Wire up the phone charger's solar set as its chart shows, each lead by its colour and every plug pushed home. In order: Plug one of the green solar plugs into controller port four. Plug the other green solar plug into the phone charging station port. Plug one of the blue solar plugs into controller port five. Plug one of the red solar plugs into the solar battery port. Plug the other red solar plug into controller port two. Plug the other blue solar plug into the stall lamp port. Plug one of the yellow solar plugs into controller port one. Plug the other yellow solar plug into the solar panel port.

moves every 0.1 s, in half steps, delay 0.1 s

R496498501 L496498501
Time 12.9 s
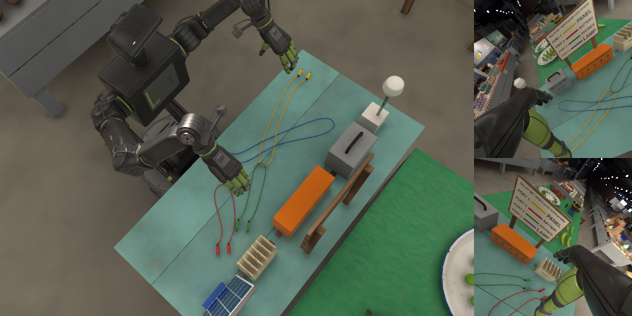C567 R480774355500600499578499438096t515488623i521606624m504606625r487607622l472604602e402775368 L516780458499600500422499562096t515512623i521394624m504394625r487393622l472396602e498774537

R496494501 L498494500
R498482500e500486500 L498482500e500484498
R498468500e500470500 L496466499e500468500
R498454500e500458502 L496454499e500458498
R496448499e503452506 L496448501e499456496
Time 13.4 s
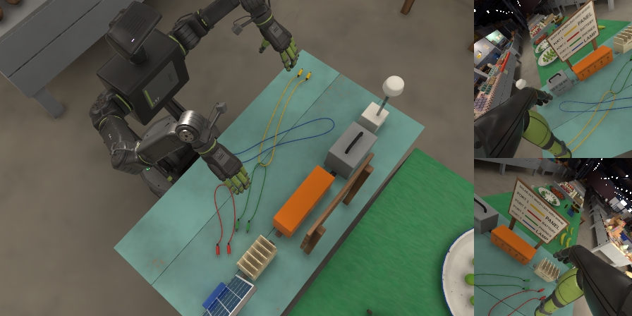C567 R480770355500600499578500438096t515488623i521606624m504606625r487607622l472604602e402771368 L516775458499600500422499562096t515512623i521394624m504394625r487393622l472396602e498770537

R496450501e503456504 L498450500e499456496
R496454501e502458502 L498454500e500458498
R498458500e500460500 L498456500e500460500
R498460500e500460500 L496458501e500460500
R496458501e500460500 L496458501e500460500
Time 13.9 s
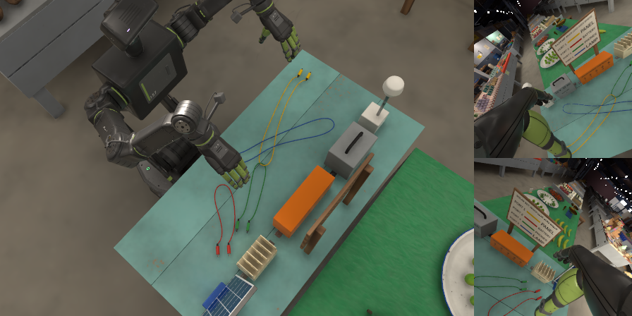C567 R480757355500600499578500438096t515488623i521606624m504606625r487607622l472604602e402759369 L516762458499600500422499562096t515512623i521394624m504394625r487393622l472396602e498758536

R496456501e500460500 L496458501e502460500
R496456501e500458500 L496456501e502458500
R496460499e500462498 L498460500e500460500
R496468499e499468494 L498468498e502464502
R498482500e499480494 L496480499e503478504
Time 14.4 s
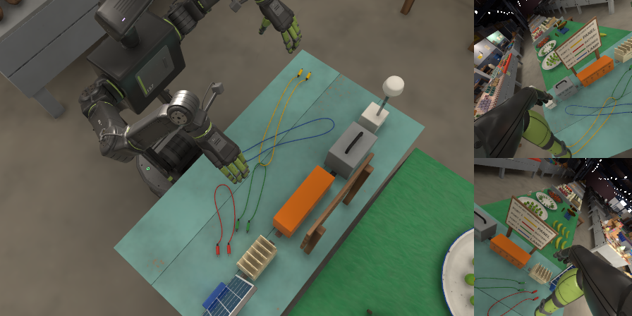C567 R479746355500600499578499438096t515488623i521606624m504606625r487607622l472604602e402748369 L516751458499600500422499562096t515512623i521394624m504394625r487393622l472396602e498747537

R498494500
hold
hold
L496496501
Lt503499500i500501500m500501500r500501500l500501500
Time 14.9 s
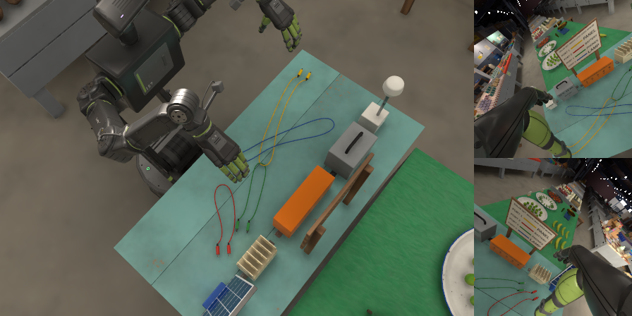C567 R480745355500600499578500438096t515488623i521606624m504606625r487607622l472604602e402745368 L516750458499600500422499562096t515512623i521394624m504394625r487393622l472396602e498744537

Lt500487501m500515501r500510501l500510505
Lt498477503i501510503m500517501r499517503l497515507
Lt497470502i500513503m500517501r497517503l496515506
Lt500474500m500516499r497517501l497516505
Li500505501m500512499r498517500l498516503
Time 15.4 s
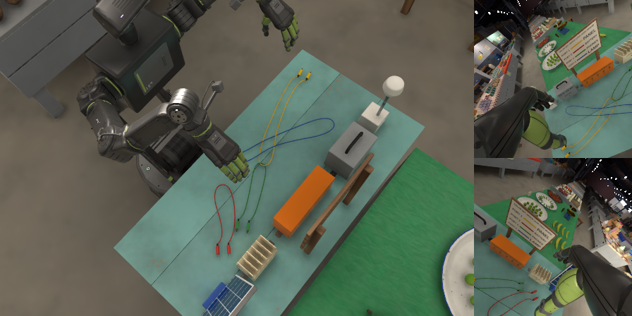C567 R480745355500600499578500438096t515488623i521606624m504606625r487607622l472604602e402745368 L516750458499600500422499562064t514487626i521405627m504412626r486410624l469411609e498744537

Li500504500r500517499l499516502
Li500504500r502516497l502515501
Li500503500m500501500r502516496l504514499
Li500504500r502516495l505514498
Li500504500r502515494l505513497
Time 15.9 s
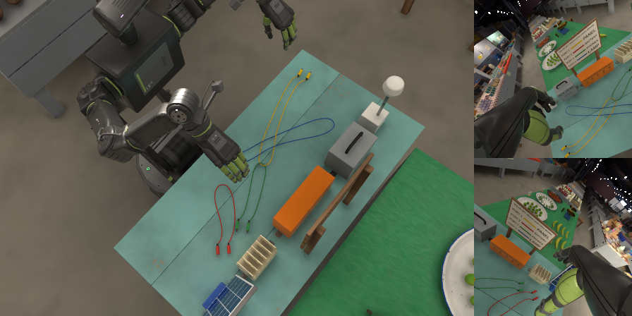C567 R480745355500600499578500438096t515488623i521606624m504606625r487607622l472604602e402745368 L516750458499600500422499562044t516475625i521412628m504422625r486436621l470435611e498744537

Lr502514493l505513496
Li500503499r502514492l505512495
Li500503499r502513491l505512494
Li500503499r502512491l505511493
Li500504499r502511490l505511493
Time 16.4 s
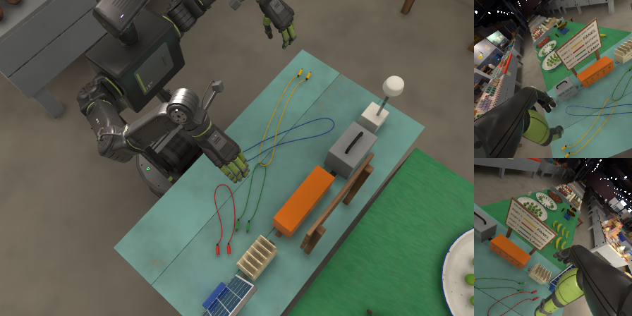C567 R480745355500600499578500438096t515488623i521606624m504606625r487607622l472604602e402745368 L516750458499600500422499562040t516475625i521418627m504422625r489458609l478455604e498744537

L494496501i500504499r501510489l504510492
Lr501510489l504507493
Lr501508489l503504495
L496496499r501505491l503502495
Lr501502493l503502496
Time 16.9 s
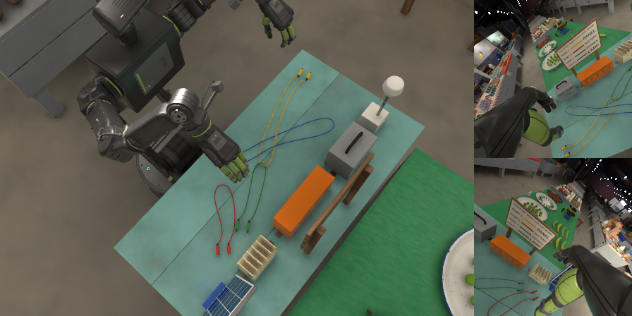C567 R480745355500600499578500438096t515488623i521606624m504606625r487607622l472604602e402745368 L516750458499600500422499562038t516475625i521422626m504422625r491473593l481468594e498744537

Lr500501494l502501496
Ri499500500m500491500r500498500 Lr500500494l502501496
Ri497500500m500470494r500475500l501490505 Lr500500494l502500496
Ri495500500m501447474r501445484l504460505 Lr500500495l503500496
Ri495500500m502448453r502440459l507437484 Lr500499495l503500496
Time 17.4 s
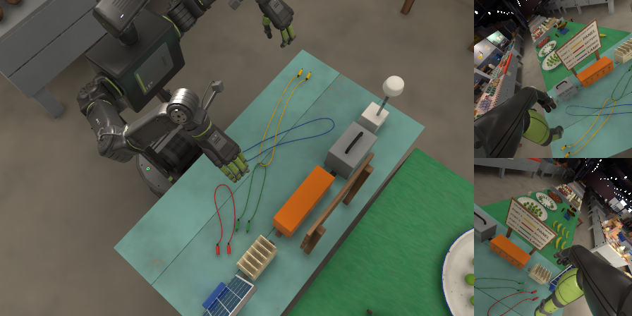C567 R480745355500600499578500438093t515488623i519606624m504587623r487592622l472599605e402745368 L516750458499600500422499562038t516475625i521422626m504422625r492474584l481470587e498744537

Rm502468456r503460446l506447458 Lr499499495l502501495
Rr501486460l503474456 Lr499499495l502500495
Rr501498482l501496471 Lr499499495l502500495
Lr500498496l502500495
Lr500498496l502500495
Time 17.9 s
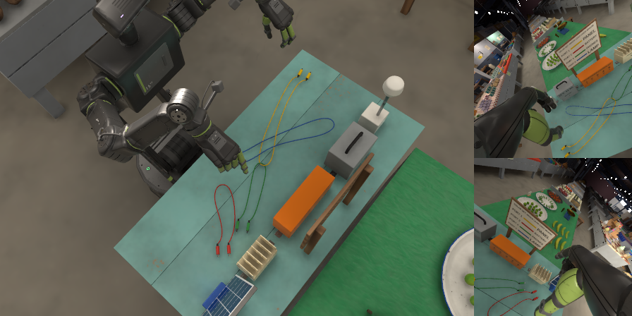C567 R480745355500600499578500438072t515488623i515605624m506544575r490540567l479539563e402745368 L516750458499600500422499562038t516475625i521422626m504422625r491473576l482471580e498744537

Rr500500499l500500498 Lr500498496l502500495 B501499499
Lr499498496l502500495 B505494493
Lr499498496l502499495 B512485480
Lr499497497l501499496 B520474466
Lr499498497l501499496 B527464454
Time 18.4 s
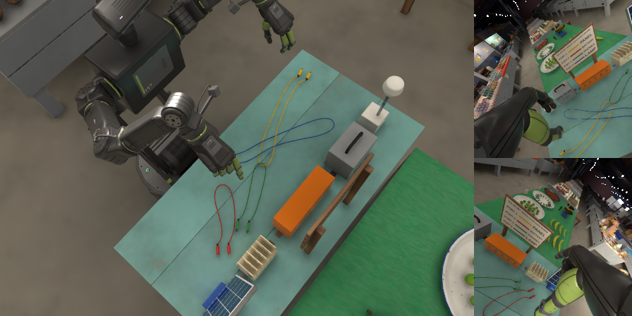C567 R475744348500600498576499435072t515488623i515605624m506543575r490540566l478539560e399745364 L515750449499600499424500565038t516475625i521422626m504422625r491469569l482470573e499744530

Ll501499496 B533457446
Ll501499496 B536452440
Ll501499496 B536451438
Ll501498496 B535452439
Ll501498496 B533456444
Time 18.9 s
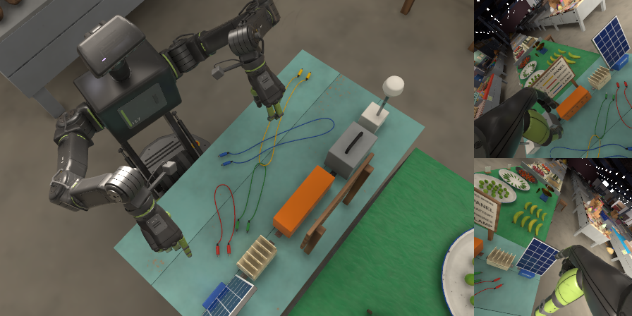C567 R442746299500600500560500420072t515488623i515605624m506543575r490540566l478539560e373745335 L503750389499600501440499580038t516475625i521422626m504422625r491468566l481469568e506744477

Ll501498496 B528463453
Lr500500501l501498496 B521472464
B514482476
B506493490
R507494513
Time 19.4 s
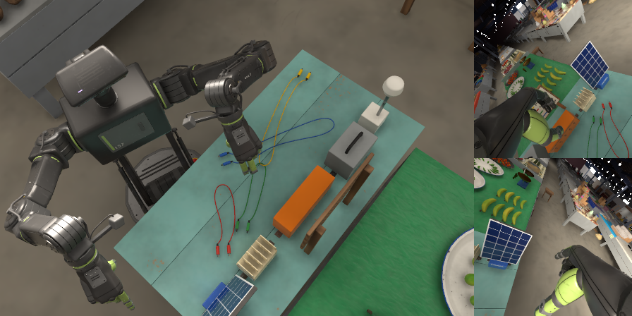C567 R414745273500600500548500412072t515488623i515605624m506543575r490540566l478539560e349745317 L487750354500600501452499588038t516475625i521422626m504422625r491467567l480466563e503744437

hold
hold
hold
hold
hold
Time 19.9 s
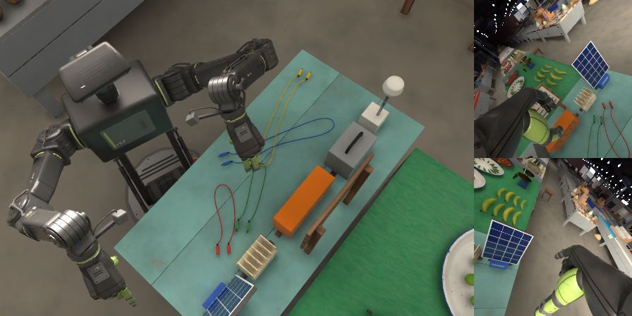C567 R416745275499600499548500412072t515488623i515605624m506543575r490540566l478539560e349745317 L489750356499600500452499588038t516475625i521422626m504422625r491467567l480466563e503744436

hold
hold
hold
hold
hold
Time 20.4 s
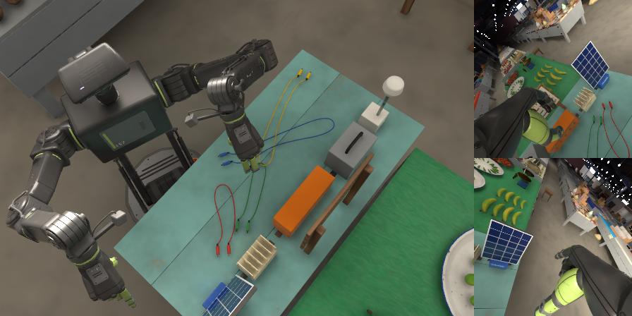C567 R416745275499600499548499412072t515488623i515605624m506543575r490540566l478539560e349745317 L489750356499600500452499588038t516475625i521422626m504422625r491467567l480466563e503744436

L491542494498490502500
L484588491495478505500
L484604491493474505500
L484602491493474505500e513530506
L482602489493474505500e510526500
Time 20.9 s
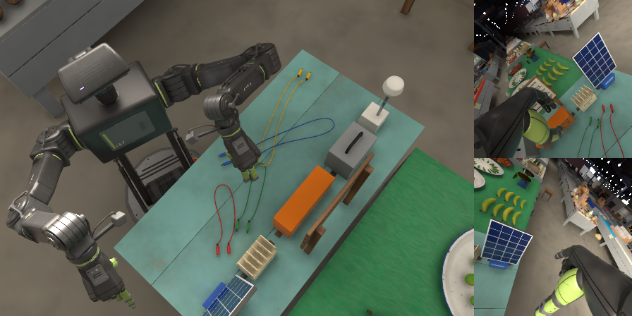C567 R416745275499600499548500412072t515488623i515605624m506543575r490540566l478539560e349745317 L487768354496600496439501579038t516475625i521422626m504422625r491467567l480466563e506750438

L482602489493474505500e508526490
L482602489493474503500e510526486
L482600489493474503500
L482602489493474503500
L482602491493474503500
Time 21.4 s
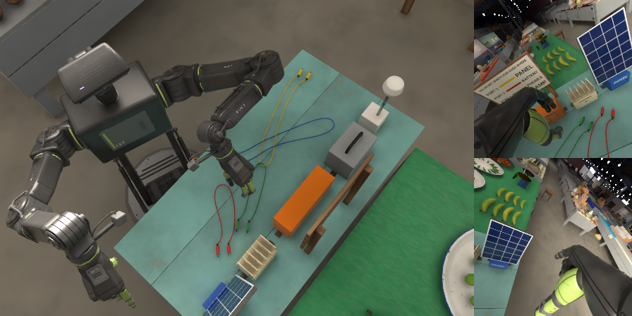C567 R416745275499600499548500412072t515488623i515605624m506543575r490540566l478539560e349745317 L483797350495599488421503561038t516475625i521422626m504422625r491467567l480466563e509757435

L482602491493472503500e502526455
L484600489492472501500e498524445
L484600489492474501500
L482602489492474501500
L484602491492472500500
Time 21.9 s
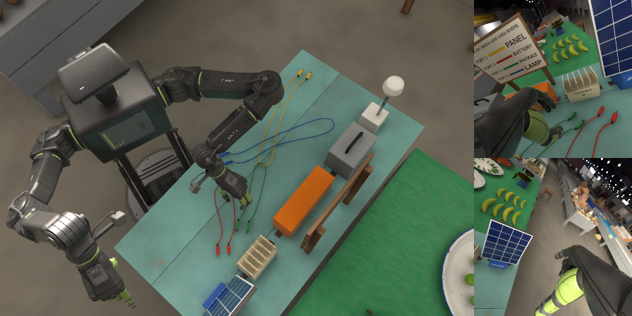C567 R416745275500600499548500412072t515488623i515605624m506543575r490540566l478539560e349745317 L479825346496598480408505539038t516475625i521422626m504422625r491467567l480466563e509765422

L484602489490472500500e485554432
L484602489490472500500e482554434
L486594490492474500500
L489556496
L496516499498496500500
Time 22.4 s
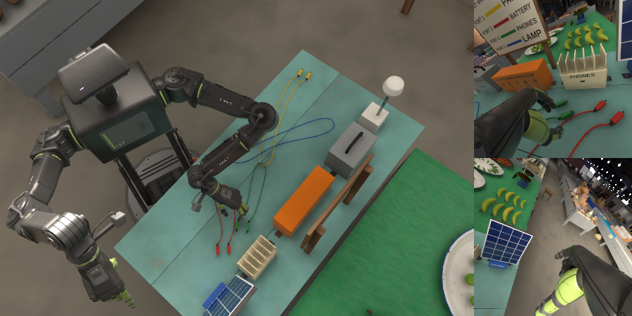C567 R416745275500600499548500412072t515488623i515605624m506543575r490540566l478539560e349745317 L475852343503596472401507515038t516475625i521422626m504422625r491467567l480466563e505781405

hold
hold
L498496502
hold
hold
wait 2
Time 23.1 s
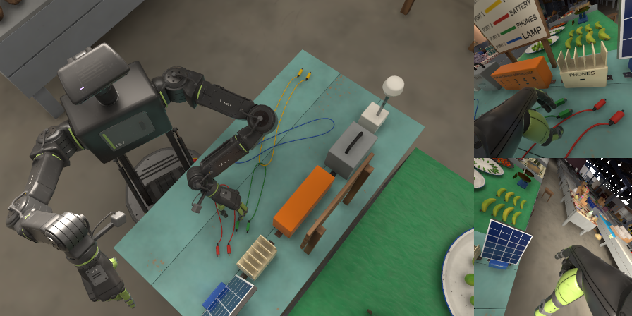C567 R416745275500600499548500412072t515488623i515605624m506543575r490540566l478539560e349745317 L475853342503596472401507514038t516475625i521422626m504422625r491467567l480466563e504783404

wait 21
L511514484500496498500
L520528468500494498500
L514534477
L505530493500498500500
L498524502e494510491
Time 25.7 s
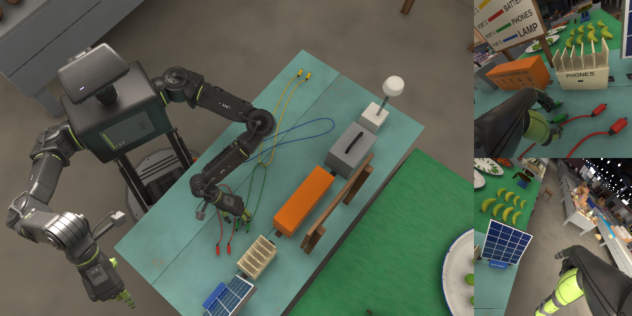C567 R416745275500600499548500412072t515488623i515605624m506543575r490540566l478539560e349745317 L478858338504596472401507511038t516475625i521422626m504422625r491467567l480466563e503786402

L498516502
L498508502
Lt499500500
R500500500
Lt498502500
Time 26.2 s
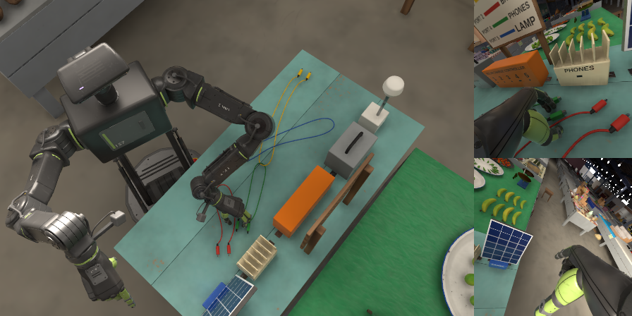C567 R415745275500600499548499412072t515488623i515605624m506543575r490540566l478539560e349745317 L478862338504596472401508511038t516474624i521422626m504422625r491467567l480466563e502787401

hold
Lt498503500
L501498504
L501492504t498504500
L498492502t498503500
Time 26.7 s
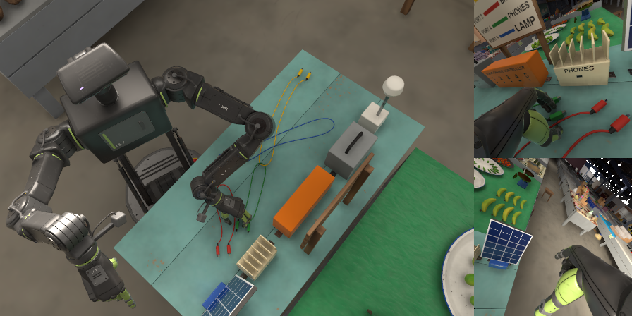C567 R416745275500600499548500412072t515488623i515605624m506543575r490540566l478539560e349745317 L478862338504596472401507511039t515475624i521422626m504422625r491467567l480466563e503787401

Lt500499500
Lt501498500
Lt502497500
hold
Lt501495500i500506500m500505500
Lt502478497i501508501m499508502
Lt502476496i501512499m499510501
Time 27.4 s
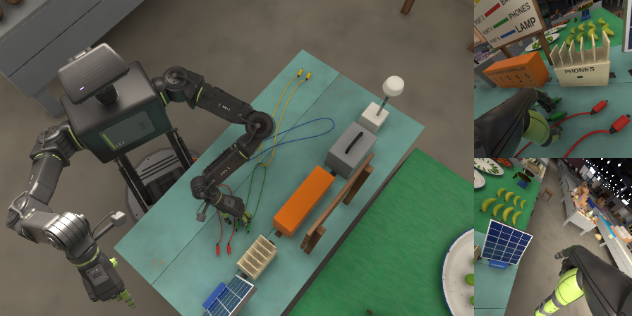C567 R416745275500600499548500412072t515488623i515605624m506543575r490540566l478539560e349745317 L478861338504596472401507511037t515475624i521423626m504423625r491467567l480466563e503787401

Lt502479496i500513498m500511500
Li499514497m501512497
Lt501492497i499513497m501513497
Lt502487495i500513497m501513496
Lt502480491m500514495
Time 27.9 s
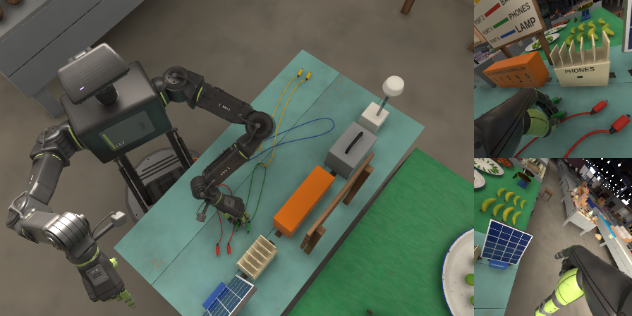C567 R416745275500600499548500412072t515488623i515605624m506543575r490540566l478539560e349745317 L478861338504596472401507511006t517456623i522436625m504436626r491467567l480466563e503787401

Lt502474487m500515493
Lt501473486
Lt500474487i498512496
hold
hold
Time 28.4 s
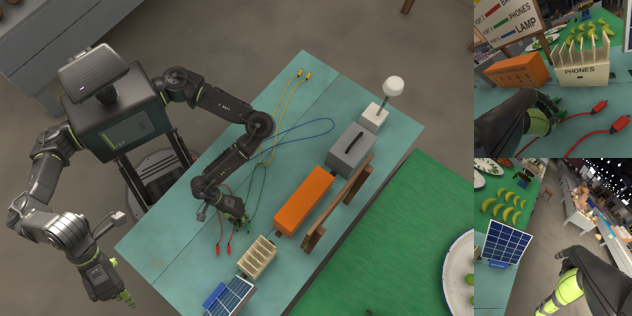C567 R416745275500600499548500412072t515488623i515605624m506543575r490540566l478539560e349745317 L478861338504596472401508511002t519454622i523434626m502439625r491467567l480466563e503787401

hold
hold
L498494502
L498484502
L500466500
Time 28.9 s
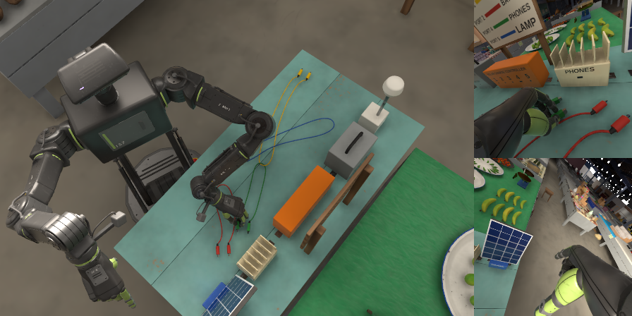C567 R416745275500600499548500412072t515488623i515605624m506543575r490540566l478539560e349745317 L478861338504596472401507511002t519453622i522433626m502439625r491467567l480466563e503787401

L500452500
L498444500e505468505
L498444500e503464506
L500464500
hold
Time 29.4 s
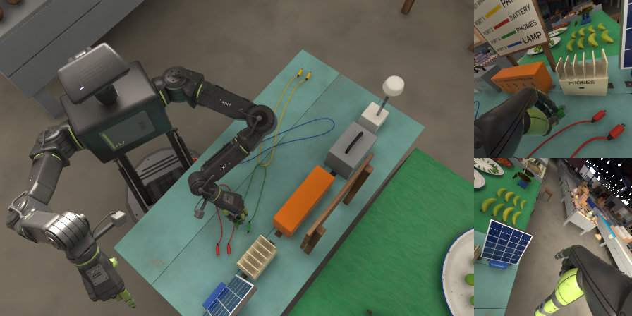C567 R416745275500600499548500412072t515488623i515605624m506543575r490540566l478539560e349745317 L478849338504596472401507511002t519452622i522433626m502439625r491467567l480466563e504780403

hold
L498498502
hold
hold
hold
hold
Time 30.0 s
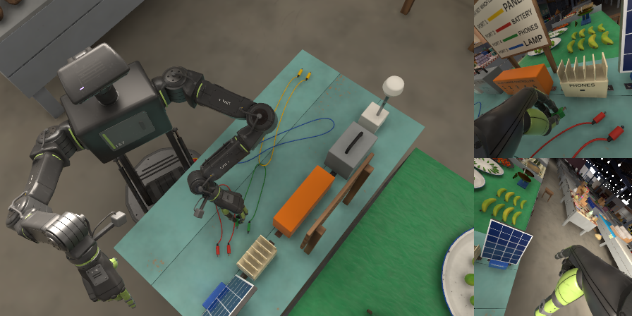C567 R416745275500600499548500412072t515488623i515605624m506543575r490540566l478539560e349745317 L478847338504596472401507511001t519452622i522433626m502440625r491467567l480466563e504779403

hold
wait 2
R505534526502500498500t500505502i500490502 L511500514500488510500
R513572548503500495500t500512501i500483498 L524500528498476523500
R517586556503500495500t500512501i500484497 L529500533497472525500
R517584556503500493500t500512500i500487489 L526500532495472525500
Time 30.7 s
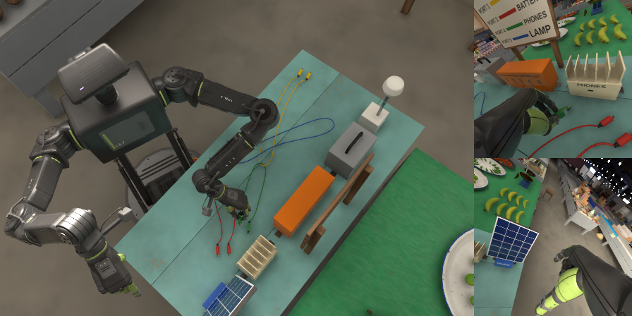C567 R418755281502600500548499412059t515494624i515592624m506543575r490540566l478539560e345751314 L481848341497596471400497499001t519452622i522433626m502440625r491467567l480466563e506780407

R517584556505500493500i501488484 L526502532495472525500
R517584556505500495500t500503498i501489487 L526502532495472525500t502485491
R516584554505500495500t500506494i501490493 L528500531492472524500
R516580552503500495500t501511486i500497499 L526500532490474522500
R508550533t501511484i501495500 L516500521492484514500
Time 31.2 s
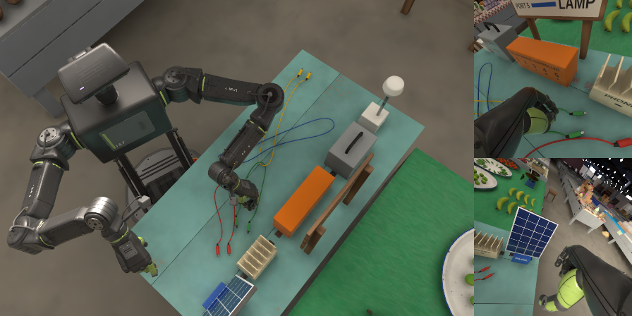C567 R423779296507600503548499412037t516507622i516574608m506543575r490540566l478539560e340765309 L489848349484591463407473475000t517442618i522437625m504452619r491467567l480466563e511782423

R502516512502500500500t500509487
Rt500508494
R496498499500500500500t499502500i500496499m500500499 L498498500500500500500
R496498501t500499500i500499500
Rt501503499
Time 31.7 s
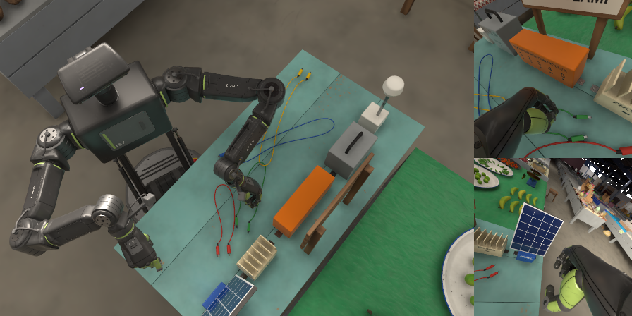C567 R424784298508600504548499412021t516520608i517569607m506543574r490540566l478539560e339768308 L490849351481590460410468471000t517442618i522437625m504452619r491467567l480466563e512783428

L483500497504504491500
Rt500503499i500500499 L459504489510510478500
Rt500506498i501494497m500500498r500501498l501501498 L444508484513516469500
Rt500501500i500501500m500500501r500501500l500501500 L442510482512518467500
Rm500500501 L442510484512516467500e463504403
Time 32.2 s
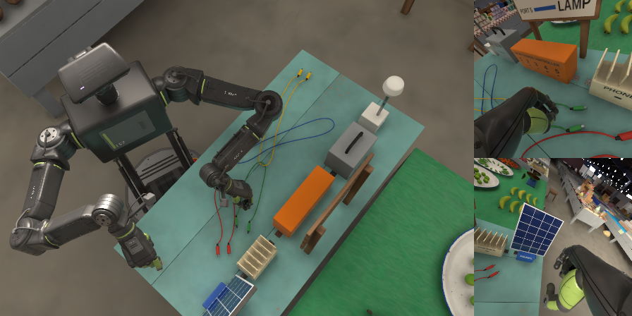C567 R424783298508600504548499412016t517524606i518567606m506543573r490540565l479539559e339768308 L482850349494594467404486478000t517442618i522437625m504452619r491467567l480466563e509784417

Rr500500501l500500501 L442510486510516468500
L457504490507512474500
hold
L496500501
hold
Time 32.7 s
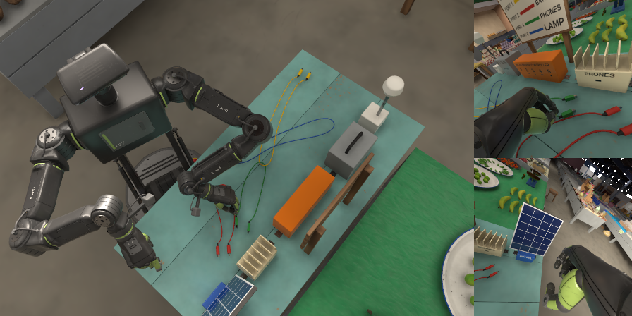C567 R424783298508600504548499412018t517524606i517570608m506543574r490541566l479539560e340768308 L473852346511596474401508487000t517442618i522437625m504452619r491467567l480466563e500786397

hold
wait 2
L500498502
hold
L500498502
hold
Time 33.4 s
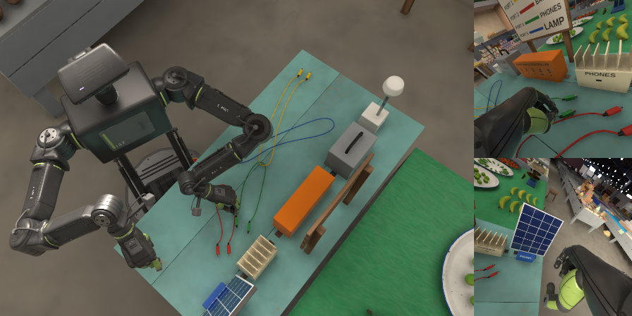C567 R424783298508600504548499412018t517524606i517570608m506543574r490541566l479539560e339768308 L473852346510596474401507487000t517442618i522437625m504452619r491467567l480466563e501786397

hold
Lt498515506i499491500m500487506
Lt499523506i499490500m501489503
Lt499523506i499490500m501489503
Lt499522503i500491500m500490501
Lt499515501m500489502
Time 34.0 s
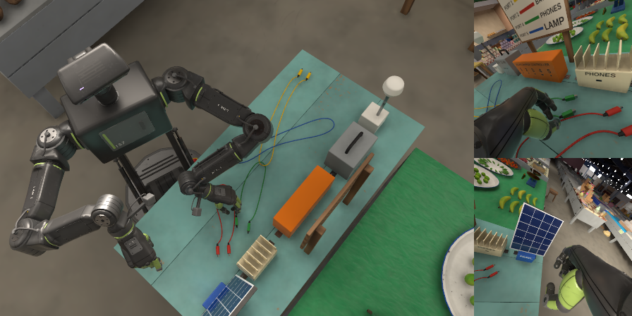C567 R424783298508600504548499412018t517524606i517570608m506543574r490541566l479539560e339768308 L473852346510596474401507487015t516463624i521427625m505440623r491467567l480466563e501786397

Lm500488501
Lm500488501
hold
hold
Lm500498500
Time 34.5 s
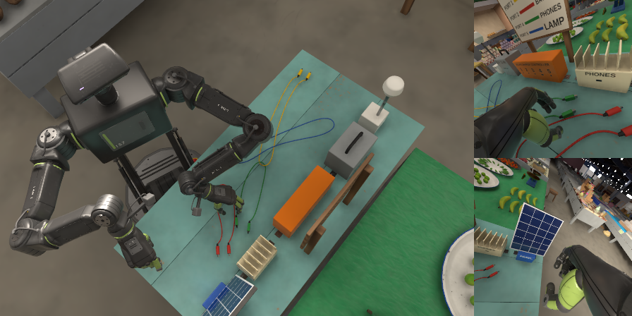C567 R424783298508600504548499412018t517524606i517570608m506543574r490541566l479539560e339768308 L473852346510596474401507487037t515475624i521422625m504424625r491467567l480466563e501786397

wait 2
L514514479
L527528460
L521532472
L507530493e495508493
L498524502e495506493
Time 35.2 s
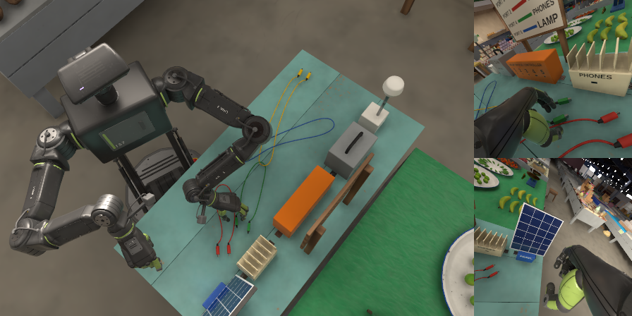C567 R424784298508600504548499412018t517524606i517570608m506543574r490541566l479539560e339768308 L477858341510596474401507487038t515475624i521422625m504422625r491467567l480466563e500788396

L498516502e498512498
L498510502e498510498
hold
hold
Lt499499501
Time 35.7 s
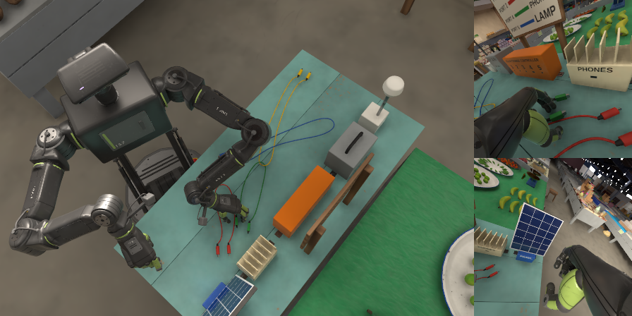C567 R424783298508600504548499412018t517524606i517570608m506543574r490541566l479539560e339768308 L477862341510596474401507487038t515475624i521422625m504422625r491467567l480466563e499790396

hold
L500496502
L500496502
L500496502t500501500
hold
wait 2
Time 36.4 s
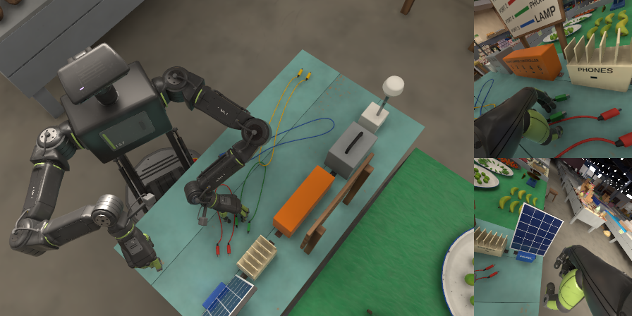C567 R424784298508600504548499412018t517524606i517570608m506543574r490541566l479539560e339768308 L477861341510596474401507487038t515475625i521422625m504422625r491467567l480466563e499789396

Lt501481498i500508501m499509501
Lt503474495i501511500
Li501512500m499510501
Li500513498m500511499
Lt501494498i499513497m501512498
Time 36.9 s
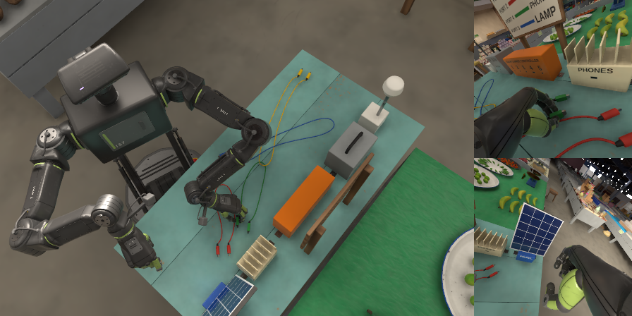C567 R424783298508600504548499412018t517524606i517570608m506543574r490541566l479539560e339768308 L477861341510596474401507487007t517454622i522432626m503432626r491467567l480466563e499789396

Lt501490496i499515496m501513497
Lt501484492i499516494m501513495
Lt501478489i499516494m501514494
Lt500476488m501514494
Li499516494m501513494
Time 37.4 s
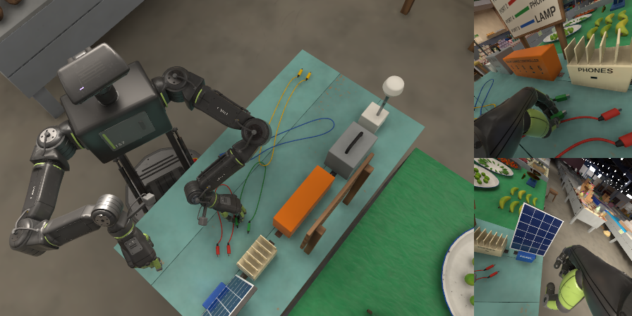C567 R424783298508600504548499412018t517524606i517570608m506543574r490541566l479539560e339768308 L477861341510596474401507487004t518457623i522437625m504439626r491467567l480466563e499789396

hold
hold
L498488502
L498478502
L498464500
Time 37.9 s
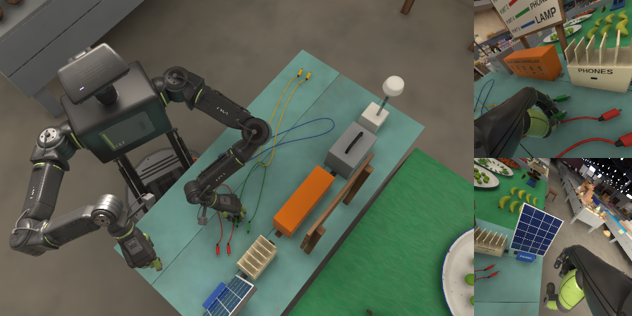C567 R424783298508600504548499412018t517524606i517570608m506543574r490541566l479539560e339768308 L477860341510596474401507487004t517457623i522437625m504439626r491467567l480466563e499789396

L498452500
L500444502
L500444502e505466505
L498464502
hold
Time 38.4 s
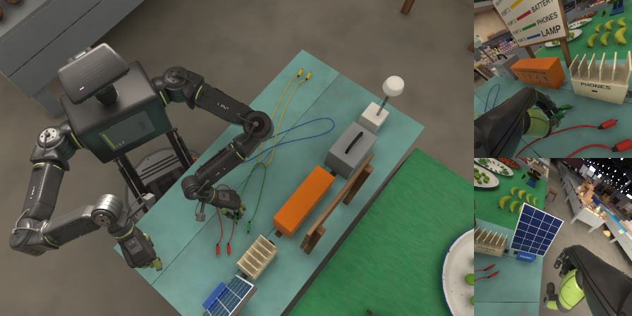C567 R424783298508600504548499412018t517524606i517570608m506543574r490541566l479539560e339768308 L477847341510596473401507487004t517457623i522437625m504439626r491467567l480466563e501783398

hold
hold
R507534525502500498500 L513500514496490511500
R513570548503500495500 L528500527492480522500
R517586558503500493500 L535502534491476526500
R519584556503500493500 L533502534489476529500
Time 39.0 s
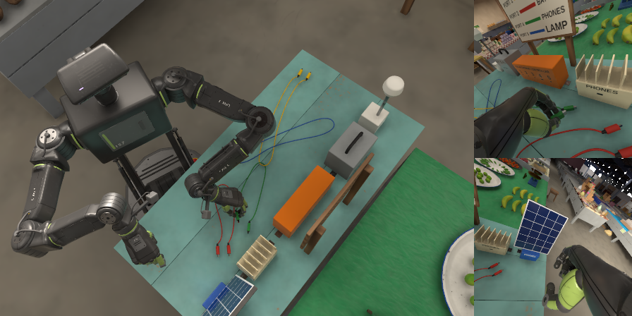C567 R426791303509599505548500412018t517524606i517570608m506543574r490541566l479539560e339772308 L480847343505596472402499479004t517457623i522437625m504439626r491467567l480466563e504782403

R519586556503500495500 L533502534489476527500
R517584556503500495500 L533502533486478525500
R516584554503500493500 L533502533484478525500
R516584554505500493500 L531502533484476525500
R516584554505500495500 L531500533484476523500
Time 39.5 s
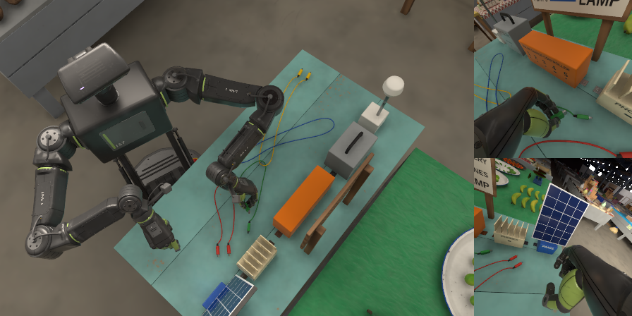C567 R431815318515599507548499412018t517524606i517570608m506543574r490541566l479539560e343785307 L489848352488591459413471461004t517457623i522437625m504439626r491467567l480466563e511785424

R514584554503500495500 L531500533482478522500e507496580
R516584554503500493500 L533502533480478522500
R516584552503500493500 L533502533480478522500
R514584554503500493500 L531502533479478520500
R514578550503500493500e521562523 L531502533479478518500
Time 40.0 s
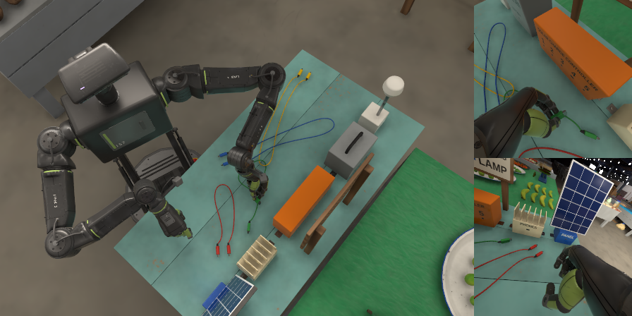C567 R437839332520597511548500412018t517524606i517570608m506543574r490541566l479539560e349800310 L498849360481578441432446451004t517457623i522437625m504439626r491467567l480466563e512785446

R506548531 L531500533477478517500
R500514510 L530500531476480515500
L516500521485488509500
hold
R498498498 L498498500
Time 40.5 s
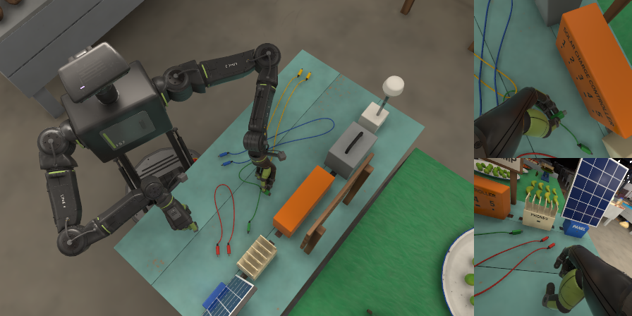C567 R439850339523597512548499412018t517524606i517570608m506543574r490541566l479539560e352808313 L506849367483562424450428452004t517457623i522437625m504439626r491467567l480466563e509784464

hold
hold
L498496500500498500500
R496496503
L496498501500500500500
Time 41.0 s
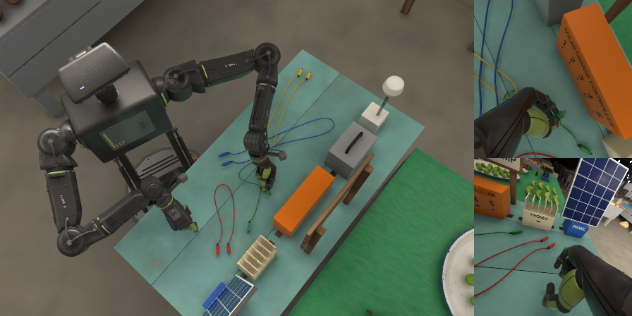C567 R439850339523597512548499412018t517524606i517570608m506543574r490541566l479539560e352808313 L506849367483562424450428452004t517457623i522437625m504439626r491467567l480466563e509784464

R496496501
hold
hold
hold
L508500499490502512500
L518504497478504523500
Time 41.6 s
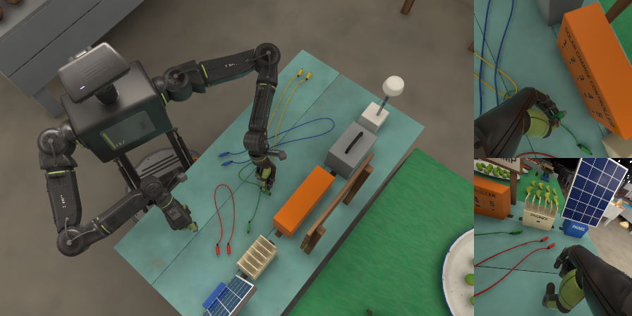C567 R439849339523597512548499412018t517524606i517570608m506543574r490541566l479539560e352808313 L506850367482562423451427453004t517457623i522437625m504439626r491467567l480466563e509784464

L522506498475506527500
L522504498475506527500
L524504496474504525500
L524506496474504525500
L522508496475504527500
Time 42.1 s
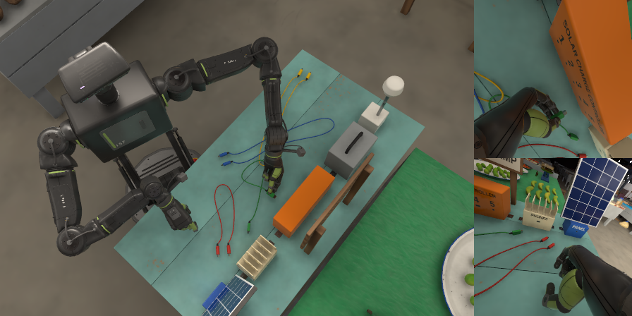C567 R439849339523597512548499412018t517524606i517570608m506543574r490541566l479539560e352808313 L512851365465535413471408475004t517457623i522437625m504439626r491467567l480466563e507784470

L522508496474502525500
L526508489479502518500
L527510483488502510500
L514506485495502505500
L501500496498500502500
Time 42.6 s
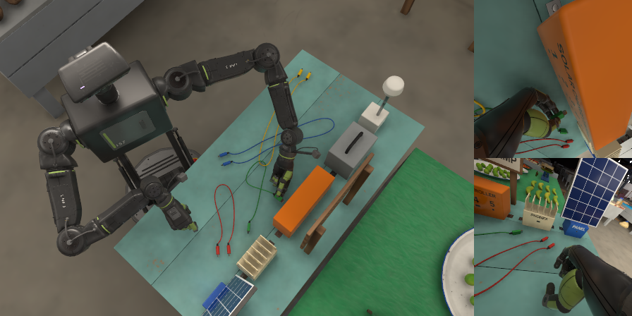C567 R439849339523597512548499412018t517524606i517570608m506543574r490541566l479539560e352808313 L519853361459512410487401492004t517457623i522437625m504439626r491467567l480466563e508787467

hold
hold
hold
hold
L496496499
hold
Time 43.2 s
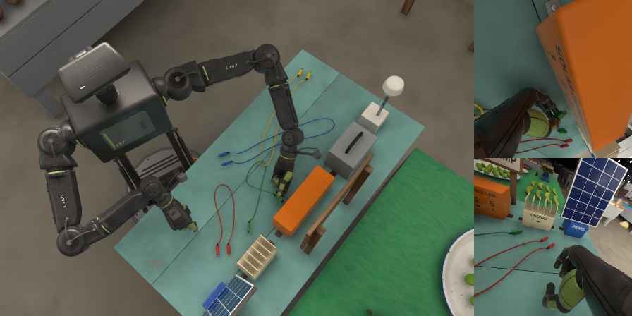C567 R439849339523597512548499412018t517524606i517570608m506543574r490541566l479539560e352808313 L519853361459512410488401493004t517457623i522437625m504439626r491467567l480466563e508787466

hold
hold
L501502496496502511500
L504506489493504518500
L506502487496502511500
L506498491502500502500
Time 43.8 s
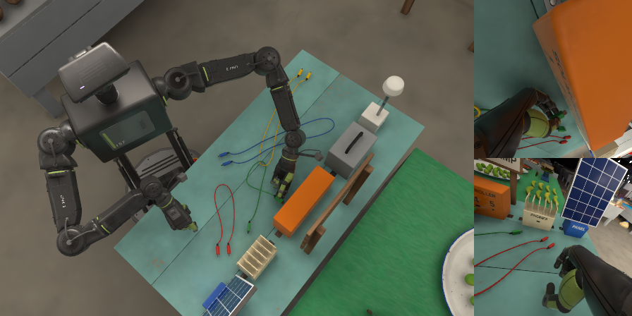C567 R439849339523597512548499412018t517524606i517570608m506543574r490541566l479539560e352808313 L519853360457506410495400495004t517457623i522437625m504439626r491467567l480466563e509789463

L505496493506500497500
L505496495
L504498497497500505500
L502500498490500512500
L501498496496500509500
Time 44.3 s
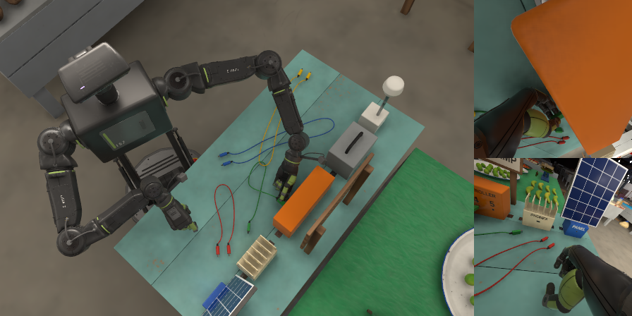C567 R439849339523597512548499412018t517524606i517570608m506543574r490541566l479539560e352808313 L521853358457507410497400494004t518457623i522437625m504439626r491467567l480466563e509789461

L501496496504500501500t502476488
L501496496506498497500
Lt501476488
hold
L501496496t500475488
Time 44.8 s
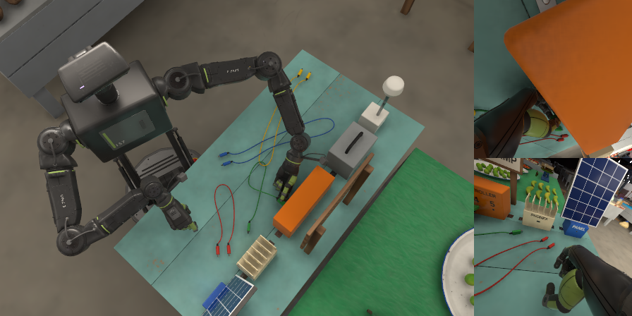C567 R439849339523597512548499412018t517524606i517570608m506543574r490541566l479539560e352808313 L521853358457506410500400494004t517457623i522438625m504440626r491467567l480466563e510790460

L501496496500500498500
L501494494505500493500
L502494491507500493500
L504496491496500501500
L506500491488500510500
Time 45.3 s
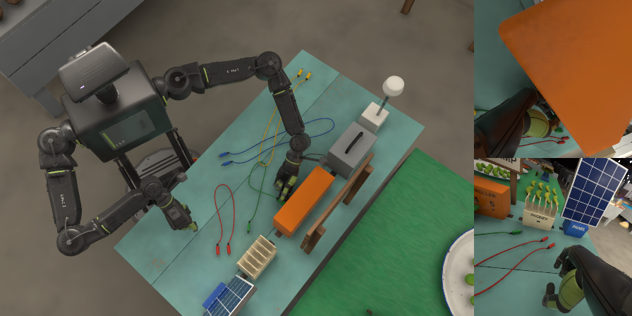C567 R439849339523597512548499412018t517524606i517570608m506543574r490541566l479539560e352808313 L521854357456510411497400491004t517457623i522438625m504439626r491467567l480466563e510789459

L506496489497498505500
L507494484509498494500t503475488
L509494482507498497500e506490480
L509494484501498506500e505496481
Lt506475488
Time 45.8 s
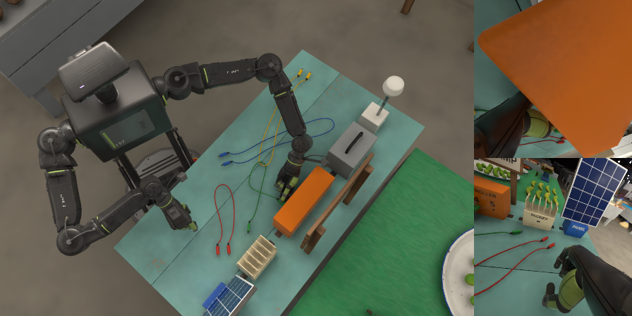C567 R439849340523597512548499412018t517524606i517570608m506543574r490541566l479539560e352808313 L522854357456509411500401490004t514457623i522438624m504438626r491467567l480466563e510789457

Lt508476488
L506494487t509476488
hold
L506494487498498498500
L508498486489498504500
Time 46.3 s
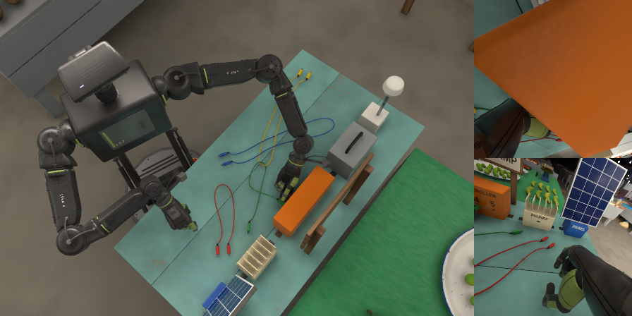C567 R439849340523597512548499412018t517524606i517570608m506543574r490541566l479539560e352808313 L522853356456508411503401490004t515457623i522438624m504438626r491467567l480466563e511790456

L508500488481498510500
L510498488492498500500
L508496486502498489500e500504500
L510496486499498494500e500508498
L510498486493498503500e500514492
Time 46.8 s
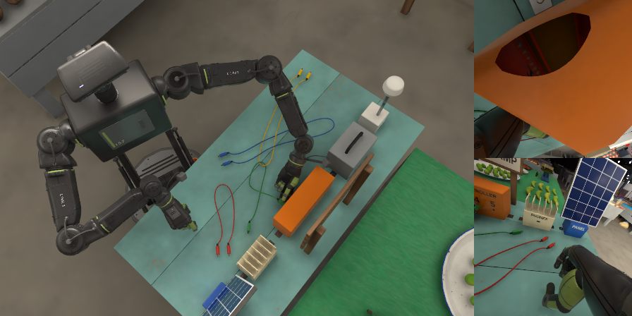C567 R439849340523597512548499412018t517524606i517570608m506543574r490541566l479539560e352808313 L523853356455504411504400494004t516458623i522439624m504440626r491467567l480466563e510791457

L510498486493496503500e499512496
hold
L509498484496498499500
hold
hold
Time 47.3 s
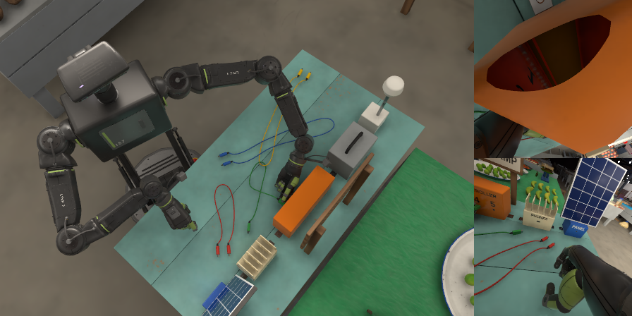C567 R439849340523597512548499412018t517524606i517570608m506543574r490541566l479539560e352808313 L523853356455501411506400496004t516458623i522438624m504440626r491467567l480466563e510793457

L509498484497496493500
L509498484496496489500
L510502486485498497500
L512506486474498505500e497534493
L511504484486498499500e496528499
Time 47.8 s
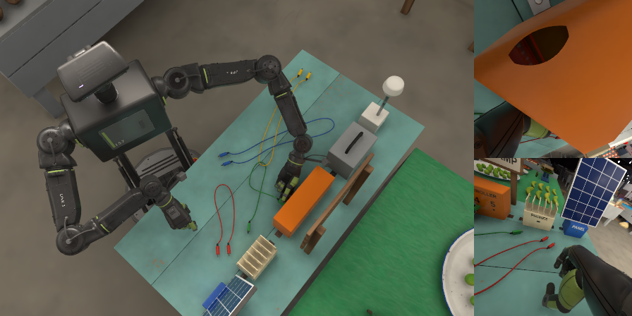C567 R439849340523597512548499412018t517524606i517570608m506543574r490541566l479539560e352808313 L523853357455499411503400499004t516458623i522438624m504441625r491467567l480466563e510793457

L511502484500496490500t505474487
L511502484499496494500t504473487
L514502485492498500500t503473487
Lt502473487
hold
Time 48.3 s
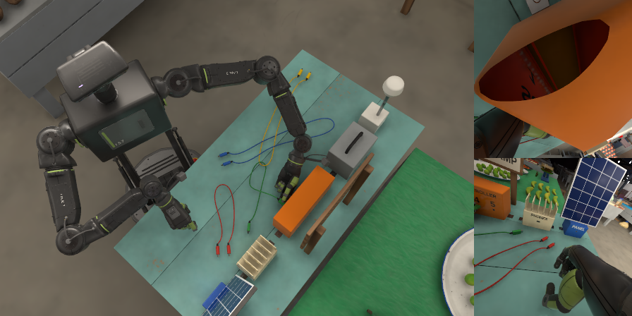C567 R439849340523597512548499412018t517524606i517570608m506543574r490541566l479539560e352808313 L523853357455496411502400503004t517460624i522439624m504443625r491467567l480466563e509795458

Lt501473487
hold
hold
L511506484485498497500
L511510484477498494500e494534499
L511510484485496483500e493524507
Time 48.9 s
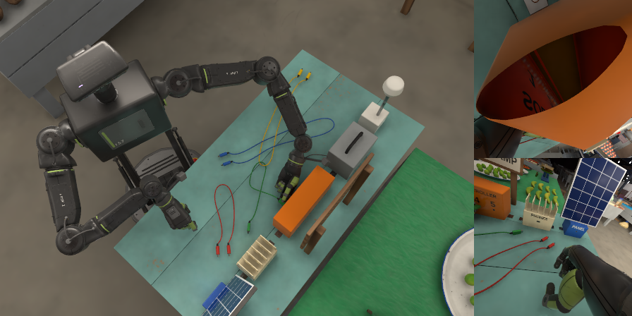C567 R439849340523597512548499412018t517524606i517570608m506543574r490541566l479539560e352808313 L523853357455493411502400507004t517460624i522439624m503444625r491467567l480466563e509796458

L511508482497494474500t502473487e496508509
L513508481495498485500t501472487
L515508483487500498500t500472486
L515508483488498502500t498471486
L515508483490498500500t497471486
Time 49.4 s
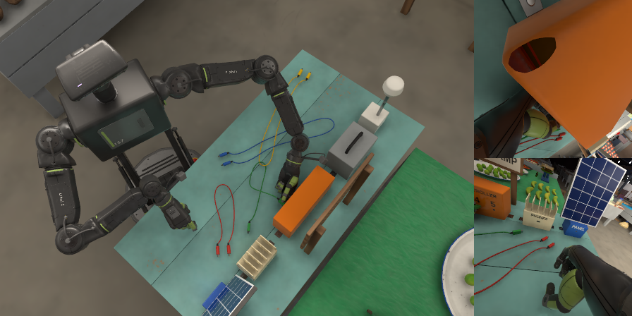C567 R438849340523597512548499412018t517524606i517570608m506543574r490541566l479539560e352808313 L523854357455494411493401510004t518461624i521440624m504446625r491467567l480466563e508798460

Lt496471486
hold
L513510483
L504510491486498492500
L496512501481498485500e490518522
L491514506479500486500e488524523
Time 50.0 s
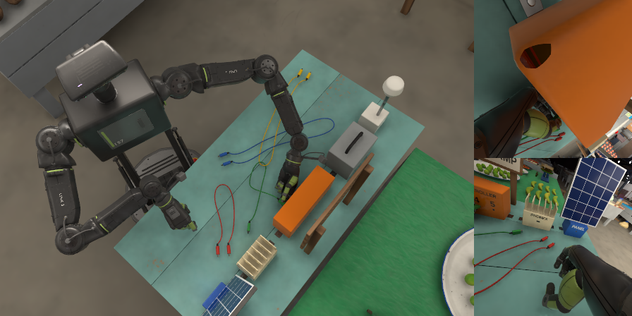C567 R439849340523597512548499412018t517524606i517570608m506543574r490541566l479539560e352808313 L522854357455494411490401512004t518461624i521439624m503446625r491467567l480466563e508798461

L489516508482502489500
L489516506486504492500
hold
Lt495473487
Lt493473486
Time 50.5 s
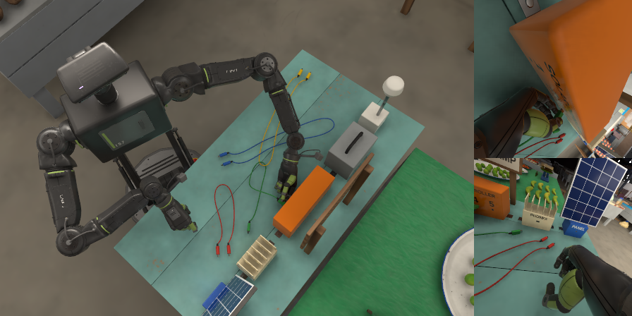C567 R439849339523597512548499412018t517524606i517570608m506543574r490541566l479539560e352808313 L522854357455491411482403518003t521460624i522437625m504447625r491467567l480466563e507798465

L493516503492502501500t488494497i500497500m500495500r500499500
Lt484510499i500494500m500492500
Lt483515499i500493500
L495518505t484515497i500495499m500492499
Lt496509499i500500499r499500501
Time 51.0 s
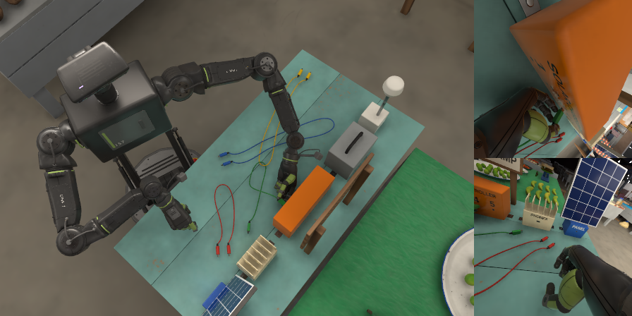C567 R439849340523597512548499412018t517524606i517570608m506543574r490541566l479539560e352808313 L521853358455490411482404520017t507470624i522431625m504447624r491467567l480466562e506798465

Lt508497501i500503500r499501501
Lt513491502i500504500m499489502
Lt511490502i500503501m498487504r499501500
Lm497485505
Lt503497500m496484506r500501499
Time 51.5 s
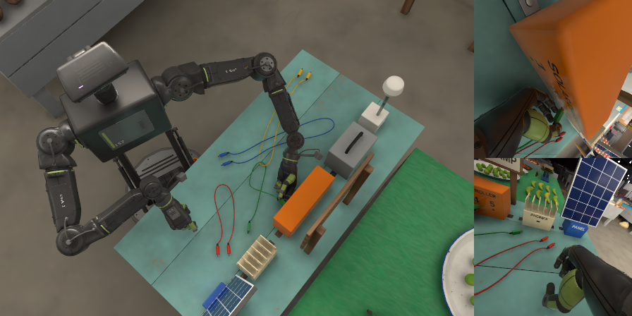C567 R439849340523597512548499412018t517524606i517570608m506543574r490541566l479539560e352808313 L521853358455489411482404521012t516468625i522434624m504447623r490468568l480466562e506799465

Li500502500m496484506r500500499
Li500503499r501500498
Li500504499m498487503r501499498
Li500505498m499491500r501498499
Li501505498m500492499r500498500
Li501506498m501492499r499499501
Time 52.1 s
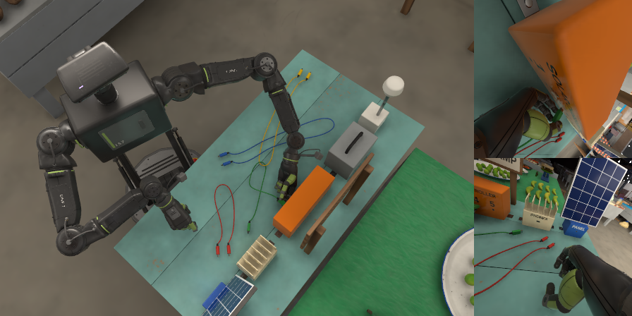C567 R439849339523597512548499412018t517524606i517570608m506543574r490541566l479539560e352808313 L522853358455489412481404521011t518465624i522434624m503445626r492467566l481466562e506799465

Lm501492499r498500502
Li499506499m501491500r497501502
Lt499499500m500489502r498502502e494522501
Lt497497500i497505500m499486505r498502502
Lt496496500i498503500m498484507r500502501
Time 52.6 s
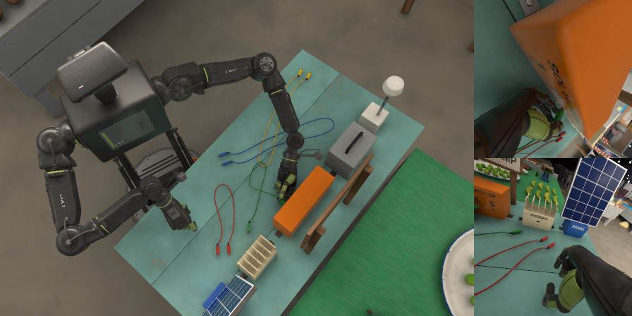C567 R439849340523597512548499412018t517524606i517570608m506543574r490541566l479539560e352808313 L521853358455490412482404521009t519466625i522436624m505448622r489467568l480466563e506799466

Lt495495499i498502500m497484506r502502499
Lt496494498i500499500m496484506r503500497
L496520503
Lt502488497i501508500m501507495r500497498
Lt505476491i501513497m501509495r498497499
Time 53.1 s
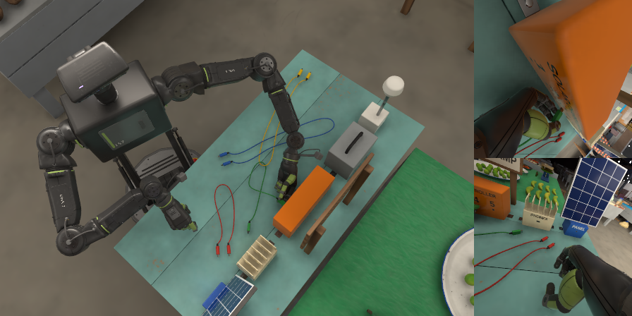C567 R439849340523597512548499412018t517524606i517570608m506543574r490541566l479539560e352808313 L522853358455489411482404521010t514463624i520434625m503443627r492468567l481466562e506800466

Lt507468486m501508495r497496500
Lt504468484m501506496r497497501
Lt501470484m501507495r497498502
Lt496472485r499501503
Lt494472485r501504502
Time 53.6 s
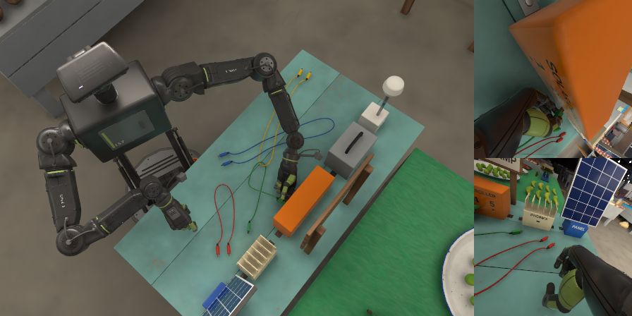C567 R439849340523597512548499412018t517524606i517570608m506543574r490541566l479539560e352808313 L521853358454490412481404520002t523457623i522435626m505446625r489464567l479466563e506799466

hold
hold
hold
L498518500503496495500
L497516496510492488500
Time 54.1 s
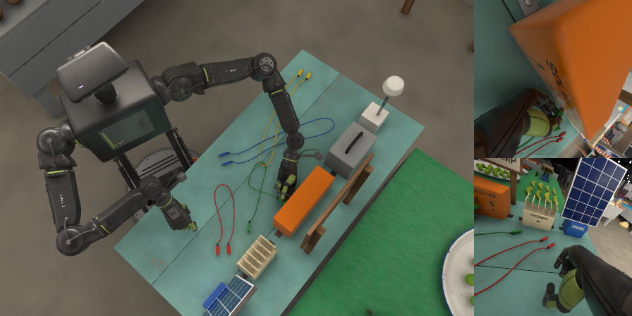C567 R439849340523597512548499412018t517524606i517570608m506543574r490541566l479539560e352808313 L521853358454491412481404520002t522457623i522435626m505446625r490468569l480466562e506800466

L501516496503496493500t496472485r501499497e496516501
L505516495494500503500t495472485r501499498
L507514493502498502500t493471484
L506510489513494495500t491471484
L510510488510496500500
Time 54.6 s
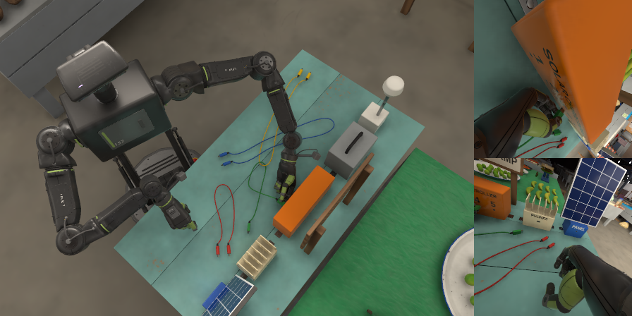C567 R439849340523597512548499412018t517524606i517570608m506543574r490541566l479539560e352808313 L521854357457498410476404513002t520458623i522436625m505445625r491467568l481466562e506799466

L512510488503500507500
L512510490500500508500
hold
hold
L510512490492500500500
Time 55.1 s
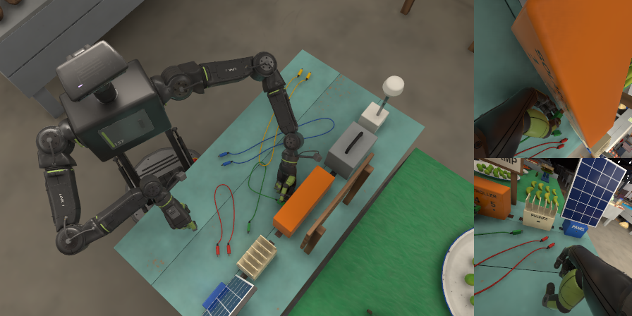C567 R439849340523597512548499412018t517524606i517570608m506543574r490541566l479539560e352808313 L521854357457500410480403510004t517458623i521437625m505444626r491467568l481466562e507799465

L513514492487502498500
L513514492498496488500t500471485
L513512492506492480500t499471485
L515512493500496488500
L515512493492500501500t497470485
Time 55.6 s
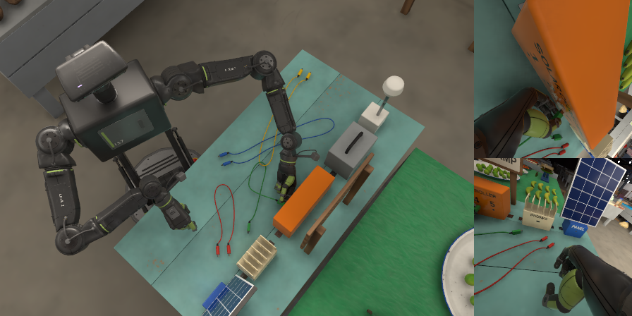C567 R438849340523597512548499412018t517524606i517570608m506543574r490541566l479539560e352808313 L521854356458504409471405508003t518459624i521437625m504445626r491467568l481466562e507798465

L515512493t497470484
L513512492494500501500t496470484
L513512492
hold
hold
L513512493497498494500
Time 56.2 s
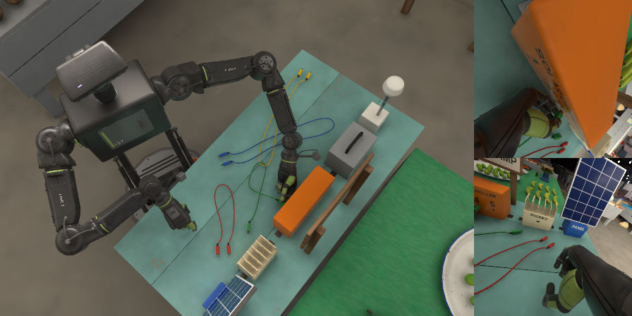C567 R438849340523597512548499412018t517524606i517570608m506543574r490541566l479539560e352808313 L522854357458501409474404511004t518459624i521437625m504445626r491467568l481466562e506798465

L513514493496498491500
L515518495486504499500
L520520496475508507500e485560497
L517520495484502501500e488542500
L515518493499494492500t499470485r499500499e496508503
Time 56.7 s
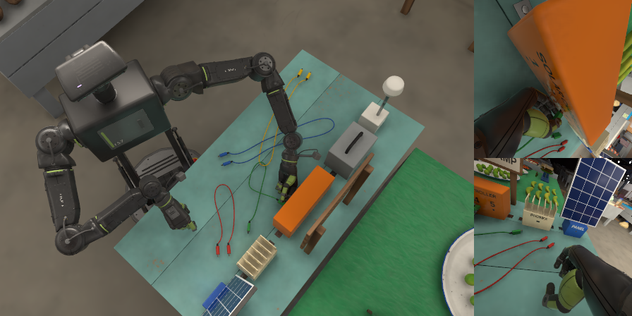C567 R438849340523596512548499412018t517524606i517570608m506543574r490541566l479539560e352808313 L522854357455495411473405518004t519460624i521437625m504446626r491467568l481466562e506802466

Lt497470484e496512501
L517516495492500501500t496469484
Lt495469484
L517516495492500501500t493468483
Lt492468483
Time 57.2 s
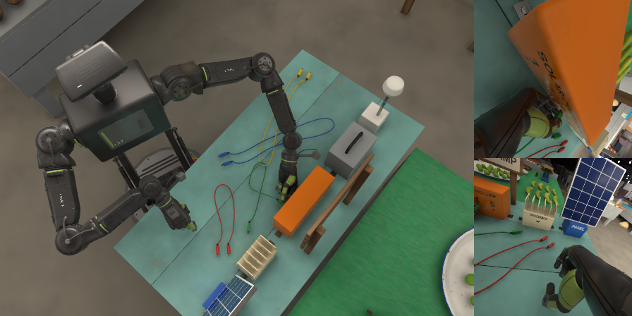C567 R438849340523597512548499412018t517524606i517570608m506543574r490541566l479539560e352808313 L522854357456497410471406517003t519460624i521437625m504447626r491467567l480466562e505801466

Lt498469484
L515518495t497469484
L503518506t495469484
L491516516496498499500t494469484
L480512524506496497500t492469483r500500498
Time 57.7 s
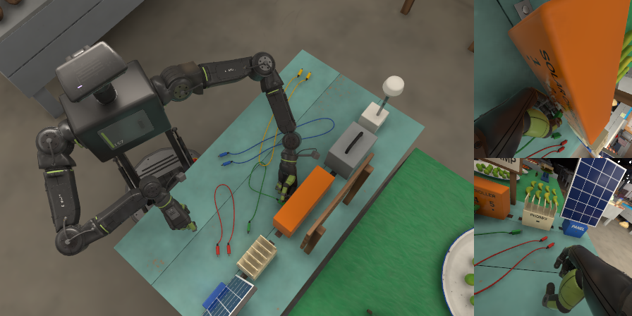C567 R438849339523597512548499412018t517524606i517570608m506543574r490541566l479539560e352808313 L522854357457497410470406518004t520459624i521436626m505446626r491467567l480466562e505801467

L469506530517494495500t491469483
L465500531521492494500
L468494522521492494500
L470488514523492494500
L473484509525490493500t504475486r500500501
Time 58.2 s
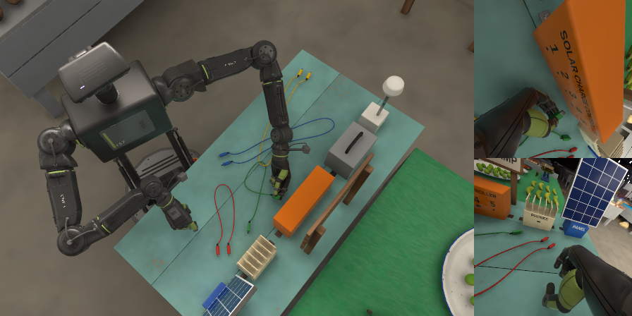C567 R439849340523597512548499412018t517524606i517570608m506543574r490541566l479539560e352808313 L516854363463516408463407498004t512454622i522436626m505436628r491467566l480466562e506789471

L475482507527490491500t510477488m500517492
L477480508528492489500t517480490i499510497m500517492
L478480510530492486500t516480490m500516493
L478482510530492486500t514479489i498513496m500513494
L477482508530492488500t508480489i498515495m500509495
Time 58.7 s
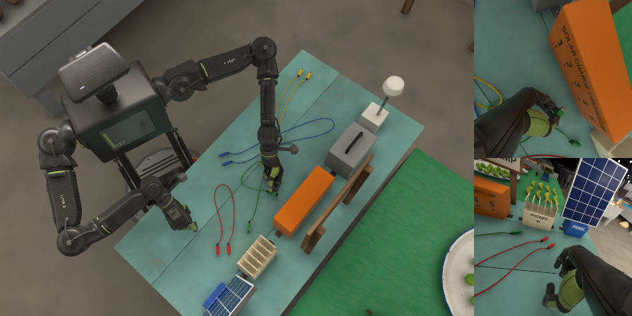C567 R439849339523597512548499412018t517524606i517570608m506543574r490541566l479539560e352808313 L511851366474544414455416470003t522453622i522433626m505439626r491467568l481466562e506786472

L477484508532492488500
L481486508524494489500t493484491
L489492504511498494500t490484491m500503498
L494496501504500499500m500504497
Lt491484491m500506496
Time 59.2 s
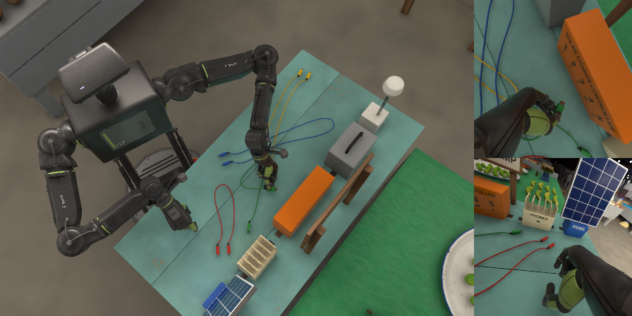C567 R439849339523597512548499412018t517524606i517570608m506543574r490541566l479539560e352808313 L508849368483562424450428452000t526449620i521431626m505443623r491467568l481466562e507791467

Lt491484491
L494498499504506497500
L484498499512516490500
L476498501519522484500
L473500499521524484500
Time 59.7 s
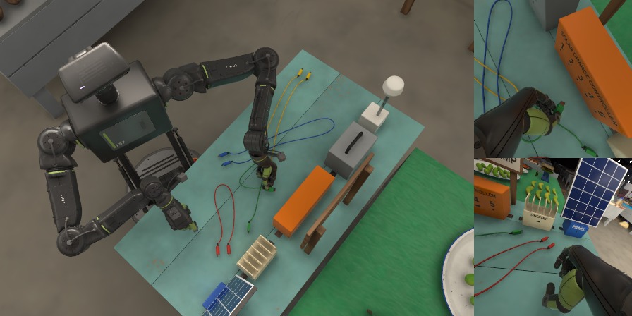C567 R439849339523597512548499412018t517524606i517570608m506543574r490541566l479539560e352808313 L506849368480568429443433452000t525449620i521431626m505443623r491467568l481466562e508793465

L475500499521524482500
L473500499521524480500
L474500501519526480500
L474498501516526479500
L474498501516524479500
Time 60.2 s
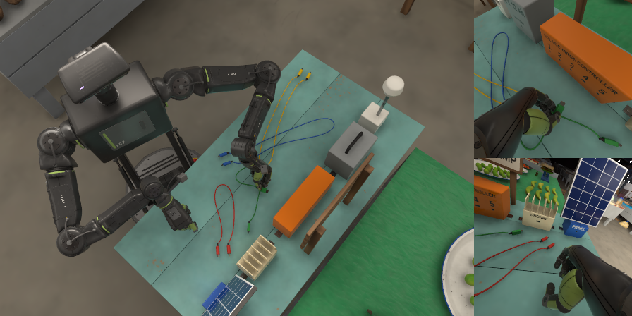C567 R439849339523597512548499412018t517524606i517570608m506543574r490541566l479539560e352808313 L499851369479583449422454457000t525449620i521431626m505443623r491467568l481466562e509800456

L473500499514524477500
L473500499514526477500
L473500499512526477500
L475498499510524476500
L476498501509524474500
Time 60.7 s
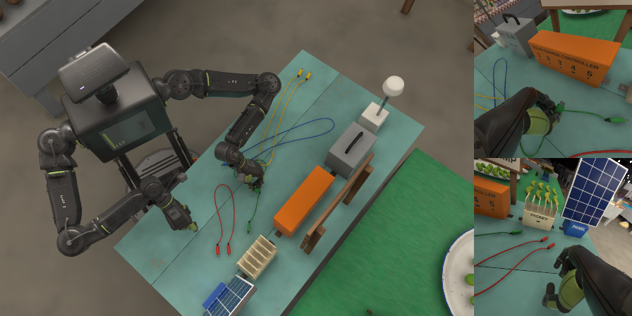C567 R439849339523597512548499412018t517524606i517570608m506543574r490541566l479539560e352808313 L493851369488593464406478473000t525449620i521431626m505443623r491467568l481466562e509805448

L474500501509526474500
L474502501507526474500
L476508501506524477500
L478520500504520479500
L484532501501514486500
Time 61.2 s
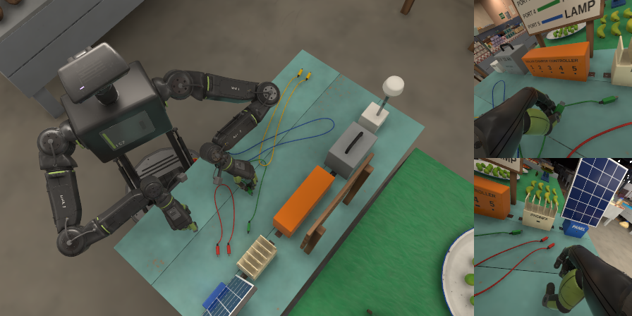C567 R439849339523597512548499412018t517524606i517570608m506543574r490541566l479539560e352808313 L488853370503596472400502495000t525449620i521431626m505443623r491467568l481466562e508810442

L490538502501508494500
L496532501
L498516500
hold
hold
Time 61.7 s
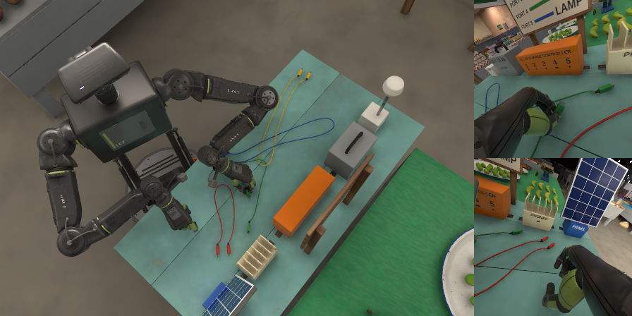C567 R439849339523597512548499412018t517524606i517570608m506543574r490541566l479539560e352808313 L486861370507596473400507500000t525449620i521431626m505443623r491467568l481466562e506814442

Lt493506503i500500499m500494500
Lt489522504i500489500m501492499
Lt487521504m502492499
Lt491519501i499487500m502492498
Lt498516501i500496500m500489501
Lt502508500i500501499m498487502
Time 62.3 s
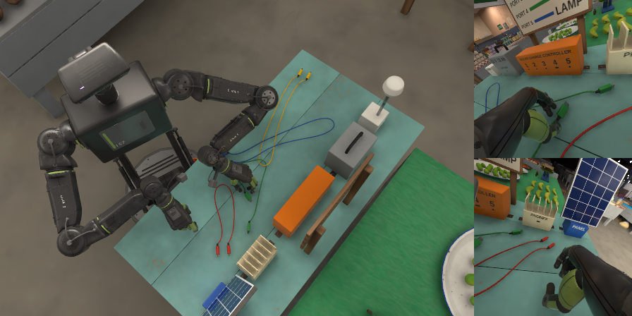C567 R439849339523597512548499412018t517524606i517570608m506543574r490541566l479539560e352808313 L486861370506596473400507500027t513469624i521421626m507434622r491467568l481466562e506814442

Lt503503500m498491503
Lt502498500i500503499m498496502
Li500501500
hold
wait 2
Le493514505
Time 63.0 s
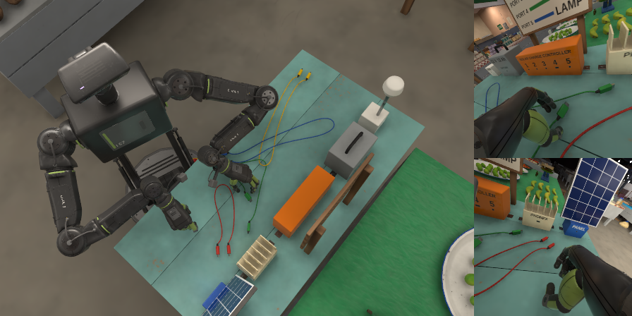C567 R439849339523597512548499412018t517524606i517570608m506543574r490541566l479539560e352808313 L486861370506596473400507500039t515476624i521422625m504422625r491467568l481466562e506814442

Le484532513
L496498501e477542517
L496498499500500498500e475546517
Le470548516
L498496500e467550518
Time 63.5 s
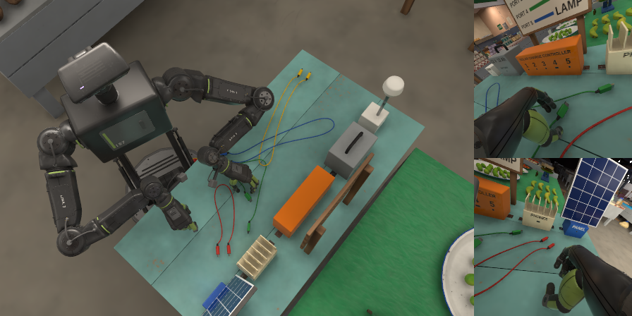C567 R439849339523597512548499412018t517524606i517570608m506543574r490541566l479539560e352808313 L486861370506596473400507500039t515475624i521422625m504422625r491467568l481466562e502822445

L498496500e463550517
Le458550516
Le454552513
L498496498e449554510
Le447550508
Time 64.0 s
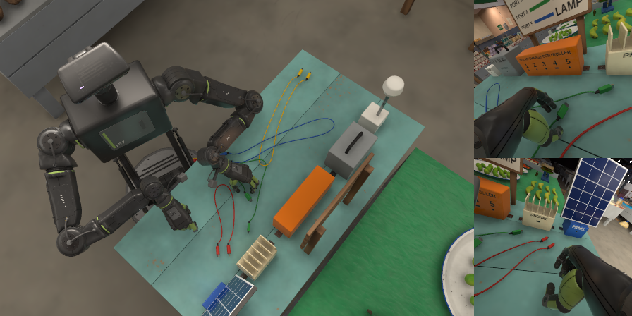C567 R439849339523597512548499412018t517524606i517570608m506543574r490541566l479539560e352808313 L486861370506596473400507500039t515475624i521422625m504422625r491467568l481466562e491835449

Le442548507
Le436550504
L498498500500500498500e431548503
L498496500e429544499
Le432538495
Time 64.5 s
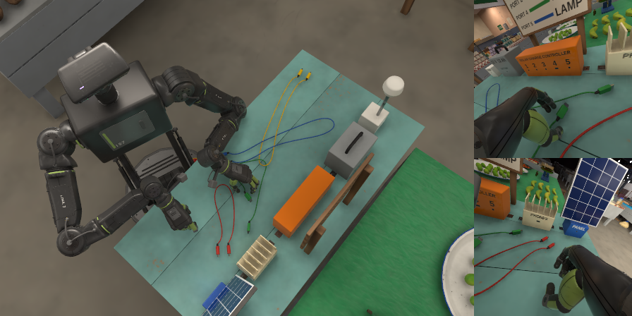C567 R439850339523597512548500412018t517524606i517570608m506543574r490541566l479539560e352808313 L486861370506596473400506500039t515475624i521422625m504422625r491467568l481466562e474849450

L498494500
L498488500e487508494
L498476500e500502488
L496468501500498498500
L494474503498486498500e481512465
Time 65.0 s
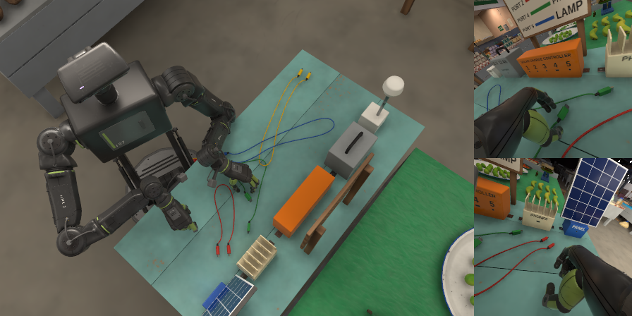C567 R439849339523597512548499412018t517524606i517570608m506543574r490541566l479539560e352808313 L486858370506596473400507500039t515475624i521422625m504422625r491467568l481466562e465854448

L491484504498474498500e413536447
L485488507500470500500e381538439
L483490507502468500500e389522441
L503498504502500498500
L505496503500498500500
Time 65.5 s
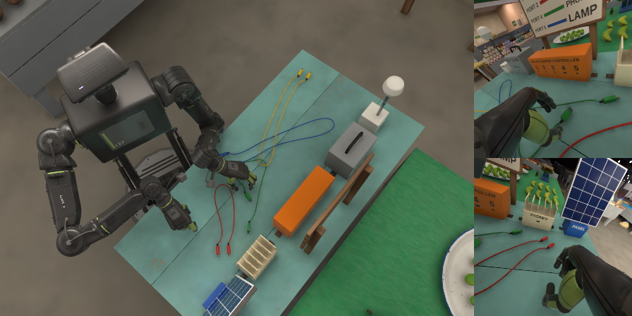C567 R439850339523597512548499412018t517524606i517570608m506543574r490541566l479539560e352808313 L485855370510596473401507487039t515475624i521422626m504422625r491467568l481466562e453859440

hold
L498498500
hold
hold
R500498502 L498498502
R503498504 L503498504 B500498500
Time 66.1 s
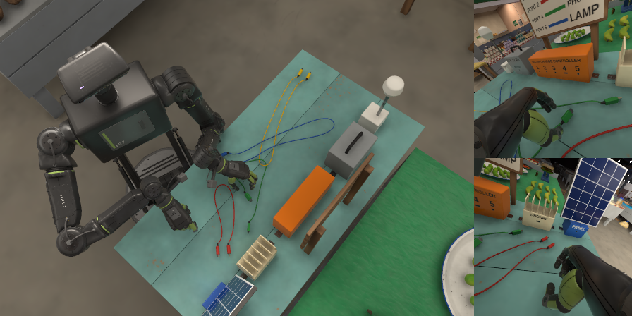C567 R439849339523597512548499412018t517524606i517570608m506543574r490541566l479539560e352808313 L486854370511596473401507487039t515475624i521422626m504422625r491467568l481466562e454858439

R505498505 L505498505 B500496500
R507498505 L507498505 B500494500
R509498506 L509498506 B500493500
R512498508 L512498510 B500492501
R514498512 L514496510 B500491501
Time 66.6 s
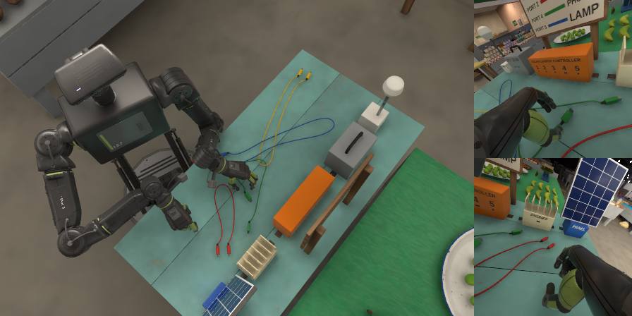C567 R439850339523597512548500412018t517524606i517570608m506543574r490541566l479539560e353808313 L486855370510596473401507487039t515475624i521422626m504422625r491467568l481466562e452858439

R517498513 L516496511 B500489500
R518498511 L519498513 B500488500
R519496513 L519498513 B500487500
R521496514 L521498512 B500486500
R523498514 L523498514 B499485500
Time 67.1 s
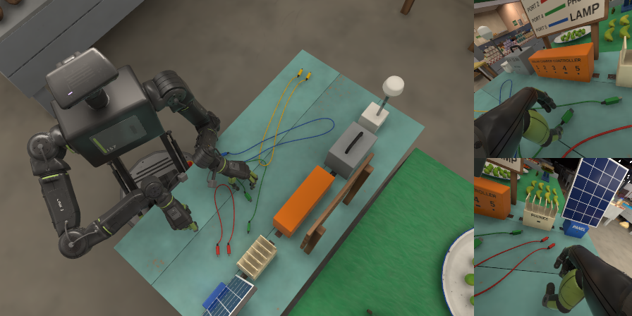C567 R439849339523597512548499412018t517524606i517570608m506543574r490541566l479539560e354808312 L486854371510596473401507487039t515475624i521422626m504422625r491467568l481466562e449858440

R525498516 L525498516 B499484500
R523498516 L525496516 B500484500
R523498516 L525496516 B500484500
R527498515 L525498516 B500484500
R525498516 L526498518 B500483500
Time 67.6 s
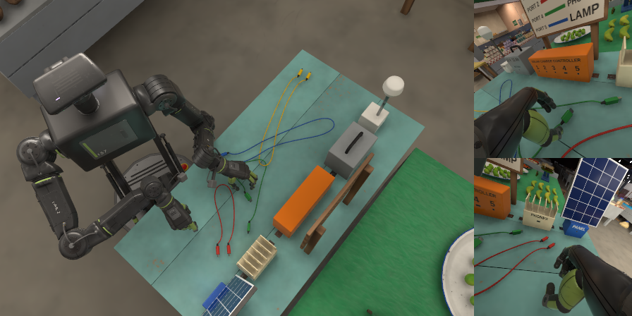C567 R439850339523597512548500412018t517524606i517570608m506543574r490541566l479539560e354809311 L486854370510596473401507487039t515475624i521422626m504422625r491467568l481466562e443857440

R523498516 L526498518 B500483501
R523498516 L523496514 B500484501
R523496516 L523496514e514492518 B500485500
R525498516 L525498516 B500485500
R523498514 L523498514 B500486500
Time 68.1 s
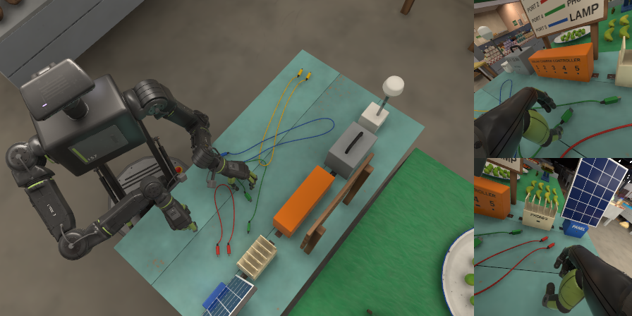C567 R439849339523597512548499412018t517524606i517570608m506543574r490541566l479539560e354808310 L485854371510596473401507486039t515475624i521422626m504422625r491467568l481466562e438855440

R519498513e519506515 L519498513 B500487500
R516498511 L516496511 B500488500
R516498511 L516496511 B500489500
R514496510 L514498510 B500490500
R512496510 L512498508 B500492500
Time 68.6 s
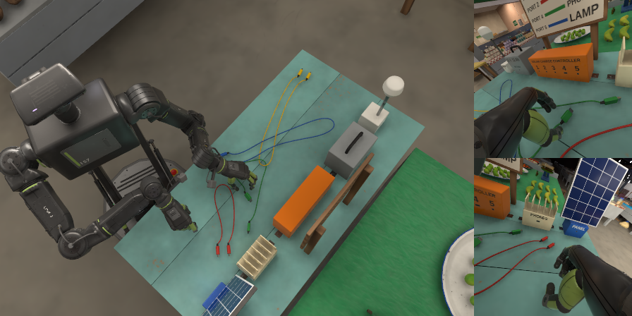C567 R439849339523597512548499412018t517524606i517570608m506543574r490541566l479539560e353809311 L485854370510596473401507486039t515475624i521422626m504422625r491467568l481466562e434854439

R509498506 L509498506 B500493500
R507498505 L507498507 B500495500
R503498506 L503496506 B500496500
R501498504 L501496504
hold
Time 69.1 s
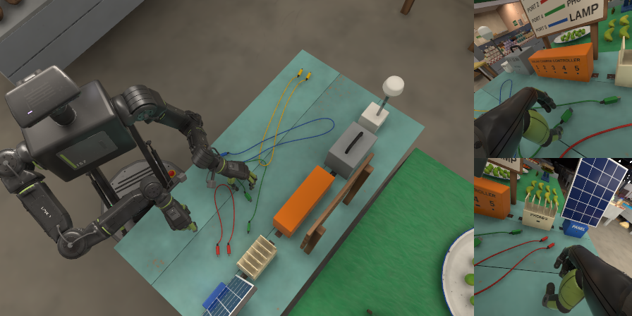C567 R439849339523597512548499412018t517524606i517570608m506543574r490541566l479539560e353808311 L485854370510596473401507486039t515475624i521422626m504422625r491467568l481466562e431853439

L498498500
hold
hold
hold
Le520486519
Le546468540
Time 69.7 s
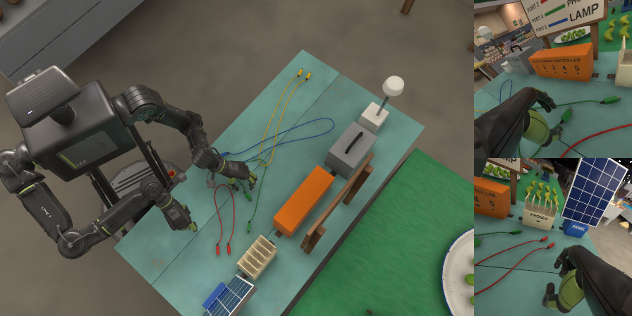C567 R439849339523597512548499412018t517524606i517570608m506543574r490541566l479539560e353808311 L485854370511596473401507486039t515475624i521422626m504422625r491467568l481466562e431853439

Le560454550
L496500501e564446547
Le563440543
L496498501e562434537
L496498501500502502500e559430532
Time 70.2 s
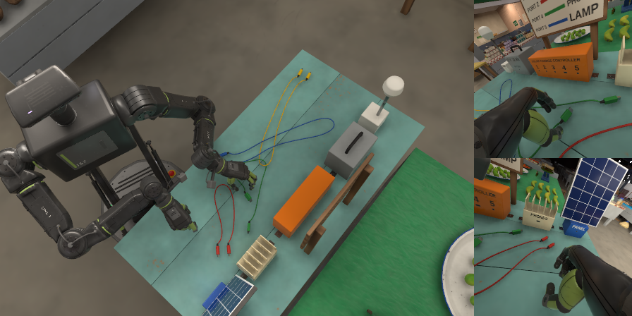C567 R439850339523597512548499412018t517524606i517570608m506543574r490541566l479539560e353808311 L485855370511596473401508486039t515475624i521422626m504422625r491467568l481466562e446841450

Le558428526
Le555424520
L496498501e551420513
Le546422508
Le543422502
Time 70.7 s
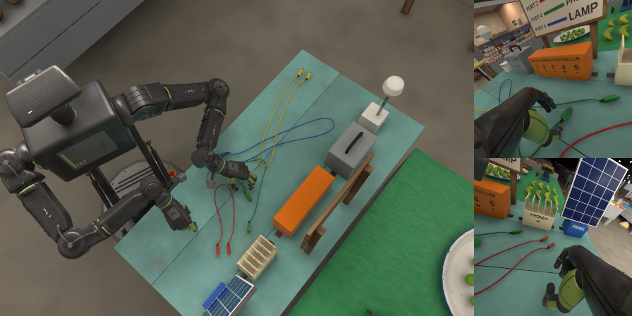C567 R439849339523597512548499412018t517524606i517570608m506543574r490541566l479539560e353808311 L485855370511596473401508486039t515475624i521422626m504422625r491467568l481466562e462821456

L498498502500500502500e538422497
Le530432496
Le524442496
L496496501e519450492
Le515458493
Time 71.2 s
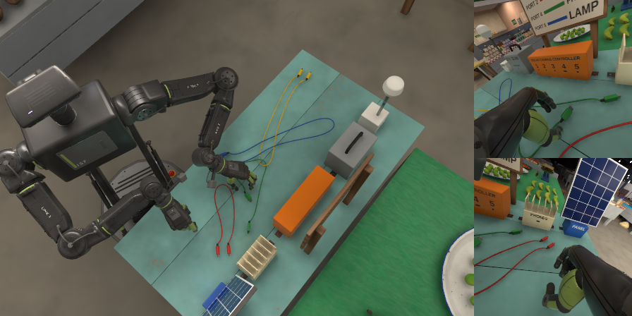C567 R439850339523597512548499412018t517524606i517570608m506543574r490541566l479539560e353808311 L485855370511596473401507486039t515475624i521422626m504422625r491467568l481466562e471803454

L498498500e513462492
L498498502e509468494
Le506476497
Le505480495
hold
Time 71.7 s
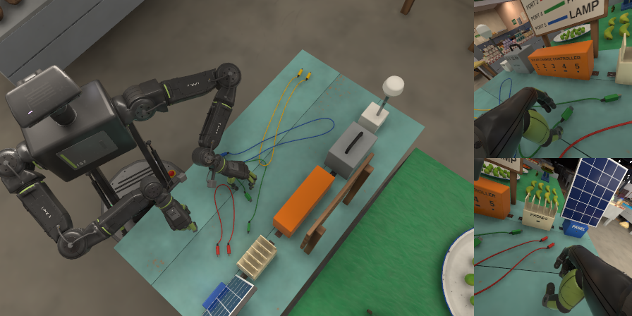C567 R439849339523597512548499412018t517524606i517570608m506543574r490541566l479539560e353808311 L485855371511596473401507486039t515475624i521422626m504422625r491467568l481466562e474794452

Le504486497
hold
hold
hold
hold
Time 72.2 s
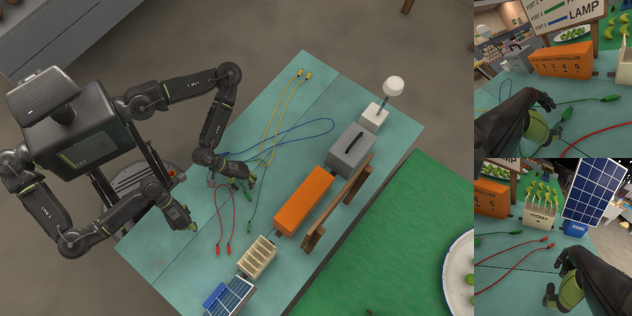C567 R439849339523597512548499412018t517524606i517570608m506543574r490541566l479539560e353808311 L485854370511596473401507487039t515475624i521422626m504422625r491467568l481466562e475791451

R495498505500484500500
R492496510500468500500
R488496512500462500500
R488496512502462500500
R490496512502460500500
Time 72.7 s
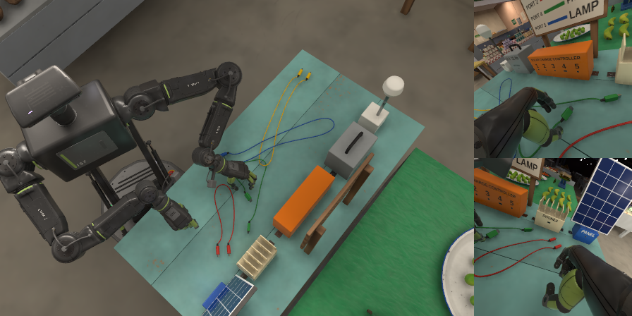C567 R437849341519597517566500425018t517524606i517570608m506543574r490541566l479539560e349807308 L485854370511596473401507487039t515475624i521422626m504422625r491467568l481466562e475791451

R492496512500464498500
R493496507500478498500
hold
hold
hold
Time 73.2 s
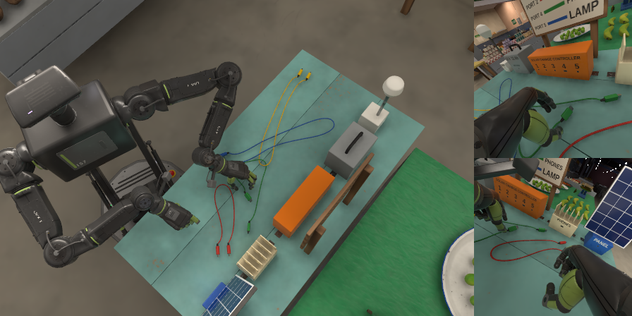C567 R436849343516597521581499441018t517524606i517570608m506543574r490541566l479539560e345805304 L485854370511596473401507487039t515475624i521422626m504422625r491467568l481466562e475791451

L499500494500484500500
L499502486500470500500e510538455
L498502480500466500500e510542447
L500500480500466500500e505546448
L499502484500466500500e501546449
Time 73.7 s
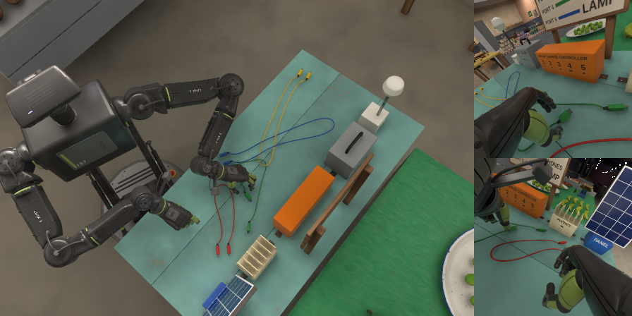C567 R436849343516597521581500441018t517524606i517570608m506543574r490541566l479539560e345805304 L486855367515596476406507467039t515475624i521422626m504422625r491467568l481466562e476798444

L499502484500466500500e500538447
L499502484500466500500e498534445
L499504484502468500500e502516447
L498514490502480500500e504504465
L499522496e500504488
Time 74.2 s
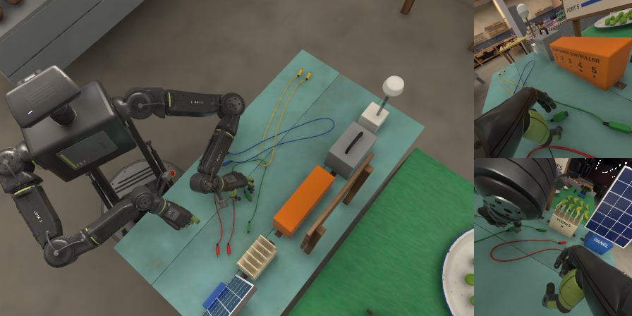C567 R436849343516597521581500441018t517524606i517570608m506543574r490541566l479539560e345805304 L486857363522596482420507440039t515475624i521422626m504422625r491467568l481466562e476807430

L498524502e498506500
L496518503
hold
L498500500
hold
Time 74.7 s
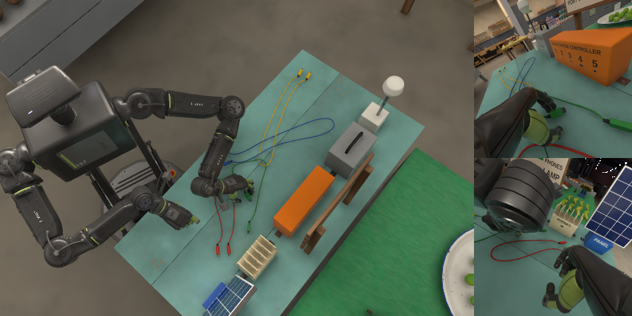C567 R436849343516597521581500441018t517524606i517570608m506543574r490541566l479539560e345805304 L486862363522596483421507439038t515475624i521422626m504422625r491467568l481466562e476808428

hold
Lt500499500
hold
Lt500499501
L498496500t500499501
L498494500
Lt500499500
Lt500500499
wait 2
Lt501481498i500510501m500509502
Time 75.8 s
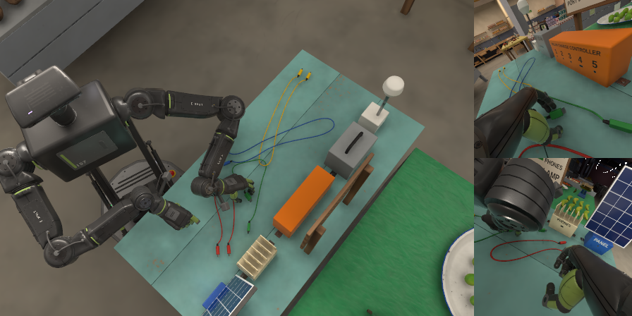C567 R436849343516597521581500441018t517524606i517570608m506543574r490541566l479539560e345805304 L486862363522596483421507439037t515474624i521422626m504422625r491467568l481466562e476808428

Lt502476496i501512499m499509501
Lt502477496i501513499m499510501
Li500514497m500512498
Lt501491497i500513498m501512498
Lt502488495i499514497m501513497
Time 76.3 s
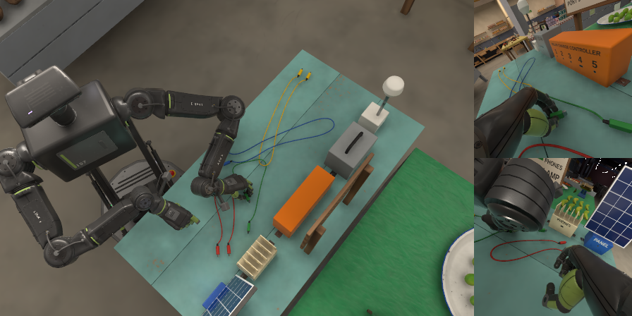C567 R436849343516597521581500441018t517524606i517570608m506543574r490541566l479539560e345805304 L486862363522596483421507439007t517454622i522433625m503433626r491467568l481466562e476808428

Lt502482491i499515495m501513496
Lt502479489i498516494m501513494
Lt501476487m501512495
Lt501472484
hold
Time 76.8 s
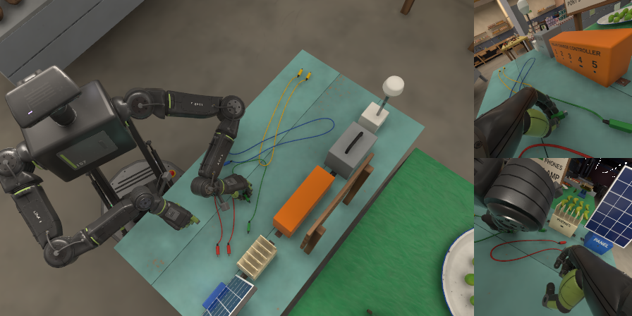C567 R436849343516597521581500441018t517524606i517570608m506543574r490541566l479539560e345805304 L486862363522596483421507439004t518456623i522437625m504438626r491467568l481466562e476808428

hold
L498488500
L498476500
L498462500
L496452501e512464498
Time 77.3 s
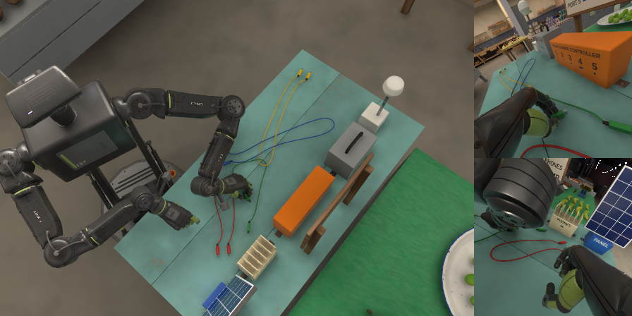C567 R436849343516597521581500441018t517524606i517570608m506543574r490541566l479539560e345805304 L486859363522596483421507439004t518455622i522436625m504437626r491467568l481466562e476808428

L496444501e517442495
L498444502e515438495
L498464502500498500500e507464497
Le502490500
hold
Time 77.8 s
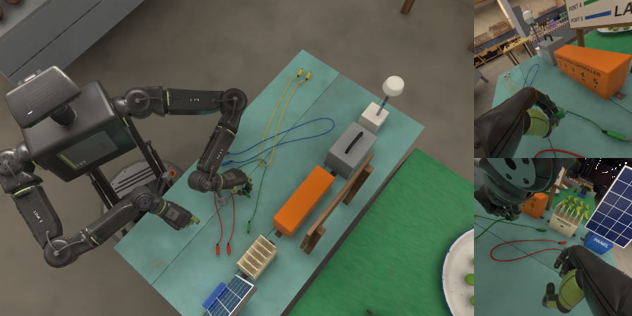C567 R436849343516597521581500441018t517524606i517570608m506543574r490541566l479539560e345805304 L486847363522596482421507439004t518455622i522436625m504437626r491467568l481466562e479796427

hold
L509500504490498510500
L522500508479494520500
L527500513476492523500
L527500513475492521500
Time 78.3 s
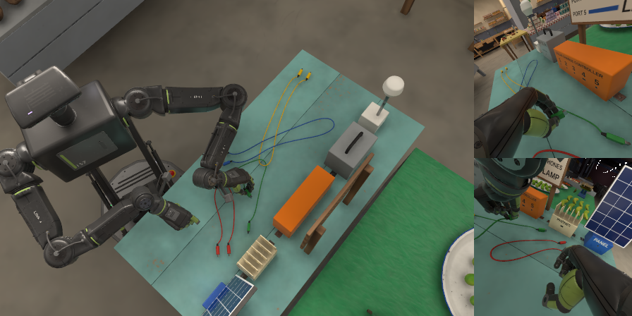C567 R436849343516597521581500441018t517524606i517570608m506543574r490541566l479539560e345805304 L488848364515596476423496437004t518455622i522436625m504437626r491467568l481466562e479794432

L529502511475492521500
L527502511475492521500
L527500511473494521500
L527500513473494521500
L527500513473494521500
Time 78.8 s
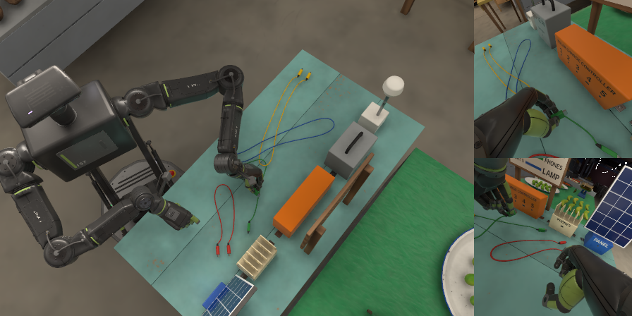C567 R436849343516597521581500441018t517524606i517570608m506543574r490541566l479539560e345805304 L496849366498589454431466436004t518455622i522436625m504437626r491467568l481466562e477788447

L527502513473494519500
L527502513473494519500
L527502513473494519500
L527502513473494517500
L527500511474494515500
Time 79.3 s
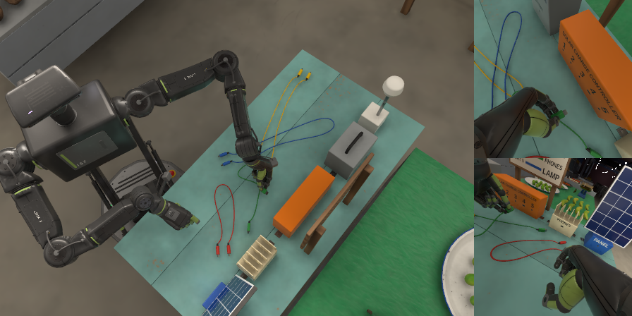C567 R436849343516597521581500441018t517524606i517570608m506543574r490541566l479539560e344805304 L504849368486573433444438445004t518455622i522436625m504437626r491467568l481466562e473782457

L516498507483496509500
hold
hold
hold
hold
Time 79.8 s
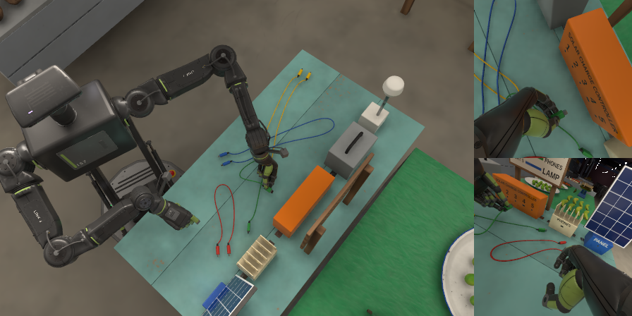C567 R436849343516597521581500441018t517524606i517570608m506543574r490541566l479539560e344805304 L507849369483562424451428452004t518455622i522436625m504437626r491467568l481466562e471780460

L506500497492502510500
L515504493483504519500
L519504490480504524500
L519504490480502524500
L517504491480502522500
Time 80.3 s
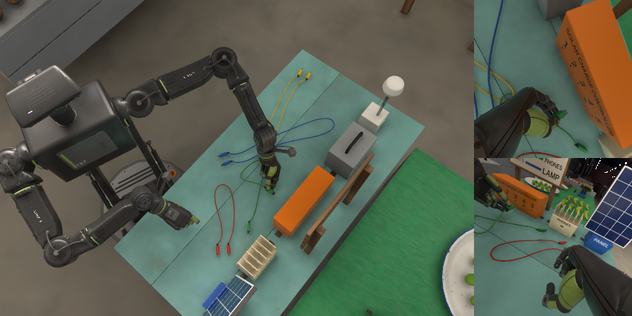C567 R436849343516597521581500441018t517524606i517570608m506543574r490541566l479539560e344805304 L510850367474552419459418461004t518455622i522436625m504437626r491467568l481466562e472782458

L517504491480502522500
L516504489480502524500
L516504489480502522500
L519506484485502515500
L521508480491502508500
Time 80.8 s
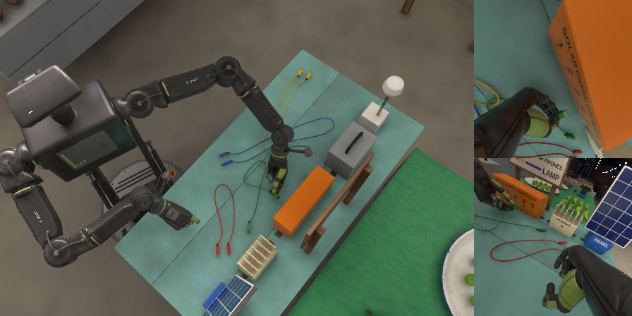C567 R436849343516597521581500441018t517524606i517570608m506543574r490541566l479539560e344805304 L515851364463528411479405479004t518455622i522436625m504437626r491467568l481466562e475787452

L512504486
L503498495
hold
hold
L501502496501500508500
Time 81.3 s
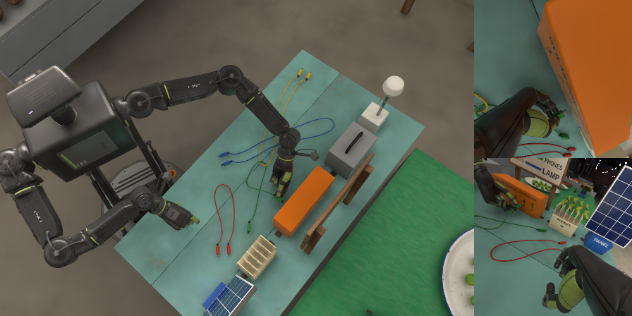C567 R436849343516597521581500441018t517524606i517570608m506543574r490541566l479539560e344805304 L518852361461523411482403483004t518455622i522436625m504437626r491467568l481466562e476790447

L504504489503502514500
L506500487
L506496491504502499500
L505496493505500495500
L503494493
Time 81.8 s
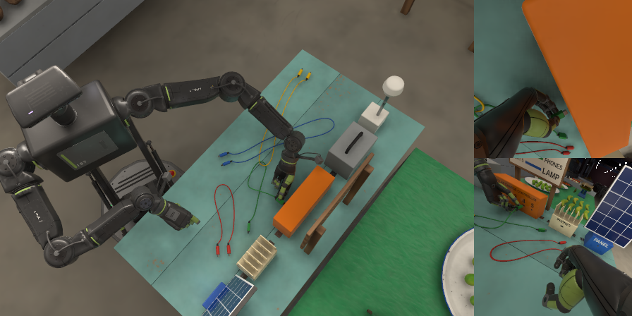C567 R436849343516597521581500441018t517524606i517570608m506543574r490541566l479539560e344805304 L520853358458523412487403481004t518455622i522436625m504437626r491467568l481466562e477793442

L501498496497500505500
L504500497490500512500
L502498498496500509500
L501494496506500501500e503494485
hold
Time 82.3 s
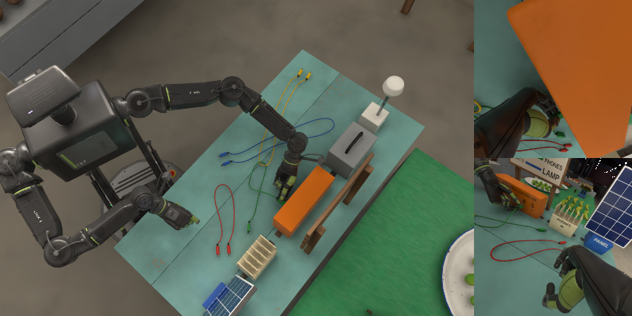C567 R436849343516597521581500441018t517524606i517570608m506543574r490541566l479539560e344805304 L521853358458519411492402483004t517455622i521435625m504437626r491467568l481466562e478795438

hold
hold
L499496494505500495500
L500494492507500493500
L502496491496498501500
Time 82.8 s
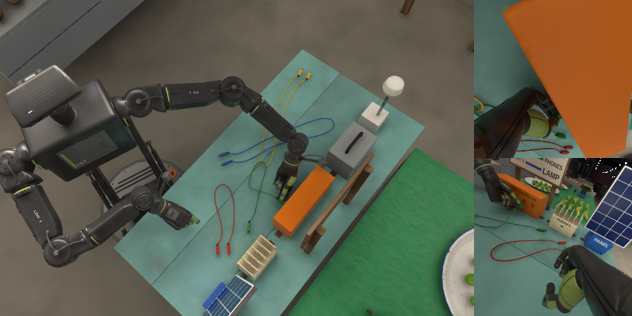C567 R436849343516597521581500441018t517524606i517570608m506543574r490541566l479539560e344805304 L521853357458524413490403478004t517454622i521435625m504437627r491467568l481466562e478794438

L506498491485498509500
L506498489495500505500
L504494487509500496500
L505490485510498498500
L505492485501498504500
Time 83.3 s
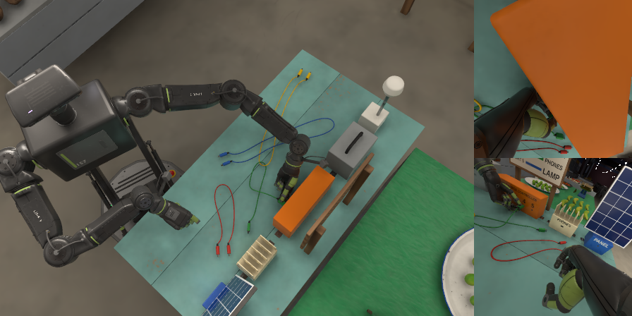C567 R436849344516597521581500441018t517524606i517570608m506543574r490541566l479539560e344805304 L522853356457524413492403478004t514453621i521435626m504435627r491467568l481466562e479795435

L504494487497500505500
hold
hold
L502494489495498505500
L504494489494498509500
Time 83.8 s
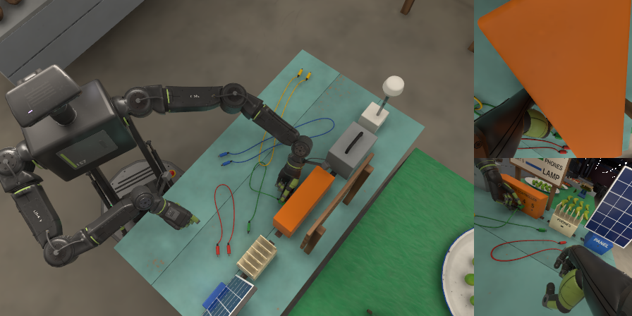C567 R436849344516597521581500441018t517524606i517570608m506543574r490541566l479539560e344805304 L523853356456524413495403476003t511452621i521435626m504434628r491467568l481466562e479796432

L506490487502500500500
L505488485510500490500
L505488485505498493500
L507492484494498501500
L507492484490498502500
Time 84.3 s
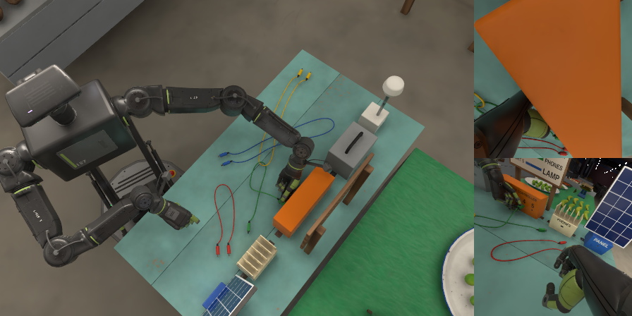C567 R436849344516597521581499441018t517524606i517570608m506543574r490541566l479539560e344805304 L523853355456527414496404472003t510452620i521435626m504433628r491467568l481466562e479796429

hold
hold
L498494498490500492500
L493498503485500485500
L491498508485500485500
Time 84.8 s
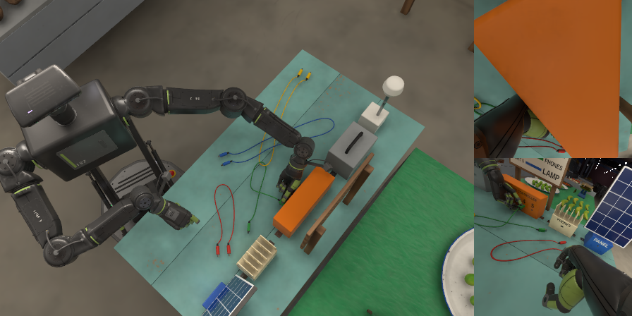C567 R436849343516597521581500441018t517524606i517570608m506543574r490541566l479539560e344805304 L524853355456523413496403477003t510452620i521435626m504433628r491467568l481466562e479797429

L489498508488500488500
L491496508493500493500
L493496505497500496500
hold
hold
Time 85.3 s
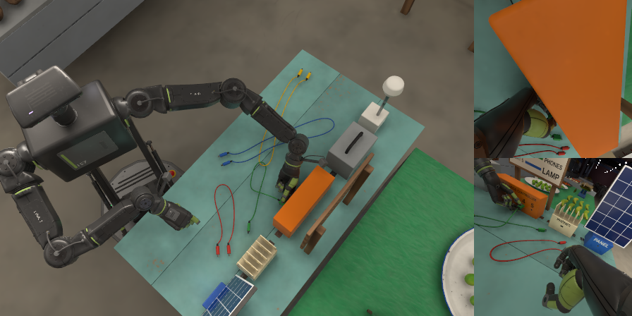C567 R436849343516597521580500441018t517524606i517570608m506543574r490541566l479539560e344805304 L523853355459519411487402485004t513452621i522434626m505434628r491467568l481466562e478795437

Lt504497499i500499500m500497500
Lt504515503i500492500m500494500
Lt506521504i500491500m500492500
Lt506525504i500491499
Lt500505501i500499499m500499499
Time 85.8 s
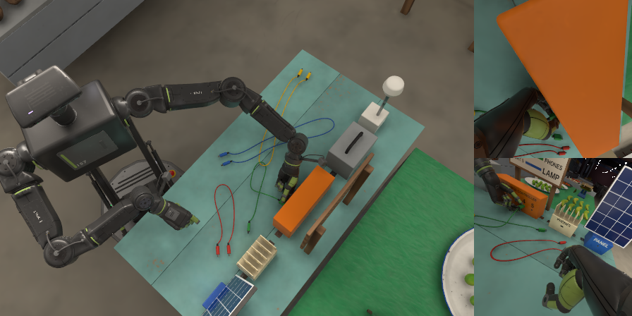C567 R436849343516597521581500441018t517524606i517570608m506543574r490541566l479539560e344805304 L523853356459519411487402485019t517462623i522428626m505429628r491467568l481466562e478795438

Lt497494500i499503500m499503498
Lt496488499i499505500m499505497
Lt497492499m499505497
Li500502500m499503499
Lm500500501
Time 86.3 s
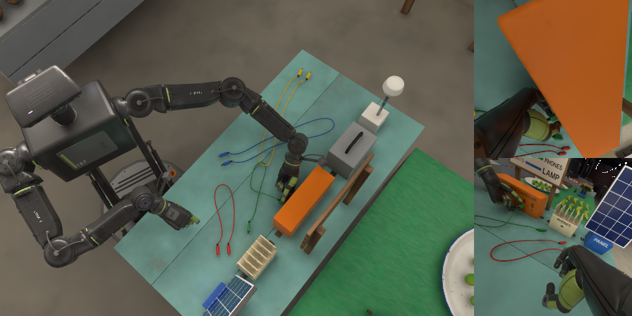C567 R436849343516597521581500441018t517524606i517570608m506543574r490541566l479539560e344805304 L523853356459519411487402485019t516464624i521428625m504432625r491467568l481466562e478795438

Lt500499500m500497503
Lm502495503
R491498496 L499496504m501497502
R467496467500502500500 L505496515m500499499
R443494435500504500500 L509494529502500500500m499500498
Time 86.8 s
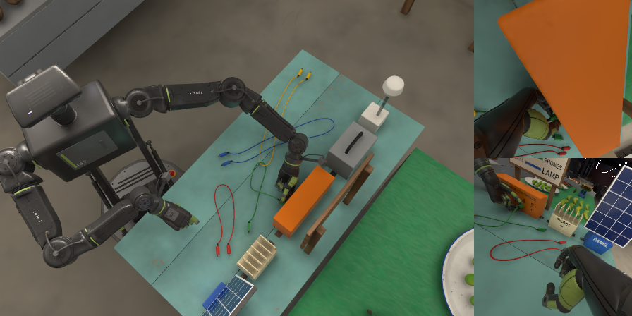C567 R435849342516597521581500441018t517524606i517570608m506543574r490541566l479539560e344805304 L523853357459519411487402485018t515462624i521429626m505429628r491467568l481466562e478795438

R430492422500504500500e415496461 L509486535507500495500m499500497
R428492422500504500500 L505478536512500490500
R428492422500504500500 L498468533517500485500t500501501
R428492422500504500500 L489464529521500482500m500499501
R430494422500504500500 L477464527523500479500
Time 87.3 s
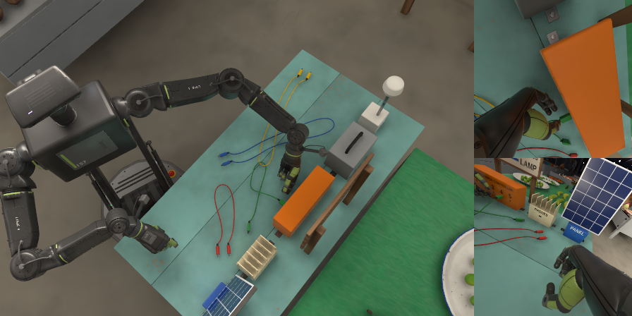C567 R416847321517597520578499437018t517524606i517570608m506543574r490541566l479539560e321803294 L525849366461532414478406475018t515462624i521429626m504429624r491467568l481466562e477791444

R430494422500504502500 L462464527525500479500
R430492422500506502500 L452464527525500479500
R433492427 L450468528521500482500
R457494455500502500500 L467480518512500490500
R485498485
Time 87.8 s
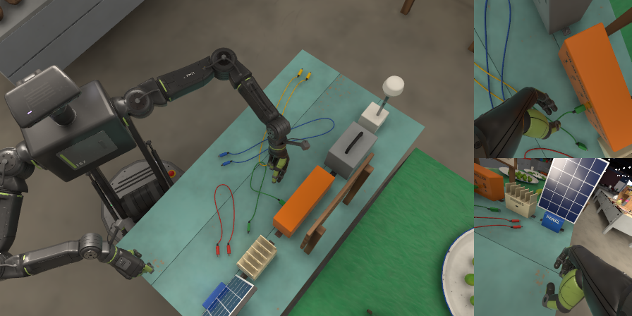C567 R398846301517597519575500434018t517524606i517570608m506543574r490541566l479539560e297798292 L515842373470556423462419455019t515463625i521429626m504429626r491467568l481466562e472782458

hold
L500500500500502500500
hold
hold
hold
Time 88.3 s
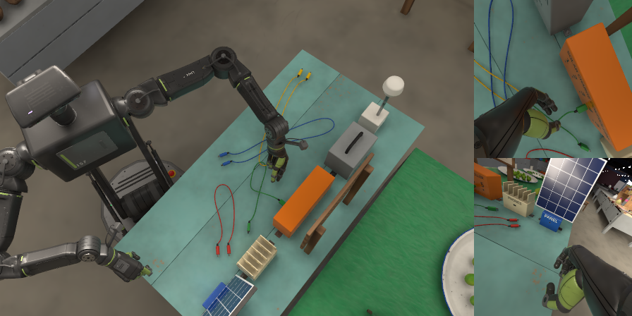C567 R398846300517597520575500434018t517524606i517570608m506543574r490541566l479539560e296798292 L515842374470557424461419455019t515463625i521429626m504429626r491467568l481466562e472781459

L496496501
R498498498 L496498501
L496498501
R496498501
hold
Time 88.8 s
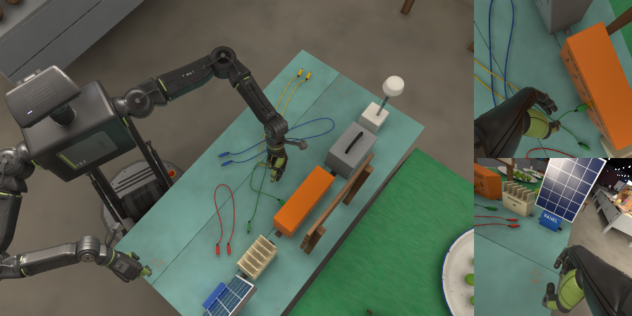C567 R398846300517597520575500434018t517524606i517570608m506543574r490541566l479539560e295798292 L514842374470557424461419455019t515463625i521429626m504429626r491467568l481466562e472781459

hold
L485500486509510492500
R498498500 L474504472517522485500
L469504465519526480500
L469504467517526481500
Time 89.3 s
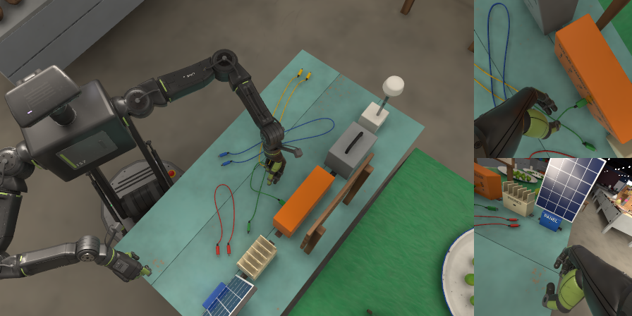C567 R398846300517597520575500434018t517524606i517570608m506543574r490541566l479539560e295798292 L511843370467565432451427453019t515463625i521429626m504429626r491467568l481466562e473782457

L470504469515526481500
L470504469514528479500
L470504469514526477500
L467504467512526477500
L467506467512526475500
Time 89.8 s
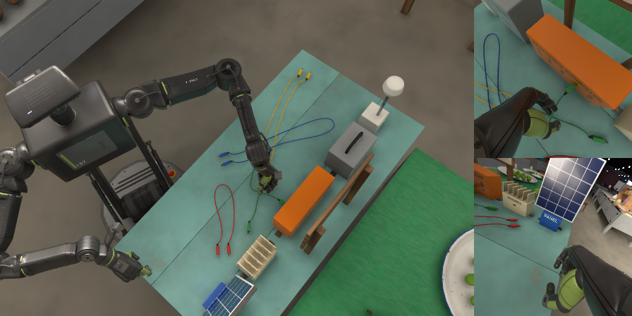C567 R398846300517597520575500434018t517524606i517570608m506543574r490541566l479539560e295798292 L503846363467581451427445459019t515463625i521429626m504429626r491467568l481466562e476785450

L470506469512526475500
L470506469510526476500e509506472
L469506467508526476500
L467506467505526475500
L466508470505526475500
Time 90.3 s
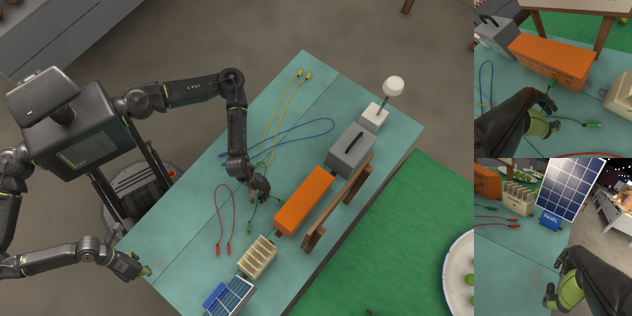C567 R398846300517597520575500434018t517524606i517570608m506543574r490541566l479539560e295798292 L496848354477591466408468476019t515463625i521429626m504429626r491467568l481466562e478788442

L468506469503526475500
L470506469501526473500
L468506469501526473500
L468506469501526473500
L470506469499526474500
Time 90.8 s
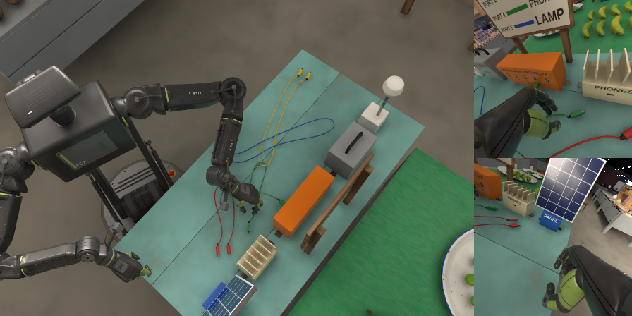C567 R398846300517597520575500434018t517524606i517570608m506543574r490541566l479539560e295798292 L489851346493596473400493499019t515463625i521429626m504429626r491467568l481466562e479792435

L470506471498524476500
L481502483497516486500
hold
hold
hold
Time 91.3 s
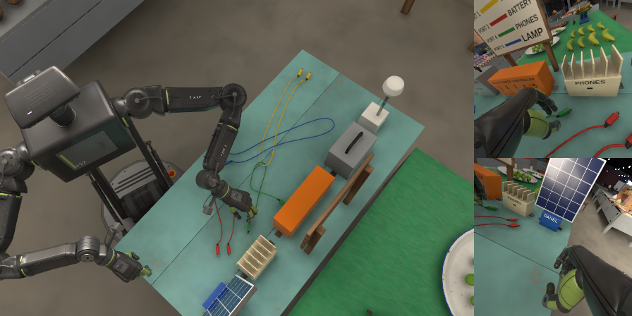C567 R398846300517597520575500434018t517524606i517570608m506543574r490541566l479539560e295798292 L485852341502596472401506514019t515463625i521429626m504429626r491467568l481466562e479795431

L498498500
Lt500512500i500493500m500494500
L496498501500500498500
hold
hold
hold
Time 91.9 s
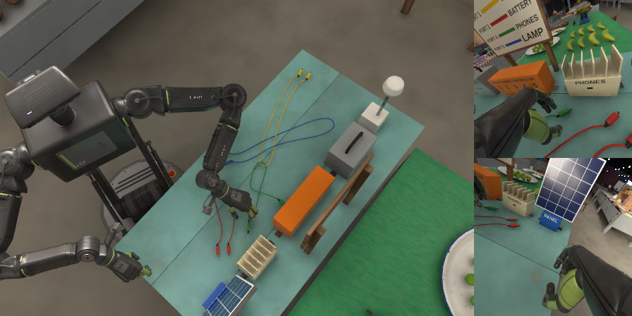C567 R398846300517597520575500434018t517524606i517570608m506543574r490541566l479539560e295798292 L485853341503596472401507514036t515474625i521423626m504423626r491467568l481466562e479795431

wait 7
L500498502
L502498502
hold
L498498500
hold
L500500498500498500500
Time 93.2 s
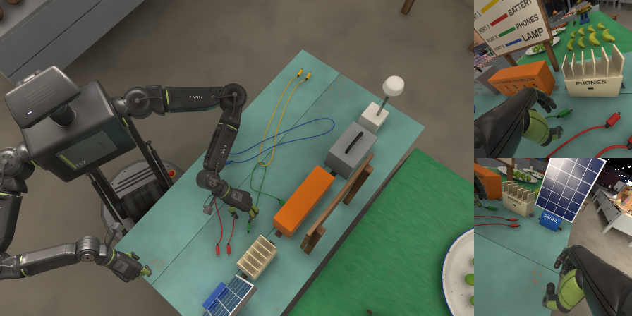C567 R398846300517597520575500434018t517524606i517570608m506543574r490541566l479539560e295798292 L485853341503596472401507514038t514475625i521422626m504423626r491467568l481466562e479795431

L511512482500490500500e503504471
L522526465500482500500
L515532473
L502530491500496498500
L498522502
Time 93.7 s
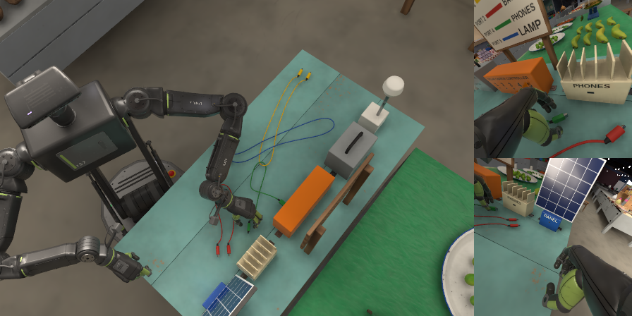C567 R398846300517597520575501434018t517524606i517570608m506543574r490541566l479539560e295798292 L489859336505596472400507505038t515475625i521422626m504423626r491467568l481466562e479798424

L496516503
L496508501500500500500
L498502500
Lt501501500
hold
Lt502502499
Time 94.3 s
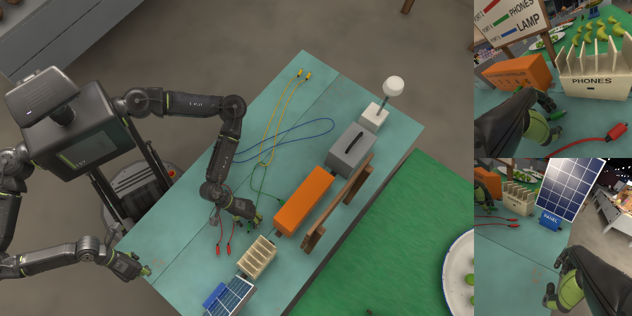C567 R398846300517597520575500434018t517524606i517570608m506543574r490541566l479539560e295798292 L489862336505596472400507505038t514475624i521422626m504423626r491467568l481466562e479799423

L498498500t503502499
L498494500
hold
Lt499499501
Lt498499501
hold
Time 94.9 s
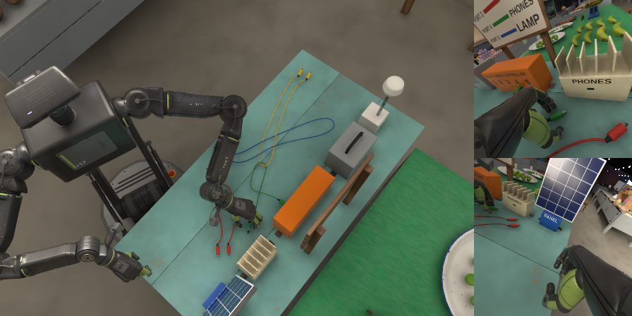C567 R398846300517597520575500434018t517524606i517570608m506543574r490541566l479539560e295798292 L489862336505596472400507505039t517477624i521422626m504423626r491467568l481466562e479799423

Lt499494500i500506500m500507500
Lt501477497i501508501m499508502
Lt502476496i501512499m500510500
Lt502480496i500513498m500511499
Li499514497m501513497
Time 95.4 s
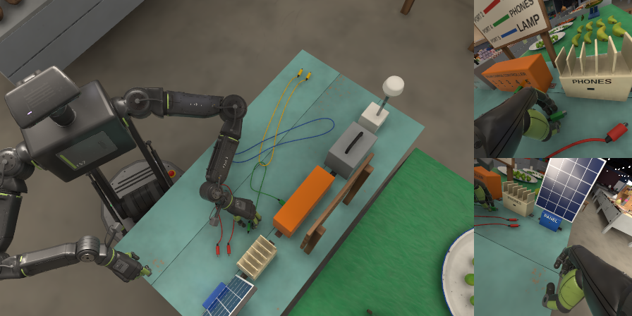C567 R398846300517597520575500434018t517524606i517570608m506543574r490541566l479539560e295798292 L489861336505596472400507505014t516459623i522430626m503430627r491467568l481466562e479799423

Lt501491497i499513497m501512497
Lt501486494i499514496m501513496
Lt502479490i499514495m500513495
Lt502474486m500513495
Lt501474486
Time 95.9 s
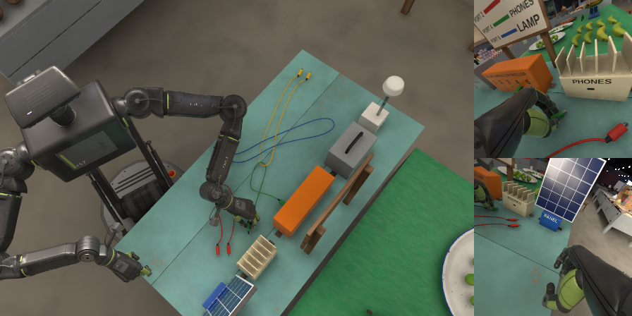C567 R398846300517597520575500434018t517524606i517570608m506543574r490541566l479539560e295798292 L489861336505596472400507505005t518457623i522437625m504439626r491467568l481466562e479799423

Lt500474487
hold
hold
L498488500
L498478500
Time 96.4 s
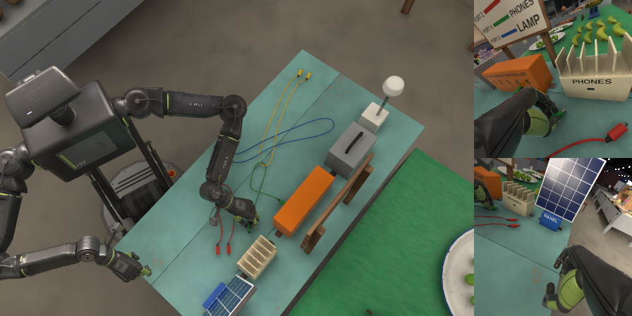C567 R398846300517597520575500434018t517524606i517570608m506543574r490541566l479539560e295798292 L489861336506596472400507505004t518455623i522436625m503439626r491467568l481466562e479799423

L498464500
L498452500
L498444502
L498444500
L498464500
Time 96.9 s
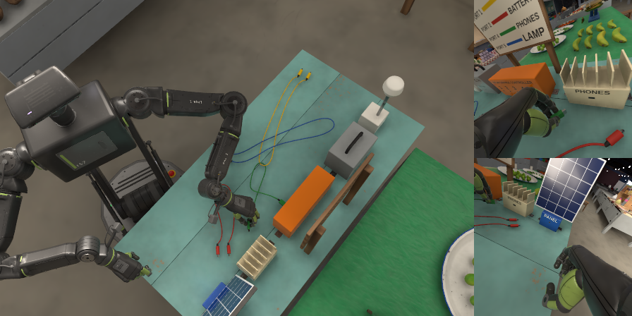C567 R398846300517597520575500434018t517524606i517570608m506543574r490541566l479539560e295798292 L489851336505596472400507505004t518455623i522435625m503438626r491467568l481466562e479796425

hold
hold
hold
L489498498500488510500
L483500495498478521500
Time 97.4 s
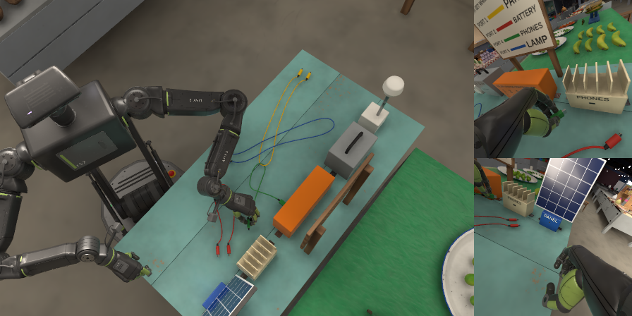C567 R398846300517597520575500434018t517524606i517570608m506543574r490541566l479539560e295798292 L488847336505596472400506504004t518455623i522435625m503438626r491467568l481466562e480795425

L482500493495474525500e500500478
L485500495495472525500e501498482
L482500493494474523500
L480500494492474524500
L483500495490474524500
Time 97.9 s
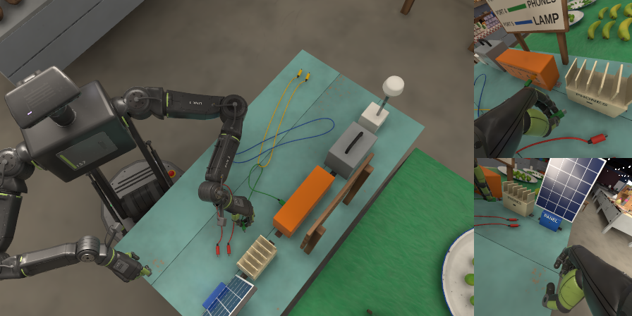C567 R398846300517597520575500434018t517524606i517570608m506543574r490541566l479539560e295798292 L483848334490594467404482480004t518455623i522435625m503438626r491467568l481466562e480795420

L483500495490474522500
L480500494488474523500
L480502494486474523500
L483502495486474521500
L483500495486474521500
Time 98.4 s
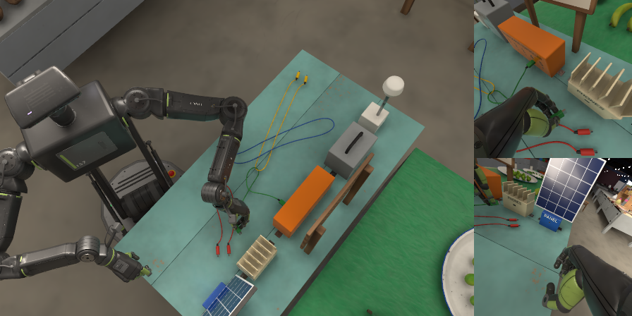C567 R398846300517597520575500434018t517524606i517570608m506543574r490541566l479539560e295798292 L478849331480586453418459461004t518455623i522435625m503438626r491467568l481466562e479797419

L480500494484476521500
L480500494481476520500
L481502495481474518500
L481502495479474518500
L480502494479476516500
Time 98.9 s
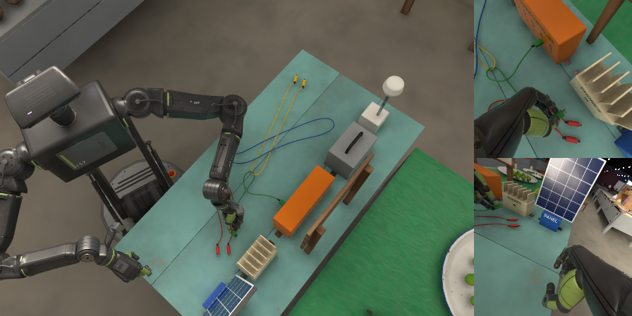C567 R398846300517597520575500434018t517524606i517570608m506543574r490541566l479539560e295798292 L474849329479572434438438451004t518455623i522435625m503438626r491467568l481466562e479799422

L482500493480478514500e499502514
L487498496487486508500e500500508
Le501498504
hold
hold
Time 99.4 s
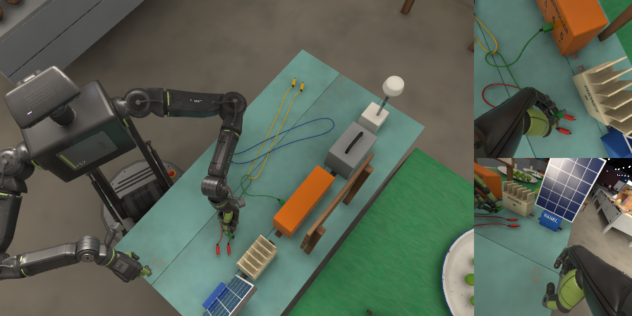C567 R398846300517597520575500434018t517524606i517570608m506543574r490541566l479539560e295798292 L471849327483562424451428452004t518455623i522435625m503438626r491467568l481466562e479800426

L506502499490502510500
L513504495479504518500
L519504494475506521500
L519504494475506521500
L519504492475504521500
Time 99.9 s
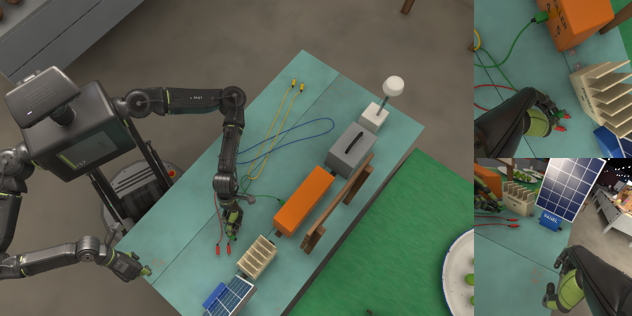C567 R398846300517597520575500434018t517524606i517570608m506543574r490541566l479539560e295798292 L474850325473548417460416465004t518455623i522435625m503438626r491467568l481466562e478799431

L517504493475504521500
L517504493475504521500
L519506492477504521500
L524508485483504515500
L525508481489502508500
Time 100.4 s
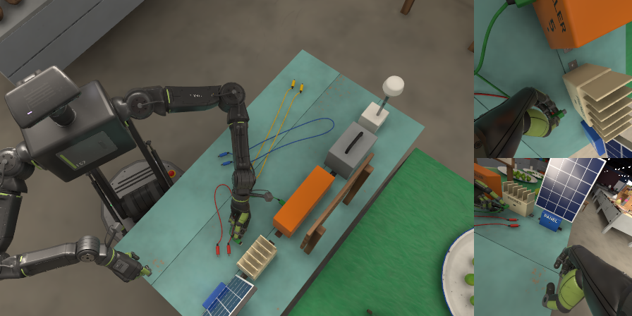C567 R398846300517597520575500434018t517524606i517570608m506543574r490541566l479539560e295798292 L480851323462522410477404486004t518455623i522435625m503438626r491467568l481466562e477801436

L514504487
L501500496
hold
hold
hold
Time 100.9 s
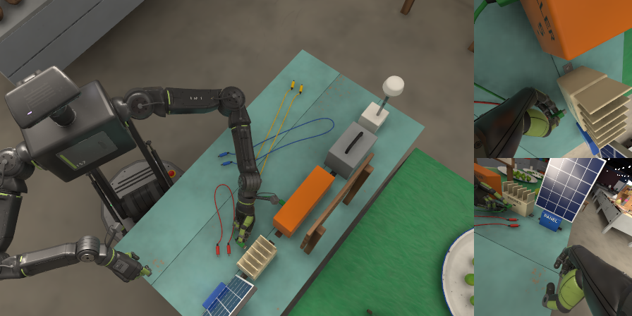C567 R398846300517597520575500434018t517524606i517570608m506543574r490541566l479539560e295798292 L483852320461518410479403489004t518455623i522435625m503438626r491467568l481466562e477804434

L501502496501500504500
L506504491501502508500
L506502489503502506500
L504498491
L505496495503498495500
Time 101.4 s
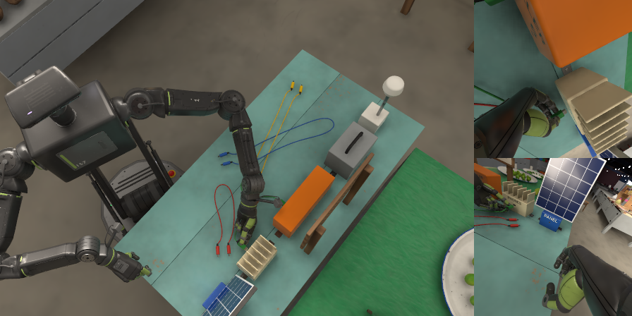C567 R398846300517597520575500434018t517524606i517570608m506543574r490541566l479539560e295798292 L484853318460518410483402488004t518455623i522435625m503438626r491467568l481466562e477805431

L503496495505498495500
L501498496497500505500
L503500495490502514500
L504498497496502509500
L502494498504500499500
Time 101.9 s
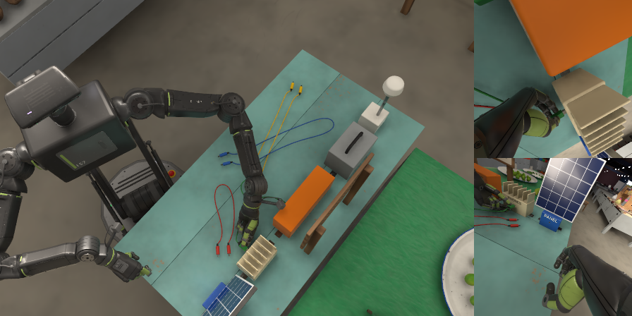C567 R398846300517597520575500434018t517524606i517570608m506543574r490541566l479539560e295798292 L485853317459515410487401490004t517455623i522435625m503438626r491467568l481466562e476807429

L502494498506498497500
L500496498
hold
hold
L501496496505500495500
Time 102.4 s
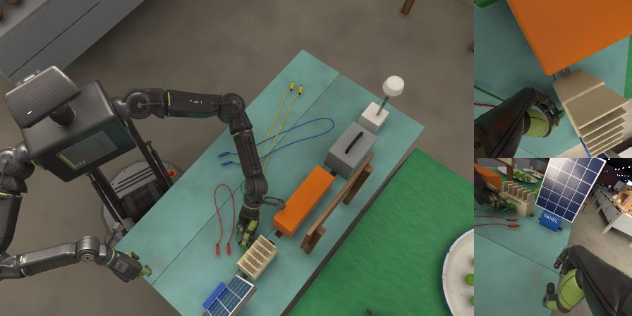C567 R398846300517597520575500434018t517524606i517570608m506543574r490541566l479539560e295798292 L485853317459518410486402487004t517455623i522435625m503438626r491467568l481466562e477806428

L503496493507500493500
L505498493496500503500
L507500493488500512500
L509496492497498505500
L508492488509498496500
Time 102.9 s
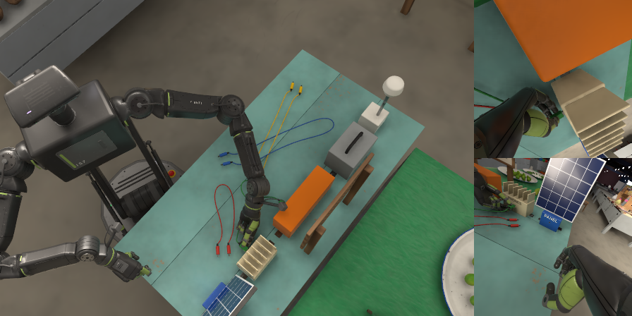C567 R398846300517597520575500434018t517524606i517570608m506543574r490541566l479539560e295798292 L486854317458515411489401488004t516455623i522436625m503438627r491467568l481466562e476807427

L508492486508498499500e504490479
L510492488501498506500
hold
hold
L506494491
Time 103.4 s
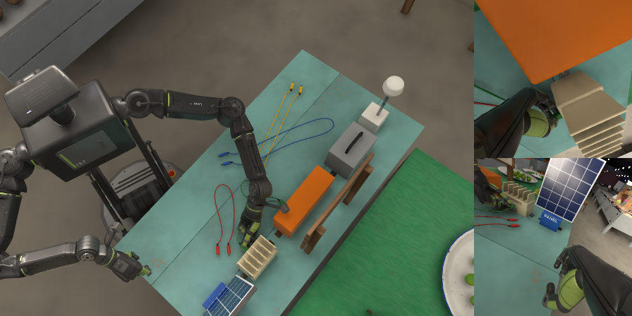C567 R398846300517597520575500434018t517524606i517570608m506543574r490541566l479539560e295798292 L487853316457519412491402483004t513454622i522435625m502437627r491467568l481466562e477806424

hold
hold
L506494491493498503500
L508494490491498508500
L510492488500498498500
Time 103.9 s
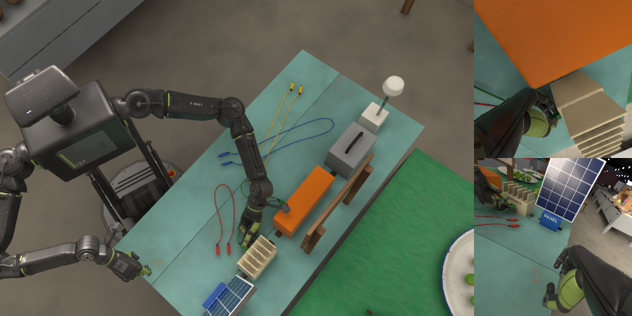C567 R398846300517597520575500434018t517524606i517570608m506543574r490541566l479539560e295798292 L487854316457516411494401485004t512454622i522435625m502436627r491467568l481466562e477807424

L510488486510498488500
L508490486505498493500
L506494489494498503500
L506494491491498504500
hold
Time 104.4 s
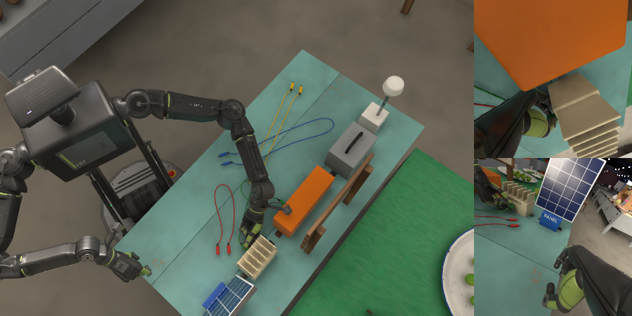C567 R398846300517597520575500434018t517524606i517570608m506543574r490541566l479539560e295798292 L489854315457519411493402483004t511454622i522435625m502435627r491467568l481466562e477807422

hold
L497494496492500491500
L492496501485500485500
L491498506485500485500
L491496506487500486500
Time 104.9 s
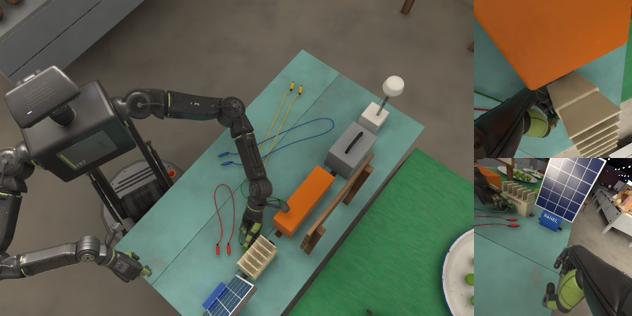C567 R398846300517597520575500434018t517524606i517570608m506543574r490541566l479539560e295798292 L488854315459515410487401490004t512454622i522435625m503436627r491467568l481466562e476807425

hold
hold
L494496503
hold
Lt502499500i500497500m500496500
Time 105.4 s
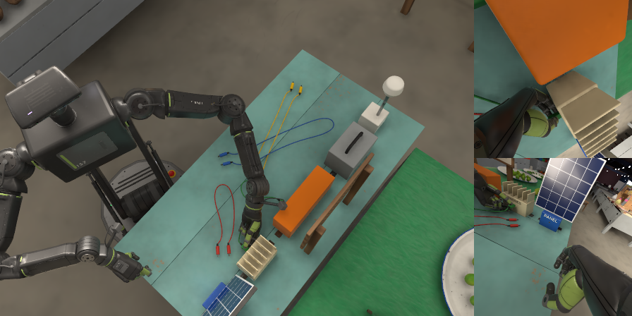C567 R398846300517597520575500434018t517524606i517570608m506543574r490541566l479539560e295798292 L488854315460513410482402494004t514454622i522434625m503437627r491467568l481466562e476807428

Lt502517504i500492500m500494500
Lt502523504i500491499m500492500
Lt501525504i500492499
Lt499503500i501500500m499496500
Lt499490499i500504501m498498501
Lt499486498i500506501m498501501
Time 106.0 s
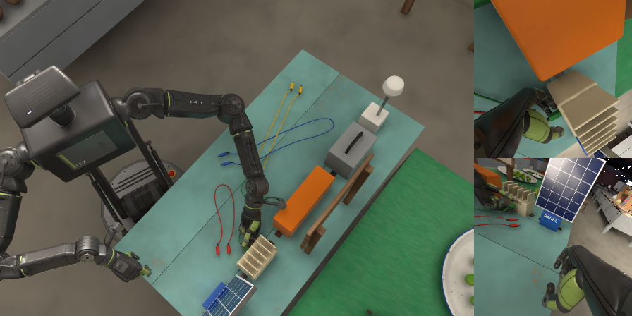C567 R398846300517597520575500434018t517524606i517570608m506543574r490541566l479539560e295798292 L487853315459513410482402494034t516477627i523425625m503431627r491467568l481466562e476807428

Lt499490498m499503501
Lm500505501
Lm501505500
Lt500499500
Lm502499498
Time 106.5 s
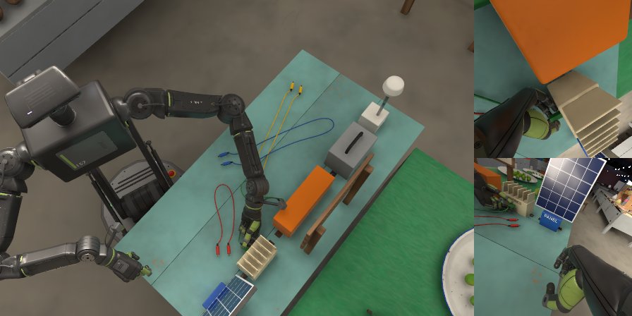C567 R398846300517597520575500434018t517524606i517570608m506543574r490541566l479539560e295798292 L488854316459513410482402493014t514462624i523430626m502436628r491467568l481466562e476807428

Lm502494498
Lm502492499
Lm501492498
L504500509m500493499
L511502524i499501499m499494500
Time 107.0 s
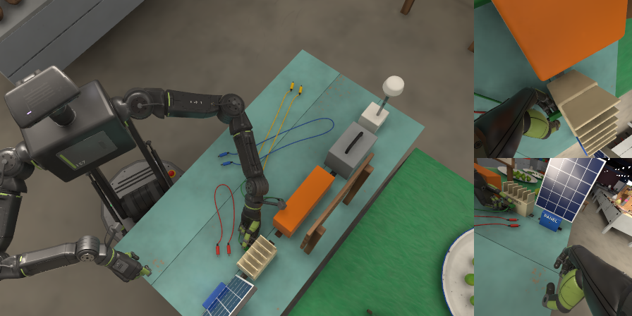C567 R398846300517597520575500434018t517524606i517570608m506543574r490541566l479539560e295798292 L487853315459513410482402494016t514462624i523430626m504432626r491467568l481466562e476807428

L513500538504500497500i499502499m497496503
L512492542511498492500m496501502
L503478538518498486500m497506502
L491464530521498484500i500499500m500506500
L480462526525498483500m502501499
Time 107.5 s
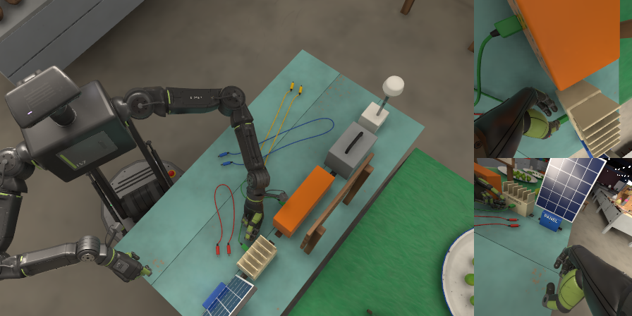C567 R398846300517597520575500434018t517524606i517570608m506543574r490541566l479539560e295798292 L490851324461522411477404486016t514462624i522431625m501432628r491467568l481466562e477802434

L466464527528498485500t501500500m503498498
L457466529530498488500i499500500m502497498
L453468529531500490500
L461474522525500491500
L479486510
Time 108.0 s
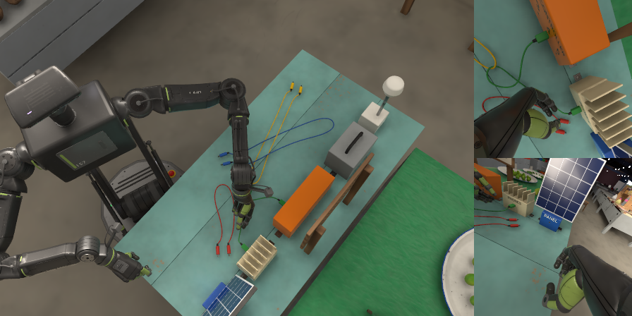C567 R398846300517597520575500434018t517524606i517570608m506543574r490541566l479539560e295798292 L482844332467550420465415461016t515462624i521430625m503432626r491467568l481466562e478795436

hold
hold
hold
hold
L496496501
L494496499
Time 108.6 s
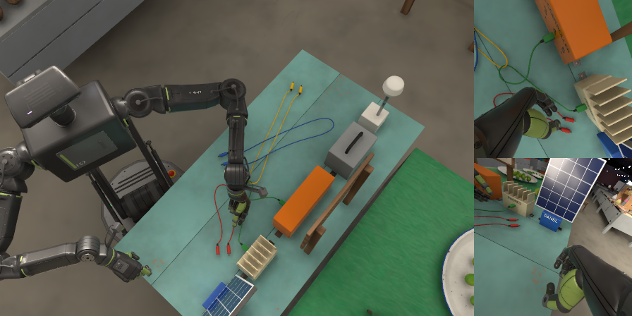C567 R398846300517597520575500434018t517524606i517570608m506543574r490541566l479539560e295798292 L480842333468554422464417457016t515462624i521430625m503432626r491467568l481466562e479794435

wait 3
Lt500502501i500498501
Lt499512502i499489502m501508494
Lt499530503i497477502m501519478r500498500l500499500
Lt500542499i495473499m502524460r499496497
Lt501539496i495475496m502516458r499496500l500497499
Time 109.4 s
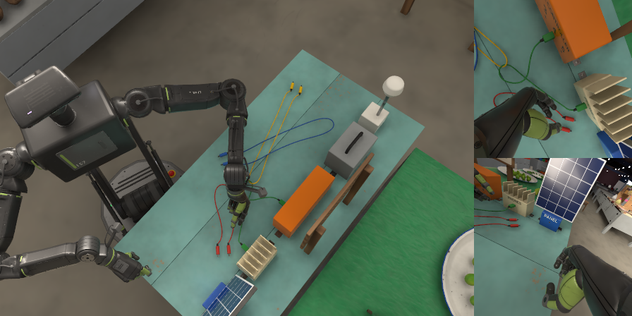C567 R398846300517597520575500434018t517524606i517570608m506543574r490541566l479539560e295798292 L479842333468554422464417457028t514473627i520420627m504441618r491467568l480466562e479795435

Lm501506475l499496497
Lm500502490r500498500
Lm500500495r500498500l499498499
Lt500502500i500499500r500498500l500499500
hold
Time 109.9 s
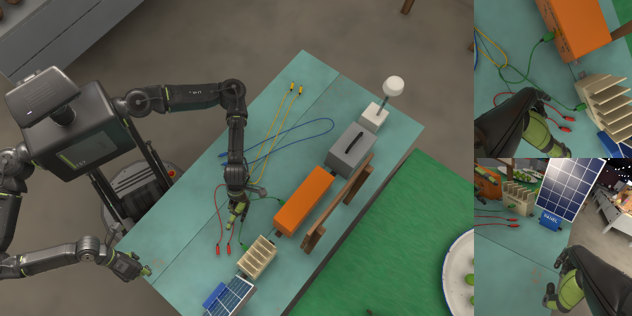C567 R398846300517597520575500434018t517524606i517570608m506543574r490541566l479539560e295798292 L479842333468554422464417457071t515511623i515395623m506457577r490462566l479462559e479795435

Lr500499500
L498498509504506497500t500484502i500517501r500499499
L497500525507520495500t500483501i500518499
L495500538508532490500t500486499i500516496
L494500544510536488500t500492494i501514483
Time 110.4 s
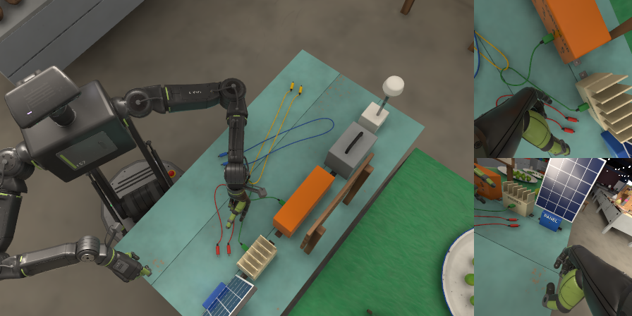C567 R398846300517597520575500434018t517524606i517570608m506543574r490541566l479539560e295798292 L479843335464557426459419457054t515501625i515408625m506457574r490460566l479461559e479794436

L492502544510536488500t500490487i501511485
L494502542510534488500t501489484i501510488
L493502540508534486500t501490488i501508497
L493502540508536486500t501489493i501506499
L493502540506536487500t500495499i500501500
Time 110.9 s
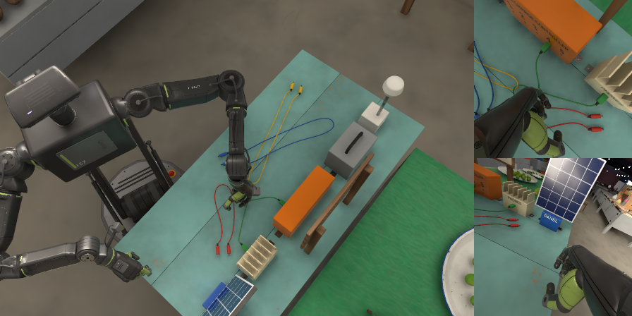C567 R398846300517597520575500434018t517524606i517570608m506543574r490541566l479539560e295798292 L477844348450567446438428469029t516484609i516426608m506457574r490460566l479461559e478791443

L494502542505536485500t500493497i501508497m500500498r500499498l500500499
L494500542503534485500t500498499i500501500m501500500r500499500l500500501
L493500540503534485500l500500501
L493502540503536485500t500502500i499499501m500500501l500500501
L492502542501536486500t501500501i500499501
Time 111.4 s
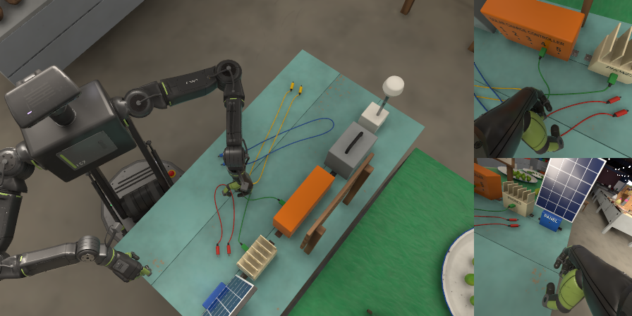C567 R398846300517597520575500434018t517524606i517570608m506543574r490541566l479539560e295798292 L476845359445577466421439490018t516476606i517431607m507457574r490459566l479461560e476786450

L492500542499534486500
L494500542499534486500
L493502540497536484500
L493502540497536484500
L494500542495534487500e477478539
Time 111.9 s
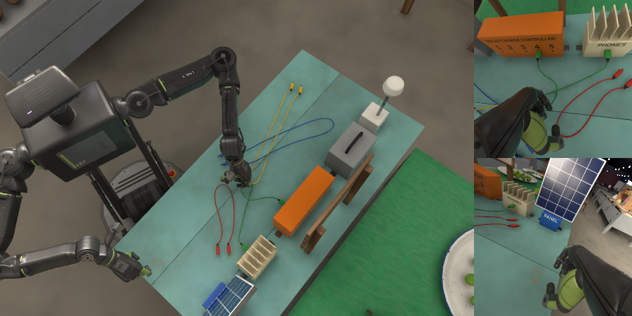C567 R398846300517597520575500434018t517524606i517570608m506543574r490541566l479539560e295798292 L475847371449584484415451518018t517476607i517430608m506457574r490459566l479461560e471780460

L494500542495534487500e473478542
L493500540493534487500e473470538
L491502540493536487500
L491502540492536487500
L492502542492534487500
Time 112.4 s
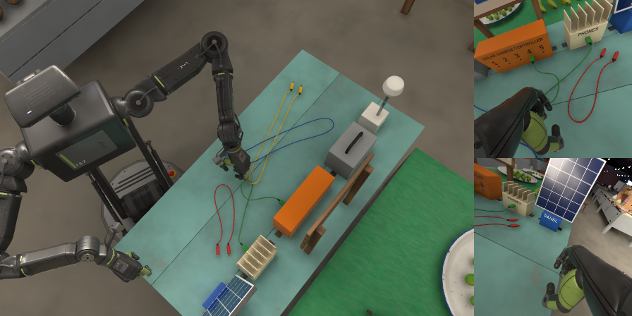C567 R398846300517597520575500434018t517524606i517570608m506543574r490541566l479539560e295798292 L474848383457590496420464548018t517476607i517430608m506457574r490459566l479461560e464772470

L493500540490534488500
L493500540490534490500
L494502542490534490500
L494502542488536490500
L493504540488536490500e466496527
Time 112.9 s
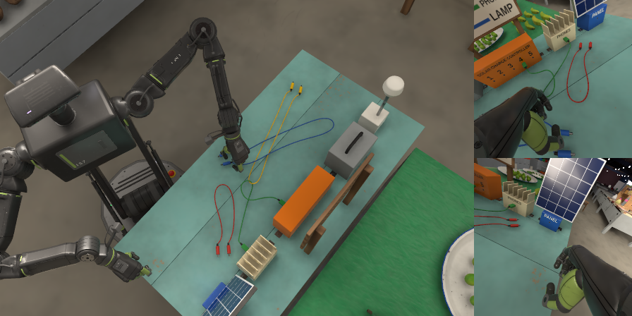C567 R398846300517597520575500434018t517524606i517570608m506543574r490541566l479539560e295798292 L473849394466594500438477575018t517476607i517430608m506457574r490459566l479461560e455764478

L493506540488534492500
L494510542486536492500
L494514542487536494500
L494522542487536494500
L493532540487536494500
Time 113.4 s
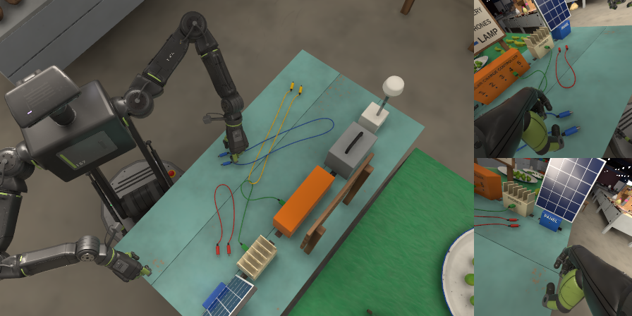C567 R398846300517597520575500434018t517524606i517570608m506543574r490541566l479539560e295798292 L472852405473596498465492593018t517476607i517430608m506457574r490459566l479461560e446767486

L494528532489530496500
L497514515494516499500
hold
hold
hold
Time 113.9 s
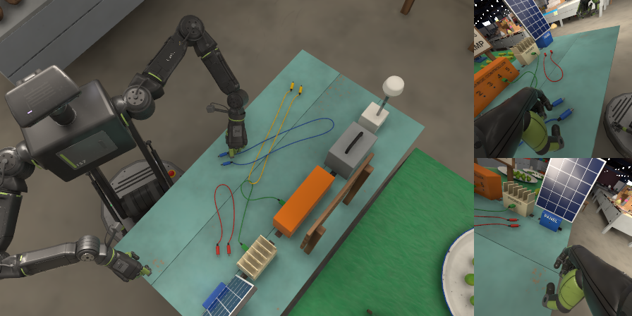C567 R398846300517597520575500434018t517524606i517570608m506543574r490541566l479539560e295798292 L472858412474596495484501599018t517476607i517430608m506457574r490459566l479461560e442776490

L498498500
hold
hold
L500498500
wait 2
L498498500
L496500501
L487506498501490494500
L475512497502480489500
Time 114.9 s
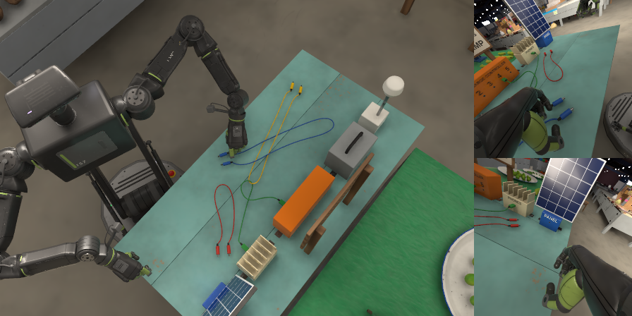C567 R398846300517597520575500434018t517524606i517570608m506543574r490541566l479539560e295798292 L472858412474596495484500599018t517476607i517430608m506457574r490459566l479461560e443775490

L469514498504476487500
L469514498504476487500
L479518496500484492500
L491522498
L500520498500500500500
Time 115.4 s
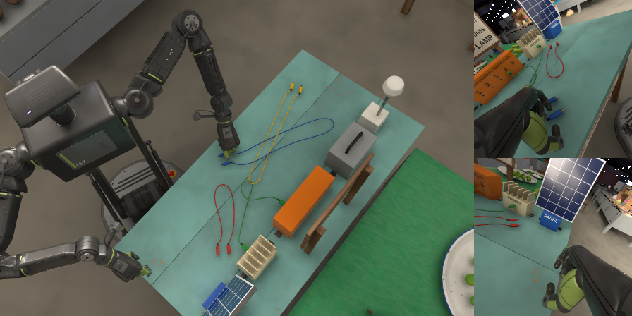C567 R398846300517597520575500434018t517524606i517570608m506543574r490541566l479539560e295798292 L466863411485599494466500594018t517476607i517430608m506457574r490459566l479461560e443766488

L500512500
L495506505
L492502510
L495502507
L498502502
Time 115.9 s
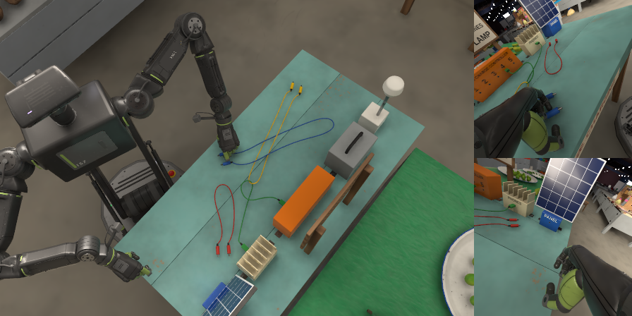C567 R398846300517597520575500434018t517524606i517570608m506543574r490541566l479539560e295798292 L465867412484599494466500594018t517476607i517430608m506457574r490459566l479461560e443768488

L498502500
hold
hold
Lt499500500
Lt500495500i501505500
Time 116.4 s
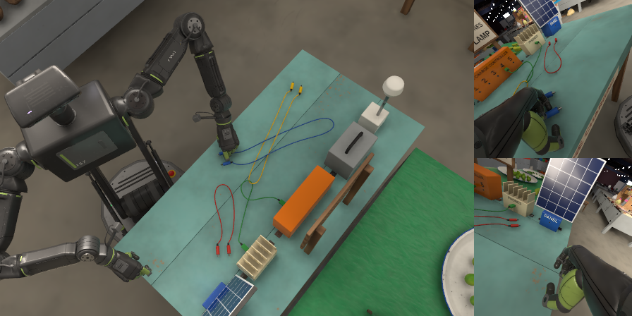C567 R398846300517597520575500434018t517524606i517570608m506543574r490541566l479539560e295798292 L465867413484599494466500594018t517476607i517430608m506457574r490459566l479461560e443768488

L499498496
L501496494i500505500
Li500505500
Lt500499500i500505500
Lt500498500i501505500
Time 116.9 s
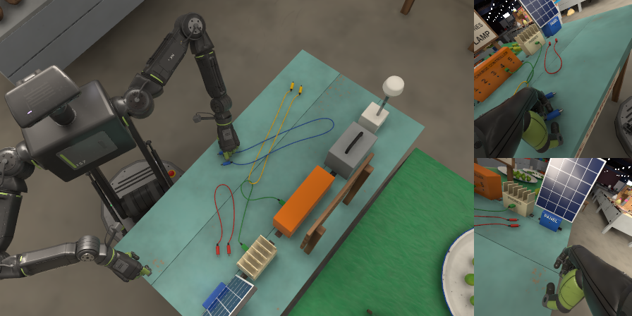C567 R398846300517597520575500434018t517524606i517570608m506543574r490541566l479539560e295798292 L466867412484599494466500594011t518471607i518436608m506457574r490459566l479461560e444768488

Lt500497500i501506500
Lt500496500i501506500
L498500498t500496500i500506500
Li500503500
Lt501494496i501507495m500500499r500500499l500500499
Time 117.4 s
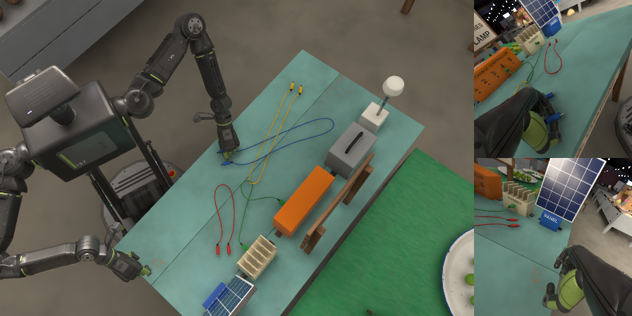C567 R398846300517597520575500434018t517524606i517570608m506543574r490541566l479539560e295798292 L465867412485599494466500594003t517468607i519443609m506457574r490459566l479461560e444768488

Lt502486492i503514490m500500497r500500497l501500497
Lt503479487i505519485
Lt502481488m500500497r500500497
Lt502480488i504520486m500500497r500500497l501500497
Lm500500497
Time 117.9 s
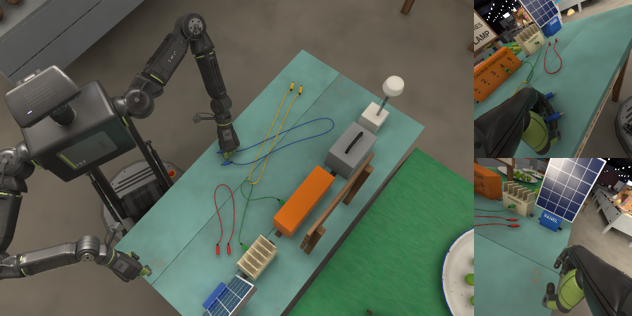C567 R398846300517597520575500434018t517524606i517570608m506543574r490541566l479539560e295798292 L465867412484599494466500594000t518465605i519445607m506457571r490459563l479461557e444768487

Lm500500497r500500497
Lm500500497r499500497l500500498
hold
Lm500500497r500499497l500500498
hold
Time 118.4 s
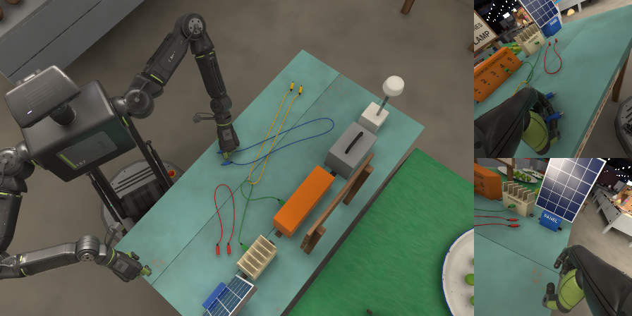C567 R398846300517597520575500434018t517524606i517570608m506543574r490541566l479539560e295798292 L465867412484599494466500594000t518465606i519444608m506457566r490460558l479461553e444768487

hold
L500490498m500499498r499499499l500499499
L500478498
L498464498
L498452500m500499499r500499499l500499499
L498444500
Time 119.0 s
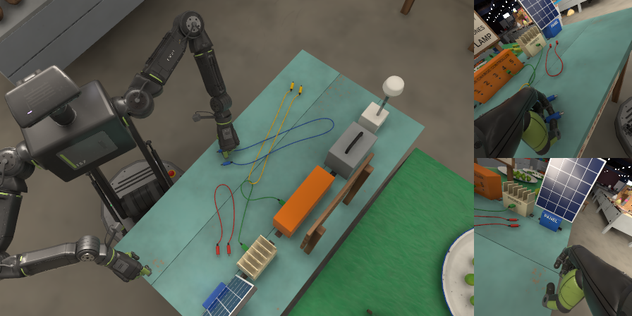C567 R398846300517597520575500434018t517524606i517570608m506543574r490541566l479539560e295798292 L466863411485599494466500594000t518465606i519444608m506456563r490458557l479460552e442766488

L498446500
L498466498
hold
hold
hold
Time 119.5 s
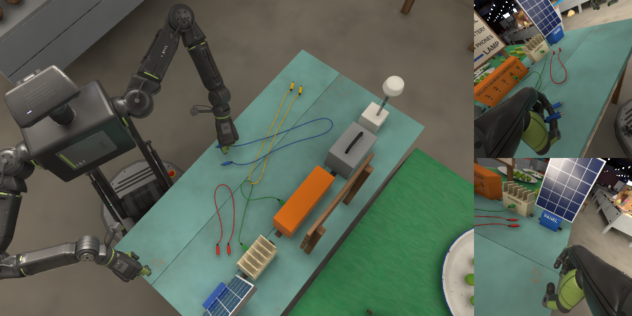C567 R398846300517597520575500434018t517524606i517570608m506543574r490541566l479539560e295798292 L465853412485599494466500594000t518465606i519444608m506455562r490458556l478459551e436762491

hold
B500501500
B496507500
B490516499
B488520498
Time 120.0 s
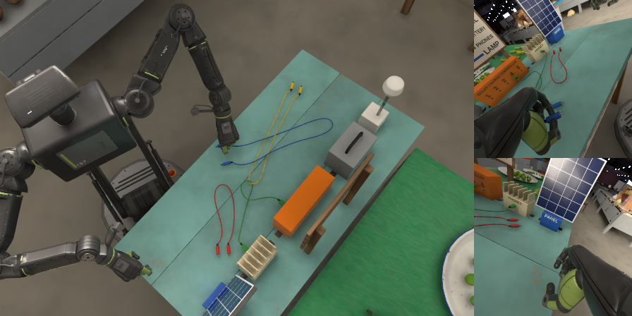C567 R398846301517597520575500434018t517524606i517570608m506543574r490541566l479539560e296798293 L466853412485599495466500594000t518465606i519444608m506455562r490458556l478459551e437762492

L504500509 B492514499
hold
hold
hold
hold
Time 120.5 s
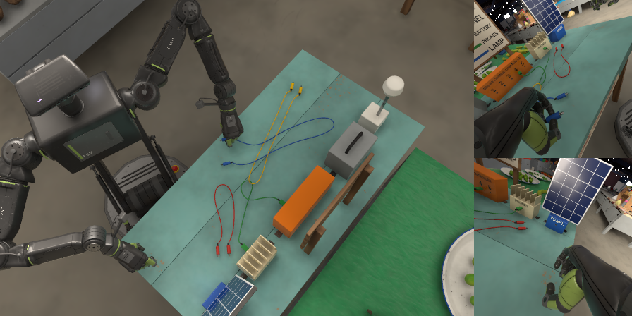C567 R401846307517597519575500434018t517524606i517570608m506543574r490541566l479539560e299798299 L469853418485599494466500594000t518465606i519444608m506455562r490458556l478459551e440762497

hold
hold
hold
hold
hold
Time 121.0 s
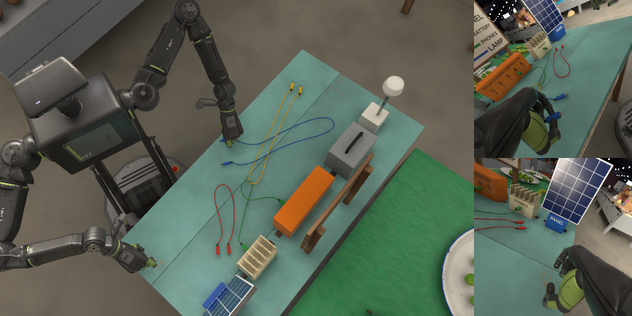C567 R402846307517597519575500434018t517524606i517570608m506543574r490541566l479539560e299798299 L470853418484599494466500594000t518465606i519444608m506455562r490458556l478459551e440762497

L535480481500486500500
L575462468500472500500
L588456461500468502500
L586456461498468502500
L586456461498468500500
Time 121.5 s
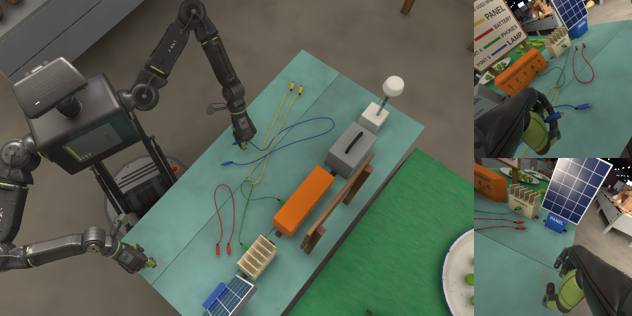C567 R402846307517597519575500434018t517524606i517570608m506543574r490541566l479539560e299798299 L485846411485598491449500586000t518465606i519444608m506455562r490458556l478459551e447757491

L582458462500466498500
L568464463500464500500
L552474462498464500500e531466449
L532486463498466500500t503481489i505521485r500499500l500499500e526488465
L516494468498466500500
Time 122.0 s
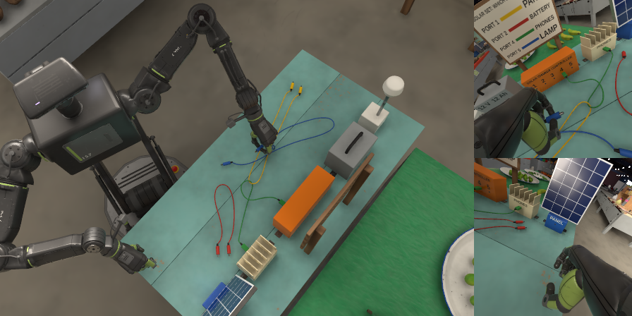C567 R402846307517597520575500434018t517524606i517570608m506543574r490541566l479539560e299798299 L504837400488598486424499565000t518465606i519444608m506455562r490458556l478459551e458749478

L509498472498464500500
L504500469498462500500
L498504468498462500500
L494508469498462498500
L490510469498462498500
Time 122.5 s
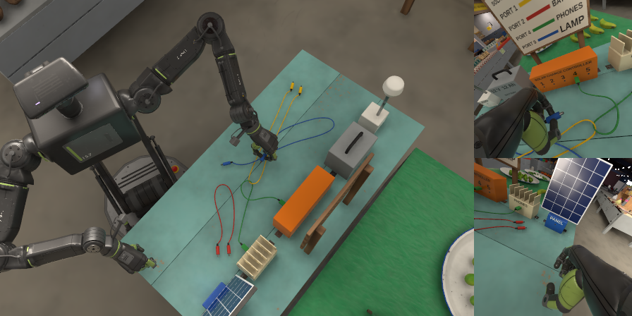C567 R402846307517597519575500434018t517524606i517570608m506543574r490541566l479539560e299798299 L506838391492598481406499535000t518465606i519445608m506455562r490457556l478458551e464758476

L486512470498462500500
L484512470498462500500
L484514470498464500500
L484514470498464498500
L484514470500462498500
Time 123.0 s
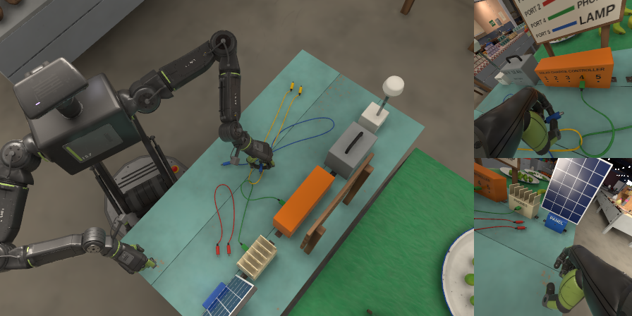C567 R402846307517597520575500434018t517524606i517570608m506543574r490541566l479539560e299798299 L503842383500597478400500501000t518465606i519445608m506455562r490457556l478458551e473773469

L484514470500462500500
L486514470498464500500
L486514470498464498500
L484514470500462498500e514568432
L484514468500462498500e509562431
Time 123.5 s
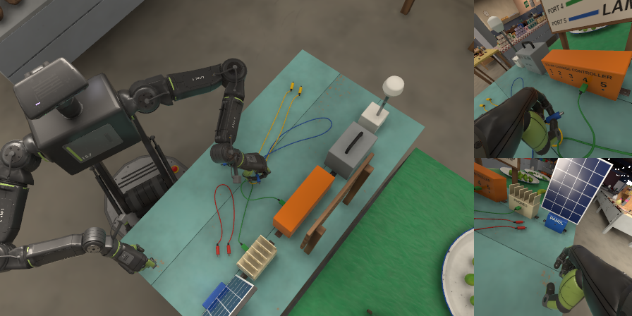C567 R402846307517597520575500434018t517524606i517570608m506543574r490541566l479539560e299798299 L500847375508597477406500466000t518465606i519445608m506455562r490457556l478458551e480793455

L484514468500464498500e505554430
L484514470500464500500
L484514470498462498500e499536431
L484514470498462498500e507498429
L484514470500464500500e513468428
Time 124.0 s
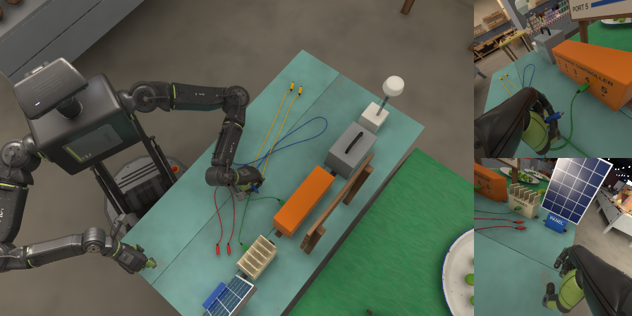C567 R402846307517597520575500434018t517524606i517570608m506543574r490541566l479539560e299798299 L496852366516597481424500435000t518465606i519445608m506455562r490457556l478458551e481806436

L490506481500476500500e509470451
L495500495
L496498503500498500500
L498498502
hold
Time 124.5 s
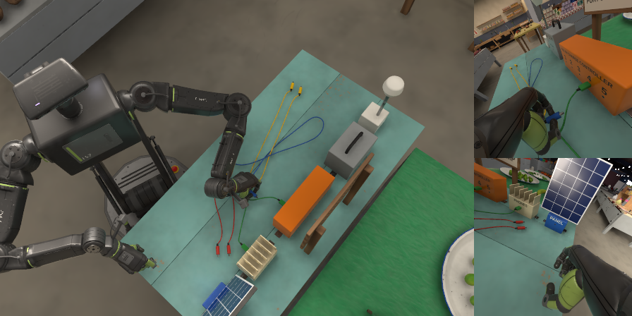C567 R402846307517597520575500434018t517524606i517570608m506543574r490541566l479539560e299798299 L495853363519597483434500425000t518465606i519445608m506455562r490457556l478458551e482802426

hold
L523502479503498504500
L547506459508494509500
L555508449510490510500
L554508449508492511500
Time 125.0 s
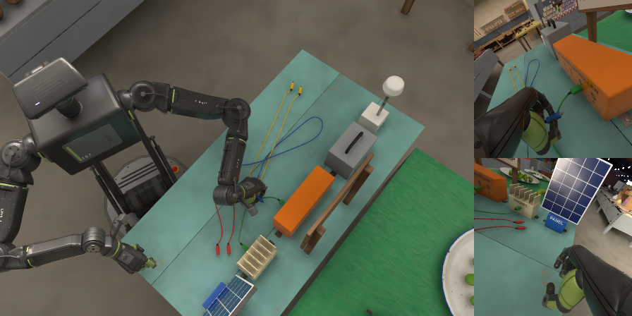C567 R402846307517597519575500434018t517524606i517570608m506543574r490541566l479539560e299798299 L502855357515598488437500423000t518465606i519445608m506455562r490457556l478458551e482802421

L542512462505496505500
L528516476
L518512486
L510502490
L507498493
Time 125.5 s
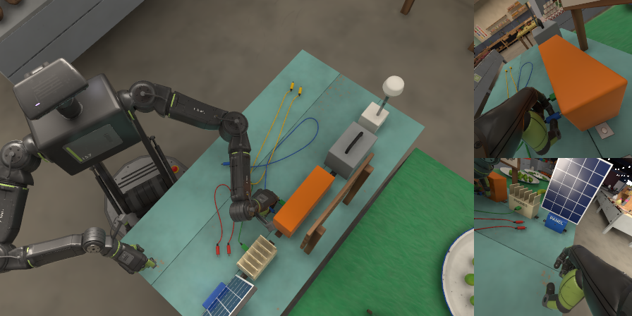C567 R402846307517597520575500434018t517524606i517570608m506543574r490541566l479539560e299798299 L511859349511599492439500421000t518465606i519445608m506455562r490457556l478458551e479804409

L505496493
L505496495
L503496495
R498498502 L503498495500498500500
L503498495
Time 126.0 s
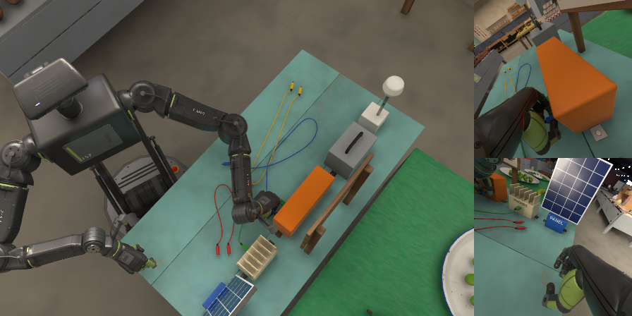C567 R402846307517597520575500434018t517524606i517570608m506543574r490541566l479539560e299798299 L512859347511599491439500421000t518465606i519445608m506455562r490457556l478458551e478804407

L501496496498498498500t502481489i505521484
hold
hold
L500498498500500500500
hold
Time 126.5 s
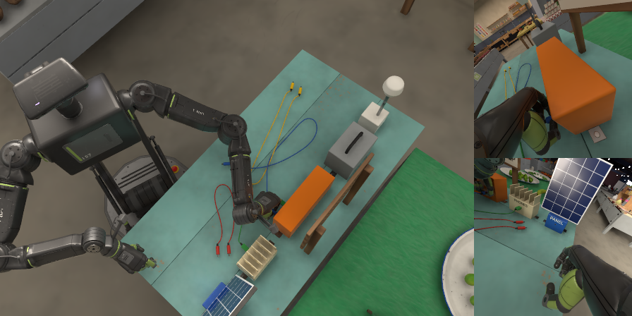C567 R402846307517597520575500434018t517524606i517570608m506543574r490541566l479539560e299798299 L513859347512599491440500420000t517465606i519445608m506455562r490457556l478458551e478804406

L499496496
L501496496
L501498496500498500500
L501498496
hold
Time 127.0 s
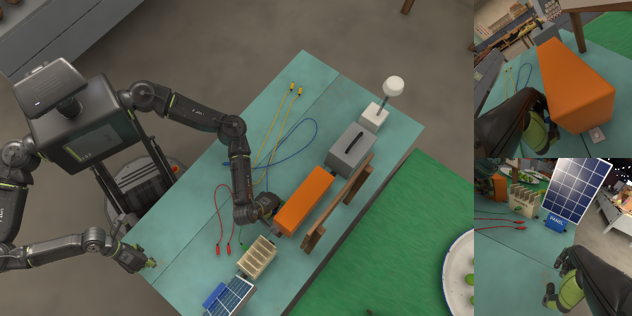C567 R402846307517597520575500434018t517524606i517570608m506543574r490541566l479539560e299798299 L513859347512599492441500419000t516465606i519445608m506455562r490457556l478458551e478804405

hold
L504496491
L508496488500498500500
L510496486498496500500
L511498482
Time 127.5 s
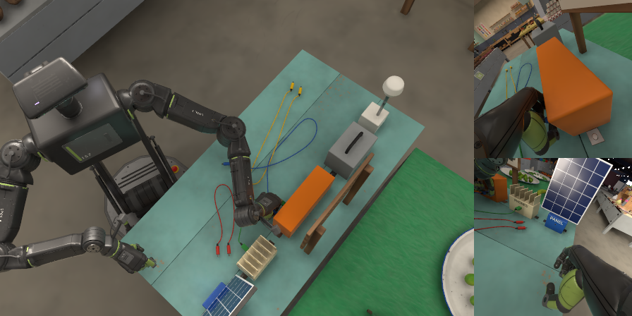C567 R401846307517597519575500434018t517524606i517570608m506543574r490541566l479539560e299798299 L514859346512599492443500418000t515465606i519444608m506455562r490457556l478458551e477804404

L511498482e496492478
L508496486500500500500
Lt506481488i505521485
L506496489
hold
hold
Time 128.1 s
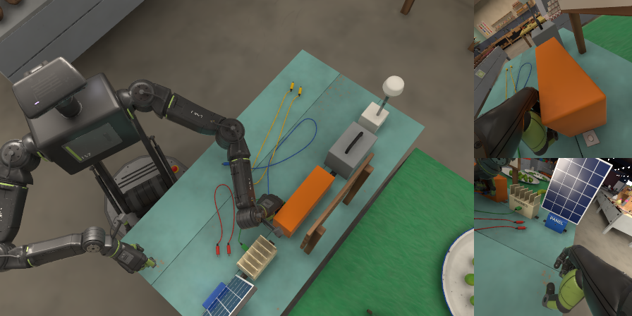C567 R401846307517597519575500434018t517524606i517570608m506543574r490541566l479539560e299798299 L515859345512599492444500417000t513464605i519444608m506455562r490457556l478458551e477803401

L501496496500506498500
L496496503500508498500
L495498505500508500500
L493496505500508502500
L493496505
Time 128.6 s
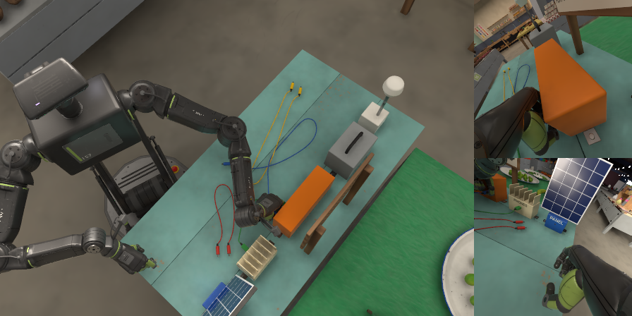C567 R402846306517597520575501434018t517524606i517570608m506543574r490541566l479539560e299798299 L515859345512599491440500420000t515464605i519444608m506455562r490457556l478458551e478803403

hold
L494498503500500500500
hold
Lt503485491i504516489
L496496503t501495497i501506497
L498496500t500501500i500499500
Lt500504501i500497500
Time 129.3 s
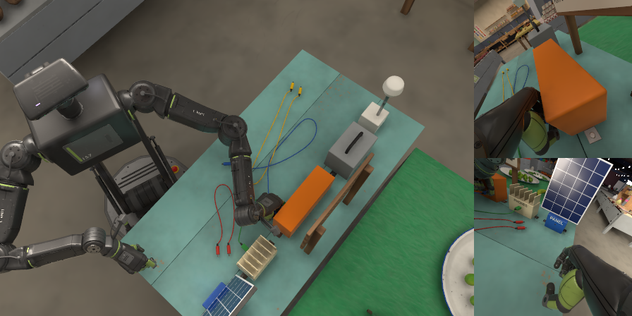C567 R402846307517597520575500434018t517524606i517570608m506543574r490541566l479539560e299798299 L514859346511599491439500421001t515465606i518444609m506455562r490457556l478458551e478803405

L496492503t500505501i499496500
L493474507t500513499i498486498m500501505r500502503l501502502
L485456509500502500500t501511500m500502507r500501503l500501503
L465454498500510500500t501506500i499491499m500501508r500502507l501502506
L444464484498520498500t501500500i500498500m500500507r500500504
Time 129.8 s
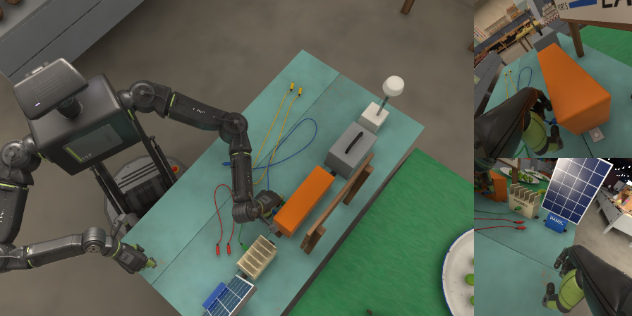C567 R402846307517597520575500434018t517524606i517570608m506543574r490541566l479539560e299798299 L512853347511599491437500422020t516478606i517430607m506456568r490458559l478460553e479801406

L429480471497530496500m500500505r500501503l500500502e502494500
L424494463497534496500i500501500r500500502l500500502
L421500460498536498500
L421502460496538499500r500500502
L421502460496538499500r500500502l500500501
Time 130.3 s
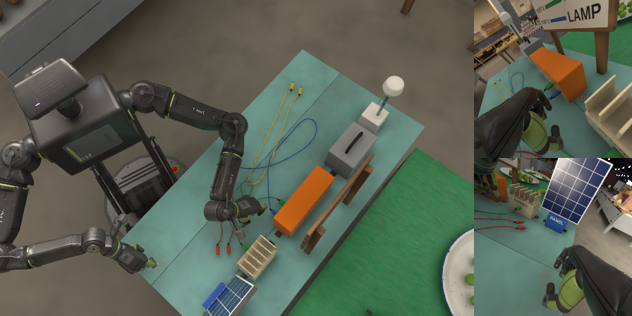C567 R402846307517597520575500434018t517524606i517570608m506543574r490541566l479539560e299798299 L493849337510598485417500444019t516477606i517430607m506457574r490459564l478461558e479801406

L422502462496536499500
L421502460496536499500r500501501l501500501e489504474
L423502460496536499500r500501501e489502474
L424506461496536499500e487508474
L426516463496536499500e488512478
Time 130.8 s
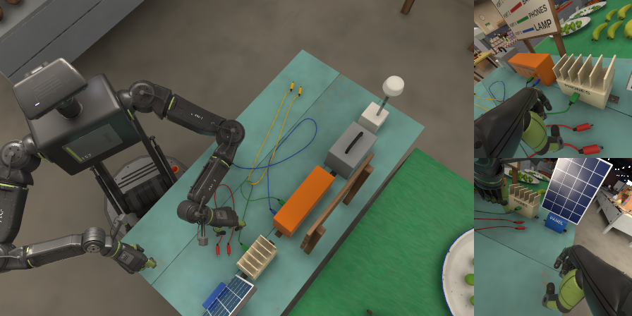C567 R402846307517597520575500434018t517524606i517570608m506543574r490541566l479539560e299798299 L472851326506597478403500476019t516476606i517430607m506457574r490460566l479461559e477803401

L435530467496530501500e486516478
L446540474496524501500e484520481
L469528487498514500500
L489508498498506500500
hold
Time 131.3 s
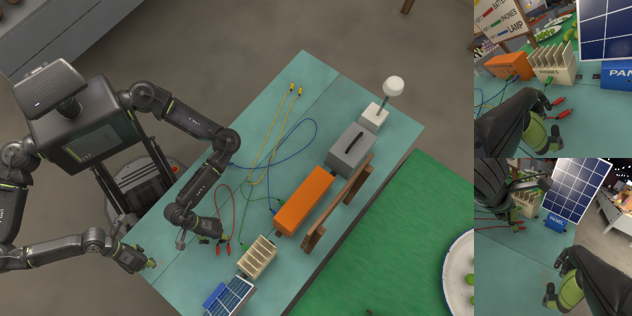C567 R401846307517597520575500434018t517524606i517570608m506543574r490541566l479539560e299798299 L459858319501597475400500497019t516476606i517430607m506457574r490460566l479461559e473807395

hold
L500496502
hold
L500496502
L503496504
hold
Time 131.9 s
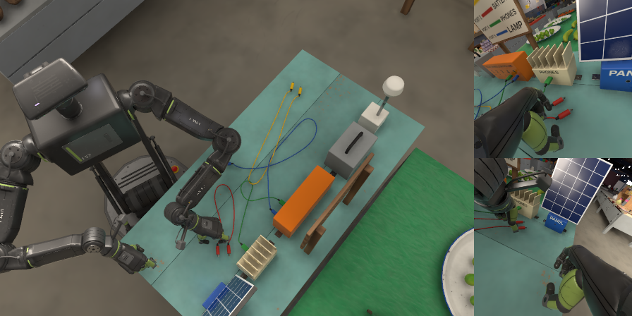C567 R402846307517597520575500434018t517524606i517570608m506543574r490541566l479539560e299798299 L459858319501597474400500498019t516476606i517430607m506457574r490460566l479461559e473807396

hold
hold
L500514480510494500500
L501530461518490501500
L498534470514492499500
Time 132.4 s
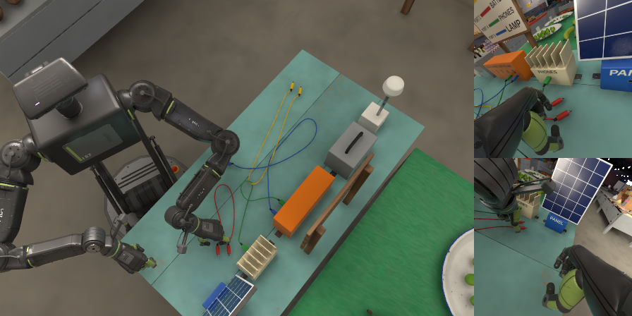C567 R402846307517597519575500434018t517524606i517570608m506543574r490541566l479539560e299798299 L459860316501598479400500495019t516476606i517430607m506457574r490460566l479461559e472807394

L499528492
L498518502500500500500
L499510504
L492504501
L486502501
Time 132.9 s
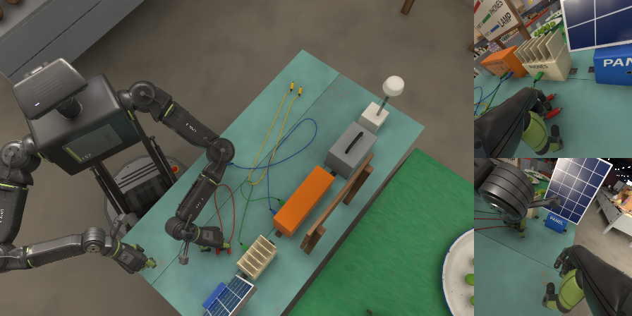C567 R401846307517597520575500434018t517524606i517570608m506543574r490541566l479539560e299798299 L459866314501599483400500492019t516476606i517430607m506457574r490460566l479461559e468810388

L488502500
L494504501
hold
hold
hold
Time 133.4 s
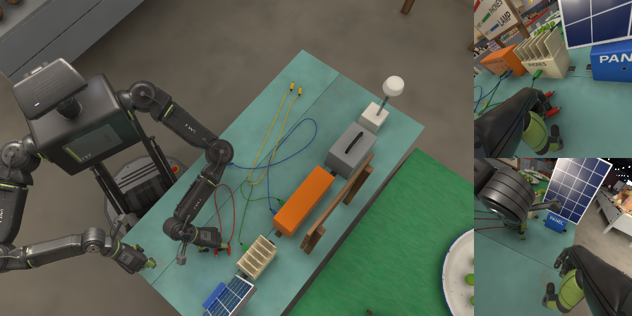C567 R401846307517597520575500434018t517524606i517570608m506543574r490541566l479539560e299798299 L457867314501599483400500492018t517476606i517430607m506457574r490460566l479461559e467811387

L502498502t501496501i501505501
L506496501
hold
Lt500497500i500506500
Li500506500
Lt500498500
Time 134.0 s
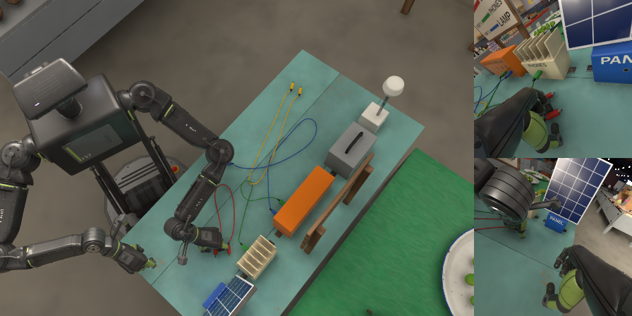C567 R402846307517597520575500434018t517524606i517570608m506543574r490541566l479539560e299798299 L458867314501599483400500492012t517472607i518435608m506457574r490460566l479461559e467811388

L498498502t500497500i501506500
Lt500497500i501506500
Lt500496500i501506500
hold
Lt501493496i501507495m500500499r500500499l500500499
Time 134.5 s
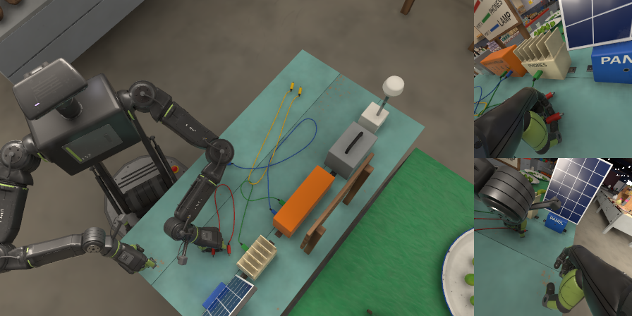C567 R401846307517597520575500434018t517524606i517570608m506543574r490541566l479539560e299798299 L458867314501599483400500492004t517469607i519444609m506457574r490460566l479461559e467811388

Lt502485491i503515489m500500497r500500497l500500497
L500500502t503479487i505520484
Li505519486m500500497r500500497
Lt503480489i505520486m500500497r500500497l501500498
Lm500500497r500500497l501499498
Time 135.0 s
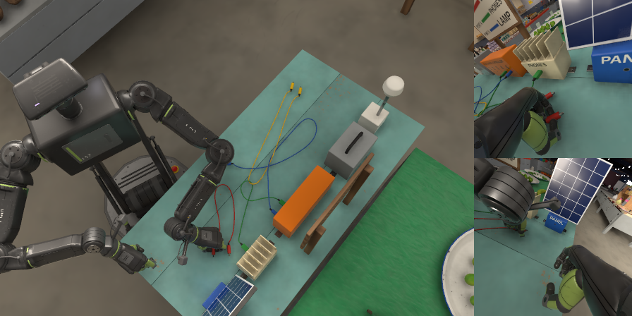C567 R401846307517597520575500434018t517524606i517570608m506543574r490541566l479539560e299798299 L458867314501599483400500492000t518466605i519445607m506457571r490460563l479460557e467811388

L498492502m500500497r500500497l500499498
L498486502i505521485m500500497r500500497l500500498
L498472500m500500497l500500498
L498458500m500500497r500499497l500500498e507476495
L500448502
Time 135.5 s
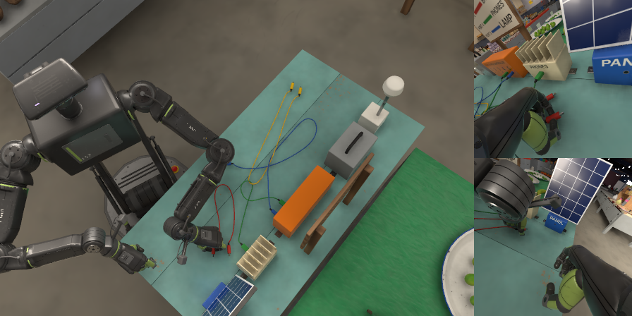C567 R401846307517597520575500434018t517524606i517570608m506543574r490541566l479539560e299798299 L458864314501599483400500492000t518465606i519445608m507456566r491460559l479460553e467810388

L500442502
L498452502t503480488m500499498r499499499l500499499
L500476502
hold
L498498500m500499500r500498499l500499499
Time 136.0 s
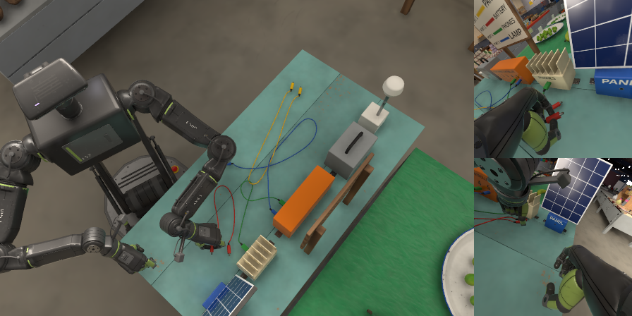C567 R401846307517597520575500434018t517524606i517570608m506543574r490541566l479539560e299798299 L458853314501599483400500492000t518465606i519445608m507456563r490459557l478459552e469804387

hold
L508498523
L528496560498498500500
L543496588
L546494595496498499500e544488595
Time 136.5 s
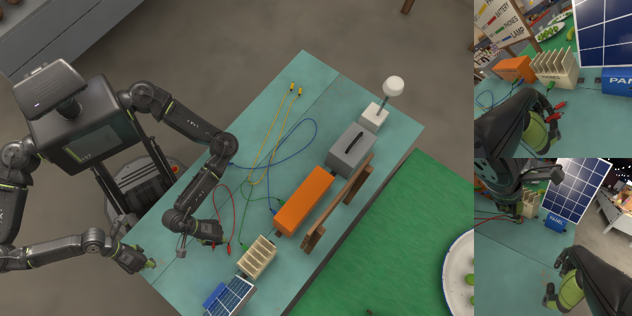C567 R401846306517597520575500434018t517524606i517570608m506543574r490541566l479539560e299798299 L461853319501599483400500492001t518465606i519445608m507455563r490457556l478458551e473805393

L544496595e539482597
L542496594498498500500e531482600
L542496592498498500500e524480603
L544494591496498501500e516472609
L544494591
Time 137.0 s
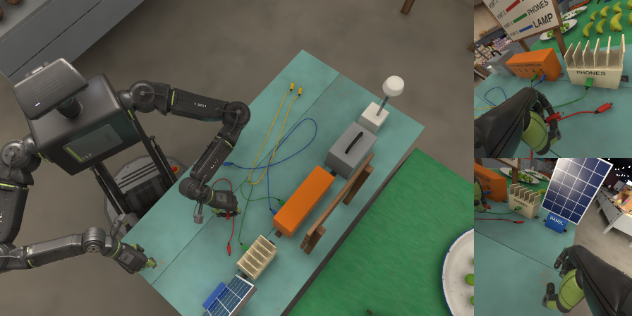C567 R402846307517597520575500434018t517524606i517570608m506543574r490541566l479539560e299798299 L474852345502598479400500490001t518465606i519445608m507455563r490457556l478458551e482800420

L544494591498498500500
L542494592498498498500
L540494592496498499500
L534494595
L529496598498496500500
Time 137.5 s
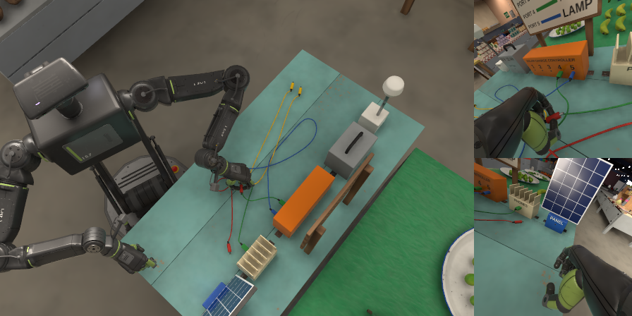C567 R402846307517597520575500434018t517524606i517570608m506543574r490541566l479539560e299798299 L486851370503597476401500489001t518465606i519445608m507455563r490457556l478458551e481790451

L523496599498494500500
L517498601498492500500
L509498600500492500500
L501498602500490500500e440448570
L497500602500490500500
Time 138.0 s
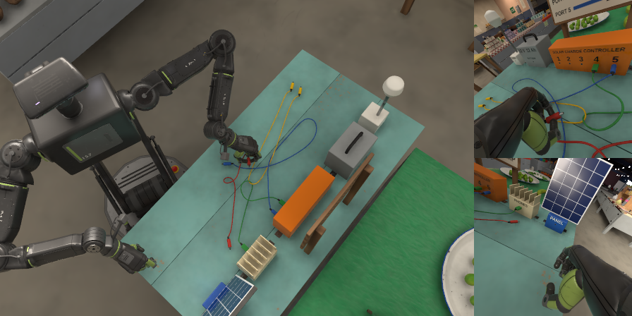C567 R402846307517597520575500434018t517524606i517570608m506543574r490541566l479539560e299798299 L493851397504597475401500483001t518465606i519445608m507455563r490457556l478458551e469774475

L495500601500490500500
L495500601500488500500
L495500601500488500500
L495502601500490500500
L495502601500490500500
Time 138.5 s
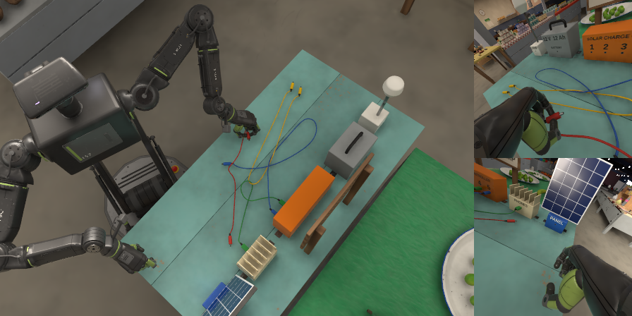C567 R402846307517597520575500434018t517524606i517570608m506543574r490541566l479539560e299798299 L492852425507597475404500473001t518465606i519445608m507455563r490457556l478458551e451760490

L496500578502492500500
L497498537
L499498506500498500500
hold
hold
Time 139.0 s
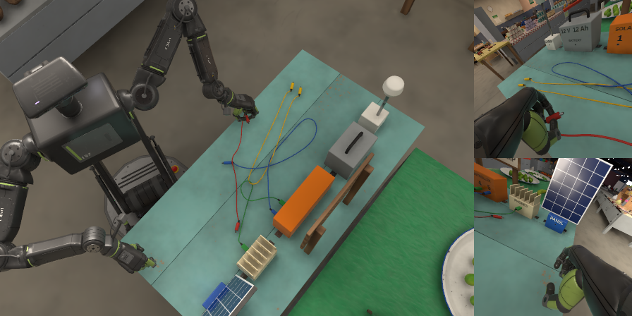C567 R402846307517597519575500434018t517524606i517570608m506543574r490541566l479539560e299798299 L492852441509597475405500468001t518465606i519445608m507455563r490457556l478458551e439754495

hold
hold
L496498499
hold
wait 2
B499504500
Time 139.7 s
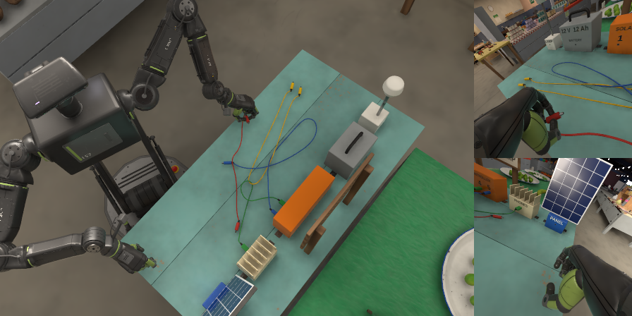C567 R402846307517597519575500434018t517524606i517570608m506543574r490541566l479539560e299798299 L492852441509597476405500468001t518465606i519445608m507455563r490457556l478458551e439754495

B495515500
B489528500
B485538499
B485541499
B488535500
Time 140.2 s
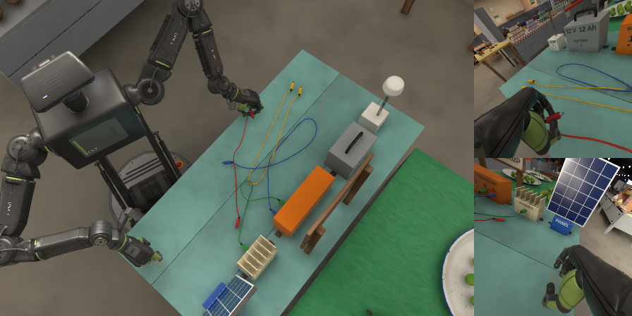C567 R408846315517596520575500434018t517524606i517570608m506543574r490541566l479539560e307798307 L499852448509597476405501468001t518465606i519445608m507455563r490457556l478458551e447754503

B492522500
hold
hold
hold
hold
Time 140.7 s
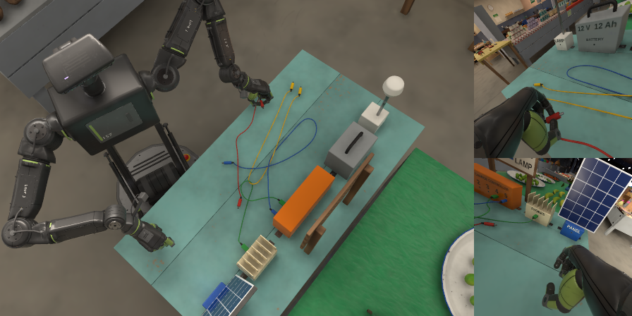C567 R415846323517597519575500434018t517524606i517570608m506543574r490541566l479539560e312798316 L506852457509597476405500468001t518465606i519445608m507455563r490457556l478458551e454754512

hold
hold
hold
hold
hold
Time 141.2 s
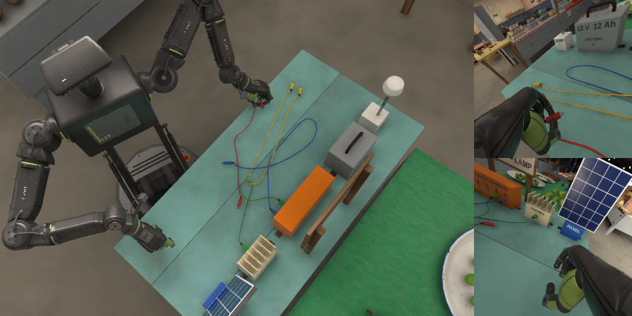C567 R416846324517597519575500434018t517524606i517570608m506543574r490541566l479539560e314798315 L507853457508597475405500468001t518465606i519445608m507455563r490457556l478458551e454754511

hold
hold
L540498486500486500500
L578498471500474500500
L590498461500470500500
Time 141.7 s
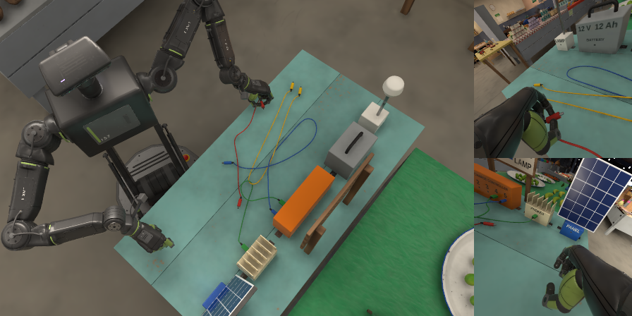C567 R416846324517597519575500434018t517524606i517570608m506543574r490541566l479539560e313798315 L510852456510597476407500464001t518465606i519445608m507455563r490457556l478458551e457755510

L590498459502470500500
L587498455502470500500
L585498453502472498500
L584498452502474498500
L584500450500476498500
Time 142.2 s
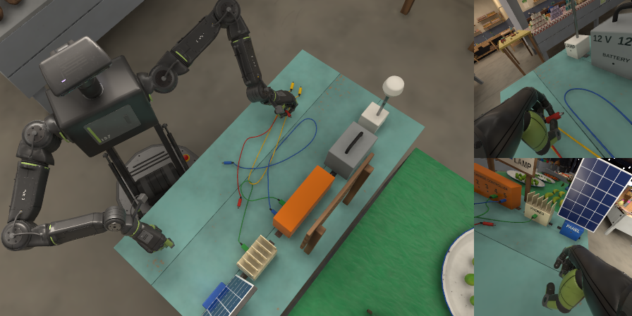C567 R416846323517597519575500434018t517524606i517570608m506543574r490541566l479539560e313798315 L534853444515597480420500439001t518465606i519445608m507455563r490457556l478458551e477768498

L584502448500476498500
L576500451502478498500
L545498469502486498500
hold
hold
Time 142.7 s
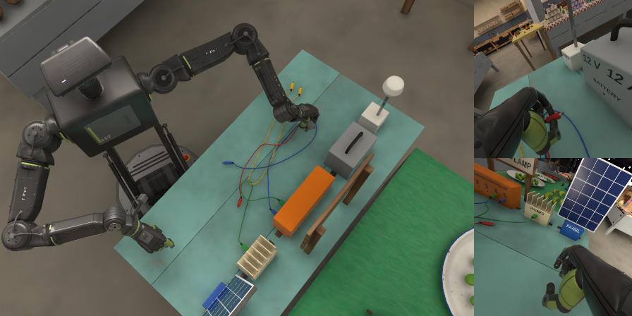C567 R416846323517597520575500434018t517524606i517570608m506543574r490541566l479539560e313798315 L554854432518597483434500425001t518465606i519445608m507455563r490457556l478458551e490781483

hold
L498498500
hold
L514500489502498502500
L541502470505492505500
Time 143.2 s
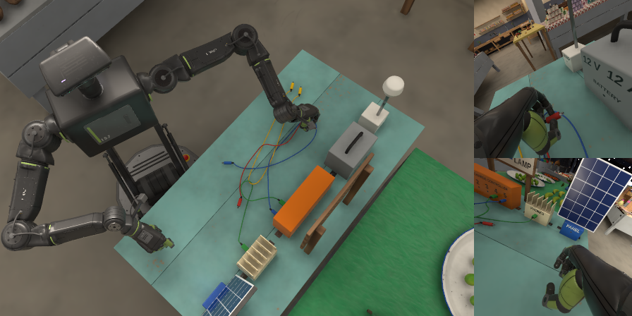C567 R416846323517597520575500434018t517524606i517570608m506543574r490541566l479539560e313798315 L554854432519597483434500425001t518465606i519445608m507455563r490457556l478458551e490781482

L558506452508488509500
L561508446510488510500
L553510455508492509500
L535514469t502481489i505521484
L521512482
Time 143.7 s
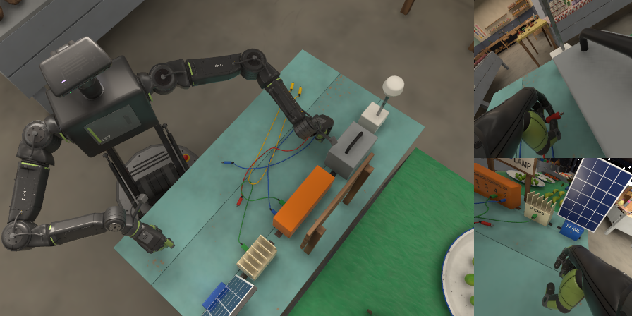C567 R416846323517597520575501434018t517524606i517570608m506543574r490541566l479539560e313798315 L568857421511599491441499420001t518465606i519445608m507455563r490457556l478458551e497792462

L514506487
L511500492e505500475
L507498493
L505496493
L503496495
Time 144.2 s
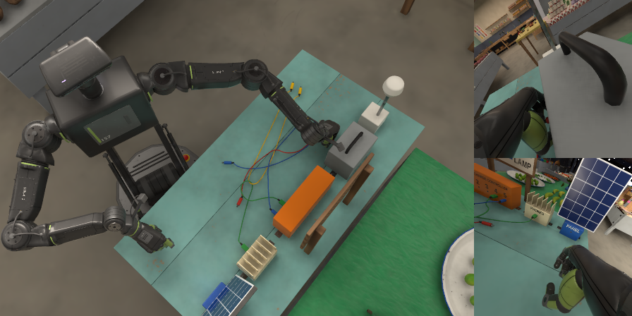C567 R416846323517597519575500434018t517524606i517570608m506543574r490541566l479539560e313798315 L572859417512599491441500419001t517465606i519445608m507455563r490457556l478458551e498794454

L504496497500498498500
L501496496500496498500
L501496494
hold
L499496494500500500500
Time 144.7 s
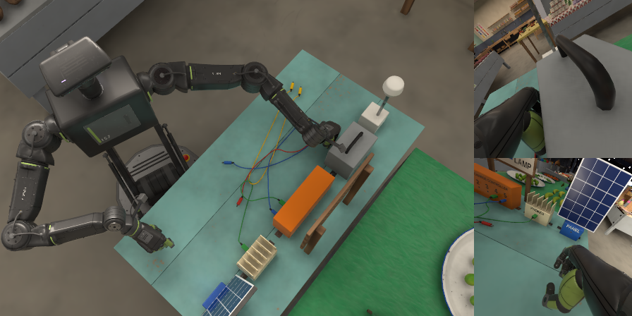C567 R416846323517597519575500434018t517524606i517570608m506543574r490541566l479539560e313798315 L573859416512599491442500418000t515465606i519445608m507455563r490457556l478458551e498795452

hold
hold
L499498494
L500498492500500500500
L500496492
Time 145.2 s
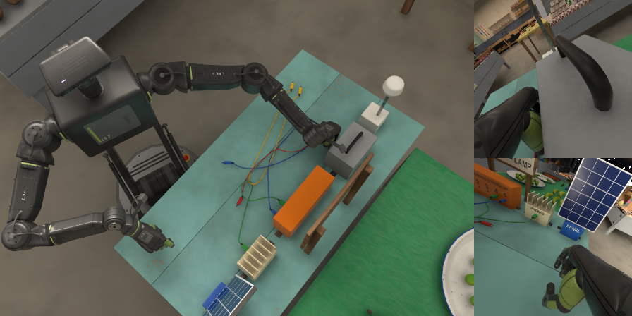C567 R416846323517597519575500434018t517524606i517570608m506543574r490541566l479539560e313798315 L574859416512599492443500418000t515465606i519445608m507455563r490457556l478458551e498795451

L500496492
hold
hold
L502496487498498500500
L505496483
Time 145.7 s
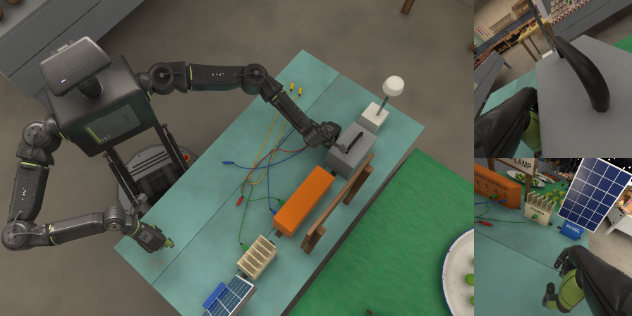C567 R416846323517597519575500434018t517524606i517570608m506543574r490541566l479539560e313798315 L574859416512599492443501418000t515465606i519445608m507455563r490457556l478458551e498795450

L506496478500498498500t506481489
L508496476500498498500
L508498476
L508498476t508481488i505521485
L508498478498502500500
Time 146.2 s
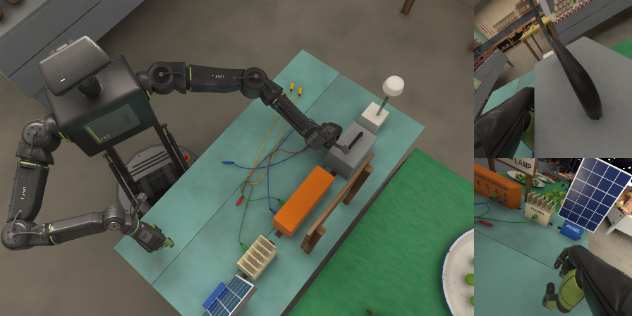C567 R416846324517597519575500434018t517524606i517570608m506543574r490541566l479539560e313798315 L575859415513599493446501416000t511464605i519445608m507455563r490457556l478458551e498796446

hold
hold
hold
L499498486
L494498491500506500500
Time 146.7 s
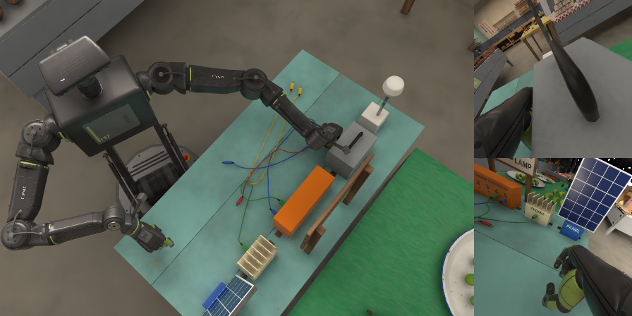C567 R416846324517597519575500434018t517524606i517570608m506543574r490541566l479539560e313798315 L575859415513599492446500416000t510463605i519445608m507455563r490457556l478458551e498796446

L496498489500504500500
L499498484
L501496482498500500500
L502496479
hold
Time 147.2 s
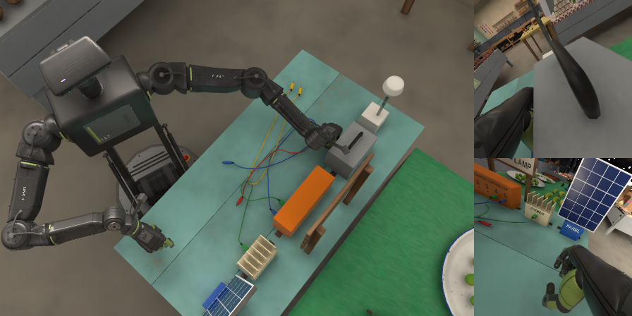C567 R416846323517597519575500434018t517524606i517570608m506543574r490541566l479539560e313798315 L575859415513599492446500416000t511464605i519444608m507455563r490457556l478458551e498796447

hold
L503500481497502496500
L503500481494502491500
L501500482492502489500
L501502482492502489500
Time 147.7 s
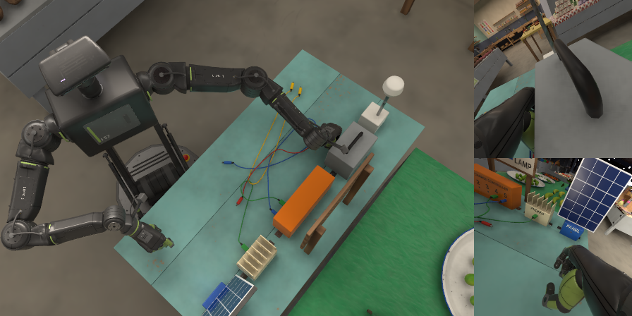C567 R416846324517597519575500434018t517524606i517570608m506543574r490541566l479539560e313798315 L575859415517598490447501415000t511464605i519444608m507455563r490457556l478458551e498796448

L503502481492504489500
L503502481492504491500
hold
L502502479498502498500
hold
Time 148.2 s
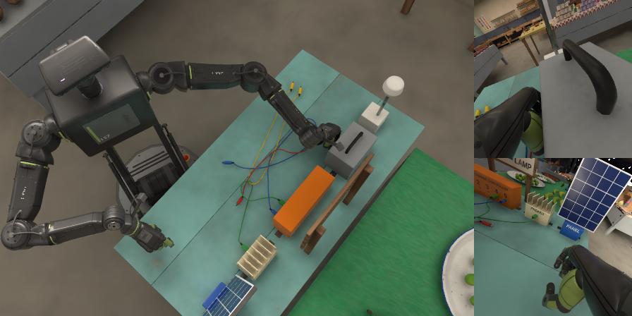C567 R416846324517597519575500434018t517524606i517570608m506543574r490541566l479539560e313798315 L575859414524596486446501416000t511463605i519444608m507455563r490457556l478458551e498796453

hold
L503500481501504508500
L502496479507502513500
L502496479509502515500
L502494479509502515500
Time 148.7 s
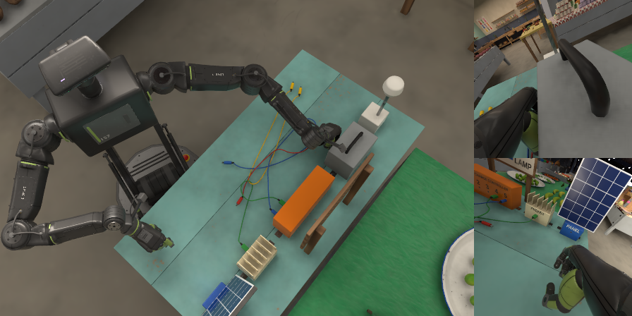C567 R416846324517597519575500434018t517524606i517570608m506543574r490541566l479539560e313798315 L575859414518598489447501415000t511463605i519444608m507455563r490457556l478458551e498796450

L502492479509502517500
L502492479509502517500
L503492481509504515500
L503490481509504515500
hold
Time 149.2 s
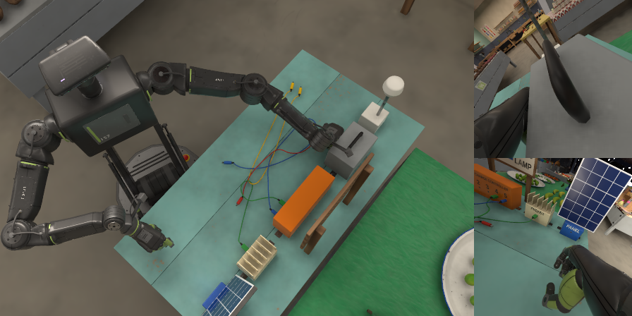C567 R416846324517597519575500434018t517524606i517570608m506543574r490541566l479539560e313798315 L574859415505600497446500416000t511464605i519444609m507455563r490457556l478458551e498797441

L504490479505500507500
hold
hold
L499492492506502509500
L493492503506506509500
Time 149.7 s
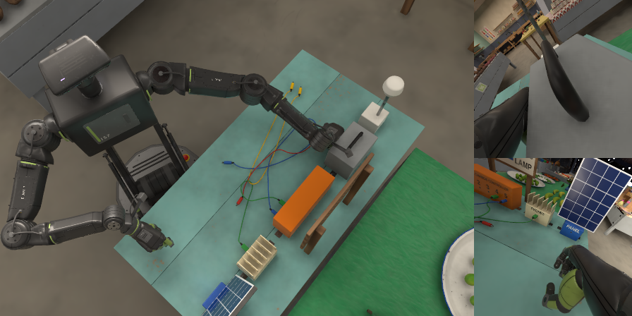C567 R416846324517597519575500434018t517524606i517570608m506543574r490541566l479539560e313798315 L574859415505600497444501417000t511464605i519444609m507455563r490457556l478458551e498797440

L490492510506504509500
L488492510505504507500
L490492510
hold
L493494507
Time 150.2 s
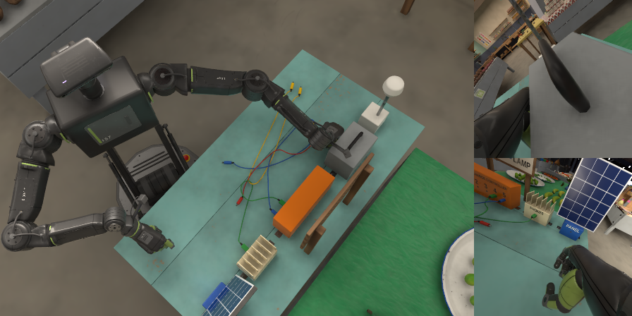C567 R416846323517597520575500434018t517524606i517570608m506543574r490541566l479539560e313798315 L573858416502600499440500420000t514464606i519444609m507455563r490457556l478458551e498796445

hold
hold
L494498503500498502500
L491496508
hold
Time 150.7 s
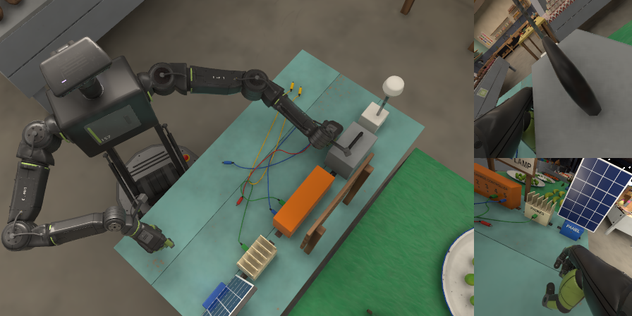C567 R416846323517597520575500434018t517524606i517570608m506543574r490541566l479539560e313798315 L573858417500600500441500419000t514464606i519444609m507455563r490457556l478458551e498796445

L496496503498500500500
hold
hold
L482496514
L465496529500500498500t505481488i505521484
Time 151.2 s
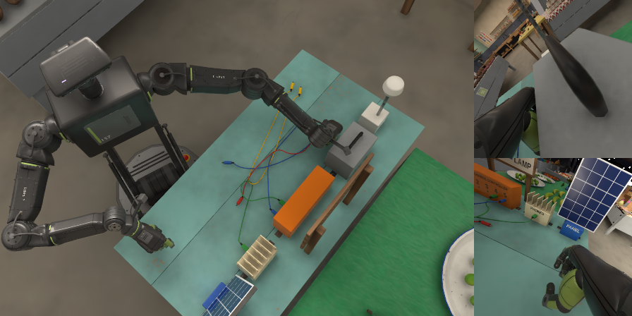C567 R416846323517597520575500434018t517524606i517570608m506543574r490541566l479539560e313798315 L572858418500600499441499419000t514464606i519444609m507455563r490457556l478458551e498796446

L452490539492504491500
L445484543487508484500
L438480548482510479500
L432478551479510477500
L446482539483508483500
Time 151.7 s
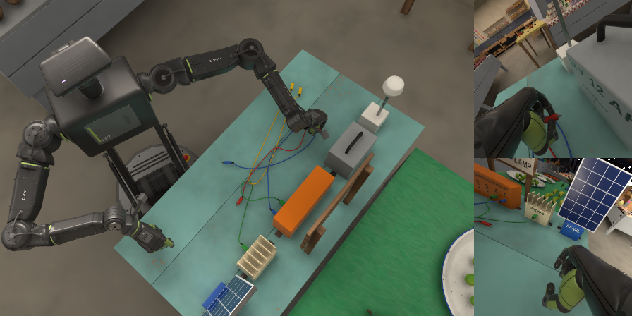C567 R416846323517597520575500434018t517524606i517570608m506543574r490541566l479539560e313798315 L559855429514598489437500423000t513464606i519444609m507455563r490457556l478458551e494788472

L473490517
hold
hold
hold
hold
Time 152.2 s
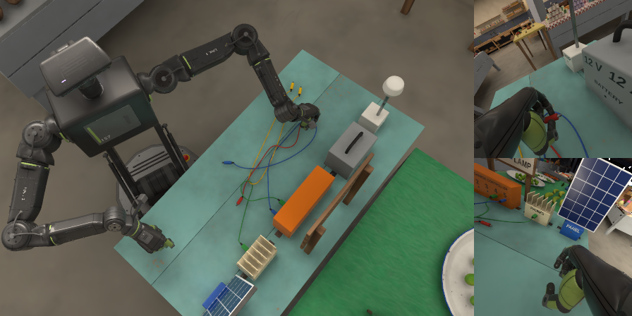C567 R416846323517597520575501434018t517524606i517570608m506543574r490541566l479539560e313798315 L555853433519597483435500424000t513464606i519444609m507455563r490457556l478458551e490781483

hold
L479506526502500502500
L459514552505502505500
L453516566505502507500
L455518563505500507500e478480533
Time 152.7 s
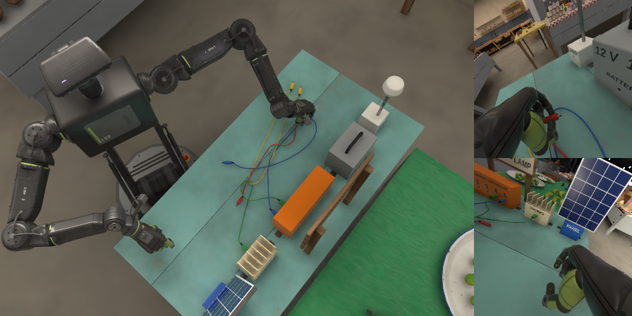C567 R416846323517597520575500434018t517524606i517570608m506543574r490541566l479539560e313798315 L549856440516598486434500425000t513464606i519444609m507455563r490457556l478458551e488778486

L463526550505498507500
L474532533503500506500
L485536519
L493534507
L496520501
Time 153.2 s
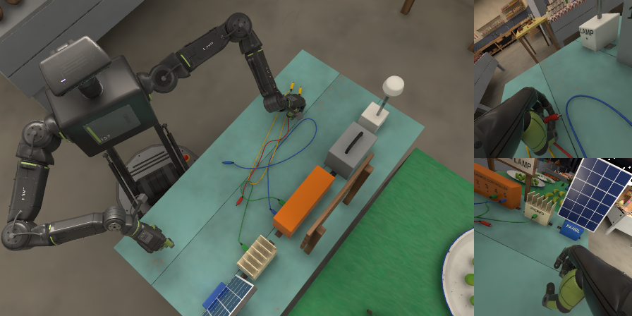C567 R416846323517597520575500434018t517524606i517570608m506543574r490541566l479539560e313798315 L543865450512599489434499425000t513464606i519444609m507455563r490457556l478458551e484775491

Lt505481488
hold
hold
hold
hold
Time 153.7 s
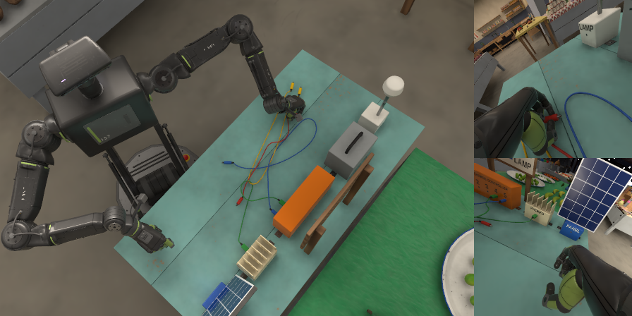C567 R416846323517597520575500434018t517524606i517570608m506543574r490541566l479539560e313798315 L542866450512599489434499425000t512464605i519445609m507455563r490457556l478458551e485776490

Lt505485491i504518488
L498496500t502494497i502508496
L498494500t500501500i500499500
L498492500t500503500i499497500
L498484500t500505501i498495499
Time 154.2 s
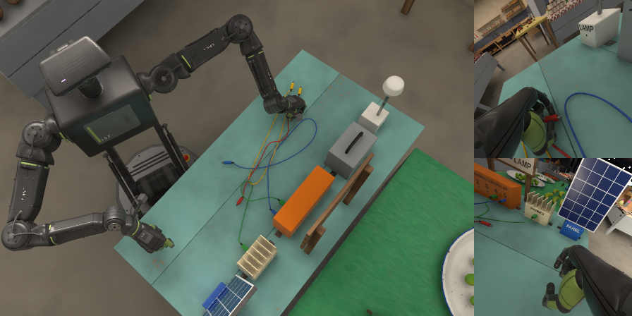C567 R416846323517597520575500434018t517524606i517570608m506543574r490541566l479539560e313798315 L542866450512599489434499425002t511465606i519443609m507455563r490457556l478458551e485776490

L494472501500500498500t502514500i498485498m500501505r500501502l500501501
L473462507492500491500t504513501m500501506r500502506l501502505
L454460513487500486500t505507501i499491500m500500506r500501505l500502504
L461474509490500490500t504500500i500499500m500500506r500501503l501502506
Lm500501505r500502504
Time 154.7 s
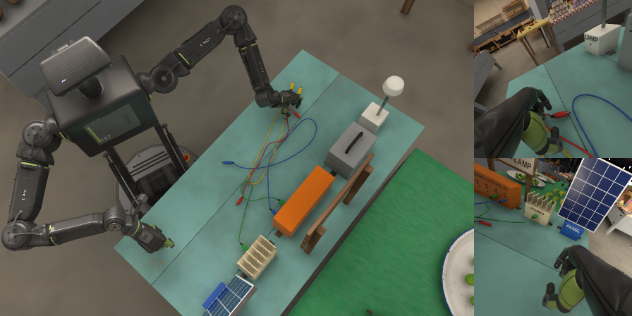C567 R416846323517597520575500434018t517524606i517570608m506543574r490541566l479539560e313798315 L537858451519597483434500425022t515478607i517429608m507455569r490459561l478460555e480770495

Lm500501504l501501504
hold
Lr500500502
Lm500500501
L496496501r500499501
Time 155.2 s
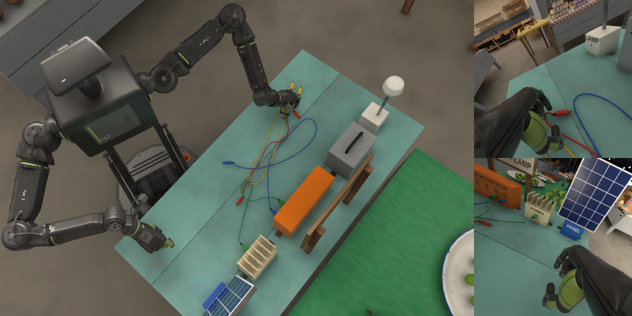C567 R416846323517597520575500434018t517524606i517570608m506543574r490541566l479539560e313798315 L536858451519597483434499425019t517477606i517430608m507456574r490461565l479461559e479769496

L496496503r500499501
hold
hold
hold
L513504502505514503500
L527512505507530507500
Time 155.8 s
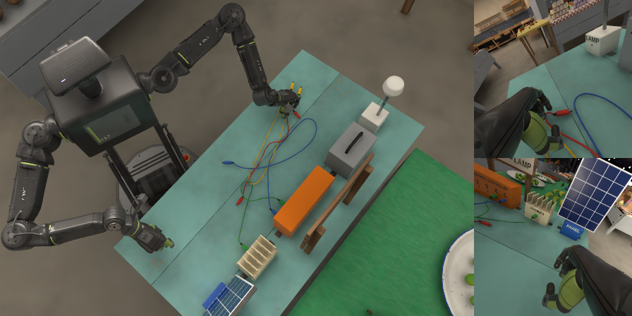C567 R416846323517597520575500434018t517524606i517570608m506543574r490541566l479539560e313798315 L536858452519597483434499425019t517477606i517430608m507457574r490460566l479461559e479769496

L534516508510536508500
L532518508509534506500
L519520503505522503500
L504524501502508502500
L498520500
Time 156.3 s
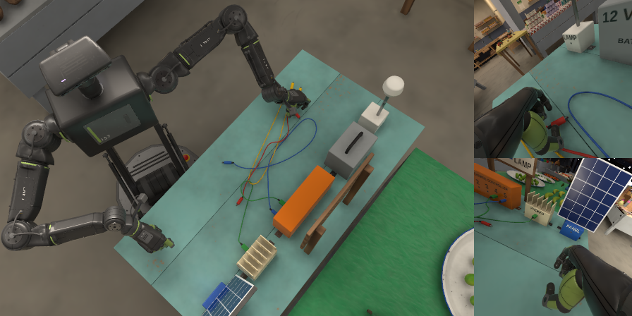C567 R416846323517597519575500434018t517524606i517570608m506543574r490541566l479539560e313798315 L544864453509599486416499445019t517477606i517430608m507457574r490460566l479461559e481770495

L496516501
L498508500
hold
hold
hold
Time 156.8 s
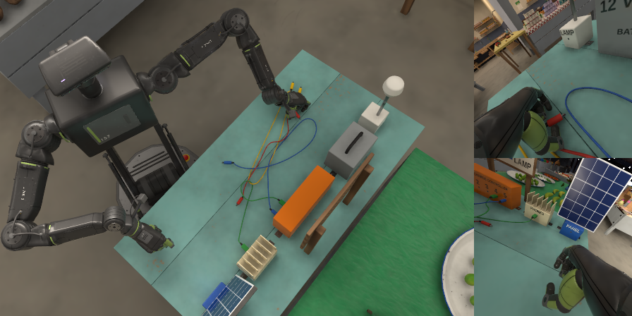C567 R416846323517597520575500434018t517524606i517570608m506543574r490541566l479539560e313798315 L544867453509599486416500445019t517477606i517430607m507457574r490460566l479461559e482771493

L496498499t500495500i500505500
L493496497
hold
Li501505500
Lt501498500i501505500
Lt500503500
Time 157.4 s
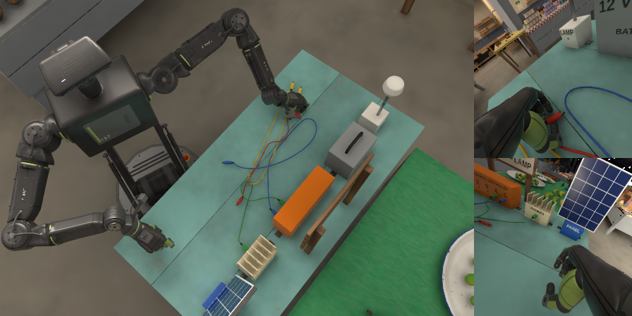C567 R416846323517597520575500434018t517524606i517570608m506543574r490541566l479539560e313798315 L543867453508599486416500445011t517472606i518435608m507457574r490460566l479461559e482771493

Li500505500
Li500505500
hold
Li501505500
Li500505500
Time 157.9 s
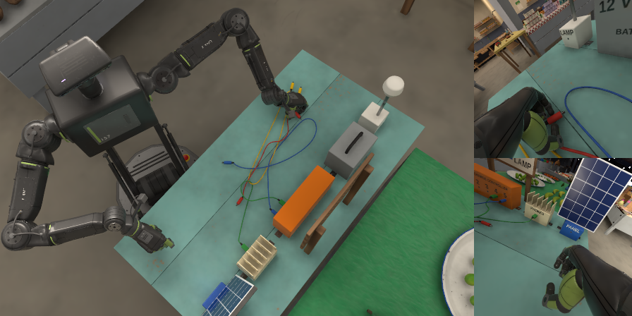C567 R416846323517597520575500434018t517524606i517570608m506543574r490541566l479539560e313798315 L543867453509599486416500445010t517475606i518443608m507457574r490460566l479461559e482771493

hold
Lt501496499i501503498
Lt501486496i502510493m500500497r500500498l500499498
Lt500495500i500502500m499500500r499500500l500499500
Lt500495498i500506497m500500499r500500499l500500499
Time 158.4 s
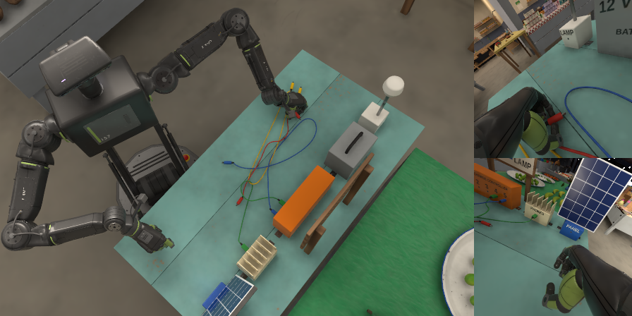C567 R416846323517597520575500434018t517524606i517570608m506543574r490541566l479539560e313798315 L543867453509599486416500445005t517471606i520448607m507457574r490460566l479461559e482771493

Lt501489494i502514491m500500498r500499498l500500498
Lt502482490i505520484m500500497r500500497
Lm500500497r500500497l501499497
Lt503482490i506523483m500500497r500500497l501499498
Lm500500497r500500497l501499498
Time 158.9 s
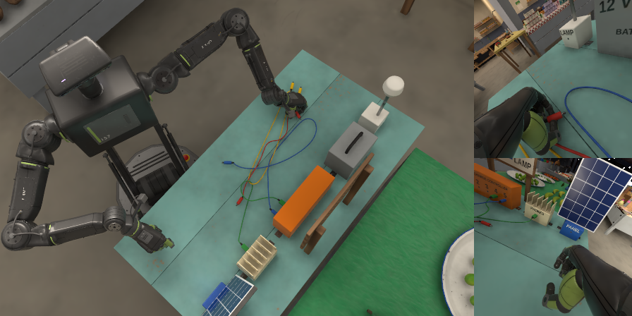C567 R416846323517597520575500434018t517524606i517570608m506543574r490541566l479539560e313798315 L543867453509599486416500445000t517467606i519446608m506457571r490460562l479460556e482771493

Li505523483m500500497l500500498
L498490500m500500497r500500497l500500498
L498480500
L498464500500500498500m500500497r500499497l500499498
L498452498
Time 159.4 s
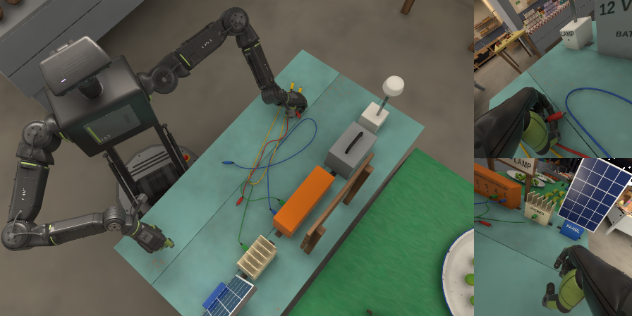C567 R416846323517597520575500434018t517524606i517570608m506543574r490541566l479539560e313798315 L543865453509599486416500445000t518467606i519446609m507456566r490460558l479460553e481770494

L498444498
L498444500t502483489i505523481m500499498r499499499l500499499
L498462500
hold
hold
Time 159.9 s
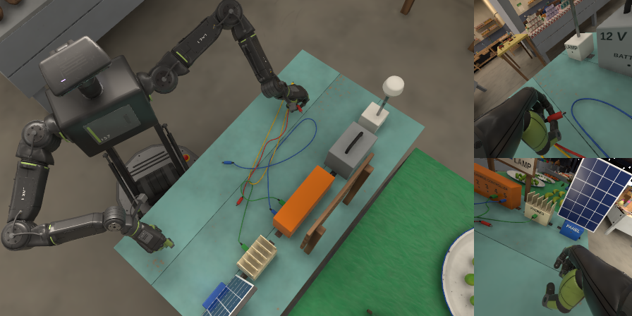C567 R416846323517597520575500434018t517524606i517570608m506543574r490541566l479539560e313798315 L543853453509599486416500445001t517466606i519446609m507456563r490458556l478458551e477766498

hold
hold
hold
L519498462495486497500
L542498423493470493500
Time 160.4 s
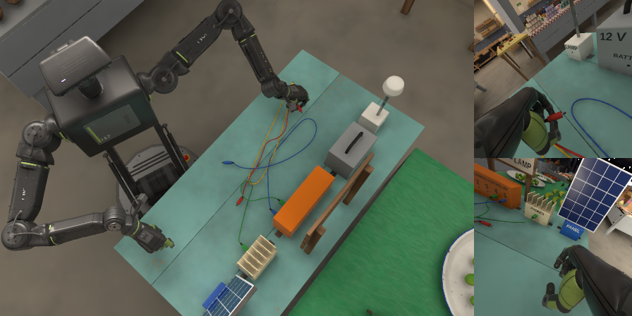C567 R416846323517597519575500434018t517524606i517570608m506543574r490541566l479539560e313798315 L544853452510599486417500444001t517466606i519446609m507455563r490458556l478458551e477766498

L554500406492464491500
L548500412492466491500
L528498446495478493500
L507496482
hold
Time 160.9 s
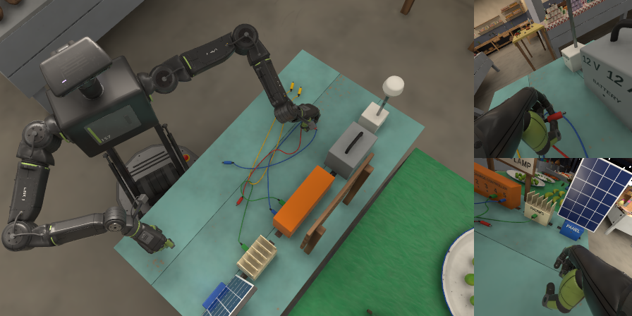C567 R416846323517597520575501434018t517524606i517570608m506543574r490541566l479539560e313798315 L555854432519597483434500425001t517466606i519446609m507455563r490458556l478458551e490780483

hold
hold
hold
L525502479503494504500
L549506458508488509500
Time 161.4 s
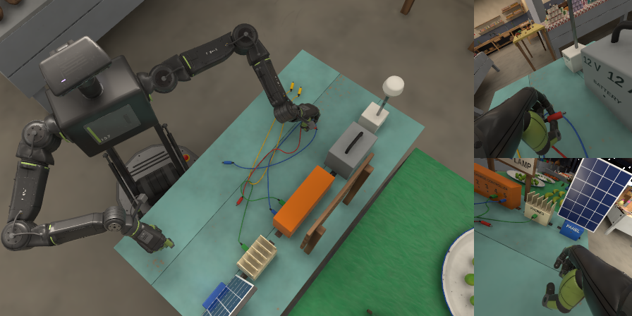C567 R416846323517597520575500434018t517524606i517570608m506543574r490541566l479539560e313798315 L555854432519597484435500424001t517466606i519446609m507455563r490458556l478458551e490781482

L557508448510486510500
L556508451510486510500
L542512464
L526516477
L516508487
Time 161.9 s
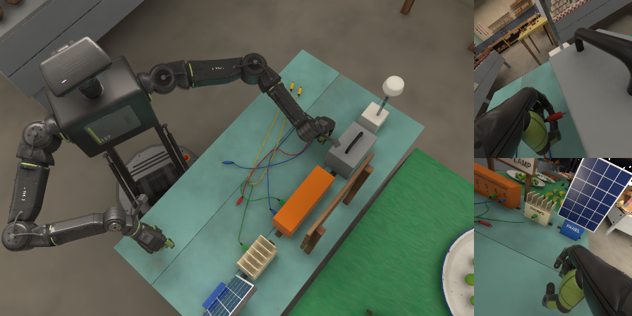C567 R416846323517597520575501434018t517524606i517570608m506543574r490541566l479539560e313798315 L569858420511599491442500418001t517466606i519446609m507455563r490458556l478458551e497794461

L510502490
L508498490
L507498493
L505496495
L503496495
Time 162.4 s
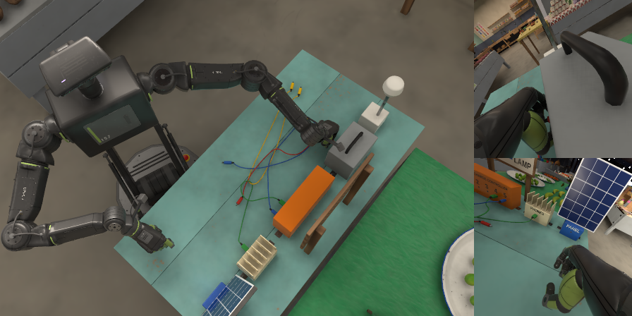C567 R416846323517597520575500434018t517524606i517570608m506543574r490541566l479539560e313798315 L572859417512599491442500418001t517466606i519446609m507455563r490458556l478458551e497796455

L501496496500498500500
L501496494500496500500t503484490i505524480r500499499
L501498494
hold
hold
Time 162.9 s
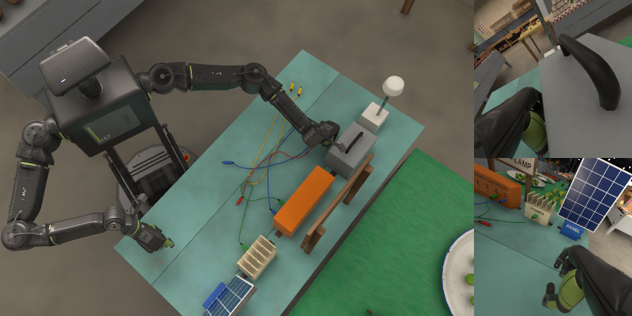C567 R416846323517597520575500434018t517524606i517570608m506543574r490541566l479539560e313798315 L573859417512599492444500417000t516466606i519446609m507455563r490457556l478458551e497797452

hold
L501496494
L502496491500498500500
hold
hold
L504498487
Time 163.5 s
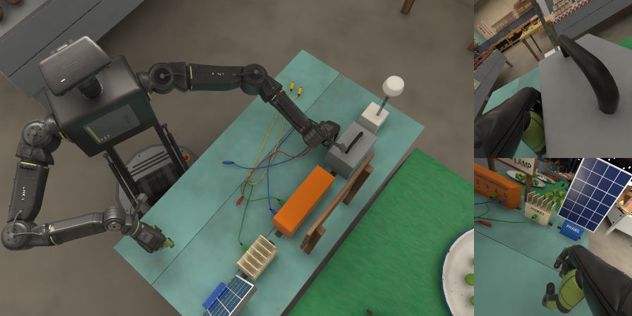C567 R416846323517597519575500434018t517524606i517570608m506543574r490541566l479539560e313798315 L573859417512599492445500416000t515466606i519446609m507455563r490457556l478458551e497797451

L505498483498498498500
L506498478498496498500t506484491i506524480
L506498477
L508498476500500500500t506483489i505523482
L508498476
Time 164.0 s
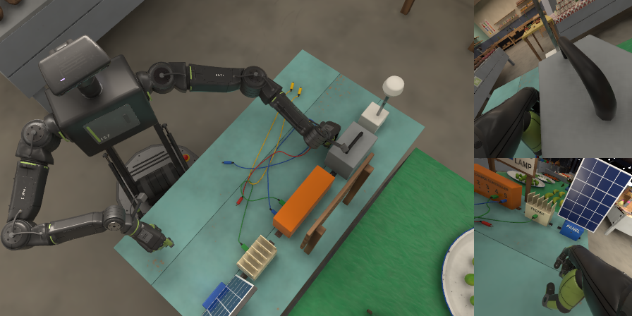C567 R416846324517597519575500434018t517524606i517570608m506543574r490541566l479539560e313798315 L573859416513599493448500415000t513465605i519446609m507455563r490457556l478458551e497798449

L508498476
L505494481t508483491i506524481
hold
hold
hold
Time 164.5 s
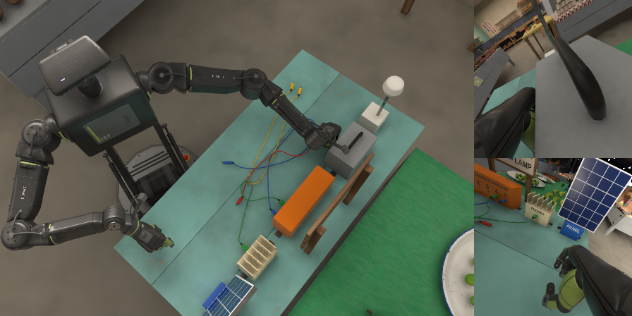C567 R416846324517597519575500434018t517524606i517570608m506543574r490541566l479539560e313798315 L574859416513599493448501415000t512464604i519447610m507455562r490457556l478458551e497798447

L499494486498504500500t508482489i506524479
L496494489
hold
L499492484
L503492481
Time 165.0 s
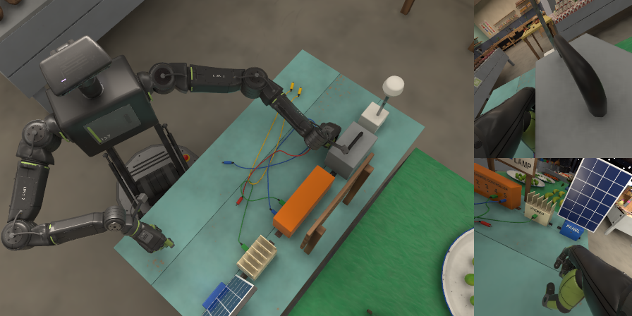C567 R416846323517597519575500434018t517524606i517570608m506543574r490541566l479539560e313798315 L574860416512599493447500415000t513463604i519448610m507455562r490457556l478458551e498798448

L504492479498500498500
hold
hold
hold
hold
L505494481495502495500
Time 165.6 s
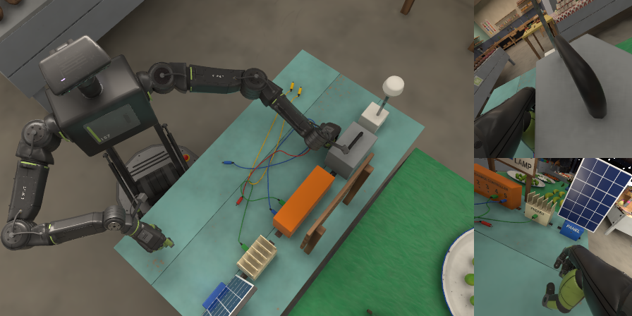C567 R416846324517597519575500434018t517524606i517570608m506543574r490541566l479539560e313798315 L574859415513599493448500414000t513463604i519448610m506454562r490457556l478458551e497798447

L503496481494502491500
L503496481492504489500
L503498481492504489500
L503496481492502489500e501492508
L500496480492502489500
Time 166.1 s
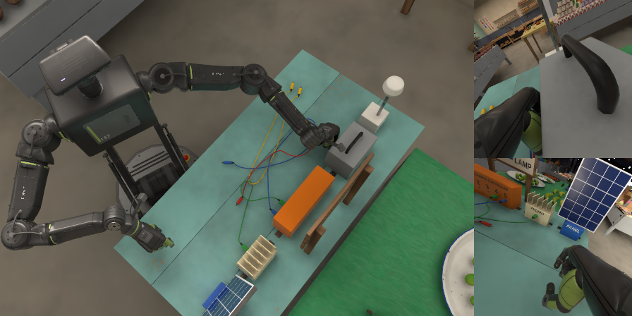C567 R416846324517597519575500434018t517524606i517570608m506543574r490541566l479539560e313798315 L574860415521597488448501415000t513463604i519448610m506454561r490457556l478458551e497798452

hold
L503494481
hold
hold
L503490483501502506500
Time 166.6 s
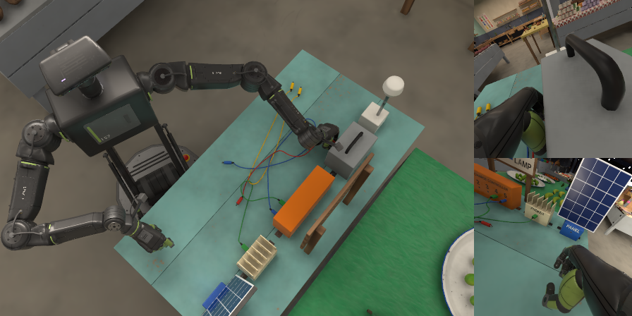C567 R416846324517597519575500434018t517524606i517570608m506543574r490541566l479539560e313798315 L574860415524596486448501415000t513463604i519448610m506454561r490457556l478458551e497797454

L505488483506502511500
L505486483509502515500
L505486483509502515500
L505486483509502515500
L505484483509502515500
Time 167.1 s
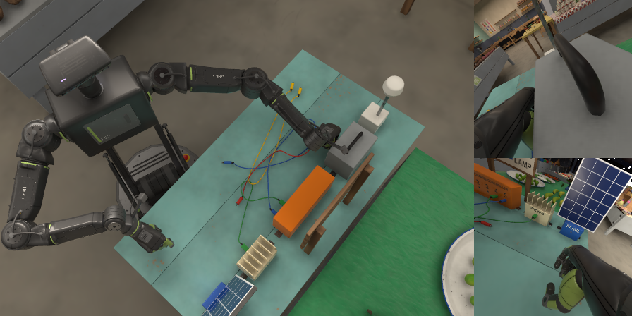C567 R416846323517597519575500434018t517524606i517570608m506543574r490541566l479539560e313798315 L574860415513599493448501415000t513463604i519448610m506454561r490457556l478458551e498798448

L505482485509502515500
L505480485507502515500
L505482485504502509500
hold
hold
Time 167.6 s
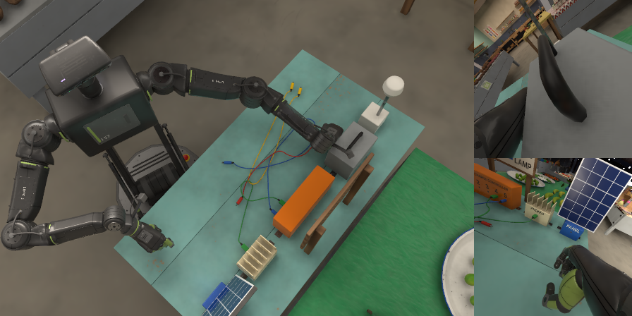C567 R416846324517597519575500434018t517524606i517570608m506543574r490541566l479539560e313798315 L573860415502600499447500415000t513463604i519448610m507455562r490457556l478458551e497798438

hold
L501484496500504502500
L497484505500508502500
L494484509501506504500
L494484509501504504500
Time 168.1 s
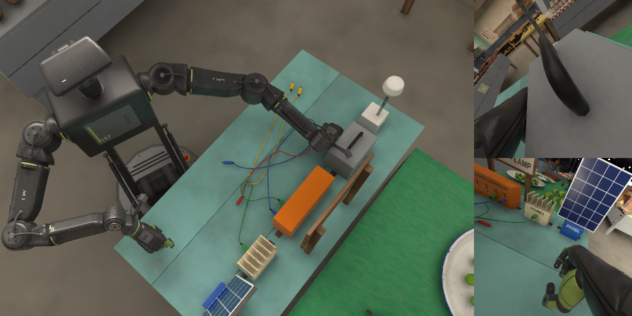C567 R416846323517597520575501434018t517524606i517570608m506543574r490541566l479539560e313798315 L573860416502600499444500417000t514463604i519449610m507455562r490457556l478458551e498798442

L495482507t506482490m500500501
L497482507500502500500
hold
hold
Lt504481488i505519480
hold
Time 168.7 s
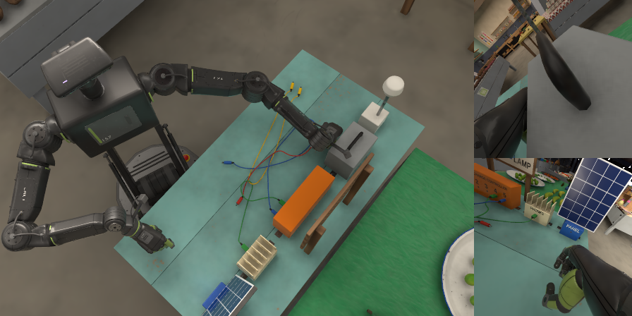C567 R416846323517597520575500434018t517524606i517570608m506543574r490541566l479539560e313798315 L572860416500600500442500419000t516462605i519453609m507455561r490457556l478458551e498797444

hold
L498482509
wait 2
L485482519
L473482530497498496500
L462482538495500493500
L458482538492504489500i504517482
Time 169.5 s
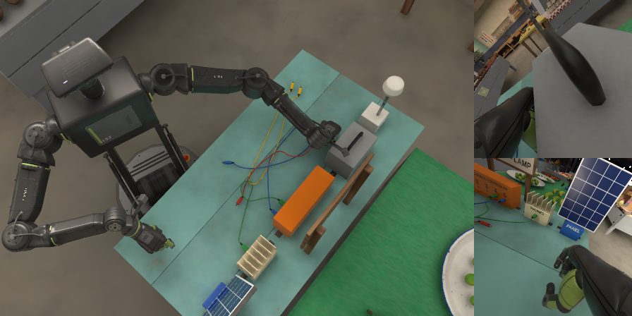C567 R416846323517597520575501434018t517524606i517570608m506543574r490541566l479539560e313798315 L570859419500600500442500419000t516462605i520454607m507455562r490457556l478458551e498796450

L452486539487508486500i504517483
L448486538483510483500
L448484538483510483500
L464488525490506490500
hold
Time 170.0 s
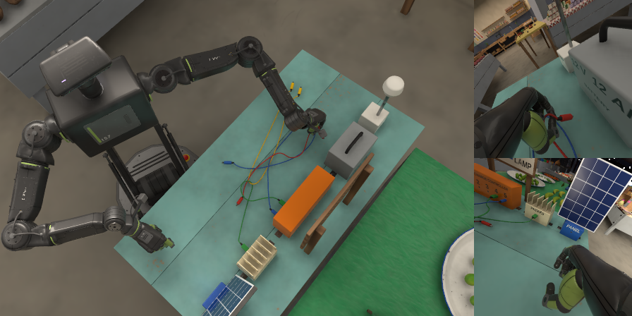C567 R416846323517597520575500434018t517524606i517570608m506543574r490541566l479539560e313798315 L559855429515598488436500423000t516462605i520454607m507455562r490457556l478458551e493786476

L498498500
hold
hold
hold
L496496501
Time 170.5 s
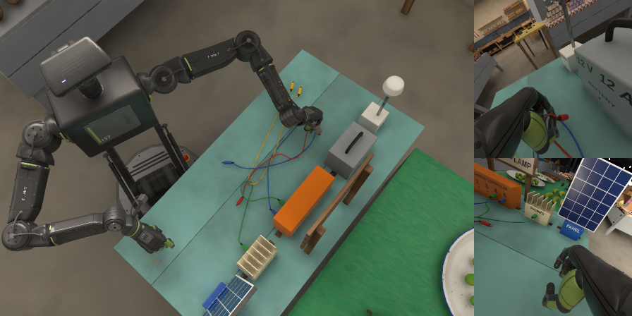C567 R416846323517597520575501434018t517524606i517570608m506543574r490541566l479539560e313798315 L558854430516598487436500423000t516462605i520454607m507455562r490457556l478458551e492784478

hold
hold
hold
L475498509500502500500
L450500517
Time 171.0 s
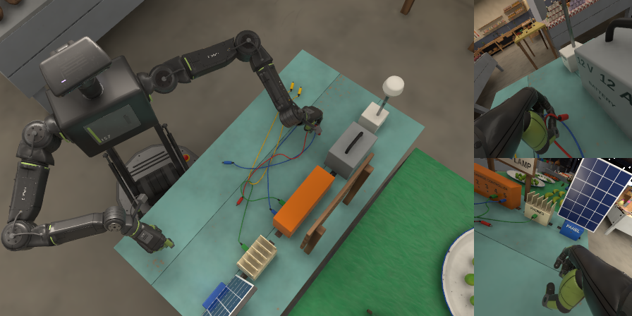C567 R416846323517597520575500434018t517524606i517570608m506543574r490541566l479539560e313798315 L557854430516598487436500423000t516462605i520454607m507455562r490457556l478458551e492784478

L445504523500502500500
L453508519500502500500
L466516515
L476524513
L480526512
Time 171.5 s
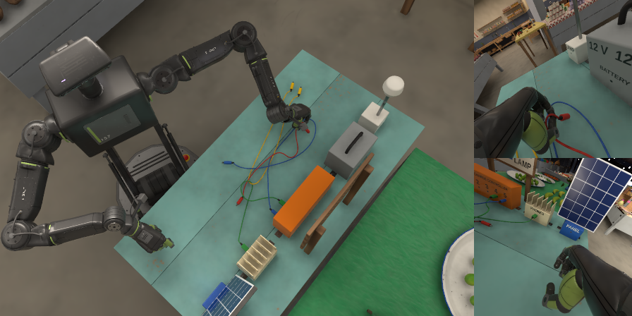C567 R416846323517597519575500434018t517524606i517570608m506543574r490541566l479539560e313798315 L546857435516598487435501424000t516462605i520454607m507455562r490457556l478458551e489779484

L480526514
L480526514
L482522512498502500500
L489512506
L496502503500500500500
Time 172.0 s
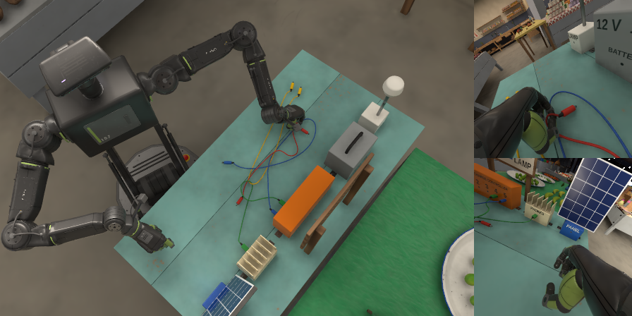C567 R416846323517597520575500434018t517524606i517570608m506543574r490541566l479539560e313798315 L542865438516598486434500425000t516462605i520454607m507455562r490457556l478458551e488779485

L498498500
hold
hold
Li504516484
Lt503488494i502508491m500500502r500501502l500501501
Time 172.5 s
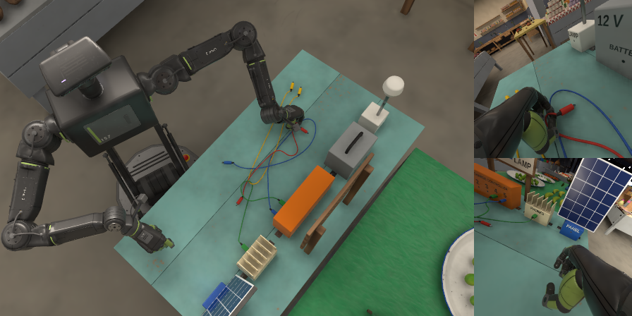C567 R416846323517597520575500434018t517524606i517570608m506543574r490541566l479539560e313798315 L541865438516598486434500425000t516462605i520454607m507455562r490457556l478458551e489779485

Lt502502499i499490498m500501507r500501504l501502505
Lt501514502i497479501m500501510r500502508
Li497481501r500501505
Lt500514503i498482502m500500505l500500502
Li499493500r500500502l500500502
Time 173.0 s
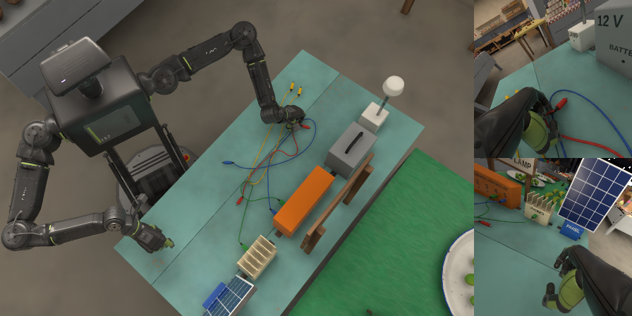C567 R416846323517597520575500434018t517524606i517570608m506543574r490541566l479539560e313798315 L541865438516598486434500425010t517471606i518437607m507456571r490459562l479460556e489779485

Lt500502500m500500502
Lr500500502l500500502
Lr500500502
L498496500
L498494500
Lr500500501l501501501
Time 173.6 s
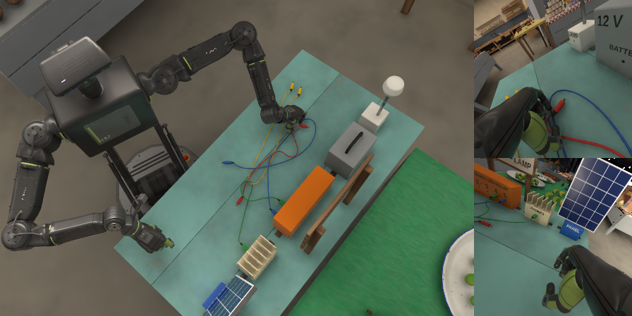C567 R416846323517597520575500434018t517524606i517570608m506543574r490541566l479539560e313798315 L541865438516598486434500425019t517476607i517430607m507456574r490460565l478460558e489779485

L496494501
L496492501
L498480500
L500468498
L499464484495500497500
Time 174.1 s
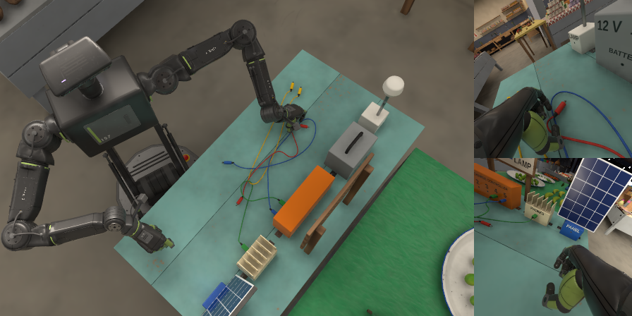C567 R416846323517597520575500434018t517524606i517570608m506543574r490541566l479539560e313798315 L541862438516598486434500425019t517476607i517430607m507456574r490460566l479461559e488778485

L501466471493500493500
L500478478495500493500
hold
hold
hold
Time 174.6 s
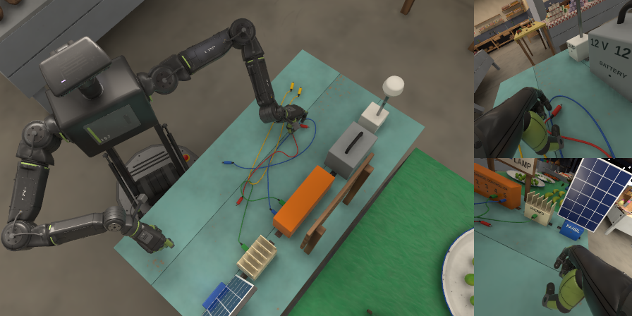C567 R416846323517597520575500434018t517524606i517570608m506543574r490541566l479539560e313798315 L542857433520596483434500425019t517476607i517430607m507456574r490460566l479461559e488777486

hold
L505502505502486502500
L510506508505474503500
L512508508503468506500
L512508508503468506500
L510510510503468506500
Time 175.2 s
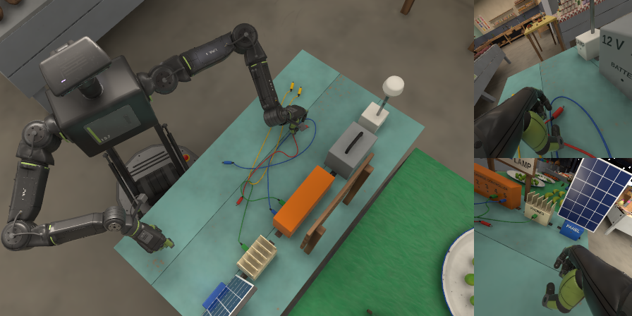C567 R416846323517597520575500434018t517524606i517570608m506543574r490541566l479539560e313798315 L544859435519597488447500415019t517476607i517430607m507456574r490460566l479461559e490781482

L510510510503468504500
L512508510503468504500
L510510508503470506500
L505516505503482504500
L500522502
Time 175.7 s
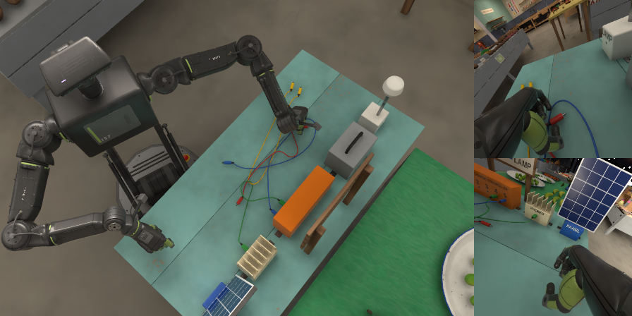C567 R416846323517597519575500434018t517524606i517570608m506543574r490541566l479539560e313798315 L547862438516599496474500403019t517476607i517430607m507456574r490460566l479461559e493788475

L496522503
L496516503
L498506500
hold
hold
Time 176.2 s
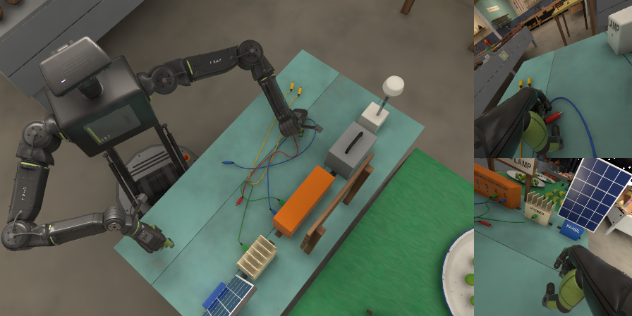C567 R416846323517597520575500434018t517524606i517570608m506543574r490541566l479539560e313798315 L547867438516599497477501403019t517476606i517430607m507456574r490460566l479461559e494790473

L498498500t500495500i500505500
L498496500
hold
L498496498i500505500
hold
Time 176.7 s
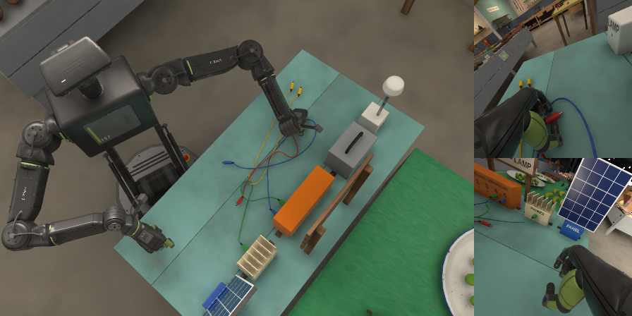C567 R416846323517597520575500434018t517524606i517570608m506543574r490541566l479539560e313798315 L547867438516599497477501403013t517472606i517433607m507456574r490460566l479461559e494790473

Lt500503500i501505500
Lt500504500i501505500
Li501505500
Li500505500
Li500505500
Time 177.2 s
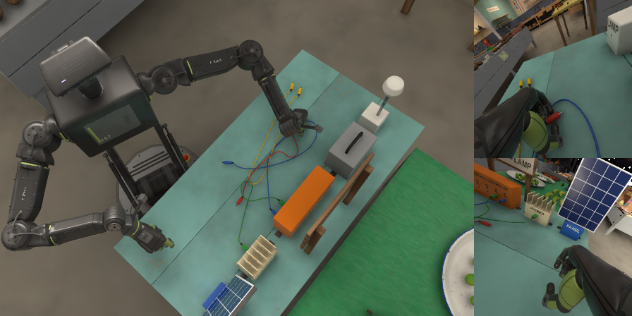C567 R416846323517597520575500434018t517524606i517570608m506543574r490541566l479539560e313798315 L547867438516599497477501403012t517474606i518439608m507456574r490460566l479461559e494790473

Li500505500
Li501505500
Li501505500
L498500500i501505499
Li501505499
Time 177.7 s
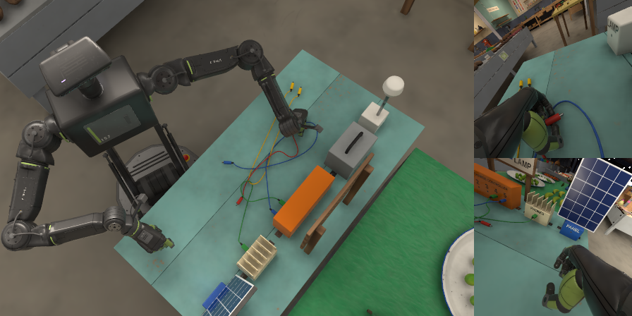C567 R416846323517597520575500434018t517524606i517570608m506543574r490541566l479539560e313798315 L547867438516599497477501403010t517475606i519446608m507456574r490460566l479461559e494790473

Li500505499
hold
Lt501493498i501506496m500500499r500500499l500500499
Lt502483494i503512490m500500497r500500497l500500498
Lt503476489i505518484l501500497
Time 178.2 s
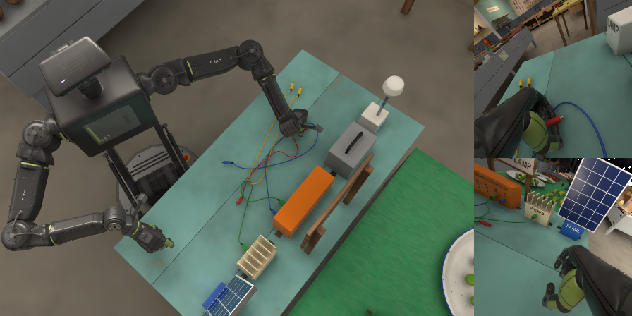C567 R416846323517597520575500434018t517524606i517570608m506543574r490541566l479539560e313798315 L547867438516599497477501403007t517475606i519450608m507456574r490460566l479461559e494790473

Lt502478489i504520484m500500497r500500497
Lt502479488i505521484m500500497r500500497l501499497
Li505522483m500500497
L498492502t502479487i505523482m500500497r500500497l500500498
L498482502m500500497r500500497l500500498
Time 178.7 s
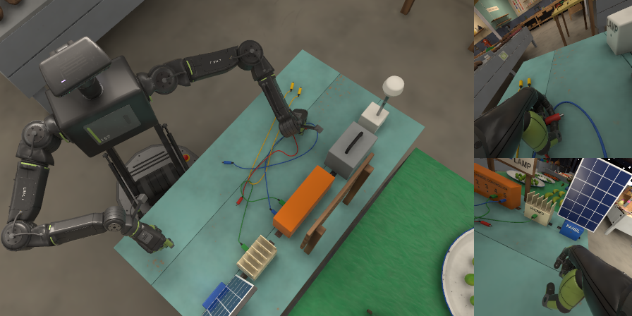C567 R416846323517597520575500434018t517524606i517570608m506543574r490541566l479539560e313798315 L547867438516599497477500403001t518468607i519448608m507456569r490460561l479460555e494790472

L498468502
L498454502t503479485i506524480m500500497r500499497l500499498
L496444503
L496440501m500500497l500499498
L498458500
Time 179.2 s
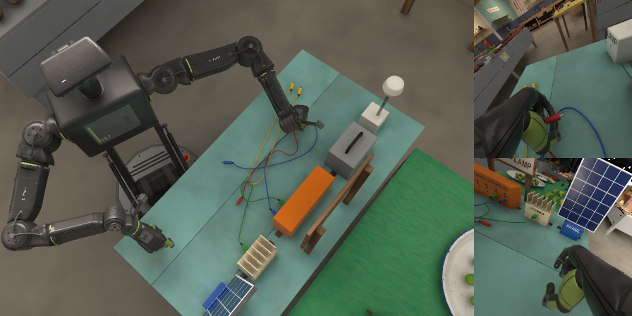C567 R416846323517597520575500434018t517524606i517570608m506543574r490541566l479539560e313798315 L547858438516599497476500403001t517467608i519448609m507456565r490459558l479459552e493787475

L498484500m500499498r500499499l500499499
hold
hold
L498496500r499499499
L497496496 B500500501
L494496491 B500501503
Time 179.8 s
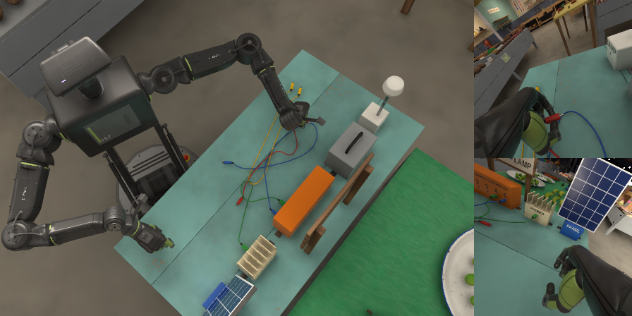C567 R416846323517597520575500434018t517524606i517570608m506543574r490541566l479539560e313798315 L547853438516599497477500403002t517467608i519447609m507455563r490458556l478458551e493786476

L493498485500502500500 B501502505
L492498481500504500500 B501503507
L493498475500504500500 B501504510
L490498469498504500500 B502505512
L487498464498506500500 B502506514
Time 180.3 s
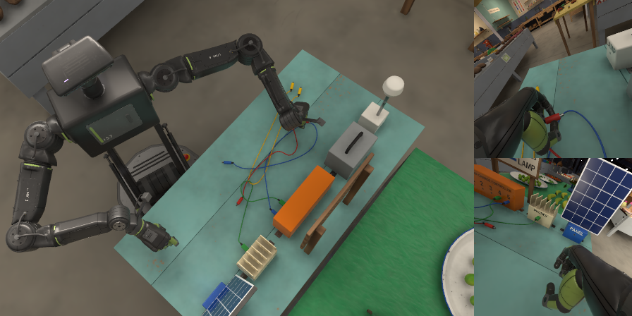C567 R420846325516597520577500436018t517524606i517570608m506543574r490541566l479539560e317798315 L547853438516599497477500403002t517467608i519447609m507455563r490458556l478458551e494787477

L486498458500508500500 B502507515
L484496456500508498500 B502507517
L483496450500506498500 B502508519
L482496446500508500500e512514465 B502508520
L483498444500508500500e512508465 B503509521
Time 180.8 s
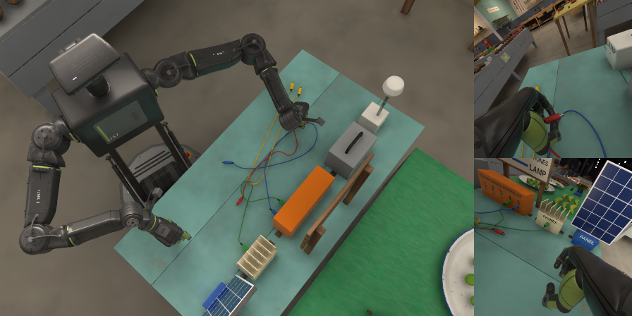C567 R431846330515597521581500441018t517524606i517570608m506543574r490541566l479539560e328798313 L547853438516599496477500403002t517467608i519447609m507455563r490458556l478458551e497791480

L481498443500508500500e511512463 B503509522
L481498441500510500500e509518464 B503510523
L480498439500510500500 B503510523
L479498441500508500500 B503510524
L480496439500508500500 B502509524
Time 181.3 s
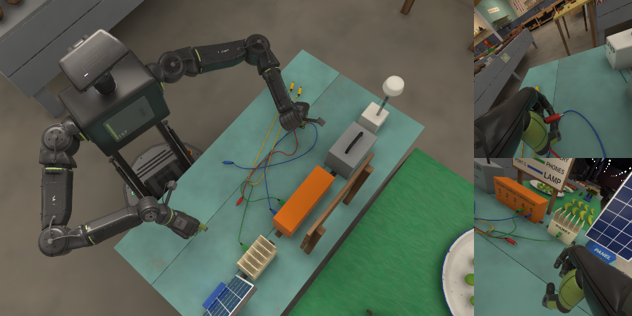C567 R444846336513597522585500448018t517524606i517570608m506543574r490541566l479539560e343798311 L547853438516599496476500403002t517467608i519447609m507455563r490458556l478458551e500795482

L480496439500510500500 B502509523
L479496441500510498500 B503509522
L481498443498508498500 B503509522
L483498444498508500500 B503509521
L484498448500508500500 B502509520
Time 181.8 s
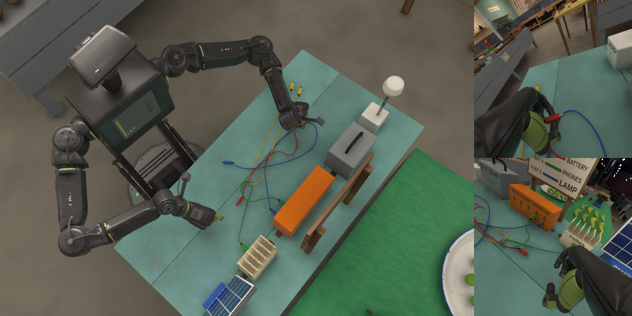C567 R457846345511597523590500456018t517524606i517570608m506543574r490541566l479539560e358798310 L547853438516599496477500403002t517467608i519447609m507455563r490458556l478458551e503799484

L483498452500508500500e509504462 B502508519
L484496458500506500500e508498468 B502507517
L486494460500506500500e508498468 B502506515
L487496464500506500500e507498472 B502506513
L488498470e506498477 B501505512
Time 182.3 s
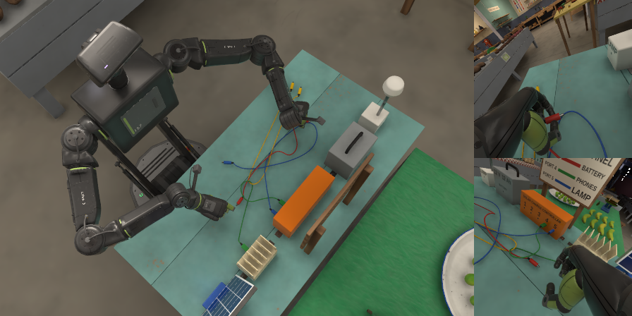C567 R466846352509597524592500462018t517524606i517570608m506543574r490541566l479539560e371798311 L547853438516599496477500403002t517467608i519447609m507455563r490458556l478458551e506800485

L492498477500504500500e505498481 B501504510
L493498483e503498485 B501503507
L493496487 B501502505
hold
L495496497
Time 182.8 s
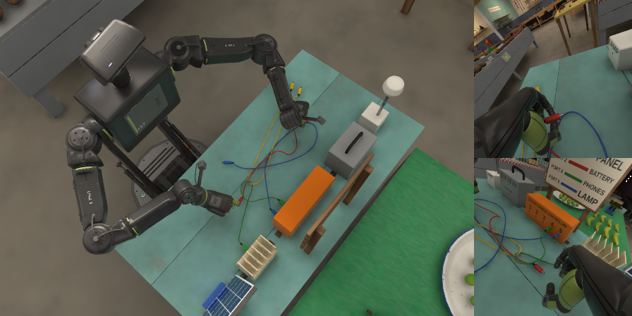C567 R470846355509597524593500465018t517524606i517570608m506543574r490541566l479539560e377798312 L547853439516599497478500403002t517467608i519447609m507455563r490458556l478458551e507800486

hold
hold
hold
R513500536500510500500 L505498495500514498500
R526504572500520500500 L513498492499528494500
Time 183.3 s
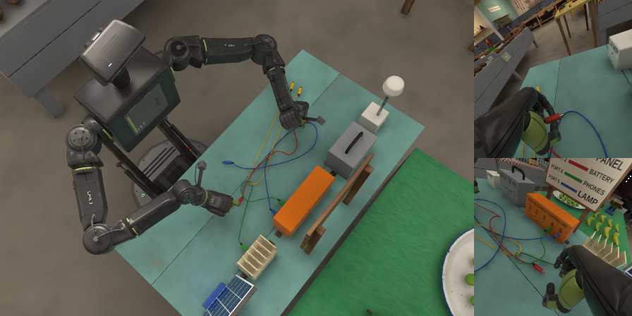C567 R470846356509597524593500463018t517524606i517570608m506543574r490541566l479539560e377798312 L547853438516599496476500403002t517467608i519447609m507455563r490458556l478458551e507800486

R533504589500522500500 L517498491497532494500
R533504589500522500500 L517498491497532494500
R531504588500524500500 L517498491497532493500
R530502586500524500500 L514498489497532493500
R530502586498522500500 L514498489497530494500
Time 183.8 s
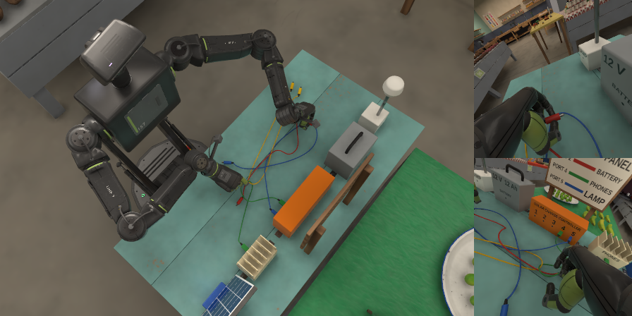C567 R480848379514597522583501444018t517524606i517570608m506543574r490541566l479539560e399804323 L552853435519597488449500414002t517467608i519447609m507455563r490458556l478458551e506799490

R530504586498522500500 L514498489497530494500
R530504586500522498500 L507498495497518496500
R530504586500522498500e574492588
R530502586500524500500e568486593
R527502578500522500500
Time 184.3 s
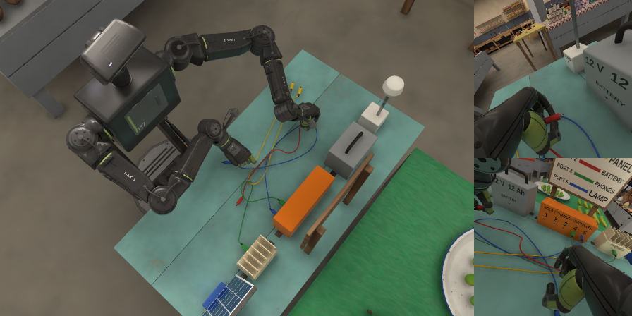C567 R490849403519597518569500428018t517524606i517570608m506543574r490541566l479539560e421807344 L555853433520597483435500424002t517467608i519447609m507455563r490458556l478458551e505798494

R515502548500512500500
R503498516
hold
hold
hold
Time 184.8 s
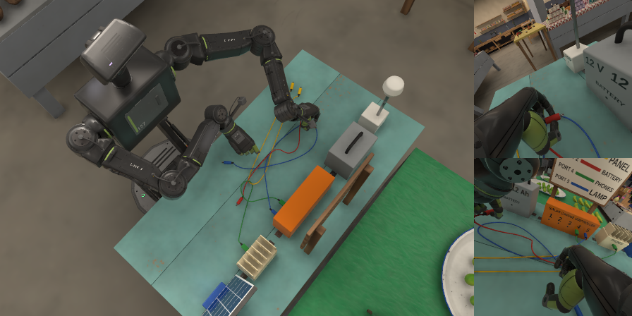C567 R493850411520597516563500423018t517524606i517570608m506543574r490541566l479539560e428806357 L555853433520597483435500424002t517467608i519447609m507455563r490458556l478458551e505798494

hold
R500498502 L500498502
R500498502 L500498502
hold
hold
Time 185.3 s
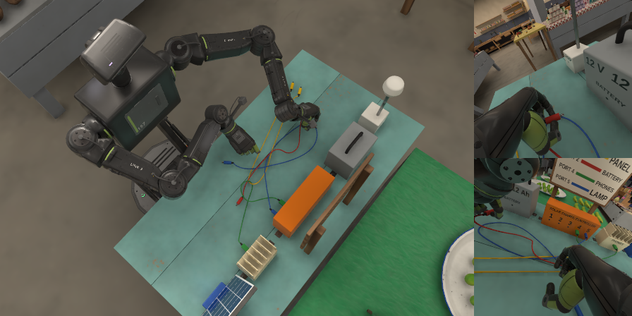C567 R494850411520597516564500423018t517524606i517570608m506543574r490541566l479539560e429806357 L555854434520597483435500424002t517467608i519447609m507455563r490458556l478458551e505798494

hold
L520504478495498493500
L545512457490494488500
L553514447489492486500e512514443
L551512448489492486500e509514441
L542510455492494489500e506514446
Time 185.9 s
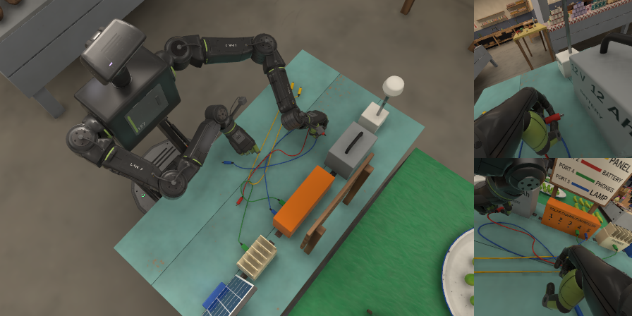C567 R494850411520597516563500423018t517524606i517570608m506543574r490541566l479539560e429806357 L565857425528593478439500421002t517467608i519447609m507455563r490458556l478458551e507800487

L533510469e504510457
L517504485499500496500
hold
hold
hold
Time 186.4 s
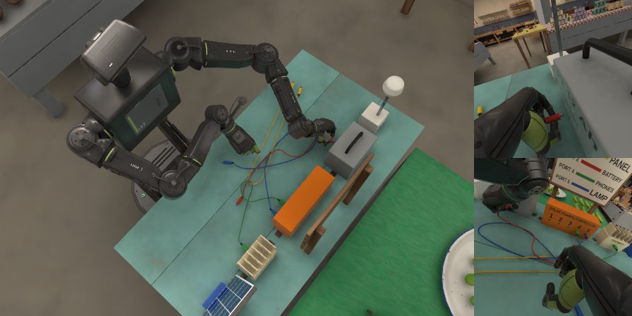C567 R494850411520597516564500423018t517524606i517570608m506543574r490541566l479539560e429806357 L571859419532592476440500420002t517467608i519447609m507455563r490458556l478458551e507802478

L498498498
Lt502480486i506524479r500499500
L499498496
L503498493500498502500
L504498489
L504496489
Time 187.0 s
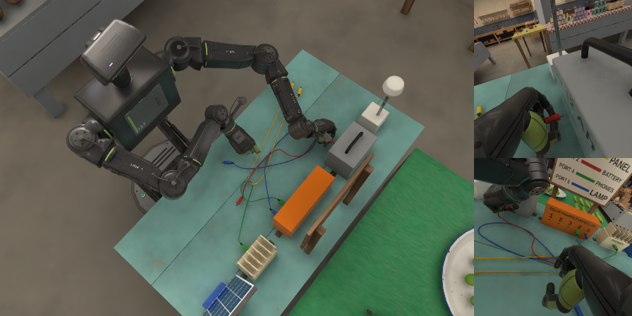C567 R494850411520597516564500423018t517524606i517570608m506543574r490541566l479539560e429806357 L572859418532592477441500420002t517467608i519447609m507455563r490457556l478458551e507803476

L503496493
L503496495
L503496495
L501496494502498500500
L499496492
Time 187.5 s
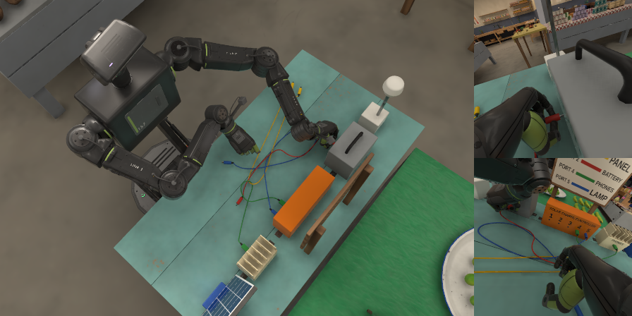C567 R493850411520597516564500423018t517524606i517570608m506543574r490541566l479539560e429806357 L574859416531592477441500419002t516467608i519447609m507455563r490457556l478458551e508803474

hold
hold
L501496494498500500500
L502496489
L502496489500500500500
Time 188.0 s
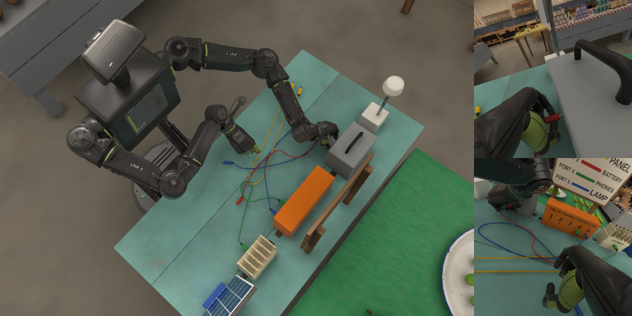C567 R493850412520597516564500423018t517524606i517570608m506543574r490541566l479539560e429806357 L574859416531592478442500419002t516467608i519447609m507455563r490457556l478458551e508803472

L500496492
hold
hold
L502496487500498498500
L505496483
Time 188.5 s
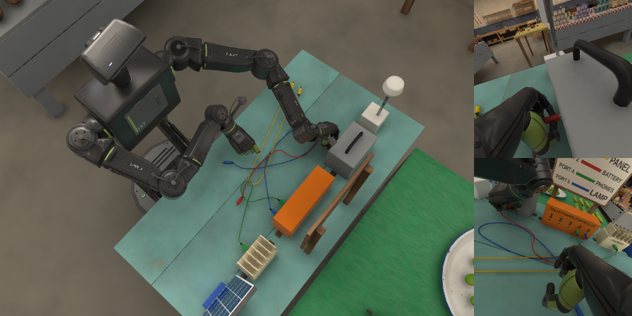C567 R493850412520597516564500423018t517524606i517570608m506543574r490541566l479539560e429806357 L575859416531592478443500418001t515467607i519447609m507455563r490457556l478458551e508803471

L506494480500498500500
L508494478498498500500
L508494478
L506494480
hold
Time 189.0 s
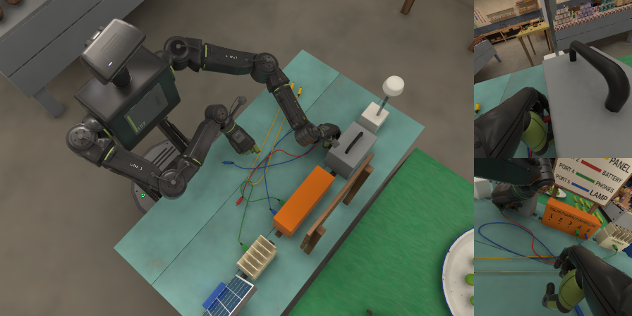C567 R493850412520597516564500423018t517524606i517570608m506543574r490541566l479539560e429806357 L576860414532592479445500416000t513464605i519446610m507455563r490457556l478458551e507803467

hold
hold
hold
L501488494500506498500
L498486500500508498500
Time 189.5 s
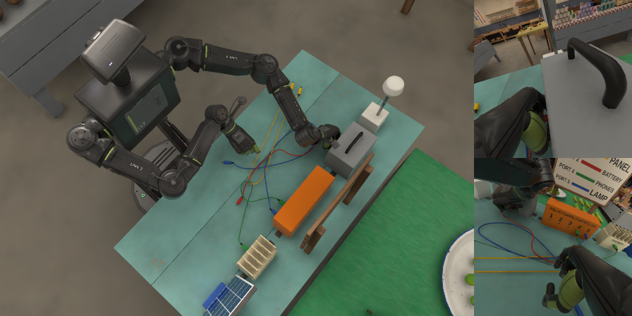C567 R494850412520597516564500423018t517524606i517570608m506543574r490541566l479539560e429806357 L576861413531593479445500417000t514464604i519447610m507454561r490457556l478458551e507804467

L497486505500508498500
L497486505500508498500
L497486505
L496486503
Lt505482489
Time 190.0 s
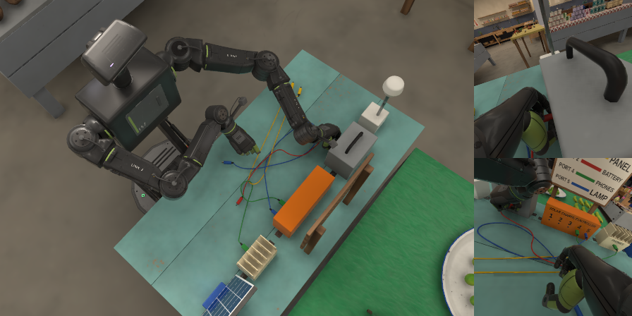C567 R494850411520597516563500423018t517524606i517570608m506543574r490541566l479539560e429806357 L576860414531593477440500420000t515464605i519448610m507454561r490457556l478458551e508803470

hold
R493498495 Lt505482490i506523480
R472496471 L498492502t504488493i504515487m500502503r500501502l500501501
R451496444 L500496500t502501499i500496496m500503506r500502506l500501503
R442496430500498500500 Lt501510501i498482499m499502511r500502505l501503506
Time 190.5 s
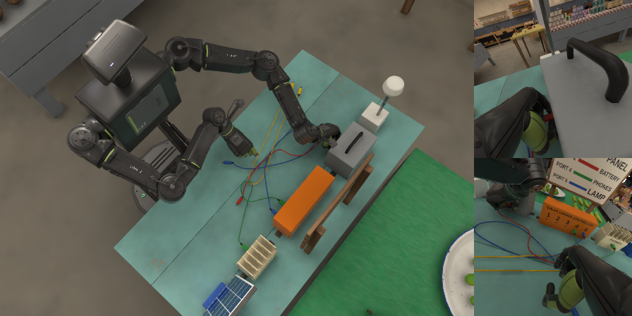C567 R490850407520597516564500423018t517524606i517570608m506543574r490541566l479539560e427806354 L576860414531592477440500420000t515464605i519448611m507455562r490458557l478459551e507803471

R442496430e457478425 L500498500i498481498m499501509r500502508l501502507
R442496431500498500500e454472427 L500500502t501511502i498484497m499500507r500501505
R442496431 L496500501t501506500i500495498m500499505
R442496431500498500500 L496496501t501502500i500500499m500499506l500500501
R442496430 L494488501i500502501m500499506r500500501
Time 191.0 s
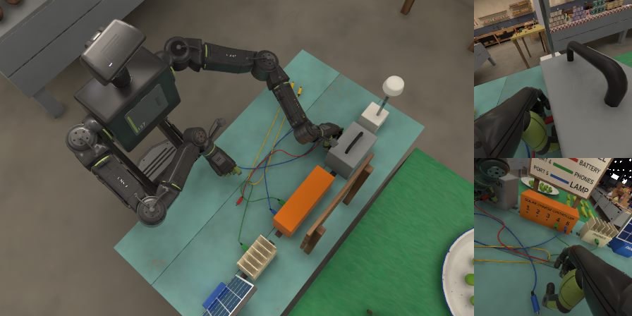C567 R474849388520596517565500424018t517524606i517570608m506543574r490541566l479539560e414802334 L576859414531592477440500420020t517477607i517428607m506457573r490460565l479461559e507803470

R442496430500498500500 L491472506t500499500m500499505
R440496432 L485454507m500499500
R440496432498498502500 L467452498500510502500m500500498
R440496430498496502500 L448460485500520502500e502480532
R442498431 L434476474500528502500m500501498e501484528
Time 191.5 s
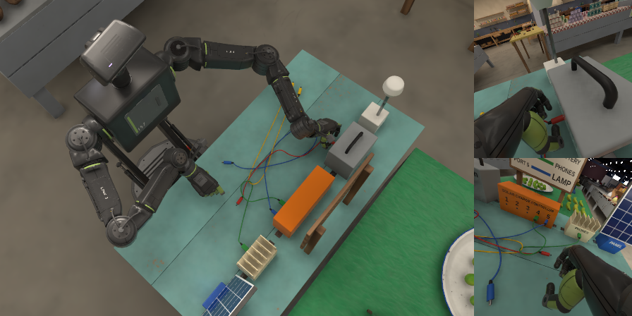C567 R458849369519597517566500425018t517524606i517570608m506543574r490541566l479539560e393798317 L571851414529593476436500423019t517476606i517430608m506456576r490460566l478461559e508800475

R442498431500498500500 L426490465503534504500
R442496430 L426498461503538504500
R442496430500498500500e381494484 L425498459502538502500
R442496430e381492494 L426496461502536502500
R440496430500498500500e382478502 L425498459503536504500
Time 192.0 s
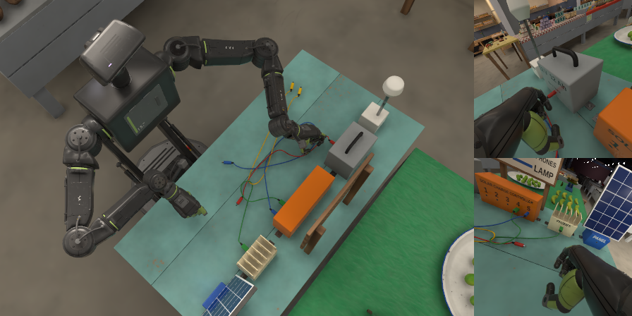C567 R443848350519597517568500427018t517524606i517570608m506543574r490541566l479539560e363794309 L552849404519593470415501448018t517476606i517430608m506457575r490460566l478461559e508799481

R440496432 L426498461503536504500
R441496434500498500500 L426498461502538502500
R442496431 L427498461502538502500e501500494
R447496435500498500500 L426498461504536501500e504494487
R466496462 L427496461504536501500
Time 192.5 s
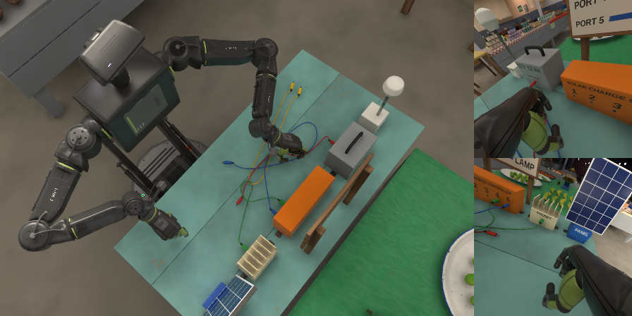C567 R427847332518597518569500428018t517524606i517570608m506543574r490541566l479539560e332788313 L531849393507595468402500480018t517476606i517430608m506457575r490460566l478461559e508799481

R488498488 L427496461502536502500
L428498463502536502500
L428498463502538500500
L428498463502538500500
L426498463504536499500e502498469
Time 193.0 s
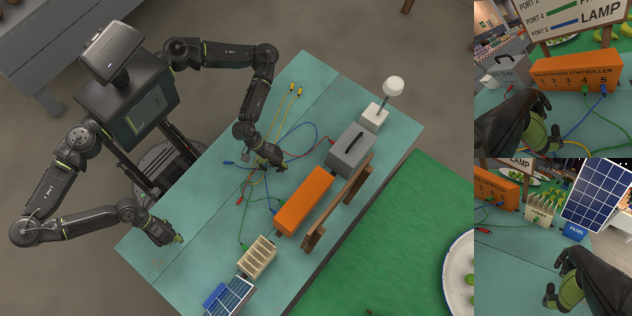C567 R424847328518597518570500428018t517524606i517570608m506543574r490541566l479539560e325787316 L511848382496596471401501515018t517476606i517430608m506457575r490460566l478461559e508800475

L426496463504536499500e502494465
L427496461502536500500e499500464
L429506460502532500500e496508458
L429520460502528500500e493516452
L439534467500518500500e489522453
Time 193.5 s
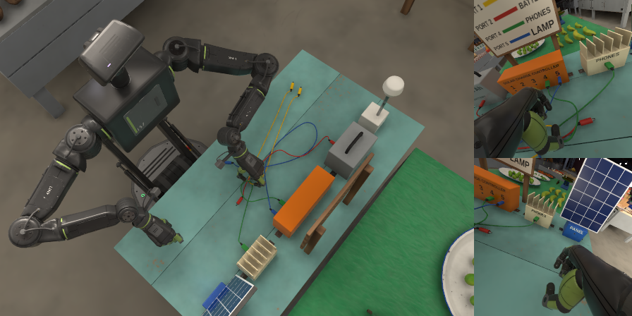C567 R424847328518597518570500428018t517524606i517570608m506543574r490541566l479539560e325787316 L490850371488597477411500546018t517476606i517430608m506457575r490460566l478461559e508800465

L450542475
L471528487
L491508498
hold
hold
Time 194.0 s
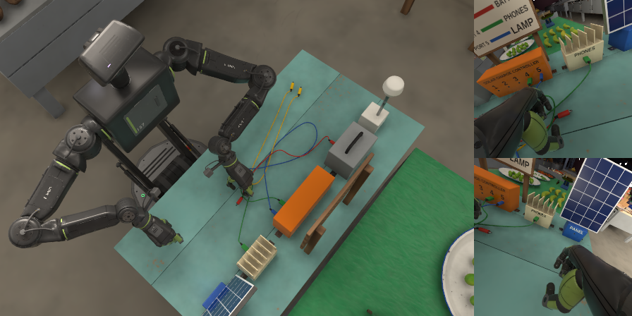C567 R424847328518597518570500428018t517524606i517570608m506543574r490541566l479539560e325787316 L482857366487597477414500551018t517476606i517430608m506457575r490460566l478461559e506805457

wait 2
R501498504
hold
L501498504
R500498502
L500498502
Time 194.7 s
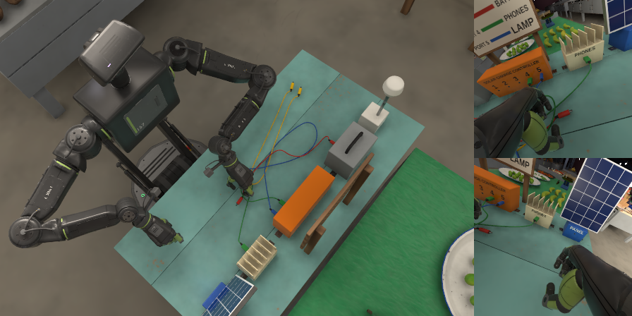C567 R424847328518597518570500428018t517524606i517570608m506543574r490541566l479539560e326787316 L482857366487597477414500551018t517476606i517430608m506457575r490460566l478461559e506805457

L500502498502502500500
L493520483509510494500
L488538468516518489500
L491540475513514492500
L497530493
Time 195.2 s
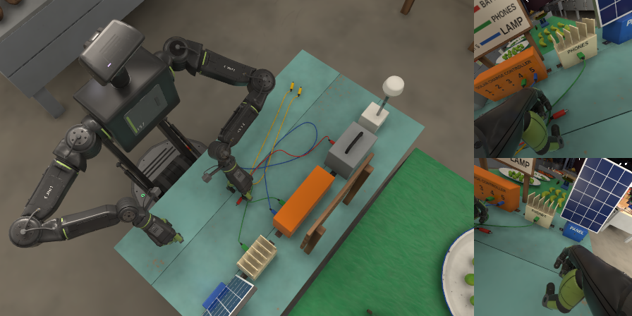C567 R424848328518597518570500428018t517524606i517570608m506543574r490541566l479539560e326787316 L481861363489598485418500557018t517476606i517430608m506457575r490460566l478461559e504806451

L499524504
L501516506
L501508504
hold
hold
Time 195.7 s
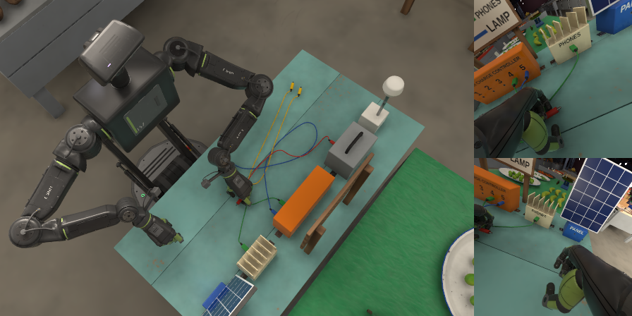C567 R424847328518597518570500428018t517524606i517570608m506543574r490541566l479539560e326787316 L480867362491599487419500559018t517476606i517430608m506457575r490460566l478461559e503809450

L502500500t500495500i500505500
L504496499
hold
Li500505500
Li500505500
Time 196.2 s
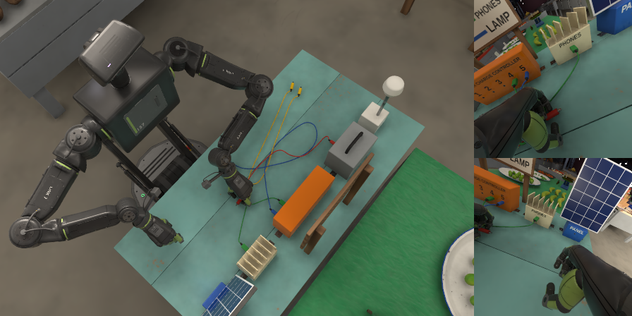C567 R424848328518597518570500428018t517524606i517570608m506543574r490541566l479539560e326787316 L481867361490599487419500559012t517472606i517433608m506457574r490460566l478461559e503809450

Lt500503500i501505500
L500498502t500504500i501505499
Li501505500
L500498502i500505500
Li500505500
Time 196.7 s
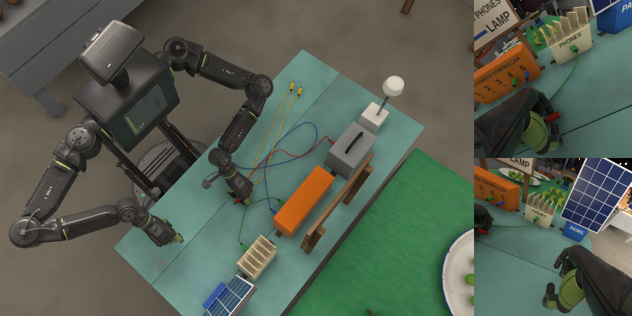C567 R424848328518597518570500428018t517524606i517570608m506543574r490541566l479539560e326787316 L481867361490599487419500558011t517474606i518440608m506457574r490460566l478461559e503809450

Li500505500
Li501505500
Li501505499
Li501505499
Li501505499
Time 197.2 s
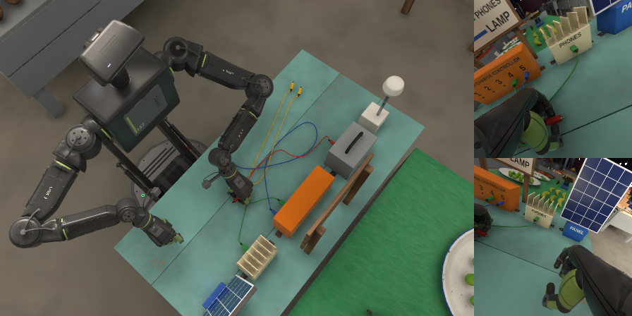C567 R424848328518597518570500428018t517524606i517570608m506543574r490541566l479539560e326787316 L481867361490599487419500558008t517475606i519447608m506457574r490460566l478461559e503809450

hold
Lt501491498i501506496m500500499r500500499l501500499
Lt502482494i503513490m500500497r500500497l501499498
Lt503476489i504518484l501500497
Lt502477488i504520483m500500497r500500497
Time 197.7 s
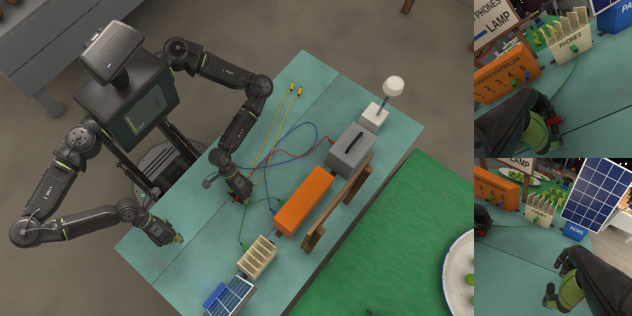C567 R424848328518597518570500428018t517524606i517570608m506543574r490541566l479539560e326787316 L481867361490599487419500558004t518472606i520450608m506457573r490460565l479461558e503809450

Lt502478488m500500497r500500497l501500498
Lt502479487i506523481m500500497r500500497l501500498
Lm500500497r500500497l500500498
L499496504i506524480m500500497r500500497l500500498
L494490509
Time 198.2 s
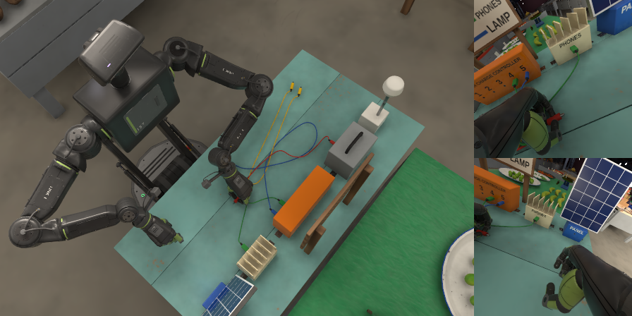C567 R424848328518597518570500428018t517524606i517570608m506543574r490541566l479539560e326787316 L481867361490599487419500559001t519467607i519448609m506456569r490460561l479461555e503809450

L477488521t501479486i506524479m500500497r500499497l500499498e505492505
L464486533
L455486543t501479485m500500497
L452484548r500499499l500499499
L461472550
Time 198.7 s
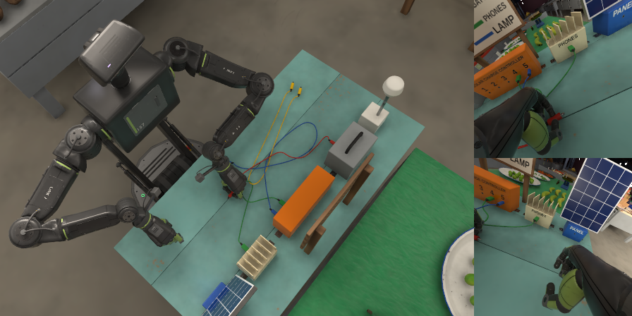C567 R424848328518597518570500428018t517524606i517570608m506543574r490541566l479539560e326787316 L474864367491599487419500559000t520467608i519447610m506456565r490459557l479460552e503808452

L475458551m500499499r500499499l500499499e510484519
L494452546e515472526
L509454539e516470534
L509470525m500499499r499499499l500499500e510480522
hold
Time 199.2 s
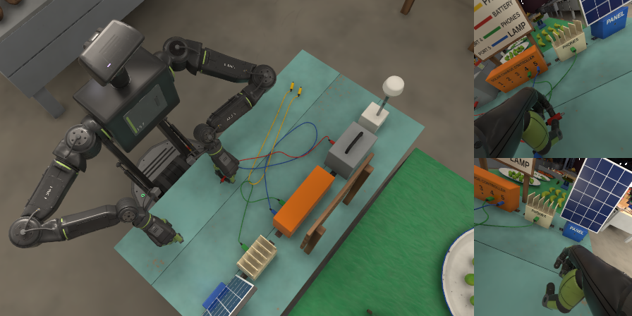C567 R424847328518597518570500428018t517524606i517570608m506543574r490541566l479539560e326787316 L469854380491599486419500559000t520467607i519447610m506455563r490458556l478459551e506804458

L500498502
hold
hold
hold
L523496516498484502500
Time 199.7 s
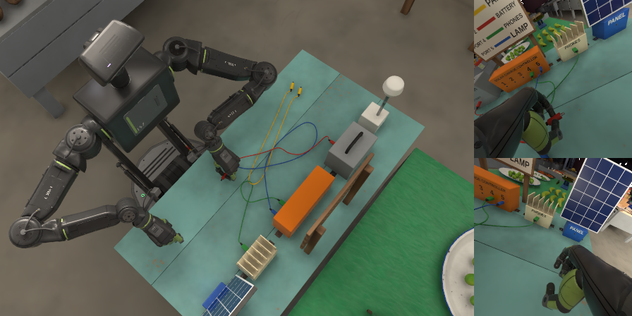C567 R424848328518597518570500428018t517524606i517570608m506543574r490541566l479539560e326787316 L470853381491599487419500559001t520467607i519447610m506455562r490458556l478458551e506803459

L548494530497470505500
L558494536497466505500
L558496536497464505500
L555496532496464503500e502494532
L550496527498464502500e505492526
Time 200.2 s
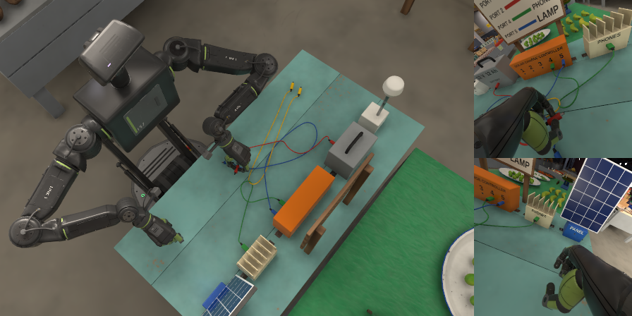C567 R424847328518597518570500428018t517524606i517570608m506543574r490541566l479539560e326787316 L483852388491598482406498534001t520467607i519447610m506455562r490458556l478458551e507804468

L549496521498464502500e501498516
L546498516498464502500e500502508
L541498513498464502500e500502500
L540498509498466500500e499504494
L538500505498466500500e500502490
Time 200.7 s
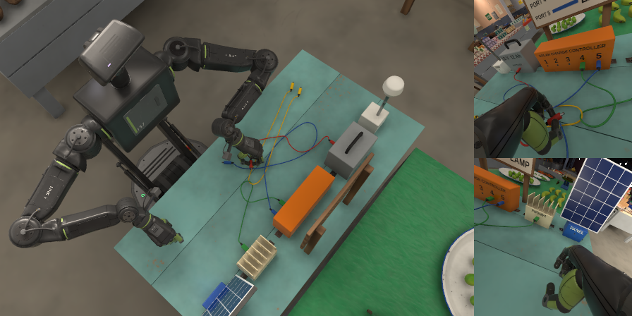C567 R424848328518597518570500428018t517524606i517570608m506543574r490541566l479539560e326787316 L496851392496597478400496500001t520467607i519447610m506455562r490458556l478458551e507803472

R503498507 L535500502498464500500e499506484
R522500532500502500500 L534500498498464500500e498508480
R544502559500504500500 L534500496498464502500
R554502573500504500500 L536502495498464502500
R555502575500504500500 L534502496498464500500
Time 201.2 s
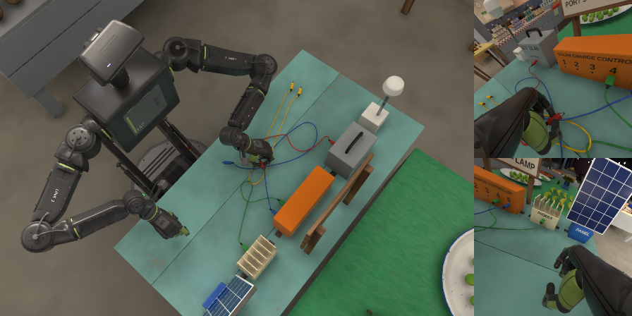C567 R431848336519597518568500427018t517524606i517570608m506543574r490541566l479539560e334789313 L506852391502597476406494467001t520467608i519447610m506455562r490458556l478458551e507805467

R553502576500504500500 L531502494498466498500
R553502574500504498500e617526496 L531500494498466498500
R553502574500506500500e621526506 L531500494498464500500
R553502574e621522516 L531500492496464501500
R553504574500504500500 L531500492496464499500
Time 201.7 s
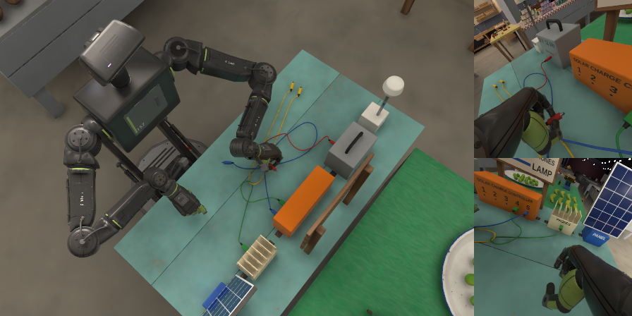C567 R446849356520597517565500424018t517524606i517570608m506543574r490541566l479539560e365797310 L515853389510597476422492438001t520467608i519447610m506455562r490458556l478458551e506807460

R547502568498504500500 L529500494498468498500
R529500543 L516498497498480500500
R509498515
hold
L496498501
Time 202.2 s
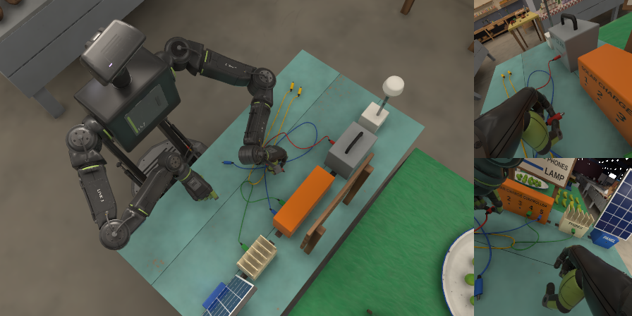C567 R455850367520597516563500423018t517524606i517570608m506543574r490541566l479539560e387801316 L520853388514596476435491424001t520467608i519447610m506455562r490458556l478458551e504808455

hold
hold
L500498500
R498498498
hold
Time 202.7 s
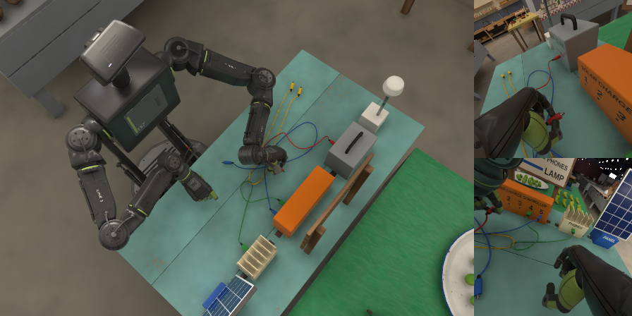C567 R454850367520597516563500423018t517524606i517570608m506543574r490541566l479539560e386801315 L520853388514596476435491424001t520467608i519447610m506455562r490458556l478458551e504808455

L498498500
hold
hold
L521504484508504499500e499486476
L545510467514510499500
L551510460514512499500
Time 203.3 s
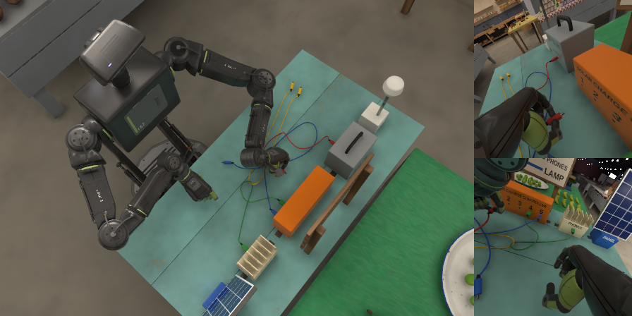C567 R454850367520597516563500423018t517524606i517570608m506543574r490541566l479539560e386801315 L524854386514597480433494426001t520467608i519447610m506455562r490458556l478458551e504807453

L548510462512512498500
L539510470507508497500
R498498502 L527508481
L514504489
hold
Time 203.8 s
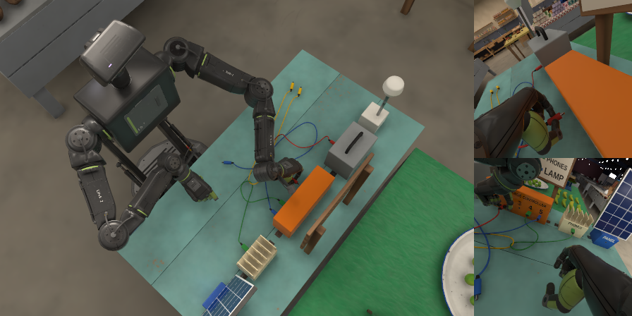C567 R454850367520597516563500423018t517524606i517570608m506543574r490541566l479539560e386801315 L534858378513598487429500430001t520467608i519447610m506455562r490458556l478458551e502805443

hold
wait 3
L496498503
hold
hold
hold
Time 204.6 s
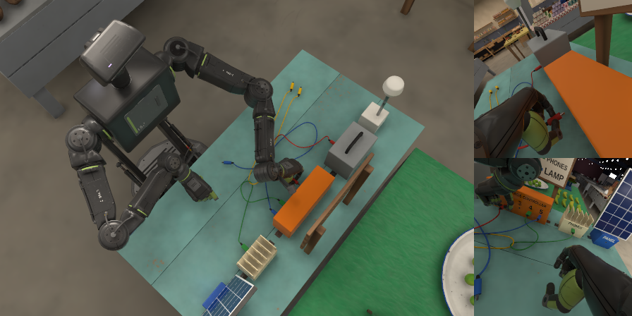C567 R454850367520597516563500423018t517524606i517570608m506543574r490541566l479539560e386801315 L534858378514598486428500430001t520467608i519447610m506455562r490458556l478458551e501805442

L502496498
L507496495500498500500
L507496493
L505498495
L506498497
L506498497
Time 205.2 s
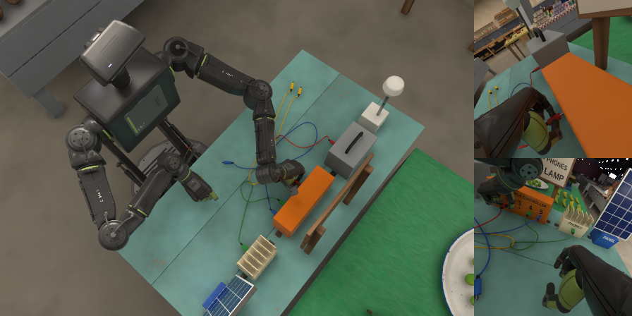C567 R454850367520597516563500423018t517524606i517570608m506543574r490541566l479539560e386801315 L536858376514598486429500429001t520467608i519447610m506455562r490458556l478458551e501805440

L503498495500498500500
L503496495
L504498497500498500500
L502498500
hold
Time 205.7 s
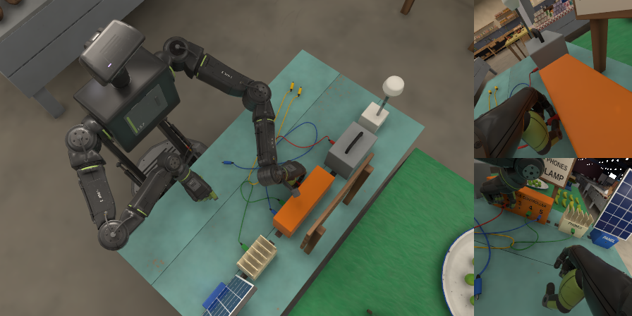C567 R454850367520597516563500423018t517524606i517570608m506543574r490541566l479539560e386801315 L537858375514598487430500429001t520467608i519447610m506455562r490458556l478458551e500805439

hold
L504498499
L504498497500498500500
L504496497
hold
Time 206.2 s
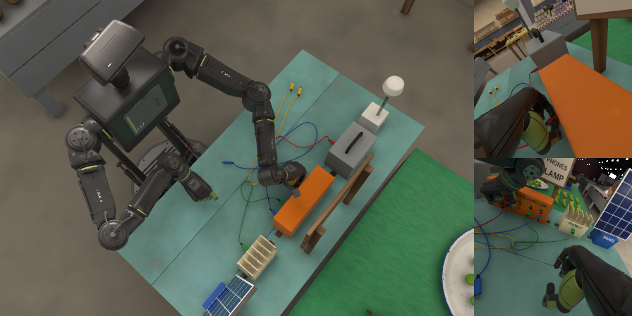C567 R454850367520597516563500423018t517524606i517570608m506543574r490541566l479539560e386801315 L537858375514598487430500428001t520467608i519447610m506455562r490458556l478458551e500805438

hold
L507498495500498500500
L510498490500496498500
L510496488498496498500
L512496488498496500500
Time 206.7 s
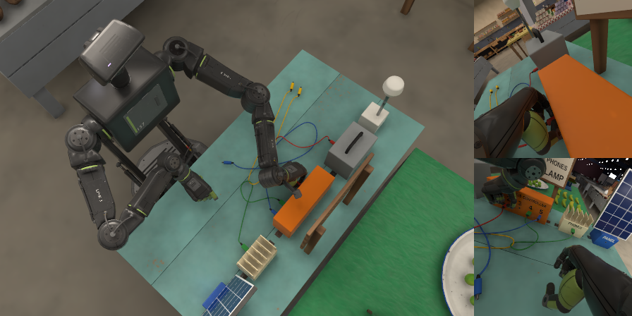C567 R454850367520597516563500423018t517524606i517570608m506543574r490541566l479539560e386801315 L538858374514598488432500427001t518467608i519447610m506455562r490458556l478458551e499804436

L512498488
L510498490
hold
L511498492
hold
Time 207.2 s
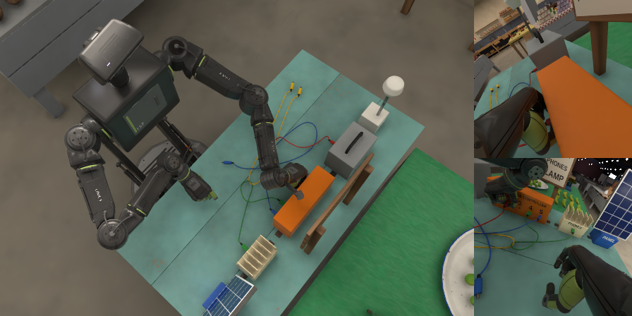C567 R454850367520597516563500423018t517524606i517570608m506543574r490541566l479539560e386801315 L538858373514598488433500426001t517466607i519447610m506455562r490458556l478458551e498804434

hold
L504498499500504498500
L499498504500508498500
L497498507500508500500
L496498509500506502500e509494515
L496498509
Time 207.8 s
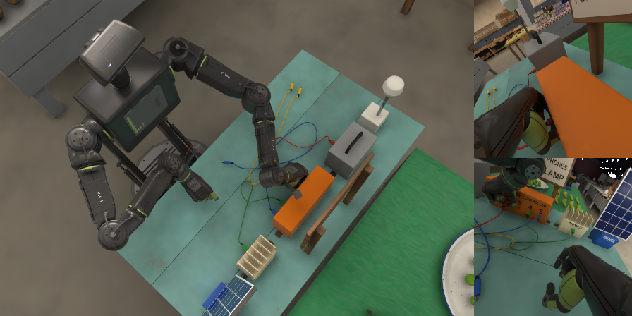C567 R455850366520597516563500423018t517524606i517570608m506543574r490541566l479539560e386801315 L538858374514598486429500429001t519467608i519447610m506455562r490458556l478458551e499804437

L495498507500502500500
hold
hold
L499498504t500483491i505520485
L500498502t500494497i502508496
Lt500501500i500499500
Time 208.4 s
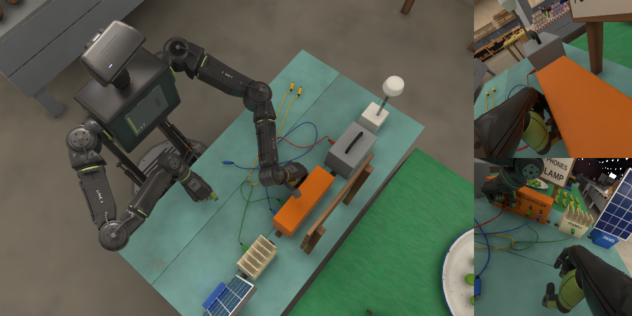C567 R454850367520597516563500423018t517524606i517570608m506543574r490541566l479539560e386801315 L538858374514598486429500430001t520467608i519447610m506455562r490458556l478458551e500804438

L497494505t500503500i499497500
L493476507t500505499i498496499
L488456512500502500500t498514498i498481497m500501505r500500503l501502503
L476454515500514500500t497511498i498484497m500502507r500501504l500501503
L467464518500524500500t498503499i499489498m500501508r500502507l500501504
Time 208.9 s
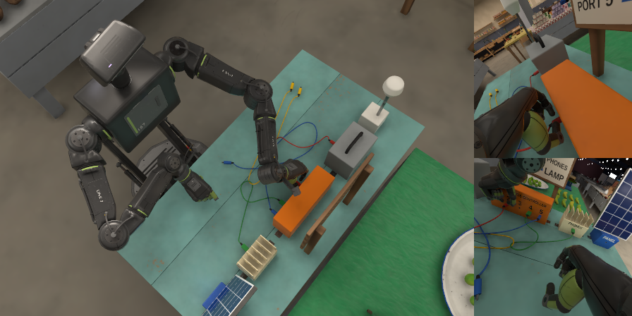C567 R454850367520597516563500423018t517524606i517570608m506543574r490541566l479539560e386801315 L537853375514598486428500430011t519474608i518440610m506455563r490458556l478458552e501802440

L465480519500532500500m500501507r500500504l500501502
L466494516500536500500i500501500m500500505r500500504l501502504
L466500516500536500500r500500502e513496548
L466500516498536500500r500500502l501501503e513490548
L466498515498538502500m500500501r500500502e511492547
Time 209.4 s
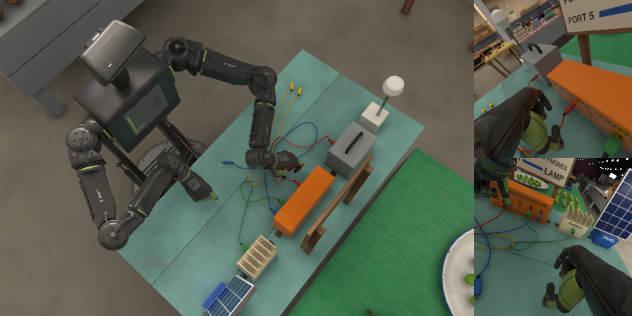C567 R454850367520597516563500423018t517524606i517570608m506543574r490541566l479539560e386801315 L528849380510598482411501454019t517477607i517430608m506457573r490459564l478461557e506801453

L466500515500538502500l500500502
L466500516500536500500r500501501
R498498500 L466500516498536500500r500501501
L466500516498536500500
L466500515500536500500l501500500
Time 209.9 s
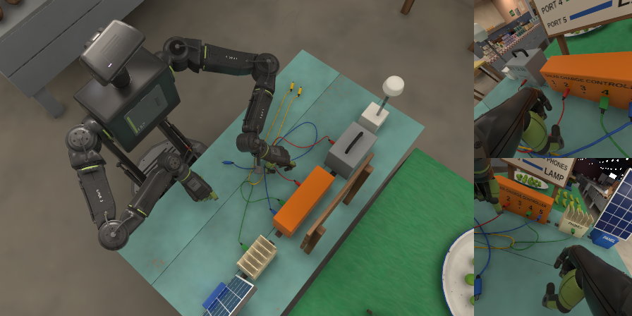C567 R454850367520597516563500423018t517524606i517570608m506543574r490541566l479539560e386801315 L520849383503598479401500488019t517476607i517430608m506457574r490460566l478461560e508800466

L468498514500536500500
L468498514498536500500
L466500515498538500500
L466500515498538502500
L468498514498536502500e498486541
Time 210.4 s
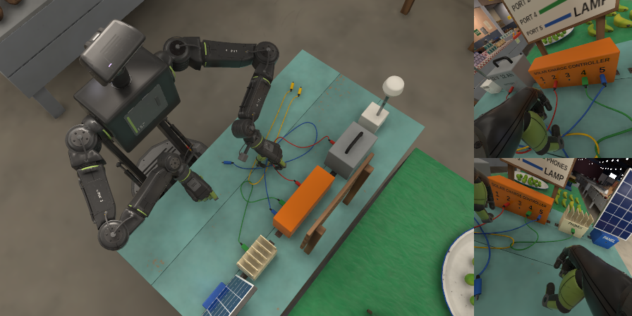C567 R454850367520597516563500423018t517524606i517570608m506543574r490541566l479539560e386801315 L511849387496598479403501523019t517477607i517430608m506457574r490460566l479461560e508799478

L468498514498536500500
L466498515500536500500
L466500515500536500500
L466500515498536502500
L466500515498536502500
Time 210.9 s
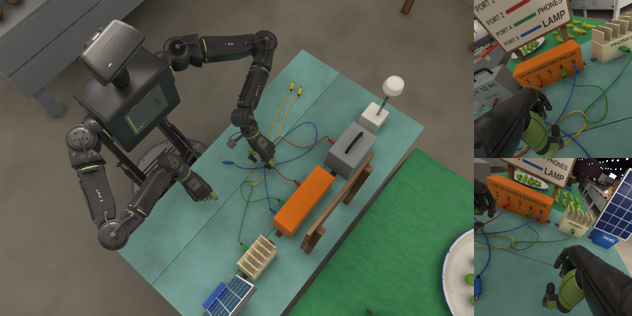C567 R454850367520597516563500423018t517524606i517570608m506543574r490541566l479539560e386801315 L502850391488597481416500555019t517477607i517430608m506457574r490460566l479461560e507796488

L466498515498536500500
L468498514498536500500
L468500512498538502500
L468500512500538502500
L468500514500536500500
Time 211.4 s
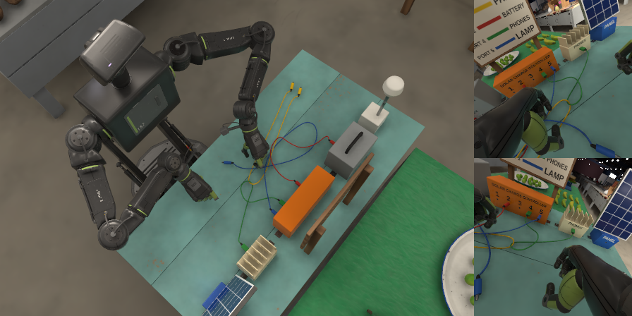C567 R454850367520597516563500423018t517524606i517570608m506543574r490541566l479539560e386801315 L493850395481597485440500580019t517477607i517430608m506457574r490460566l479461560e505794497

L466500513498536500500
L466502513498536502500
L468506512500536502500e500488502
L468514512500536500500
L468520512500536500500
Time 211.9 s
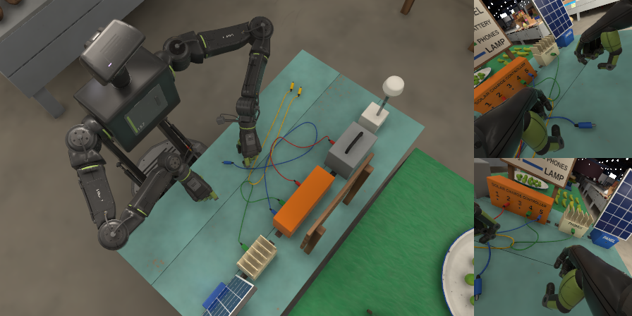C567 R454850367520597516563500423018t517524606i517570608m506543574r490541566l479539560e386801315 L484851399476597493471500596019t517477607i517430608m506457574r490460566l479461560e504792500

L466528515500536502500
L468528512500534502500
L479518508500522500500
hold
hold
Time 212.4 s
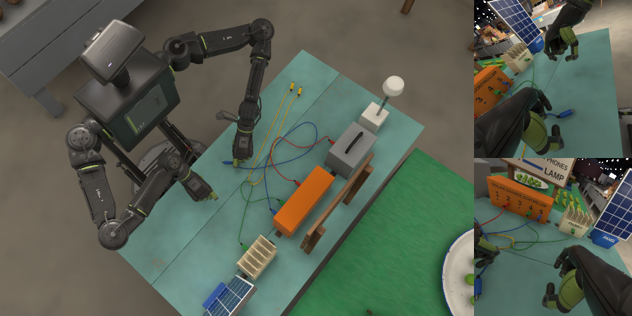C567 R454850367520597516563500423018t517524606i517570608m506543574r490541566l479539560e386801315 L477858402474597500501500600019t517477607i517430608m506457574r490460566l479461560e505793498

hold
L472514491500508490500
L448530485498514480500
L459532487499510486500
L483528495
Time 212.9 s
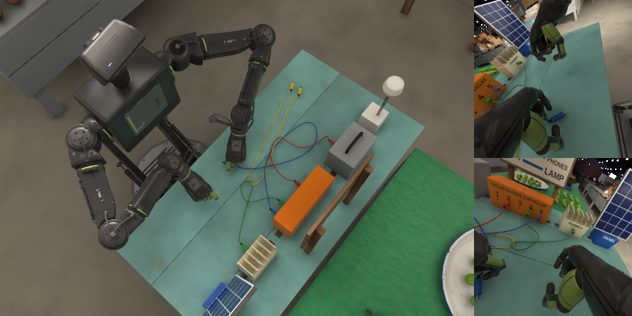C567 R454850367520597516563500423018t517524606i517570608m506543574r490541566l479539560e386801315 L471863400482598501507500600019t517477607i517430608m506457574r490460566l479461560e506795494

L496524501
L498516502
L498508500
hold
L498500500
Lt499500500
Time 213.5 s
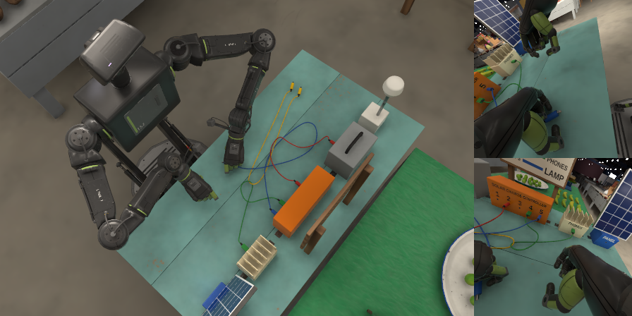C567 R454850367520597516563500423018t517524606i517570608m506543574r490541566l479539560e386801315 L470867400483599502508500600019t517476606i517430608m506457574r490460566l479461560e505799492

hold
L498498500
L500496500
L500494500t500499500
hold
Lt501500500
hold
Lt501495500i501505500
Lt500495500
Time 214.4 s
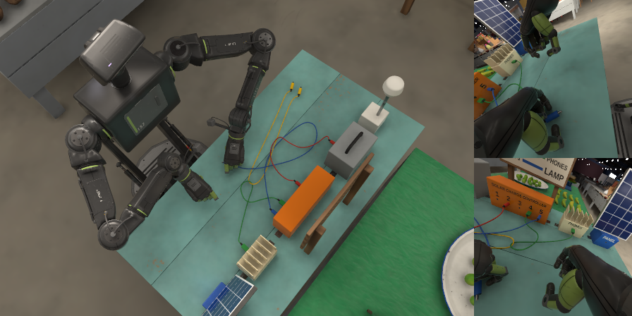C567 R454850367520597516563500423018t517524606i517570608m506543574r490541566l479539560e386801315 L470867400483599501508500600018t517476606i517430608m506457574r490460566l479461560e505798492

L498500500500502498500i501505500
Li500505500
Lt500499500i500505500
Lt500499500i500505500
Lt500497500i500505500
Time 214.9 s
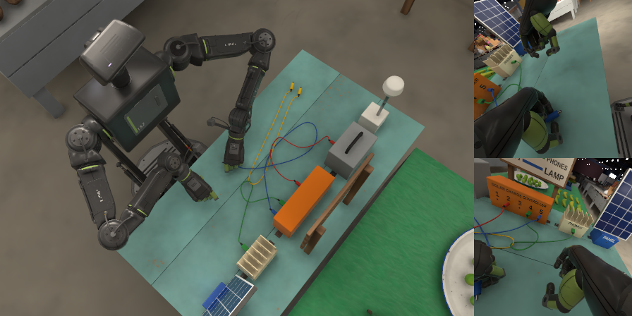C567 R454850367520597516563500423018t517524606i517570608m506543574r490541566l479539560e386801315 L470867400484599501509500600009t517471606i518438608m506457574r490460566l479461560e505799492

Lt500496500i501505500
Lt500496500i500505500
L498500500t500496500i501505500
Lt501497498i501504497
Lt502489494i503511493m500500497r500500497l500500498
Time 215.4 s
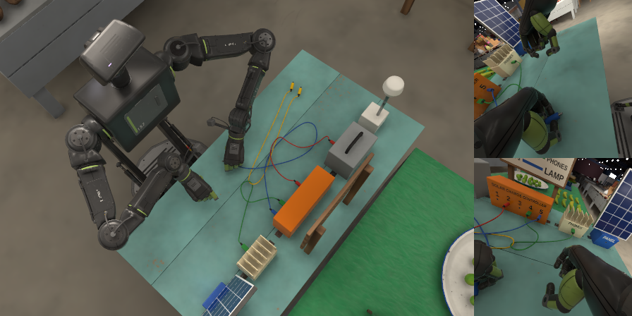C567 R454850367520597516563500423018t517524606i517570608m506543574r490541566l479539560e386801315 L470867400484599501509500600003t517467607i518443609m506457574r490460566l479461560e505799492

Lt503481489i504517487l501500497
Lt502480488i502518487m500500497
Lt503479487i500519487m500500497r500500497l501499497
Lt504479488m500500497r500500497
L498496500t504480488m500500497l500500498
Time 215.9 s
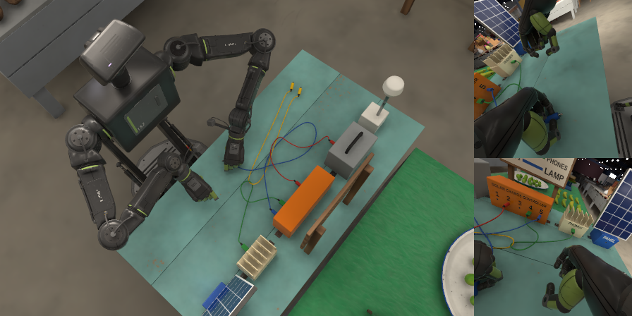C567 R454850367520597516563500423018t517524606i517570608m506543574r490541566l479539560e386801315 L470867400484599501509500600000t517465605i519444607m506456570r490460562l479461556e505799492

L498488500m500500497r500500497l500500498
L498480498
L498466498m500500497r500499497l500499498
L498454500e505472503
L498444500i504520486m500500497r500499498l500499498
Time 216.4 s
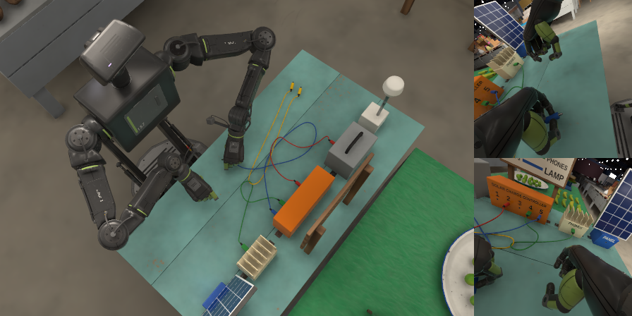C567 R454850367520597516563500423018t517524606i517570608m506543574r490541566l479539560e386801315 L470862400484599501509500600000t517465606i519444608m507456566r490460559l479460553e506797493

L496444501
L496464501
L498488500m500499499r500499499l500499499
hold
hold
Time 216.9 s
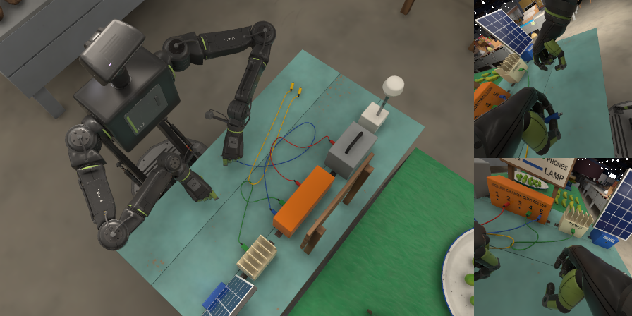C567 R454850367520597516563500423018t517524606i517570608m506543574r490541566l479539560e386801315 L470853400484599501509500600000t517465606i519444608m507456563r490459557l478459551e506792494

Lr499498499
hold
hold
L496498499
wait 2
L498498500500498500500
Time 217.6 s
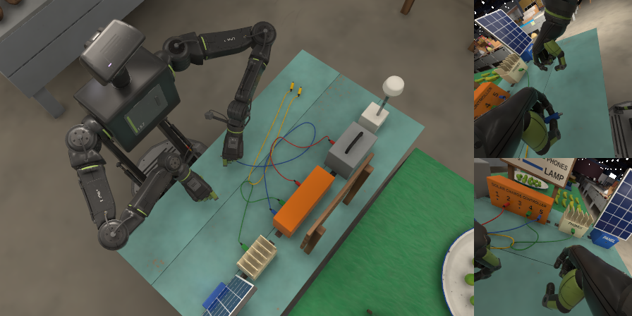C567 R454850367520597516563500423018t517524606i517570608m506543574r490541566l479539560e386801315 L470853400484599501509500600000t517465606i519444608m506455563r489457556l478458551e506792494

hold
L508494500500492500500
L528488499500478502500
L540486497500466502500
L540488497502462502500
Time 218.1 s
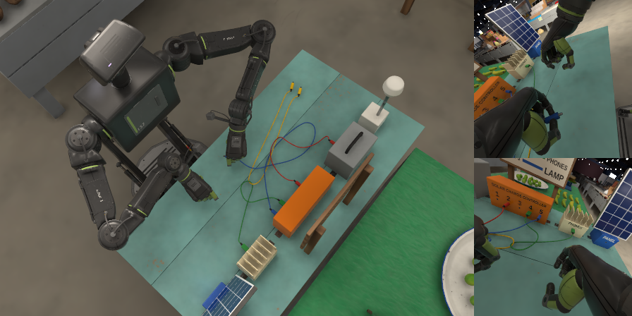C567 R454850367520597516563500423018t517524606i517570608m506543574r490541566l479539560e386801315 L474852399483598500497500600000t517465606i519444608m506455563r489457556l478458551e506791495

L540488497502464502500
L538490499500464500500
L536494499500464500500
L533496500500464502500
L532498498500462502500
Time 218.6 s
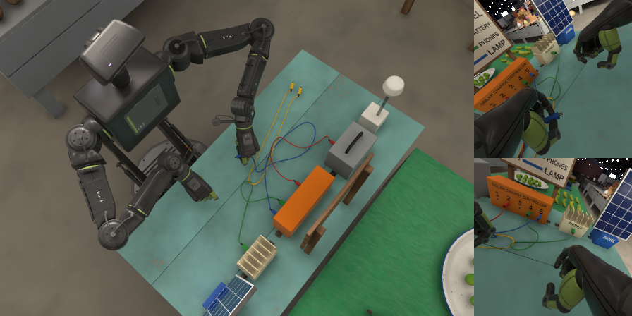C567 R454850367520597516563500423018t517524606i517570608m506543574r490541566l479539560e386801315 L485850399482598494463499593000t517465606i519444608m506455563r489457556l478458551e505792498

L530498498500462500500
L528498499500464500500
L528498499500464502500e504498487
L528498499500464502500
L526498499500464500500
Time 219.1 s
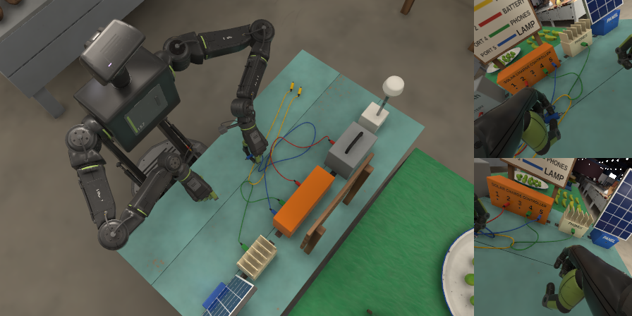C567 R454850367520597516563500423018t517524606i517570608m506543574r490541566l479539560e386801315 L494850398483598488433498574000t517465606i519444608m506455563r489457556l478458551e505793497

L526498499500462500500
L526498499500462500500
L524498498500464500500
L524498498500464500500
L522498498500464502500
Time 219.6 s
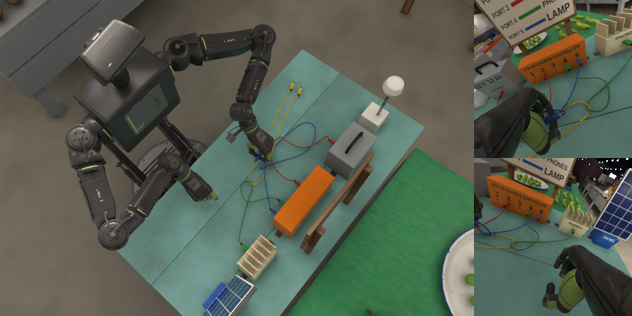C567 R454850367520597516563500423018t517524606i517570608m506543574r490541566l479539560e386801315 L502850397488598482411497546000t517465606i519444608m506455563r489457556l478458551e506795493

L522498500500464500500
L522498498500464500500
L520498498500462500500e506504468
L520498498500462500500e506502468
L522498498500464500500e504506469
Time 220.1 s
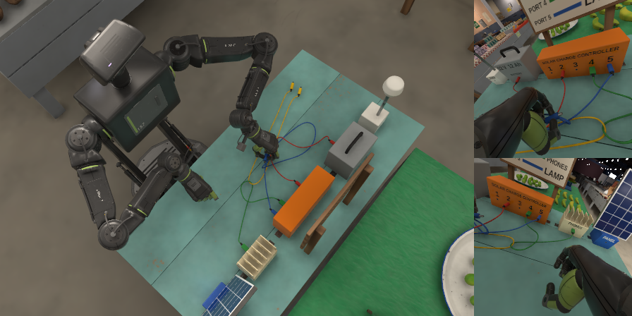C567 R454850367520597516563500423018t517524606i517570608m506543574r490541566l479539560e386801315 L509850397494597478401496513000t517465606i519444608m506455563r489457556l478458551e507797486

L520500498500464500500e504506469
L520500498500464500500
L520500498498464500500
L520502498498462500500
L520502498500462500500
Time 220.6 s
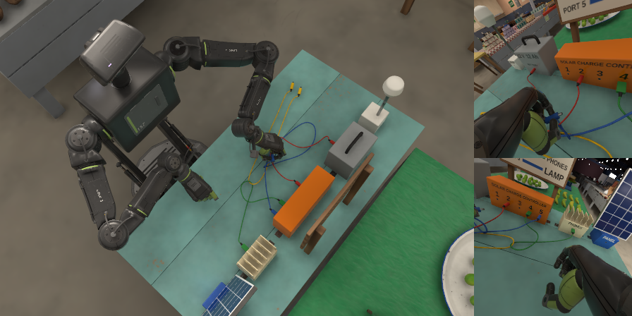C567 R454850367520597516563500423018t517524606i517570608m506543574r490541566l479539560e386801315 L515850396501597476403495478000t517465606i519444608m506455563r489457556l478458551e508799478

L520502498500464500500
L520500498500464498500
L518500499500464498500
L518502499500464500500e498504468
L520504498498462500500e498502468
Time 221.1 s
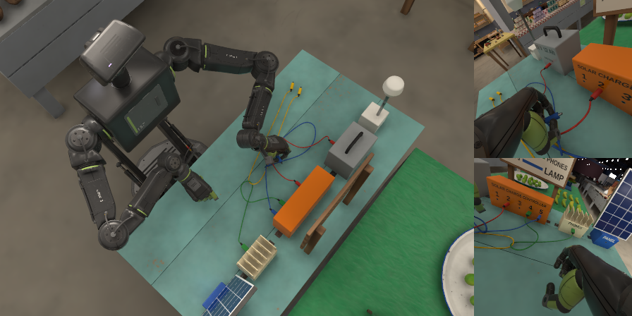C567 R454850367520597516563500423018t517524606i517570608m506543574r490541566l479539560e386801315 L521851396509597478416495446000t517465606i519444608m506455563r489457556l478458551e508802469

L516502499498470498500e497506474
hold
hold
hold
B500502500
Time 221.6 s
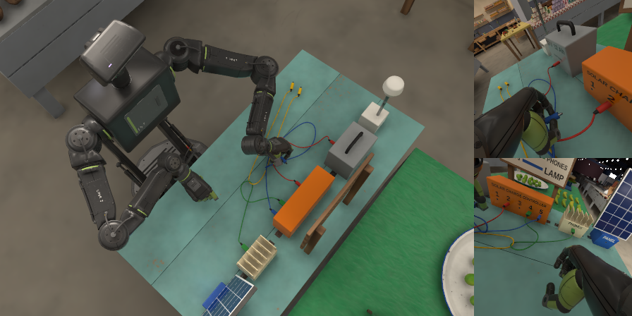C567 R454850367520597516563500423018t517524606i517570608m506543574r490541566l479539560e386801315 L524852396513597478426495433000t517465606i519444608m506455563r489457556l478458551e507803464

B500508500
B500517500
B500526501
B500534501
B499541501
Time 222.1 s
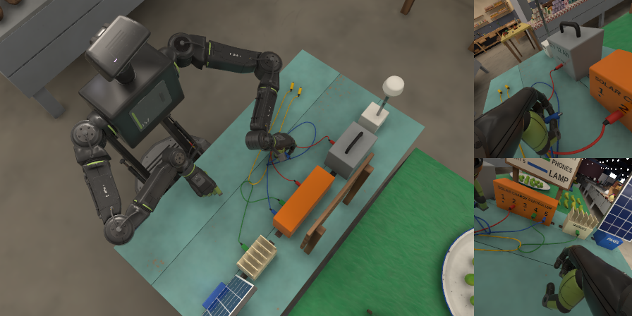C567 R460850373520597516564500423018t517524606i517570608m506543574r490541566l479539560e391801320 L529852402513597479426495433000t517465606i519445608m506455563r489457556l478458551e512803469

B499548501
B500553501
B500557501
B499560501
B499562501
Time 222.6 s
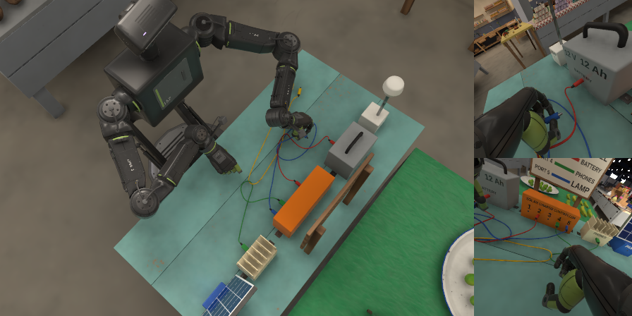C567 R478850395520597516564500423018t517524606i517570608m506543574r490541566l479539560e408801341 L548852424513597479426495432000t518465606i519445608m506455563r489457556l478458551e529803490

L498496502 B500563502
B500562502
B499560501
B499556501
B500551501
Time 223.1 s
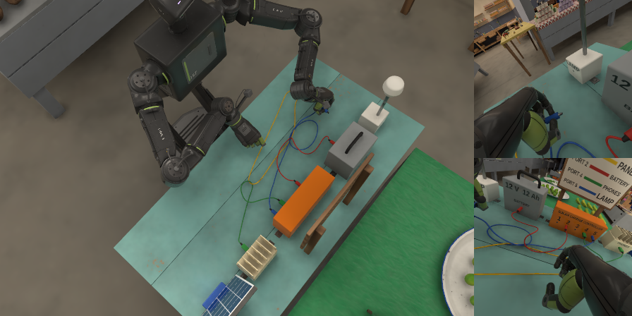C567 R501850422519597516564500423018t517524606i517570608m506543574r490541566l479539560e431801367 L570852451513597478427495432000t518465606i519445608m506455563r489457556l478458551e550803517

B500545501
B500539501
B499532501
B499523500
B500514500
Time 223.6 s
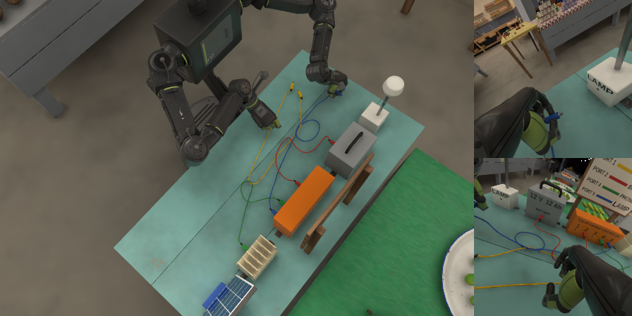C567 R515850439519597516564500424018t517524606i517570608m506543574r490541566l479539560e446801385 L584852468513597478427494432000t518465606i519445608m506455563r489457556l478458551e565803535

hold
hold
hold
hold
hold
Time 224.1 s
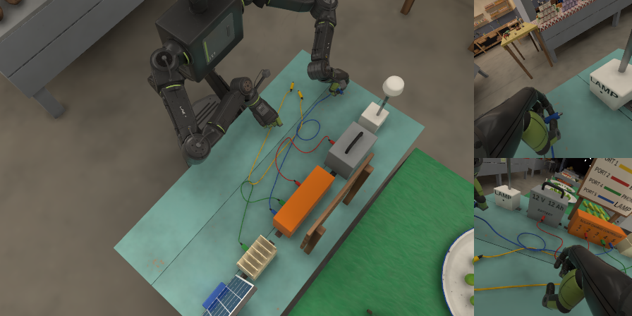C567 R516850440520597516564500424018t517524606i517570608m506543574r490541566l479539560e448801387 L585852469513597479427495432000t518465606i519445608m506455563r489457556l478458551e567803538

hold
hold
hold
hold
L526504475506492501500
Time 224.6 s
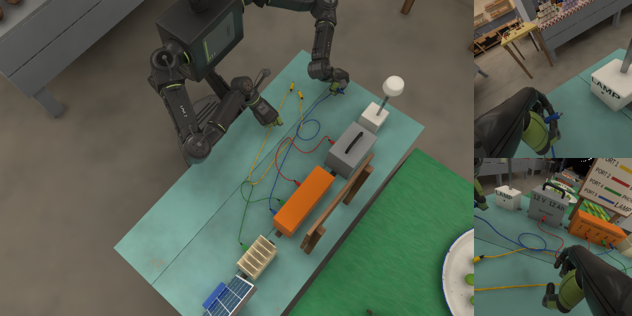C567 R516850440519597516565500424018t517524606i517570608m506543574r490541566l479539560e448801388 L585852470513597479427495432000t518465606i519445608m506455563r489457556l478458551e567803538

L552512450511482502500
L562514438513478502500t504480488i504520485
L560512440511480502500
L545514457506488501500
L530516474502496498500
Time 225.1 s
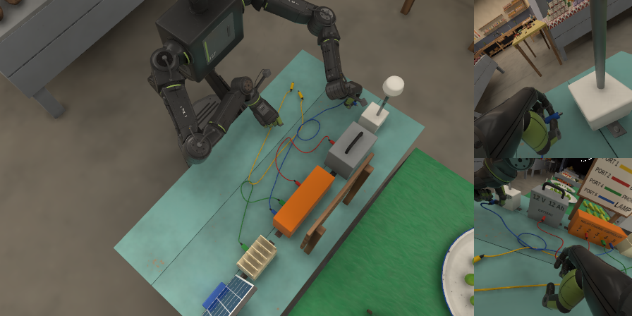C567 R516850440519597516564500424018t517524606i517570608m506543574r490541566l479539560e448801388 L599856457512599490438499421000t518465606i519445608m506455563r489457556l478458551e564803519

L520510486
L513504492
L509498494
L507498495
L505498495
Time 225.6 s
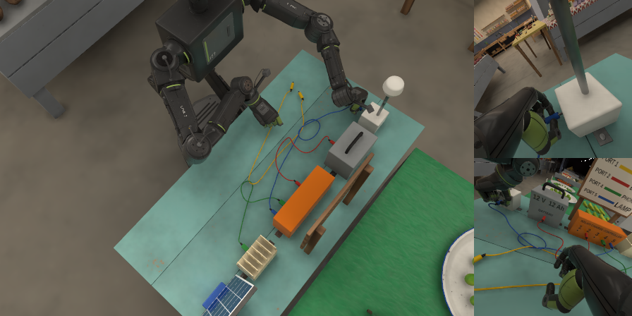C567 R516850440520597516564500424018t517524606i517570608m506543574r490541566l479539560e448801388 L603859453513599490439500421000t518465606i519445608m506455563r489457556l478458551e560803511

L505496495
L503496495
L504496497500498498500
L504498497
L502498500500498500500
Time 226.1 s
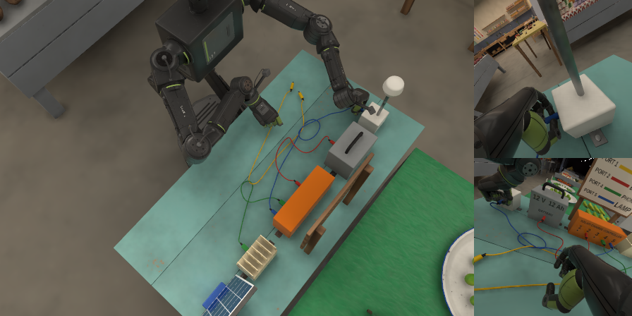C567 R516850440520597516564500424018t517524606i517570608m506543574r490541566l479539560e448801388 L604859452513599490440500420000t518465606i519445608m506455563r489457556l478458551e559803509

hold
hold
L504496497
L505496495
hold
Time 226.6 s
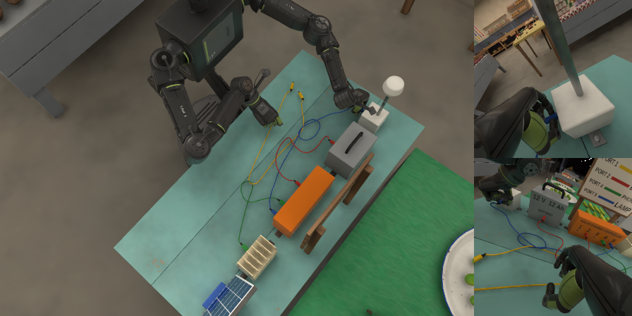C567 R516850440520597516564500424018t517524606i517570608m506543574r490541566l479539560e448801388 L605859451513599490440500420000t517465606i519444608m506455563r489457556l478458551e559803508

L504498497
hold
hold
L507496495500498500500
L508496490500496500500
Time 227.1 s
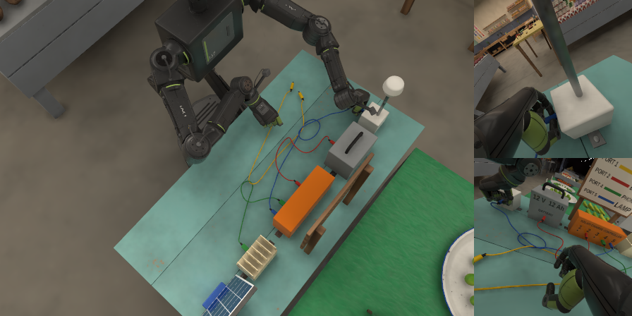C567 R516850440520597516564500424018t517524606i517570608m506543574r490541566l479539560e448801388 L605859451513599490440500420000t517465606i519444608m506455563r489457556l478458551e559803507

L510496488500494498500
L512496488
L510496490
L508496490
Lt504480488
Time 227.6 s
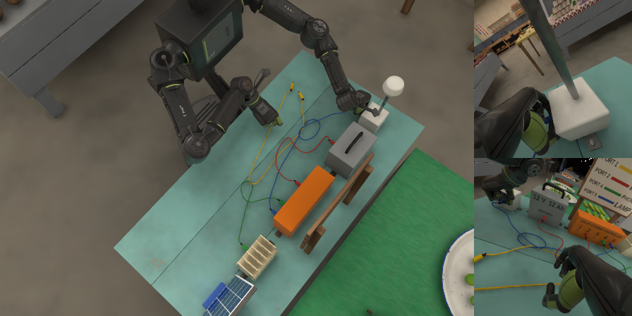C567 R516850440520597516565500424018t517524606i517570608m506543574r490541566l479539560e448801388 L606859450514599491443501418000t516465605i519444608m506455563r489457556l478458551e556802503

L509496492498500500500
hold
L507496493
L505496495
L502496500500506500500
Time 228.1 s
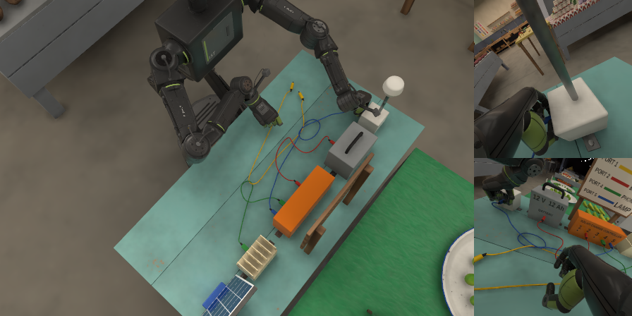C567 R516850440520597516564500424018t517524606i517570608m506543574r490541566l479539560e448801388 L606859450514599491444500417000t513464605i519444608m506455563r489457556l478458551e556802503

L497496505500510500500e514494520
L495496507500508500500
L494496509500506500500
hold
hold
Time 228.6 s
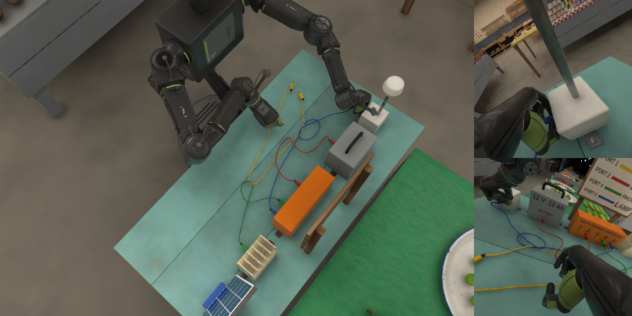C567 R516850440519597516564500423018t517524606i517570608m506543574r490541566l479539560e448801388 L606859450514599489439500421000t516465606i519444608m506455563r489457556l478458551e559802507

hold
L497496505t502489494i502511493
R501498504500498500500 L498496502t499500500i500501500
R513498514500484500500 Lt500502500i500498500
R525498524500470500500 L497492505t500504500i500496500
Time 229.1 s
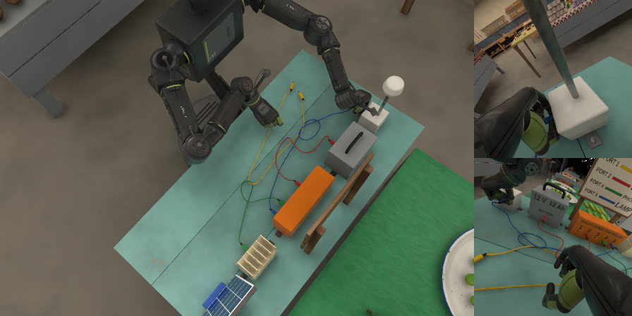C567 R516850441519597517566500425018t517524606i517570608m506543574r490541566l479539560e448801388 L606859450513599490439500421002t515466606i518443609m507455563r489457556l478458551e559802507

R531498527500464498500 L494476509t500510500i499489499m500501503r500501502l500501501
R531498527500462498500 L488458514500502500500t500513500i498486499m500500506r501503503l501503503
R531498527500462500500 L485454529500510500500t501507500i499490499m500502507r500501505l500501504
R532498529502464500500 L484460546498522500500i499496500m500500506r500501503l501501503
R532498529502464498500 L488476557498530498500m500500505r500499505l500499504
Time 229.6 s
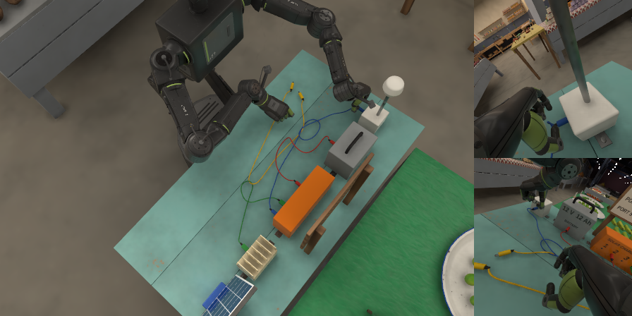C567 R525850448512597522588500452018t517524606i517570608m506543574r490541566l479539560e451798388 L604850455513599489434500425020t516478606i517429607m507457569r490459560l478460554e562799514

R530498529500464498500 L489488561498534498500m500499504r500501505l501501505
R530498529500464500500 L488496563498536498500r500501505e519490602
R531498527502464500500 L487496561498536498500
R531498525502464498500 L489494561498536500500
R531498527502462498500 L489494561498536500500
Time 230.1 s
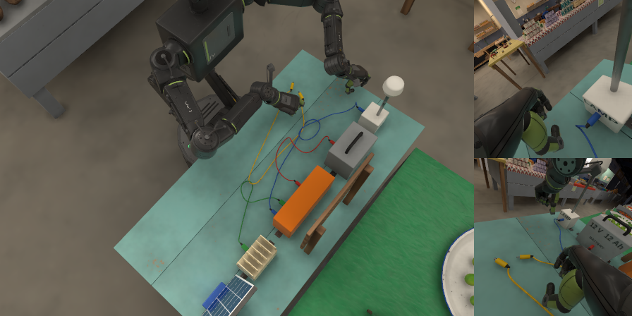C567 R534851455504597525599500484018t517524606i517570608m506543574r490541566l479539560e456795390 L601848471511598482413501450019t517477606i517430608m506456574r490460566l479461559e569797541

R530500527500462498500 L489494561496536499500
R530502527500464498500 L489494561496536499500
R530510527502464500500 L487494561496536501500
R530518527502464500500 L487494561496534501500
R530526527500464498500 L489492561496534501500
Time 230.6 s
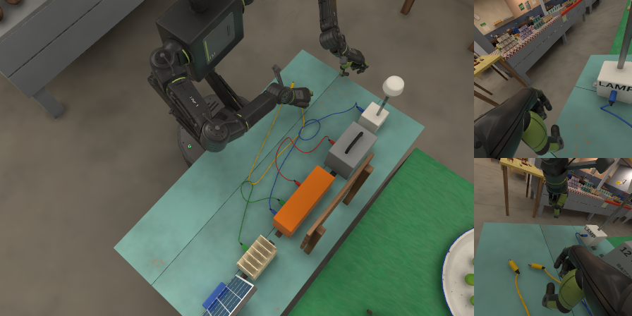C567 R542853463495597526598500520018t517524606i517570608m506543574r490541566l479539560e465791394 L599847488504597476402500482019t517477606i517430608m506456574r490460566l479461559e565794569

R527532525500466498500 L490492555498534500500
R515522515500478498500 L494494534498522498500
R503506504 L496496511
hold
hold
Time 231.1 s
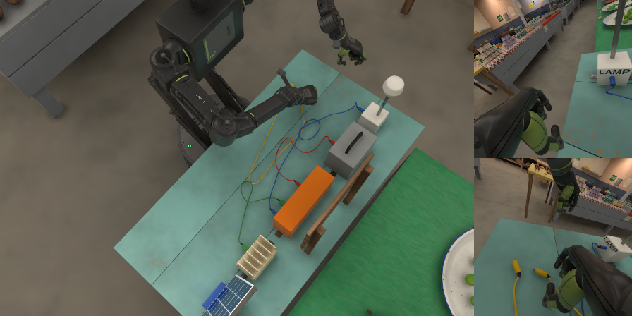C567 R547858467490597524592500539018t517524606i517570608m506543574r490541566l479539560e472794400 L598846497500597474400501502019t517477606i517430608m506456574r490460566l479461559e558790586

R498498500
hold
L498498502
L498498502
hold
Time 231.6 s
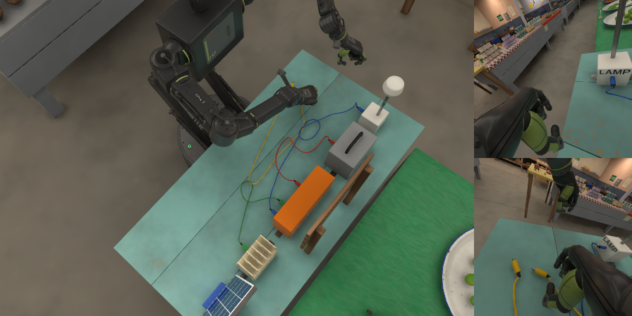C567 R547858467490597524592500539018t517524606i517570608m506543574r490541566l479539560e472794400 L598846497500597474400500501019t517477606i517430608m506456574r490460566l479461559e558790586

hold
R494514523491498496500
R494530544482498493500
R494532536
R496528513496500499500
R496524499
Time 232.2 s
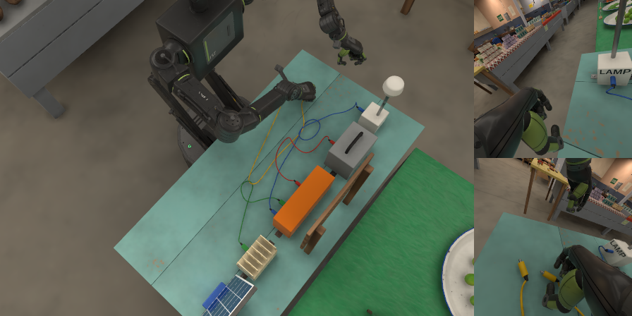C567 R547863473493598516592500540018t517524606i517570608m506543574r490541566l479539560e476794404 L598846498500597474400500501019t517477606i517430608m506456574r490460566l479461559e558790586

R495518497
R498510498
hold
hold
hold
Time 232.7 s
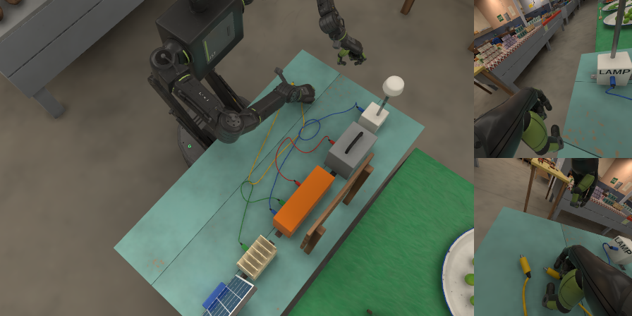C567 R547867473493599516592500540018t517524606i517570607m506543574r490541566l479539560e476797405 L598846497500597474400501501019t517477606i517430608m506456574r490460566l479461559e558790586

R498498500
R498496500
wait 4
R496496499
hold
R496496499
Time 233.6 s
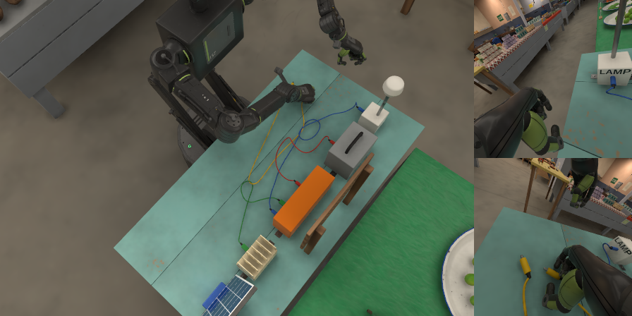C567 R547867473493599516592500540018t517524606i517570608m506543574r490541566l479539560e476797405 L598846498500597474400500501019t517477606i517430608m506456574r490460566l479461559e558790586

hold
hold
Rt500505500i500495500
R498498502
Ri500495500
Ri501495500
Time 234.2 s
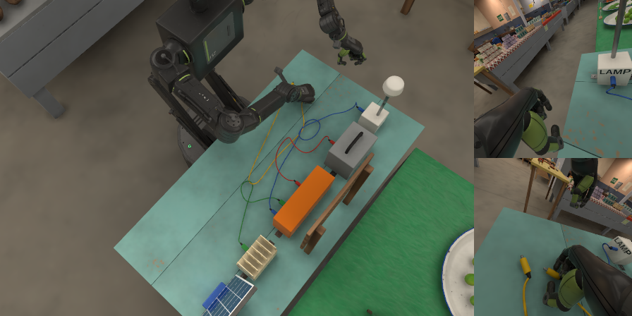C567 R547867473493599516592500540012t517527606i517566608m506543574r490541566l479539560e476797404 L598846498500597474400500501019t517477606i517430608m506456574r490460566l479461559e558790586

Ri501495500
Rt501501500i501495500
R498500498t500503500i500495500
Rt500504500i500495500
Rt500504500i500495500
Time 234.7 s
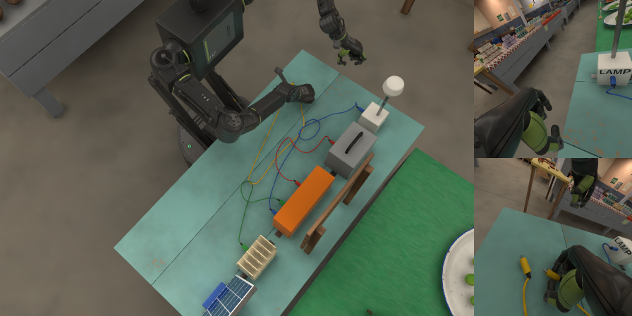C567 R547867473493599516592500540006t517530606i518559608m506543574r490541566l479539560e476797405 L598846498500597474400500501019t517477606i517430608m506456574r490460566l479461559e558790586

Rt500504500i500495500
Rt501502498i501497498
Rt501510494i502489493m500500497r500500498l500500498
Rt502518489i504483487r500500497
Rt502520488i504482487m500500497l501500497
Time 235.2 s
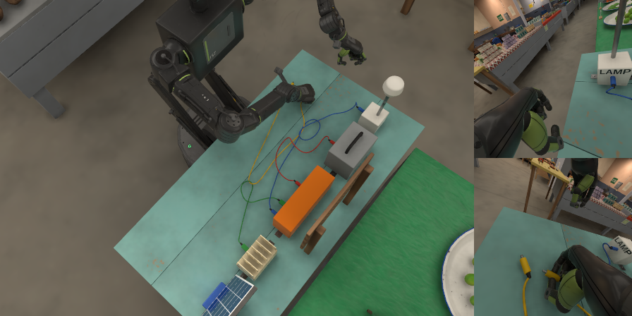C567 R547867473493599516592500540001t518534605i519556607m506543573r490541565l478539559e476797405 L598846498500597474400500501019t517477606i517430608m506456574r490460566l479461559e558790586

Rt503520489i505481487m500500497r500500497
Rt503520489m500500497r500500497l501501498
R498490500500500498500m500500497l501500498
R498478500m500500497r500500497l500500498
R498464500
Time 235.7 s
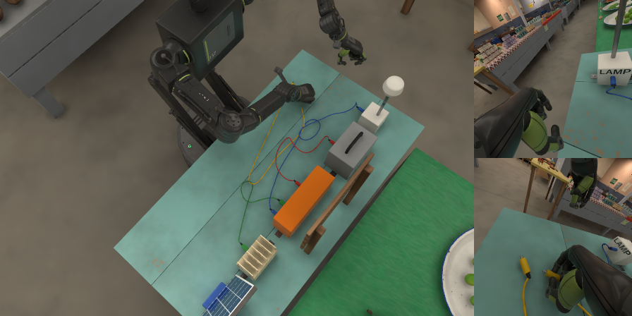C567 R547866473494599515592500540000t517535605i519556607m506544568r490541561l479540555e476797404 L598846498500597474400500501019t517477606i517430608m506456574r490460566l479461559e558790586

R496452501i505480486m500500497r500501497l500500498
R496444501
R498444500m500500497r500501498l500501498
R498464498
Rm500501498r499501498l500501498
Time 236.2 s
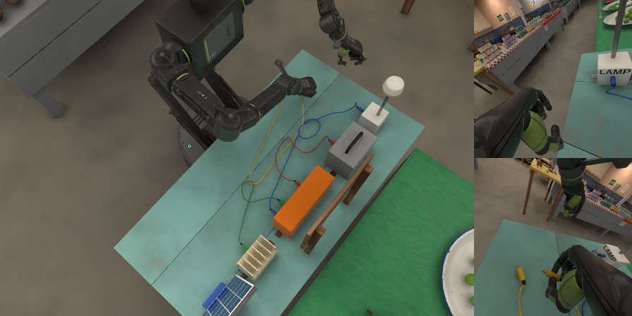C567 R547854473494599515592500540000t517535606i519555608m506544564r491541557l479540553e476789403 L598846498500597474400500501019t517477606i517430608m506456574r490460566l479461559e558790586

hold
R498498500
hold
R498498498500504500500
R493498483500516500500
R488498468500530502500
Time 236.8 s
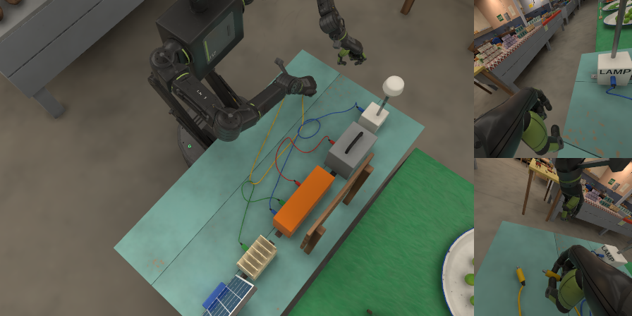C567 R547853472494599516593500537000t517535606i519555608m506545563r490542556l478541551e475788403 L598846498500597474400500501019t517477606i517430608m506456574r490460566l479461559e558790586

R487498462500536502500
R487498462500538500500
R487498462500538500500
R487498462500538502500
R487498464500536502500
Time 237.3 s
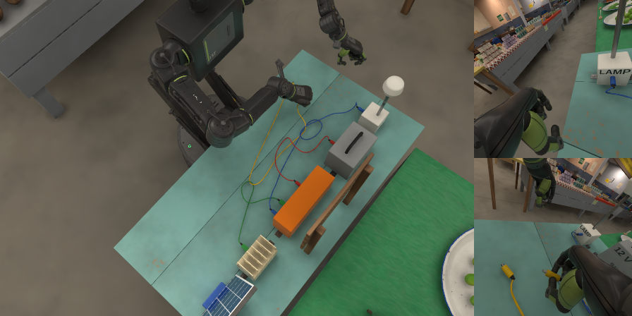C567 R544853462499598517600500504000t517535606i519555608m506545563r490542556l478541551e469790397 L598846497500597474400500501019t517477606i517430608m506456574r490460566l479461559e558790586

R487498464500536502500
R487500462500538502500
R487500462500538500500
R487498464502536500500
R487498464502536500500
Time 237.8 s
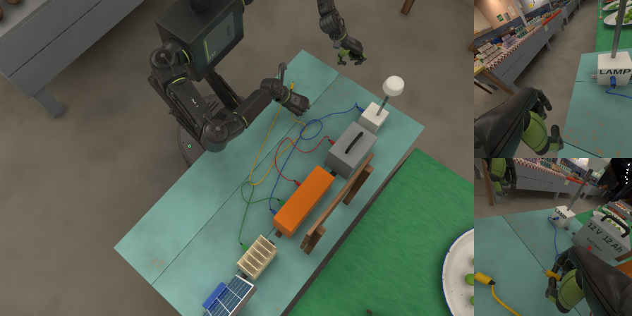C567 R541853452505598518595501468000t517535606i519555608m506545563r490542556l478541551e465793395 L598846498500597474400500501019t517477606i517430608m506456574r490460566l479461559e558790586

R487498464500538502500
R487498462500538502500
R487498462500536500500
R487498464500536500500
R487498464500538500500
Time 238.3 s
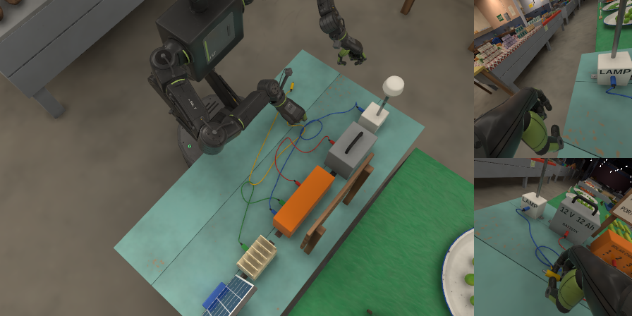C567 R539853442511598517578502438000t517535606i519555608m506545563r490542556l478541551e462795393 L598846498500597474400500501019t517477606i517430608m506456574r490460566l479461559e558790586

R487498464500538500500
R487498464502536500500
R489498463502536500500
R489500463500538500500
R487500464500538500500
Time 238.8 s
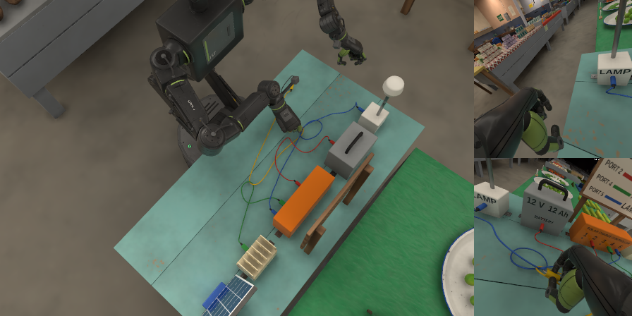C567 R536853431517598513551503414000t517535606i519555608m506545563r490542556l478541551e461796393 L598846498500597474400500501019t517477606i517430608m506456574r490460566l479461559e558790586

R487498464500538500500
R487498464500536500500
R487498466502536500500
R489498463502538500500
R489498463500538500500e507494503
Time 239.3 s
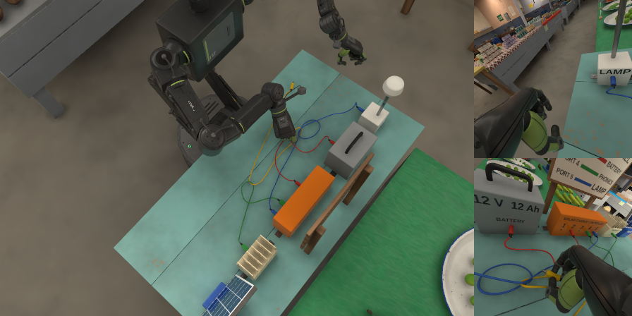C567 R534853421521597508518504402000t517535606i519555608m506545563r490542556l478541551e461798393 L598846498500597474400500501019t517477606i517430608m506456574r490460566l479461559e558790586

R487498464500536500500e511478502
R487498464500536500500e508480500
R489498463500538500500e509486502
R489498463500538500500e509482502
R489496463500536498500e509478502
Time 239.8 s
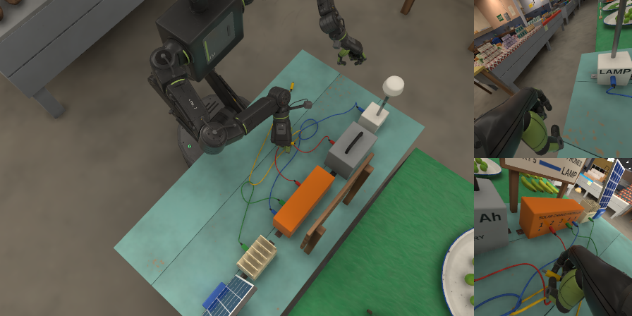C567 R531853411523597500483504402000t517535606i519555608m506545563r490542556l478541551e463795393 L598846498500597474400500501019t517477606i517430608m506456574r490460566l479461559e558790586

R487498464500538498500e509480502
R487498464500538500500e509476502
R489498463500536500500e513476506
R492496467500534498500e507480503
R492498481500522500500e505490503
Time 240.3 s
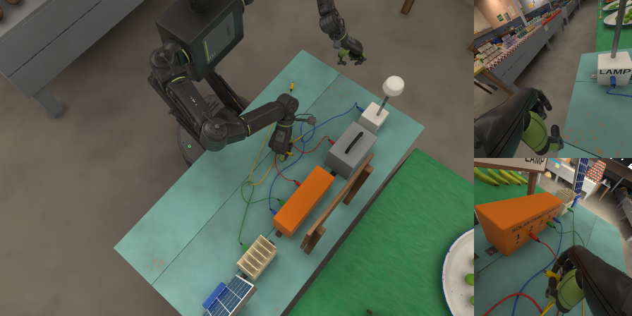C567 R529853401523597492450505414000t517535606i519555608m506545563r490542556l478541551e465788394 L598846498500597474400500501019t517477606i517430608m506456574r490460566l479461559e558790586

R495498493e502496502
R496498499500500500500e500500500
hold
L498496500500500500500
hold
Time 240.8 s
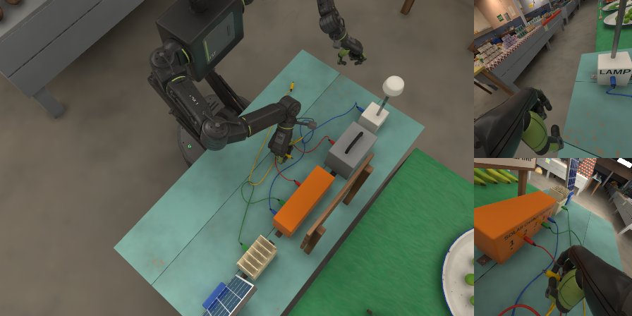C567 R528853399522597491444505417000t517535606i519555608m506545563r490542556l478541551e465787394 L598846498500597474400500501019t517477606i517430608m506456574r490460566l479461559e558790586

L498498498
hold
R498498500
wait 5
R518504474501508506500
R539512450502516512500
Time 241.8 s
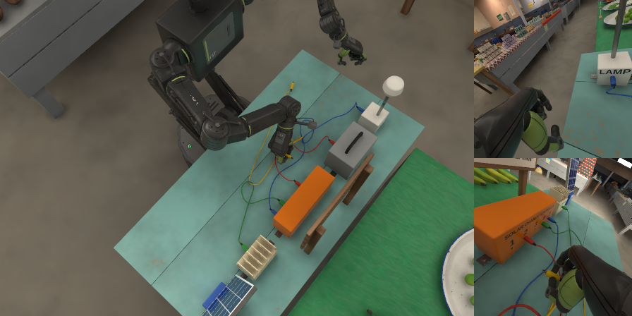C567 R528853399522597491444505417000t517535606i519555608m506545563r490542556l478541551e465787394 L598846497500597474400500501019t517477606i517430608m506456574r490460566l479461559e558790586

R550516442503518514500
R547514446502516512500
R537516458501510506500
R523518473 L496496501
R513512483
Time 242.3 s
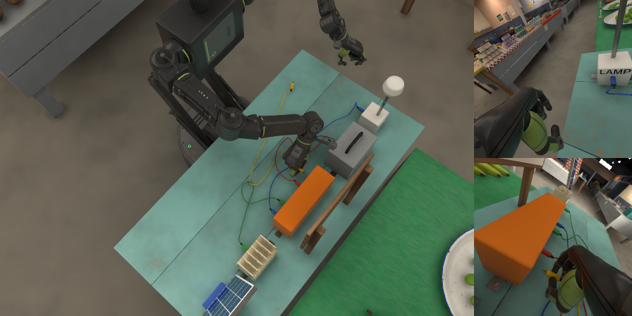C567 R540857386511599491433500426000t517535606i519555608m506545563r490542556l478541551e478791405 L598846497500597474400500501019t517477606i517430608m506456574r490460566l479461559e558790586

R510504488
R509500492
R507498493
R503498493
R501498496
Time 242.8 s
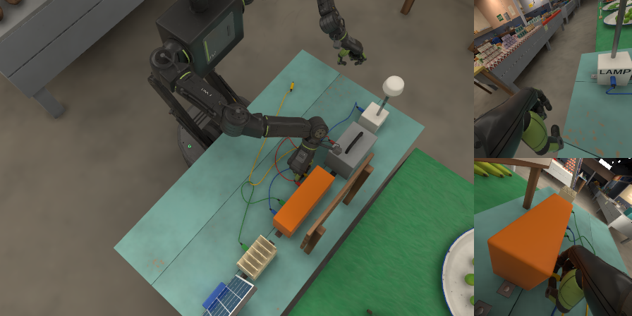C567 R543859382511599491433500426000t517535606i519555608m506545563r490542556l478541551e481793409 L598846497500597474400500501019t517477606i517430608m506456574r490460566l479461559e558790586

R503498495t504519489i505480484r500501500l500501500
R505498493498502500500
hold
R505498493500502498500
hold
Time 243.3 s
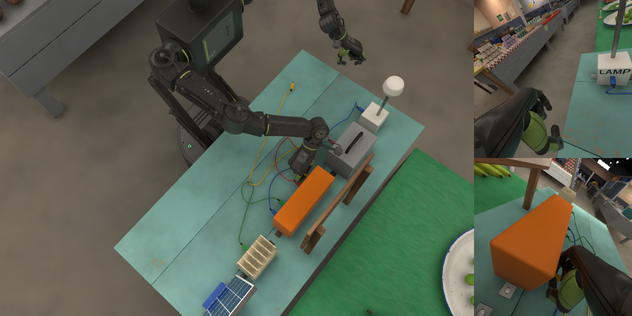C567 R544859382510599490433499426000t516535606i519556608m506545563r490543556l478542551e482793411 L598846498500597474400500501019t517477606i517430608m506456574r490460566l479461559e558790586

hold
R498498500500498500500
R493496503
R491498504500498500500
hold
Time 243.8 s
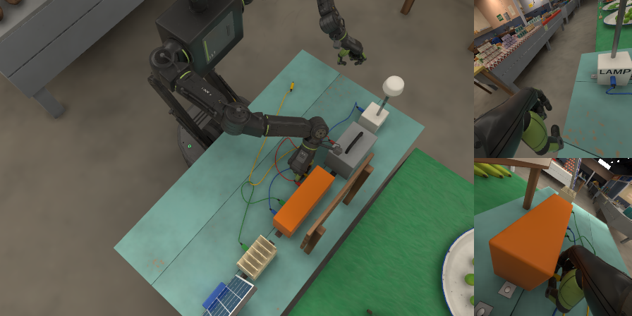C567 R543859382511599490433500426000t518535606i519555607m506545563r490543556l478542551e481793410 L598846497500597474400500501019t517477606i517430608m506456574r490460566l479461559e558790586

hold
hold
hold
hold
R496494503
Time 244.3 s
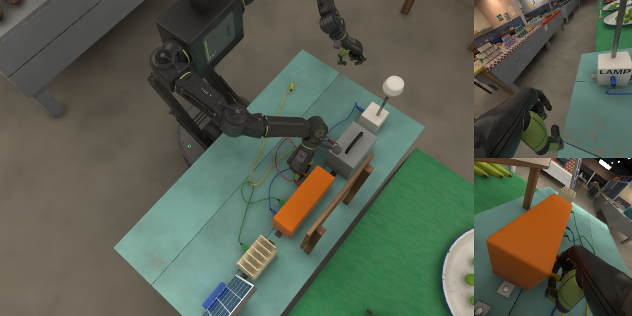C567 R543859383511599490433500426000t518535606i519555607m506545563r490543556l478542551e481793409 L598846498500597474400500501019t517477606i517430608m506456574r490460566l479461559e558790586

R495490505
R498492502
R501496496
R503498495
R505498495
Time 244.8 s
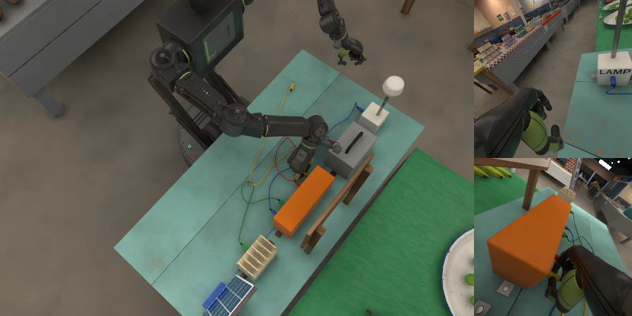C567 R543858383511599490433500426000t518535606i519555607m506545563r490543556l478542551e481792409 L598846497500597474400500501019t517477606i517430608m506456574r490460566l479461559e558790586

R503498495500502500500
R503498495
hold
hold
hold
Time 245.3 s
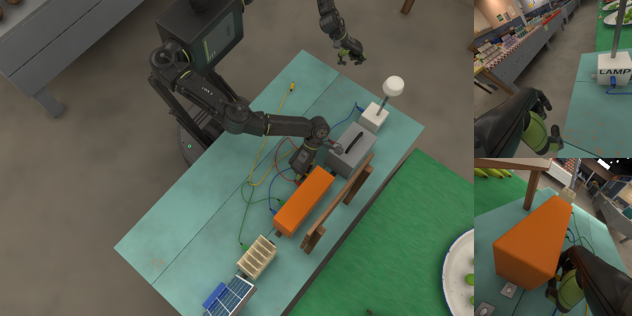C567 R544858382511599490433500426000t518535606i519555607m506545563r490543556l478542551e482793411 L598846498500597474400500501019t517477606i517430608m506456574r490460566l479461559e558790586

R501498496500502500500
R503498493
R503498495
hold
hold
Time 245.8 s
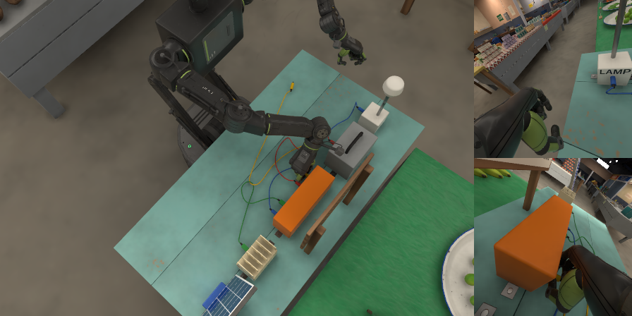C567 R545858382510599490432500427000t517535605i519555607m506545563r490543556l478542551e483793412 L598846498500597474400500501019t517477606i517430608m506456574r490460566l479461559e558790586

R505498493500502500500
R508498490500504500500
R510498490500504498500
R510498490
R508498490500502500500
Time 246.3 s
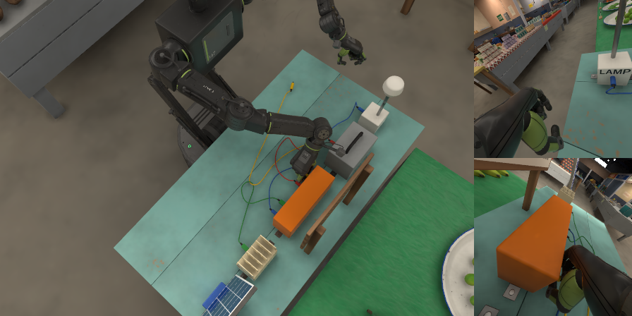C567 R546858381510599490430500429000t517535605i519556607m506545563r490543556l478542551e485794415 L598846498500597474400500501019t517477606i517430608m506456574r490460566l479461559e558790586

R508496490e512512522
Rt504520488i504480486
hold
hold
hold
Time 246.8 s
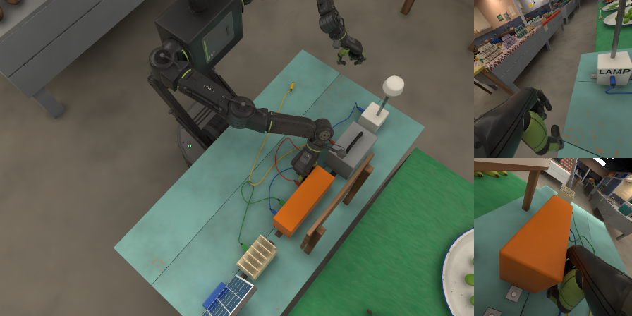C567 R546858381510599490429500429000t515536605i519556608m506545563r490543556l478542551e486795417 L598846498500597474400500501019t517477606i517430608m506456574r490460566l479461559e558790586

R499498496500494500500
R494498499500490500500
R492498501500492500500
R491498504500494500500
hold
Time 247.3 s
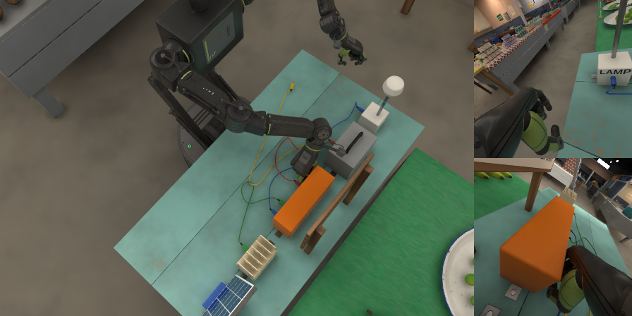C567 R546858381511599490432500426000t516535605i519556608m506545563r490543556l478542551e484795413 L598846497500597474400500501019t517477606i517430608m506456574r490460566l479461559e558790586

hold
hold
R496498501t502510495i502489494
R498498498t499500500i500499500
R496496499t500498500i500502500
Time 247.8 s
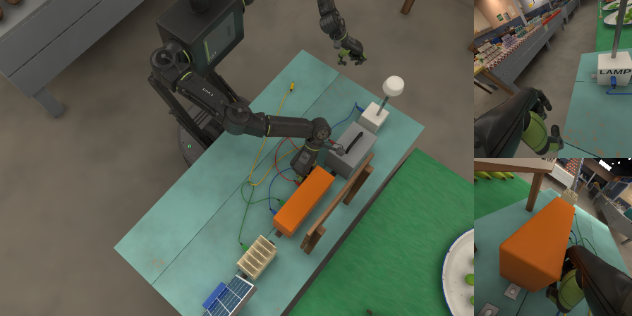C567 R546858381511599490434500425000t516535605i519556608m506545563r490543556l478542551e483794411 L598846497500597474400500501019t517477606i517430608m506456574r490460566l479461559e558790586

R494492501t500496500i500504500
R491474504t500490500i499511499m500499503r500499502l500499501
R486454511500498500500t500487500i499514499m500500506r500497503l500500503
R479450526500488498500t501493500i499510499m500500506r500498506l500499504
R471456542499476496500i499504500m500500506r500499504l501497504
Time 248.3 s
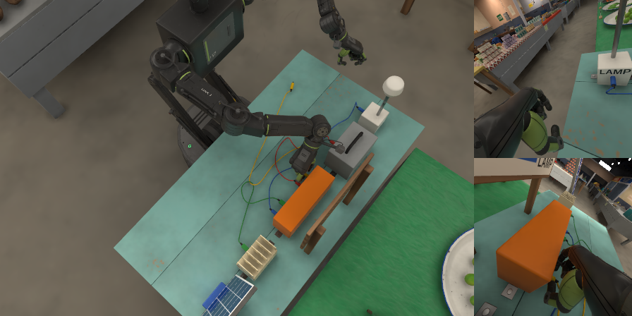C567 R544853382511599490434500425015t516525606i518566608m506544566r490542558l478541552e481791409 L598846497500597474400500501019t517477606i517430608m506456574r490460566l479461559e558790586

R469470551499468496500m500500505r500500503l501498505
R468482555499464496500m500499505r500500502
R470488555499462496500m500500503r500500502
R470488555499462496500r500500502l501500502
R470488555499462496500r500500502
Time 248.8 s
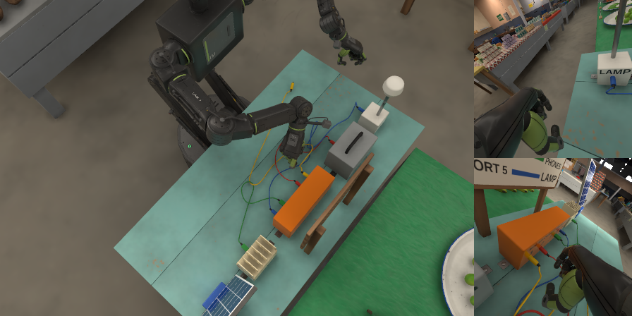C567 R537846396517598493459500409019t517523606i517570608m506543574r490540563l478539558e469785397 L598846497500597474400500501019t517477606i517430608m506456574r490460566l479461559e558790586

R470488555499462496500r500500502
R469490553499462496500r500500502
R472490554500464498500
R474490554501464496500
R476490555501462496500
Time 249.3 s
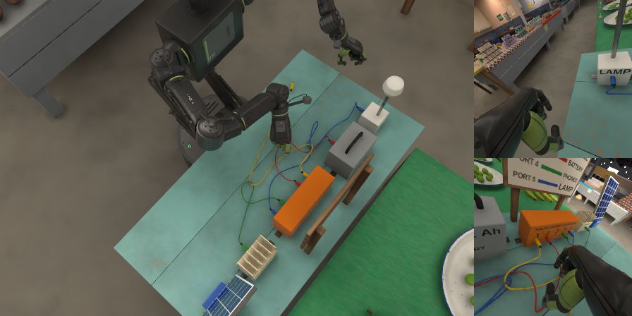C567 R529843411522598498494500400019t517523606i517570608m506544574r490540566l479539560e462782392 L598846497500597474400500501019t517477606i517430608m506456574r490460566l479461559e558790586

R478494555502462498500
R484496556502462498500
R488498557502462498500
R493500558502462498500
R499504561502462498500
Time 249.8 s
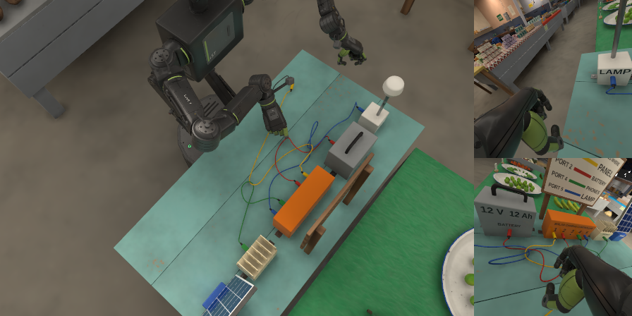C567 R525842427524597507529500404019t517523606i517570608m506544574r490540566l479539560e459780390 L598846497500597474400500501019t517477606i517430608m506456574r490460566l479461559e558790586

R504506562500462498500
R506508562500462500500
R508508562502462500500
R510508561502462500500
R510508561502462500500
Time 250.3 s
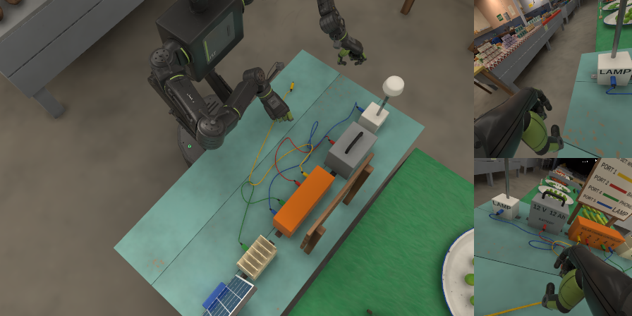C567 R527845444520597516561500421019t517523606i517570608m506544574r490540566l479539560e463781393 L598846498500597474400500501019t517477606i517430608m506456574r490460566l479461559e558790586

R510510561500462500500
R510510561500462498500
R510508561502462498500
R510508561502462500500
R510516563500462500500
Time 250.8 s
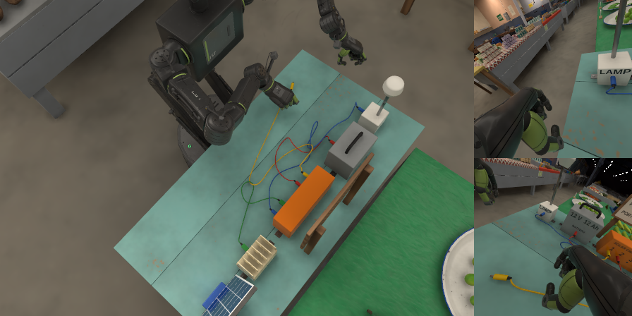C567 R530848461513597522586500448019t517523606i517570608m506544574r490540566l479539560e469782397 L598846497500597474400500501019t517477606i517430608m506456574r490460566l479461559e558790586

R511524561500464498500
R512538555502466498500
R511548547502470500500
R505532528502482500500
R500510508
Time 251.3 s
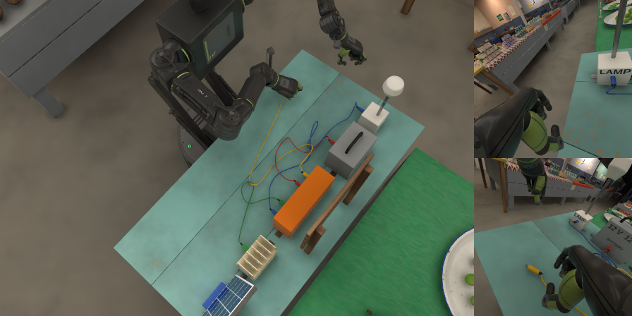C567 R533857477505597525598500479019t517523606i517570608m506544574r490540566l479539560e476788403 L598846498500597474400500501019t517477606i517430608m506456574r490460566l479461559e558790586

hold
hold
R507506513500506500500
R515514528498510500500
R517516535498510500500
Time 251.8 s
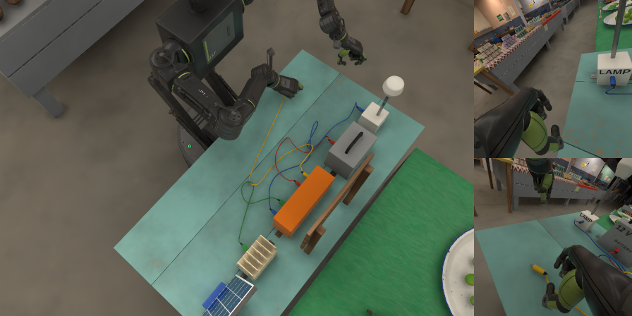C567 R534859479505597525598500480019t517523606i517570608m506544574r490540566l479539560e478790405 L598846497500597474400500501019t517477606i517430608m506456574r490460566l479461559e558790586

R514516532500508498500
R508522519500506498500
R501526504
R498522498
R498516498
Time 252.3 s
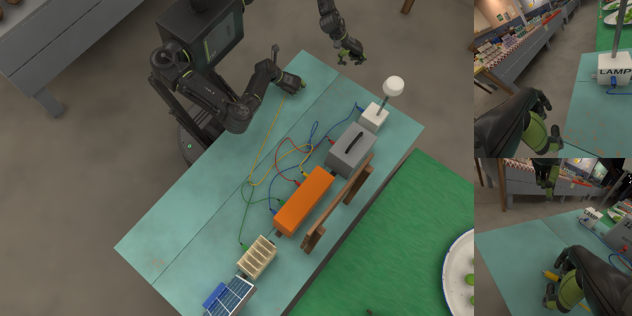C567 R538865486506597524597500474019t517523606i517570608m506544574r490540566l479539560e483796412 L598846498500597474400500501019t517477606i517430608m506456574r490460566l479461559e558790586

R496510501
hold
hold
R496498501t500500501
R496496501
R498494500
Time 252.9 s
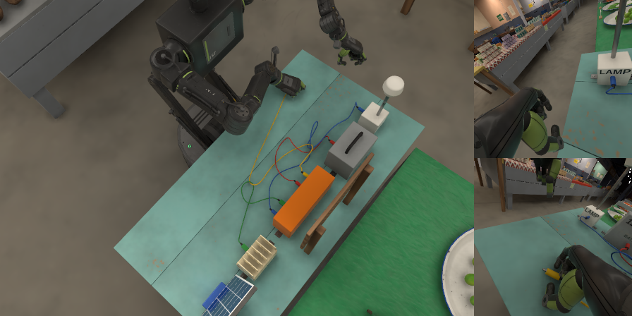C567 R538867485507597524596500474019t517523606i517570607m506544574r490540566l479539560e483797413 L598846497500597474400500501019t517477606i517430608m506456574r490460566l479461559e558790586

R498496500i500499500
hold
hold
Rt500505500i500495500
hold
Ri500495500
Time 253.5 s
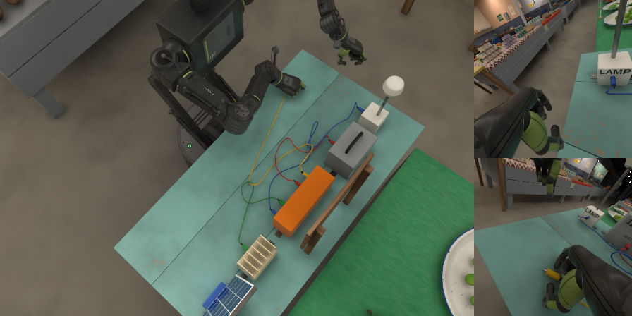C567 R538867485507597524597500474017t517524607i517569608m506544574r490540566l479539560e483797413 L598846497500597474400500501019t517477606i517430608m506456574r490460566l479461559e558790586

Rt500502500i500495500
Rt500502500i500495500
Rt500497500i501495500
Ri501495500
Ri501495500
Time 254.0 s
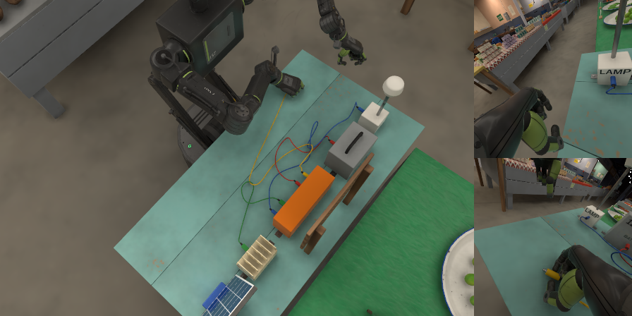C567 R538867485507597524597500474009t517529607i518561608m506544574r490540566l479539560e483797413 L598846497500597474400500501019t517477606i517430608m506456574r490460566l479461559e558790586

Ri500495500
Ri500495500
Ri501495500
Rt500503499i500498499
Rt501511496i502492494m500500498r500500498l500500498
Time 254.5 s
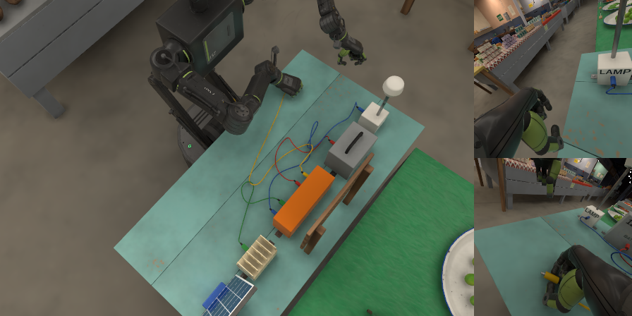C567 R538867485507597524597500474008t517526607i519554608m507544574r490540566l479539560e483797413 L598846497500597474400500501019t517477606i517430608m506456574r490460566l479461559e558790586

Rt500505500i500498500m499500500r500500501l500500499
Rt500503499i500496499r500500499
Rt501509496i502488493m500500498r500500498l500500499
Rt502517491i504481485l500500497
Rt502519489i505480483m500500497r500500497l501500497
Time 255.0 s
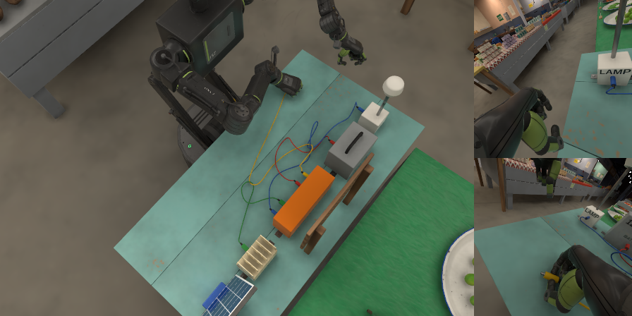C567 R538867485507597524597500474003t517531606i519553608m506544573r490540565l479539559e483797413 L598846497500597474400500501019t517477606i517430608m506456574r490460566l479461559e558790586

Rt502520488i506477482m500500497r500500497
Rm500500497r500500497l501501498
Ri505477482m500500497r500500497l500501498
Rm500500497r500500497l500500498
Rm500500497l500500498
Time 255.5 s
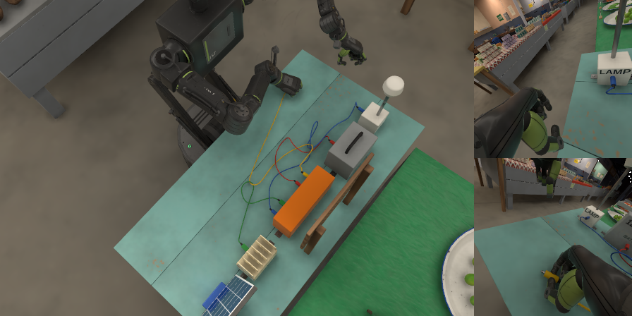C567 R538867485507597524597500474001t518533607i519553609m506544568r490540560l479540555e483797413 L598846497500597474400500501019t517477606i517430608m506456574r490460566l479461559e558790586

R498502500m500500497r500501497l500501498
hold
Ri506477481m500501497l500501499
hold
Rt501519488r499501499l500501499
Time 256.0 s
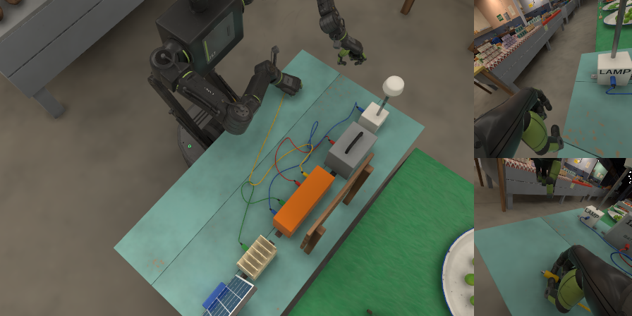C567 R538867485507597524597500474001t519533607i519554609m506544564r490541557l478541552e483797413 L598846497500597474400500501019t517477606i517430608m506456574r490460566l479461559e558790586

hold
hold
R498494498r500502499
R498482498
R498466500
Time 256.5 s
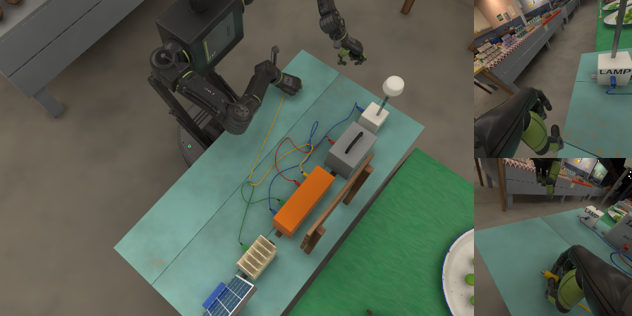C567 R538866485507597524597500474001t518533607i519554609m506545563r490543556l478542551e483797412 L598846497500597474400500501019t517477606i517430608m506456574r490460566l479461559e558790586

R498452500
R498442500
R496444501
R498464500
hold
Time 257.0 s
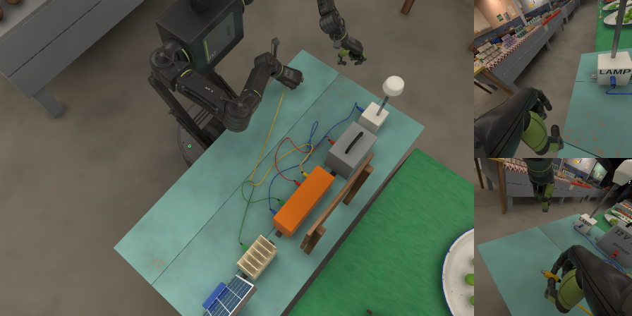C567 R538853485507597524597500474001t518533607i519554609m506545563r490543556l478542551e483789411 L598846497500597474400500501019t517477606i517430608m506456574r490460566l479461559e558790586

hold
Rt501518488i506476480
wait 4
R478496470500516500500
R460496436500530500500
R453496425500536500500
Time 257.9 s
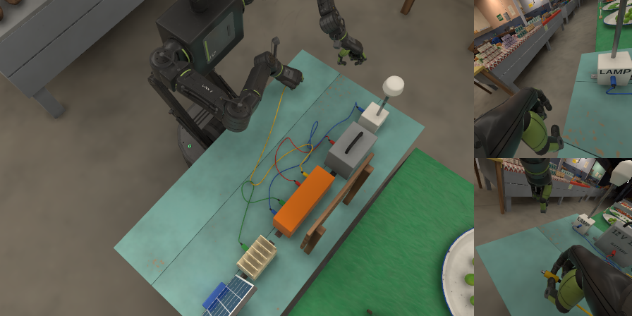C567 R537853483508597524595500469001t518533607i519554609m506545563r490543556l478542551e482788410 L598846498500597474400500501019t517477606i517430608m506456574r490460566l479461559e558790586

R453498425500538500500
R454498427500538500500
R454498427500538502500 L491498498
R454498427498538502500 L460496481500506500500
R454496427498536500500 L426496463500514500500
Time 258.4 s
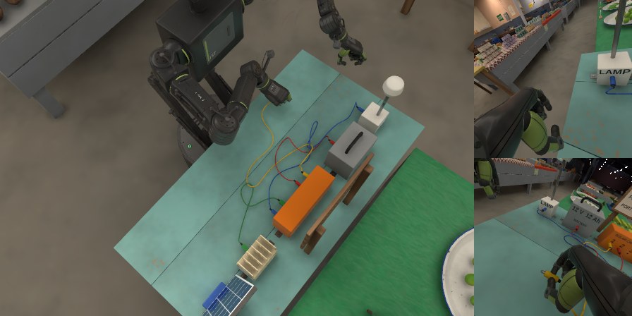C567 R525852463516597521579500438001t518533607i519554609m506545563r490543556l478542551e471789399 L597846497500597474400500501019t517477606i517430608m506456574r490460566l479461559e558790586

R454496427500536500500t500518488i506476479 L408496454500516500500e514504477
R454498427500538500500 L406496453500516500500
R454498427498538500500 L408494452500516500500
R456496427498536502500 L408496454500518502500
R456496429500536502500 L408496454500518502500
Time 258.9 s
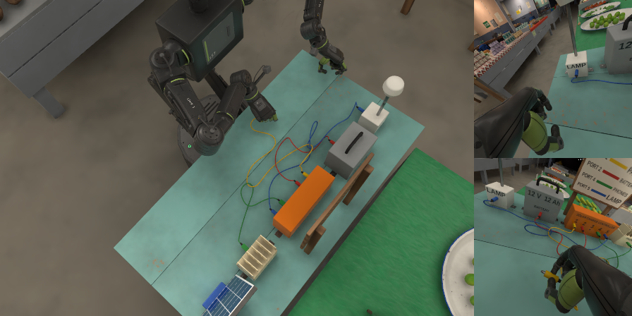C567 R513852443522597513552500415001t518533607i519554609m506545563r490543556l478542551e458790390 L575846486496597474401500515019t517477606i517430608m506456574r490460566l479461559e562792578

R456496429500538500500 L408494454500516500500e522516435
R454498427498538500500 L408496454500516500500e521518427
R454498427498538500500 L410496454500516500500e517522419
R454498429500536500500 L408496454500516500500e514524410
R459496434500534500500 L415496457500516500500e510518411
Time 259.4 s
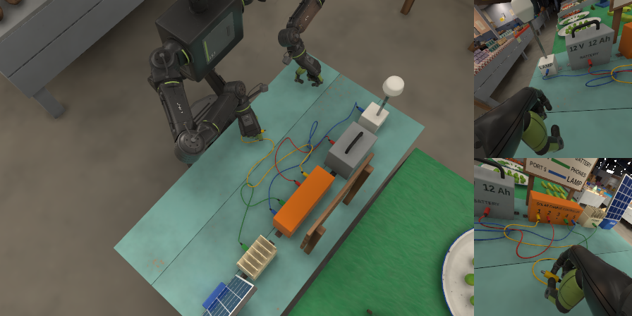C567 R501851422525597505519500402001t518533607i519554609m506545563r490543556l478542551e443790384 L550845473492597475405500530019t517477606i517430608m506456574r490460566l479461559e567798560

R474496458500522500500 L446496474500510500500e504512444
hold
hold
hold
R500498502498500500500
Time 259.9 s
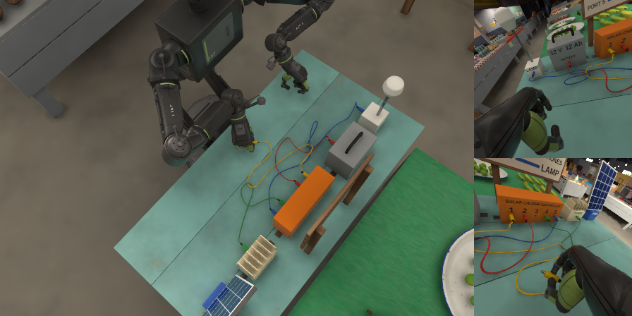C567 R495851413526597501503501400001t518533607i519554609m506545563r490543556l478542551e435789382 L538845467491597476407500537019t517477606i517430608m506456574r490460566l479461559e568801548

hold
L498498498
hold
Rt499518489i506476478
R498498502
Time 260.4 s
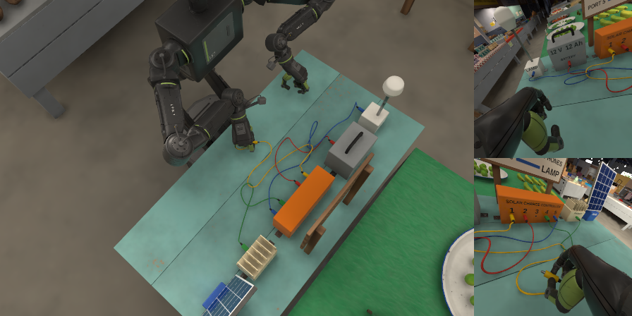C567 R496851413526597501503500400001t518533607i519554609m506545563r490543556l478542551e435789382 L538845467490597476407500537019t517477606i517430608m506456574r490460566l479461559e568801548

hold
hold
B500498500
B500493500
B500486500
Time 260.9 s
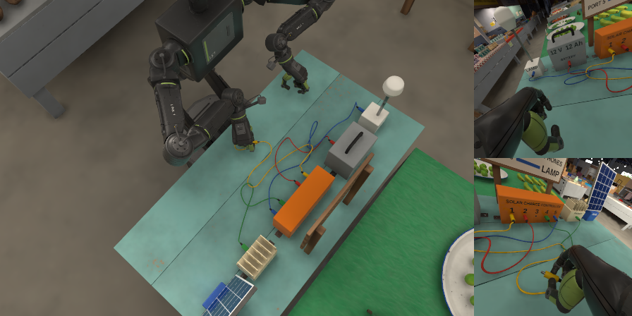C567 R496851413526597501503500400001t517533607i519554609m506545563r490543556l478542551e435789382 L538845467490597476407500537019t517477606i517430608m506456574r490460566l479461559e568801547

B500478500
B501470500
B501463500
B501457500
B501451499
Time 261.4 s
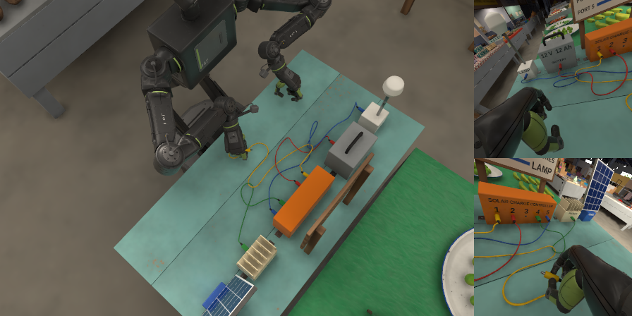C567 R487851403526597500503500400001t516534607i519554609m506545563r490543556l478542551e426789371 L530845457490597476407500538019t517477606i517430608m506456574r490460566l479461559e560801537

B501446499
B501443500
B501439500
B501437499
B501435499
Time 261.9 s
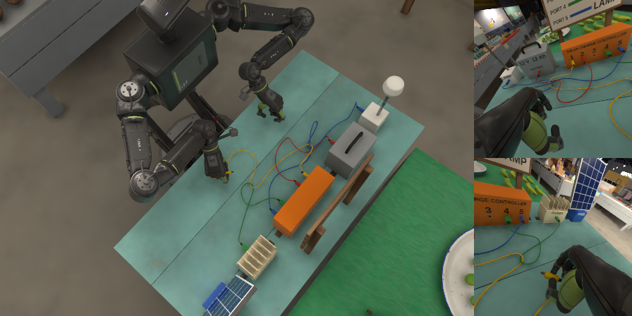C567 R468851379526597500503500400001t516534607i519554609m506545563r490543556l478542551e408789348 L511845433490597476407500538019t517477606i517430608m506456574r490460566l479461559e541801514

B501434500
B501435500
B501436499
B501438499
B501441500
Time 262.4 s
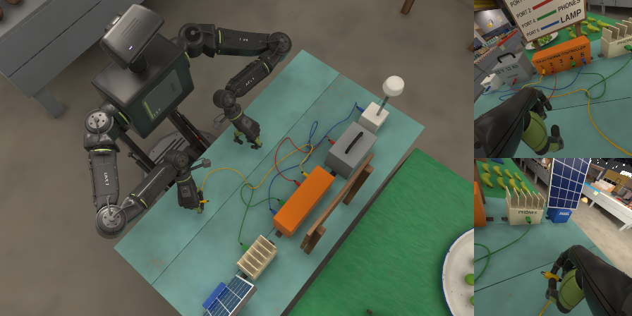C567 R445851351526597501503500400001t516533607i519554609m506545563r490543556l478542551e385789321 L488845405490597476407500538019t517477606i517430608m506456574r490460566l479461559e518801486

B501446500
B501451500
B501456500
B501462500
B500468499
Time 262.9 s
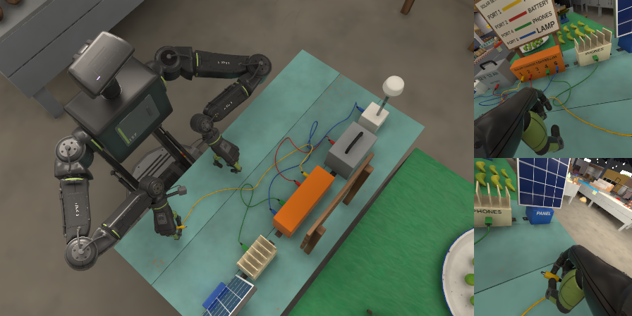C567 R427851329526597501503500400001t516533607i519554609m506545563r490543556l478542551e367789298 L470845383491597476407500538019t517477606i517430608m506456574r490460566l479461559e500801463

B500475499
B500483500
B500491500
hold
hold
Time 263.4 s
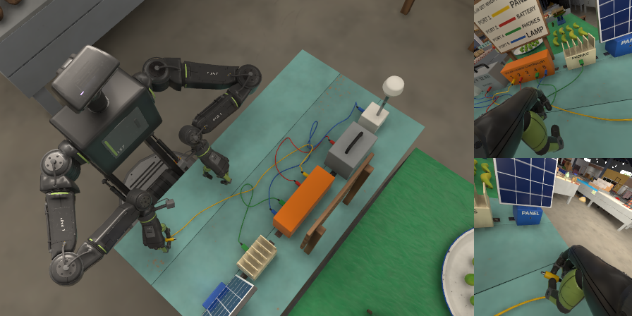C567 R419851319526597501502500400001t516533607i519554609m506545563r490543556l478542551e359789289 L462845373491597476408500538019t517477606i517430608m506456574r490460566l479461559e493801454

hold
hold
hold
R512500479502514500500t501517490i506476477 L493500495500506500500
R529500462504530499500 L490502492500512500500
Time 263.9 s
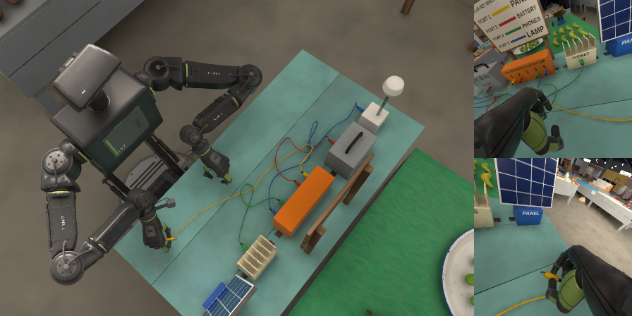C567 R419851320526597500502500400001t516533607i519554609m506545563r490543556l478542551e359789289 L462845374490597476408500538019t517477606i517430608m506456574r490460566l479461559e493801454

R536500455506536499500 L492504489500512500500
R534500455506534499500 L492504489500512500500
R534500455506534499500 L490502490500514500500
R534500455504534499500 L488502490500514500500
R534500455504534497500 L490502490500512500500
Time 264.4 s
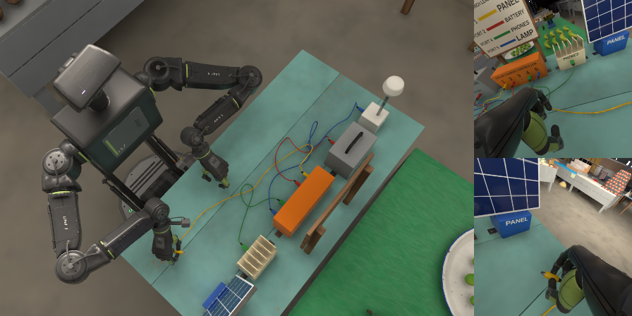C567 R428852307526596498472505404001t516533607i519554609m506545563r490543556l478542551e363790290 L460846371487597478413500549019t517477606i517430608m506456574r490460566l479461559e493801453

R532502455506536497500 L490502490500512500500
R532502455506536497500 L490504490500512500500
R531500458504532497500 L490502490498512500500
R520498474502518498500 L493500495498508500500
R507498493500506498500
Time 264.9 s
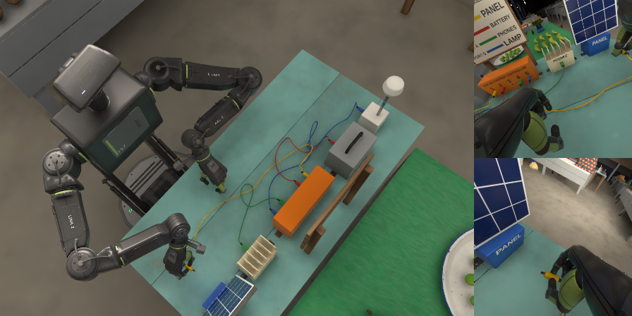C567 R438853295526596493443510419001t516533607i519554609m506545563r490543556l478542551e371792292 L457847367485597479419500559019t517477606i517430608m506456574r490460566l479461559e492801452

hold
L498498500
hold
hold
hold
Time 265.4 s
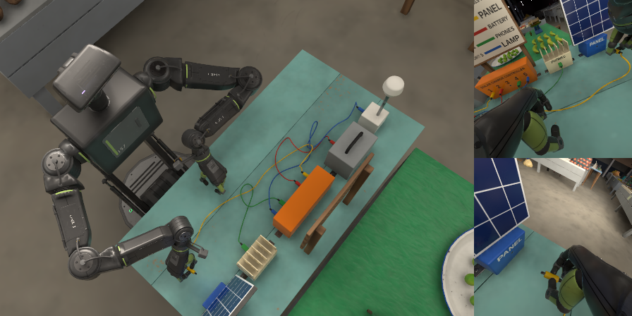C567 R439853294527596493441511420001t516533607i519554609m506545563r490543556l478542551e371792293 L457847367484597479420500559019t517477606i517430608m506456574r490460566l479461559e492801453

R500498502
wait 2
R498498500
hold
R508502490502506500500
R525508471506514501500
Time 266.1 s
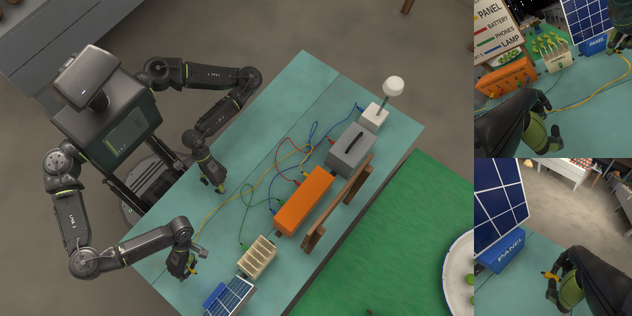C567 R439853293527596493440511420001t516533607i519554609m506545563r490543556l478542551e372792293 L457847367484597479420500559019t517477606i517430608m506456574r490460566l479461559e492801453

R539512456509520502500
R542514451508520500500
R537514460508516499500
R527512470
R517508483500502500500
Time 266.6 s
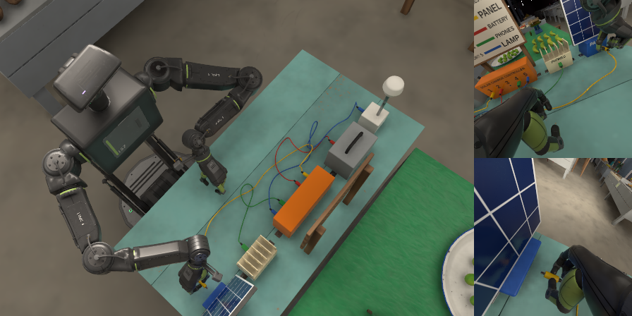C567 R449857282525597496429516432001t516533607i519554609m506545563r490543556l478542551e380794297 L457847367484597479420500559019t517477606i517430608m506456574r490460566l479461559e493801453

hold
R500498500
hold
hold
R504498497
R507498495
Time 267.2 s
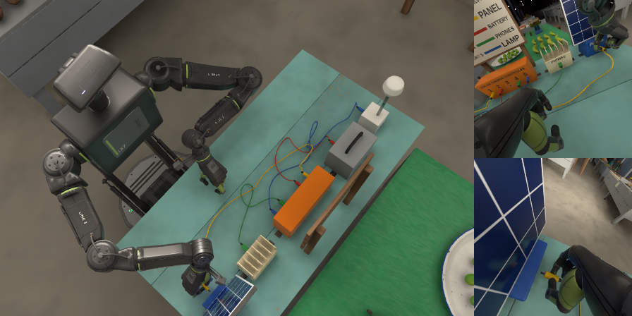C567 R451858281525597496428515432001t516533607i519554609m506545563r490543556l478542551e383794298 L457847367484597479420500559019t517477606i517430608m506456574r490460566l479461559e492801453

R507496495
R506496497
R503498495
R503498495500502498500
R504498497
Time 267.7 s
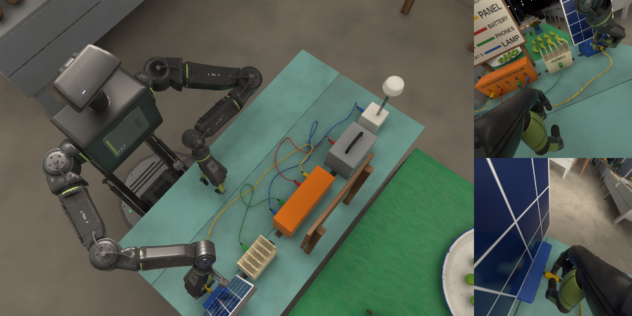C567 R453858279525597495428515432001t516533607i519554609m506545563r490543556l478542551e385794299 L457847367484597479420500559019t517477606i517430608m506456574r490460566l479461559e492801453

R506498497500502500500
Rt502517490i506476476
hold
hold
hold
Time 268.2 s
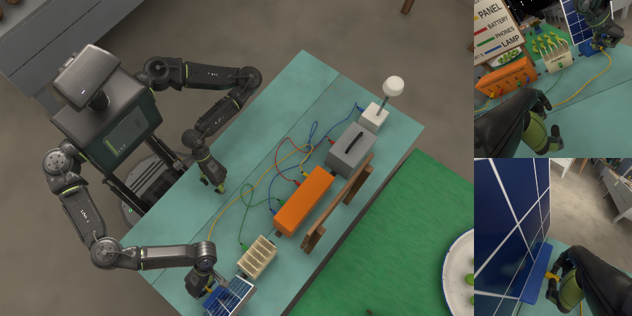C567 R454858278525597495427516433001t516533607i519554609m506545563r490543556l478542551e386794300 L457847367484597479420500559019t517477606i517430608m506456574r490460566l479461559e492801453

R504498497
R506498497500502498500
R506496497
hold
hold
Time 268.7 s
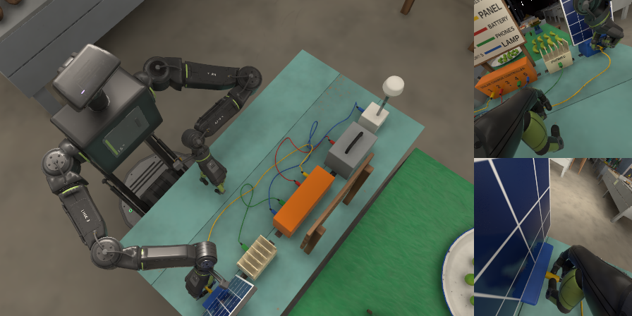C567 R454858278526597495427516434001t516533607i519554609m506545563r490543556l478542551e386795300 L457847367484597479420500559019t517477606i517430608m506456574r490460566l479461559e492801453

R509498494500502500500
R513498493500504500500
R513496493t504516491
R515496491500502498500
R515496491500502500500
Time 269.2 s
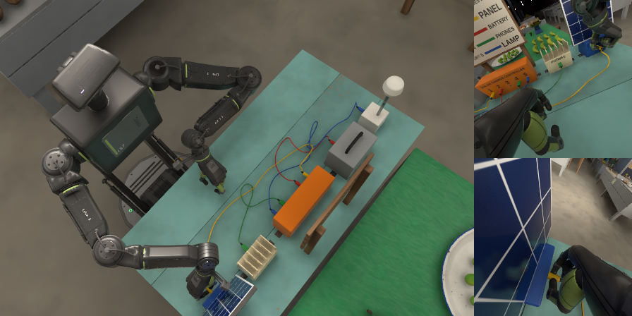C567 R455858277525597494425516435001t515534607i519554609m506545563r490543556l478542551e388795301 L457847367485597479420500559019t517477606i517430608m506456574r490460566l479461559e492801453

R511496494
R511496494t505519487i505477482
hold
hold
R504496499500496498500
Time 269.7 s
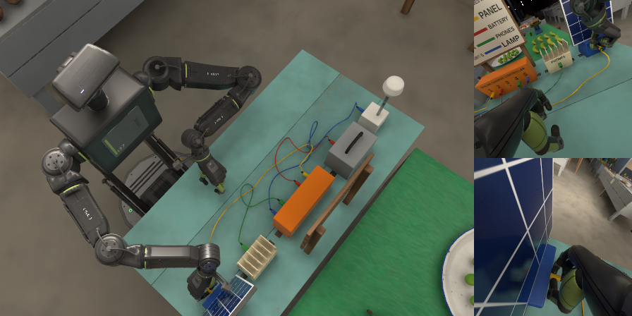C567 R455858277525597494425515436000t514534606i519554609m506545563r490543556l478542551e389795302 L457847367485597479420500559019t517477606i517430608m506456574r490460566l479461559e492801453

R498496502500492498500
R494498503500492500500
R493496505500494500500
R495496505500496500500
hold
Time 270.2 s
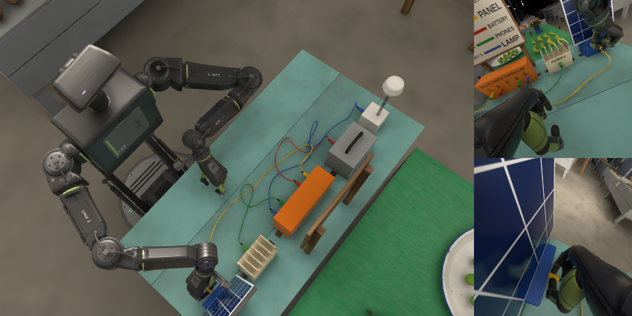C567 R455858277526597495428516432001t516534607i519554610m506545563r490543556l478542551e386794300 L457847367484597479420500559019t517477606i517430608m506456574r490460566l479461559e493801453

hold
R498498502t502510495i503487492 L496490503
R498498500t499500500i500499500 L494480503
R498496500t500498500i500502500 L494476503
R496494503t500496500i500504500 L494476503
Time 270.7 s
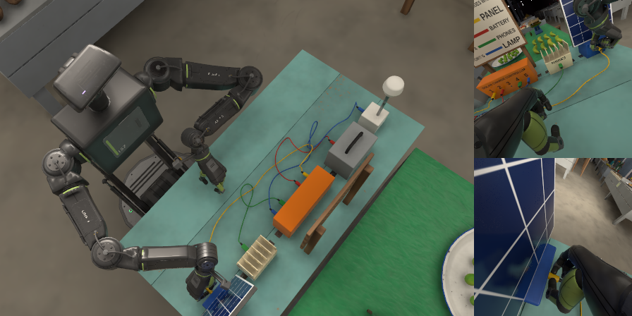C567 R455857277525597496429516432002t516533608i518555610m506545563r490543556l478542551e386794300 L457845367484596479420500559019t517477606i517430608m506456574r490460566l479461559e493801452

R493476505t500490499i499513498m500499503r500499502l500499501 L494478503
R486454511500498500500t500486499i498518497m500499507r500496504l501497503 L494478501e502482491
R470444522496492501500t501493499i499512498m500499509r500499505l500499504 L494476501
R453444531494484501500t501499499i499504499r500499503l500499503 L493476503
R438450538493474503500t501503500m500500505r500500506l500501504 L493478503
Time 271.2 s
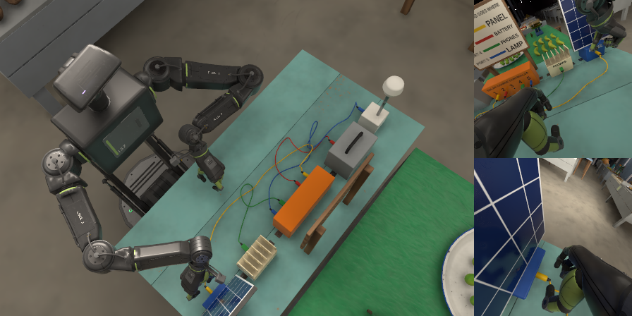C567 R450848281525597495432514428022t516521607i517572608m506543570r490541560l478540554e382790297 L456839368484597479420500559019t517477606i517430608m506456574r490460566l479461559e493797451

R427456544491468504500l501499504 L494478503
R423460547489464504500i500499500r500499505l501499504e434458474 L494476503
R424462549489464504500m500500501r500500502e435456482 L494476503
R422462549488464502500e439454487 L494478503
R427466546490468502500e441456491 L494480503
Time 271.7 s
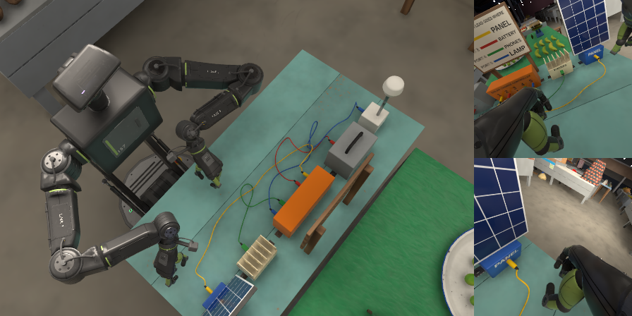C567 R431837293525597492457504410018t517524607i517570608m506543574r490540566l479539559e364780290 L454833369484596479420500560019t517477606i517430608m506456574r490460566l479461559e494794450

R455476529494480501500e462472495 L496484501
R484492511
hold
hold
hold
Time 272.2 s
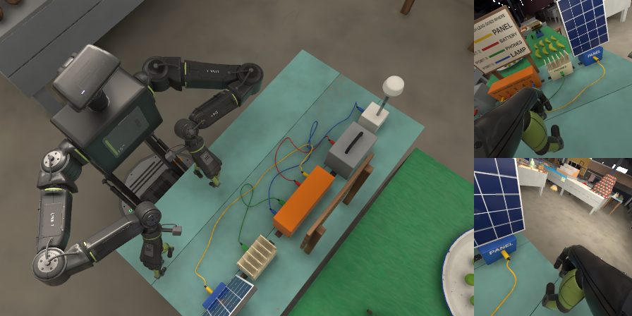C567 R423834298525596492468500405018t517524607i517570608m506543574r490540566l479539559e355775288 L454831368484597479420500560019t517477606i517430608m506456574r490460566l479461559e494792449

hold
R496496503
R498496502 L499498504
hold
hold
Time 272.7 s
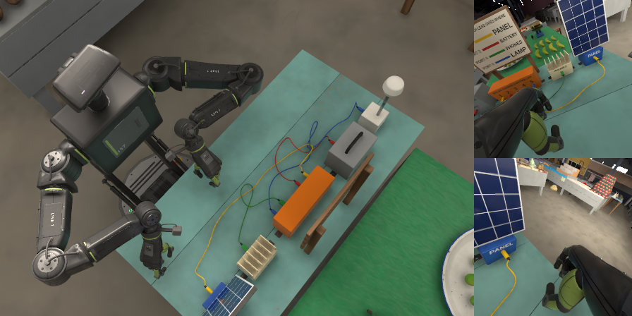C567 R423834298525596492468500405018t517524607i517570608m506543574r490540566l479539559e355774288 L454831369484597479420500560019t517477606i517430608m506456574r490460566l479461559e494792449

R498498502
hold
hold
hold
hold
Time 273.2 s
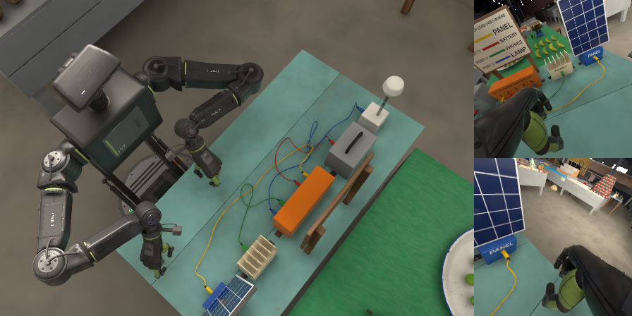C567 R423834298525596492468500405018t517524607i517570608m506543574r490540566l479539559e356774288 L454831369484597479420500560019t517477606i517430608m506456574r490460566l479461559e494792450

hold
hold
hold
hold
hold
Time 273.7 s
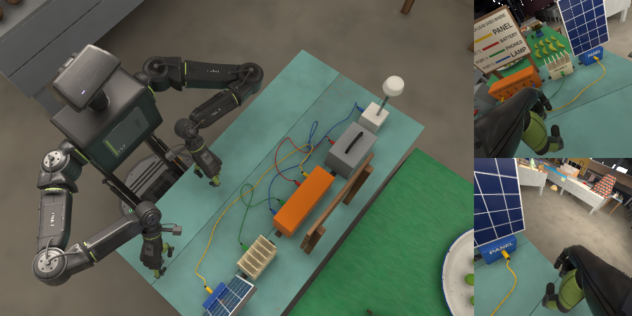C567 R423834298525596492468500405018t517524607i517570608m506543574r490540566l479539559e356774288 L454831369484597479420500560019t517477606i517430608m506456574r490460566l479461559e494792450

done
